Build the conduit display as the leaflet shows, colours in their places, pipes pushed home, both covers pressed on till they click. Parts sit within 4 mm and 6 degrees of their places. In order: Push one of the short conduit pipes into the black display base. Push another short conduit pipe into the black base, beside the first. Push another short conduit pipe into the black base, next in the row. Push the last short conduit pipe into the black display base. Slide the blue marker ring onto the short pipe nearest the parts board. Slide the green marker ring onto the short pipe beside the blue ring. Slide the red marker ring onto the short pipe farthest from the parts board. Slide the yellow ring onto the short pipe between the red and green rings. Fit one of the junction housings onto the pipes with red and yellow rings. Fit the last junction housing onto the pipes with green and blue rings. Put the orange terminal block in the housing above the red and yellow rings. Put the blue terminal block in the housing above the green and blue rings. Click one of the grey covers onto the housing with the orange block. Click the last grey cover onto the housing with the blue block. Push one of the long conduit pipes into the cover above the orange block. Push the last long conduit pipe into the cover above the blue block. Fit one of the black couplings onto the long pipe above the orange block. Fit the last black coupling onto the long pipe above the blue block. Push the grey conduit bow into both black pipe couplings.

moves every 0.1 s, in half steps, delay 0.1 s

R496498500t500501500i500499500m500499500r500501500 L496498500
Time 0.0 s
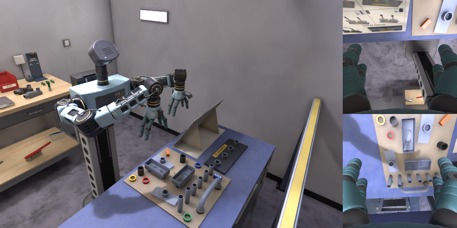C529 R481641462500600500565500576112t519434631i519566631m481566631r481434631e416618438 L513653538500600500435500424112t519566631i519434631m481434631r481566631e507631607

R486488501t500512500i500488500m500488500r500512500 L496494498500494500500
R470468500e479476489 L496486496502482502500e504486492
R440466497t500511500i500489500m500489500r500511500e452462471 L494484494504472504500e505480490
R405480493t500511499i500490499m500490499r500510499e417456449 L492486492504466506500e505480488
R377504491t500511500i500489500m500489500r500510500e390464436 L490490493504464506500e505486488
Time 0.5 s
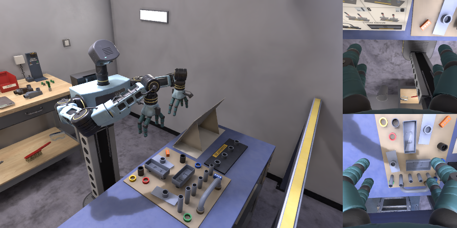C529 R477637462500600500565500576090t519447631i519553632m481553632r481447632e413616436 L512652538498600501442500419112t519566631i519434631m481434631r481566631e508630606

R359522486t500511500i500489500m500489500r500511500e376484431 L491494490504464506500e503490490
R353534482502502502500t500512500i500489500m500489500r500511500 L492496492502464506500e505496488
R351538478t500512500i500489500m500489500r500511500 L494496492502464506500e504496492
R352540474t500512500i500489500m500489500r500511500 L494498492502462506500
R354540468t500505500i500488500m500488500r500512500 L494496492502462506500
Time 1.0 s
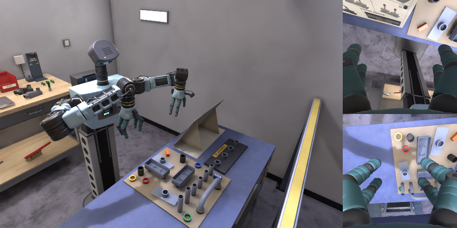C529 R449643458502600499566499576052t519468631i519536631m481536631r481464631e386614422 L511651536493600502465500406112t519566631i519434631m481434631r481566631e508628604

R356542462t500505500i500495500m500495500r500505500 L492498492502462506500
R357542456500502504500t500503500i500495500m500495500r500505500 L492498492502464506500
R359544452t500505499i500494499m500494499r500506499 L494498492502464506500
R363542446t500511497i500482495m500482495r500518495 L494498494502464506500
R366544439t500504499i500493498m500493498r500507498 L494498494500464506500
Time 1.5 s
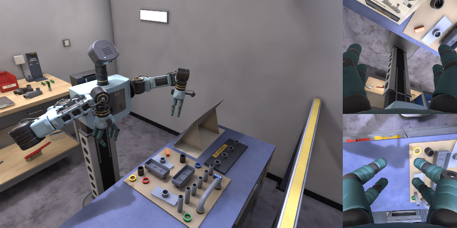C529 R422651450501600500566499575032t519476630i519524630m481524630r481476630e357622419 L510651534489599501489500401112t519566631i519434631m481434631r481566631e509628603

R370542433t500497501i500503501m500503501r500498501 L494498494500462506500
R374544427500502502500i500508502m500508502 L494498494498462506500
R377542421 L494498494498462508500
R381544415 L494498494498464508500
R385542410e389518592 L496498494498464508500
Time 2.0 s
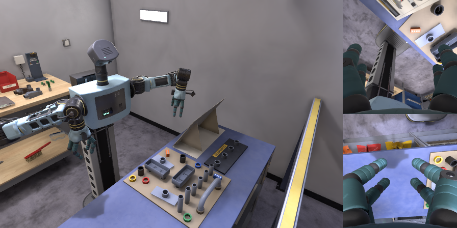C529 R399659435501600501567499574037t519473631i519526631m481526631r481474631e326628433 L509650533484599498514500401112t519566631i519434631m481434631r481566631e509628603

R388542404r500499500 L496498494498464506500
R394542400498502502500 L496498494498464506500
R398542394 L494498494498464506500
R402542389 L494498494498462506500
R407542385 L494498494498462506500
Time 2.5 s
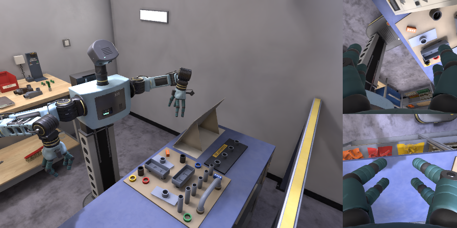C529 R380667416501600501567498574038t519473631i519527631m481527631r481473631e312630447 L508650531481598492537500407112t519566631i519434631m481434631r481566631e508628604

R411540381 L494498496496462506500
R417540378496502502500e500502498 L494498496496464506500
R421540374 L494498496496464506500
R429538376 L494498496496464506500
R435536377 L494498494496464506500
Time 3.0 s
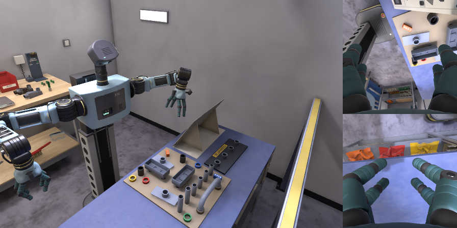C529 R365675393501600501568498573038t519473631i519527631m481527631r481473631e312630447 L507650530480597486559500419112t519566631i519434631m481434631r481566631e507628607

R446538393 L494500494494462506500
R457540416 L494502496494462506500
R471536446 L496504498494470504500
hold
R491510488
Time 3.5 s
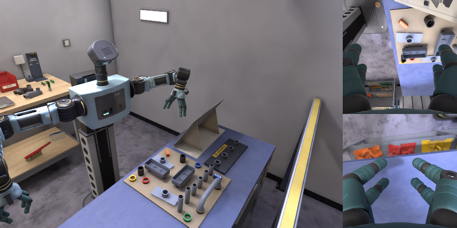C529 R358682377501600501568499573038t519473631i519527631m481527631r481473631e317629442 L506650529481596478575500434112t519566631i519434631m481434631r481566631e505628610

L498500502500496500500
hold
hold
hold
hold
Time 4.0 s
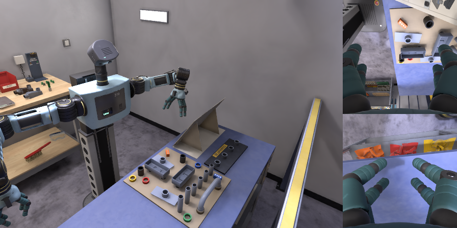C529 R358682377500600500568500573038t519473631i519527631m481527631r481473631e317629441 L506650529481596478576500435112t519566631i519434631m481434631r481566631e505628610

hold
L500500504
R498498504 L498500506
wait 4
R500498502
B500501503
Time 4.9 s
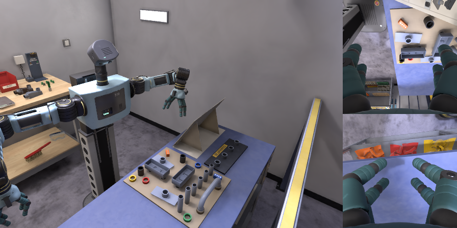C529 R357682377500600500568500573038t519473631i519527631m481527631r481473631e316629442 L506650529481596478576500435112t519566631i519434631m481434631r481566631e505628610

B501503512
B502507526
B503511539
B504514550
B504517560
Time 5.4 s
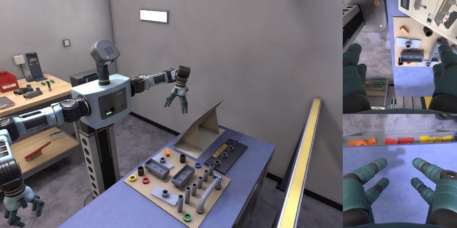C529 R378682376500600500560500580038t519473631i519527631m481527631r481473631e331629437 L510650543483596476582500443112t519566631i519434631m481434631r481566631e501628624

B504519569
B504521575
L498498504 B505521578
B505522580
B505522580
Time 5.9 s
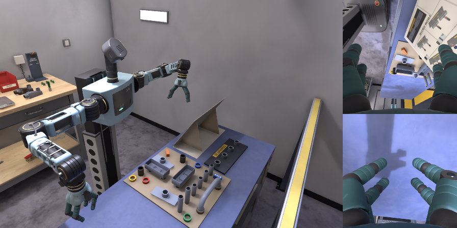C529 R431682385500600500537500593038t519473631i519527631m481527631r481473631e369629431 L514650581490596473594500467112t519566631i519434631m481434631r481566631e484628656

B505522578
B505520572
B504518565
B503515556
B503512545
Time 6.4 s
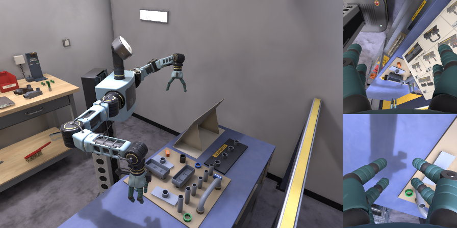C529 R476682406500600500513500599038t519473631i519527631m481527631r481473631e405629435 L509650616497596471600500491112t519566631i519434631m481434631r481566631e461628681

B503509533
B502506520
B501502510
B502501509
B505502519
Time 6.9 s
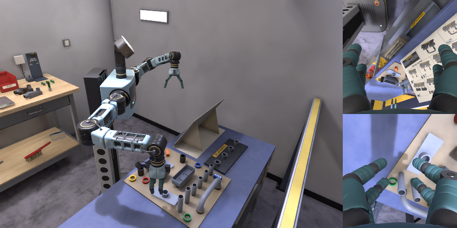C529 R489682414500600500505500600038t519473631i519527631m481527631r481473631e416629437 L506650626499596471600500499112t519566631i519434631m481434631r481566631e453628687

B509505533
B512507546
B515509556
B518510565
B519511573
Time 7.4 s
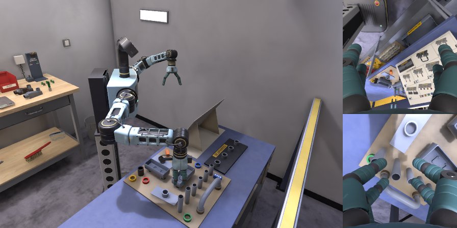C529 R520682433500600500488500599038t519473631i519527631m481527631r481473631e444629444 L501650645504596471599500516112t519566631i519434631m481434631r481566631e438628697

B520512578
B521512581
B521512581
B520512579
B520512574
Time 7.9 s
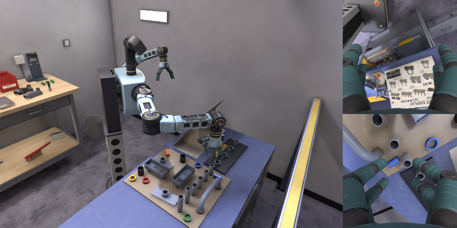C529 R563682475500600500461500592038t519473631i519527631m481527631r481473631e486629464 L485650673512596474590500543112t519566631i519434631m481434631r481566631e410628706

B518510568
B516509560
B513507550
B510506538
B507504526
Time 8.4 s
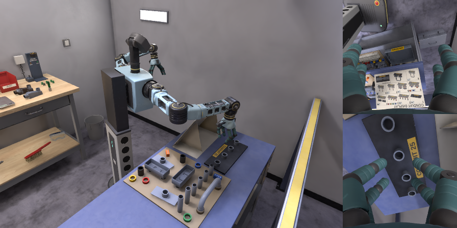C529 R585682512500600500443500582038t519473631i519527631m481527631r481473631e512629486 L469650691517596476580500560112t519566631i519434631m481434631r481566631e389628707

B503502513
hold
hold
hold
hold
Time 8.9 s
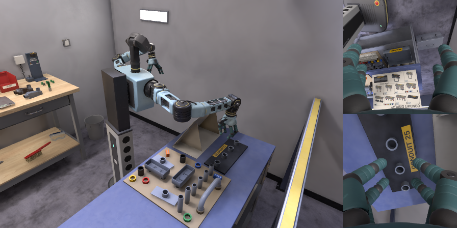C529 R587682516500600500441500581038t519473631i519527631m481527631r481473631e515629489 L466650692518596477579500562112t519566631i519434631m481434631r481566631e386628707

hold
hold
hold
hold
R489480489
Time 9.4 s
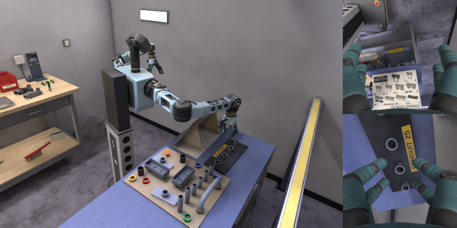C529 R587682517500600500441500581038t519473631i519527631m481527631r481473631e515629489 L467650692518596477579500562112t519566631i519434631m481434631r481566631e387628707

R480466473
R465472446500502500500
R447492421
R436516403
R428530394500502500500
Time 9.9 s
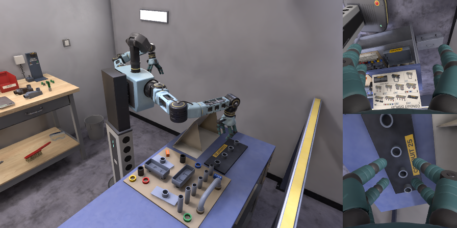C529 R581679506501600500442500582038t519473631i519527631m481527631r481473631e507629485 L467650692518596477579500562112t519566631i519434631m481434631r481566631e387628707

R426538390e410502473
R426540388500504500500e413506479
R426540388e421506484
R426542388e423508488
R428540392498502502500
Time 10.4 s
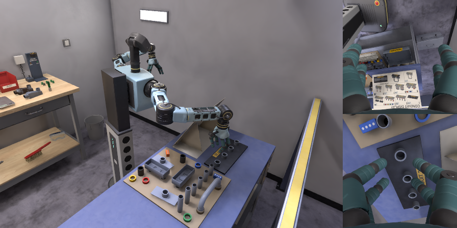C529 R567687485501600501443500582038t519473631i519527631m481527631r481473631e490629481 L467650692518596477579500562112t519566631i519434631m481434631r481566631e387629707

R432538400
R445540419498502500500
R459540440
R476532465
hold
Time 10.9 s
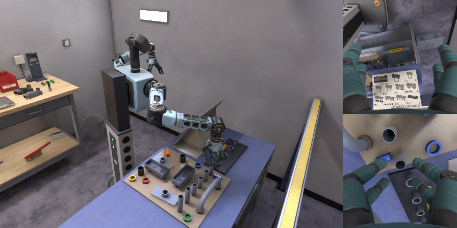C529 R557695470500600500444500583038t519473631i519527631m481527631r481473631e482630480 L466650692518596477579500562112t519566631i519434631m481434631r481566631e387628707

hold
hold
hold
R505512510t500505500i500495500m500495500r500506500
R511522519
R513526521t500505500r500506500
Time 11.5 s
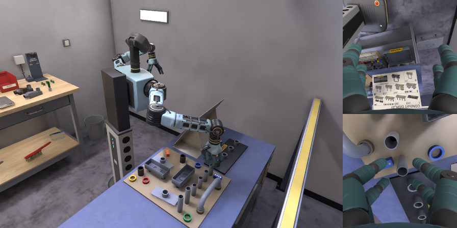C529 R557696470500600500444500583033t519475631i519525631m481525631r481476631e483631480 L466650692518596477579500562112t519566631i519434631m481434631r481566631e387628707

R509524516t500502500r500501500
R504528508t500508497i500489497m500489497r500511496
R500538502t500502500i500497500m500497500r500502500
R498544500t500507498i500490497m500490497r500512496
R498544500t500498501i500503501m500503501r500497501
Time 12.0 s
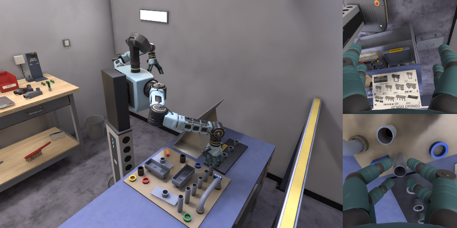C529 R559703472500600500444500583019t519482630i519517630m481517630r481484630e485632480 L466650692518596477579500562112t519566631i519434631m481434631r481566631e387628707

R498532500500500500500t500498501r500496501
hold
Ri500502501
Rm500501501
hold
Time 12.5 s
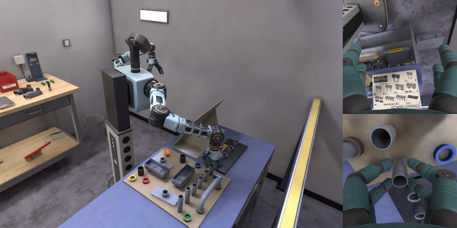C529 R559708472500600500444500583022t519481631i519519631m481520631r481481631e486632480 L467650692518596477579500562112t519566631i519434631m481434631r481566631e387628707

hold
Rt500505500i500496500m500495500r500504500
R498500500
Rt500505500i500496500m500495500r500504500
Rt500505500i500496500m500495500r500504500
Rt500505500i500496500m500495500r500504500
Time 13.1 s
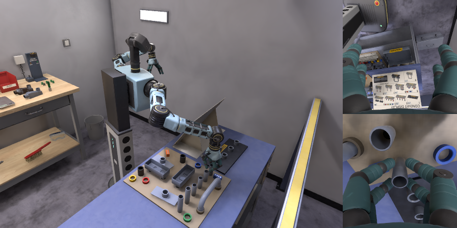C529 R559708472500600500444500583012t519487631i519515631m481514631r481485631e486632480 L467650692518596477579500562112t519566631i519434631m481434631r481566631e387628707

Rt500505500i500496500m500495500r500504500
Rt500505500i500496500m500495500r500504500
Rt500505500i500496500m500495500r500504500
Rt500505500i500496500m500495500r500504500
Rt500503500i500496500m500495500r500504500
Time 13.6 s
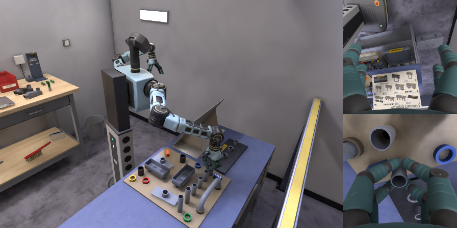C529 R559708472500600500444500583000t519494631i519509631m481507631r481491631e486632480 L467650692518596477579500562112t519566631i519434631m481434631r481566631e387628707

Ri500495500r500504500
Rt500502499i500498499m500498499r500501499
Rt500506497i500493497m500492496r500507497
Rt500510495i500486493m500485492r500514493
R498488500t500512494i500482491m500482490r500517491
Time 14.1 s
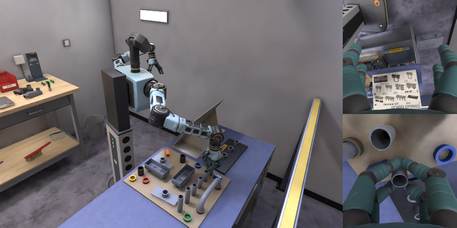C529 R559708472500600500444500583000t519496631i519508631m481505631r481493631e486632480 L467650692518596477579500562112t519566631i519434631m481434631r481566631e387628707

R498476500t500509496i500486493m500486493r500514494
R498462500r500513494
R498452500e492494498
R500442500e492494498
R498440500e492494498
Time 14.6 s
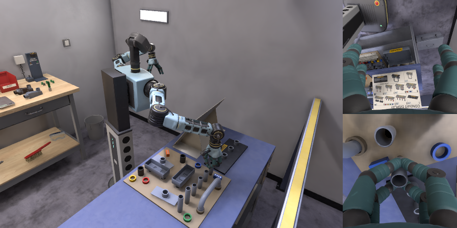C529 R559701472500600500444500583000t519496631i519507631m481504631r481493631e484631480 L467650692518596477579500562112t519566631i519434631m481434631r481566631e387629707

R498452500t500510495i500485492m500485492r500515493
Rt500511494i500483491m500483491r500516492
Rt500510495i500485492m500485492r500515493
Rt500509496i500487494m500487493r500513494
hold
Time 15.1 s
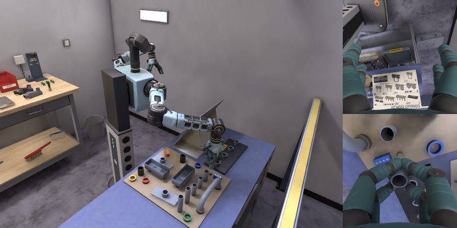C529 R559696472500600500444500583000t519496631i519507631m481504631r481493631e483631480 L466650692518596477579500562112t519566631i519434631m481434631r481566631e387628707

hold
R498494500 L498494500
R498480500e502482500 L498482500e500482500
R498462500e500464500 L498464500e500464500
R498448500e500448500 L498448500e500448500
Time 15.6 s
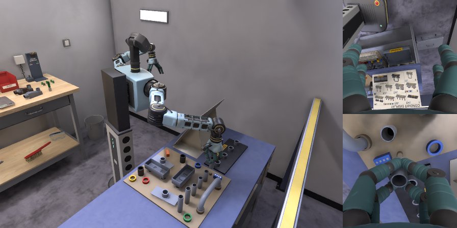C529 R559693472500600500444500583000t519496631i519507631m481504631r481493631e483629480 L467648692518596477579500562112t519566631i519434631m481434631r481566631e387626707

R498444500e502444500 L498446500e498444500
R498454500e502452500 L498454500e498452500
hold
hold
hold
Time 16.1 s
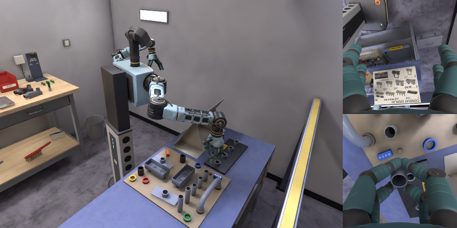C529 R559686472500600500444500583000t519496631i519507631m481504631r481493631e484621480 L467641692518596477579500562112t519566631i519434631m481434631r481566631e387619707

hold
hold
R507492524
R519488551
R535492586
R550500613
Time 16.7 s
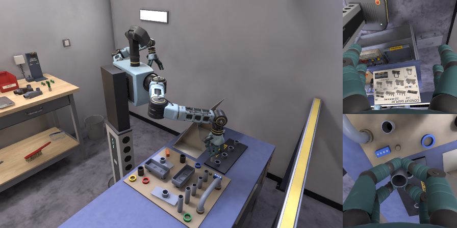C529 R561685478500600500444500583000t519496631i519507631m481504631r481493631e485620480 L467640692518596477579500562112t519566631i519434631m481434631r481566631e387618707

R561508629
R570512636e589506513
R576514636500500502500i500486493m500486493r500514493e601508522
R582514634t499510494i500484491m500484491r500516492e610510532
R587512629t499509495i500486493m500486493r500514493e617508543
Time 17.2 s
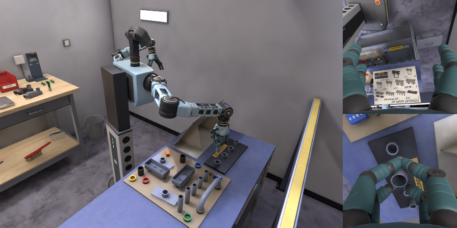C529 R575687503499600499444500583000t519496631i519507631m481504631r481493631e502621483 L467640692518596477579500562112t519566631i519434631m481434631r481566631e387619707

R593512627
R597512623500500498500t500510495i500484492m500484491r500515492
R603514618t500512494i500482491m500482490r500517491
R607514614i500481490m500481489r500518490
R610512610500500498500
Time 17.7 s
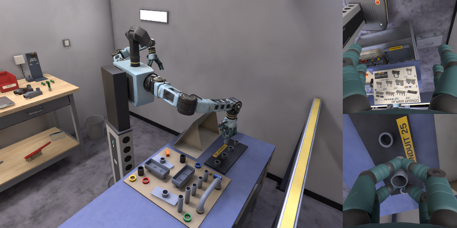C529 R594690526498600499444500583000t519497630i519507631m481504631r481493630e525622496 L467640692518596477579500562112t519566631i519434631m481434631r481566631e387619707

R608512600
R601510586498500498500
R584512567e570506606
R565512550
R542508530
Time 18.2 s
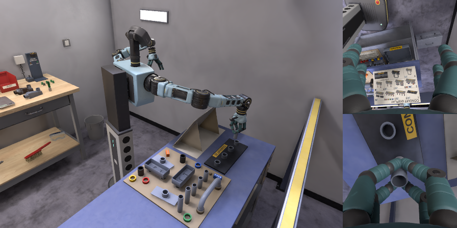C529 R612693542497600498444500583000t519497630i519507631m481504631r481493630e542624517 L467640692518596477579500562112t519566631i519434631m481434631r481566631e387619707

hold
hold
Rt500508496i500487494m500487493r500512494 L496498498
hold
R498498500
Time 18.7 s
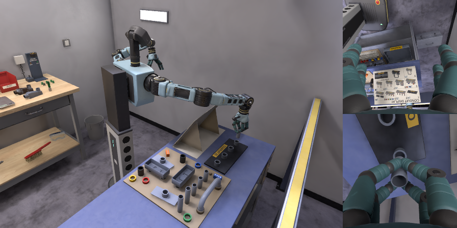C529 R615693544499600498444501583000t519496630i519507631m481504631r481493630e544624521 L467640692518596477579500562112t519566631i519434631m481434631r481566631e387619707

R498502500
R498516500502500498500
R498532500
R498538498
R496538498
R498532498
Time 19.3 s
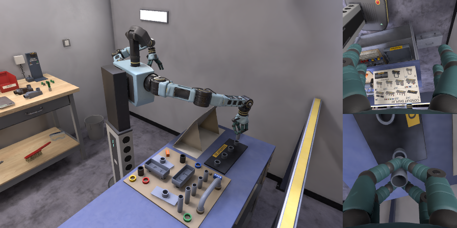C529 R615698544499600499444501583000t519496630i519507631m481504631r481493630e544626522 L467640692518596477579500562112t519566631i519434631m481434631r481566631e387619707

R496530500
R498530500
R498532500
R498532500
R498530500
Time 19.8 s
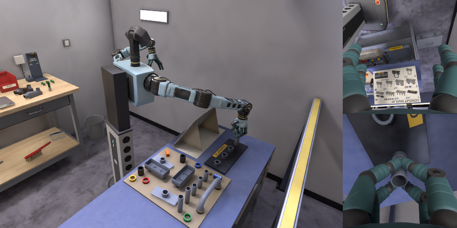C529 R615704544499600499444501583000t519496630i519507631m481504631r481493630e545628524 L467640692518596477579500562112t519566631i519434631m481434631r481566631e387619707

R496522500
hold
hold
hold
R498498498
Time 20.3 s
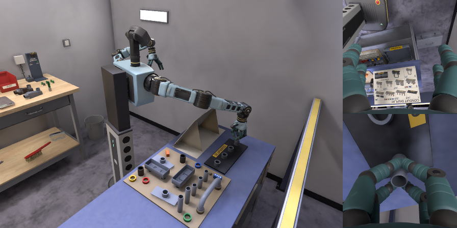C529 R615708544499600499444501583000t519496630i519507631m481504631r481493630e545629524 L467640692518596477579500562112t519566631i519434631m481434631r481566631e387619707

hold
hold
R498496500t500501499i500494497m500495497r500505497
Rt500487501i500509500m500511500r500491500
R498494500t500478500i500518500m500521500r500481500
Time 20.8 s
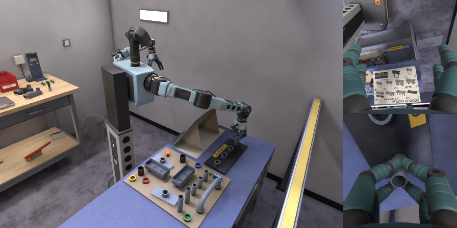C529 R615708544499600499444501583000t519493631i519508630m481506630r481492630e545629524 L467640692518596477579500562112t519566631i519434631m481434631r481566631e387619707

R498492500t500479501i500519501m500521501r500481501
R498480500t500488500
R498464500m500507500
R496448498
R496436496r500499500
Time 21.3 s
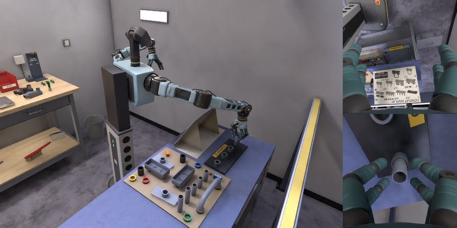C529 R615703544500600499444501583037t519473631i519526631m481526631r481473631e545628523 L467640692518596477579500562112t519566631i519434631m481434631r481566631e387619707

R489428489500502500500
R479426477
R457442450502506500500
R438462423502506500500
R420480400502510502500
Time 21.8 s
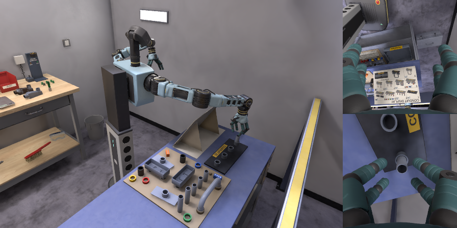C529 R611692539500600499446501584037t519473631i519527631m481527631r481473631e540623512 L467640692518596477579500562112t519566631i519434631m481434631r481566631e387619707

R412492389500510502500
R407498385500510502500
R405502385500510502500
R405502385500510502500e401496421 Le502500502
R403502383500510502500e398496432
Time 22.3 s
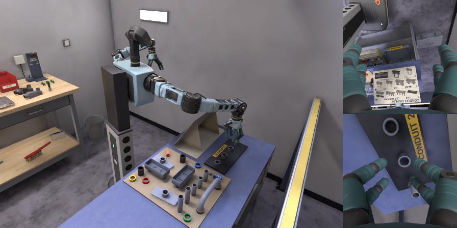C529 R594691517500600499452501588037t519473631i519527631m481527631r481473631e523621494 L467640692518596477579500562112t519566631i519434631m481434631r481566631e387619707

R403502383502510502500e398498440
R403504381502512502500e395496446
R403504383502512502500e399496456
R405504383500512500500e402494465
R405502385500510500500e402496471
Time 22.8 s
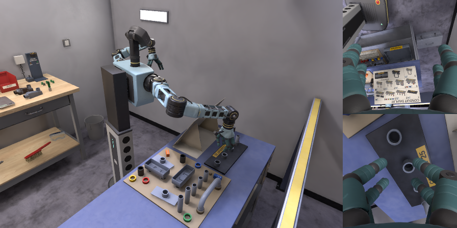C529 R577692495500600500458500591037t519473631i519527631m481527631r481473631e503621484 L467640692518596477579500562112t519566631i519434631m481434631r481566631e387618707

R405502385500510500500e405498477
R405502383500510500500
R405502385500510500500
R409502387500510502500
R414504395500510502500
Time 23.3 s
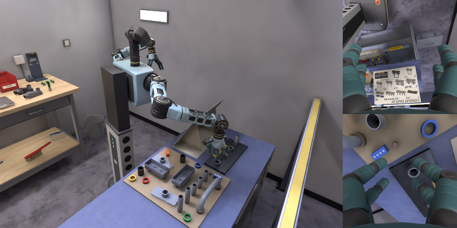C529 R560692473501600501464500593037t519473631i519527631m481527631r481473631e485620480 L467640692518596477579500562112t519566631i519434631m481434631r481566631e387618707

R431512414
R448520437498506500500
R468520462
hold
hold
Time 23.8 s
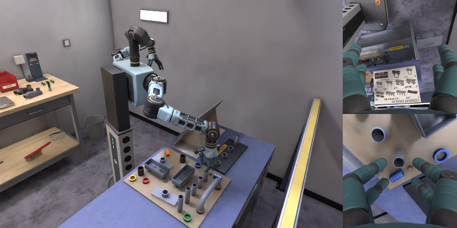C529 R550695461500600500468500595037t519473631i519527631m481527631r481473631e479620480 L466640692518596477579500562112t519566631i519434631m481434631r481566631e387618707

hold
hold
hold
R500528502t500505500i500494500m500495500r500505500
R500554502e512524499 Le498500500
R500570502t500505500i500494500m500495500r500505500
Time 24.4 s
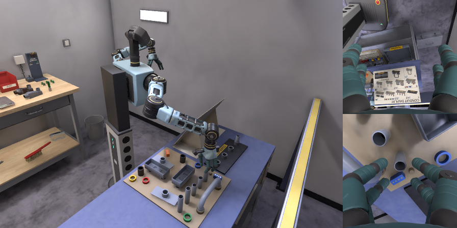C529 R550699461500600500468500595030t519477631i519523631m481524631r481476631e480621480 L466640692518596477579500562112t519566631i519434631m481434631r481566631e387618707

R500566500t500501500i500498500m500499500r500501500
R498546500t500506498i500490497m500491497r500509497
R498526500t500502500i500499500m500497500r500503500
Rt500506498i500491497m500491497r500509497
Rt500499501i500502501m500502501r500498501
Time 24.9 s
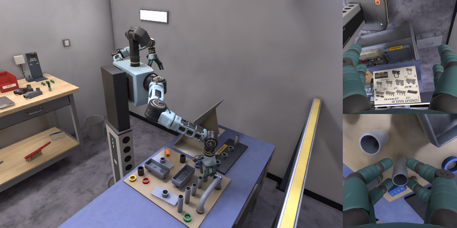C529 R550707461500600500468500595018t519482630i519517630m481517630r481483630e482624480 L467640692518596477579500562112t519566631i519434631m481434631r481566631e387618707

Ri500503501m500502501r500498501
hold
hold
hold
R498500500t500505500i500495500m500496500r500504500
R498502500
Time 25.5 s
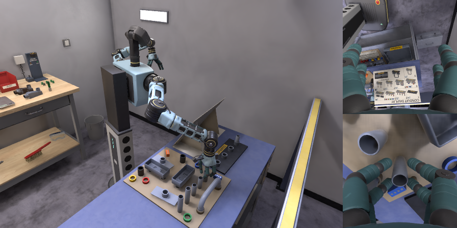C529 R550708461500600500468500595021t519482631i519518631m481518631r481482631e482625480 L467640692518596477579500562112t519566631i519434631m481434631r481566631e387618707

Rt500505500i500495500m500496500r500504500
Rt500505500i500495500m500496500r500504500
Rt500505500i500495500m500496500r500504500
Rt500505500i500495500m500496500r500504500
Rt500505500i500495500m500496500r500504500
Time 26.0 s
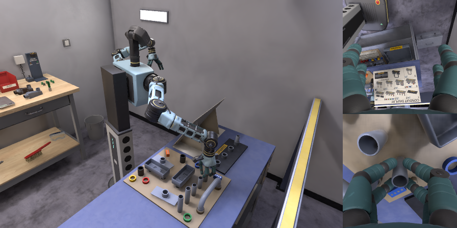C529 R550708461500600500468500595004t519490631i519511631m481512631r481488631e482625480 L467640692518596477579500562112t519566631i519434631m481434631r481566631e387618707

Rt500505500i500495500m500496500r500504500
Rt500504500i500495500m500496500r500504500
Rm500496500r500504500
Rm500496500r500504500
Rt500503498i500496498m500498499r500502499
Rt500508496i500489495m500492496r500508496
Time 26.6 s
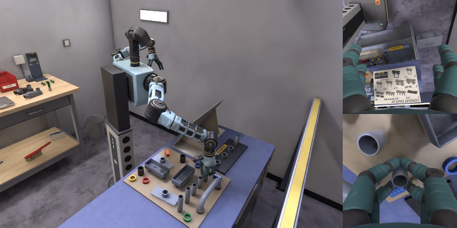C529 R550708461500600500468500595000t519494632i519507632m481507631r481493631e482625480 L467640692518596477579500562112t519566631i519434631m481434631r481566631e387618707

R498498500t500509496i500486494m500490495r500510495
R498488500t500507497i500489495m500492496r500508496
R498476500t500508497i500488494m500492496r500508496
R498462500t500509496i500486493m500490495r500510495
R498452500t500510495i500484492m500488494r500512494
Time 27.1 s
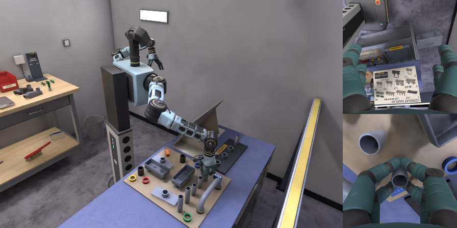C529 R550706461500600500468500595000t519495631i519506632m481506630r481494630e481624480 L467640692518596477579500562112t519566631i519434631m481434631r481566631e387618707

R498442500
R498440500t500510495r500512494
R498452500t500512495i500482491m500486493r500514493
Rt499513494i500480489m500484492r500516492
Rt499513493i500479488m500483491r500517491
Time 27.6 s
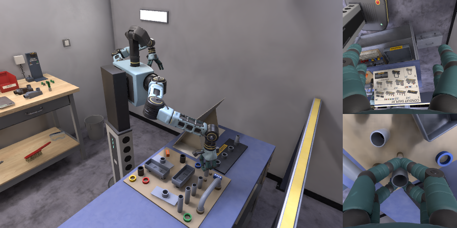C529 R550696461500600500468500595000t519495631i519506632m481505630r481494630e479620480 L466640692518596477579500562112t519566631i519434631m481434631r481566631e387618707

hold
Rt500513493
hold
R502498504
R513490519
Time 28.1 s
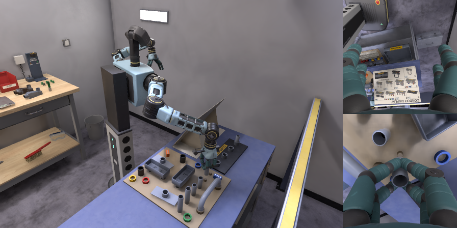C529 R550696461500600500468500595000t519496631i519506632m481505630r481494630e479620480 L467640692518596477579500562112t519566631i519434631m481434631r481566631e387618707

R528484538
R548484563
R565488584502500502500e552506499
R578494602
R584496611502500502500
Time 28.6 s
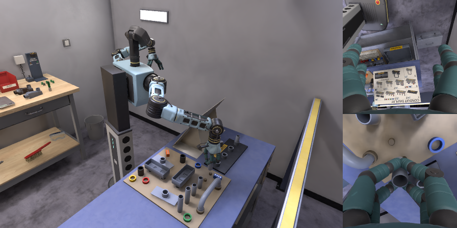C529 R559693472499600500468500595000t519496631i519506632m481505630r481494630e486620480 L466640692518596477579500562112t519566631i519434631m481434631r481566631e387618707

R587498613
R587496615
R585496615
R585496615502500502500
R585498615
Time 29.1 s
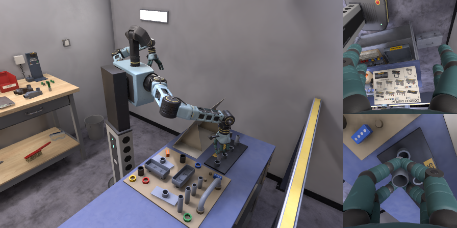C529 R576693494498600500468499595000t519496631i519506632m481505630r481494630e503620484 L467640692518596477579500562112t519566631i519434631m481434631r481566631e386618707

R587498615
R587498615
R585496613500500500500
R578496606
R569496594
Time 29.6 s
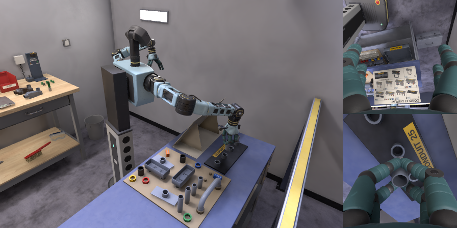C529 R592693515497600501468498595000t519496631i519506632m481505630r481494630e522621494 L467640692518596477579500562112t519566631i519434631m481434631r481566631e386618707

R556500577
R541502560
R524504537
R511502519
hold
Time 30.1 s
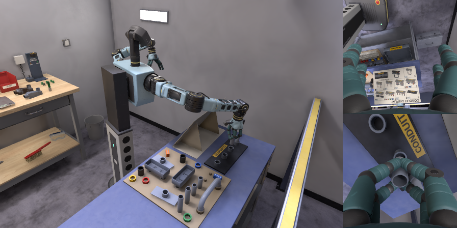C529 R601694526497600501468498595000t519496631i519506632m481505630r481494630e531622502 L467640692518596477579500562112t519566631i519434631m481434631r481566631e386618707

hold
hold
R498514500
R498530500
R498540500
R498538500
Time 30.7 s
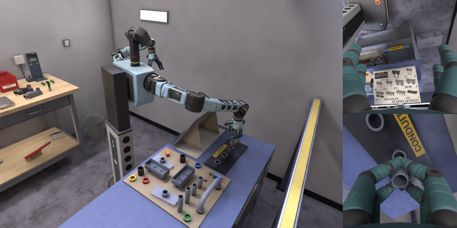C529 R601696527497600501468498595000t519496631i519506632m481505630r481494630e532623503 L467640692518596477579500562112t519566631i519434631m481434631r481566631e386618707

R498534500
R498530500
R498530498
R498530498
R498530498
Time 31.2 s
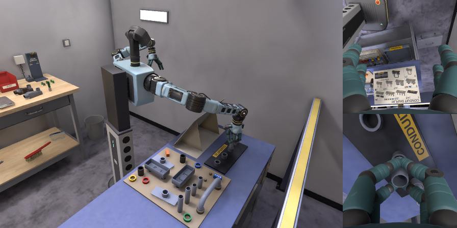C529 R601703527497600501468498595000t519496631i519506632m481505630r481494630e533624504 L467640692518596477579500562112t519566631i519434631m481434631r481566631e386618707

R496530500
R496522500
hold
hold
hold
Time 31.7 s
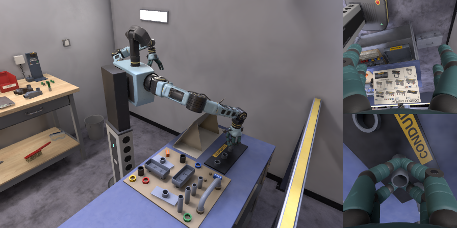C529 R601708527497600501468498595000t519496631i519506632m481505630r481494630e534625505 L467640692518596477579500562112t519566631i519434631m481434631r481566631e386618707

hold
R498498500t500510495i500483491m500487493r500513493
R498496500t500497498i500497496m500500498r500500498
Rt500483500i500514499m500516501r500484501
R498492500t500479500i500521500m500521501r500479501
R498478500
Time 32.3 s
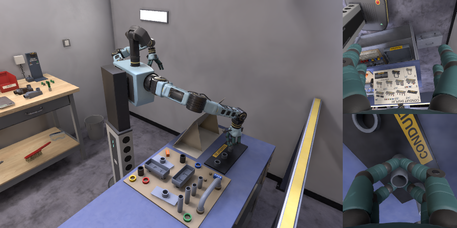C529 R601708527497600501468498595008t519486630i519511630m481512630r481488630e534625505 L467640692518596477579500562112t519566631i519434631m481434631r481566631e386618707

R498462500
R498444500t500497500
R496432498
R491424488500504500500
R479424475500510502500
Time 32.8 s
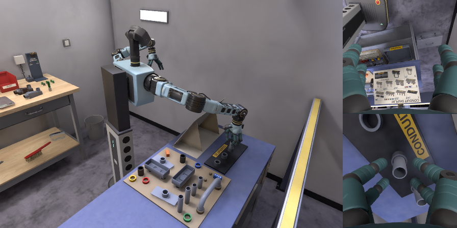C529 R601699527497600501468498595037t519474631i519527631m481527631r481473631e532623502 L467640692518596477579500562112t519566631i519434631m481434631r481566631e386618707

R457440448500520500500
R435462420500530500500e428496438 Le502500502
R418482396500540500500e408498433
R407496385500544500500e398504436
R403502381500546500500e394502440 Le504502502
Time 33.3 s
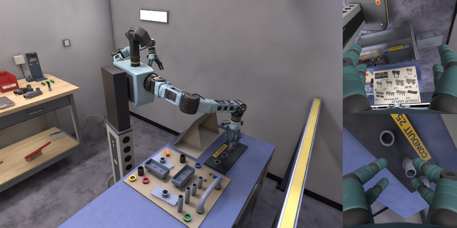C529 R592690514498600501484499599037t519474631i519527631m481527631r481473631e518622491 L467640692518596477579500562112t519566631i519434631m481434631r481566631e386618707

R403506381500546500500e393500448
R403506381500548500500e395500458
R403504381500548502500e396498466
R403504379500548500500e400494472
R403504379498546500500e403494479
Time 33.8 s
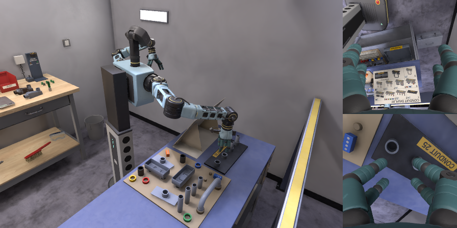C529 R574691491499600502515498599037t519474631i519527631m481527631r481473631e498621482 L467640692518596477579500562112t519566631i519434631m481434631r481566631e387618707

R403504379498546500500e409494485
R403502379498546500500e413498491
R403502379498546500500e422498494
R403504381498546500500e428498498
R405504385498546500500e438500501
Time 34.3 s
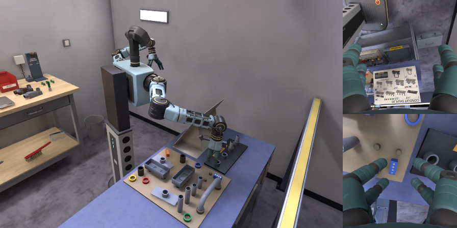C529 R556692468500600501544499590037t519474631i519527631m481527631r481473631e481621480 L467640692518596477579500562112t519566631i519434631m481434631r481566631e387618707

R412506391498544500500
R427514410498536500500
R446520433498526502500
R468520460
R483512481
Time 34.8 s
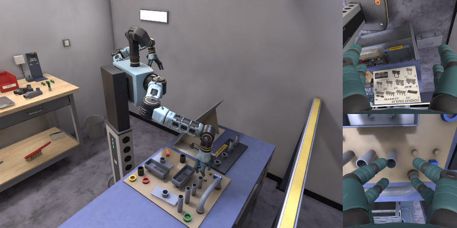C529 R542694450500600501564499576037t519474631i519527631m481527631r481473631e474622481 L466640692518596477579500562112t519566631i519434631m481434631r481566631e387618707

hold
hold
hold
R498528500t500504500i500495500m500495500r500505500
R498556500
R500572500500500498500t500504500i500495500
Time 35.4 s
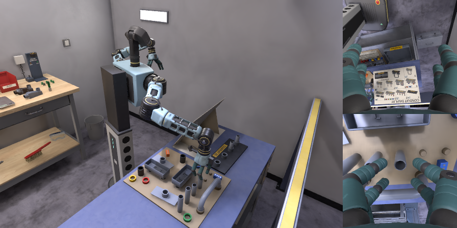C529 R541697449500600500566500575034t519475631i519525631m481525631r481475631e475623481 L466640692518596477579500562112t519566631i519434631m481434631r481566631e387618707

R500568500t500504500i500495500m500496500r500505500
R500546500t500504499i500492498m500493498r500507498
Rt500502500i500498500m500498500r500502500
Rt500507498i500489496m500489497r500511497
Rt500499501i500501501m500501501r500499501
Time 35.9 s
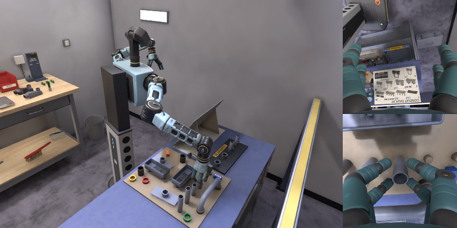C529 R541707449500600500566499575021t519481630i519518630m481518630r481482630e477627481 L467640692518596477579500562112t519566631i519434631m481434631r481566631e387618707

Rt500505499i500492498m500492498r500508498
R498500500t500497502i500505502m500505502r500495502
Rt500498501
hold
hold
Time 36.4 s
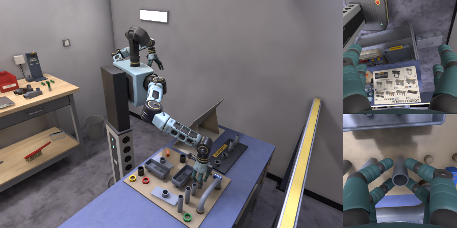C529 R541708449500600500566500575020t519481631i519517631m481518631r481482631e476627481 L466640692518596477579500562112t519566631i519434631m481434631r481566631e387618707

hold
Ri500501500
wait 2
R498502500t500505500i500495500m500494500r500506500
hold
Rt500505500i500495500m500494500r500506500
R500502502t500505500i500495500m500494500r500506500
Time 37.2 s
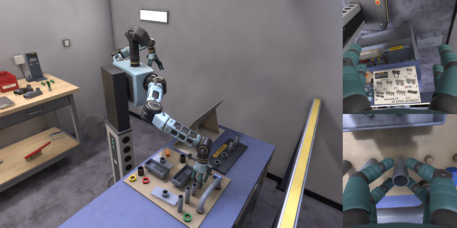C529 R541708449500600500566500575013t519485631i519515631m481514631r481486631e477627481 L466640692518596477579500562112t519566631i519434631m481434631r481566631e387618707

Rt500505500i500495500m500494500r500506500
Rt500505500i500495500m500494500r500506500
Rt500505500i500495500m500494500r500506500
R498498500t500505500i500495500m500495500r500505500
Rt500505500i500495500
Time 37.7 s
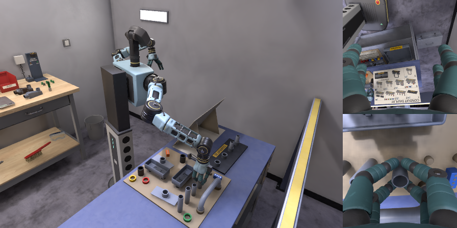C529 R541708449500600500566500575000t519493631i519508631m481507632r481493632e477627481 L466640692518596477579500562112t519566631i519434631m481434631r481566631e387618707

Rt500504498i500494497m500493497r500507497
Rt500509496i500486494m500485493r500515493
Rt500512494i500482491m500481490r500519490
Rt500513493i500480489m500479488r500522488
R498498500r500521488
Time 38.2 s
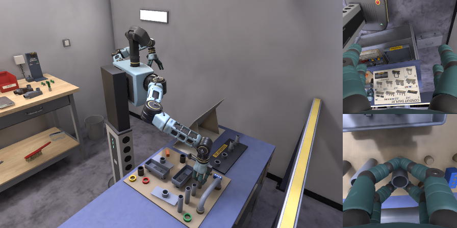C529 R541708449500600500566500575000t519495631i519506631m481505632r481495632e477627481 L466640692518596477579500562112t519566631i519434631m481434631r481566631e387618707

R498488500
R498476500
R500462500
R500452500
R500442502
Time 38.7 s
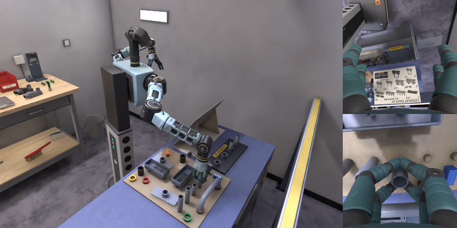C529 R541704449501600500566500575000t519496630i519506631m481505631r481495631e476625481 L466640692518596477579500562112t519566631i519434631m481434631r481566631e387618707

R498440502
R498452500
hold
hold
hold
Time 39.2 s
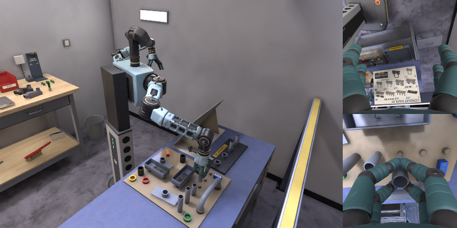C529 R541696449501600500566500575000t519496630i519506631m481505631r481495631e474622481 L466640692518596477579500562112t519566631i519434631m481434631r481566631e387618707

hold
R513490519
R528484542
R552484571e520496497
R569488592e532498498
R580494608e546502499
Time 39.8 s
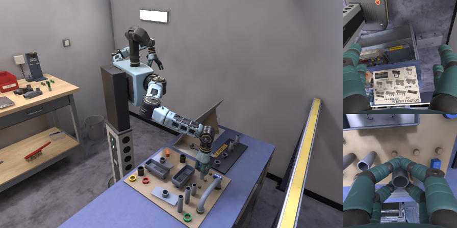C529 R546694455500600500566500575000t519496630i519506631m481505631r481495631e477621480 L466640692518596477579500562112t519566631i519434631m481434631r481566631e387618707

R587496617500500498500e556504499
R589498621
R589498621
R589498621502500498500
R589498621
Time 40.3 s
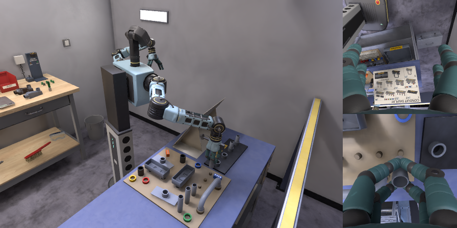C529 R562694477501600499566500575000t519496630i519506631m481505631r481495631e489621481 L467640692518596477579500562112t519566631i519434631m481434631r481566631e387618707

R589498621502500498500
R587498621e594508525
R581496614502500496500e590510527
R572496600
R557500581
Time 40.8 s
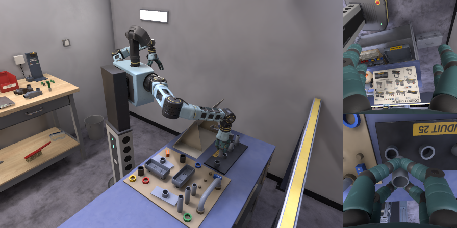C529 R579693499501600500566499575000t519496630i519506631m481505631r481495631e507622485 L467640692518596477579500562112t519566631i519434631m481434631r481566631e387618707

R544502562
R526504541500500498500
hold
hold
hold
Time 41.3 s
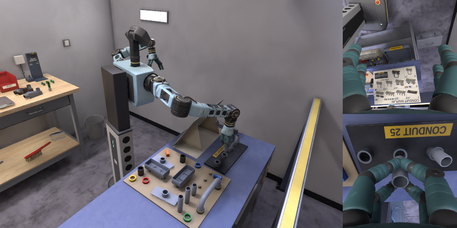C529 R586694509502600500566498575000t519496630i519506631m481505631r481495631e513622488 L467640692518596477579500562112t519566631i519434631m481434631r481566631e387618707

hold
R498514500
R498530500500500498500
R498538500
R498538498
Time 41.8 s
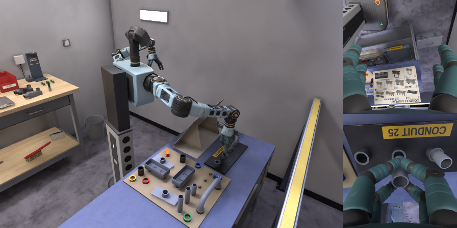C529 R587698510503600500566498575000t519496630i519506631m481505631r481495631e514622489 L467640692518596477579500562112t519566631i519434631m481434631r481566631e387618707

R498534498
R496532498
R496530500
R496530500
R498532500
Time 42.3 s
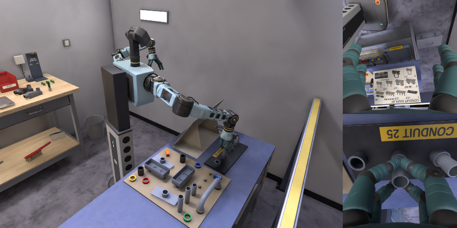C529 R587704510503600500566498575000t519496630i519506631m481505631r481495631e516622489 L467640692518596477579500562112t519566631i519434631m481434631r481566631e387618707

R498530498
R498522498
hold
hold
hold
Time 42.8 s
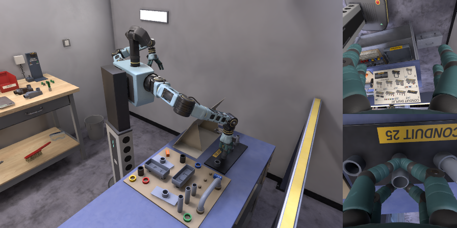C529 R587708509503600500566498575000t519496630i519506631m481505631r481495631e517622490 L467640692518596477579500562112t519566631i519434631m481434631r481566631e387618707

hold
R498498500t500509495i500484491m500483490r500517490
R498496500t500497499i500498497m500498496r500502496
Rt500483501i500515500m500515500r500485500
R498494500t500479501i500521501m500521500r500479500
R498480500i500519501
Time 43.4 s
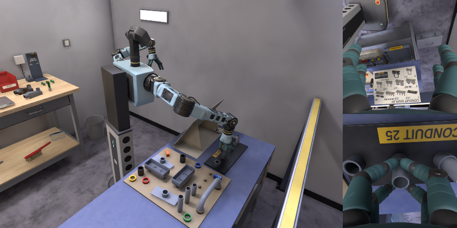C529 R587708509503600500566498575018t519482631i519516631m481515631r481485631e517622490 L467640692518596477579500562112t519566631i519434631m481434631r481566631e387618707

R498462500
R498444500
R496432498
R489424489500504500500e473504487
R478424473500512500500
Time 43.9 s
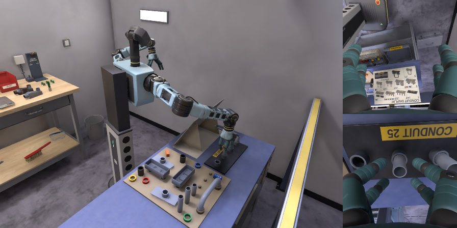C529 R586698509504600500566498575037t519474631i519527631m481526631r481473631e514622488 L467640692518596477579500562112t519566631i519434631m481434631r481566631e387618707

R455440444500524502500
R433464414500536502500
R416484391500544502500
R407496379500550502500e400496472
R403500375500552502500e401498478
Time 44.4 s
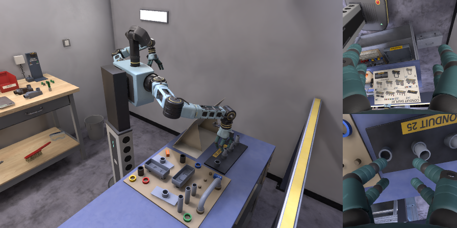C529 R575691494503600500581498559037t519474631i519527631m481527631r481473631e499621483 L467640692518596477579500562112t519566631i519434631m481434631r481566631e387618707

R403502375500552502500e405498483
R401502375500552504500e411502491
R401502373500552504500
R401502373500554502500
R401504373500554502500
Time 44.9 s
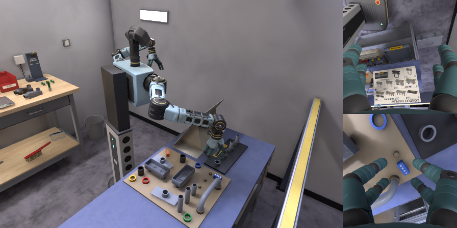C529 R559692472502600500595499531037t519474631i519527631m481527631r481473631e485622480 L467640692518596477579500562112t519566631i519434631m481434631r481566631e387618707

R401504373500554502500
R403504375500552502500
R405502377500550502500
R409504385500548502500
R424512404500540502500
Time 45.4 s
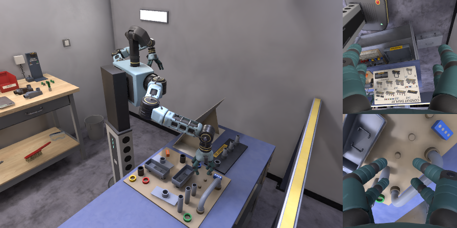C529 R539692446500600500600500494037t519474631i519527631m481527631r481473631e473621481 L466640692518596477579500562112t519566631i519434631m481434631r481566631e387618707

R442520429498530502500
R466520458498518500500
hold
hold
hold
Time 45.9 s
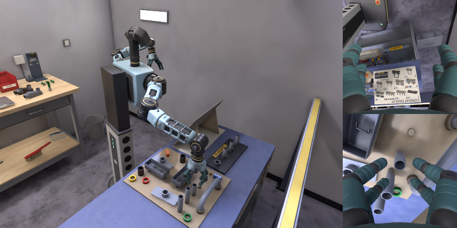C529 R532695437500600500598500481037t519474631i519527631m481527631r481473631e472623481 L466640692518596477579500562112t519566631i519434631m481434631r481566631e387618707

hold
hold
R498508498500514500500t500505500i500495500m500495500r500505500
R500516498500530500500
R500522500500542500500t500505500i500495500m500495500r500505500
R500528500500546500500t500501500i500498500m500498500r500502500
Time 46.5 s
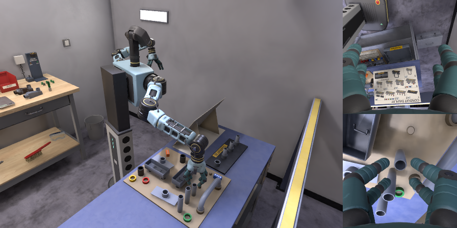C529 R532697437500600500595500470028t519478631i519523631m481522631r481478631e473624481 L466640692518596477579500562112t519566631i519434631m481434631r481566631e387618707

R500536502500534500500t500506498i500492498m500492498r500509498
R498546500t500502500i500497500m500498500r500502500
R498548500t500507498i500490497m500491497r500510497
R498544500t500499501i500501501m500501501r500498501
R500530500m500502501
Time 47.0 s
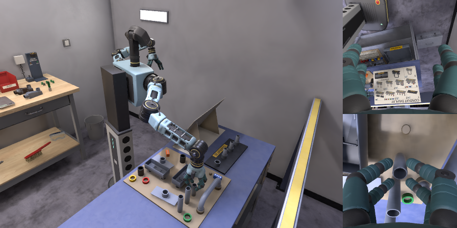C529 R532705437500600500590500456015t519484630i519515629m481516629r481485630e474627481 L466640692518596477579500562112t519566631i519434631m481434631r481566631e387618707

hold
hold
R498502502
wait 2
R498500500t500505500i500495500m500495500r500505500
R498502500
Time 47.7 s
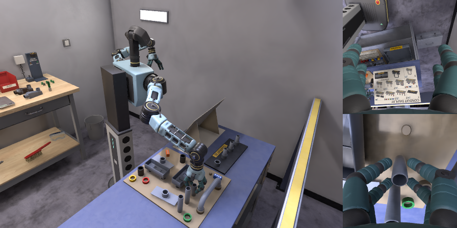C529 R532708437500600500590500456022t519481631i519519631m481519631r481481631e475628481 L466640692518596477579500562112t519566631i519434631m481434631r481566631e387618707

Rt500505500i500495500r500505500
Rt500505500i500495500m500495500r500505500
Rt500505500i500495500m500495500r500505500
Rt500505500i500495500m500495500r500505500
Rt500505500i500495500m500495500r500505500
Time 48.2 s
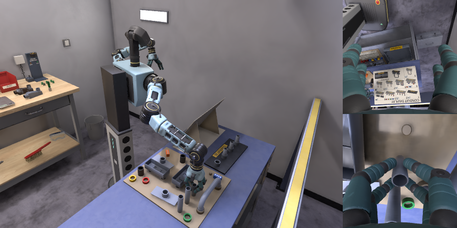C529 R532708437500600500590500456006t519489631i519511631m481512631r481488631e475629481 L466640692518596477579500562112t519566631i519434631m481434631r481566631e387618707

Rt500505500i500495500m500495500r500505500
Rt500504500i500495500m500495500r500505500
Rt500503499i500497499m500497499r500503499
Rt500508496i500489495m500490495r500511495
Rt500513494i500481491m500483491r500518491
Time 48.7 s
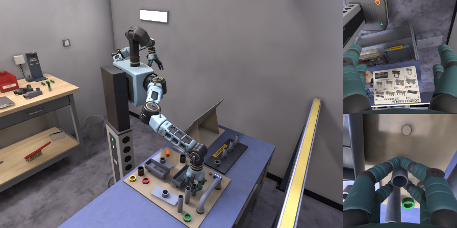C529 R532708437500600500590500456000t519494631i519507632m481507631r481493631e475629481 L466640692518596477579500562112t519566631i519434631m481434631r481566631e387618707

Rt499514493i500479489m500481490r500520489
R498496500i500480489
R498488500
R498476500
R500462502
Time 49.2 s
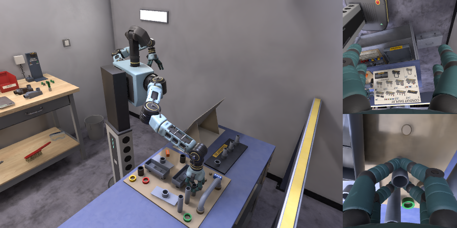C529 R532707436500600500590500456000t519496631i519506631m481506630r481495631e474628481 L466640692518596477579500562112t519566631i519434631m481434631r481566631e387618707

R498452502
R500442500
R498440500e488480501
R500452500
hold
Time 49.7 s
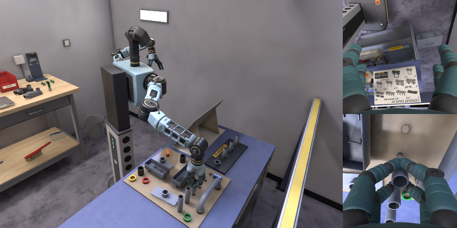C529 R532698437500600500590500456000t519496631i519506631m481506630r481495631e472624481 L466640692518596477579500562112t519566631i519434631m481434631r481566631e387618707

hold
hold
R498498500
hold
R500498504
R513490521
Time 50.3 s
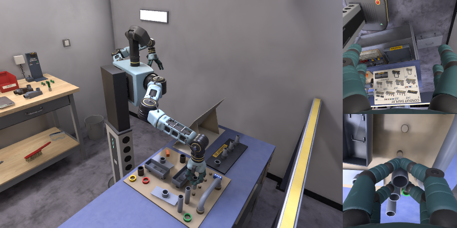C529 R532696437500600500590500456000t519496631i519506631m481506630r481495631e472624481 L466640692518596477579500562112t519566631i519434631m481434631r481566631e386618707

R531484544
R552484575
R572488600
R583494618
R589496625
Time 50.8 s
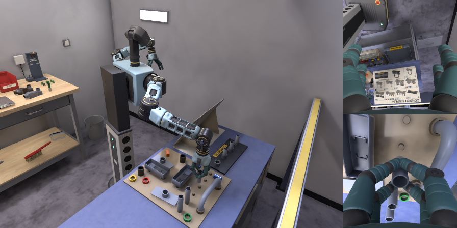C529 R542693450500600499590500456000t519496631i519506631m481506630r481495631e474621481 L466640692518596477579500562112t519566631i519434631m481434631r481566631e386618707

R591498629
R591498629e560502497
R591498629e566504500
R591498627500500498500e574508504
R585496621e576506506
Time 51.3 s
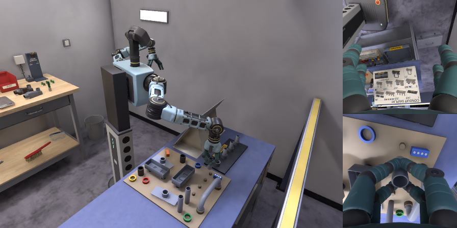C529 R559693474500600499590500456000t519496631i519506631m481506630r481495631e485621480 L467640692518596477579500562112t519566631i519434631m481434631r481566631e387618707

R578498610e577508510
R563500591
R548502569
R529502544
hold
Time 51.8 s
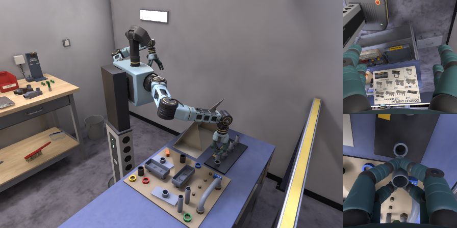C529 R572694491500600499590500456000t519496631i519506631m481506630r481495631e497622482 L467640692518596477579500562112t519566631i519434631m481434631r481566631e387618707

hold
hold
hold
hold
R498516500
R498532500
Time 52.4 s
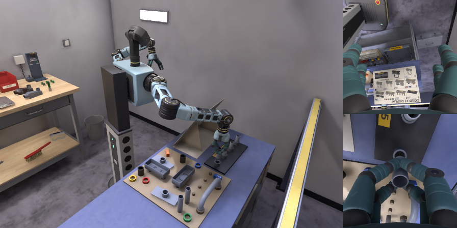C529 R572694492500600499590499456000t519496631i519506631m481506630r481495631e498622482 L467640692518596477579500562112t519566631i519434631m481434631r481566631e387618707

R498540500
R498538498
R498534500
R498532500
R498532500
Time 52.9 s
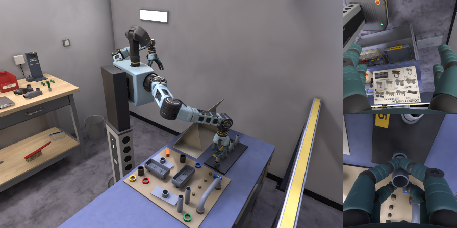C529 R572701492500600499590500456000t519496631i519506631m481506630r481495631e500623483 L467640692518596477579500562112t519566631i519434631m481434631r481566631e387618707

R498530498
R498532498
R498530500
R496522500
hold
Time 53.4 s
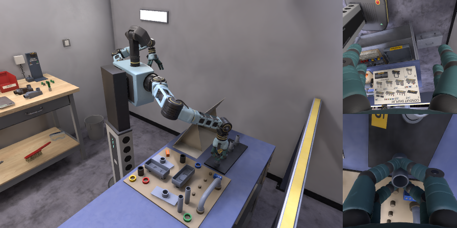C529 R573707492500600499590500456000t519496631i519506631m481506630r481495631e502623484 L467640692518596477579500562112t519566631i519434631m481434631r481566631e387618707

Rt500511495i500483491m500484492r500516492
Rt500509496i500486493m500487494r500513494
Rt500510495i500484492m500485493r500515493
Rt500512494i500482490m500483491r500517491
hold
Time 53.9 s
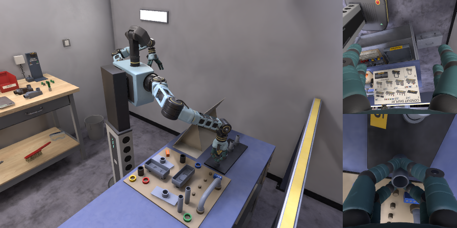C529 R572708492500600499590499456000t519496631i519506631m481506631r481495631e502623484 L467640692518596477579500562112t519566631i519434631m481434631r481566631e387618707

R500498500t500503497i500492495m500493495r500507495
R500496500t500486500i500511499m500511500r500488500
Rt500474500i500524500m500524500r500475500
R498494500t500475501i500525501m500525501r500475501
R498482500
R496466500
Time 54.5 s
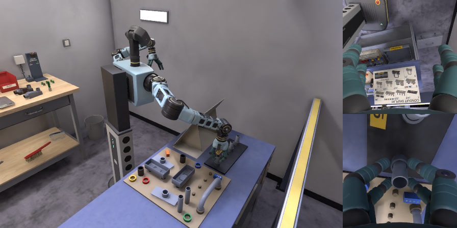C529 R573708492500600499590499456039t519471631i519527631m481526631r481474631e502623483 L467640692518596477579500562112t519566631i519434631m481434631r481566631e387618707

R496448500
R494436498e476500493
R480432497
R460436494
R425464490
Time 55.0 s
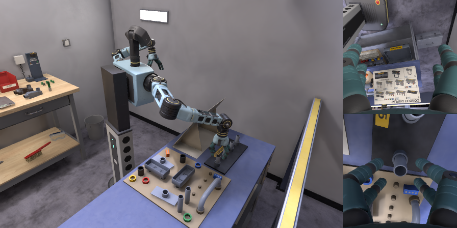C529 R571698492501600499590499456048t519468631i519532631m481532631r481469631e497622482 L467640692518596477579500562112t519566631i519434631m481434631r481566631e387618707

R393494486
R373520483
R369534483502500502500e386494496
R387542488e408496503
R413544493e434494504
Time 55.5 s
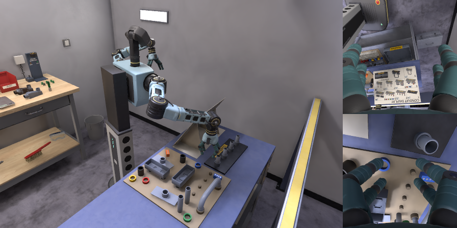C529 R552698489501600499590499456048t519468631i519532631m481532631r481469631e477620480 L466640692518596477579500562112t519566631i519434631m481434631r481566631e387618707

R448534497e468488504 Le498502500
R472520498
hold
hold
hold
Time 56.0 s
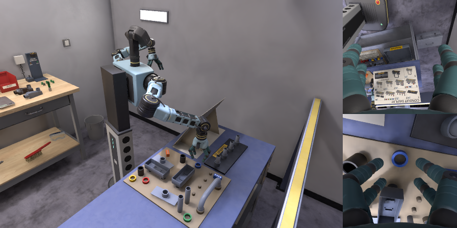C529 R543703489500600500590500456048t519468631i519532631m481532631r481469631e473619481 L466640692518596477579500562112t519566631i519434631m481434631r481566631e387618707

hold
R498524498e518496499
R500548498e528488496
R500566500 Le500500500
R500568500e538506498
R500560500
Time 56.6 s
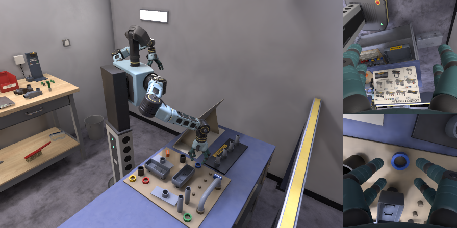C529 R543710488500600500590500456048t519468631i519532631m481532631r481468631e477619480 L466640692518596477579500562112t519566631i519434631m481434631r481566631e387618707

R498548500
R498532500
R498518500
hold
hold
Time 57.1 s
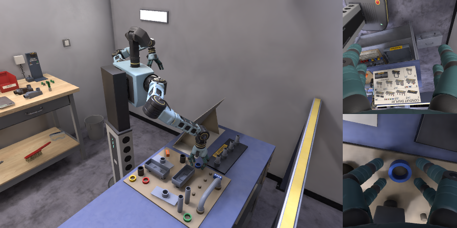C529 R543717488500600500590500456048t519468631i519532631m481532631r481468631e480620480 L467640692518596477579500562112t519566631i519434631m481434631r481566631e387619707

hold
hold
R498500500t500512500i500488500m500488500r500512500
R498502500 L498500500
Rt500512500i500488500m500488500r500512500
Rt500513500i500487500m500488500r500513500
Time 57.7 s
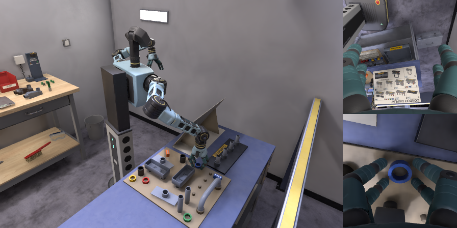C529 R543718488500600500590500456028t519478631i519523631m481523631r481478631e481620480 L467640692518596477579500562112t519566631i519434631m481434631r481566631e387619707

Rt500506500i500494500m500494500r500506500
Rt500503498i500494498m500495498r500506498
Rt500505497i500489495m500490496r500510495
R498496500t500509495i500485493m500485493r500514493
R498484500t500508497
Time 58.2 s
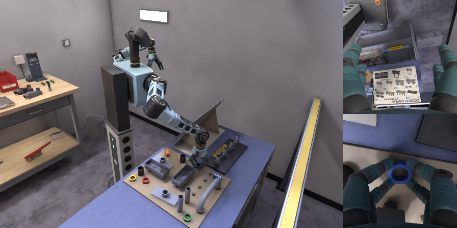C529 R543718488500600500590500456014t519485630i519515631m481516630r481485631e481620480 L467640692518596477579500562112t519566631i519434631m481434631r481566631e387619707

R498468500m500488495
R498448500i500488495
R498438500
R498448500
hold
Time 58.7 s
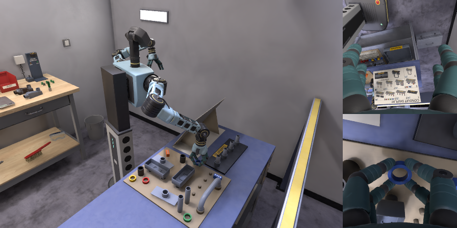C529 R543711488500600500590500456013t519486630i519515630m481515630r481485630e477617481 L467640692518596477579500562112t519566631i519434631m481434631r481566631e387619707

hold
R500496498
hold
hold
hold
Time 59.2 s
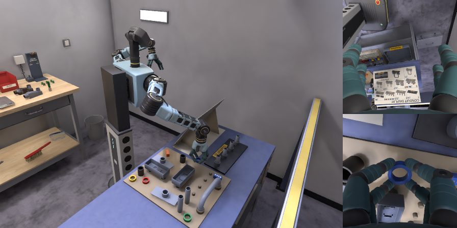C529 R543708488500600500590500456012t519486630i519515630m481515630r481485630e477616481 L467640692518596477579500562112t519566631i519434631m481434631r481566631e387619707

hold
R520480503
R544460506
R577440510e544510498
R601432512e568510500
R615436514500500498500e584512503
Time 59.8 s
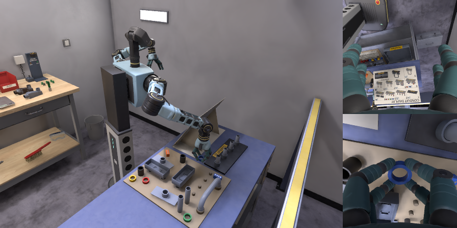C529 R550702489500600500590500456012t519486630i519515630m481515630r481485630e482617480 L466640692518596477579500562112t519566631i519434631m481434631r481566631e387619707

R615448516e589512507
R601464514
R581478511
R552488507
hold
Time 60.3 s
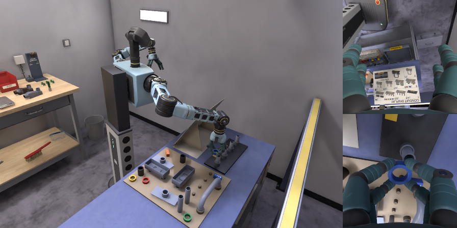C529 R570694492500600500590500456012t519486630i519515630m481515630r481485630e497619482 L467640692518596477579500562112t519566631i519434631m481434631r481566631e387619707

hold
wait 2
R498498500500500498500
hold
hold
R498512500
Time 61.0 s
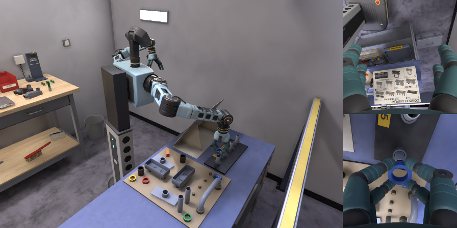C529 R572694492501600500590499456012t519486630i519515630m481515630r481485630e498619482 L467640692518596477579500562112t519566631i519434631m481434631r481566631e387619707

R498526500
R498534500498500500500
R496532498
R496530498
R496530498
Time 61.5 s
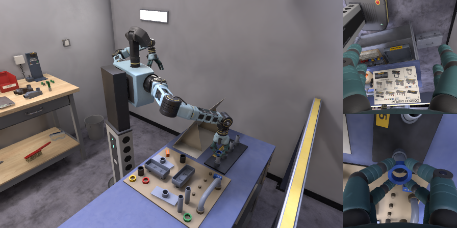C529 R572699492501600499590499456012t519486630i519515630m481515630r481485630e500619483 L467640692518596477579500562112t519566631i519434631m481434631r481566631e387619707

R498534500
R498536500t499506498i501487495m501488495r501512495
R498540500
R498540500
R498540500
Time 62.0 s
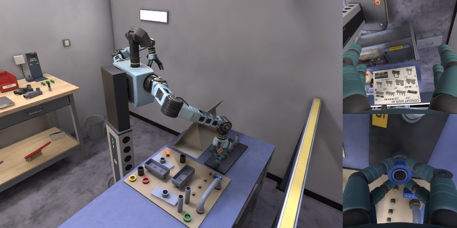C529 R572706492501600499590499456012t519486630i519514630m481514630r481485630e503620484 L467640692518596477579500562112t519566631i519434631m481434631r481566631e387619707

R498538500
R498528500
hold
hold
R496500500
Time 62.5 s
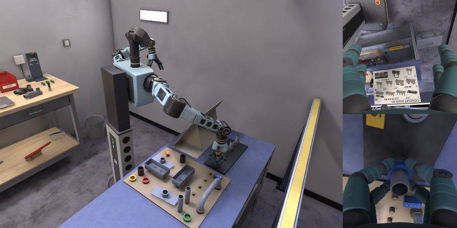C529 R573712492501600499590499456012t519486630i519514630m481514630r481485630e505621484 L467640692518596477579500562112t519566631i519434631m481434631r481566631e387619707

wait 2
R498498500t499505498i501490496m501491497r501509497
R498496500t500502500i500497499m500497499r500503499
Rt500499500i500501500m500501500r500499500
R498494500t500497500i500503500m500503500r500497500
R498476498t500495500i500505500m500505500r500495500e486504495
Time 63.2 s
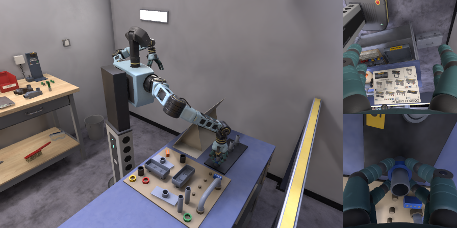C529 R572712492501600499590499456015t519485630i519516630m481516630r481484630e505621484 L467640692518596477579500562112t519566631i519434631m481434631r481566631e387619707

R498456498t499483500i500517500m500517500r500484500
R498432498t499481500i500519500m500519500r500482500
R496420498500502500500t500489501i500512501m500512501r500488501
R494414492500510500500i500504501m500504501r500496501
R489418485500518500500i500499500
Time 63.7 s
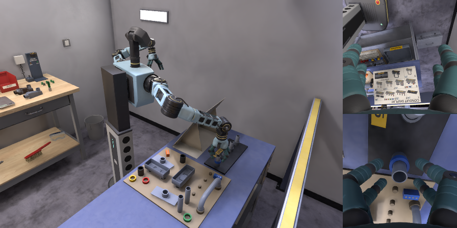C529 R572702492501600499590498455050t519467631i519533631m481533631r481467631e500620483 L467640692518596477579500562112t519566631i519434631m481434631r481566631e387619707

R484436471500530500500t500501500i500499500r500501500
R480454459500540500500m500499500
R477472453500548500500
R475484449500552500500
R475490449502552500500e476502495
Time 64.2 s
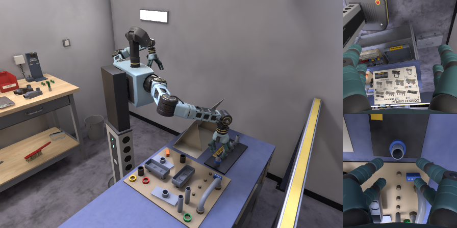C529 R570692486501600499578498437048t519468631i519532631m481532631r481468631e494618482 L467640692518596477579500562112t519566631i519434631m481434631r481566631e387619707

R473492447502552500500
R473494449500552500500
R473494447500552502500
R475494449500552502500
R475494449500552500500
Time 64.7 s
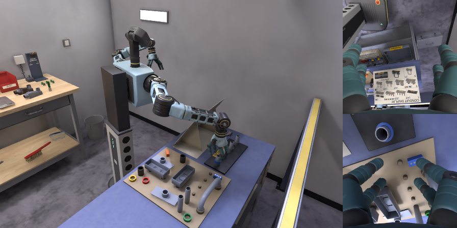C529 R565690476501600499552499414048t519468631i519532631m481532631r481468631e490617481 L467640692518596477579500562112t519566631i519434631m481434631r481566631e387619707

R475494447500552500500
R473494449500552500500
R473494449500552500500
R473494449500552500500
R475494447498552500500
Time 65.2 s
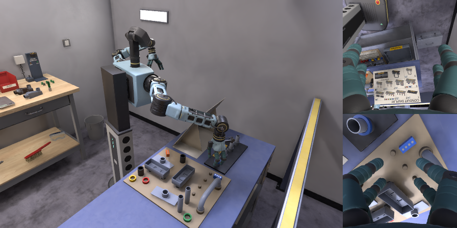C529 R561689466500600500520500402048t519468631i519532631m481532631r481468631e487617481 L467640692518596477579500562112t519566631i519434631m481434631r481566631e387619707

R475494449500552500500
R475494449500552500500e492506498
R475494449500552500500
R473494449500552500500
R473494449498552500500
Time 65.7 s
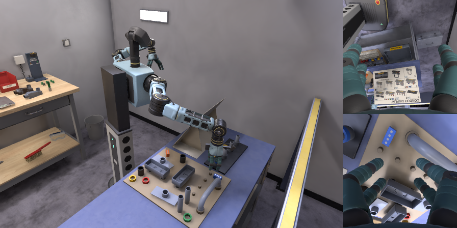C529 R556689456500600500485500401048t519468631i519532631m481532631r481468631e486617481 L467640692518596477579500562112t519566631i519434631m481434631r481566631e387619707

R473494449498552500500
R475492449498550500500
R475492449500550500500
R475494449500552500500
R475494449500552500500
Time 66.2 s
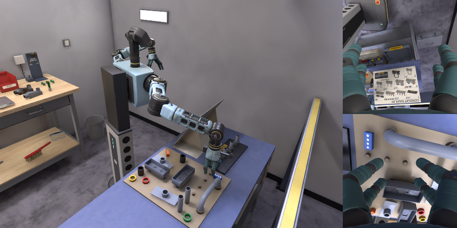C529 R552687447500600500453500412048t519468631i519532631m481532631r481468631e485617481 L467640692518596477579500562112t519566631i519434631m481434631r481566631e387619707

R475494449500552500500
R475494449498552500500
R475496451498550500500
R477504455498546500500
R480514463498538500500
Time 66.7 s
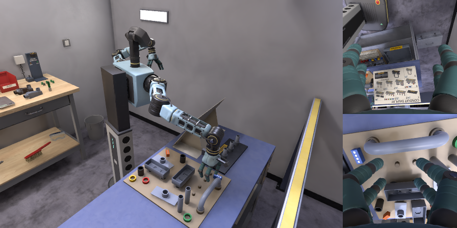C529 R548687438500600500428500430048t519468631i519532631m481532631r481468631e486618481 L467640692518596477579500562112t519566631i519434631m481434631r481566631e387619707

R487516475500526498500
hold
hold
R498500498498502500500
R498498500
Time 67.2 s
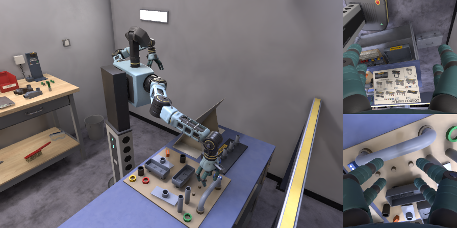C529 R546689433500600500417500444048t519468631i519532631m481532631r481468631e488619481 L467640692518596477579500562112t519566631i519434631m481434631r481566631e387619707

hold
R498498500500500500500
R498498500
hold
B499500500
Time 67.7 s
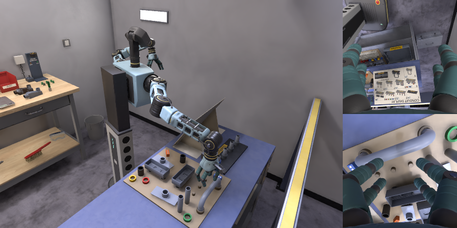C529 R545689433500600500417500444048t519468631i519532631m481532631r481468631e488619481 L467640692518596477579500562112t519566631i519434631m481434631r481566631e387619707

B492498500
B478494500
B462490499
B450488499
B444486498
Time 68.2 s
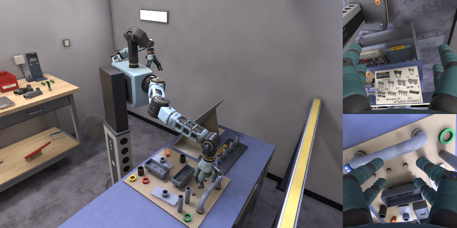C529 R539689425500600499417499444048t519468631i519532631m481532631r481468631e479619469 L461641684518596477579501562112t519566631i519434631m481434631r481566631e378619696

B445486499
B451488499
B462491499
R505496510 B477494499
hold
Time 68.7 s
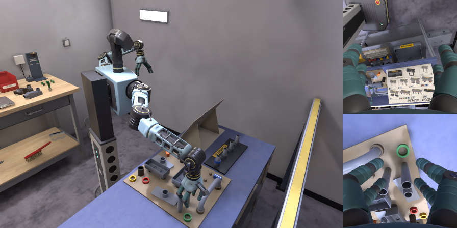C529 R522689403500600500417500445048t519468631i519532631m481532631r481468631e464619451 L444640662518596477579500561112t519566631i519434631m481434631r481566631e365619678

hold
hold
hold
hold
hold
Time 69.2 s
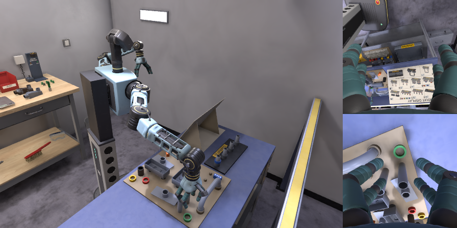C529 R522689403500600500417500445048t519468631i519532631m481532631r481468631e464619451 L445641663518596477579500561112t519566631i519434631m481434631r481566631e365619678

hold
hold
hold
R500516502
R500536502
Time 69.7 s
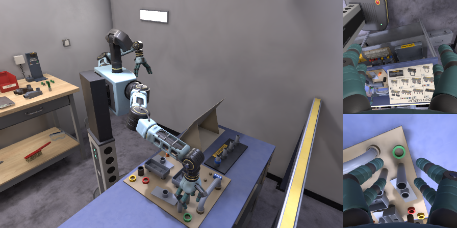C529 R522689403500600500417500445048t519468631i519532631m481532631r481468631e464619451 L445640663518596477579500561112t519566631i519434631m481434631r481566631e365619678

R500554504
R502564506
R502562506
R502556506
R500538504
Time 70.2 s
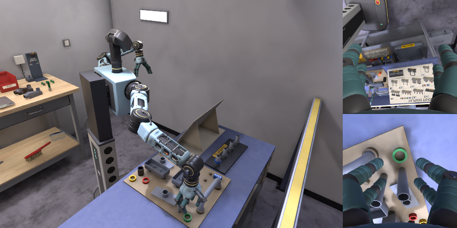C529 R523699403500600500417500445048t519468631i519532631m481532631r481468631e467624451 L444640662518596477579500561112t519566631i519434631m481434631r481566631e365619678

hold
hold
hold
hold
R498522500
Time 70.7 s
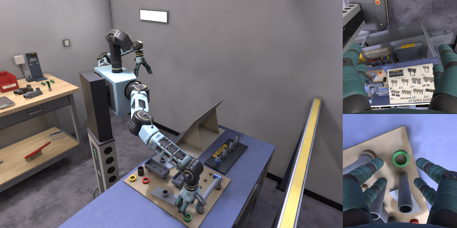C529 R523703404500600500417500445048t519468631i519532631m481532631r481468631e467625451 L444640663518596477579500561112t519566631i519434631m481434631r481566631e365619678

R496546498
R496564498
R496566498
R496558498
R498548500
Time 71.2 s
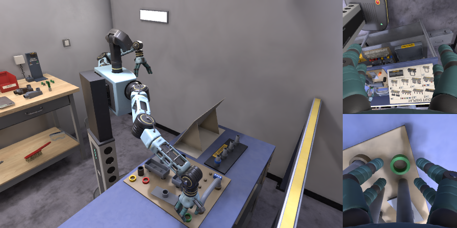C529 R522714403500600500417500445048t519468631i519532631m481532631r481468631e470631452 L445640662518596477579500561112t519566631i519434631m481434631r481566631e365619678

R498532500
hold
R498506500
hold
hold
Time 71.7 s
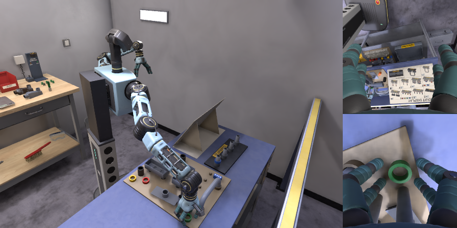C529 R522718403500600500417500445048t519468631i519532631m481532631r481468631e472634453 L444640663518596477579500561112t519566631i519434631m481434631r481566631e365619678

R498500500t500506500i500494500m500494500r500506500
R496502500t500512500i500488500m500488500r500512500
Rt500512500i500488500m500488500r500512500
Rt500512500i500488500m500488500r500512500
Rt500512500i500488500m500488500r500512500
Rt500503499i500495499m500495499r500505499
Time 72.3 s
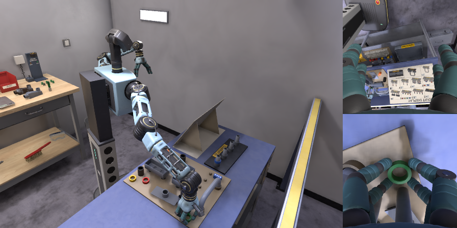C529 R522718403500600500417500445018t519484631i519518632m481518631r481483631e472634453 L444640663518596477579500561112t519566631i519434631m481434631r481566631e365619678

Rt500506497i500490496m500490496r500510496
R498498500t500509496i500484493m500484493r500515493
R500484500t500510496
R498468500
R498446500
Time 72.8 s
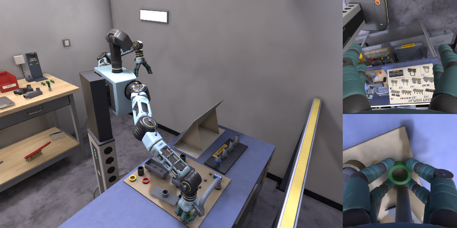C529 R522717403500600500417500445014t519485630i519516631m481516631r481484631e472634453 L445640662518596477579500561112t519566631i519434631m481434631r481566631e365619678

R498430500t499508497
R498408500
R498394500
R498388500
R498396502
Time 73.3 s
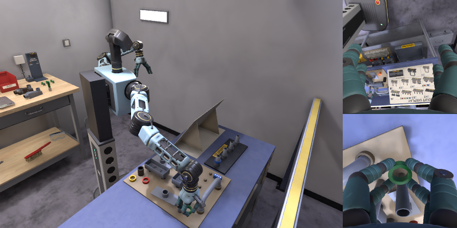C529 R522700403500600499417500445014t519485630i519516631m481516631r481484631e466624451 L444640662518596477579500561112t519566631i519434631m481434631r481566631e365619678

R498424502
hold
hold
hold
hold
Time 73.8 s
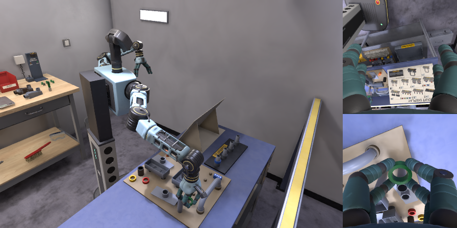C529 R522691403500600500417500445014t519485630i519516631m481516631r481484631e464620451 L444640663518596477579500561112t519566631i519434631m481434631r481566631e365619678

hold
R511490521500494500500
R527482545500486500500
R544480578500478500500
R560484601500472500500
R571492620500466500500
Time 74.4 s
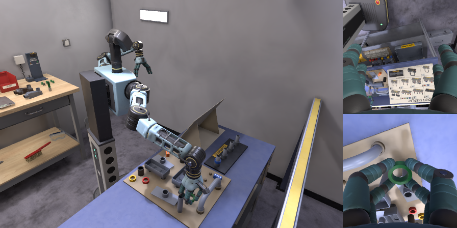C529 R525689408500600500420500440014t519485630i519516631m481516631r481484631e464618451 L444640662518596477579500561112t519566631i519434631m481434631r481566631e365619678

R575496628500464500500
R578502632502462500500
R580504632502462500500
R580506634502462500500
R580506634500464500500
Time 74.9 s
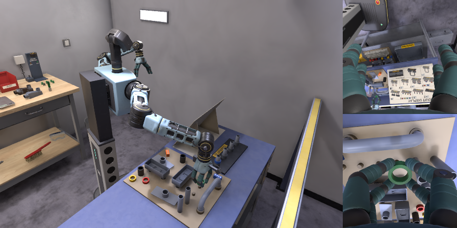C529 R541689434500600499437499422014t519485630i519516631m481516631r481484631e470616452 L444640663518596477579500561112t519566631i519434631m481434631r481566631e365619678

R578506634500464500500
R578506632500464500500
R578504634500462500500
R578504632500462500500
R578504632500462500500
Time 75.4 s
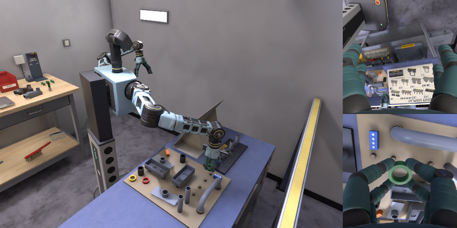C529 R556690459499600498458498409014t519485630i519516631m481516631r481485631e484617456 L445640663518596477579500561112t519566631i519434631m481434631r481566631e365619678

R578506632500462500500
R578506632500464500500
R578506634500464498500
R576506634500464498500
R576504632500462498500
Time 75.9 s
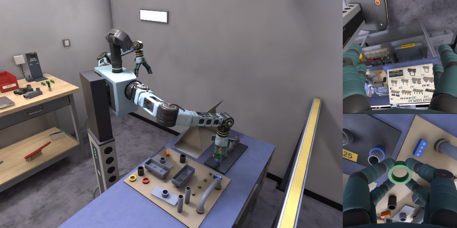C529 R571692484499600498481498402014t519485630i519516631m481516631r481485630e502622466 L445640663518596477579500561112t519566631i519434631m481434631r481566631e365619678

R571504622500464498500
R564504611500468498500
R551506589500474498500e558516571
R538508570500482498500e545506560
R522504543500488498500e526504539
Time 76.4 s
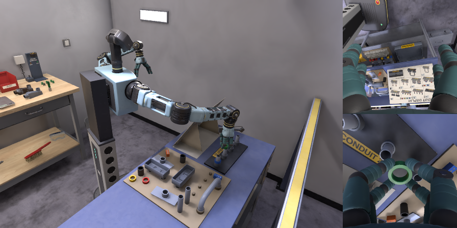C529 R584693506499600498503498400014t519485630i519516631m481516631r481485630e515626480 L445640663518596477579500561112t519566631i519434631m481434631r481566631e365619678

R511502523e513502521
hold
hold
hold
hold
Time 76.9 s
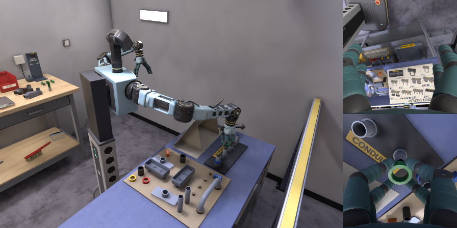C529 R587694510500600498507498400014t519485630i519516631m481516631r481485630e516626483 L444640663518596477579500561112t519566631i519434631m481434631r481566631e365619678

R498512498
R498524498
R498532496
R498534498
R498532498
R498532500
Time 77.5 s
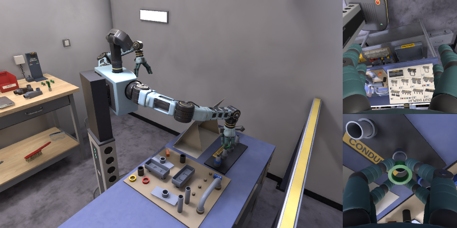C529 R587699510500600498507498400014t519485630i519516631m481516631r481485630e517628484 L445640663518596477579500561112t519566631i519434631m481434631r481566631e365619678

R498532498
R498536500
R498538500
R498540500
R498540500t500507498m500485493r500514494
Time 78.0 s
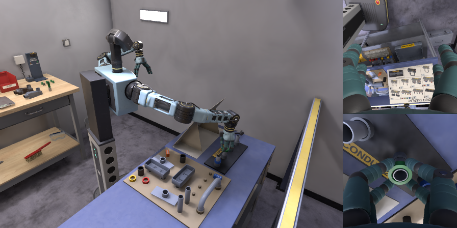C529 R587705510500600497507497400014t519485630i519516631m481516631r481485630e517629485 L445640663518596477579500561112t519566631i519434631m481434631r481566631e365619678

R498538500
R496528500
hold
hold
R498500500
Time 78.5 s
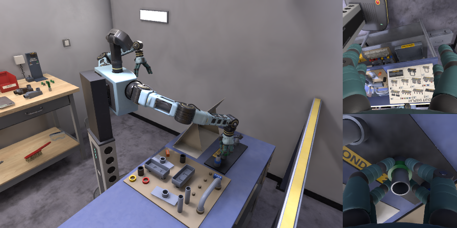C529 R587712510500600498507498400014t519485630i519515631m481515630r481484630e518632487 L445640663518596477579500561112t519566631i519434631m481434631r481566631e365619678

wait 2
R498498500t499505498i500489496m500489496r500511496
R498496500t500502500i500496499m500496499r500504499
Rt500499500i500501500m500501500r500499500
R498492500t500497500i500503500m500503500r500497500
R498474500t500495500i500505500m500505500r500495500
R498448498t499483500i500516500m500516500r500484500
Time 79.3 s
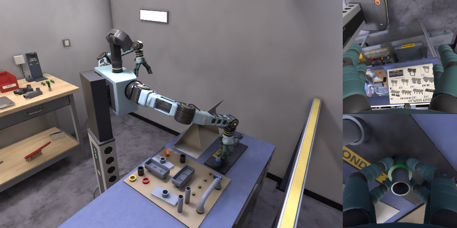C529 R587711510500600497507497400021t519482631i519519631m481519631r481481631e518631486 L445640663518596477579500561112t519566631i519434631m481434631r481566631e365619678

R498424498i500514500m500517500r500486500
R496408498t499490500i500510500m500510500r500490500
R485406491500504500500m500503500
R471412482500508500500i500501500r500499500
R442436459500518502500
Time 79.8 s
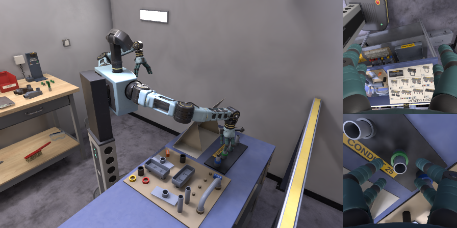C529 R586697509501600498506498400048t518468631i519532631m481532631r481468631e516628483 L445640663518596477579500561112t519566631i519434631m481434631r481566631e365619678

R414458437500526502500
R393478418500534502500
R382488404502538502500
R380492399502540502500e389472412
R380494397502540502500e384476424
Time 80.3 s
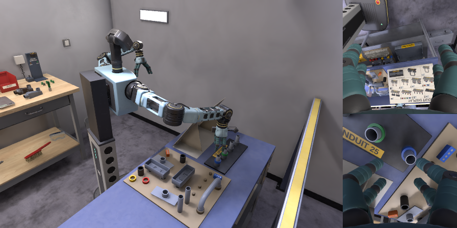C529 R568690494501600498485498401048t518468631i519532631m481532631r481468631e499621464 L444640663518596477579500561112t519566631i519434631m481434631r481566631e365619678

R382496394502542502500e378480435
R384498392502542502500e379478447
R388498388502542502500e375476457
R389498386502542502500e376480467
R393498382500540502500
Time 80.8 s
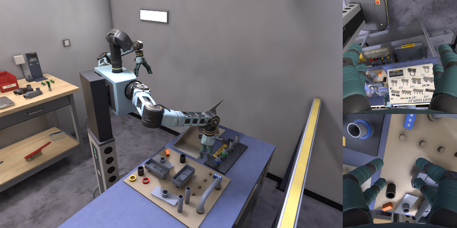C529 R547689474501600499460499409048t518468631i519532631m481532631r481468631e475616453 L444640663518596477579500561112t519566631i519434631m481434631r481566631e365619678

R395496382500542502500
R401496377500542502500
R405496375500542502500e402488500
R409496373500540502500e414496503
R411496371500540500500
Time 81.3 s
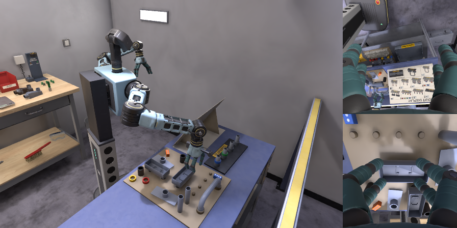C529 R529688450500600499436499423048t518468631i519532631m481532631r481468631e455614451 L444640663518596477579500561112t519566631i519434631m481434631r481566631e365619678

R414496369500540500500
R418496366500540500500
R422496364500540500500
R426498362500540500500
R430502362498540500500
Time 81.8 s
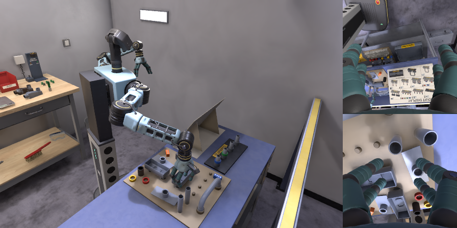C529 R514688425500600501418500442048t518468631i519532631m481532631r481468631e445614452 L444640663518596477579500561112t519566631i519434631m481434631r481566631e365619678

R432508362498540500500
R441524369498538500500
R447540379498534500500
R461554404498526500500
R472556429496518500500
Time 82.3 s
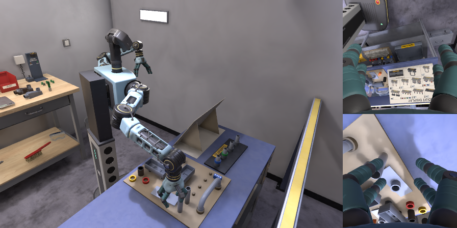C529 R503693401500600501407501463048t518468631i519532631m481532631r481468631e449620451 L444640663518596477579500561112t519566631i519434631m481434631r481566631e365619678

R486542459496512500500
hold
hold
R500502498498500500500
R500500500
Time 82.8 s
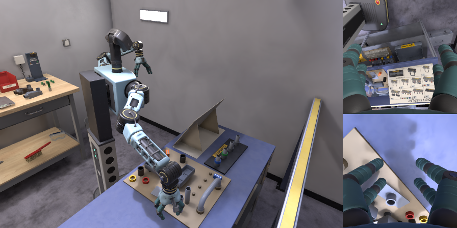C529 R501698395500600500405500468048t518468631i519532631m481532631r481468631e453623451 L444640663518596477579500561112t519566631i519434631m481434631r481566631e365619678

hold
hold
B504503497
B511507491
B520512483
B529517476
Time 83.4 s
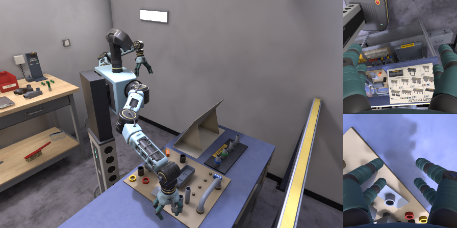C529 R498699397500600500405500470048t518468631i519532631m481532631r481468631e452623454 L448640665518596477580500560112t519566631i519434631m481434631r481566631e369619684

B537521470
B544525465
B549529460
B554531455
B559533452
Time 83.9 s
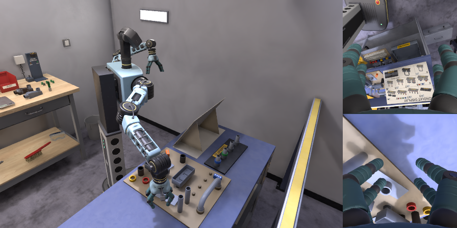C529 R488698411500600500401500483048t518468631i519532631m481532631r481468631e449623474 L473640684514596475587500549112t519566631i519434631m481434631r481566631e397619712

B562534450
B563536448
B564536448
B563535449
B560533451
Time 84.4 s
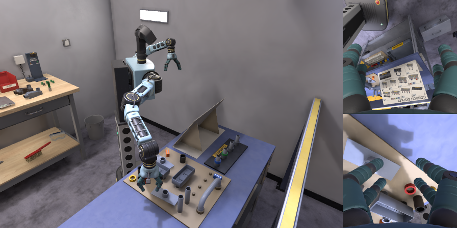C529 R476698433500600500400500501048t518468631i519532631m481532631r481468631e450623501 L512640704509596472595500532112t519566631i519434631m481434631r481566631e442619745

B556532454
B552530458
B547527462
B540523467
B532519474
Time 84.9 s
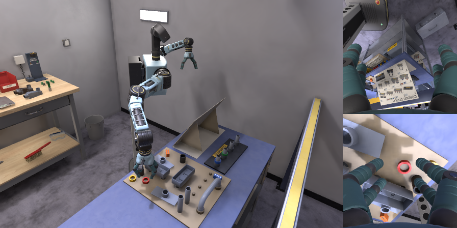C529 R471698451500600500401500516048t518468631i519532631m481532631r481468631e453623523 L545640714505596471598500517112t519566631i519434631m481434631r481566631e482619765

B524514481
B515509487
B507504494
hold
hold
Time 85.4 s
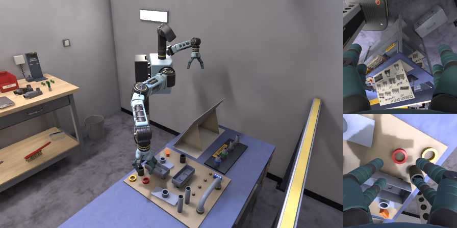C529 R469698456500600500402500520048t518468631i519532631m481532631r481468631e455623529 L554640716504596471599500513112t519566631i519434631m481434631r481566631e493619769

hold
hold
hold
R500528504
R500560504
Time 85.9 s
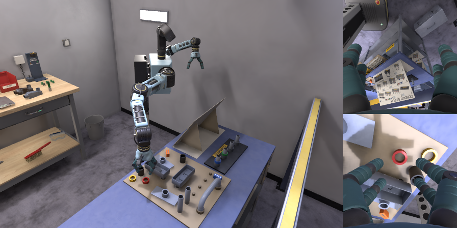C529 R469699456500600500402500520048t518468631i519532631m481532631r481468631e455624529 L554640716504596471599500513112t519566631i519434631m481434631r481566631e493619769

R500584506
R502590506
R500580504
R502566504
R500544502
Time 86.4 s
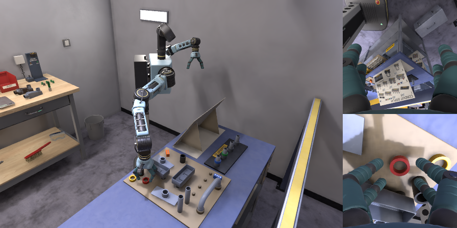C529 R469715457500600500402500520048t518468631i519532631m481532631r481468631e459632527 L554640716504596471599500514112t519566631i519434631m481434631r481566631e493619769

hold
hold
hold
hold
hold
R498500502t500512500i500488500m500488500r500512500
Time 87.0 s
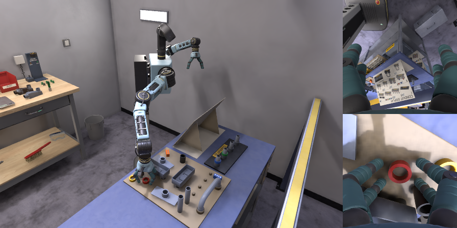C529 R469718457500600500402500520048t518468631i519532631m481532631r481468631e460634527 L554640716504596471599500514112t519566631i519434631m481434631r481566631e493619769

R498502502
Rt500512500i500488500m500488500r500512500
Rt500512500i500488500m500488500r500512500
Rt500508500
Rt500503498i500494498m500495498r500506498
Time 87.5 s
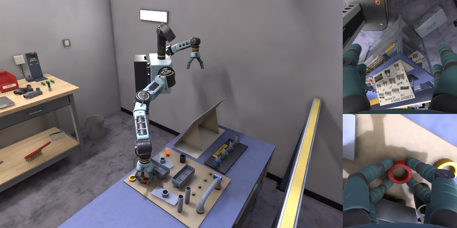C529 R469718457500600500402500520017t518484632i519517632m481517631r481483632e460634527 L554640716504596471599500514112t519566631i519434631m481434631r481566631e493619769

Rt500506497i500489495m500490496r500510496
R498498500t500510495i500484492m500485493r500515493
R498484500t500509496
R500468500
R500450502t500508497i500486495
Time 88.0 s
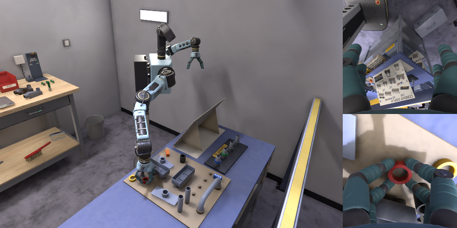C529 R469716457500600500402500520015t519485630i519516630m481516630r481484631e459633527 L554640716504596471599500514112t519566631i519434631m481434631r481566631e493619769

R500434502
R498424502
R498420500
R498438502
hold
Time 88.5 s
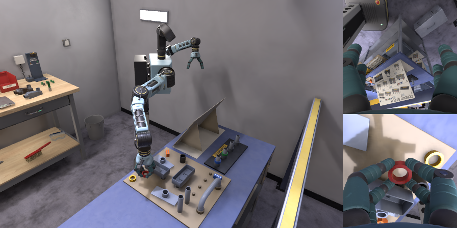C529 R469703457500600499402500520015t519485630i519516631m481516630r481484631e455626529 L554640716504596471599500514112t519566631i519434631m481434631r481566631e493619769

hold
R500494500
hold
hold
R524490507500494500500
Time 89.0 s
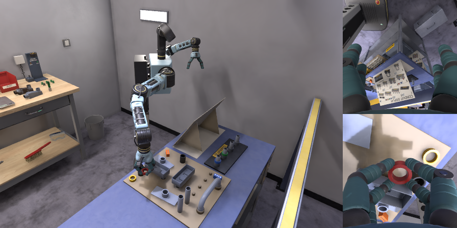C529 R469701457500600500402500520015t519485630i519516631m481516630r481484631e455625529 L554640716504596471599500514112t519566631i519434631m481434631r481566631e493619769

R551482513500486500500
R587478523500478500500
R614482532500470500500
R634486540500464500500
R643490546500462500500
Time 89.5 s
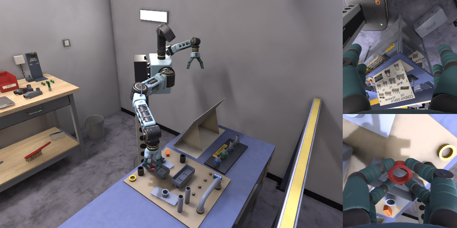C529 R485699461499600500400499506015t519485630i519516631m481516630r481484631e456622528 L554640716504596471599500514112t519566631i519434631m481434631r481566631e493619769

R645492550500460500500
R645494554502460498500
R645494556502460498500
R643492558502460498500
R642492562500458500500
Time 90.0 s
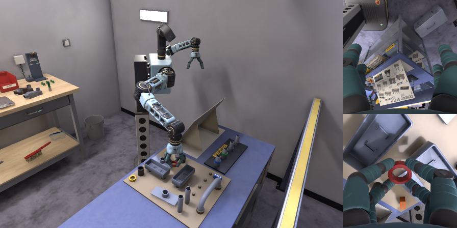C529 R510697469499600500402499482015t519485630i519516631m481516630r481484631e461620525 L554640716504596471599500513112t519566631i519434631m481434631r481566631e493619769

R640494564500458500500
R640494568500458500500
R638494572502458498500
R636492574502460498500
R635492579502460498500e575510480
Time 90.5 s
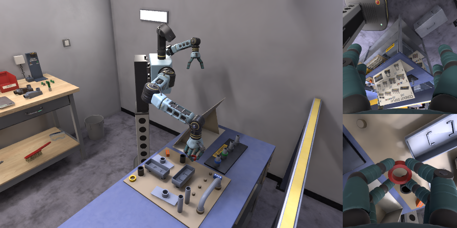C529 R539696483499600500411499454015t519485630i519516631m481516630r481484630e475619519 L555640716504596471599500514112t519566631i519434631m481434631r481566631e493619769

R633492581500460498500e583514481
R631492583500458498500e587514485
R629492585500458500500t499507498i501485494m501487495r501515494e594512489
R625492589500458500500
R623492591500460498500
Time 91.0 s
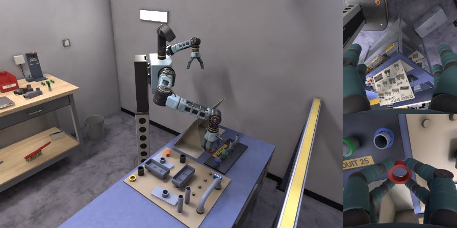C529 R564695499499600500427499432015t519485630i519516631m481515630r481484630e493621516 L555640716504596471599500514112t519566631i519434631m481434631r481566631e493619769

R622492595500460498500
R620492597500460498500
R618492600500458498500
R618492602500458498500
R614494604500460498500
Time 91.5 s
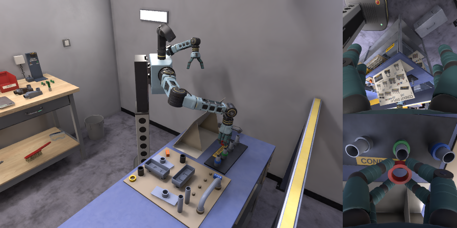C529 R588694517499600499448499415015t519485630i519516631m481515630r481484630e513623519 L555640716504596471599500514112t519566631i519434631m481434631r481566631e493619769

R612494608500460500500
R608492608500460498500e613506552
R600492605500462498500e603500556
R588492595500466498500
R571496578500474498500
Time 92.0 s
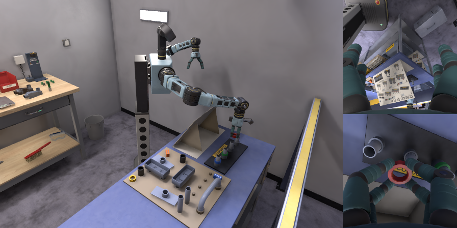C529 R608693537499600500471499404015t519485630i519516631m481515630r481484630e533625528 L555640716504596471599500514112t519566631i519434631m481434631r481566631e493619769

R552500561500480498500
R532502540
R515502521500492498500
hold
hold
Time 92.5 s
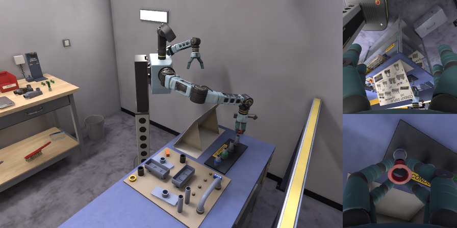C529 R615694545500600499480499402015t519485630i519516631m481515630r481484630e540625534 L555640716504596471599500514112t519566631i519434631m481434631r481566631e493619769

hold
hold
hold
hold
R498496500
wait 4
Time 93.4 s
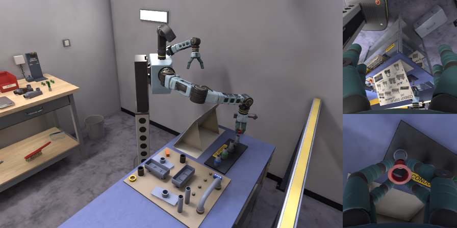C529 R615693545500600499481499402015t519485630i519516631m481515630r481484630e540625534 L554640716504596471599500514112t519566631i519434631m481434631r481566631e493619769

R496512498498500500500
R496526498
R498534498
R498534498498500500500
R498532500
R498532500
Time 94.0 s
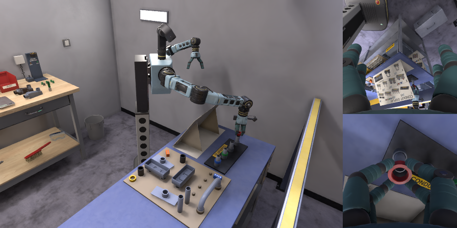C529 R615698544500600498480498402015t519485630i519516631m481515630r481484630e541627534 L555640716504596471599500514112t519566631i519434631m481434631r481566631e493619769

R498534500
R498536500
R498538500i501485494m501487495r501515493
R498540500
R496542500
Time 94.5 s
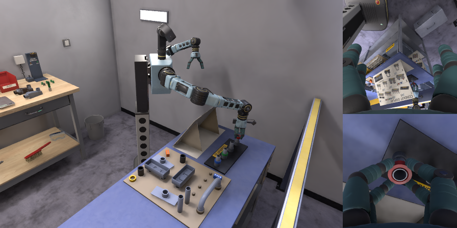C529 R615705544500600498480498402015t519485630i519516631m481515630r481485630e542630536 L554640716504596471599500514112t519566631i519434631m481434631r481566631e493619769

R498538500t500505499i501488495m501490496r501513495
R496528500t500504499i501490496m501492497r501510496
Ri501490496m501492497r501510496
Ri501490496m501492497r501510496
Ri501490496m501492498r501511496
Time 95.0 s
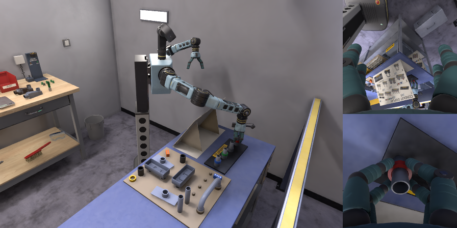C529 R615711544500600498480498402015t519484630i519516631m481515630r481484630e543632537 L555640716504596471599500514112t519566631i519434631m481434631r481566631e493619769

Ri501490496m501492498r501511496
Ri501490496m501492497r501511496
Rt499503499i501492497m501494498r501508497
R498496500t500501500i500497499m500498499r500503499
Rt500499500i500501500m500501500r500499500
R498494500t500497500i500503500m500503500r500497500
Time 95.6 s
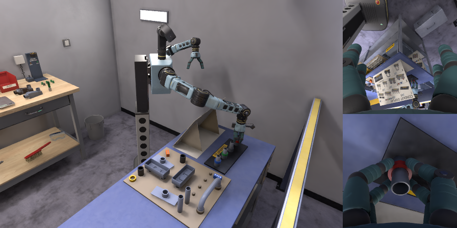C529 R615711544500600498480498402017t519484631i519517631m481516630r481483630e543632537 L555640716504596471599500514112t519566631i519434631m481434631r481566631e493619769

R498492500t500495500i500505500m500505500r500495500
R498474500t500484500i500515500m500516500r500484500
R498452500r500487500
R498426500t500491500i500510500m500510500r500491500
R496410498i500504500
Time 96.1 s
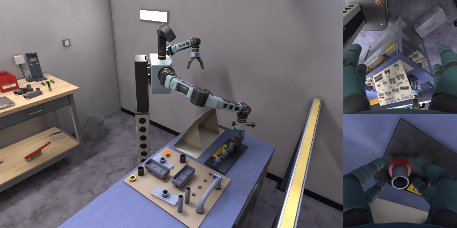C529 R615707544500600498481498402045t519469631i519530631m481530631r481470631e542631536 L555640716504596471599500513112t519566631i519434631m481434631r481566631e493619769

R487408491e483464481
R475412479500496502500
R451424457500492502500
R428434434500488502500
R407440417500486500500
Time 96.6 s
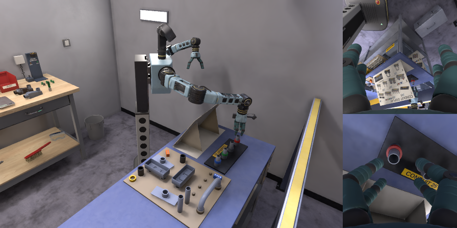C529 R610690539500600498484498401048t519468631i519532631m481532631r481469631e534624529 L555640716504596471599500513112t519566631i519434631m481434631r481566631e493618769

R397442410502484500500
R391442408502484502500
R389442408502484502500
R387442412500484502500
R385442412500484502500
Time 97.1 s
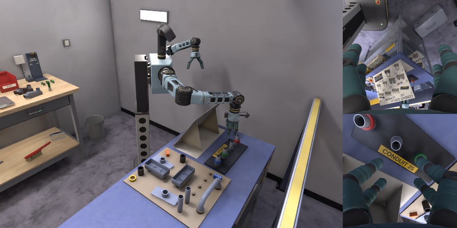C529 R590679522501600499494499400048t519468631i519532631m481532631r481469631e513621519 L554640716504596471599500514112t519566631i519434631m481434631r481566631e493618769

R383442414500482502500e395504480
R383442416500482502500e399508488
R381442419500482502500e402514496 Le504506502
R381440423500484502500
R378442425500484502500
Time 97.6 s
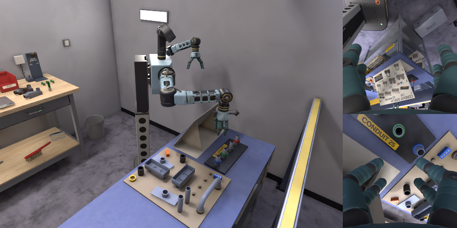C529 R569668506501600498505498400048t519468631i519532631m481532631r481469631e493623516 L554640716504596471599500513112t519566631i519434631m481434631r481566631e494619769

R376444427500482502500
R374454427500482502500e413494513
R372466429500482504500e411476519 Le502502498
R372494433500482504500e409476525
R372520435500484502500
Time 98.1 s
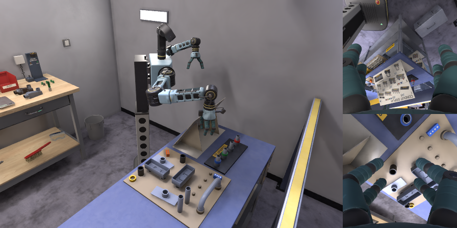C529 R546660492501600499517499401048t519468631i519532631m481532631r481469631e475621519 L554640716504596471599500513112t519566631i519434631m481434631r481566631e494619769

R370540437500484502500
R370552439500484500500
R368556441500482500500
R369558445500482500500
R367558449500482502500e438516540
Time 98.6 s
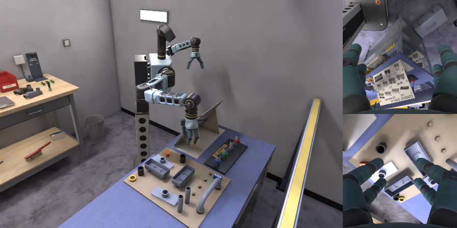C529 R524668481501600500527499404048t519468631i519532631m481532631r481469631e463621524 L554640716504596471599500513112t519566631i519434631m481434631r481566631e494619769

R367558451500484502500 Le498498500
R367558453500484502500
R365558456500484502500
R365560458498484500500
R364560462498484500500
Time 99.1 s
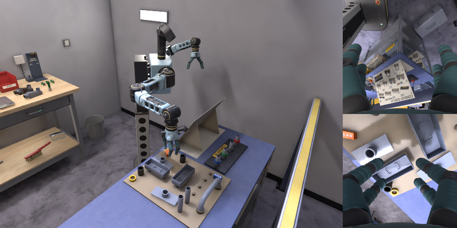C529 R497681471501600500538500408048t519468631i519532631m481532631r481469631e451624532 L554640716504596471599500514112t519566631i519434631m481434631r481566631e494619769

R364560464500484500500e475486521
R364558466500484502500e483470513
R362556466498484502500e490470507
R362554468498484502500e496492504
R364552472498484502500e500512500
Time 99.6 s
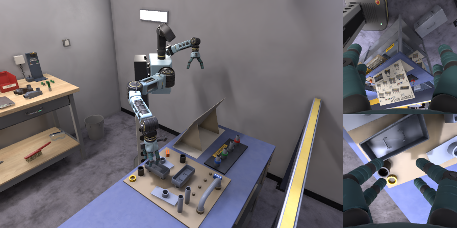C529 R471692464501600500548500412048t519468631i519532631m481532631r481469631e448622535 L554640716504596471599500514112t519566631i519434631m481434631r481566631e493619769

R372552475498484502500
R395550482498488502500
R421548488498490502500
R454536493
hold
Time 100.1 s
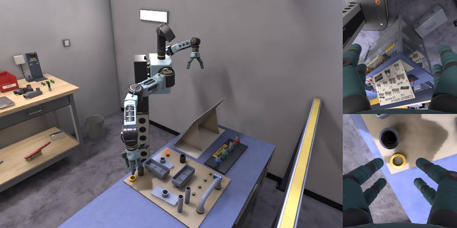C529 R452702460500600500555500417048t519468631i519532631m481532631r481469631e449628534 L554640716504596471599500514112t519566631i519434631m481434631r481566631e493619769

hold
hold
R498500502500500500500
hold
hold
R500522500
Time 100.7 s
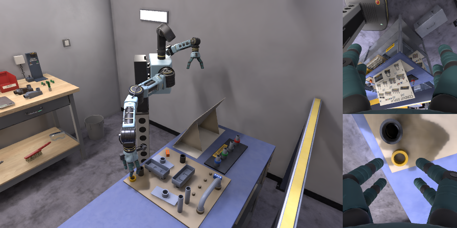C529 R451703460500600500556500417048t519468631i519532631m481532631r481469631e450629534 L554640716504596471599500514112t519566631i519434631m481434631r481566631e494619769

R502546502
R502564502
R502568502
R500560500
R500550500
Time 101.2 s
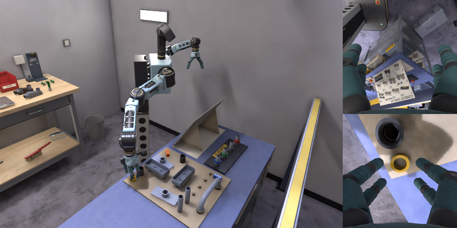C529 R451711460500600500555500417048t519468631i519532631m481532631r481469631e452633533 L554640716504596471599500513112t519566631i519434631m481434631r481566631e494619769

R500532502
R500518502
hold
hold
hold
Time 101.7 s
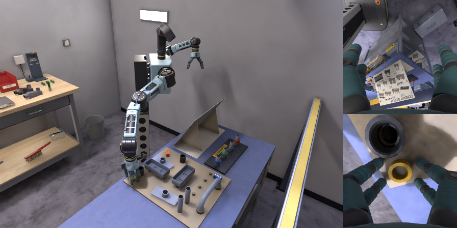C529 R451718460500600500555500417048t519468631i519532631m481532631r481469631e454637532 L554640716504596471599500514112t519566631i519434631m481434631r481566631e494619769

hold
hold
hold
R502498502
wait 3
R500502500t500506500i500494500m500494500r500505500
Rt500512500i500488500m500488500r500511500
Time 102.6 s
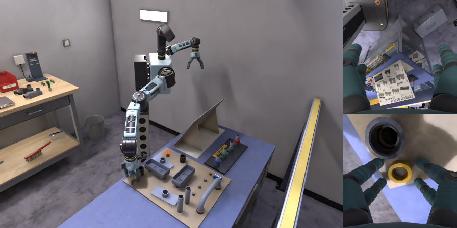C529 R451718460500600500556500417047t519468631i519532631m481532631r481469631e454637532 L554640716504596471599500514112t519566631i519434631m481434631r481566631e494619769

Rt500512500i500488500r500511500
Rt500512500i500488500m500489500r500511500
R500500502t500512500i500488500m500489500r500511500
Rt500505500i500495500m500490500r500510500
Rt500499500i500500499m500501500r500501500
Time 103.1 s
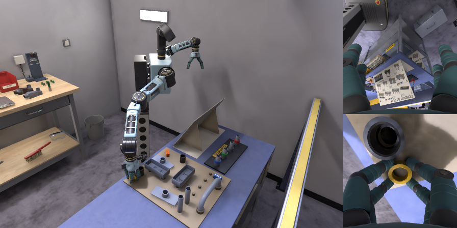C529 R451718460500600500556500417016t519485632i519517632m481518632r481483631e454637532 L554640716504596471599500513112t519566631i519434631m481434631r481566631e494619769

R500498502t500504498i500493497m500494498r500505498
R500488502t500509497i500486495m500488495r500510496
R500474500t500509497r500510496
R498456500i500488496r500510496
R500444500
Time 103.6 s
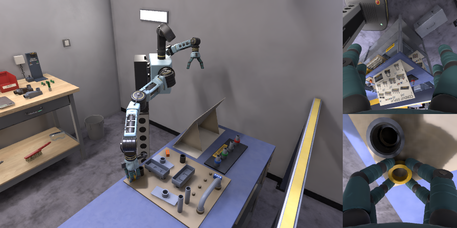C529 R451715460500600500556500417014t519485631i519515631m481517631r481484631e453636532 L554640716504596471599500514112t519566631i519434631m481434631r481566631e494619769

R498432502r500511496
R500430502i500488495m500488495r500512495
R500444502t499509496i500486494m500486494r500513494
Rt499510496i500485494m500485494r500515494
Ri500485494m500485494
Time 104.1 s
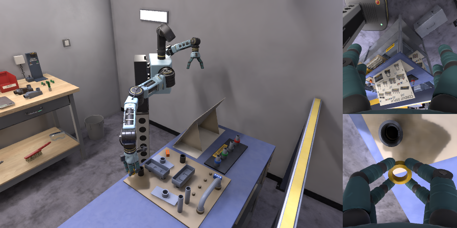C529 R451704460500600500555500417013t519486630i519515631m481516631r481484630e449629534 L554640716504596471599500514112t519566631i519434631m481434631r481566631e494619769

Ri500484494
hold
hold
R522488505
R548480507
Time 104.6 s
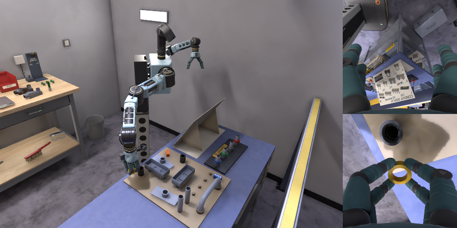C529 R452703460500600500555500417012t519486630i519514631m481516631r481484631e449629534 L554640716504596471599500513112t519566631i519434631m481434631r481566631e494619769

R585474511e496472500
R613476516e502470496
R633478523
R642482526
R646486530
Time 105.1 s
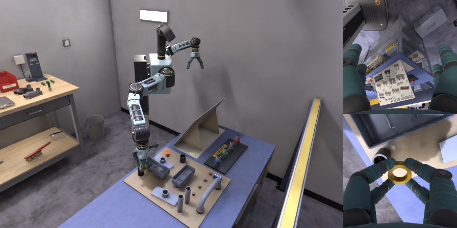C529 R472699463499600500556500417011t519487630i519514631m481516631r481484631e449624533 L554640716504596471599500514112t519566631i519434631m481434631r481566631e494619769

R646490534
R646492538500500498500
R646492540
R645492542
R645492546
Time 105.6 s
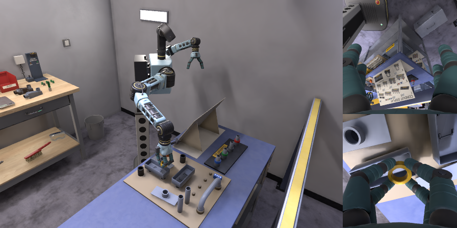C529 R499697469500600499555500417011t519487630i519514631m481516631r481484631e455621529 L554640716504596471599500514112t519566631i519434631m481434631r481566631e494619769

R643494550
R641494552
R639492554e560504467
R638492558500500498500e564508468
R636492562e568508470
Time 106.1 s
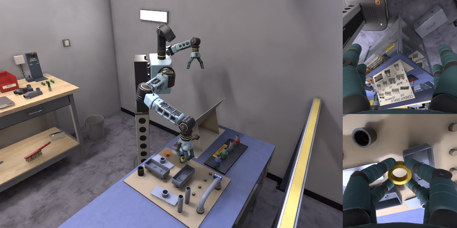C529 R526696479500600499555500417011t519487630i519514631m481516631r481484631e466621522 L554640716504596471599500514112t519566631i519434631m481434631r481566631e494619769

R634492565e577506472
R634492567e585504473
R632492571e587506477
R632492573
R629492577
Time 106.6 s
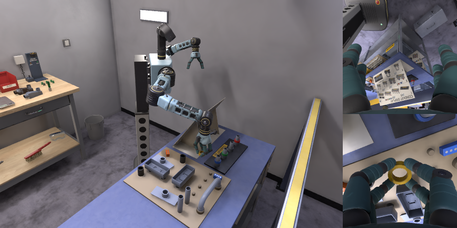C529 R552695492500600499555500417011t519487630i519514631m481516631r481484631e482622517 L555640716504596471599500514112t519566631i519434631m481434631r481566631e494619769

R627492579
R625492583
R623492585
R621492587498500498500
R619492589
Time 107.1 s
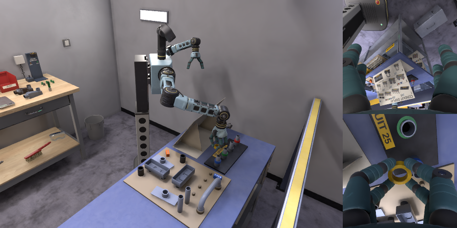C529 R576694507500600499555499417011t519487630i519514631m481516631r481484631e502623517 L555640716504596471599500514112t519566631i519434631m481434631r481566631e493619769

R615492592
R607492588
R595494581
R576498566e578500528
R557500551e559496525
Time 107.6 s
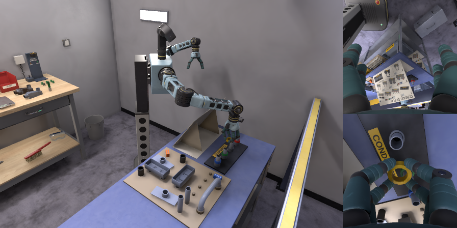C529 R597693523500600499555499417011t519487630i519514630m481516631r481484631e521624522 L555640716504596471599500514112t519566631i519434631m481434631r481566631e493619769

R534500532
R517500517
hold
hold
hold
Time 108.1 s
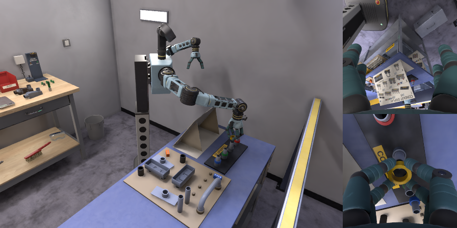C529 R601694527500600498555498417011t519487630i519514630m481516631r481484631e526623524 L554640716504596471599500514112t519566631i519434631m481434631r481566631e493619769

R498512502
R498524502500500502500
R498532500
R498532500
R498532500
R498530500
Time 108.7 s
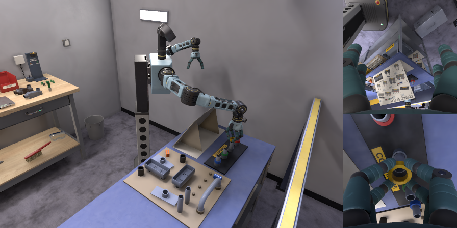C529 R601698527499600499555499417011t519487630i519514630m481516631r481484631e527624525 L555640716504596471599500514112t519566631i519434631m481434631r481566631e493619769

R498534500
R498536500
R498538500
R498540502
R498540502
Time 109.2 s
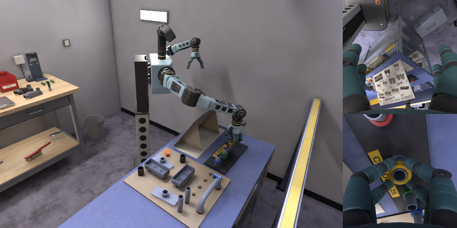C529 R601705527499600499555499417010t519487630i519514630m481516631r481484631e529626526 L555640716504596471599500514112t519566631i519434631m481434631r481566631e493619769

R496538500
R498528500
hold
hold
hold
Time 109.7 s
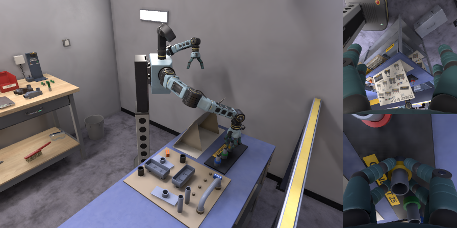C529 R601711527499600499555499417010t519487630i519514630m481516631r481484631e530628526 L555640716504596471599500514112t519566631i519434631m481434631r481566631e493619769

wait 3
Rt499506497i500489495m500488495r500512495
R498496500t499495500i500502499m500500499r500500499
Rt499482501i500516500m500514500r500486500
R498492500t499479501i500521501m500519501r500482501
R498480500t500480501i500520501m500518501r500482501
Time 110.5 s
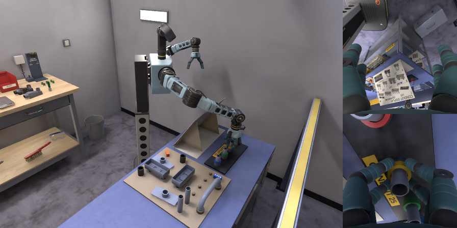C529 R601711527499600499555499417028t519477631i519521630m481522631r481478631e530628526 L555640716504596471599500514112t519566631i519434631m481434631r481566631e493619769

R496462500t500491500i500511500m500510500r500490500
R488444495500498500500
R475432483t500501500i500501500m500501500
R452432463500494500500
R427438442502492500500
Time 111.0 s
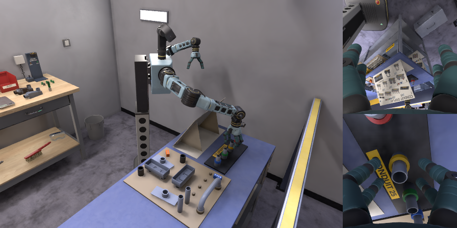C529 R600703526500600498556499417055t519464631i519535631m481536631r481464631e525625523 L555640716504596471599500513112t519566631i519434631m481434631r481566631e493619769

R406452423502490500500
R393466414502488502500
R385480410500488502500
R383490408500488502500
R383494408500488502500e399494490
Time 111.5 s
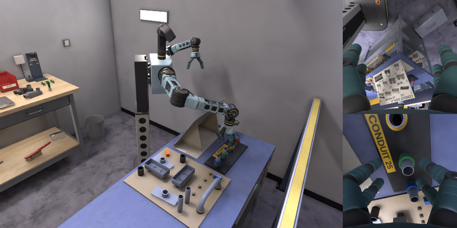C529 R582695511500600499562499421054t519465631i519535631m481536631r481464631e506623517 L554640716504596471599500513112t519566631i519434631m481434631r481566631e493619769

R383496406500486500500e403498493
R383496406500486500500e408500499 Le502498500
R383498406500486500500e414498503
R383498408500488502500e422498508
R383500408500488502500
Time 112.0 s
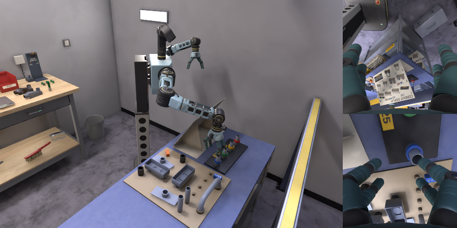C529 R563695495501600499568499426054t519465631i519535631m481536631r481464631e491622516 L554640716504596471599500513112t519566631i519434631m481434631r481566631e494619769

R383498408500488502500
R383498408500488500500
R383496408500488500500
R383496408500488500500
R387496410500488500500
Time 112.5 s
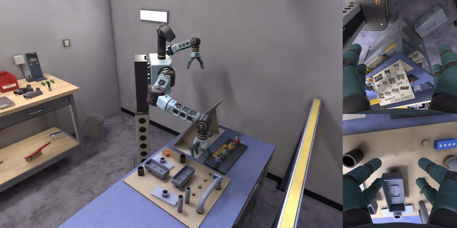C529 R539695475500600500574500433054t519465631i519535631m481536631r481464631e477622518 L555640716504596471599500514112t519566631i519434631m481434631r481566631e493619769

R393498416500488500500e480512507
R414508433500490500500e492512502
R435518450e500516500
R460518472498496502500
R479512485
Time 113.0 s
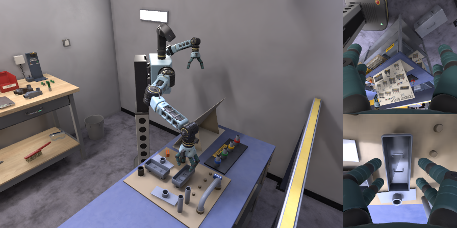C529 R522696461501600501578500438054t519465631i519535631m481536631r481464631e475624519 L554640716504596471599500514112t519566631i519434631m481434631r481566631e493619769

hold
hold
hold
hold
R496526502t500491500i500509500m500509500r500491500
R496554504500498500500
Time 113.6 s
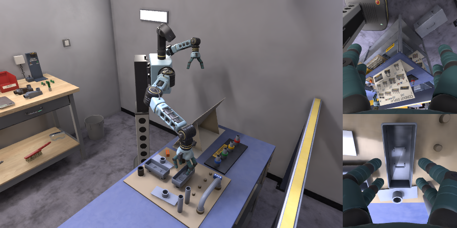C529 R520697460500600500579500438055t519465631i519536631m481536631r481464631e476624519 L554640716504596471599500514112t519566631i519434631m481434631r481566631e493619769

R496570504
R498566502
R498546500
R498524500
hold
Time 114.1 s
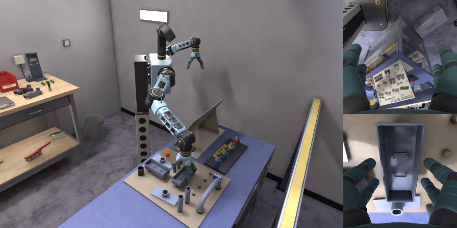C529 R520709460500600500579500439072t519456631i519544631m481544631r481456631e479627518 L555640716504596471599500514112t519566631i519434631m481434631r481566631e493619769

hold
hold
hold
R498500502t500511500i500488500m500489500r500512500
R498502502t500512500
Rt500511500i500488500m500489500r500512500
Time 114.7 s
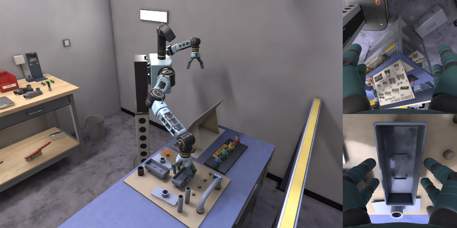C529 R520709460500600500579500439062t519461631i519539631m481540631r481460631e479627518 L554640716504596471599500514112t519566631i519434631m481434631r481566631e493619769

Rt500512500i500497500m500488500r500512500
Rt500504499i500493499m500494499r500506499
R498498502t500512497i500479496m500481496r500518496
R500484500t500519494i500466490m500467490r500530491
R500468500t500522494i500464489m500465489r500533489
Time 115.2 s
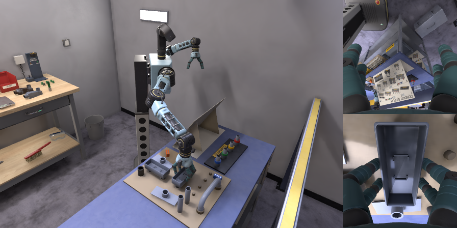C529 R520710460500600500579500439053t519467631i519536631m481535631r481467631e478627518 L554640716504596471599500513112t519566631i519434631m481434631r481566631e493619769

R498446502
R498436502
R496446502
hold
R498484502
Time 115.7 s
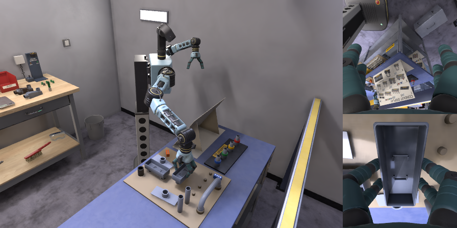C529 R520701460500600500579500439052t519467631i519535631m481535631r481467631e476624519 L554640716504596471599500514112t519566631i519434631m481434631r481566631e493619769

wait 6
R496498502
hold
hold
hold
R498490502
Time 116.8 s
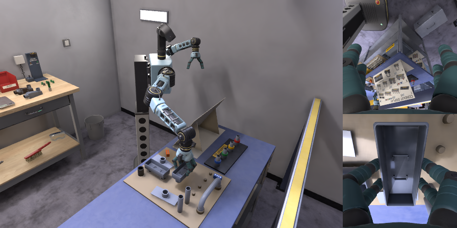C529 R520700460500600500579500439052t519467631i519535631m481535631r481467631e475624519 L554640716504596471599500514112t519566631i519434631m481434631r481566631e493619769

R502482502
R522472505
R546466507
R583466515
R614466524
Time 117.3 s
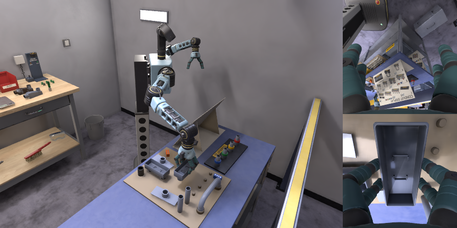C529 R525695461500600500579500439052t519467631i519535631m481535631r481467631e478623518 L554640716504596471599500514112t519566631i519434631m481434631r481566631e493619769

R632468533
R640468540500502498500
R641468548
R639468554
R636468562
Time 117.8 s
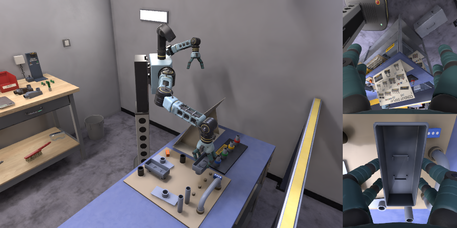C529 R551690468500600500579500438052t519468631i519535631m481535631r481467631e493622516 L555640716504596471599500514112t519566631i519434631m481434631r481566631e493619769

R632470573
R629478581
R625486589
R618492598
R612496606498500498500
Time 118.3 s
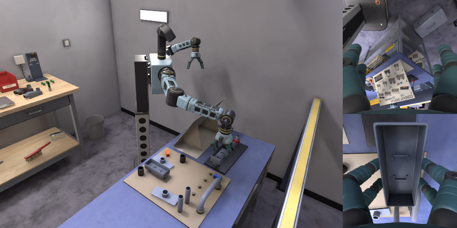C529 R574686481500600500579500438052t519468631i519535631m481535631r481467631e505622517 L555640716504596471599500514112t519566631i519434631m481434631r481566631e493619769

R603496614
R597496621
R589496627500502498500
R582496632e561496523 Le502500498
R572498638e557496523
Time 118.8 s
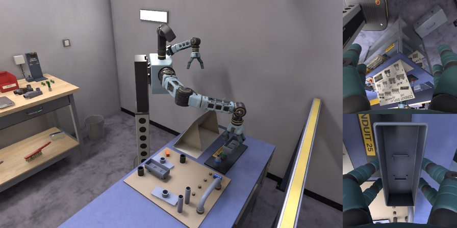C529 R595686505500600499578499438052t519468631i519535631m481535631r481467631e520623521 L555640716504596471599500514112t519566631i519434631m481434631r481566631e493619769

R564498639e557496523
R554500633e553498525
R545500622e551500525
R534504602e541498522
R522506579
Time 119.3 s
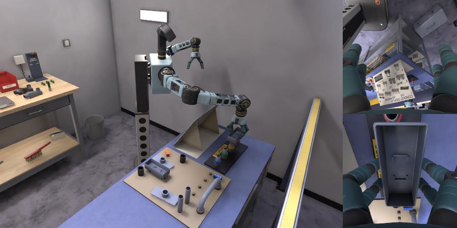C529 R605687527500600499578499437052t519468631i519535631m481535631r481467631e528622525 L555640716504596471599500513112t519566631i519434631m481434631r481566631e493619769

R513504551
hold
R501498512500500500500
hold
hold
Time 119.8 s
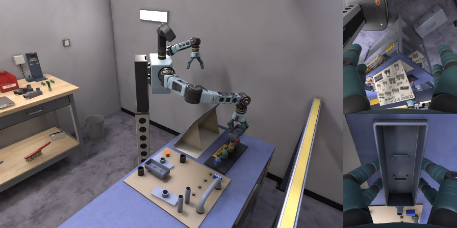C529 R608687536501600499578499437052t519468631i519535631m481535631r481467631e532622527 L554640716504596471599500513112t519566631i519434631m481434631r481566631e493619769

hold
hold
hold
R496498498
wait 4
R498510500
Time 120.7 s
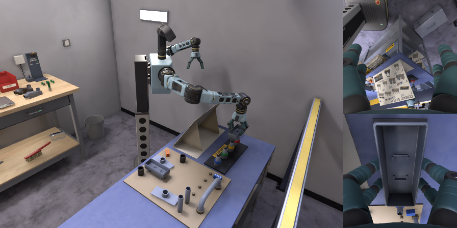C529 R608687535501600499578499437052t519468631i519535631m481535631r481467631e532622527 L555640716504596471599500514112t519566631i519434631m481434631r481566631e493619769

R498522500
R498530500
R498528502
R498518502
hold
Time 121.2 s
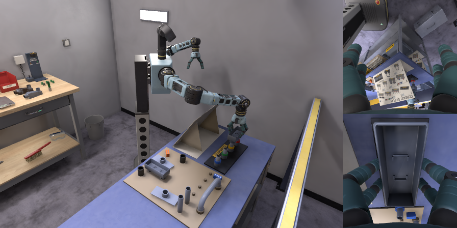C529 R608692535500600499578499437052t519468631i519535631m481535631r481467631e532624527 L555640716504596471599500514112t519566631i519434631m481434631r481566631e493619769

R498502500
hold
hold
R498508500
R498516500
R498526500
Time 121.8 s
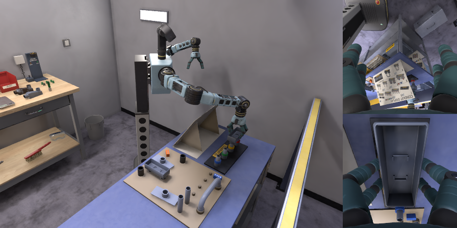C529 R608694535501600499578499437052t519468631i519535631m481535631r481467631e532624527 L555640716504596471599500514112t519566631i519434631m481434631r481566631e493619769

R498526502
R498520502
hold
hold
hold
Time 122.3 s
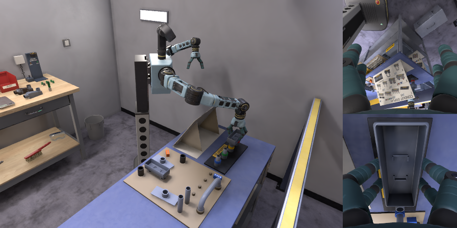C529 R608697536501600499578499437051t519468631i519535631m481535631r481467631e533625528 L554640716504596471599500513112t519566631i519434631m481434631r481566631e493619769

hold
R498500500t500516497i500473493m500473493r500525493
R498496500t500505499i500491499m500491499r500509499
Rt500499500i500501500m500501500r500499500
R498490500t500497500i500503500m500503500r500497500
R496464500t500495500i500505500m500505500r500495500
R496434498500502500500t500489500i500510500m500510500r500489500
R493416484500506500500i500508500m500508500r500491500
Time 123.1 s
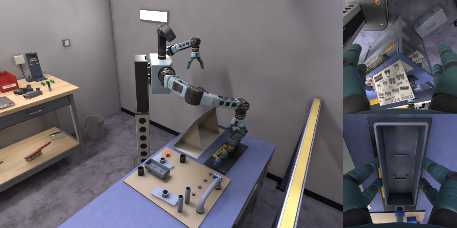C529 R608695535501600499578499437060t519463631i519540631m481539631r481463631e532624527 L555640716504596471599500513112t519566631i519434631m481434631r481566631e493619769

R488420463500510500500t500494500i500504500m500504500r500494500
R480442425500520500500t500499500
R470466394500530500500i500499500
R459490368500538502500
R450502359500544500500
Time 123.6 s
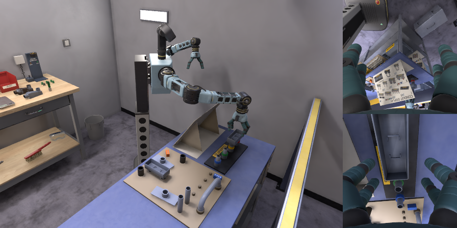C529 R605683524501600499571499429074t519455631i519545631m481545631r481456631e527622524 L555640716504596471599500514112t519566631i519434631m481434631r481566631e493619769

R440510357500548500500
R430512360498550500500
R420512366498552500500
R413514375498552500500
R403514385500554500500
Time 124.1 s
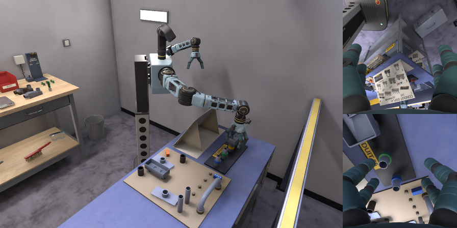C529 R593685498500600500545500411073t519455631i519545631m481545631r481456631e520623521 L555640716504596471599500514112t519566631i519434631m481434631r481566631e493619769

R396514398500554500500
R389512412500554500500
R382512425498554500500
R374514439498556500500e409500483 Le502500502
R367514451498556500500e397498490
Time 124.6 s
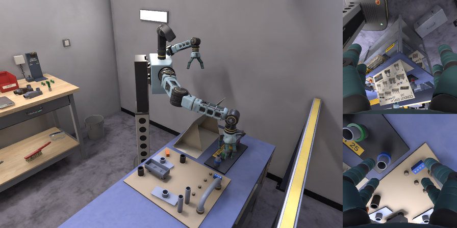C529 R574688479500600500511500401073t519455631i519545631m481545631r481456631e506622517 L555640716504596471599500513112t519566631i519434631m481434631r481566631e493619769

R360514468500556500500e388502496
R353514482502554500500e378500501
R348514497502552500500e370498511
R344514509502552500500e367496520
R343514519502550500500e366492532
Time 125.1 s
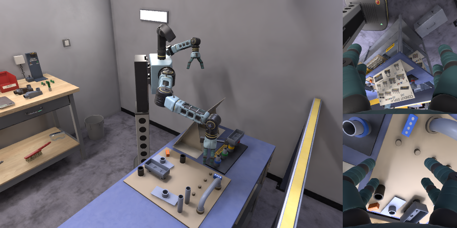C529 R547691473501600499475499403073t519455631i519545631m481545631r481456631e482622517 L554640716504596471599500513112t519566631i519434631m481434631r481566631e493619769

R343512529502548502500e368492543
R350510537502546502500
R358512542502542502500
R384518539502534500500
R412526531502524500500
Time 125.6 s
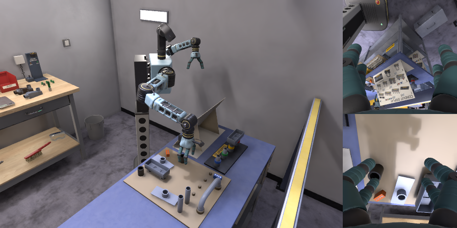C529 R519694479500600499447499415073t519455631i519545631m481545631r481456631e459620526 L554640716504596471599500513112t519566631i519434631m481434631r481566631e494619769

R447522521
R473514512
hold
hold
hold
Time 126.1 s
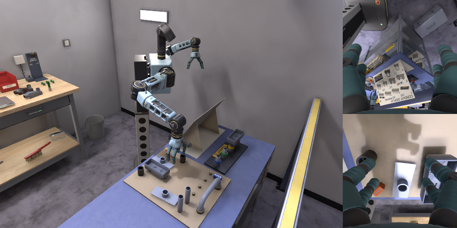C529 R510697482500600500440500420073t519455631i519545631m481545631r481456631e454620530 L554640716504596471599500514112t519566631i519434631m481434631r481566631e493619769

hold
B496499500
B484497500
B468493500
B455491501
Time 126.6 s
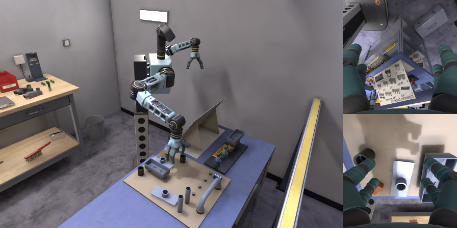C529 R507697481499600500440499420073t519455631i519545631m481545631r481456631e452620529 L552641715503596471599501513112t519566631i519434631m481434631r481566631e491619768

R486500495500502498500 B449489501
B451490501
B459491500
B474495500
hold
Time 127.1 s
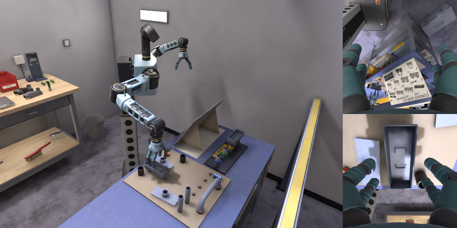C529 R482697472501600500440501420073t519455631i519545631m481545631r481456631e427620520 L525639706504596471599499514112t519566631i519434631m481434631r481566631e466619760

hold
hold
hold
hold
hold
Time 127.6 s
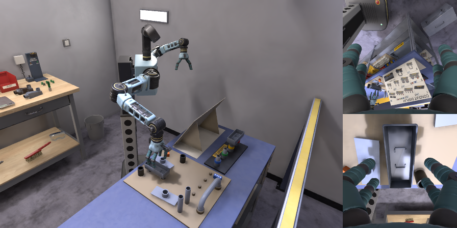C529 R483697472500600500440500420073t519455631i519545631m481545631r481456631e427620520 L527640707504596471599500514112t519566631i519434631m481434631r481566631e466619760

hold
hold
hold
hold
hold
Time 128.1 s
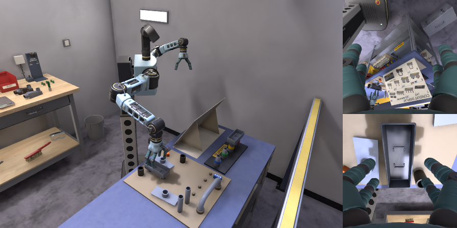C529 R483697472500600500440500420073t519455631i519545631m481545631r481456631e427620520 L527640707504596471599500514112t519566631i519434631m481434631r481566631e466619760

R498520500
R498540500
R500554500
R500556500
R500550502
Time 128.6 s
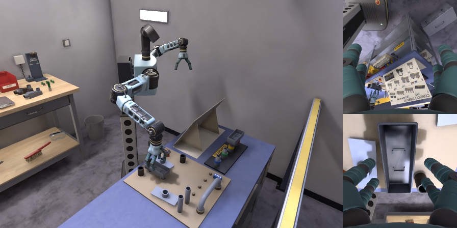C529 R483704472500600500440500420073t519455631i519545631m481545631r481456631e429622519 L527640706504596471599500514112t519566631i519434631m481434631r481566631e466619760

R498542502
R498528502
hold
R498506502500498500500
hold
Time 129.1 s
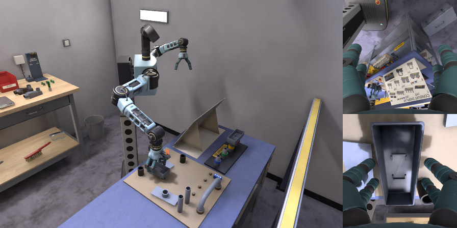C529 R483709472500600500440500420073t519455631i519545631m481545631r481456631e430623518 L527640706504596471599500514112t519566631i519434631m481434631r481566631e466619760

R498500500
hold
Rt500507500i500494500m500495500r500506500
R500500500t500513500i500488500m500489500r500512500
R500502500t500513500i500488500m500489500r500512500
Ri500488500m500488500r500512500
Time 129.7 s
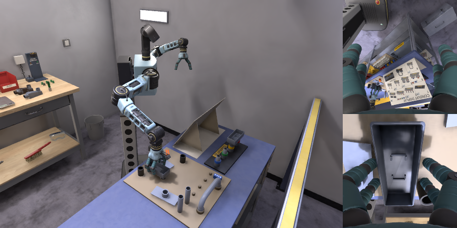C529 R483709472500600500440500420058t519464631i519538631m481539631r481462631e430623518 L527640706504596471599500514112t519566631i519434631m481434631r481566631e466619760

Rt500497500i500501500m500488500r500499500
Rt500508499i500488498m500489498r500512498
R498498500t500518497i500475495m500478495r500525494
R498486502t500526493i500466490m500469490r500537488
R498468502m500468490r500535489
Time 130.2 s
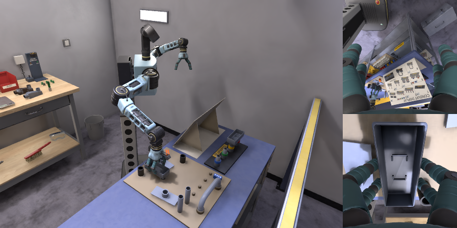C529 R483710472500600500440500420052t519466631i519535631m481534631r481465631e430623518 L527640706504596471599500514112t519566631i519434631m481434631r481566631e466619760

R498448502t500523494
R498436502i500466489
R498446502e486492509
Re494494504
R500484500
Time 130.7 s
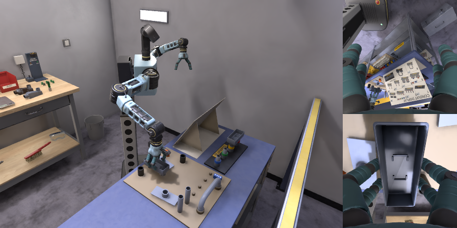C529 R483701472500600500440500420051t519467631i519535631m481534631r481466631e428621519 L527640706504596471599500514112t519566631i519434631m481434631r481566631e466619760

hold
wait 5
R500500502
hold
hold
hold
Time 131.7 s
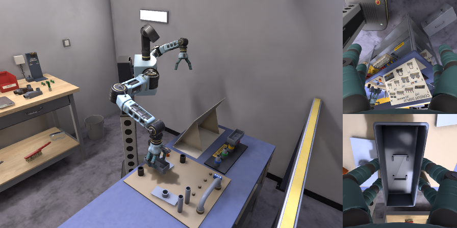C529 R483700472500600500440500420051t519467631i519535631m481534631r481466631e428620519 L527640706504596471599500514112t519566631i519434631m481434631r481566631e466619760

R520488507500490500500
R545478513500480500500
R573472524500466500500
R594474529500458500500
R606478534500450500500e552508469
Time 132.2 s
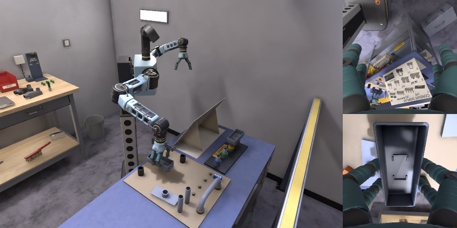C529 R492697475500600500452500412051t519467631i519535631m481534631r481466631e432620517 L527640706504596471599500514112t519566631i519434631m481434631r481566631e466619760

R612480534500448498500e564510466
R614482536500448498500
R614482536502448498500
R612482536502448500500
R612482536500446500500
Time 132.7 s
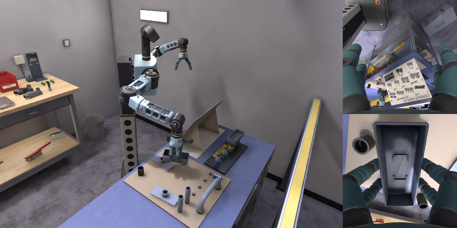C529 R514694481500600501484501401051t519467631i519535631m481534631r481466631e445621510 L527640706504596471599500514112t519566631i519434631m481434631r481566631e466619760

R612480536500446500500
R612482536500448498500
R612482536500448498500
R612482536500448498500
R612480536500446498500
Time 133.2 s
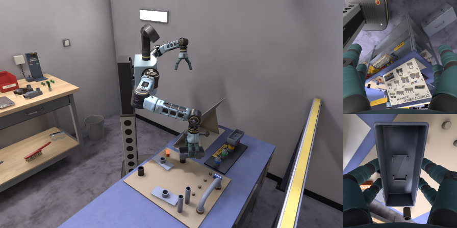C529 R535691488499600501519501402051t519467631i519535631m481534631r481466631e463621507 L527640706504596471599500514112t519566631i519434631m481434631r481566631e466619760

R614480536500448498500
R612482536500448500500
R612482536500448500500
R612486536500448498500
R610490536500448498500
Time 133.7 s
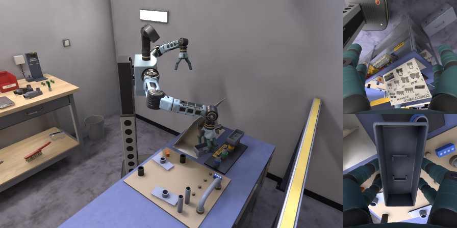C529 R557688494498600501551502414051t519467631i519535631m481534631r481466631e483622509 L527640706504596471599500514112t519566631i519434631m481434631r481566631e466619760

R608494536500448498500
R602496534498450498500e609502544 Le502500498
R588500529498458498500e595502545
R569502522498466498500e578500540
R545502513
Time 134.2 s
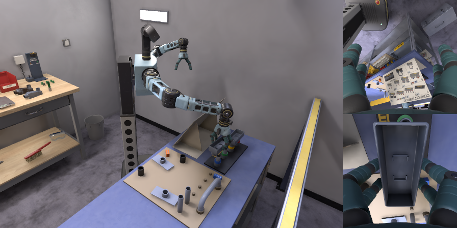C529 R576688500498600501575502434051t519467631i519535631m481534631r481466631e502623516 L527640706504596471599500514112t519566631i519434631m481434631r481566631e466619760

hold
hold
hold
R498498502
hold
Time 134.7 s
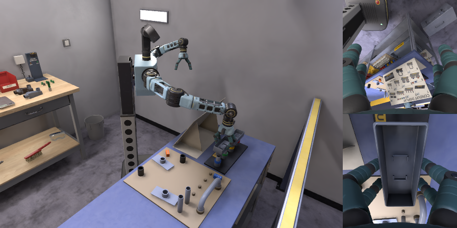C529 R579688501499600501578501437051t519467631i519535631m481534631r481466631e506623518 L527640706504596471599500514112t519566631i519434631m481434631r481566631e466619760

R498500502
R498510500
R498520500498498500500
R498526500
R498526502
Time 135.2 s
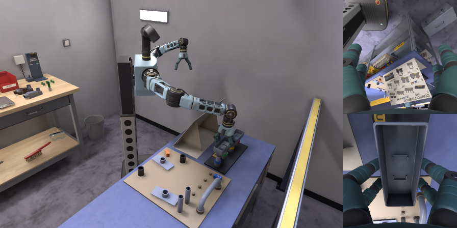C529 R579690501499600500578501438051t519467631i519535631m481534631r481466631e506624519 L527640706504596471599500514112t519566631i519434631m481434631r481566631e466619760

R496518502
hold
hold
hold
hold
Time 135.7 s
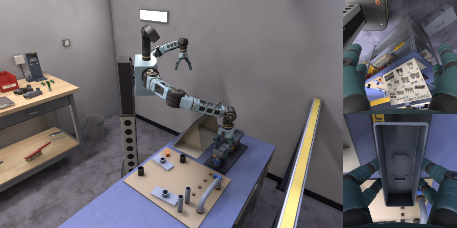C529 R579693501499600500579501438051t519467631i519535631m481534631r481466631e506625519 L527640706504596471599500514112t519566631i519434631m481434631r481566631e466619760

R498498500
R498500500
R498508502
R498516502
R498524502
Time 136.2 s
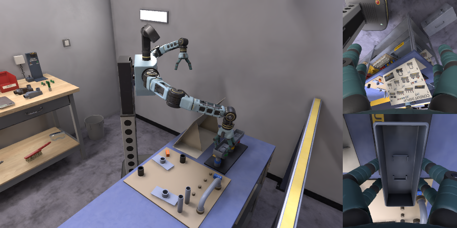C529 R579694501499600500579501438051t519467631i519535631m481534631r481466631e507625519 L527640706504596471599500514112t519566631i519434631m481434631r481566631e466619760

R498526500
R498520500
hold
hold
hold
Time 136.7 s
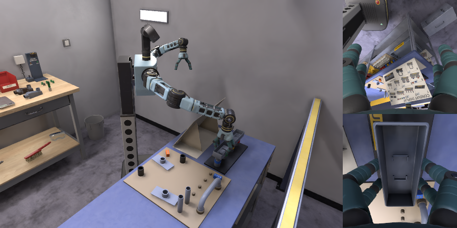C529 R579697501499600500578500438051t519467630i519535631m481534631r481466631e507626519 L527640707504596471599500514112t519566631i519434631m481434631r481566631e466619760

hold
R498500502t500516496i500474493m500475493r500526493
R498496502t500506499i500491499m500491499r500509499
Rt500499500i500501500m500501500r500499500
R498492502t500497500i500503500m500503500r500497500
R496466502t500495500i500504500m500504500r500495500
R494436500t500492500i500506500m500506500r500493500
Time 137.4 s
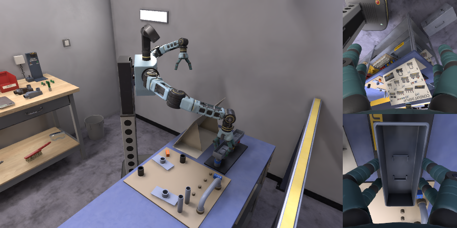C529 R580697501499600500578501438057t519465630i519538631m481537631r481464631e507626519 L527640706504596471599500514112t519566631i519434631m481434631r481566631e466619760

R485418491500492500500t500494501i500504500r500495500
R473418479500482500500i500502500m500503500
R456434468500468500500
R442450459500458500500t500501500
R431462456500452500500
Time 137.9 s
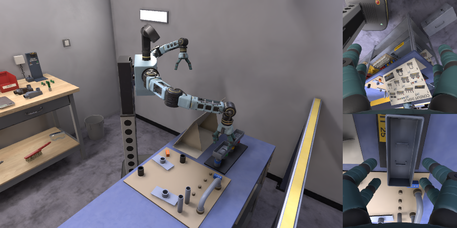C529 R576684498500600499584500446068t519458631i519542631m481542631r481459631e500622515 L527640707504596471599500514112t519566631i519434631m481434631r481566631e466619760

R427468456502448502500
R428470458502448502500
R428472462500446502500
R428474466500446500500
R430474472500446500500
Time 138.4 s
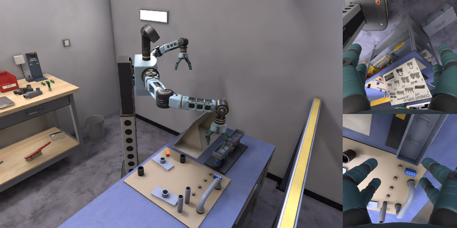C529 R563678489500600499597500478067t519459631i519542631m481542631r481459631e488621510 L527640706504596471599500514112t519566631i519434631m481434631r481566631e466619760

R431472476500446500500
R431472480500446502500
R431472484500446502500
R433472490500446502500
R434472494502448500500e444508495 Le502500502
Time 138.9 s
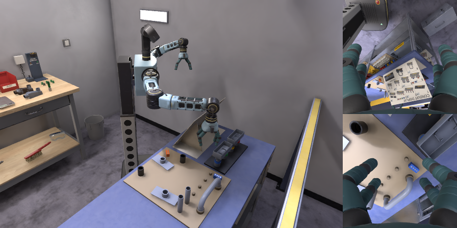C529 R550673485500600499599500514067t519459631i519542631m481542631r481459631e475621507 L527640706504596471599500514112t519566631i519434631m481434631r481566631e466619760

R436472498502448500500
R436472502502446500500
R436474506500446502500
R437472512500446502500
R437472516500446502500
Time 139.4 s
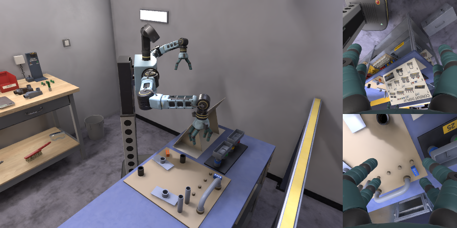C529 R538668484500600499588500547067t519459631i519542631m481542631r481459631e464623507 L527640706504596471599500514112t519566631i519434631m481434631r481566631e466619760

R439472519500446502500
R439472523500446500500
R441476527502446500500e450510509
R442480531502448500500e447504511
R442484535502448502500e443490513
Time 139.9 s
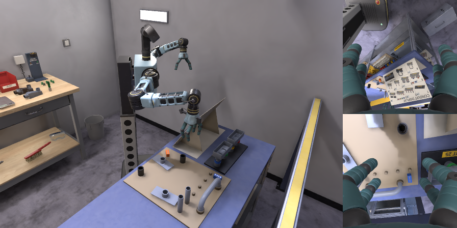C529 R528663488501600499569500573067t519459631i519542631m481542631r481459631e455623508 L527640706504596471599500514112t519566631i519434631m481434631r481566631e466619760

R442488541500446502500e439476515
R442492545500446502500e439478517
R443502549502446502500
R445530553502446502500
R447560557502446502500
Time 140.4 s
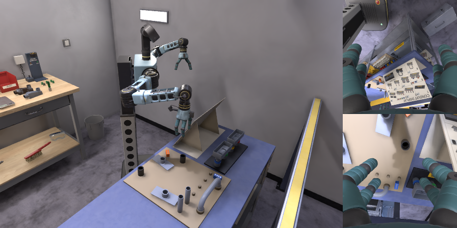C529 R516661496500600499536501593067t519459631i519542631m481542631r481459631e441621512 L527640707504596471599500514112t519566631i519434631m481434631r481566631e466619760

R447592561502448500500
R450612565502448500500e440512533 Le500502500
R452620567502452500500e446510533
R456618565502454500500e456510529
R463604558502462500500e467506522
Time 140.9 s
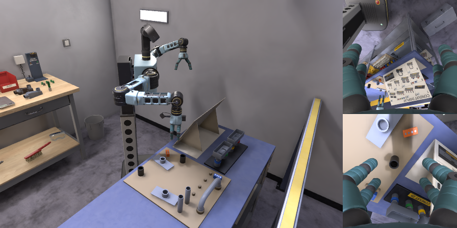C529 R507680507500600499502501600067t519459631i519542631m481542631r481459631e430623518 L527640707504596471599500514112t519566631i519434631m481434631r481566631e466619760

R471586546502470500500
R480556531502480500500
hold
hold
hold
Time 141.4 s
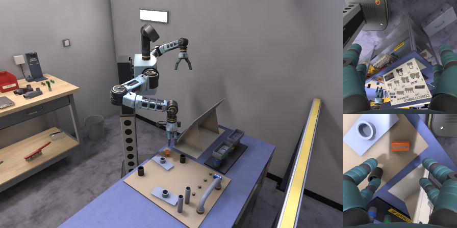C529 R502693514500600500486500599067t519459631i519542631m481542631r481459631e428623520 L527640707504596471599500514112t519566631i519434631m481434631r481566631e466619760

hold
hold
hold
hold
R500500498
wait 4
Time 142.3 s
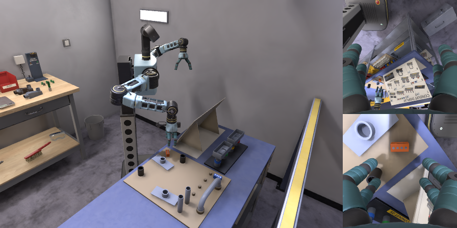C529 R502694514500600500485500599067t519459631i519542631m481542631r481459631e428623520 L527640707504596471599500514112t519566631i519434631m481434631r481566631e466619760

R498534500
R498570500e512510491
R498598500500498500500e523514485
R498604500e529516482
R498594500e527512482
R498576500498498498500e523512487
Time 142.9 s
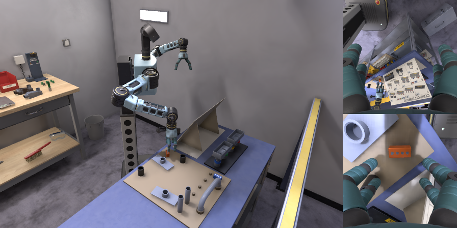C529 R502708514499600501485499599067t519459631i519542631m481542631r481459631e432625517 L527640707504596471599500514112t519566631i519434631m481434631r481566631e466619760

R496550500e516512493
Re508508498
hold
R498502502500500500500
hold
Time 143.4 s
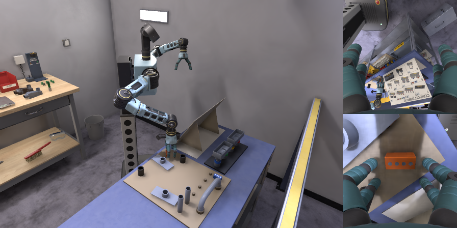C529 R502716514500600500484500599067t519459631i519542631m481542631r481459631e434627516 L527640707504596471599500514112t519566631i519434631m481434631r481566631e466619760

hold
R498502500t500506500i500494500m500495500r500506500
Rt500512500i500488500m500489500r500512500
R498502500t500512500i500488500m500489500r500512500
Rt500511500i500488500m500488500r500512500
Rt500505500i500495500m500495500r500505500
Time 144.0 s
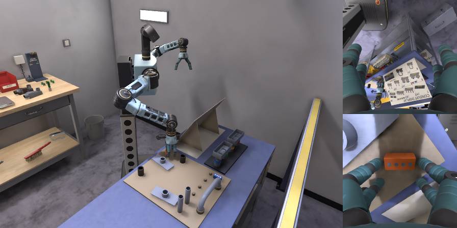C529 R502716514500600500484500599045t519470631i519531631m481533632r481469631e434627516 L527640707504596471599500514112t519566631i519434631m481434631r481566631e466619760

R500498500t500501500i500500499m500494500r500505500
R498486500t500504499i500494499m500495499r500505499
R498470500t500510497i500484496m500486496r500513496
R498450500t500516495i500475493m500479493r500520493
R498432500i500475492m500481493r500518493e475488513
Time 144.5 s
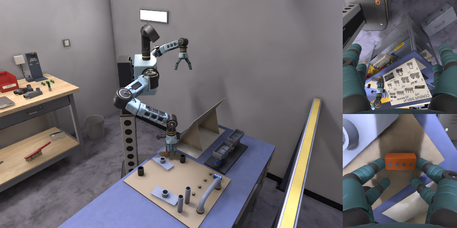C529 R502714514500600500484500599040t519473631i519529631m481520630r481480629e433625516 L527640706504596471599500514112t519566631i519434631m481434631r481566631e466619760

R498412500t500516496i500475493m500488496r500512496e471490518
R498396500t500512497i500479494m500500501r500501500e471486518
R498392500t500509498i500484496m500507503r500493503e473490518
R498400500t500507499i500487498m500510504r500490504
R498428502t500506500i500490499m500510503r500490504
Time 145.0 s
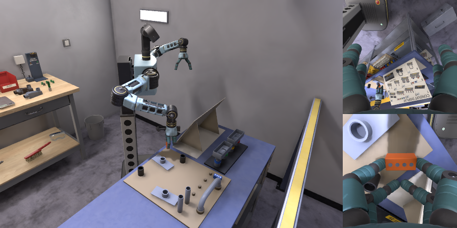C529 R502697514500600500484500599040t519474631i519529631m481511627r481490626e428623520 L527640707504596471599500514112t519566631i519434631m481434631r481566631e466619760

Rt500505500i500491499m500509503r500492503
Rt500504500i500492499m500507502r500494502
Ri500493499m500505501r500495501
Rt500503499i500494499m500504500r500496501
Rm500503500r500497500
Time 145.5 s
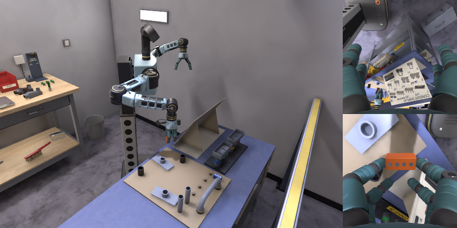C529 R502690514500600500484500599041t519473632i519530632m481522631r481479630e427623520 L527640707504596471599500514112t519566631i519434631m481434631r481566631e466619760

Rt500505499i500492499m500499500r500500499 B500499500
Rt500508498i500487497m500494498r500506498 B503491500
Rt500512497i500481495m500489497r500511497 B509477501
R502502494t500513497i500480495m500488497r500512497 B513465502
Rt500512497i500481495m500493498r500507498 B514462502
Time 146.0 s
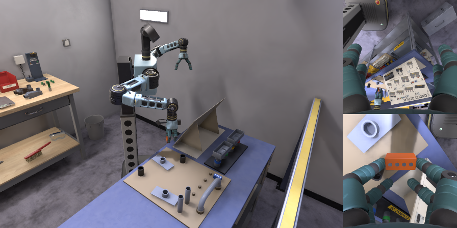C529 R504689511500600499484501599040t519473631i519529631m481517629r481484628e431623513 L529640703504595470599500514112t519566631i519434631m481434631r481566631e470619752

Rt500509498i500485496m500501500r500499500 B512469501
Rt500506499i500489498m500507502r500493502 B507483501
Rt500505499i500491498m500509502r500491502
Rt500504499i500493498m500508502r500492502
Ri500493499
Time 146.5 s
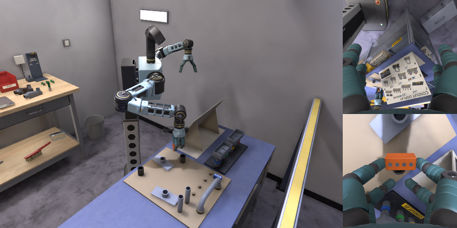C529 R512690499500600500484500599040t519473631i519530631m481519629r481482629e436623505 L535640691504596471599500514112t519566631i519434631m481434631r481566631e473619745

Rt500506499i500489498m500500501r500500501
Rt500510498i500484497m500494499r500506499
Rt500513496i500479494m500488496r500512496
Rt500512497i500481495m500491497r500509497
Rt500509498i500484496m500498499r500502499
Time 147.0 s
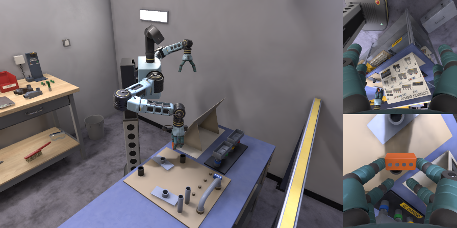C529 R512690499500600500484500599039t519474631i519529631m481514628r481487628e436623505 L535640691504596471599500514112t519566631i519434631m481434631r481566631e474619745

Rt500507499i500488498m500505502r500495502
Rt500505499i500490498m500508502r500492502
Rt500505499i500492498m500508502r500492502
Rt500504500i500493499m500506502r500493502
Rt500506499i500490498m500502501r500498501
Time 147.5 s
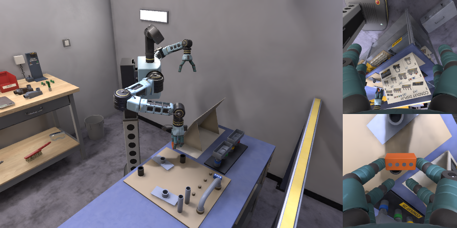C529 R511690500500600500484500599041t519473631i519530631m481519629r481482629e436623505 L535640692504596471599500514112t519566631i519434631m481434631r481566631e474619745

R498496500t500509498i500485497m500496499r500504499
R504474502500502500500i500484497m500494498r500507498
R514446501500504500500i500486497r500505499
R524412501500506500500t500507499i500488498m500499500r500501500e517498487
R532386500500506500500t500506499i500490498m500503501r500497501e527500480
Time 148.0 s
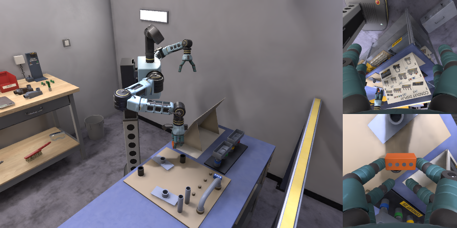C529 R512687500500600500484500599040t519473631i519529631m481517629r481484629e436622505 L535640692504596471599500514112t519566631i519434631m481434631r481566631e474619745

R538368502500508500500t500505499i500491498m500505501r500495501e541498474 Le498496498
R542358502500510500500t500504499i500493498m500506501r500494501e552482469 Le498496500
R546356503500510500500i500493499r500495501e560452469
R556358505500512500500t500506499i500490498m500501500r500499500e572432468
R577376508500516500500t500509498i500486497m500494499r500505499e588420469
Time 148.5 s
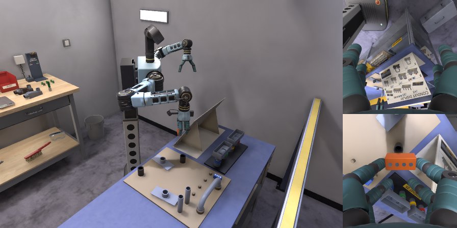C529 R520660499500600499491501600041t519473631i519530631m481522630r481479630e446617499 L535640692504596471599500514112t519566631i519434631m481434631r481566631e473618745

R599398512502522500500t500512497i500480495m500489497r500511497e610440466
R621432519502528500500t500512497
R636462524502532498500t500510498i500483496m500496499r500505499
R640500526500532498500t500508498i500487497m500503501r500497501
R640532530500532498500t500506499i500489498m500507502r500493502
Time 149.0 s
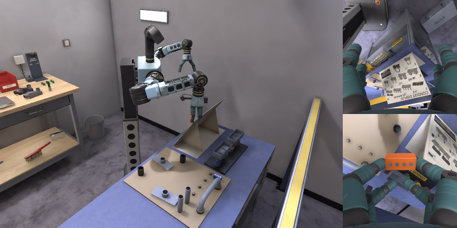C529 R540644502499600500506501600040t519473631i519529631m481513628r481488628e471611493 L535640692504596471599500514112t519566631i519434631m481434631r481566631e473618745

R634556534500532498500t500505499i500491498m500508502r500492502
R630568539500532498500t500504500i500493499m500507502r500493502
R627574543500532498500
R625576545498532498500t500507499i500489498m500499500r500501500
R623576549498532498500i500488498m500497499r500503499
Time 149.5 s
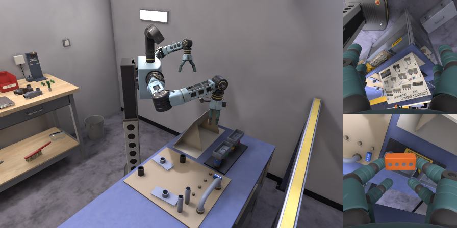C529 R566655508498600500527500596041t519473632i519530631m481522630r481479630e496621495 L535640692504596471599500514112t519566631i519434631m481434631r481566631e473618745

R623576553498532496500i500489498m500498499r500502499
R621576557498532496500t500506498i500491498m500501500r500499500
R620576561498532496500t500505499i500493499m500503501r500497501
R616576564498530498500t500504499m500504501r500496501e607536582
R614576568498530498500t500506499i500490498m500499500r500501500e599526591
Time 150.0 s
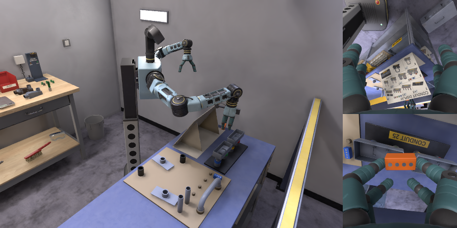C529 R589669518498600500546500589041t519473631i519530631m481521630r481480630e518631507 L535640692504596471599500514112t519566631i519434631m481434631r481566631e473618745

R606570566498528496500t500508498i500487497m500496499r500504499
R596562563498526496500t500509498i500485497m500494498r500506498
R577552552498522496500i500486497
R559542543498516496500t500507499i500488498m500499500r500501500
R536528528t500506499i500489498m500502501r500498501
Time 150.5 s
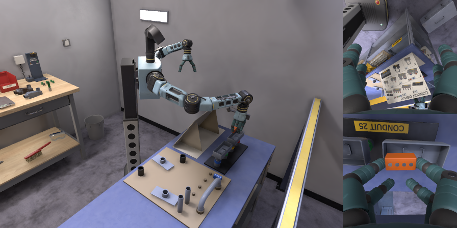C529 R608682529498600501561501579040t519473631i519529631m481517629r481484629e533633524 L535640692504596471599500514112t519566631i519434631m481434631r481566631e473618745

R519516515t500505499i500491498m500504501r500496501
R506506506498502498500i500492498m500504501r500496501
Rt500504499i500493499m500504501r500496501
Rt500505499i500491498m500501500r500499500
Rt500507498i500488497m500497499r500503499
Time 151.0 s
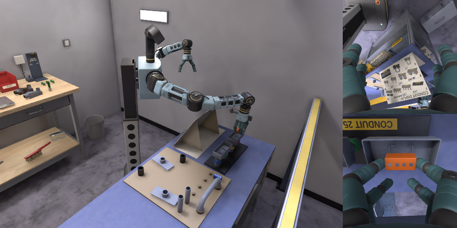C529 R611685532499600500563501577041t519473631i519530631m481521630r481479630e535634527 L535640692504596471599500514112t519566631i519434631m481434631r481566631e473618745

Rt500510498i500484496m500493498r500507498
R498498500e502490502
Ri500485497m500496499e504482500
Rt500508498i500487497m500501500r500499500e500474496
Rt500506499i500489498m500504501r500496501e502470496
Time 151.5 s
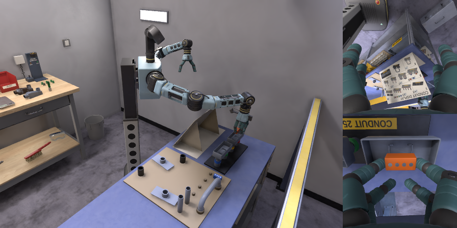C529 R612685532499600499563501577040t519473631i519529631m481515628r481485628e535632527 L535640692504596471599500514112t519566631i519434631m481434631r481566631e473618745

Rt500505499i500491498m500506501r500494501
Ri500492499m500505502r500495502
Ri500491499m500503501r500497501
Rt500508498i500487497m500497499r500503499
Rt500509498i500485496m500495498r500505498
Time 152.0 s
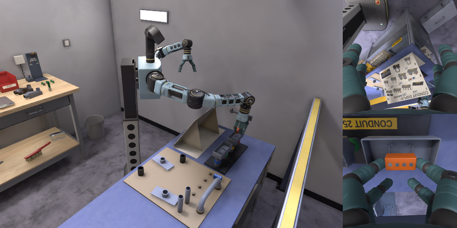C529 R612685532499600499563501577040t519473631i519530631m481521630r481480630e535629526 L535640692504596471599500514112t519566631i519434631m481434631r481566631e473618745

Ri500485497m500495499
Rt500508498i500486497
Ri500487497m500500501r500500501
R496506500t500507499i500488498m500502501r500498501
R496520500502502500500t500506499i500490498m500503501r500497501
R496536500t500505499i500491498m500504500r500496501e500508506
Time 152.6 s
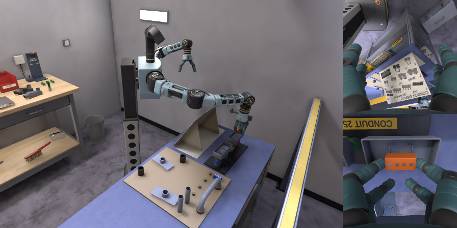C529 R612685532499600499563501577040t519473631i519529631m481517629r481483629e535629526 L535640692504596471599500514112t519566631i519434631m481434631r481566631e473618745

R496546500t500505499i500492499m500504501r500496501
R498548500
R498542500t500507499i500488498m500499500r500501500
R498534500t500508499i500485497m500496499r500504499
R496528500t500509498m500495498
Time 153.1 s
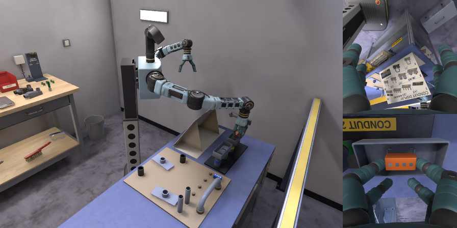C529 R612694532499600500564500577040t519473631i519529631m481520630r481480630e535632527 L535640692504596471599500514112t519566631i519434631m481434631r481566631e473618745

R496522500t500508498i500487497m500498499
R496516500t500506498i500490497m500502500r500499500
Rt500505499i500492498m500504501r500496501
Rt500504499m500505501r500495501
Rt500507499i500489498m500500501r500499500
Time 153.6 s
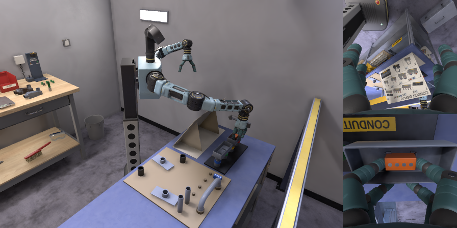C529 R611697532499600500564500577041t519473631i519529631m481519629r481482629e535633528 L535640692504596471599500514112t519566631i519434631m481434631r481566631e473618745

Rt500510498i500484497m500494499r500507498
Rt500512497i500481495m500490497r500511496
Rm500492497r500508497
Rt500509498i500485496m500499499r500501500
Rt500505499i500492498
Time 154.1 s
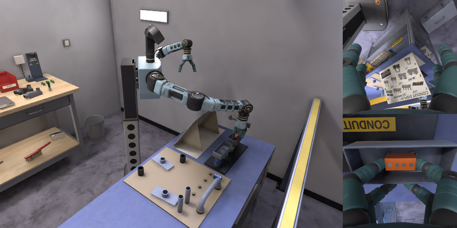C529 R611697532499600500564500577040t519473631i519530631m481514628r481487628e536633528 L535640692504596471599500514112t519566631i519434631m481434631r481566631e473618745

R498498500t500501500i500499500m500503501
R498496500t500498500i500502500m500504501r500496500
Rt500496500i500504500m500505501r500495500
R498482500t500491500i500509500m500515502r500484502
R496450500t500491500m500516502r500483503
R492424494t500496500i500502500m500514502r500485503
R483416483m500509501r500491501
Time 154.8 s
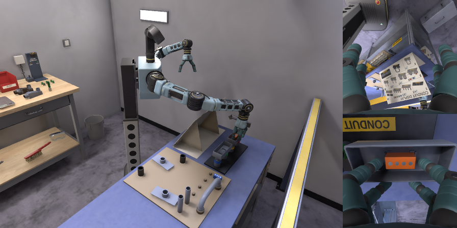C529 R612695532499600500564500577056t519465631i519537631m481526630r481475629e535632527 L535640692504596471599500514112t519566631i519434631m481434631r481566631e473618745

R468430462500498500500r500495501
R448456431t500501500i500498500r500497500
R429480406500498500500
R416498389500498500500
R409504381502496500500r500499500
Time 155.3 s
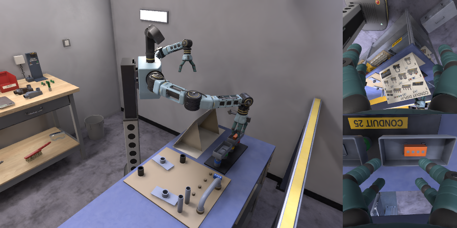C529 R604684522500600500563500577055t519465631i519536631m481534631r481466631e526628513 L535640692504596471599500514112t519566631i519434631m481434631r481566631e473618745

R405506379
R405506379500496500500
R405508379
R407508379500496502500
R407506379
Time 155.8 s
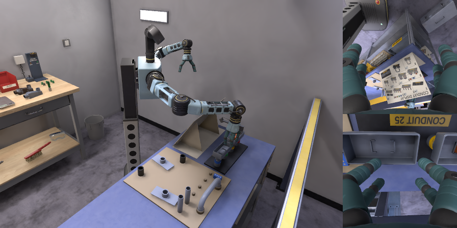C529 R587685499501600500562499579054t519465631i519535631m481534631r481465631e508627500 L535640692504596471599500514112t519566631i519434631m481434631r481566631e473618745

R407510379
R407516379500498500500
R414532389500498500500
R427558406
R444576427498498500500
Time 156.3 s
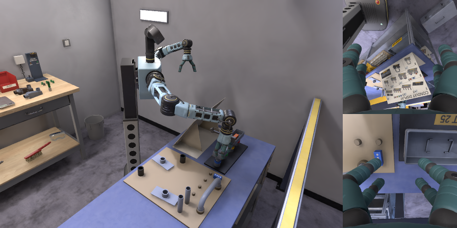C529 R570689476500600501560499580054t519465631i519535631m481534631r481465631e496624495 L535640692504596471599500514112t519566631i519434631m481434631r481566631e473618745

R459582448
R472570466
R483550481
R489528491
R494512498
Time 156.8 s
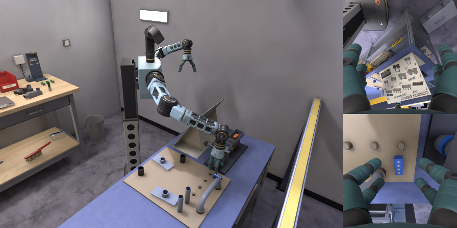C529 R564702467500600501560499580054t519465631i519535631m481534631r481465631e496625495 L535640692504596471599500514112t519566631i519434631m481434631r481566631e473618745

hold
hold
R498500502
hold
hold
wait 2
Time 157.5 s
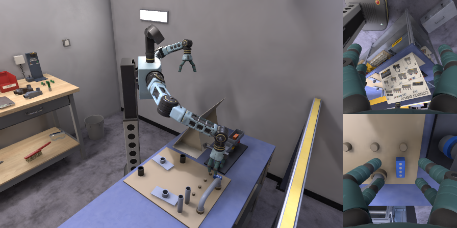C529 R564704467500600500560500580054t519465631i519535631m481534631r481465631e496626495 L535640692504596471599500514112t519566631i519434631m481434631r481566631e473618745

hold
R496496504
hold
hold
R498498500
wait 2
R498528502t500505500i500495500m500495500r500505500
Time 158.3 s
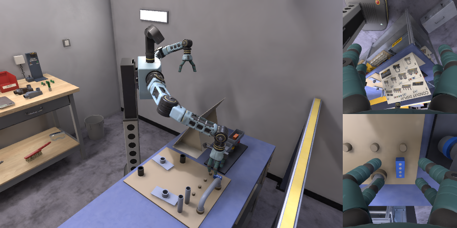C529 R564704467500600500560500580054t519465631i519535631m481534631r481465631e496625495 L535640692504596471599500514112t519566631i519434631m481434631r481566631e473618745

R498554502t500504500i500498500m500498500r500502500
R498570502t500507499i500490499m500490499r500510499
R500566500t500504500i500495500m500496500r500504500
R500546500t500505500i500495500m500495500r500505500
Rt500504500i500496500m500496500r500504500
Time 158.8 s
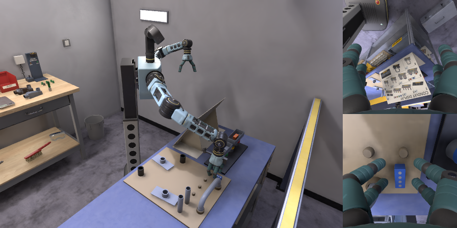C529 R564714467500600501560500580039t519472631i519528631m481528631r481472631e499629496 L535640692504596471599500514112t519566631i519434631m481434631r481566631e473618745

Rt500505500i500496500r500504500
Rt500505499i500491499m500492499r500508499
Rt500513496i500479493m500480494r500520494
Rt500503499i500495499m500495499r500505499
R498500502t500502502i500499502m500499502r500501502
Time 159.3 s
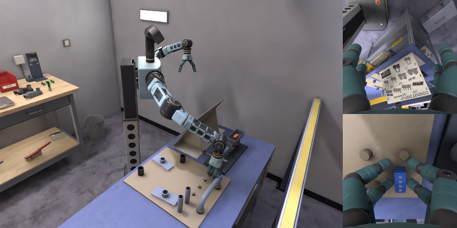C529 R564716467500600500560500580013t519483628i519513628m481516629r481484629e500630496 L535640692504596471599500514112t519566631i519434631m481434631r481566631e473618745

Rt500500502i500502503m500505502r500495502
R498502502t500502501
Rt500504500i500497500
R498500500t500502499i500496499m500494499r500506499
Rt500504499i500493498m500490498r500510498
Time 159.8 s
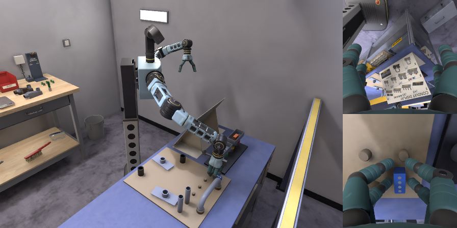C529 R564716467500600500560500580014t519485631i519515631m481520631r481480631e500630497 L535640692504596471599500514112t519566631i519434631m481434631r481566631e473618745

R496496500m500490498r500510498
R496484500t500503499i500493498m500492498r500508498
R496468500t500503499i500492497m500492497r500509497
R496448500t500503499i500492497m500490497r500510497
R498436500t500503499i500493497m500489496r500511496
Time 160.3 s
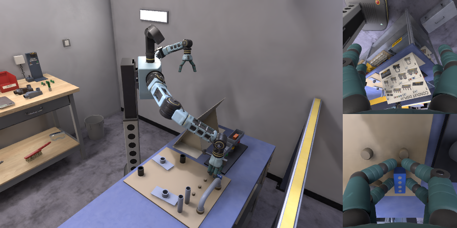C529 R564713467500600500560500580002t519489629i519507628m481516630r481484631e498629496 L535640692504596471599500514112t519566631i519434631m481434631r481566631e473618745

R498446502t500503499i500495498m500488496r500512496
Rt500503499i500495498m500487495r500514495
Rt500503498i500495497m500485494r500515494
R498494500t500504498i500494497m500484493r500516493
Rt500504498i500494497m500483493r500517493
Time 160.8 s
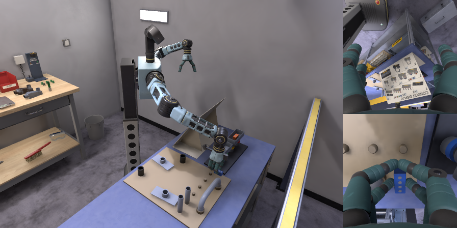C529 R564706467500600500560500580000t519491628i519504627m481515630r481485630e496626495 L535640692504596471599500514112t519566631i519434631m481434631r481566631e473618745

Rt500505498i500493496m500482492r500518492
Ri500492495m500481491r500519491
R499488510t500506497i500491495m500480491r500520491
R498468528i500492496
R493440548i500492496
R486412569
R470396580502500500500
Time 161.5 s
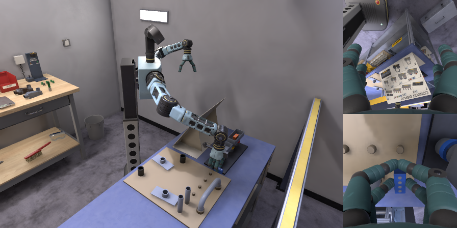C529 R563701471500600500560500580000t519492628i519503626m481515630r481485630e492623494 L535640692504596471599500514112t519566631i519434631m481434631r481566631e473618745

R449392585
R426408578
R409432561
R408478539504500502500
R425540520e446480503
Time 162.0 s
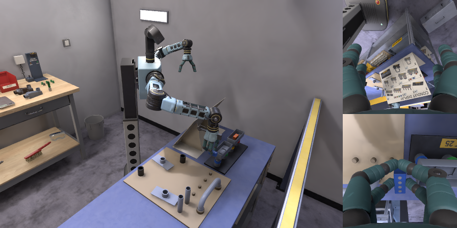C529 R553684485501600500560499580000t519492628i519503626m481515630r481485630e476612492 L535640692504596471599500514112t519566631i519434631m481434631r481566631e473618745

R444594509
R460626502
R468630500
R472614500
R476586499
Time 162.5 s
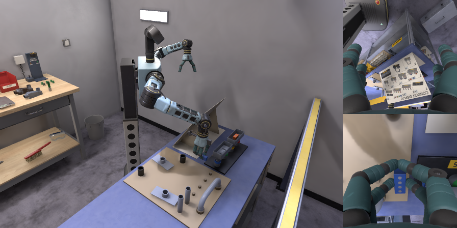C529 R544702487500600502560499580000t519492628i519503626m481515630r481485630e475614492 L535640692504596471599500514112t519566631i519434631m481434631r481566631e473618745

R484550499
R490524501
hold
hold
hold
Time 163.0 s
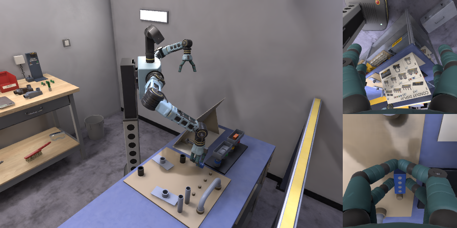C529 R541711486500600502560499580000t519492628i519503626m481515630r481485630e477615492 L535640692504596471599500514112t519566631i519434631m481434631r481566631e473618745

hold
R498512500
R498526500
R498530502
R498526502
hold
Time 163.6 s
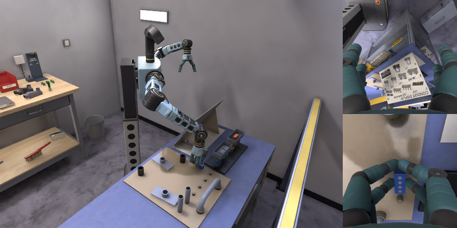C529 R541714486500600502560498580000t519492628i519503626m481515630r481485630e479616492 L535640692504596471599500514112t519566631i519434631m481434631r481566631e473618745

R498506500500500498500
hold
hold
hold
Rt500505498
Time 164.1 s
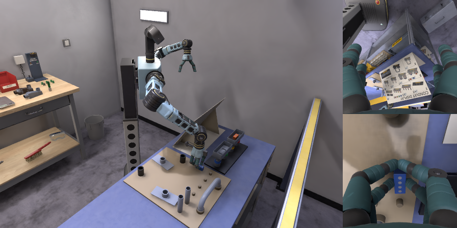C529 R541716486501600502560498580000t519492628i519503626m481515630r481485630e479616492 L535640692504596471599500514112t519566631i519434631m481434631r481566631e473618745

R498496502t500497501i500501500m500490496r500510496
Rt500482503i500520504m500508500r500492500
R498490502t500472503i500533505m500521501r500479501
R498468500t500475502i500532504m500524501r500476501
R498440500m500518500r500482500
R498408500m500508500r500492500
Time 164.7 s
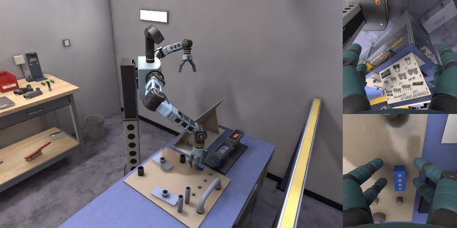C529 R541712486501600502560498580055t519463631i519535632m481536631r481464631e477615492 L535640692504596471599500514112t519566631i519434631m481434631r481566631e473618745

R498384500
R498370502e452474507
R498364502e454480507
R498366502
R498372500502502502500
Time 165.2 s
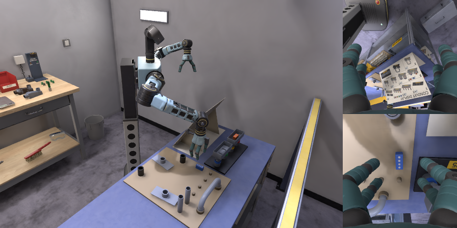C529 R541689486501600501560498580060t519462631i519538631m481539631r481461631e468610493 L535640692504596471599500514112t519566631i519434631m481434631r481566631e473618745

R498398498500516502500
R498428494500532502500
R500460494500544500500
R500480492500552500500
R500494492500554500500
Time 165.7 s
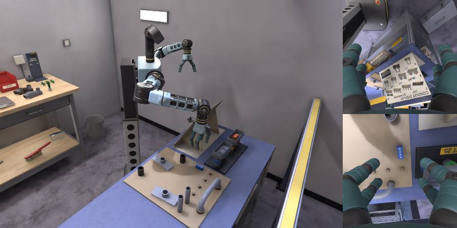C529 R541675486501600501574498568060t519462631i519538631m481539631r481461631e466608494 L535640692504596471599500514112t519566631i519434631m481434631r481566631e473618745

R500498492500554500500
R500502492500554500500
R500504492500554500500
R500508492500556500500
R500512492500556500500
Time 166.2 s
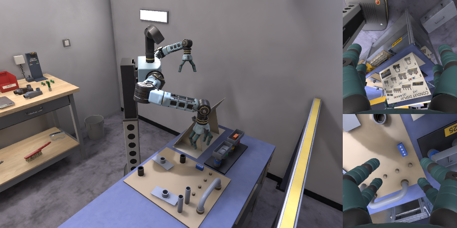C529 R542676484501600501593499537060t519462631i519538631m481539631r481461631e466607494 L535640692504596471599500514112t519566631i519434631m481434631r481566631e473618745

R498520492498556500500
R498530492498554500500
R498540492498554500500
R500548492500554500500
R500554492500554500500
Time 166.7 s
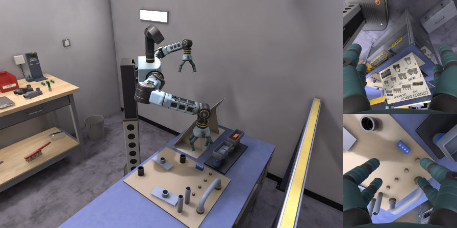C529 R542682482501600500600499501060t519462631i519538631m481539631r481461631e468607494 L535640692504596471599500514112t519566631i519434631m481434631r481566631e473618745

R500556492500556500500
R500558492500556500500
R500558492500556500500
R498558492500554500500
R500556492498554500500
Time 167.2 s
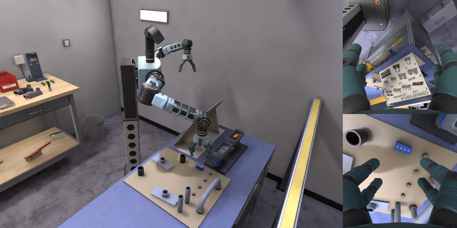C529 R542693480500600500594500465060t519462631i519539631m481539631r481461631e472609493 L535640692504596471599500514112t519566631i519434631m481434631r481566631e473618745

R498560492498550500500
R498560494498544500500
R498546496500532500500
hold
hold
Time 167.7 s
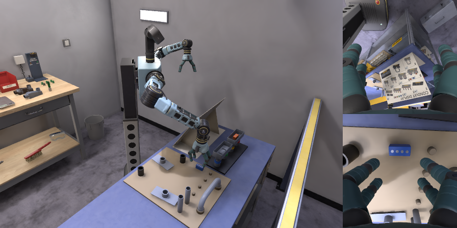C529 R542703479500600500581500442060t519462631i519539631m481539631r481461631e476612492 L535640692504596471599500514112t519566631i519434631m481434631r481566631e473618745

hold
hold
hold
R498528502500498500500
R496554504
R496570504
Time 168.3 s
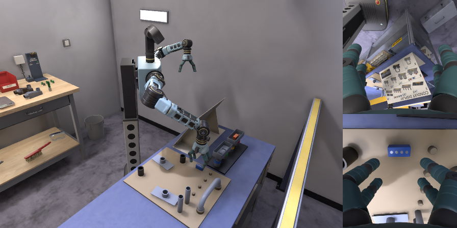C529 R542705479500600500581500441060t519462631i519539631m481539631r481461631e478613492 L535640692504596471599500514112t519566631i519434631m481434631r481566631e473618745

R496568502
R496546502
R496526500
hold
hold
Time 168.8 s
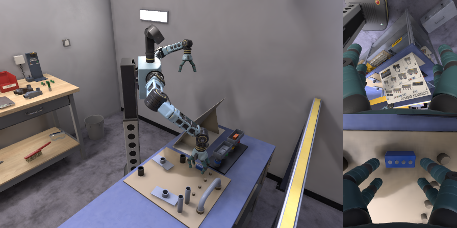C529 R542716480500600500581501441060t519462631i519539631m481539631r481461631e481616492 L535640692504596471599500514112t519566631i519434631m481434631r481566631e473618745

hold
hold
Rt500512500i500488500m500488500r500512500
R498500502
Rt500511500i500488500m500488500r500512500
Rt500504500i500494499m500493499r500507499
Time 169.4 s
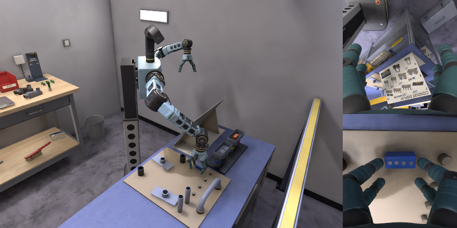C529 R542716480500600500581500441042t519472631i519530632m481530631r481470632e481616492 L535640692504596471599500514112t519566631i519434631m481434631r481566631e473618745

Rt500508497i500486496m500488496r500512496
R498498500t500514495i500477492m500481493r500519493
R498484500t500515496i500476493m500482494r500518494
R498468500t500517496i500474492m500486495r500514495
R498448500t500516496i500476493m500495499r500505499e474488499
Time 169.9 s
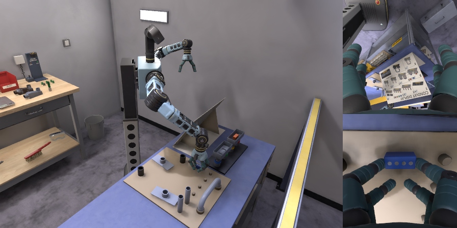C529 R542715480500600500581500441039t519473630i519528631m481509626r481490626e480615492 L535640692504596471599500514112t519566631i519434631m481434631r481566631e473618745

R500438502t500513497i500480495m500503502r500497502
R498448502t500509498i500485496m500508503r500492503
R498468502t500507499i500488498m500510504r500490504
Rt500506499i500491498m500510503r500490503
Rt500505499m500508502r500492502
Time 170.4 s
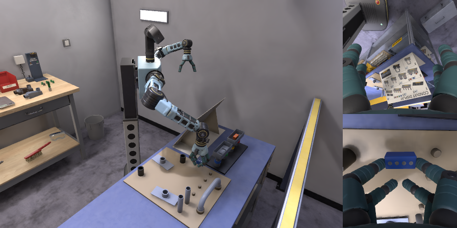C529 R542706480500600500581500441040t519473631i519529631m481515628r481485628e477614492 L535640692504596471599500514112t519566631i519434631m481434631r481566631e473618745

Rt500506499m500504501r500496501
Rt500509498i500486497m500498499r500502499
R500494500500498498500t500513497i500480495m500491497r500509497
R510474501500486498500t500514497i500478494m500489496r500511496
R524450505500474498500t500513497i500479494m500492498r500508498
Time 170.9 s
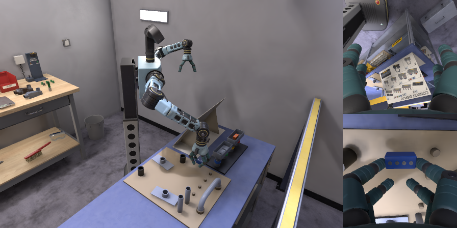C529 R542706480500600500581500442040t519474631i519529631m481515628r481485628e476613492 L535640692504596471599500514112t519566631i519434631m481434631r481566631e473618745

R539430508500462500500t500510497i500482495m500499500r500501500
R547418509500454500500t500508498i500486497m500506502r500494502
R553412511500450500500t500506499i500489498m500509503r500491503
R553412511500448500500t500505500i500491499m500509503r500491503
R551426513500446500500t500504500i500492499m500507502r500493502
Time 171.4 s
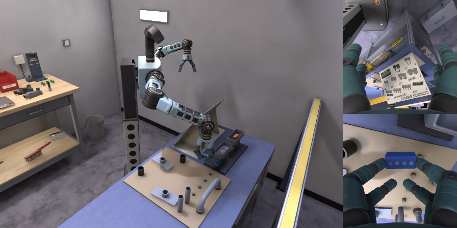C529 R550693481500600500594500465040t519473631i519530631m481516628r481484629e478614492 L535640692504596471599500514112t519566631i519434631m481434631r481566631e473618745

R551444515500446500500t500506499i500489498m500502501r500498501
R551464517500446500500
R551480517500448500500t500507498m500498499r500502499
R551490521500448500500r500501499
R549496521500448500500
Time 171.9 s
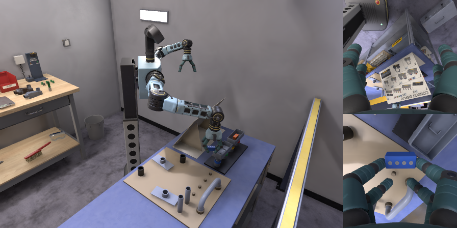C529 R560684484500600500600500499040t519473631i519530632m481519629r481481630e486617492 L535640692504596471599500514112t519566631i519434631m481434631r481566631e473618745

R549498523500446498500
R548498525500446498500t500508499i500486497m500498500r500502500
R548498525500446498500t500509498i500485496m500497499r500504499
R546498527500446498500i500484496
R544500530500446500500t500508499i500486497m500499500r500501500
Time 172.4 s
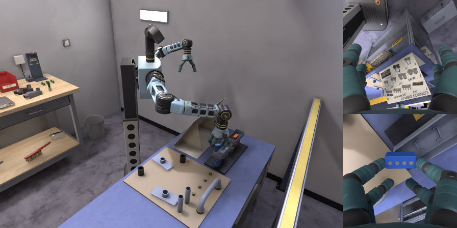C529 R570683488500600501594500534040t519473631i519529631m481516629r481483629e494622494 L535640692504596471599500514112t519566631i519434631m481434631r481566631e473618745

R544500530500448500500t500507499i500488498m500502501r500498501
R544500532500448500500t500506499i500489498m500503501r500497501
R544500534500448498500t500505499i500491498m500504501r500496501
R542502534500448498500i500492498m500505501r500495501
R538504532498452498500t500504499i500493499
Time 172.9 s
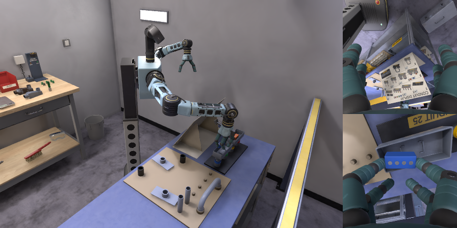C529 R579684494500600501577499564040t519473631i519529631m481519629r481481629e503626497 L535640692504596471599500514112t519566631i519434631m481434631r481566631e473618745

R525504525498466498500t500505499i500491498m500501500r500498500
R515502515t500508498i500487497m500496499r500504499
R504500508500492500500t500511498i500483496m500492498r500508498
Rt500511497i500482495m500491497r500509497
Ri500483496m500495499r500505499
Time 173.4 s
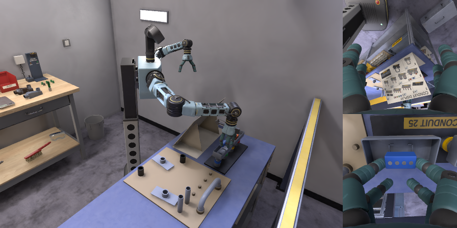C529 R583685497500600501564500577040t519473631i519529631m481516629r481483629e506627499 L535640692504596471599500514112t519566631i519434631m481434631r481566631e473618745

R498498500t500508498i500486497m500501500r500499500
Rt500506499i500489498m500506502r500494502
R498500500t500504499i500492498m500508502r500492502
R498512500500500498500t500503499i500493499m500508502r500492502
R498528500t500505499i500492499m500504501r500496501
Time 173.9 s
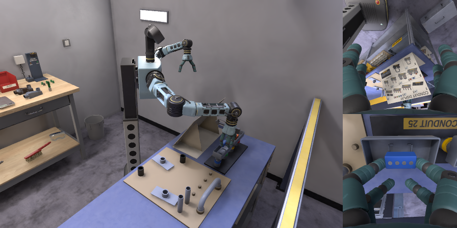C529 R583685497500600501563500577041t519473631i519530631m481519629r481481629e506627499 L535640692504596471599500514112t519566631i519434631m481434631r481566631e473618745

R498540500t500508498i500487497m500497499r500503499
R498546500t500512497i500481495m500490497r500510497
R498542500t500515496i500476493m500486495r500514495
R498538500t500514497i500477494m500490497
R498532500t500512497i500481495m500497499r500503499
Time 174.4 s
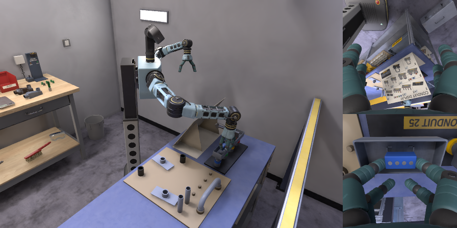C529 R583692497500600501563499577039t519474631i519529631m481511627r481488627e507629500 L535640692504596471599500514112t519566631i519434631m481434631r481566631e473618745

R496526500t500509498i500485496m500505502r500495502
R496518500t500507499i500488498m500509503r500491504
R496512500t500505499i500491498m500510503r500490503
Rt500504500i500492499m500508503r500491503
Ri500493499m500506502
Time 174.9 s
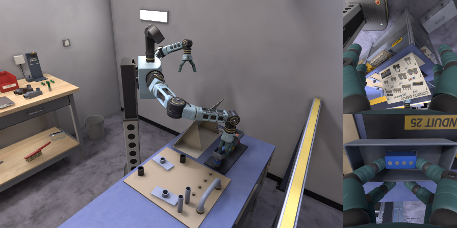C529 R583697497500600501563499577040t519473631i519530631m481518629r481482629e507630500 L535640692504596471599500514112t519566631i519434631m481434631r481566631e473618745

Rt500507499i500488498m500499500r500501500
Rt500508498i500486497m500496499r500504499
Ri500487497
Rt500506499i500488498m500499500r500501500
Rt500504499i500492498m500501500r500499500
R498496502t500501500i500497500m500501500r500499500
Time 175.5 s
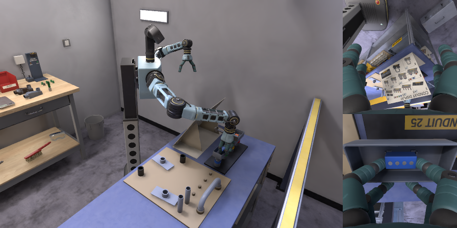C529 R583697497500600501563499577042t519472631i519530632m481518629r481482630e507630500 L535640692504596471599500514112t519566631i519434631m481434631r481566631e473618745

Rt500499500i500501500m500502500r500498500
R498494500t500497500i500503500m500504500r500496500
R498490500t500495500i500505500m500506500r500494500
R498464500t500491500i500509500m500514501r500486501
R496436500t500495500i500505500m500513501
R489420491500504500500i500500499m500510501r500490501
R479422477500512500500
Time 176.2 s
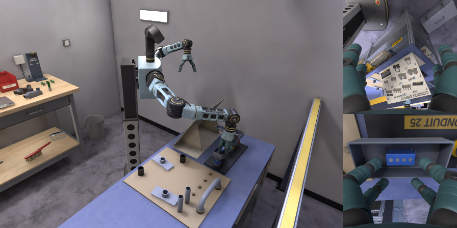C529 R583691497501600501563499577057t519465631i519538632m481531630r481469631e506628499 L535640692504596471599500514112t519566631i519434631m481434631r481566631e473618745

R457444448500524500500m500503501
R436470424500536500500
R418490404500544500500r500499500
R408502399500548500500
R404508399500550500500
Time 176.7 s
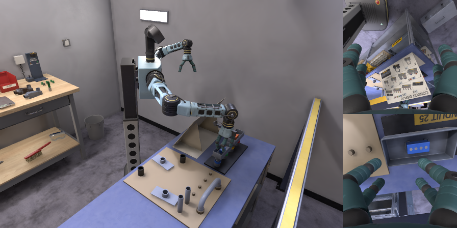C529 R574683485501600501577499564054t519465631i519535631m481535631r481466631e496623495 L535640692504596471599500514112t519566631i519434631m481434631r481566631e473618745

R400510401500552502500e431468484
R396510404500552502500e435470488
R395508408500552502500
R393508410500552500500
R389510414498552500500
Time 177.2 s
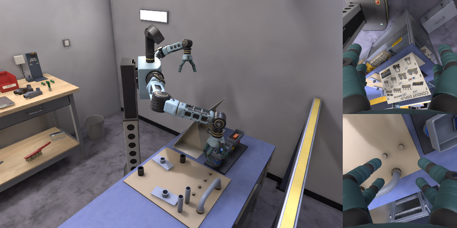C529 R555686466501600501594499535054t519465631i519535631m481535631r481465631e483616492 L535640692504596471599500514112t519566631i519434631m481434631r481566631e473618745

R385510418498552500500
R383510422498552500500
R382510427500552500500
R380510429500552502500
R376510433500552502500
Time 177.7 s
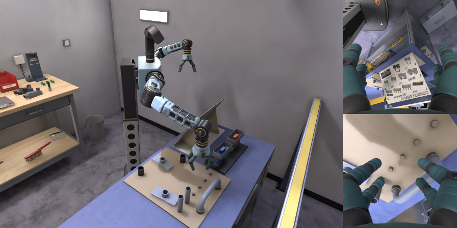C529 R534688451501600500600499501054t519465631i519535631m481535631r481465631e472610493 L535640692504596471599500514112t519566631i519434631m481434631r481566631e473618745

R374510435500552502500
R374520439500552500500
R377530445500550500500
R381546451500546500500
R389556458498542500500
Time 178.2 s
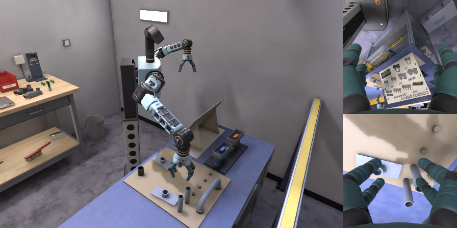C529 R513691440501600500596499471054t519465631i519535631m481535631r481465631e466609494 L535640692504596471599500514112t519566631i519434631m481434631r481566631e473618745

R408560467498534502500
R431556478498526502500
R457540486
hold
hold
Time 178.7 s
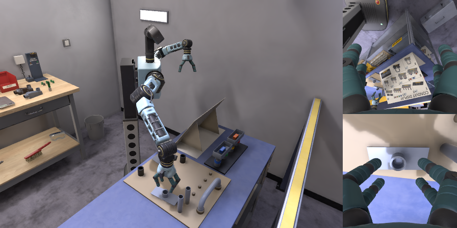C529 R496702433500600500587500450054t519465631i519535631m481535631r481465631e464613493 L535640692504596471599500514112t519566631i519434631m481434631r481566631e473618745

hold
R498500502
hold
R498502502
R498518502
R498538502
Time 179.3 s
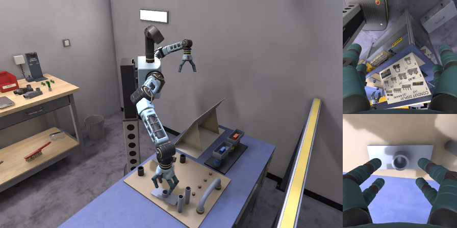C529 R496704433500600500587500450054t519465631i519535631m481535631r481465631e465613493 L535640692504596471599500514112t519566631i519434631m481434631r481566631e473618745

R498552502
R500554502
R500550502
R500540502
R498526500
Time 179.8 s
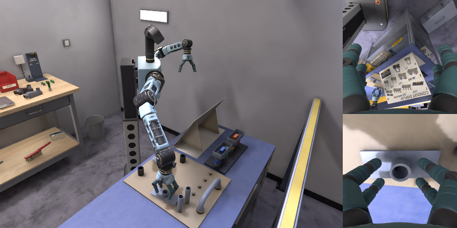C529 R496714433500600500586500450054t519465631i519535631m481535631r481465631e469618492 L535640692504596471599500514112t519566631i519434631m481434631r481566631e473618745

hold
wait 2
R498500502
hold
Rt500506500i500494501m500494500r500506501
Rt500512500i500488501m500488500r500512501
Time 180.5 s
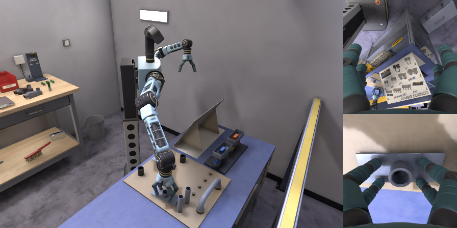C529 R496716433500600500587500450052t519466631i519534631m481534631r481466631e470619492 L535640692504596471599500514112t519566631i519434631m481434631r481566631e473618745

R498500502t500512500i500488500m500488500r500512500
Rt500512500i500487500m500487500r500513500
Rt500513500i500487500m500487500r500513500
Rt500512500i500487500m500487500r500513500
Rt500504499i500494498m500492498r500507498
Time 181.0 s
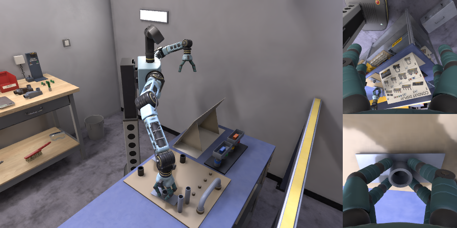C529 R496716433500600500587500450015t519485632i519516632m481516632r481485632e470619492 L535640692504596471599500514112t519566631i519434631m481434631r481566631e473618745

Rt500508496i500486494m500486494r500514494
R498502500t500512494i500480490m500482491r500518491
Ri500482492r500517492
R498496500
R498482502
R498466502t500511495i500483492m500484492r500516492
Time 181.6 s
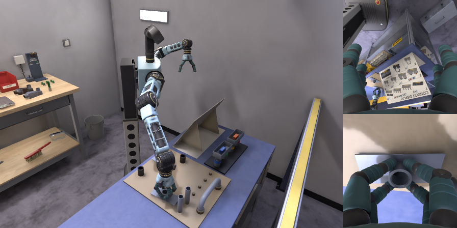C529 R496716433500600500587500450009t519488630i519513630m481512630r481489630e470619492 L535640692504596471599500514112t519566631i519434631m481434631r481566631e473618745

R498448502i500482492r500517492
R498438502m500483492
R498446500i500481491
Rt499511495m500482492r500518491
hold
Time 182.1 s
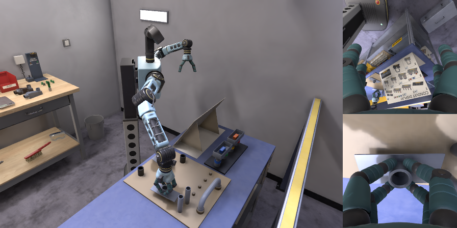C529 R496707433500600499587500450008t519488629i519512630m481512630r481489630e466614493 L535640692504596471599500514112t519566631i519434631m481434631r481566631e473618745

hold
hold
R498498502
hold
R498488502e496494500 L498490502e500492500
R498474502e496478500 L498474502e500476500
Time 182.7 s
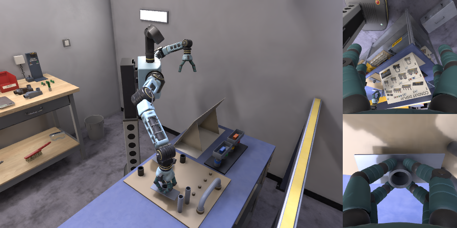C529 R496706433500600500587500450008t519489629i519512630m481511630r481489630e465614493 L535640692504596471599500514112t519566631i519434631m481434631r481566631e473618745

R498454502e496458500 L498454502e500456500
R498436502e498442500 L496438502e500442500
R498428502e496436502 L496430502e504438500
R498432502e496440502 L496434502e504442500
R498438502e496444500 L498440502e504446500
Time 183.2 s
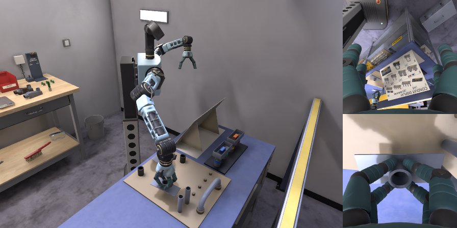C529 R496696433500600500587500450008t519489629i519512630m481511630r481489630e464604493 L535631692504596471599500514112t519566631i519434631m481434631r481566631e474608745

R498440502e500444500 L498444502e502444500
R498446502e500448500 L498448502e500446500
R498460502e504456498 L498460502e496452500
Re506472498 Le496468502
hold
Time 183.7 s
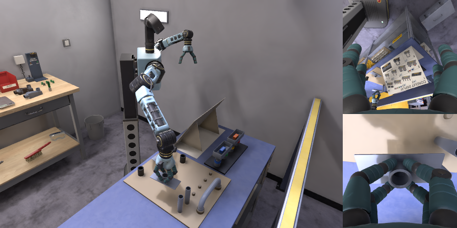C529 R496687433500600500587500450008t519489629i519512630m481511630r481489630e464596493 L535621692504596471599500514112t519566631i519434631m481434631r481566631e474600745

hold
R498496500
hold
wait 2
R509484522500494498500
R522470543500488498500
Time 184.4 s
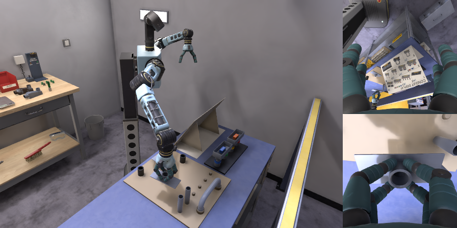C529 R496686433500600500587500450008t519489629i519512630m481511630r481489630e465594493 L535620692504596471599500514112t519566631i519434631m481434631r481566631e473598745

R540454572500478498500
R555446595500472500500
R568442610500466500500
R577442618500464500500
R581442618502462500500 L498500502
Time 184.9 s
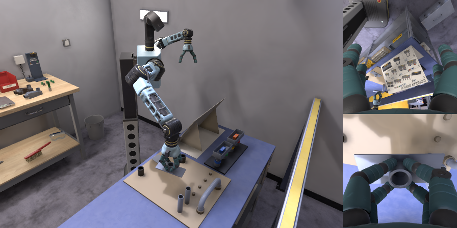C529 R505678447500600499593499464007t519489629i519512630m481511630r481489630e458584496 L535620692504596471599500514112t519566631i519434631m481434631r481566631e473598745

R583442618502462500500
R585442615502462498500
R587442613502462498500
R588442611502462498500
R590442609502462500500
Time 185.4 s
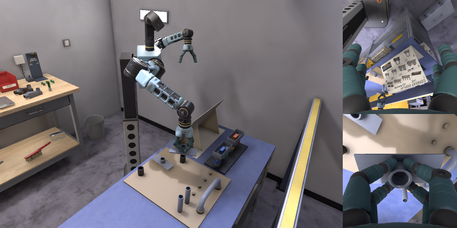C529 R519668467501600499599499485007t519489629i519512630m481511630r481489630e458579498 L535620692504596471599500514112t519566631i519434631m481434631r481566631e473598745

R594440607502462500500t499510496i501481491m501483491r501518491
R596440605502462500500
R598442603502462500500i501481491m501483491r501517491
R600442601502462498500i501482491m501483492r501518492
R602442596502462498500i501482491m501483492r501518492
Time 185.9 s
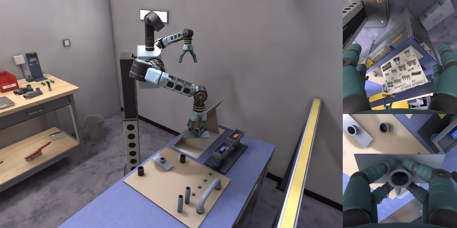C529 R539656489500600500599500513007t519489629i519512630m481511630r481489630e467581495 L535620692504596471599500514112t519566631i519434631m481434631r481566631e473598745

R605446594500462498500i501482491m501483492r501518492
R607468592500462498500i501482491m501483492r501518491
R609496590500462498500i501482491m501483492r501518491
R609530586502464498500i501482491m501483492r501518491
R607552582502464498500i501482491m501483492r501518491
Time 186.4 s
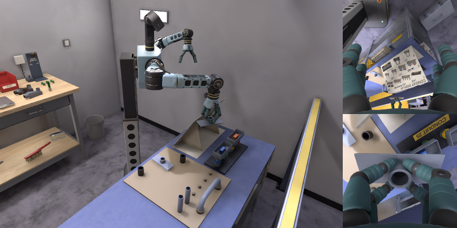C529 R560650506501600500593499537007t519489629i519512630m481511630r481489630e486595493 L535620692504596471599500514112t519566631i519434631m481434631r481566631e473598745

R607568578502466498500i501482491m501483492r501518491
R606574576500466498500i501482491m501483492r501518491
R608576574500466498500i501482491m501484492r501518491e616590560
R610578572498466498500i501482491m501484492r501518491
R612576570498464496500i501482491m501484492r501518491
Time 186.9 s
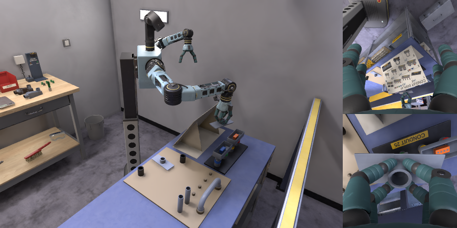C529 R581662521500600502582499557007t519489629i519512630m481511630r481489630e509614501 L535620692504596471599500514112t519566631i519434631m481434631r481566631e473598745

R612576566498464496500i501482491m502484492r502518491
R606570560498466496500i502482491m502484492r502518491
R595564553498470496500i502482491m502484492r502518491
R576554542498476496500i502482491m502484492r502518491
R558542531498482496500i502482491m502484492r502518491
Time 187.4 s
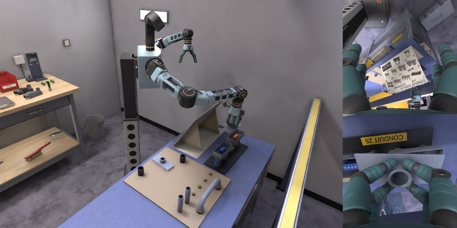C529 R601676533500600502568498573007t519489629i519512630m481511630r481489630e527622519 L535620692504596471599500514112t519566631i519434631m481434631r481566631e473598745

R537528518i502482491m502484492r502518491
Ri502482491m502484492r502518491
Ri502482491m502484492r502518491
Ri502482491m502484492r502518491
Ri502482491m502484492r502518491
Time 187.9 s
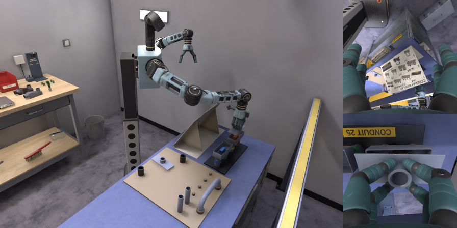C529 R608681536502600501563498577006t519489629i519512630m481511630r481489630e531623524 L535620692504596471599500514112t519566631i519434631m481434631r481566631e473598745

Ri502482491m502484492r502518491
Ri502482491m502484492r502518491
Ri502482491m502484492r502518491
R498498498i502482491m502484492r502518491
Ri502482491m502484492r502518491
Ri502482491m502484492r502518491
R498498498i502482491m502484492r502518491
Ri502482491m502484492r502518491
Ri502482491m502484492r502518491
Ri502482491m502484492r502518491
Ri502482491m502484492r502518491
R496510500500498500500i502482491m502484492r502518491
R498528500498496502500t498510496i502482491m502484492r502518491
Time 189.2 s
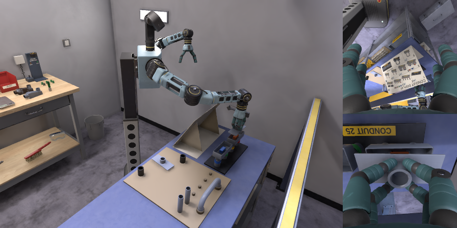C529 R608681535502600501563498577006t519489629i519512630m481511630r481489630e531623524 L535620692504596471599500514112t519566631i519434631m481434631r481566631e473598745

R498542500i502482491m502484492r502518491
R498542500498496502500i502482491m502484492r502518491
R498536502i502482491m502484492r502518491
R496530500i502482491m502484492r502518491
R496526500i502482491m502484492r502518491
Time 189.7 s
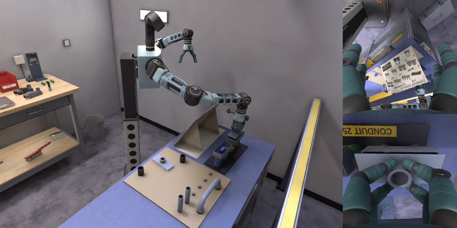C529 R608688535500600500562500579007t519489629i519511630m481511630r481489630e532625527 L535620692504596471599500514112t519566631i519434631m481434631r481566631e473598745

R496524500i502482491m502484492r502518491
R498520500i502482491m502484492r502518491
Ri502482491m502484492r502518491
Ri502482491m502484492r502518491
Ri502482491m502484492r502518491
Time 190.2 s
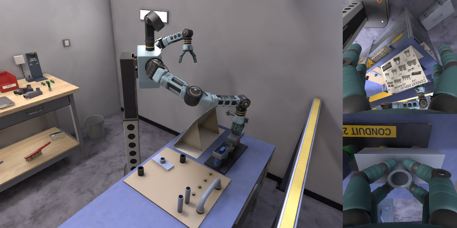C529 R608691535501600500562499579006t519489629i519511630m481511630r481489630e532626529 L535620692504596471599500514112t519566631i519434631m481434631r481566631e473598745

Rt499509496i502482491m502484492r502518491
Ri502482491m502484492r502518491
Ri502482491m502484492r502518491
Ri502482491m503484492r502518491
Ri502482491m503484492r502518491
R496506498t499505498i501491496m501492496r501509496
R496500498t500501500i500501500m500501500r500501500
R496496498t500498500i500502500m500502500r500498500
Rt500496500i500504500m500504500r500496500
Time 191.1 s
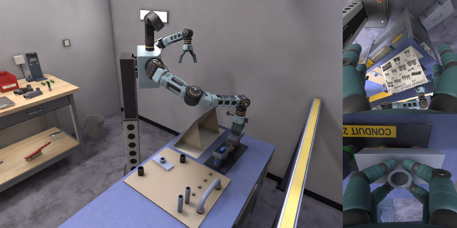C529 R608691535501600500561500579008t519488629i519513630m481512630r481488630e532626528 L535620692504596471599500514112t519566631i519434631m481434631r481566631e473598745

R498488500t499488501i500511501m500512501r500488501
R496472500t499480501i500519501m500521501r500479501
R496456500i500520501m500520501r500480501
R496442500t500492500i500510500m500510500r500490500
R492434496500502500500i500503500m500502500r500498500
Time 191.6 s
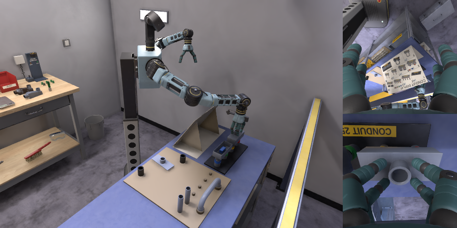C529 R608687535501600500562500579046t518469630i519531631m481531631r481469631e531624526 L535620692504596471599500514112t519566631i519434631m481434631r481566631e473598745

R483426487500508500500i500499500
R462420474500516500500e471470446
R437414455502528500500e450472425
R413412443502536500500e433468410
R398412434502544502500
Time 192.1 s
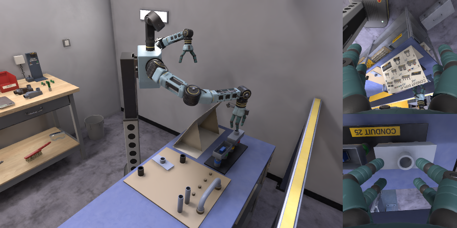C529 R603672531502600500568499573046t519469630i519531631m481531631r481469631e524620515 L535620692504596471599500514112t519566631i519434631m481434631r481566631e473598745

R390412432500546502500
R386412432500548502500
R382414435500550504500
R380416437502552504500
R376418441502552504500
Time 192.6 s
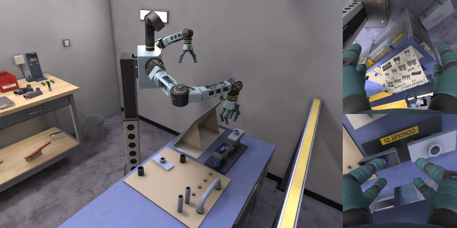C529 R585658520502600499585498552046t519469630i519531631m481531631r481469631e510613501 L535620692504596471599500514112t519566631i519434631m481434631r481566631e473598745

R374420441502552502500
R373424445502552502500
R369426447502554504500
R367434451502554504500e366404500
R365448456502556504500
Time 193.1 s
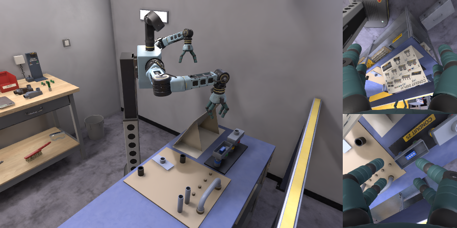C529 R559642507502600499599498517046t519469630i519531631m481531631r481469631e481590493 L535620692504596471599500514112t519566631i519434631m481434631r481566631e473598745

R366476460502554502500
R366512462502554502500
R372548467502550502500
R380578471502548502500
R386598476502544502500
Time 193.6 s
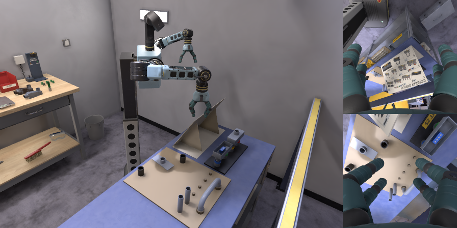C529 R537640500501600499599499486046t519469630i519531631m481531631r481469631e460580497 L535620692504596471599500514112t519566631i519434631m481434631r481566631e473598745

R393606480502542502500
R393612484502540500500
R395612486500540500500e450490531
R397616488500538500500e463498522
R405620491500534500500
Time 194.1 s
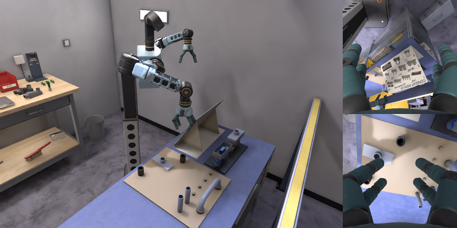C529 R515662496501600500590499457046t519469630i519531631m481531631r481469631e445575505 L535620692504596471599500514112t519566631i519434631m481434631r481566631e473598745

R411626493500532500500
R418630495500530500500
R422628494500528500500
R424626496500528500500e521532477
R432614496500524500500e519536477
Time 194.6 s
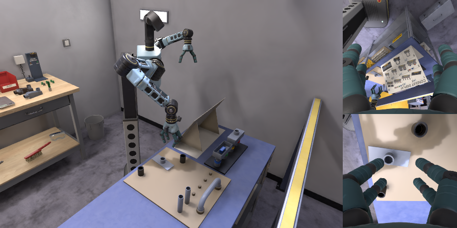C529 R499687494501600500579499439046t519469630i519531631m481531631r481469631e446578503 L535620692504596471599500514112t519566631i519434631m481434631r481566631e473598745

R444600499500518500500e521540477
R460574500500512500500
hold
hold
hold
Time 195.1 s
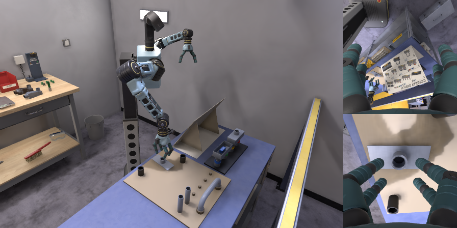C529 R490703494501600501572500431046t519469630i519531631m481531631r481469631e449584500 L535620692504596471599500514112t519566631i519434631m481434631r481566631e473598745

hold
hold
R500520500
R500540500498500502500
R500554500
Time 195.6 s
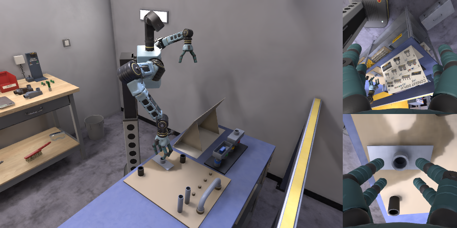C529 R490705494501600500572500431046t519469630i519531631m481531631r481469631e450585499 L535620692504596471599500514112t519566631i519434631m481434631r481566631e473598745

R500556500
R498550500
R498542500
R498528502
R498514500
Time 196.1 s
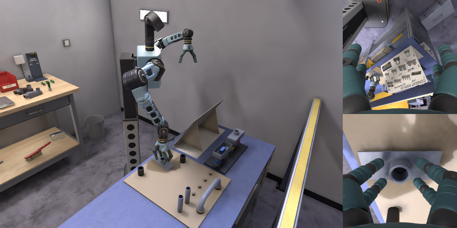C529 R490715494500600500572500431046t519469630i519531631m481531631r481469631e457591495 L535620692504596471599500514112t519566631i519434631m481434631r481566631e473598745

hold
hold
hold
R500502500t500511500i500489500m500489500r500511500
Rr500512500
Rt500511500i500488500m500488500r500512500
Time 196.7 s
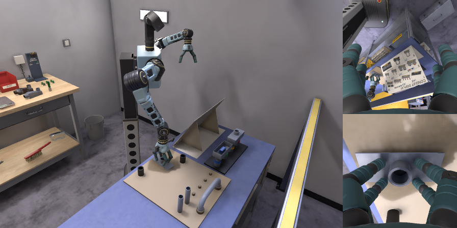C529 R491716494500600500572500431032t519477630i519524631m481524631r481476631e458592495 L535620692504596471599500514112t519566631i519434631m481434631r481566631e473598745

R498502500t500511500i500489500m500488500r500512500
Rt500510500i500489500m500489500r500510500
Rt500502499i500495498m500495498r500505498
Rt500506497i500489495m500490495r500510495
Rt500511494i500481490m500484491r500517491
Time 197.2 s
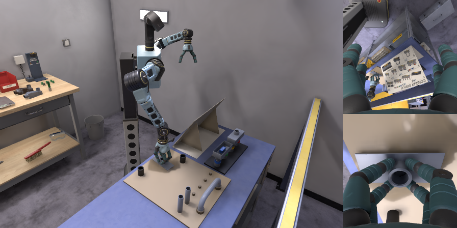C529 R490716494500600500572500431014t519485630i519515630m481513630r481487630e458592495 L535620692504596471599500514112t519566631i519434631m481434631r481566631e473598745

Rt500509496i500485494m500487494r500514494
R498496500t500505498i500490496m500492497r500509496
R498482502e480494507
R498466502e473482512
R498448502
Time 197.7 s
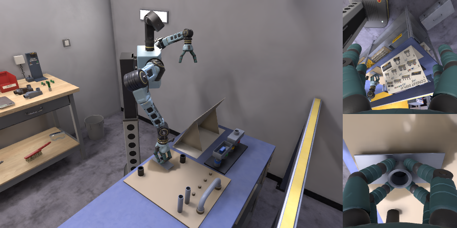C529 R491714494500600499572500431011t519486629i519513629m481512629r481489629e456591496 L535620692504596471599500514112t519566631i519434631m481434631r481566631e473598745

R498438502
R498450500t500506498i500489496m500491496r500510496
R498468500t499507497i500487495m500489495r500512495
Rt499509496i500485493m500487494r500514493
Ri500484492m500486493r500515493
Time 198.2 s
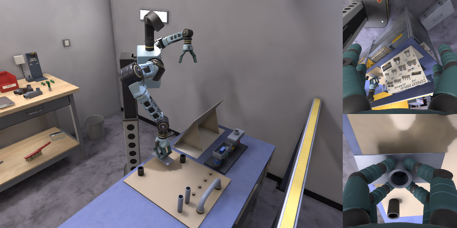C529 R490706494500600499572500431010t519487629i519513629m481511629r481489629e451586498 L535620692504596471599500514112t519566631i519434631m481434631r481566631e473598745

hold
Ri500484493
hold
hold
R500500502
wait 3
R506472508500496500500
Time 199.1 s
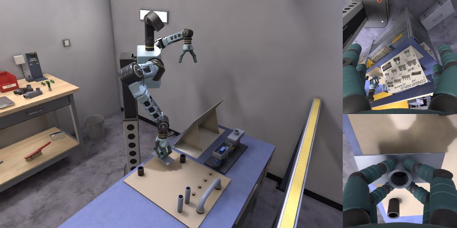C529 R491706494500600500572500431010t519487629i519513629m481511629r481489629e451586498 L535620692504596471599500514112t519566631i519434631m481434631r481566631e473598745

R515442515500490500500
R527406522500484498500e464452532
R536382528500480500500e456446541
R542366532500476500500
R544358532502474500500
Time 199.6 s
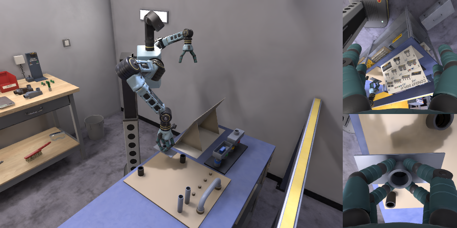C529 R496690498500600499578499437010t519487629i519513629m481511629r481489629e445578504 L535620692504596471599500514112t519566631i519434631m481434631r481566631e473598745

R544360532502474500500
R544364530502474500500e446496539
R542376528502476500500e437550524
R535390522502478500500e428614508
R529400518500482500500e448620497
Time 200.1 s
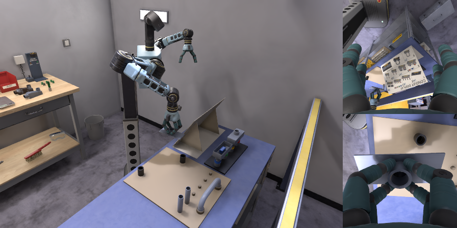C529 R504665503500600500587500451009t519487629i519513629m481511628r481489629e435578511 L535620692504596471599500514112t519566631i519434631m481434631r481566631e473598745

R529398516500482500500e479596487
R535384518500480500500e509552479
R547378521500474502500m500487495e536524464
R560384527500466502500
R572404530502460500500e579492447
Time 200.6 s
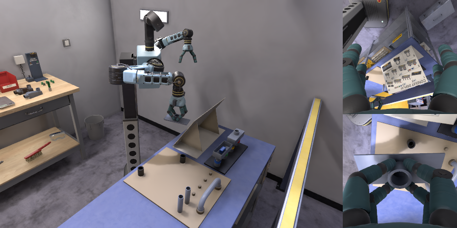C529 R512644507500600499593499464009t519487629i519512629m481510629r481489629e435590506 L535620692504596471599500514112t519566631i519434631m481434631r481566631e473598745

R584430529502454500500e595486445
R594452527502450500500e607494444
R600468524502446500500
R601482520500446500500
R603492514500446498500
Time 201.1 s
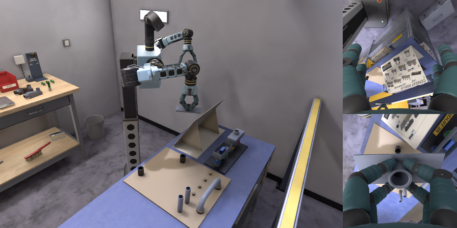C529 R529634511500600500600500496009t519487629i519512629m481510629r481489629e455589496 L535620692504596471599500514112t519566631i519434631m481434631r481566631e473598745

R603502508500446498500
R602512500500446498500
R602522494500444498500
R603530486500444498500
R599550482500446498500
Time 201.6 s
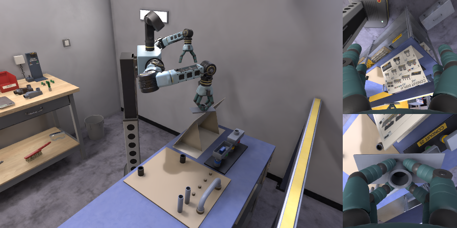C529 R549636512499600501595500531009t519487629i519512629m481510629r481489629e476593492 L535620692504596471599500514112t519566631i519434631m481434631r481566631e473598745

R593576479500452498500
R583602477500456498500
R577620476498460498500
R571630472498462498500
R568634470498464496500
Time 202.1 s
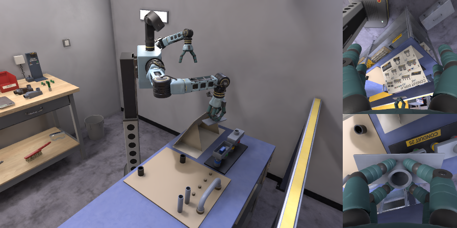C529 R566654507499600501582500557009t519487629i519512629m481510629r481489629e491600493 L535620692504596471599500514112t519566631i519434631m481434631r481566631e473598745

R562632468498466496500
R558624469498468496500
R548608471498472496500
R539588478498478498500
R525562483498486498500
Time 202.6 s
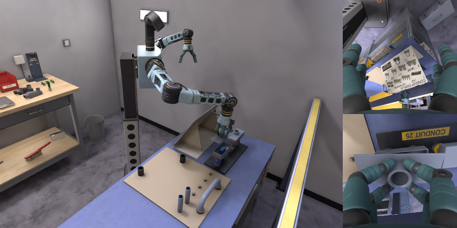C529 R577677502499600501569500573009t519487629i519512629m481510629r481489629e502609497 L535620692504596471599500514112t519566631i519434631m481434631r481566631e473598745

R513536489
hold
hold
R498500500t500504499i500491496m500494497r500507497
hold
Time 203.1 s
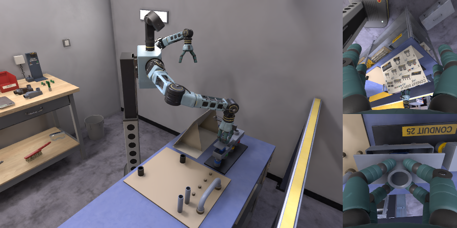C529 R579681501500600501566500575009t519487629i519512629m481510629r481489629e504611498 L535620692504596471599500514112t519566631i519434631m481434631r481566631e473598745

hold
R498518500500496498500
R500534500502496498500
R498542500
R500538500
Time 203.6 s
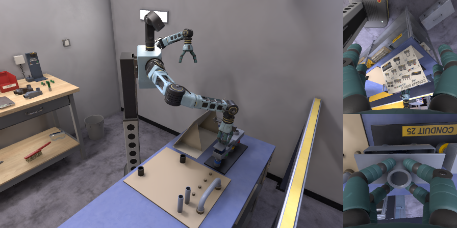C529 R580685501500600501565499576009t519487629i519512629m481510629r481489629e505612499 L535620692504596471599500514112t519566631i519434631m481434631r481566631e473598745

R498534500500498500500t499506497i500489495m500492496r500511495
R498530502t499505498i500491496m500494497r500508496
R496526502r500508497
R496522502e506500504
R498516500
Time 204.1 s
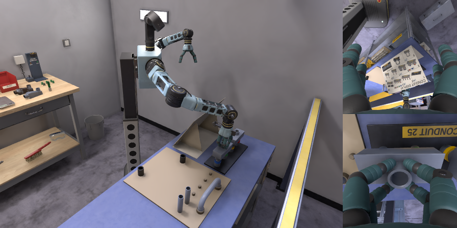C529 R580691501500600501564499576009t519487629i519513629m481511629r481489629e506614500 L535620692504596471599500514112t519566631i519434631m481434631r481566631e473598745

Ri500489496m500492497r500509497
Rt499506498i500487495m500490496r500511496
Rt499508497i500485493m500488495r500513495
R498512500i500484493m500487494r500514494
hold
hold
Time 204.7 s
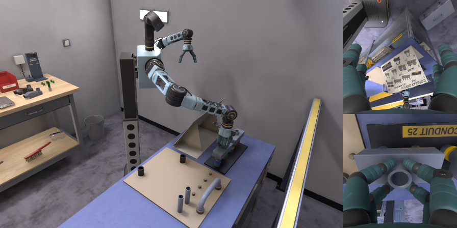C529 R580691501500600501565499576009t519487628i519512629m481510628r481489628e507613500 L535620692504596471599500514112t519566631i519434631m481434631r481566631e473598745

R498504500t500504499i500492497m500494498r500507498
R498498500t500501500i500501500m500501500r500499500
R498496500t500498500i500502500m500502500r500498500
R498494500t500496500i500504500m500504500r500496500
R498482500t500489501i500510501m500512501r500488501
R496464502t499486502i500513502m500515502r500485502
R496448502t499488502i500513502m500513502r500486502
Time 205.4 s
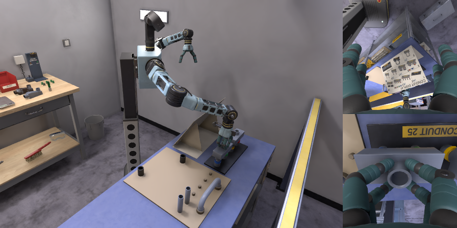C529 R580690501500600501564499576023t519480629i519519629m481518629r481482629e506612499 L535620692504596471599500514112t519566631i519434631m481434631r481566631e473598745

R494436500t500496501i500506501m500507501r500493501
R484430497m500502501r500498501
R468430494500496500500
R433438486500492500500
R401448478500488500500
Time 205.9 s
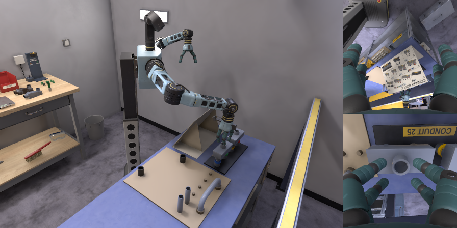C529 R577678500501600501564499577038t519473631i519527631m481527631r481473631e500607496 L535620692504596471599500514112t519566631i519434631m481434631r481566631e473598745

R374456469500486500500
R360462466500484502500
R356474460502484502500
R355486458502482502500
R357502452502482502500
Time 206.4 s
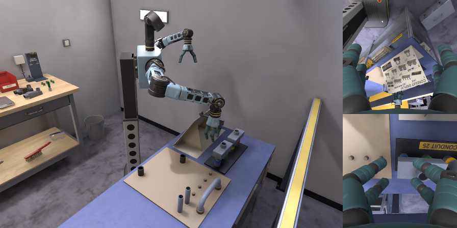C529 R554671494501600500556499583038t519473631i519527631m481527631r481473631e478593492 L535620692504596471599500514112t519566631i519434631m481434631r481566631e473598745

R357512448500482502500e397444518
R359520444500482502500e401452524
R360522440500484502500e407460527
R362524438500484502500e419468529
R364524434500484502500
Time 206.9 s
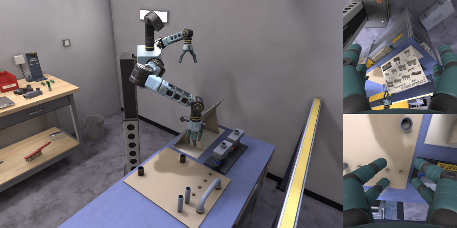C529 R528673483501600500546499589038t519473631i519527631m481527631r481473631e459583496 L535620692504596471599500514112t519566631i519434631m481434631r481566631e473598745

R368524429500482502500
R370524425500482502500
R371524423500482500500
R373524419500482500500
R375524415498482500500
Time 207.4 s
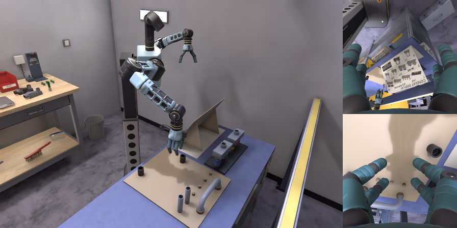C529 R504678469501600501535499593038t519473631i519527631m481527631r481473631e447581501 L535620692504596471599500514112t519566631i519434631m481434631r481566631e473598745

R377524413498484502500
R381522409498484502500
R385522406498484502500
R391522406498484500500
R399524410498484500500
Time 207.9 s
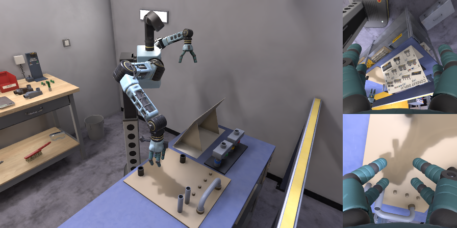C529 R481683452500600501525499597038t519473631i519527631m481527631r481473631e442587502 L535620692504596471599500514112t519566631i519434631m481434631r481566631e473598745

R418528425498486500500
R441530443498490502500
R464524466
R483514483
hold
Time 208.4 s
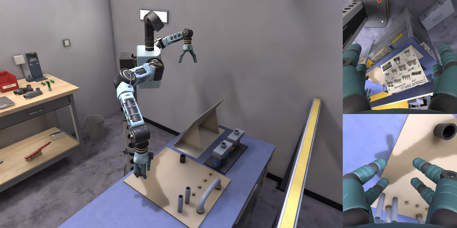C529 R468688439500600501518499598038t519473631i519527631m481527631r481473631e443596501 L535620692504596471599500514112t519566631i519434631m481434631r481566631e473598745

hold
hold
hold
B498499503
B492494514
B482487528
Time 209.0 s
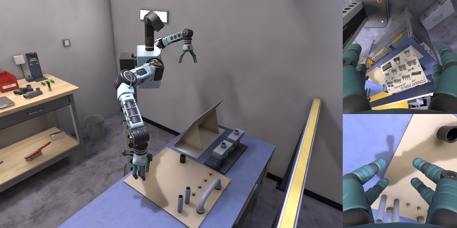C529 R468689439500600500517500599038t519473631i519527631m481527631r481473631e444596499 L534620692504596471599500515112t519566631i519434631m481434631r481566631e471598744

B473481543
B466475556
B460470566
B456466573
B454465576
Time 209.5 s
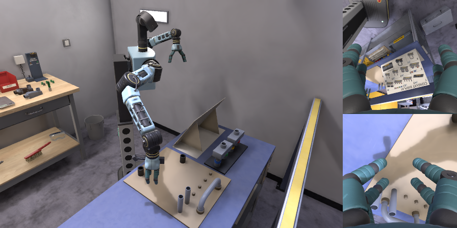C529 R486688431500600500499500600038t519473631i519527631m481527631r481473631e452596484 L505620692510596472594500533112t519566631i519434631m481434631r481566631e429598729

B455465576
B457467572
B461470566
B466475556
B474481543
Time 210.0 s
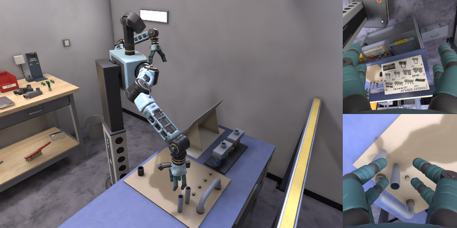C529 R514689424500600500473500596038t519473631i519527631m481527631r481473631e467596469 L466620681516596476583500556112t519566631i519434631m481434631r481566631e385598700

B483487528
B492494513
hold
hold
hold
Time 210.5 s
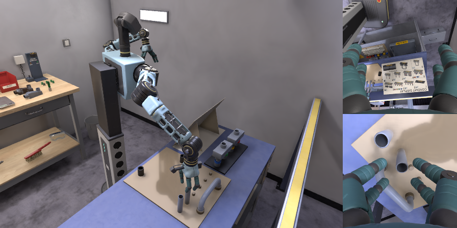C529 R523689424499600500467500594038t519473631i519527631m481527631r481473631e471595466 L456620677518596477579500561112t519566631i519434631m481434631r481566631e376598693

hold
hold
hold
hold
hold
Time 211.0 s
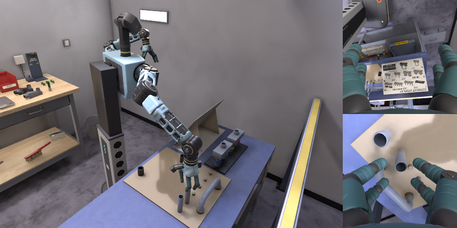C529 R522689424499600500467500594038t519473631i519527631m481527631r481473631e471596466 L456620677518596477579500561112t519566631i519434631m481434631r481566631e377598693

hold
hold
hold
R500526502t500504500i500496500m500495500r500505500
R502552504500500498500
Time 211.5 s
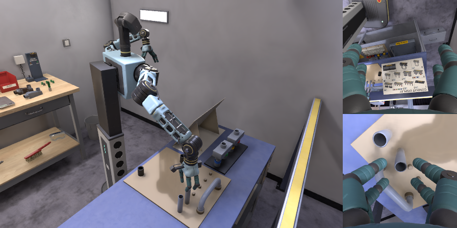C529 R522689424499600500467500594038t519473631i519527631m481526631r481473631e471596466 L456620677518596477579500561112t519566631i519434631m481434631r481566631e377598693

R502572504t500504500i500496500m500495500r500505500
R502576502t500504500i500496500m500496500r500505500
R500570502t500501500i500498500m500499500r500501500
R500558502t500505499i500492498m500491497r500509497
R498538502t500502500i500498500m500499500r500501500
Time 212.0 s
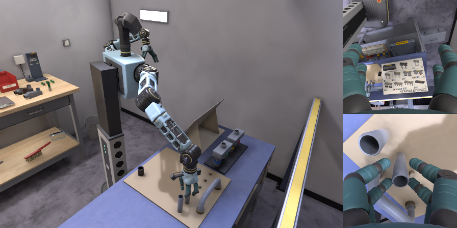C529 R523703425500600501467499594025t519479631i519521631m481520631r481480631e475605466 L456620677518596477579500561112t519566631i519434631m481434631r481566631e377598693

Rt500506499i500491498m500490497r500510497
Rt500499501i500502501m500502501r500498501
Rt500499501i500502501m500503501r500497501
hold
hold
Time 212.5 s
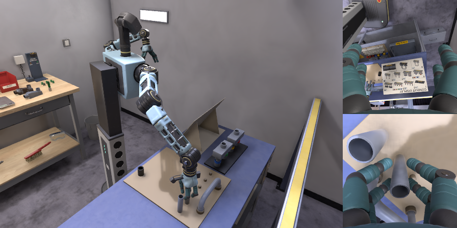C529 R523705425500600500467500594022t519481631i519519631m481519631r481481631e476606466 L456620677518596477579500561112t519566631i519434631m481434631r481566631e377598693

R500500500t500505500i500496500m500496500r500504500
R498502500
Rt500506500i500495500m500495500
Rt500505500i500496500m500496500r500504500
Rt500505500i500496500m500496500r500504500
Rt500505500i500496500m500495500r500504500
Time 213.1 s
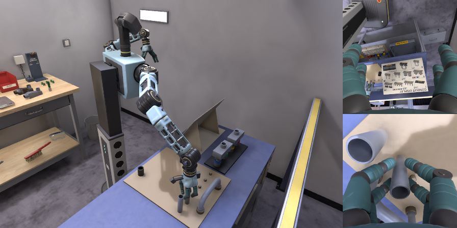C529 R523706425500600500467500594010t519488631i519514631m481513631r481486631e476607466 L456620677518596477579500561112t519566631i519434631m481434631r481566631e377598693

Rt500505500i500496500r500504500
Rt500505500i500496500m500496500r500504500
Ri500496500m500495500r500504500
Ri500496500r500504500
Ri500495500m500496500r500504500
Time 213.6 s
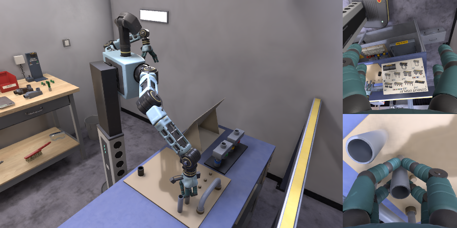C529 R523706425500600500467500594000t519494631i519509631m481507631r481492631e476607466 L456620677518596477579500561112t519566631i519434631m481434631r481566631e377598693

Rt500504498i500496498m500496498r500503498
Rt500509496i500489495m500489495r500510495
R500498500r500511495
R500488500i500489495
R500476500m500489495
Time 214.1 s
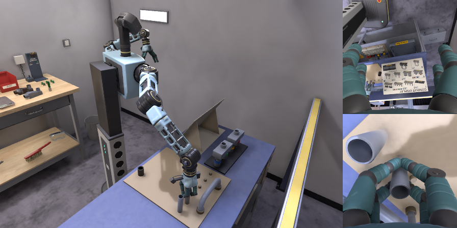C529 R523706425500600500467500594000t519496631i519507631m481505631r481494630e476607466 L456620677518596477579500561112t519566631i519434631m481434631r481566631e377598693

R498462500i500488494r500511495
R498450500t499508496
R498442502m500488494
R498438500t500509496i500487494m500487494r500513494
R498452500t500510495i500485493m500485493r500514493
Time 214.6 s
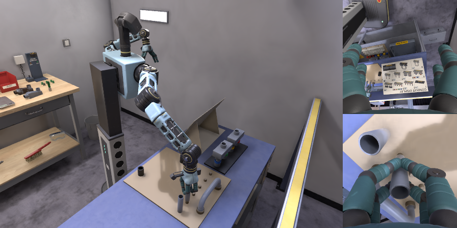C529 R523698425500600500467500594000t519496631i519507631m481505631r481494631e473601466 L456620677518596477579500561112t519566631i519434631m481434631r481566631e377598693

Rt500511494i500483491m500484491r500516491
Rt500513493i500481490m500482490r500518490
hold
hold
R517484513
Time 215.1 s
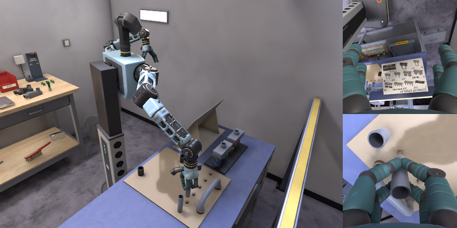C529 R523693425500600500467500594000t519497631i519507631m481505631r481494630e472599466 L456620677518596477579500561112t519566631i519434631m481434631r481566631e377598693

R538470528
R565458550
R586456567e542466506
R601454580e550470507
R607454588
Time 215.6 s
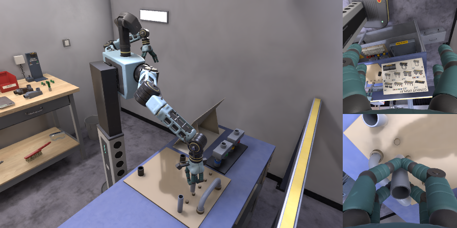C529 R533687432500600500467500594000t519497630i519507631m481505631r481494630e477594466 L456620677518596477579500561112t519566631i519434631m481434631r481566631e377598693

R607454594
R606456598
R604460600
R602466604
R600468607
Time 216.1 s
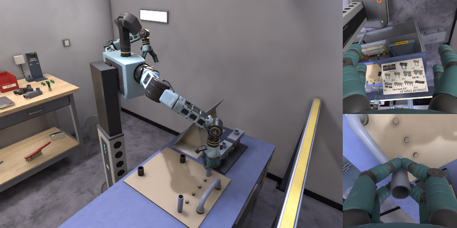C529 R553679450500600500467500594000t519497630i519507631m481505631r481494630e488592468 L456620677518596477579500561112t519566631i519434631m481434631r481566631e377598693

R600468611
R596468611
R593468615
R589468615
R585468619
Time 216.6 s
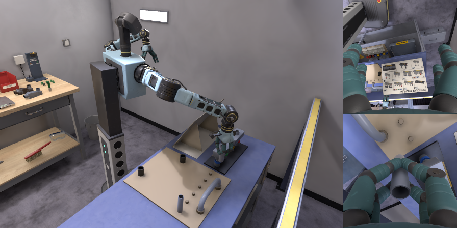C529 R572673471500600500467500594000t519497630i519507631m481505631r481494630e501595473 L457620677518596477579500561112t519566631i519434631m481434631r481566631e377598693

R583468622
R581470624502500500500
R577474626
R575478628
R571482630
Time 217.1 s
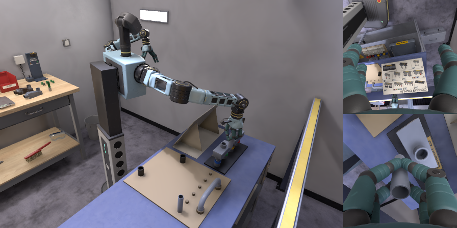C529 R588668494499600501467499594000t519497630i519507631m481505631r481494630e515601483 L457620677518596477579500561112t519566631i519434631m481434631r481566631e377598693

R568482634
R564482637e573524590
R560484635
R553484627
R547484616
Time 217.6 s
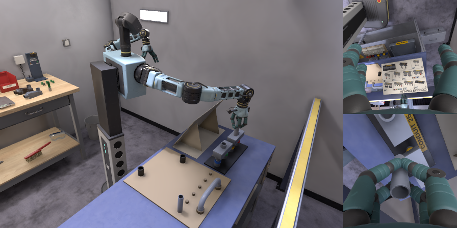C529 R601665519499600501467499594000t519497630i519507631m481505631r481494630e529606500 L457620677518596477579500561112t519566631i519434631m481434631r481566631e376598693

R535490594
R526494573
R513498545
R505500524
hold
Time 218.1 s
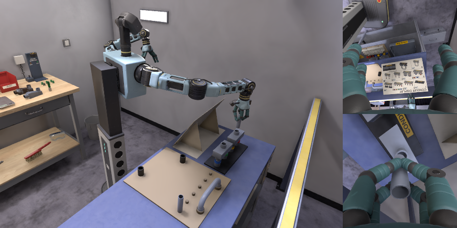C529 R608664535499600501467499594000t519497630i519507631m481505631r481494630e535607512 L457620678518596477579500561112t519566631i519434631m481434631r481566631e376598693

R498500502502500498500
hold
hold
hold
hold
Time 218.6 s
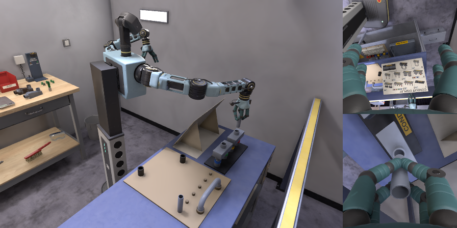C529 R608664536500600501467499594000t519497630i519507631m481505631r481494630e535608511 L456620677518596477579500561112t519566631i519434631m481434631r481566631e376598693

hold
R496496500
R496496498
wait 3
R496516500
R496532500
R496540500
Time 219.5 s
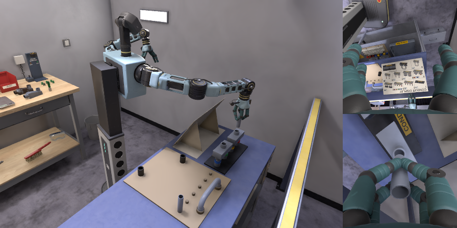C529 R608665535500600501467499594000t519497630i519507631m481505631r481494630e535608511 L456620677518596477579500561112t519566631i519434631m481434631r481566631e376598693

R498536500
R498532498
R498530498
R496532498
R496532500
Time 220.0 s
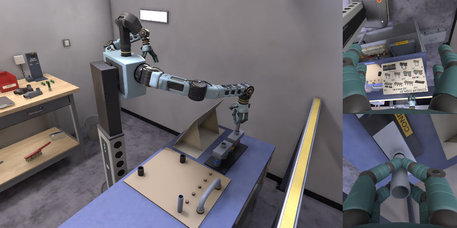C529 R608672535500600501467499594000t519497630i519507631m481505631r481494630e535611512 L456620677518596477579500561112t519566631i519434631m481434631r481566631e376598693

R496532500
R498530500
R498520500
hold
hold
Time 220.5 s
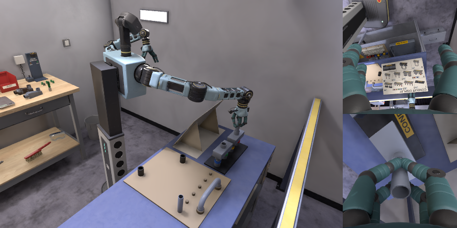C529 R608678536500600501467499594000t519497630i519507631m481505631r481494630e535613513 L457620677518596477579500561112t519566631i519434631m481434631r481566631e376598693

R496500498
hold
hold
R498498500t500512494i500482490m500483490r500517491
R498496500t500504497i500490494m500492494r500509495
R498494500t500488500i500507499m500509499r500492499
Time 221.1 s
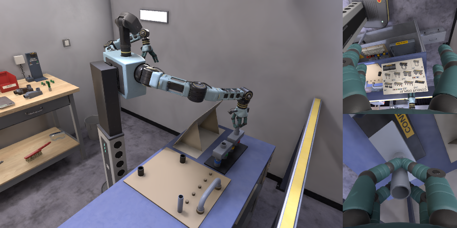C529 R608678535500600501467499594000t519497630i519507631m481505631r481494630e535613513 L456620678518596477579500561112t519566631i519434631m481434631r481566631e376598693

R496490500t499478501i500518501m500520501r500480501
R496470498t499479501i500520501m500520501r500480501
R496446498i500515501m500515501r500485501
R498418498t500495500
R496402498
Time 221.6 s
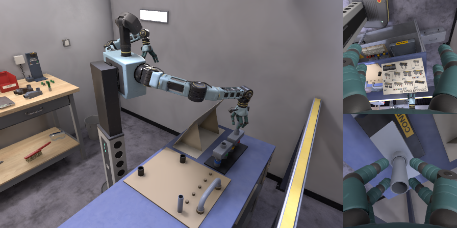C529 R608673535500600501467499594035t518474631i519525631m481525631r481475631e534610512 L457620677518596477579500561112t519566631i519434631m481434631r481566631e376598693

R491402484498502500500
R484414467498504500500e490466469
R470446432498506500500
R456478400500510502500
R445506377500512502500
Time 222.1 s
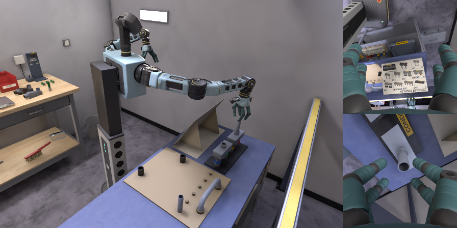C529 R606658530501600500469500595038t518473631i519527631m481527631r481473631e531605503 L456620678518596477579500561112t519566631i519434631m481434631r481566631e376598693

R438518365500514502500
R432524362500514502500
R430526364500514502500
R426526364500514500500
R422526366500514500500
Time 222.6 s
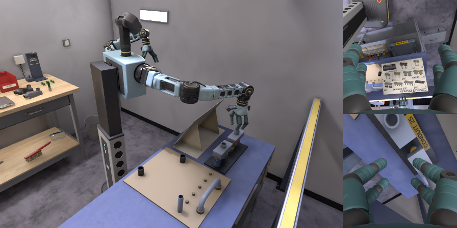C529 R595662505500600500477500597038t518473631i519527631m481527631r481473631e518602485 L456620677518596477579500561112t519566631i519434631m481434631r481566631e376598693

R418526368500516500500
R417526370500516502500e423470446
R415528373500516502500e425476454
R413528375500514502500
R409528375500514500500
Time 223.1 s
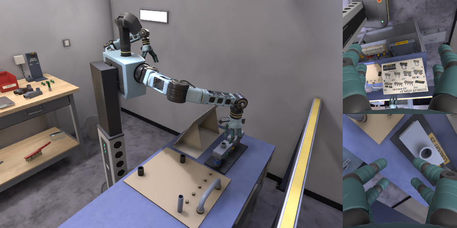C529 R580667480501600501487500599038t518473631i519527631m481527631r481473631e503596474 L456620677518596477579500561112t519566631i519434631m481434631r481566631e377598693

R405528377500514500500
R401528379500516500500
R399528383498516500500
R397528386498516502500
R396528388498514502500
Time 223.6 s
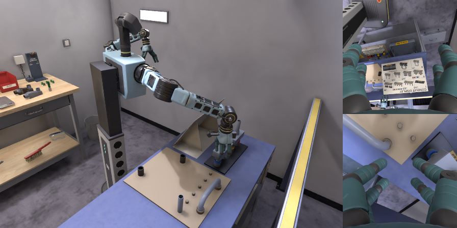C529 R562673456501600501497499600038t518473631i519527631m481527631r481473631e490592469 L456620677518596477579500561112t519566631i519434631m481434631r481566631e377598693

R392526390500514502500
R390526392500514500500
R386526396500516500500
R384528398498516500500
R380528401498516500500
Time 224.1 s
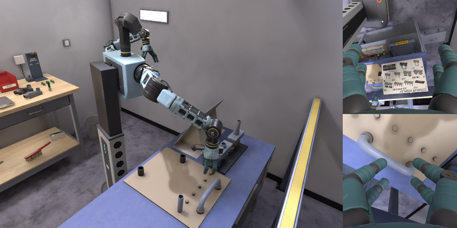C529 R542679436500600501506499600038t518473631i519527631m481527631r481473631e479592467 L456620677518596477579500561112t519566631i519434631m481434631r481566631e377598693

R380528403498514500500
R381526409498514502500
R387528416500512502500
R406532433498510502500
R429536452498508500500
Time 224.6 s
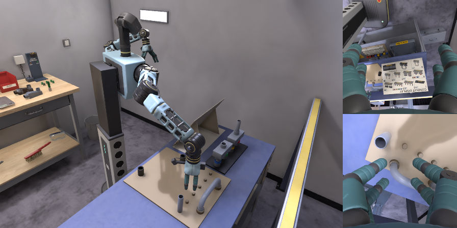C529 R521684418500600500516500599038t518473631i519527631m481527631r481473631e471597466 L456620677518596477579500561112t519566631i519434631m481434631r481566631e377598693

R456528472
hold
hold
hold
hold
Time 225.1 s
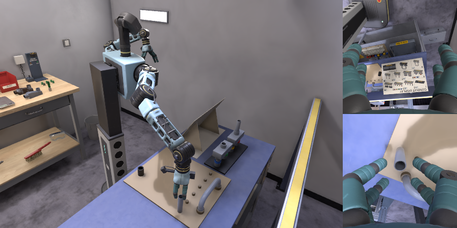C529 R514689413500600500518500598038t518473631i519527631m481527631r481473631e469600466 L456620677518596477579500561112t519566631i519434631m481434631r481566631e377598693

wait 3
R500500502
hold
hold
R500526500t500506500i500495500m500495500r500505500
R500552500502500500500
R502572500t500506500i500495500m500495500r500505500
R502576500t500501500i500498500m500498500r500502500
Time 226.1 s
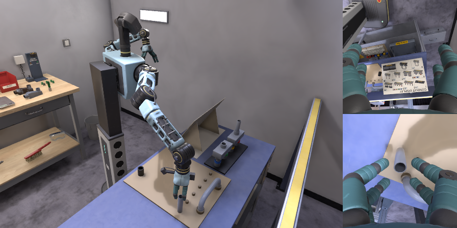C529 R514693413500600500518500598029t518478631i519523631m481523631r481477631e471605466 L456620677518596477579500561112t519566631i519434631m481434631r481566631e377598693

R500568500t500506498i500491498m500491498r500509498
R498556502t500501500i500497500m500498500r500503500
R498538502t500506498i500492498m500492498r500508498
Rt500498501i500501501m500502501r500498501
Ri500502501r500498501
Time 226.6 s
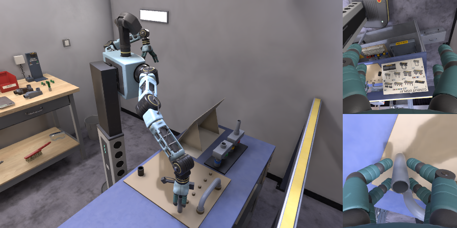C529 R514705413500600501518499598017t518483630i519516630m481516630r481484630e475613467 L456620677518596477579500561112t519566631i519434631m481434631r481566631e377598693

Rt500497501
hold
hold
Rt500505500i500495500m500495500r500505500
R498502500e496510502
Rt500505500i500494500m500495500r500505500e496510502
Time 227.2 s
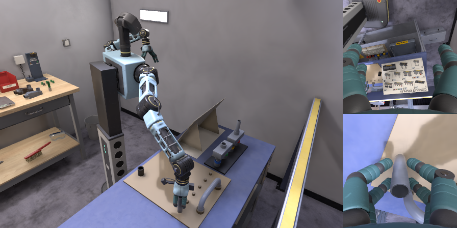C529 R514705413500600500518500598018t518483631i519517631m481517631r481483631e475613467 L456620677518596477579500561112t519566631i519434631m481434631r481566631e377598693

Rt500505500i500495500m500495500r500505500
Rt500505500i500495500m500495500r500505500
Rt500505500i500495500m500495500r500505500
Rt500505500i500495500m500495500r500505500
Rt500505500i500495500m500495500r500505500
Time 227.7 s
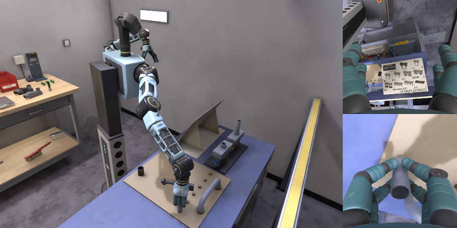C529 R514706413500600500518500598003t518491631i519510631m481510631r481490631e474614467 L456620677518596477579500561112t519566631i519434631m481434631r481566631e377598693

Rt500505500i500495500m500495500r500505500
Rt500504499i500494498m500495498r500505498
Rt500509496i500486494m500487494r500513494
Rt500514493i500479489m500480489r500520489
Rt500514493i500479488m500480489r500520489
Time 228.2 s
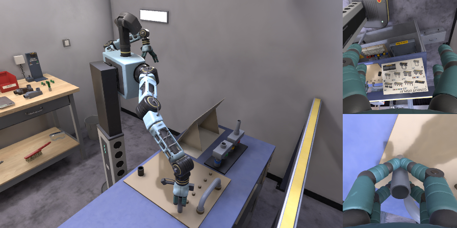C529 R514706413500600500518500598000t518495631i519506631m481506631r481495631e474614467 L456620677518596477579500561112t519566631i519434631m481434631r481566631e377598693

R500496502
R500488502
R500476502e488488497
R498462500e484478495
R498450500e478470495
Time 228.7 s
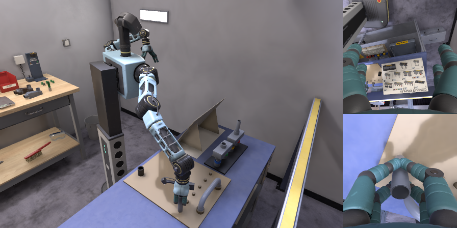C529 R514703413500600500518500598000t518495631i519506631m481506631r481495631e473613467 L456620677518596477579500561112t519566631i519434631m481434631r481566631e377598693

R496442500
R498438500
R498452500500500500500
hold
hold
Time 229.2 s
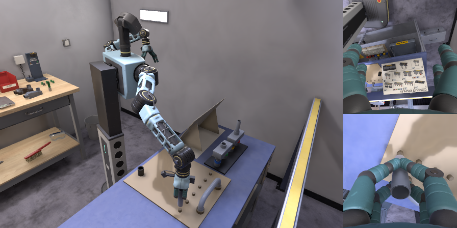C529 R514694413500600500518500598000t518495631i519506631m481506631r481495631e469607466 L456620677518596477579500561112t519566631i519434631m481434631r481566631e377598693

hold
hold
R511486519
R528472540
R550462571
R567460592
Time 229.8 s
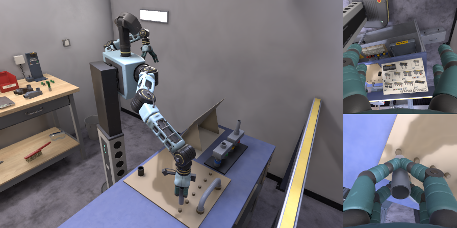C529 R516691416500600500518500598000t518495631i519506631m481506631r481495631e468603466 L456620677518596477579500561112t519566631i519434631m481434631r481566631e377598693

R578460610t500511494i500482490
R585460617502500500500i500482490
R587460621
R589462621
R589462621
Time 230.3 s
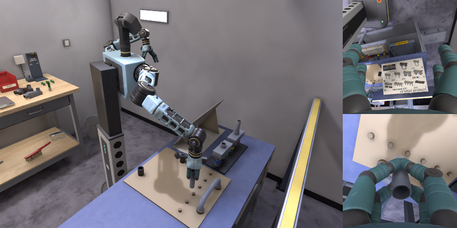C529 R531684436500600500519501598000t519497630i519504631m481504630r481497630e470594466 L456620677518596477579500561112t519566631i519434631m481434631r481566631e377598693

R589462621
R589462623
R589460623r500516491
R587460621502500500500
R587460619
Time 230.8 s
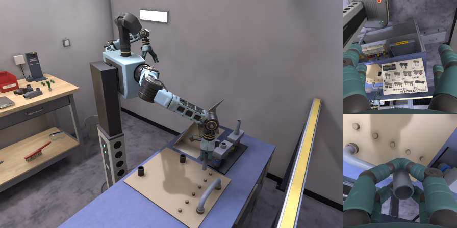C529 R549676459500600500519500598000t519498630i519505631m481504630r481497630e480591467 L456620677518596477579500561112t519566631i519434631m481434631r481566631e377598693

R587460619
R587462619
R587462621
R587462619
R580464612
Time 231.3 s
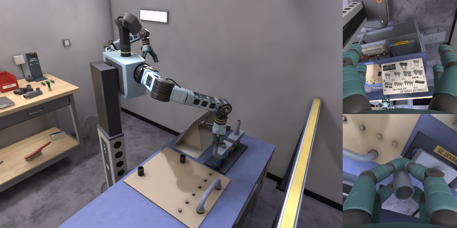C529 R566669482499600500519500598000t519498629i519505632m481504630r481496630e495593471 L457620677518596477579500561112t519566631i519434631m481434631r481566631e377598693

R572468600
R557476583m500483491r500518490
R544484564
R526490541
hold
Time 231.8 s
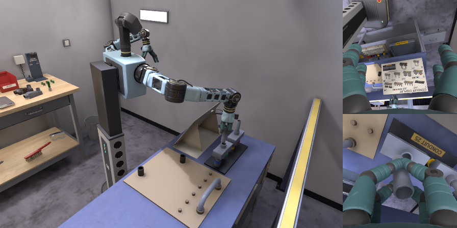C529 R578664499499600501519500598000t519499629i519506632m481503630r481496631e507597476 L457620677518596477579500561112t519566631i519434631m481434631r481566631e377598693

Ri500479488
hold
hold
Rt500508496
R498502500504500500500
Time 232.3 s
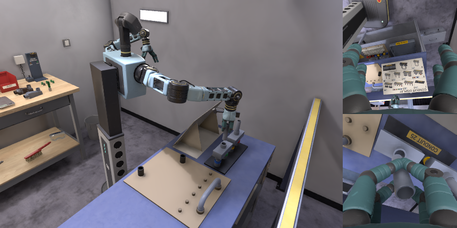C529 R579664501500600501519499598000t519499629i519506632m481504631r481496630e508597477 L456620677518596477579500561112t519566631i519434631m481434631r481566631e377598693

R498518498514500495500r500517490
R496534496524500491500
R496540494521500489500r500517490
R496536494
R496532496
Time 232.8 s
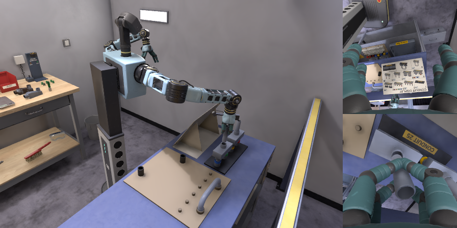C529 R579668501502600509518491598000t519499629i519506632m481504631r481496630e506597476 L457620677518596477579500561112t519566631i519434631m481434631r481566631e377598693

R498530498
R498532500
R498530500
R496532500
R496532498
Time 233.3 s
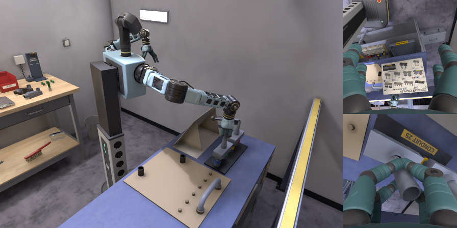C529 R579675501504599512518487598000t519499629i519506632m481505631r481498630e506597476 L456620678518596477579500561112t519566631i519434631m481434631r481566631e377598693

R498524498m500481489
hold
R498504500
hold
hold
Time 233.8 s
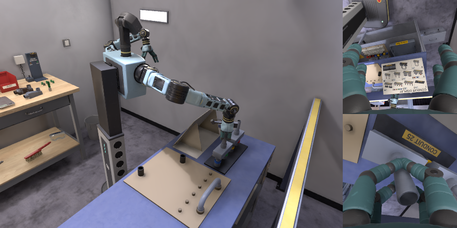C529 R579679500504599512518487598000t519499629i519506632m481505631r481498629e507598476 L457620677518596477579500561112t519566631i519434631m481434631r481566631e377598693

hold
R498508500
R498514500
R498514500
hold
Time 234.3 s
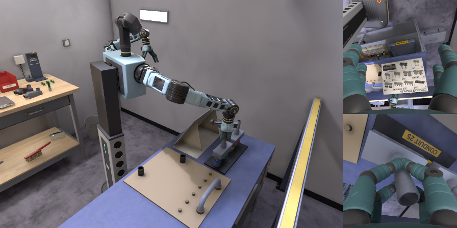C529 R579680500504599512518487598000t519499629i519506632m481506631r481499629e507598477 L456620677518596477579500561112t519566631i519434631m481434631r481566631e377598693

hold
Rr500514492
hold
R498500500
Ri500480489m500480489
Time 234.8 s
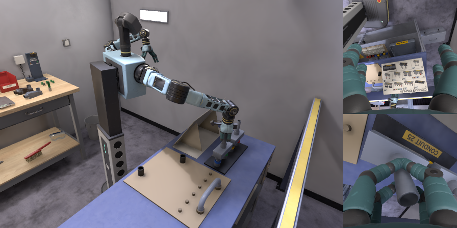C529 R579681500504599512518487598000t519499629i519505632m481506632r481499629e508598477 L456620677518596477579500561112t519566631i519434631m481434631r481566631e377598693

R498498500t500500499i500490494m500490494r500504497
R498496500t500484502i500509499m500509499r500485502
Rt500473502i500523499m500522499r500473502
R498492500t500473501i500528501m500523500r500473502
R496470500t500485500r500481501
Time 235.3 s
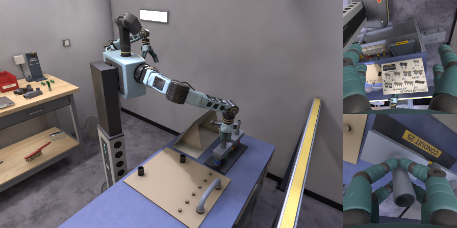C529 R579681500504599512518487598010t519485631i519511631m481513631r481488630e507598477 L457620677518596477579500561112t519566631i519434631m481434631r481566631e377598693

R496440500i500509500
R496412498e479492487
R496396496r500499500e477494487
R483402489
R467424476498500502500
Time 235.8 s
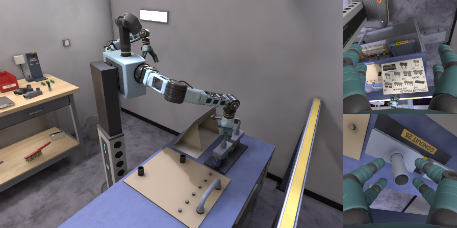C529 R579668500505599512518487598044t519470631i519530631m481530631r481470631e503597474 L456620677518596477579500561112t519566631i519434631m481434631r481566631e377598693

R440464457
R415500443496500502500
R396534436496500502500
R384552438494500504500e406478473
R379564447494500504500
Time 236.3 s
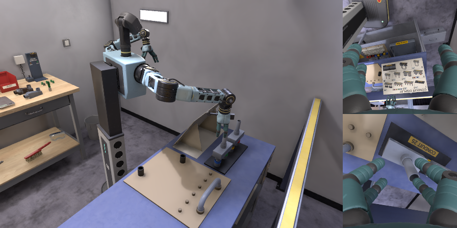C529 R567664491504599510518490598044t519470631i519530631m481530631r481470631e489592469 L456620677518596477579500561112t519566631i519434631m481434631r481566631e377598693

R375570457494500504500
R374574469494500504500
R373574479494500504500
R369574491
R370572503496500502500e436480502
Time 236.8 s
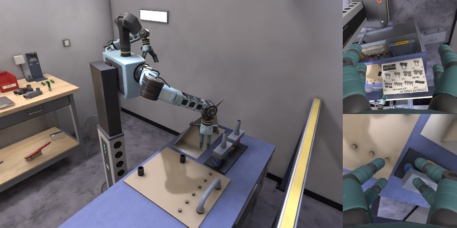C529 R546677484503600506519494598044t519470631i519530631m481530631r481470631e477589467 L456620677518596477579500561112t519566631i519434631m481434631r481566631e377598693

R369572515494500502500e444482503
R373570525494500502500e470472508
R378566533494500504500e495462510
R386562538e525456513
R408558535e535474508
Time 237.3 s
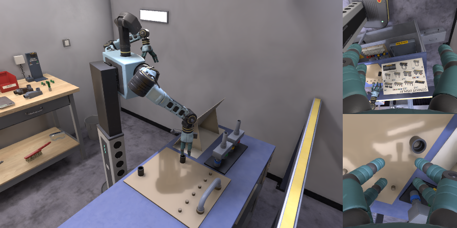C529 R520692487501600501519499598044t519470631i519530631m481530631r481470631e469582468 L456620677518596477579500561112t519566631i519434631m481434631r481566631e377598693

R432554530500500502500e530494500
R457540520
hold
hold
hold
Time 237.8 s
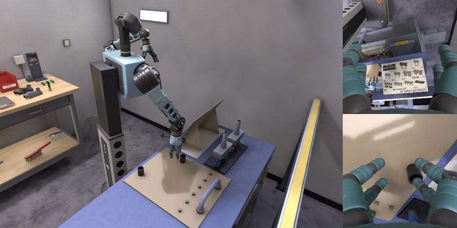C529 R509700491500600501519499598044t519470631i519530631m481530631r481470631e473582468 L456620677518596477579500561112t519566631i519434631m481434631r481566631e377598693

hold
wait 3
R498500498
R498500496
hold
hold
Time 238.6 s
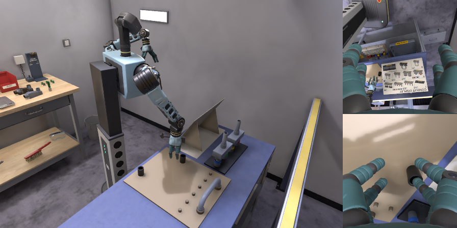C529 R509700491500600501519499598044t519470631i519530631m481530631r481470631e473582468 L456620677518596477579500561112t519566631i519434631m481434631r481566631e377598693

hold
R500500500 B499500499
B494503490
B484509473
B474516454
B467520442
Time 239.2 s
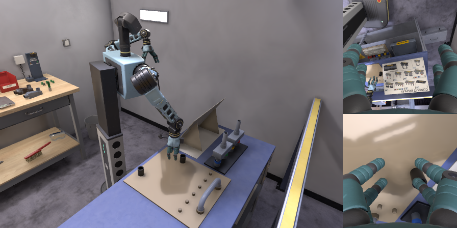C529 R501701487499600501523500597044t519470631i519530631m481530631r481470631e459582464 L459621675516596476582501557112t519566631i519434631m481434631r481566631e378598695

R488496499 B464521438
B465520441
B472517451
B482511468
B493504487
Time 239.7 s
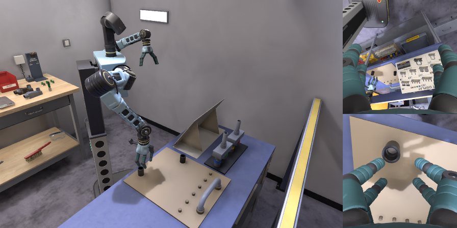C529 R462700471501600501542499591044t519470631i519530631m481530631r481470631e421582457 L456620664512596473592500540112t519566631i519434631m481434631r481566631e385598699

R510502501498500502500
hold
hold
hold
hold
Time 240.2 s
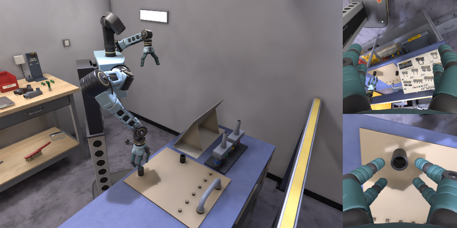C529 R462701470500600500543500590044t519470631i519530631m481530631r481470631e421582457 L459620664511596473592500539112t519566631i519434631m481434631r481566631e385598699

hold
hold
R500500500
hold
hold
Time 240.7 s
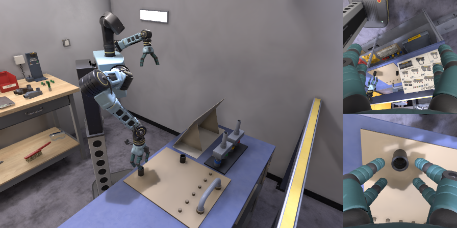C529 R461701470500600500543500590044t519470631i519530631m481530631r481470631e421582457 L458620664511596473592500539112t519566631i519434631m481434631r481566631e385598699

hold
R496528500
R496554500
R498570500
R498566500e533550484
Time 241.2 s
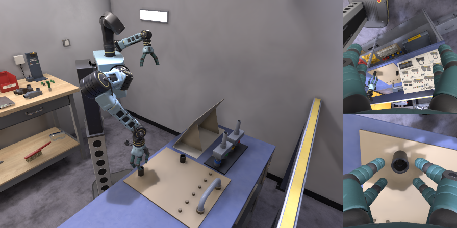C529 R461704470500600500543500590044t519470631i519530631m481530631r481470631e423584456 L458620664511596473592500539112t519566631i519434631m481434631r481566631e385598699

R500546500
R498526500
hold
hold
hold
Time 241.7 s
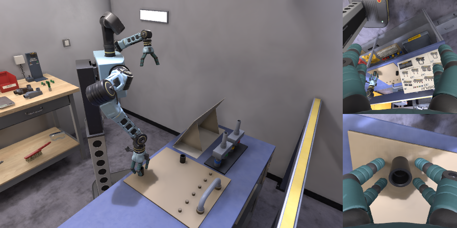C529 R461713470500600500543500590044t519470631i519530631m481530631r481470631e427591454 L458620664511596473592500539112t519566631i519434631m481434631r481566631e385598699

hold
Rt500506500i500494500m500494500r500506500
R498502500t500512500i500488500m500488500r500512500
Rt500512500i500488500m500488500r500512500
Rt500512500i500488500m500488500r500512500
Rt500506500i500494500m500494500r500506500
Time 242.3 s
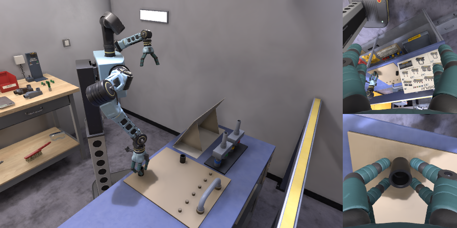C529 R461713470500600500543500590022t519481631i519520631m481520631r481480631e427591454 L458620664511596473592500539112t519566631i519434631m481434631r481566631e385598699

Rt500504499i500494498m500493498r500506498
Rt500506497i500490496m500489496r500510496
Ri500490496r500511495
Rt500506498i500490497m500489496r500510496
R500496500i500492497
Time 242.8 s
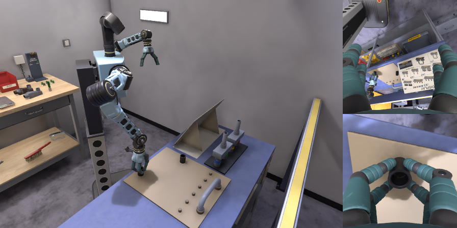C529 R461713470500600500543500590009t519487630i519513630m481513630r481486630e427591454 L458620664511596473592500539112t519566631i519434631m481434631r481566631e385598699

R500484500
R498468500i500492497m500491497
R498446500
R498430500e461448518
R498416500t499506498i500490496m500490496r500511496e461434524
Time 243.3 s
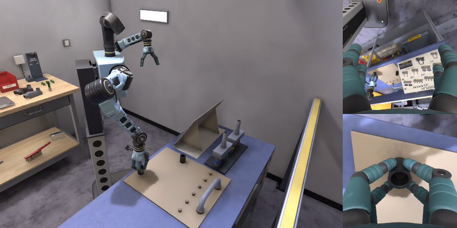C529 R461708470500600500543500590008t519488630i519512630m481513630r481487630e424586455 L458620664511596473592500539112t519566631i519434631m481434631r481566631e385598699

R498412500i500489496m500488495r500513496e474422530
R498432500t499507497i500487495m500486494r500514495e489434525
hold
hold
Rt500506498i500490496m500489495r500511495
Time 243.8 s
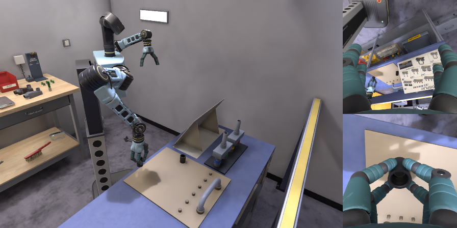C529 R461695470500600500543500590007t519488630i519512630m481512630r481487630e421576459 L458620664511596473592500539112t519566631i519434631m481434631r481566631e385598699

Rt500504499i500493497m500492497r500509497
hold
R500494500
R508472496r500510496
R522444491
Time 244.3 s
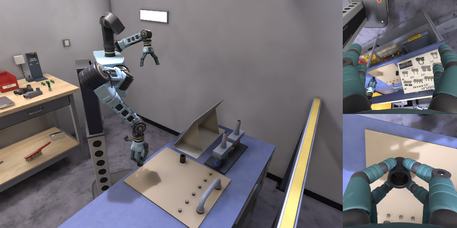C529 R461695470500600500543500590008t519488630i519512630m481512630r481487631e421575459 L458620664511596473592500539112t519566631i519434631m481434631r481566631e385598699

R547422479e479466521
R572412468
R596410459t499506498i500490496m500489496r500512495
R610412454t499507497i500488495m500488495r500514494
R617412449502500498500i500487494m500487494
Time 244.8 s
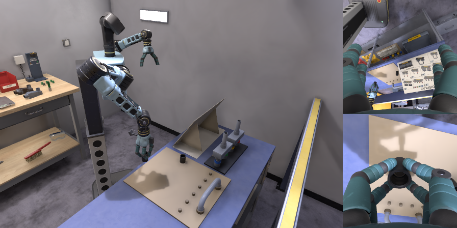C529 R472680465499600499543501590007t519488630i519512630m481512630r481487630e419571462 L458620664511596473592500539112t519566631i519434631m481434631r481566631e385598699

R621414449
R619416449502500498500
R612422454i500488495
R594444463
R572468470
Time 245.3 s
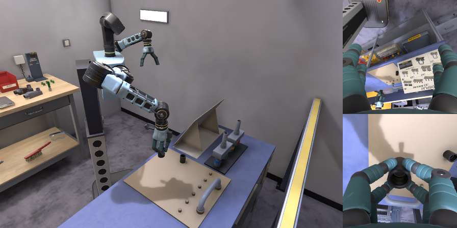C529 R494665456500600500543500590006t519489630i519511630m481511630r481487630e428575459 L458620664511596473592500539112t519566631i519434631m481434631r481566631e385598699

R547486481
hold
Rt499506498i500490496m500490496r500512495
Rt499504498i500493497m500493497r500509496
hold
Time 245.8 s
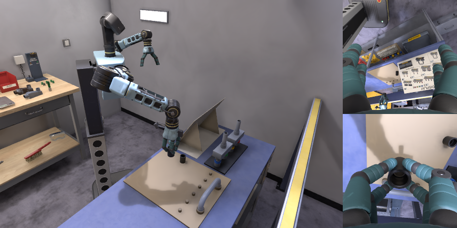C529 R502662453500600501543499590007t519489630i519511630m481512630r481487630e432577458 L458620664511596473592500539112t519566631i519434631m481434631r481566631e385598699

hold
Rt499504499
hold
B500499503
B501496513
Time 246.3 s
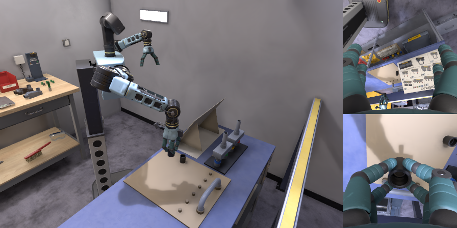C529 R502662453500600500543500590007t519488630i519512630m481512630r481487630e432577458 L458620664511596473592500539112t519566631i519434631m481434631r481566631e385598699

B503491528
B504486544
B505482556
B506479566
B507476572
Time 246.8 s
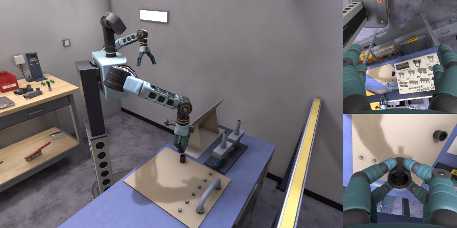C529 R521662464500600500530499595007t519488630i519512630m481512630r481487630e455577459 L448620667515596475586500551112t519566631i519434631m481434631r481566631e369598690

B508475576
B508476577
B508477574
B507479567
B506481557
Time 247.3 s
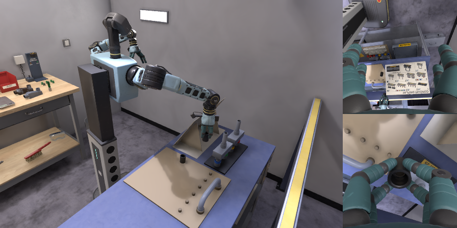C529 R554662491500600501504499600007t519488630i519512630m481512630r481487630e490577469 L430620668521596480569500572112t519566631i519434631m481434631r481566631e347598669

B504485546
B502490532
B501495516
hold
hold
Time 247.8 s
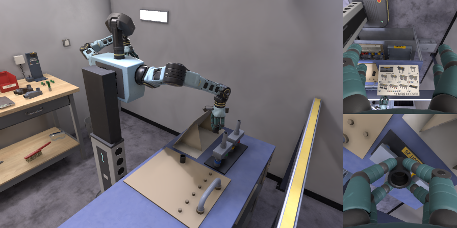C529 R566662506500600500492500600007t519488630i519512630m481512630r481487630e503577475 L422620666523596483560500580112t519566631i519434631m481434631r481566631e340598660

hold
hold
hold
hold
hold
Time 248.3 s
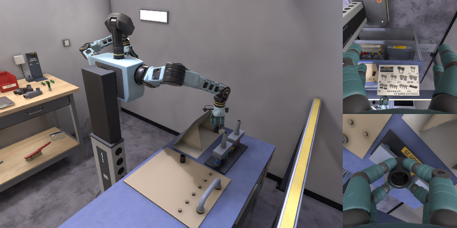C529 R566662507500600500492500600007t519488630i519512630m481512630r481487630e503577475 L422620667523596482560500580112t519566631i519434631m481434631r481566631e341598660

hold
R515486511
R538476526
R567472546
R590474561
R606476574
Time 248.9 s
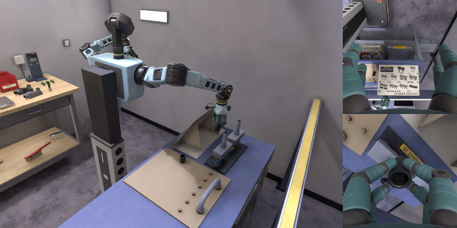C529 R572659511500600500492500600007t519488630i519512630m481512630r481487630e510580478 L422620667523596482560500580112t519566631i519434631m481434631r481566631e341598660

R615476580t499505498i500491497m500491497r500511496
R617478582t499506498i500489496m500489496r500513495
R615478582t499507497i500488495m500488495r500514494
R606480576
R594484567
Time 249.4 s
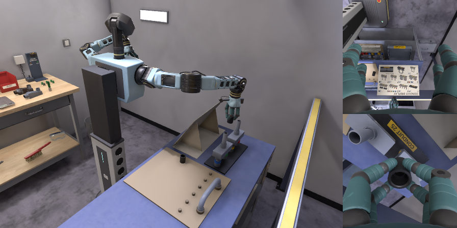C529 R594654526499600501491499600006t519489630i519511630m481512630r481488630e528596492 L422620667523596483560500580112t519566631i519434631m481434631r481566631e341598660

R575490556
R555496543
R534498528
R517498515498500498500
hold
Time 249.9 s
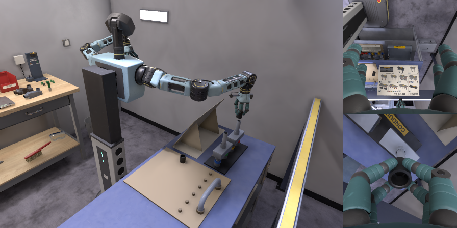C529 R607653535499600501492499600006t519489630i519511630m481512630r481488630e537607507 L422620667523596482560500580112t519566631i519434631m481434631r481566631e341598660

Rt499503499i500493497m500493497r500509496
hold
hold
hold
hold
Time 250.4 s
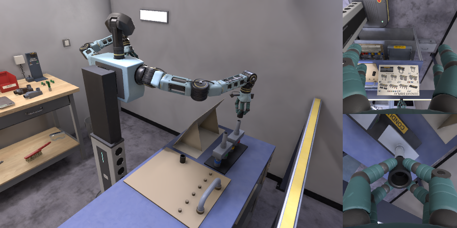C529 R608653536499600500492500600007t519489630i519512630m481512630r481488630e537608508 L422620667523596482560500580112t519566631i519434631m481434631r481566631e341598660

R494496500
hold
hold
hold
hold
R496514498
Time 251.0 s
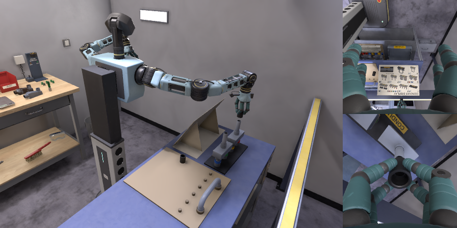C529 R608653536500600500492500600007t519489630i519512630m481512630r481488630e537607508 L422620667523596482560500580112t519566631i519434631m481434631r481566631e341598660

R498528498
R498536498
R498534498502500500500
R496532498
R496530498
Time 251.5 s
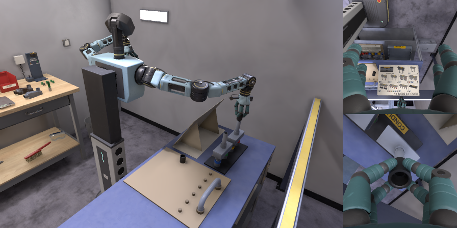C529 R608659536499600501492499600007t519489630i519512630m481512630r481488630e537609507 L422620667523596482560500580112t519566631i519434631m481434631r481566631e341598660

R496528498
R498526498
R498526500
R498524500
R496518500
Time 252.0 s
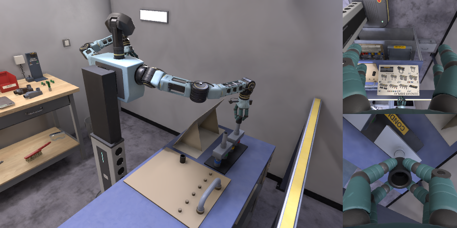C529 R608664535499600501492499600007t519489630i519512630m481512630r481488630e536610507 L422620667523596482560500580112t519566631i519434631m481434631r481566631e341598660

hold
hold
hold
hold
R498496498t500502499i500496498m500496498r500505498
R498494500t501500500i500499500m500500501r500500501
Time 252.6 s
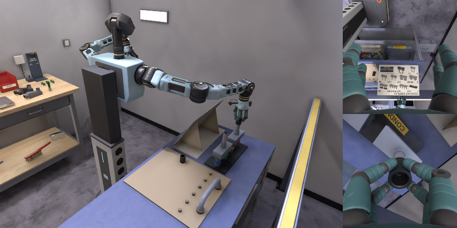C529 R608666535499600501492499600007t519489630i519512630m481512630r481488630e536610507 L422620667523596482560500580112t519566631i519434631m481434631r481566631e341598660

Rt500498500i500502500m500502500r500498500
R496492500t499496500i500504500m500504500r500496500
R496478498t499488501i500511501m500511500r500489500
R496460498t499481501i500519501m500519500r500482500
R498448498i500515500m500515500
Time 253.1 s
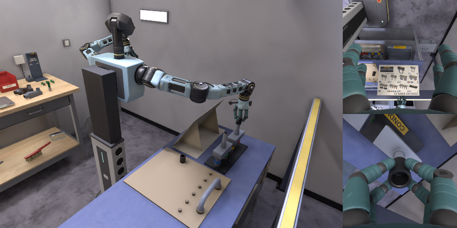C529 R608664536499600501492499600022t519481631i519519631m481519631r481480631e536610507 L422620667523596482560500580112t519566631i519434631m481434631r481566631e341598660

R498446498t500492500i500508500m500508500r500492500
R498460500t500499500r500498500
hold
R496490500
hold
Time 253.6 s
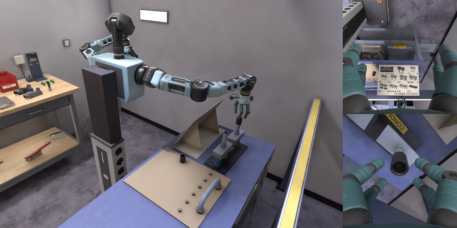C529 R608657536500600501492499600044t519470631i519530631m481531631r481469631e537608507 L422620667523596482560500580112t519566631i519434631m481434631r481566631e341598660

hold
hold
hold
Re500514506
Re501524510
Re501532514
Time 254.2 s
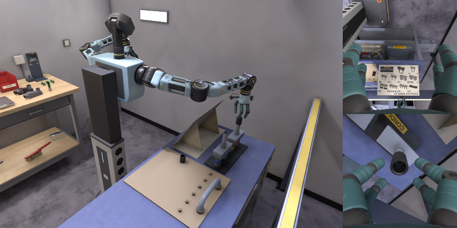C529 R608656536499600501492499600044t519470631i519530631m481531631r481469631e537608507 L422620667523596482560500580112t519566631i519434631m481434631r481566631e341598660

Re501540520
Re501542524
Re500546528
Re500548534
Re500548542
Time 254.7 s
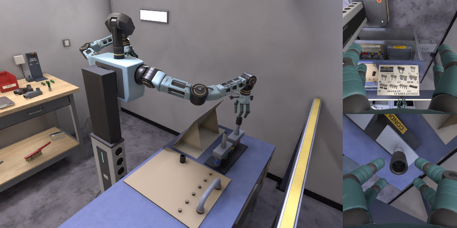C529 R608656536499600502491498600044t519470631i519530631m481531631r481469631e537617512 L422620667523596482560500580112t519566631i519434631m481434631r481566631e341598660

R494496498e500542542
R484478493e497524514
R469458486e491506478
R440454473e476506435
R414462463e458506402
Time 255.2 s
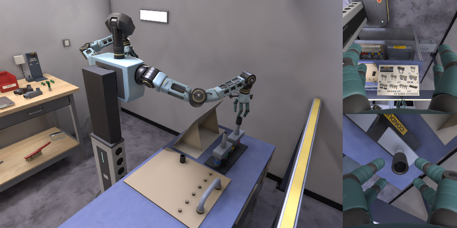C529 R605652534500600501492499600044t519470631i519530631m481531631r481469631e535622512 L422620667523596482560500580112t519566631i519434631m481434631r481566631e341598660

R393474456e443504383
R383480455e433500382
R377484453e425494386
R369484451e416490391
R363484448e406486395
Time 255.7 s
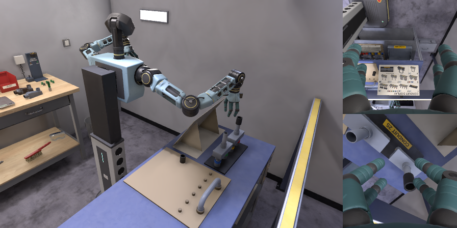C529 R584649525501600502492498600044t519470631i519530631m481531631r481469631e522624490 L422620667523596482560500580112t519566631i519434631m481434631r481566631e341599660

R359484442e398482404
R356484440e389484412
R356484440496500504500e383484422
R356486440e376488433
R356490440e367490443
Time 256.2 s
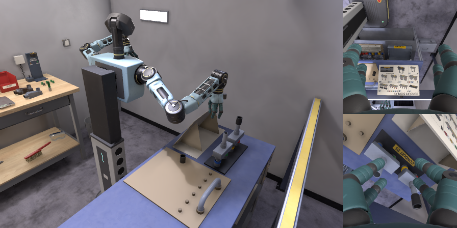C529 R558646514501600501492499600044t519470631i519530631m481531631r481469631e501623473 L422620666523596482560500580112t519566631i519434631m481434631r481566631e341598660

R356496440e357496456
R357502442e348502469
R361514444e341510485
R371530449
R387546456
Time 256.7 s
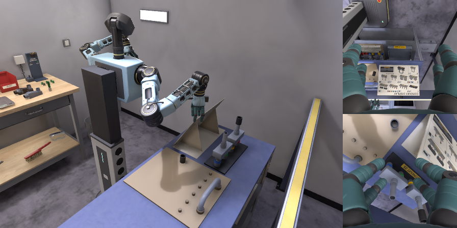C529 R532647503501600500492500600044t519470631i519530631m481531631r481469631e472624467 L422620667523596482560500580112t519566631i519434631m481434631r481566631e341598661

R414558467
R443562477e408534531
R467564486e438532530
R484558493
R494540498
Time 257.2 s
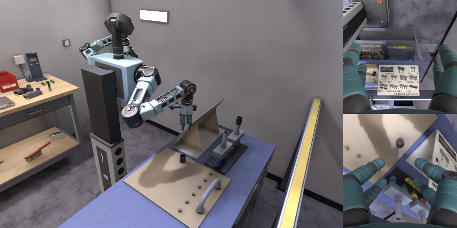C529 R521658498500600500492500600044t519470631i519530631m481531631r481469631e454629473 L421620667523596482560500580112t519566631i519434631m481434631r481566631e341598660

R498522500
hold
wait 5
R500502500
hold
hold
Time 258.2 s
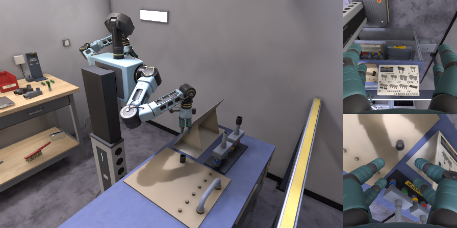C529 R520661498499600500492500600044t519470631i519530631m481531631r481469631e453630473 L421620667523596482560500580112t519566631i519434631m481434631r481566631e341598660

hold
R500530500500500498500
R498562500
R498598500e470540534
R498620500e468552544
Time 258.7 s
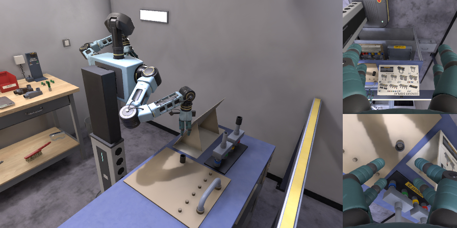C529 R520668498500600500492500600044t519470631i519530631m481531631r481469631e450632475 L421620667523596482560500580112t519566631i519434631m481434631r481566631e341598660

R500632500e469570560
R500638502e473560558
R498640502e477552553
R498638502e481554557
R498626500e487548553
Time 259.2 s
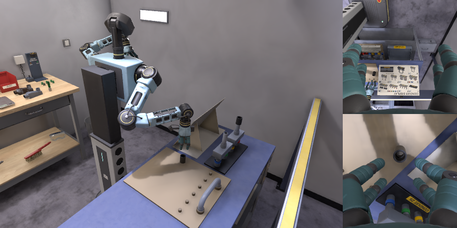C529 R521694498500600500492500600044t519470631i519530631m481531631r481469631e446643485 L421620667523596482560500580112t519566631i519434631m481434631r481566631e341598660

R498610500
R500588500
R498570500
R500544500
hold
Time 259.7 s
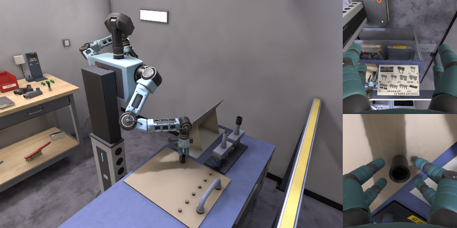C529 R520711498500600500492500600044t519470631i519530631m481531631r481469631e445648491 L421620667523596482560500580112t519566631i519434631m481434631r481566631e341598660

R500510498
hold
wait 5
R502500498
hold
hold
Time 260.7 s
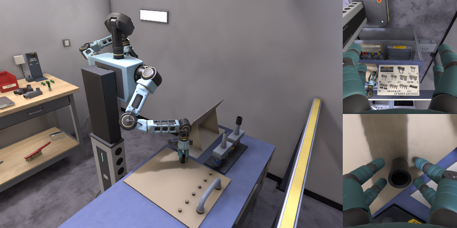C529 R520713498500600500492500600044t519470631i519530631m481531631r481469631e445649491 L421620667523596482560500580112t519566631i519434631m481434631r481566631e341598660

hold
hold
Rt500512500i500488500m500489500r500511500
R500502498
Rt500512500i500488500m500488500r500512500
Rt500511500i500488500m500488500r500512500
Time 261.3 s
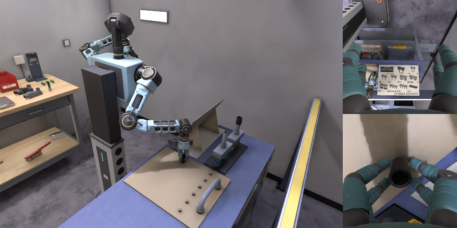C529 R521713498500600500492500600022t519481631i519519631m481521631r481479631e445649491 L421620667523596482560500580112t519566631i519434631m481434631r481566631e341598660

Rt500505500i500495500m500490500r500510500
Rt500505500i500495500m500495500r500505500
Rt500502499i500497499m500497499r500503499
Rt500507497i500491496m500491496r500509496
Rt500510495i500485493m500485493r500515493
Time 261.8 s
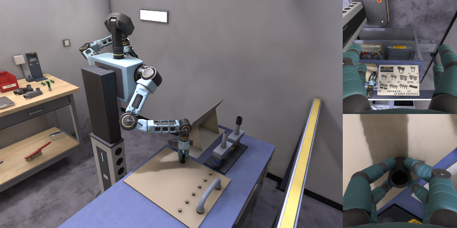C529 R521713498500600500492500600010t519487631i519513631m481515631r481485631e445649491 L421620667523596482560500580112t519566631i519434631m481434631r481566631e341598660

R500498500t500510496i500484493m500484493r500516493
R500486500t500507497i500488495m500488495r500512495
R500468500t499505498i500491496m500491496r500509496
R500446498
R500430498
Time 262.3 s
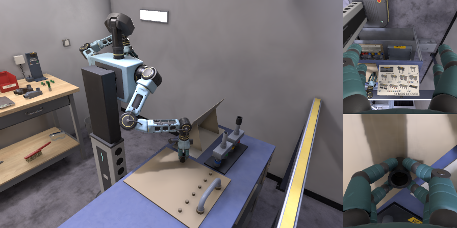C529 R521709498500600500492500600006t519489630i519512630m481514630r481486630e445648490 L421620667523596482560500580112t519566631i519434631m481434631r481566631e341598660

R500416498i500490496m500490496r500510496e499488488
R500414498t500507497i500489495m500488495r500512495
R500434500t500508497i500487495m500487495r500513495
Ri500486494m500486494r500514494
R498484500
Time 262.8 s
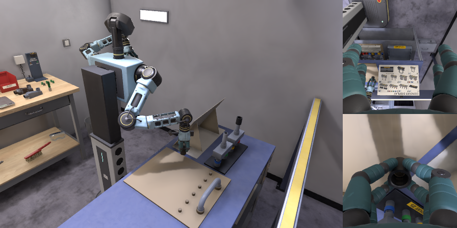C529 R521695498501600500492500600005t519490630i519511630m481513630r481487630e445646488 L421620667523596482560500580112t519566631i519434631m481434631r481566631e341598660

R500494498t499506498i500489496m500489496r500512496
Rt499505499i500492497m500491497r500509497
hold
Rt499505498 L500498498
R500490500e500492500 L500490498e500492500
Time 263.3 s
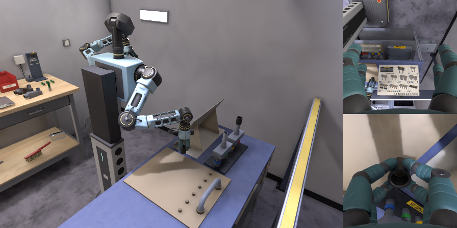C529 R521695498500600500492500600006t519489630i519512630m481513630r481486630e445646488 L421620667523596482560500580112t519566631i519434631m481434631r481566631e341598660

R500476500e500476500 L500474498e500476500
R500456500e500458498 L500454498e500458500
R500438498e502446498 L500438498e504446502
R500430498e502440498 L500430498e504440502
R500432498e500438498 L500432498e502438502
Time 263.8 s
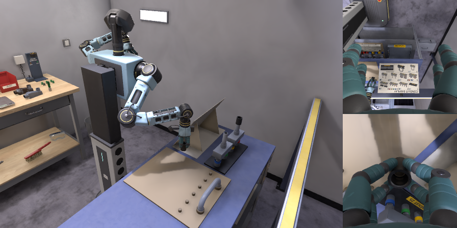C529 R521687498500600500492500600006t519489630i519512630m481513630r481486630e445639488 L421612667523596482560500580112t519566631i519434631m481434631r481566631e341591661

R500436500e500438498 L500436500e500438500
R500440498e500440500 L500440500e500440500
R500446498e500442502 L500444500e498442498
R500458498e498448504 L500456498e496448496
L500474498
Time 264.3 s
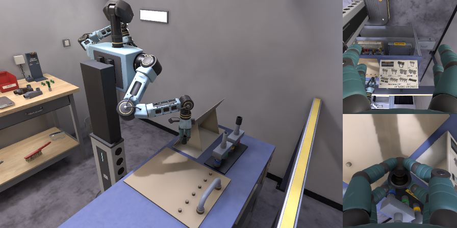C529 R521675498500600500492500600006t519489630i519512630m481513630r481486630e445627488 L422601667523596482560500580112t519566631i519434631m481434631r481566631e341580661

hold
hold
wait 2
R500498500
R502500508
R511504525500498500500
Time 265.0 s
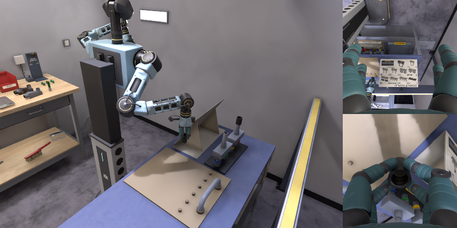C529 R521674498500600500492500600006t519489630i519512630m481513630r481486630e445625488 L422599667523596482560500580112t519566631i519434631m481434631r481566631e341578661

R521506549500494500500
R532508578500492500500e552520493
R540506610502488500500e574528494
R548504638502486500500e600534496
R549496665502482500500t499506498i500489496m500489496r500511496e627540507
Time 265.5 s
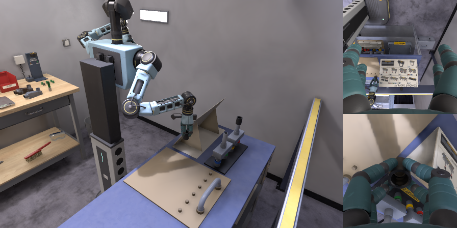C529 R525675508500600500489500599006t519489630i519512630m481513630r481486630e452628487 L421599667523596482560500580112t519566631i519434631m481434631r481566631e341578661

R549486690502480500500t499507497i500488495m500488495r500513495e653540519
R542474706502476500500t500508496i500486494m500486494r500514494e676536536
R530460713502474500500i500487494e689526555
R516450709502472500500r500514494e689512575
R503442696500472500500t499507497e679496590
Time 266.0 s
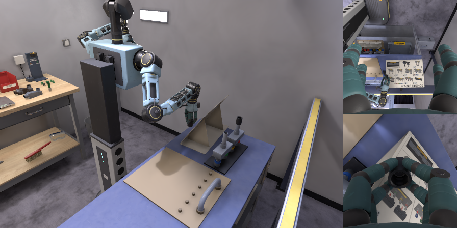C529 R533673544500600500475500597005t520490630i519511630m481513630r481487630e480635491 L422599667523596483560500580112t519566631i519434631m481434631r481566631e341578661

R490436679502472500500e664482599
R479434663502472500500e646472604
R468434650502472500500e628460607
R460434638502472500500e614452608
R449436629502472502500e598446611
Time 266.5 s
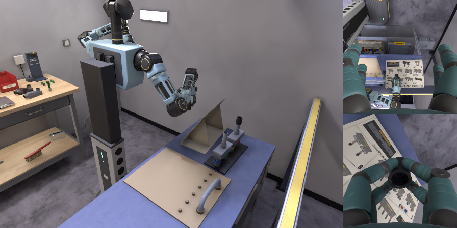C529 R531661582501600499456501590004t519490629i519511630m481512630r481487630e516631514 L422599667523596483560500580112t519566631i519434631m481434631r481566631e341578660

R437438620504472502500e584440607
R437452592504482502500e579424580
R466478532502504502500e571408512
R508502471502526502500e561396446
R540514430502542504500e547388405
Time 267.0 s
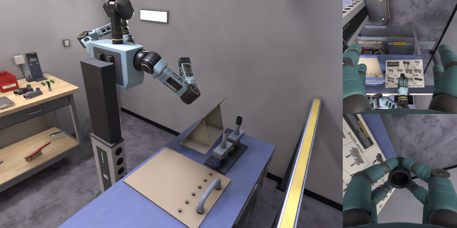C529 R521652600502600499447502585004t519490629i519511630m481512630r481487630e531617525 L422600667523596482560500580112t519566631i519434631m481434631r481566631e341578660

R557514415502546504500e532386396
R559510415502546504500e519390405
R556506423502544502500e509394417
R548502431502542502500e500408430
R541500438500536500500e495422442
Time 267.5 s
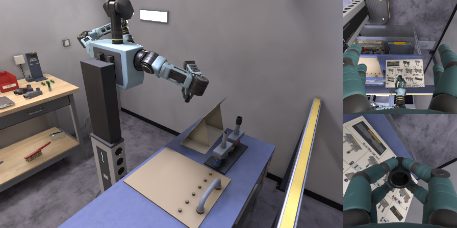C529 R532655585500600500473500596004t519490629i519511630m481512630r481487630e535596508 L422599666523596482560500580112t519566631i519434631m481434631r481566631e341578660

R533498446500530500500e491438452
R524498457500524500500t499504499i500491496m500491496r500510496e492454466
R516498471t499503499i500492497r500509496
R507498484500510500500
hold
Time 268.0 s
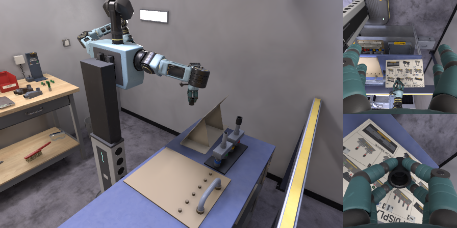C529 R537655577500600500490500600005t519489630i519511630m481512630r481487630e534587501 L422599667523596482560500580112t519566631i519434631m481434631r481566631e341578660

hold
hold
hold
hold
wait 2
R498498498
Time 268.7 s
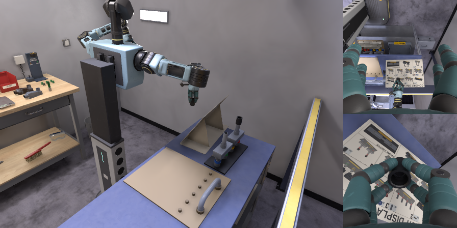C529 R538655576500600500492500600005t519489630i519511630m481512630r481486630e534587501 L422599667523596482560500580112t519566631i519434631m481434631r481566631e341578660

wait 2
R497482476
R495464452
R495446418
R496436392t499505498i501491496r501511496
R503432376t499506498i501489496m501490496r501512495
R509430367t499507497i501488494m501488494r501514494
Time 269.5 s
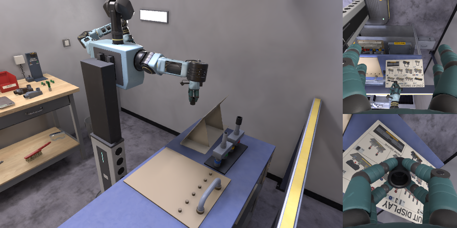C529 R537647565501600500492500600005t519489630i519511630m481512630r481487630e525571489 L422599667523596482560500580112t519566631i519434631m481434631r481566631e341578660

R518432365498500502500i501487494m501487494
R528438364
R540454362t499507497
R552472361m501488495
R564490362
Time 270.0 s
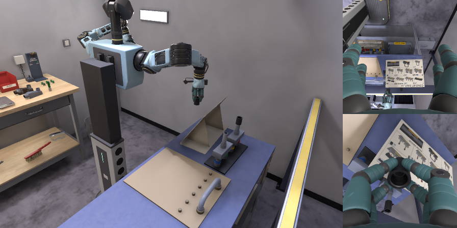C529 R542636539500600500492500600005t519490630i519510630m481512630r481487630e504554477 L422599667523596482560500580112t519566631i519434631m481434631r481566631e341578661

R577504367
R585524377
R594542387
R598556398
R601564406
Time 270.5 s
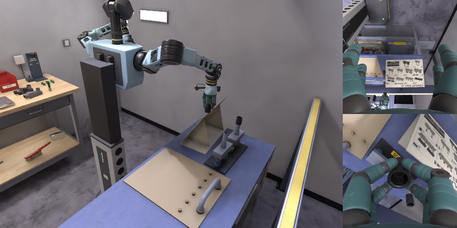C529 R558639516499600500492499600005t519490630i519510630m481512630r481487630e502555475 L422599667523596482560500580112t519566631i519434631m481434631r481566631e341578661

R600564418
R592560431
R577550446
R560542461
R537528476
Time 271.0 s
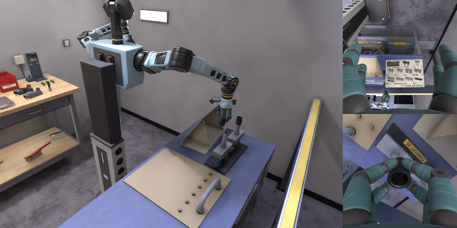C529 R576650502499600500492500600005t519490630i519510630m481512630r481487630e512563478 L422599667523596482560500580112t519566631i519434631m481434631r481566631e341578661

hold
hold
Rt499504499i501493497m501493497r501510496
Ri501493497m501493497r501510496
R498498500i501492497m501493497r501510496
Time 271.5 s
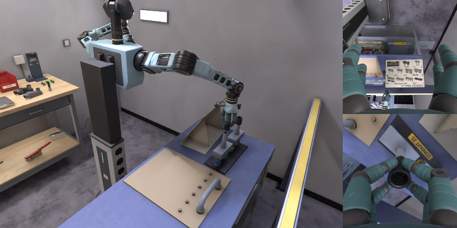C529 R579653500500600499492500600005t519489630i519511630m481512630r481487630e514564479 L422599667523596482560500580112t519566631i519434631m481434631r481566631e341578661

Ri501492497m501492497r501510496
hold
R498498500
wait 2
R498512502498500500500
R498528502
R498536502
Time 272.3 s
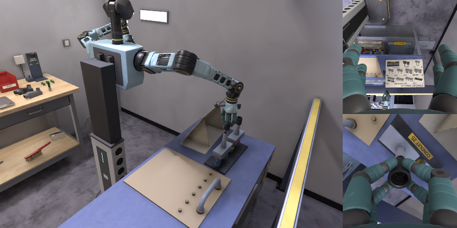C529 R579654501500600499492501600005t519489630i519511630m481512630r481487630e515565480 L422599667523596482560500580112t519566631i519434631m481434631r481566631e341578661

R498536500
R496532498
R496530498
R496528498
R496528500
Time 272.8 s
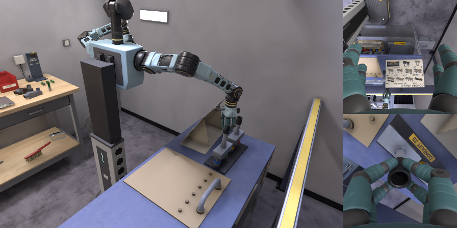C529 R579661501500600499492501600005t519489630i519511630m481512630r481487630e517567481 L422599667523596482560500580112t519566631i519434631m481434631r481566631e341578661

R498526500
R498524500
hold
hold
R498502498
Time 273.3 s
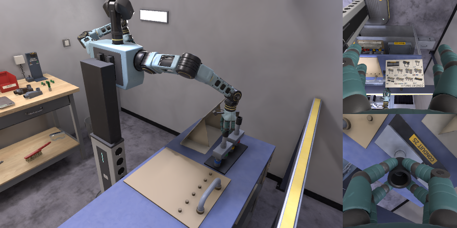C529 R579666501499600498492501600005t519489630i519511630m481512630r481487630e518569482 L422599667523596482560500580112t519566631i519434631m481434631r481566631e341578661

hold
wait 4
R498498498t499502499i501496498m501496499r501505498
R498494498t500499500i500500501m500499500r500499500
Rt500498500i500502500m500502500r500498500
R498492500t500496500i500504500m500504500r500496500
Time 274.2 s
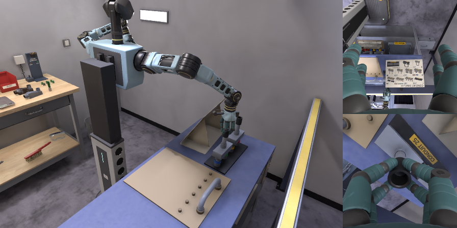C529 R579665501500600498492502600007t519488630i519512630m481513630r481485630e518569482 L422599667523596482560500580112t519566631i519434631m481434631r481566631e341578661

R496482500t499488500i500511500m500512500r500489500
R496466500t499480500i500519500m500520500r500482500
R496452500t499484500m500516500r500485500
R496440500t500493500i500509500m500507500r500494500
R490432509502494500500
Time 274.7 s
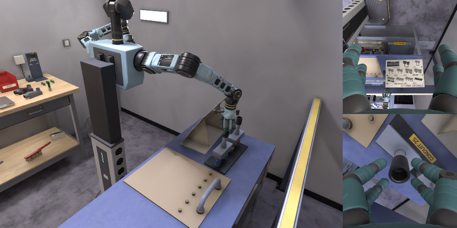C529 R579661501500600498492502600044t519469631i519529631m481531630r481469631e516566481 L422599667523596482560500580112t519566631i519434631m481434631r481566631e341578661

R483430521506490502500
R472440542512478501500m500499501
R463454562518470503500
R458472576524462505500
R461482584526458507500
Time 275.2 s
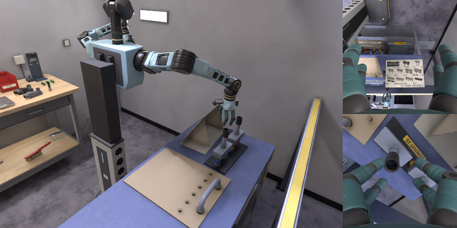C529 R576650506499600503483497599044t519470631i519530631m481530631r481470631e512563478 L422599667523596482560500580112t519566631i519434631m481434631r481566631e341578661

R467490588527458509500
R475492590525456511500
R483494591525456513500
R489494591525456513500
R497494590525456513500
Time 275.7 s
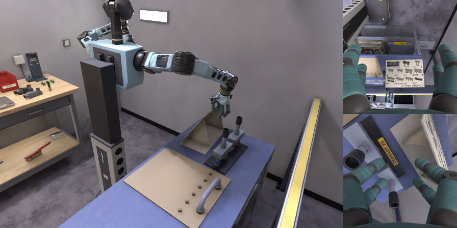C529 R570648525489598519455479587044t519470631i519530631m481530631r481470631e515567479 L422599667523596482560500580112t519566631i519434631m481434631r481566631e341578661

R505492590523458515500
R515492589523458515500
R523492591521458517500
R533494592519456517500
R537496590519458517500
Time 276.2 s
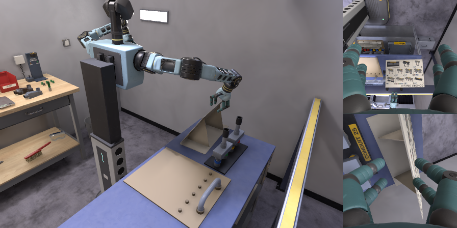C529 R572646542473592527436462567044t519470631i519530631m481530631r481470631e526577489 L422599667523596483560500580112t519566631i519434631m481434631r481566631e341578660

R534506578515464515500
R530516562513472513500
R518516539
R507512520
hold
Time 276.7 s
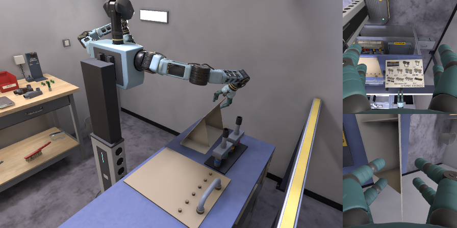C529 R578648555458586528429450549044t519470631i519530631m481530631r481470631e535586503 L422599667523596482560500580112t519566631i519434631m481434631r481566631e341578660

hold
hold
hold
R488516507t500505501i500495501m500493500r500505501
R479534513500498500500t500511501i500489501m500488500r500511501
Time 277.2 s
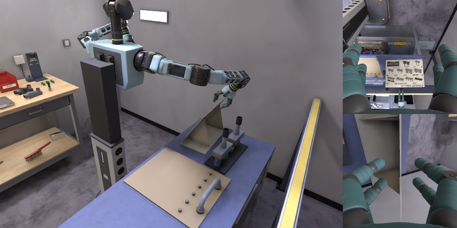C529 R578648555458586528428450548044t519470631i519530631m481530631r481470631e535586503 L422599667523596482560500580112t519566631i519434631m481434631r481566631e341578660

R471548518t500506500i500494500m500495499r500505500
R467552518t500507498i500489497m500489497r500511497
R469548516t500504500i500495500m500496500r500505500
R475540513500500498500t500508498i500489497m500489497r500511497
R482526509t500514495i500481492m500481492r500520492
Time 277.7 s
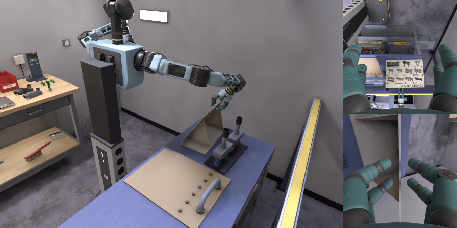C529 R573657559458586528428450548021t519481631i519518630m481518630r481482630e535588503 L422599667523596482560500580112t519566631i519434631m481434631r481566631e341578660

R488514505t500503499i500495499m500495499r500505499
Rt500495502i500507503m500507503r500493503
Ri500512505m500513505r500488505
Rm500509503r500491503
Ri500503501m500504501r500497501
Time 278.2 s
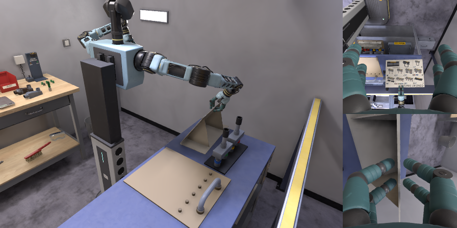C529 R572660560459587528428450548018t519483631i519517631m481517631r481483631e535588503 L422599667523596482560500580112t519566631i519434631m481434631r481566631e341578660

Rt500504500i500495500m500495500r500505500
R498500498i500495500m500495500
Rt500504500i500495500m500495500r500506500
Rt500504500i500495500m500495500r500506500
R498500500t500504500i500495500m500495500r500506500
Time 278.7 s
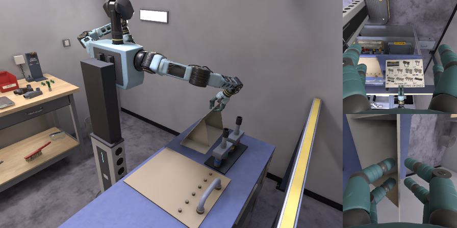C529 R572660560459587528428450548011t519486631i519513631m481514631r481487631e535588503 L422599667523596482560500580112t519566631i519434631m481434631r481566631e341578660

Rt500504500i500495500m500495500r500506500
Rt500504500i500495500m500495500r500506500
Rt500504500i500495500m500495500r500501499
Rt500504500i500499500m500495500r500500499
Rt500501499i500496498m500496498r500506497
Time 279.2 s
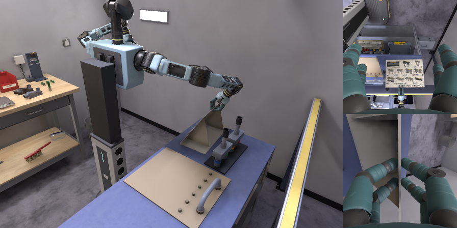C529 R572660560459587528428450548000t519491631i519508631m481507632r481491631e535588503 L422599667523596482560500580112t519566631i519434631m481434631r481566631e341578660

Rt500505497i500490495m500491495r500513495
R496498498t500509495i500484492m500485492r500518492
R494496496t500510496i500484492m500484492r500518492
R487494491t500509496
R483494485500502500500
R477496479
R473496476500504500500
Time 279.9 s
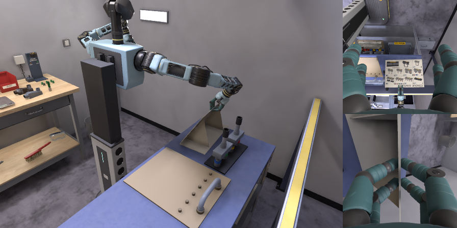C529 R570660558459587528428450549000t519493630i519507631m481507631r481493631e534587501 L422599667523596482560500580112t519566631i519434631m481434631r481566631e341578660

R468496472
R466496472500504500500
R468496472
R470498474500504502500
R477500479
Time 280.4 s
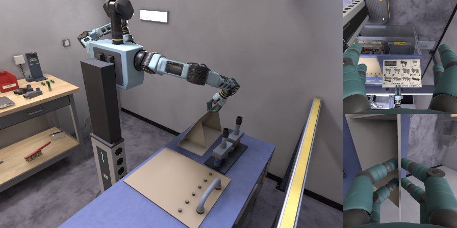C529 R565660553460587529429451550000t519493630i519507631m481507631r481493631e531582495 L422599667523596482560500580112t519566631i519434631m481434631r481566631e341578660

R481502485
hold
R494500494500500500500
hold
R496498498
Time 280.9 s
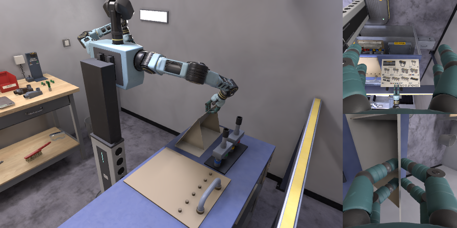C529 R563660551460587529430450551000t519493630i519507631m481507631r481493631e530581493 L422599667523596482560500580112t519566631i519434631m481434631r481566631e341578660

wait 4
R498496498t500504498i500492496m500492496r500509496
Rt500501500i500501500m500501500r500501500
Rt500498500i500502500m500502500r500498500
R500492498t500496500i500504500m500504500r500496500
R508478492t500489500i500510500m500511500r500488500
R515458485t500479500i500520500m500520500r500478499
R527434476t500483500r500482499
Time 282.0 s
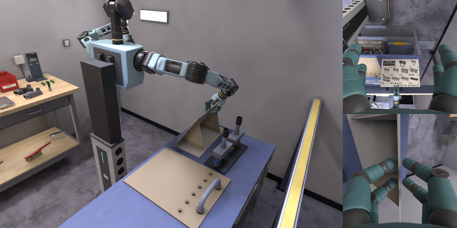C529 R564658551460587529430450551020t519481631i519517631m481518632r481482632e529580493 L422599667523596482560500580112t519566631i519434631m481434631r481566631e341578660

R532420470500502500500t500490500r500489499
R524430461498512498500
R509452451498526496500e470472464
R497476442496538496500
R488492437496546494500
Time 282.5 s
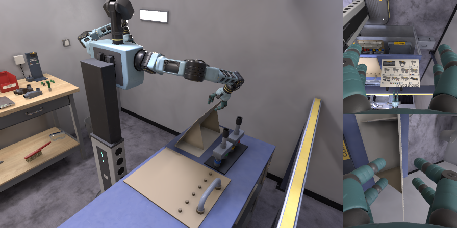C529 R568647543464588532435452558042t519471631i519529631m481529631r481471631e525575488 L422599667523596482560500580112t519566631i519434631m481434631r481566631e341578660

R486502433494550494500
R484506433494552494500
R484508431494552496500
R484508433494552496500
R486508431492552496500
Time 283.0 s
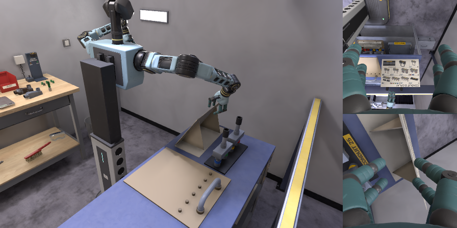C529 R566648531479590538456456579042t519471631i519529631m481529631r481471631e515567479 L422599667523596482560500580112t519566631i519434631m481434631r481566631e341578661

R486508431492554496500
R484508431492554498500
R484508433492552498500
R484510433492552498500
R486510433490552499500
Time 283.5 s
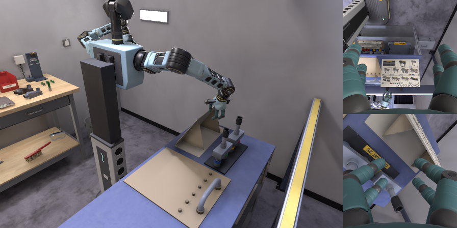C529 R565650518494592538486462591042t519471631i519529631m481529631r481471631e505561475 L422599667523596482560500580112t519566631i519434631m481434631r481566631e341578661

R486510433490552501500
R486508433490552501500
R484508433492552500500
R486508433492552500500
R486508433492552502500
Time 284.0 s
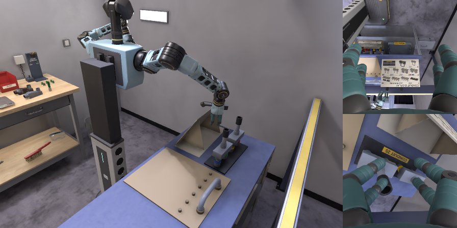C529 R563652505506594532518467593042t519471631i519529631m481529631r481471631e498555474 L422599667523596482560500580112t519566631i519434631m481434631r481566631e341578661

R486508433492552502500
R486510433490552503500
R486510435490552505500
R486510435492552504500
R486508435492554504500
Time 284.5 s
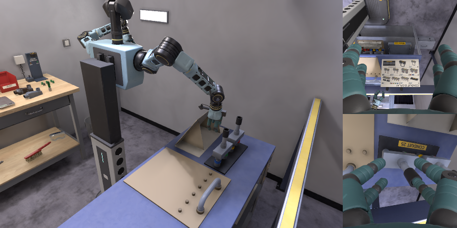C529 R561654493514596524549473583042t519471631i519529631m481529631r481471631e495551474 L422599667523596482560500580112t519566631i519434631m481434631r481566631e341578661

R486508433492554504500
R488508433492554506500
R488510433492552506500
R488510433494552506500e515486513
R488510435494552506500
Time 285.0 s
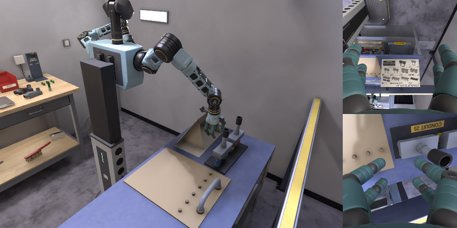C529 R559656480517598514576478561042t519471631i519529631m481529631r481471631e496548476 L422599667523596482560500580112t519566631i519434631m481434631r481566631e341578661

R488510435494552506500
R488510435494552508500
R488508433494552508500
R488508433496552508500e510508499
R488508433496552508500e508512496
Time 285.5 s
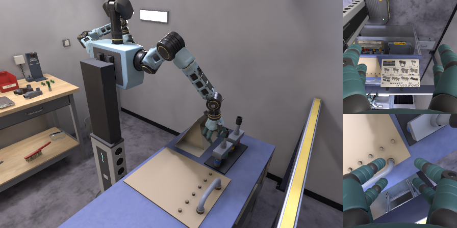C529 R557658467515599506593484532042t519471631i519529631m481529631r481471631e499547478 L422599667523596482560500580112t519566631i519434631m481434631r481566631e341578660

R488510433496552508500e506516494
R488510433498552508500e503522490
R488510433498554508500e506522492
R488510433498554508500e503526488
R488510433498552508500e503528488
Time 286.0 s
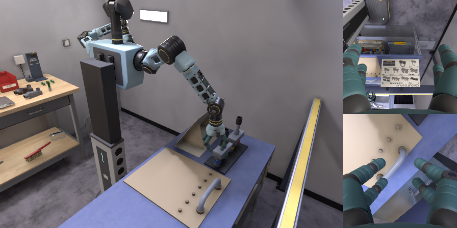C529 R555660454510599501599490498042t519471631i519529631m481529631r481471631e500551476 L422599666523596482560500580112t519566631i519434631m481434631r481566631e341578661

R488508433500552508500e501534484
R488508435500552508500e501538484
R488508435500552508500e499542482
R488510433500552508500e501546484
R488510433502552508500e501550484
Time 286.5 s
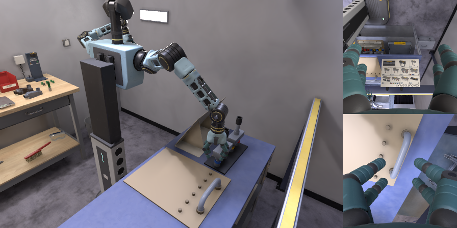C529 R553662442504600499593496465042t519471631i519529631m481529631r481471631e499559473 L422599666523596482560500580112t519566631i519434631m481434631r481566631e341578661

R488514437502550508500e503556484
R489514443502546506500e501554486
R492512458502534504500e501544490
hold
hold
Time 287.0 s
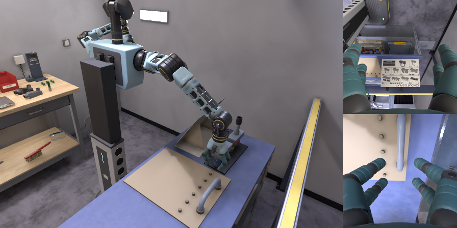C529 R552664432500600501581500441042t519471631i519529631m481529631r481471631e500568470 L422599666523596482560500580112t519566631i519434631m481434631r481566631e341578661

hold
hold
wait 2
R498508500e502508500 L498508500e500508500
R498522500e502522500 L496524500e500522500
R498540500e502540500 L496542500e498538498
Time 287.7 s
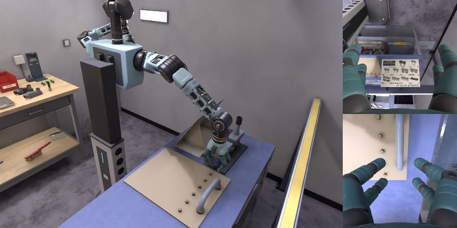C529 R551665431500600500580500440042t519471631i519529631m481529631r481471631e500569470 L422600666523596482560500580112t519566631i519434631m481434631r481566631e341579661

R500558500e502556500 L498560500e496552498
R500558500e502558500 L498560500e498552498
R498556500e502556500 L498558500e498554498
R498556500e500556500 L498556500e500554500
R498554500e500556500 L498556500e500556500
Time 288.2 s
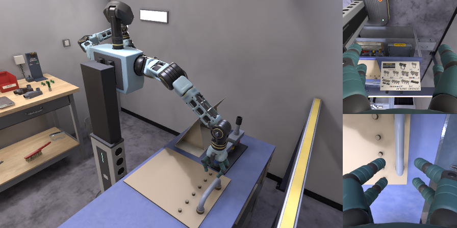C529 R552675431500600500580500440042t519471631i519529631m481529631r481471631e500580470 L422610666523596482560500580112t519566631i519434631m481434631r481566631e340588660

R498556500e500556500 L496556500e500556500
R498550500e500552500 L498552502e500552500
R498550500e500552500 L498552502e500552500
R498546500e498550500 L498548502e502552502
R498538500e496542500 L498538500e504550502
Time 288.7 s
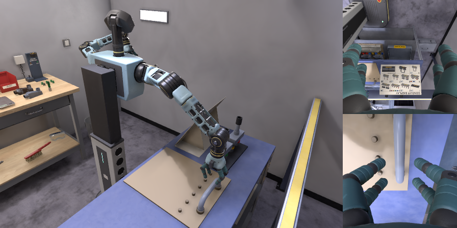C529 R552686431500600500580500440042t519471631i519529631m481529631r481471631e500590470 L422621666523596482560500580112t519566631i519434631m481434631r481566631e340598660

hold
hold
hold
hold
hold
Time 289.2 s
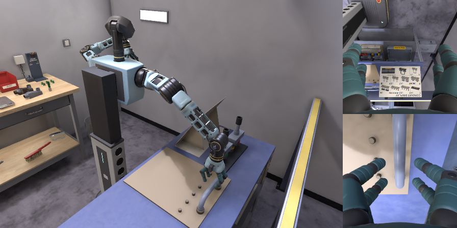C529 R551689431500600500580500440042t519471631i519529631m481529631r481471631e500593470 L422624666523596482560500580112t519566631i519434631m481434631r481566631e341603661

Re496508496
Re479518489
R498498502e461534480
Re450550475
Re447564475
Re449576483
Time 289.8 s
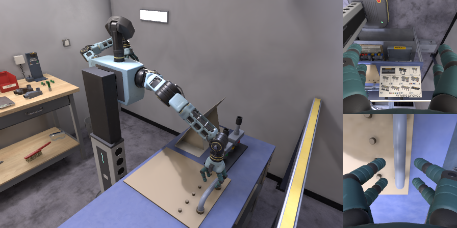C529 R552689432500600501580500440042t519471631i519529631m481529631r481471631e493600467 L422624666523596482560500580112t519566631i519434631m481434631r481566631e341603661

Re455582487
Re458592492
Re460598498
hold
hold
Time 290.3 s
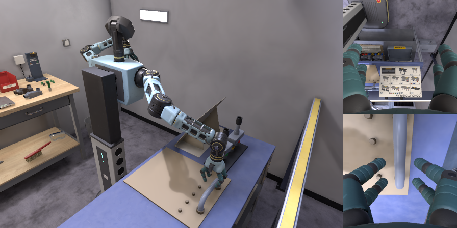C529 R552689431500600501580500440042t519471631i519529631m481529631r481471631e486615465 L422624666523596482560500580112t519566631i519434631m481434631r481566631e341603661

hold
hold
hold
hold
R498520500
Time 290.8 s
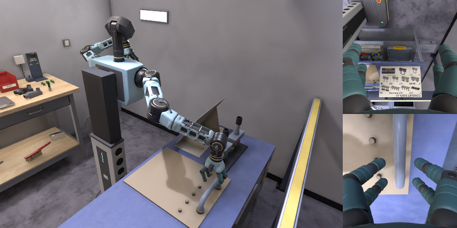C529 R551689431500600500580500440042t519471631i519529631m481529631r481471631e485616465 L422624666523596482560500580112t519566631i519434631m481434631r481566631e341603661

R498540500498500502500
R500554500
R500556500 L498500500
R500550500
R498542500
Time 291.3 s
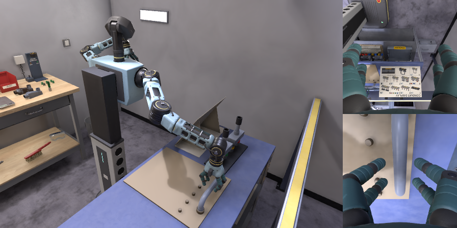C529 R552698431499600500580501440042t519471631i519529631m481529631r481471631e488620467 L422624666523596482560500580112t519566631i519434631m481434631r481566631e341603661

R498528500
hold
hold
hold
hold
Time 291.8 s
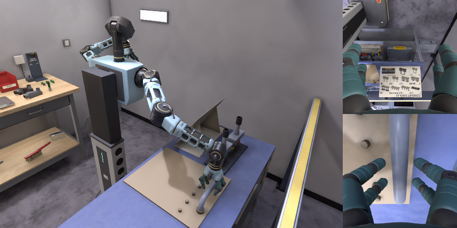C529 R551702431499600500580500440042t519471631i519529631m481529631r481471631e489622467 L422624666523596482560500580112t519566631i519434631m481434631r481566631e341603661

Rt500505500i500494500m500494500r500506500
R498502502t500512500i500488500m500488500r500512500
Ri500488500m500488500r500512500
Rt500503500i500495499m500494499r500505499
Rt500503500i500496500m500496500r500503500
R500496500t500503499i500495498m500495498r500504499
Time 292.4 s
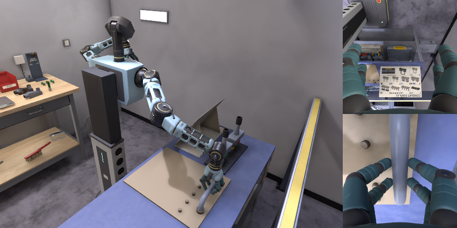C529 R551702431499600500580500440023t519480631i519519631m481519631r481480631e489622467 L422624666523596482560500580112t519566631i519434631m481434631r481566631e341603661

R500488500t500508497i500488496m500488496r500511496
R500476500t500511496i500483493m500483493r500517494
R498462500
R498450500i500484494
R498440500
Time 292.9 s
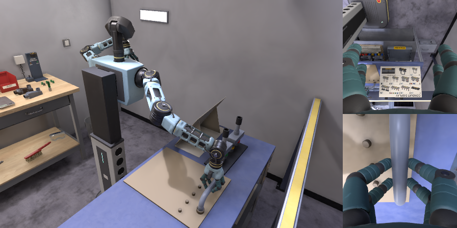C529 R552698431499600499580500440019t519483630i519518630m481518631r481482630e488620467 L422624666523596482560500580112t519566631i519434631m481434631r481566631e341603661

R498438500
R498452500
hold
hold
hold
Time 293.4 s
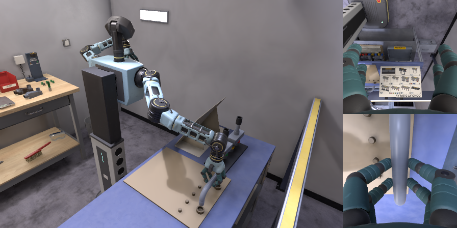C529 R551690431499600499580500440019t519483630i519518630m481518631r481482631e486616466 L422624666523596482560500580112t519566631i519434631m481434631r481566631e341603661

hold
R511480515
R526462533
R547444557
R564436576
R575432592500502500500
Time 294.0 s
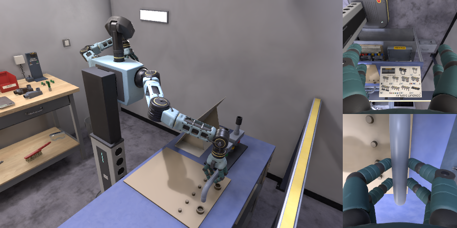C529 R556684436499600499580500440019t519483630i519518630m481518631r481482631e488613466 L422624666523596483560500580112t519566631i519434631m481434631r481566631e341603661

R578430602
R576430606
R572428608
R568428612
R567426614502502500500
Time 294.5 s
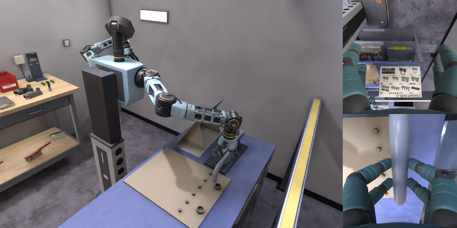C529 R571671455499600499579500439019t519483630i519518630m481518631r481482631e497608468 L422624666523596483560500580112t519566631i519434631m481434631r481566631e341603661

R563426617e559490525
R559426619
R555426621
R549426621
R545426624500502500500
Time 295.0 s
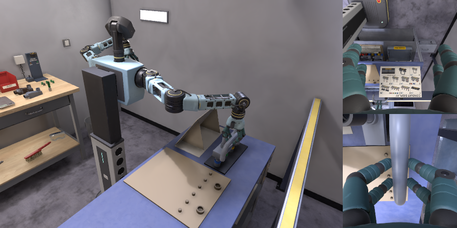C529 R583657478499600500579500438019t519483630i519518630m481518631r481482631e508606473 L422624667523596483560500580112t519566631i519434631m481434631r481566631e341603661

R541428624
R537428626
R533430626
R527440621
R520452611
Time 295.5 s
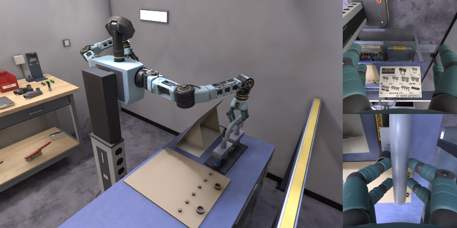C529 R591644502499600499578501437019t519483630i519518630m481517631r481482631e520604482 L422624667523596482560500580112t519566631i519434631m481434631r481566631e341603661

R515470593
R510484574500502500500
R505494546
hold
hold
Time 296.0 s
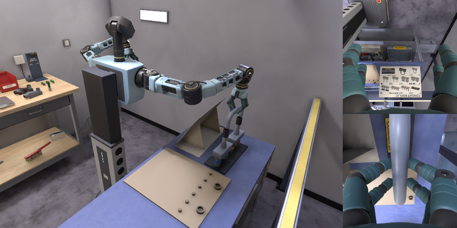C529 R594639517499600499578500437019t519483630i519518630m481517631r481482631e526603488 L422624667523596482560500580112t519566631i519434631m481434631r481566631e341603661

hold
hold
hold
R496510500
R496522500
R496528500
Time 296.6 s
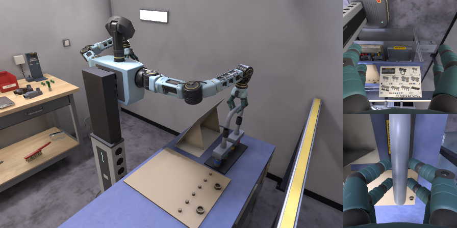C529 R594640518499600499577501437019t519483630i519518630m481517631r481482631e526603489 L422624667523596482560500580112t519566631i519434631m481434631r481566631e341603660

R498526500
R498518498
hold
hold
R496500500
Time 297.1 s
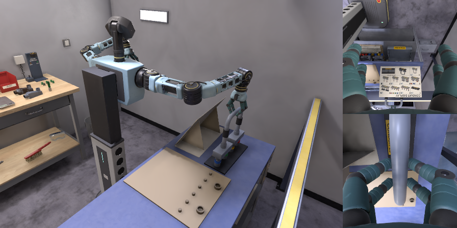C529 R594644518499600499577501437019t519483630i519518630m481518631r481482631e525603488 L422624667523596482560500580112t519566631i519434631m481434631r481566631e341603660

hold
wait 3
R496506498
R496516498
R496524498
R498528500
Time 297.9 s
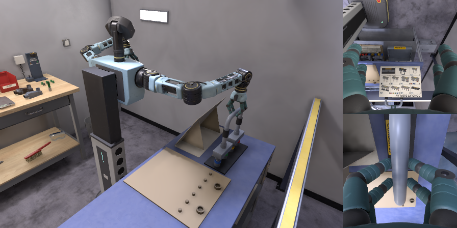C529 R594646518499600499577501437019t519483630i519518630m481518631r481482631e525603487 L422624667523596482560500580112t519566631i519434631m481434631r481566631e341603660

R498520500
hold
hold
hold
hold
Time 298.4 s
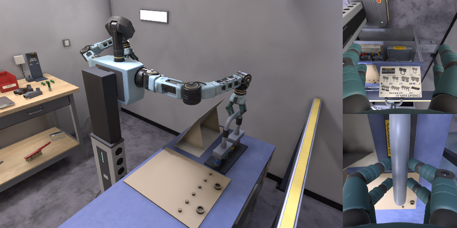C529 R593649518499600499578501437019t519483630i519518630m481517631r481482630e525603487 L422624667523596482560500580112t519566631i519434631m481434631r481566631e341603661

hold
R498500498t500504499i500492498m500492498r500508497
R498496498t500499500i500501500m500501500r500499500
Rt500498500i500502500m500502500r500498500
R498492496t500496500i500504500m500504500r500496500
R489472489t500490500i500510500m500511500r500490500
R479450475t500486500i500514500m500515500r500486500
R455440452m500512500e466504464
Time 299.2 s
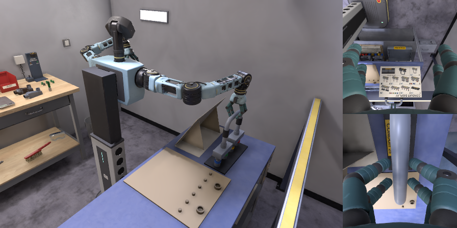C529 R593647517499600499577501437034t519475631i519525631m481525631r481475631e524603486 L422624667523596482560500580112t519566631i519434631m481434631r481566631e341603661

R430444430t500494500e443506445
R407454413e418500431
R393464406e398486424
R383468408e382462427
R375468415500500502500e370444435
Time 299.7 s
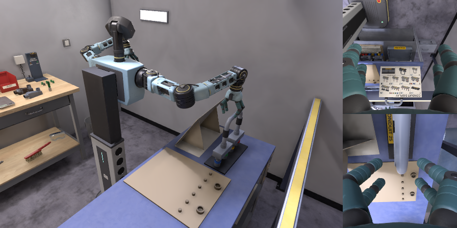C529 R579638504500600499578500437051t519466631i519534631m481534631r481466631e509602474 L422624666523596482560500580112t519566631i519434631m481434631r481566631e341603661

R372468427e365440448
R374470439
R393484454
R416500467
R447508481
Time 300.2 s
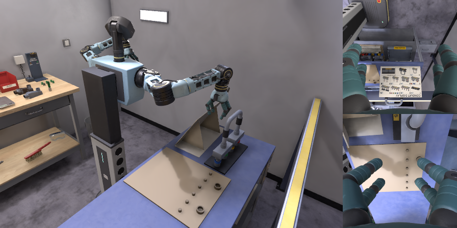C529 R559633492500600499578499437051t519466631i519534631m481534631r481466631e489595466 L422624667523596482560500580112t519566631i519434631m481434631r481566631e341603661

hold
hold
hold
hold
hold
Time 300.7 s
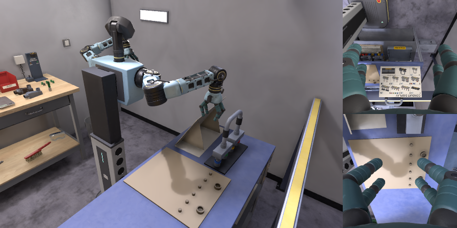C529 R553634489499600499578500437051t519466631i519534631m481534631r481466631e483595465 L422624667523596482560500580112t519566631i519434631m481434631r481566631e341603661

hold
hold
hold
hold
hold
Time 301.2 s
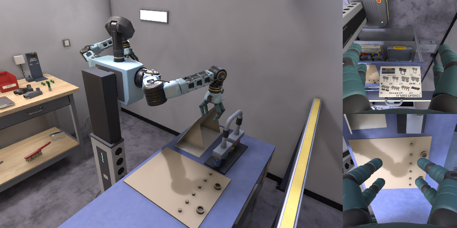C529 R553634489499600499578501437051t519466631i519534631m481534631r481466631e483595465 L422624667523596482560500580112t519566631i519434631m481434631r481566631e341603661

hold
hold
hold
hold
hold
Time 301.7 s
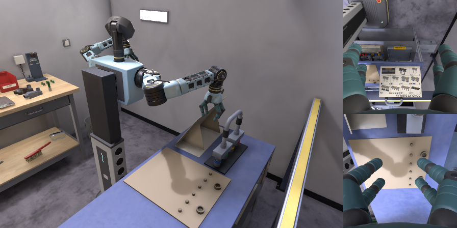C529 R553634489499600499578501437051t519466631i519534631m481534631r481466631e483595465 L422624667523596482560500580112t519566631i519434631m481434631r481566631e341603661

done
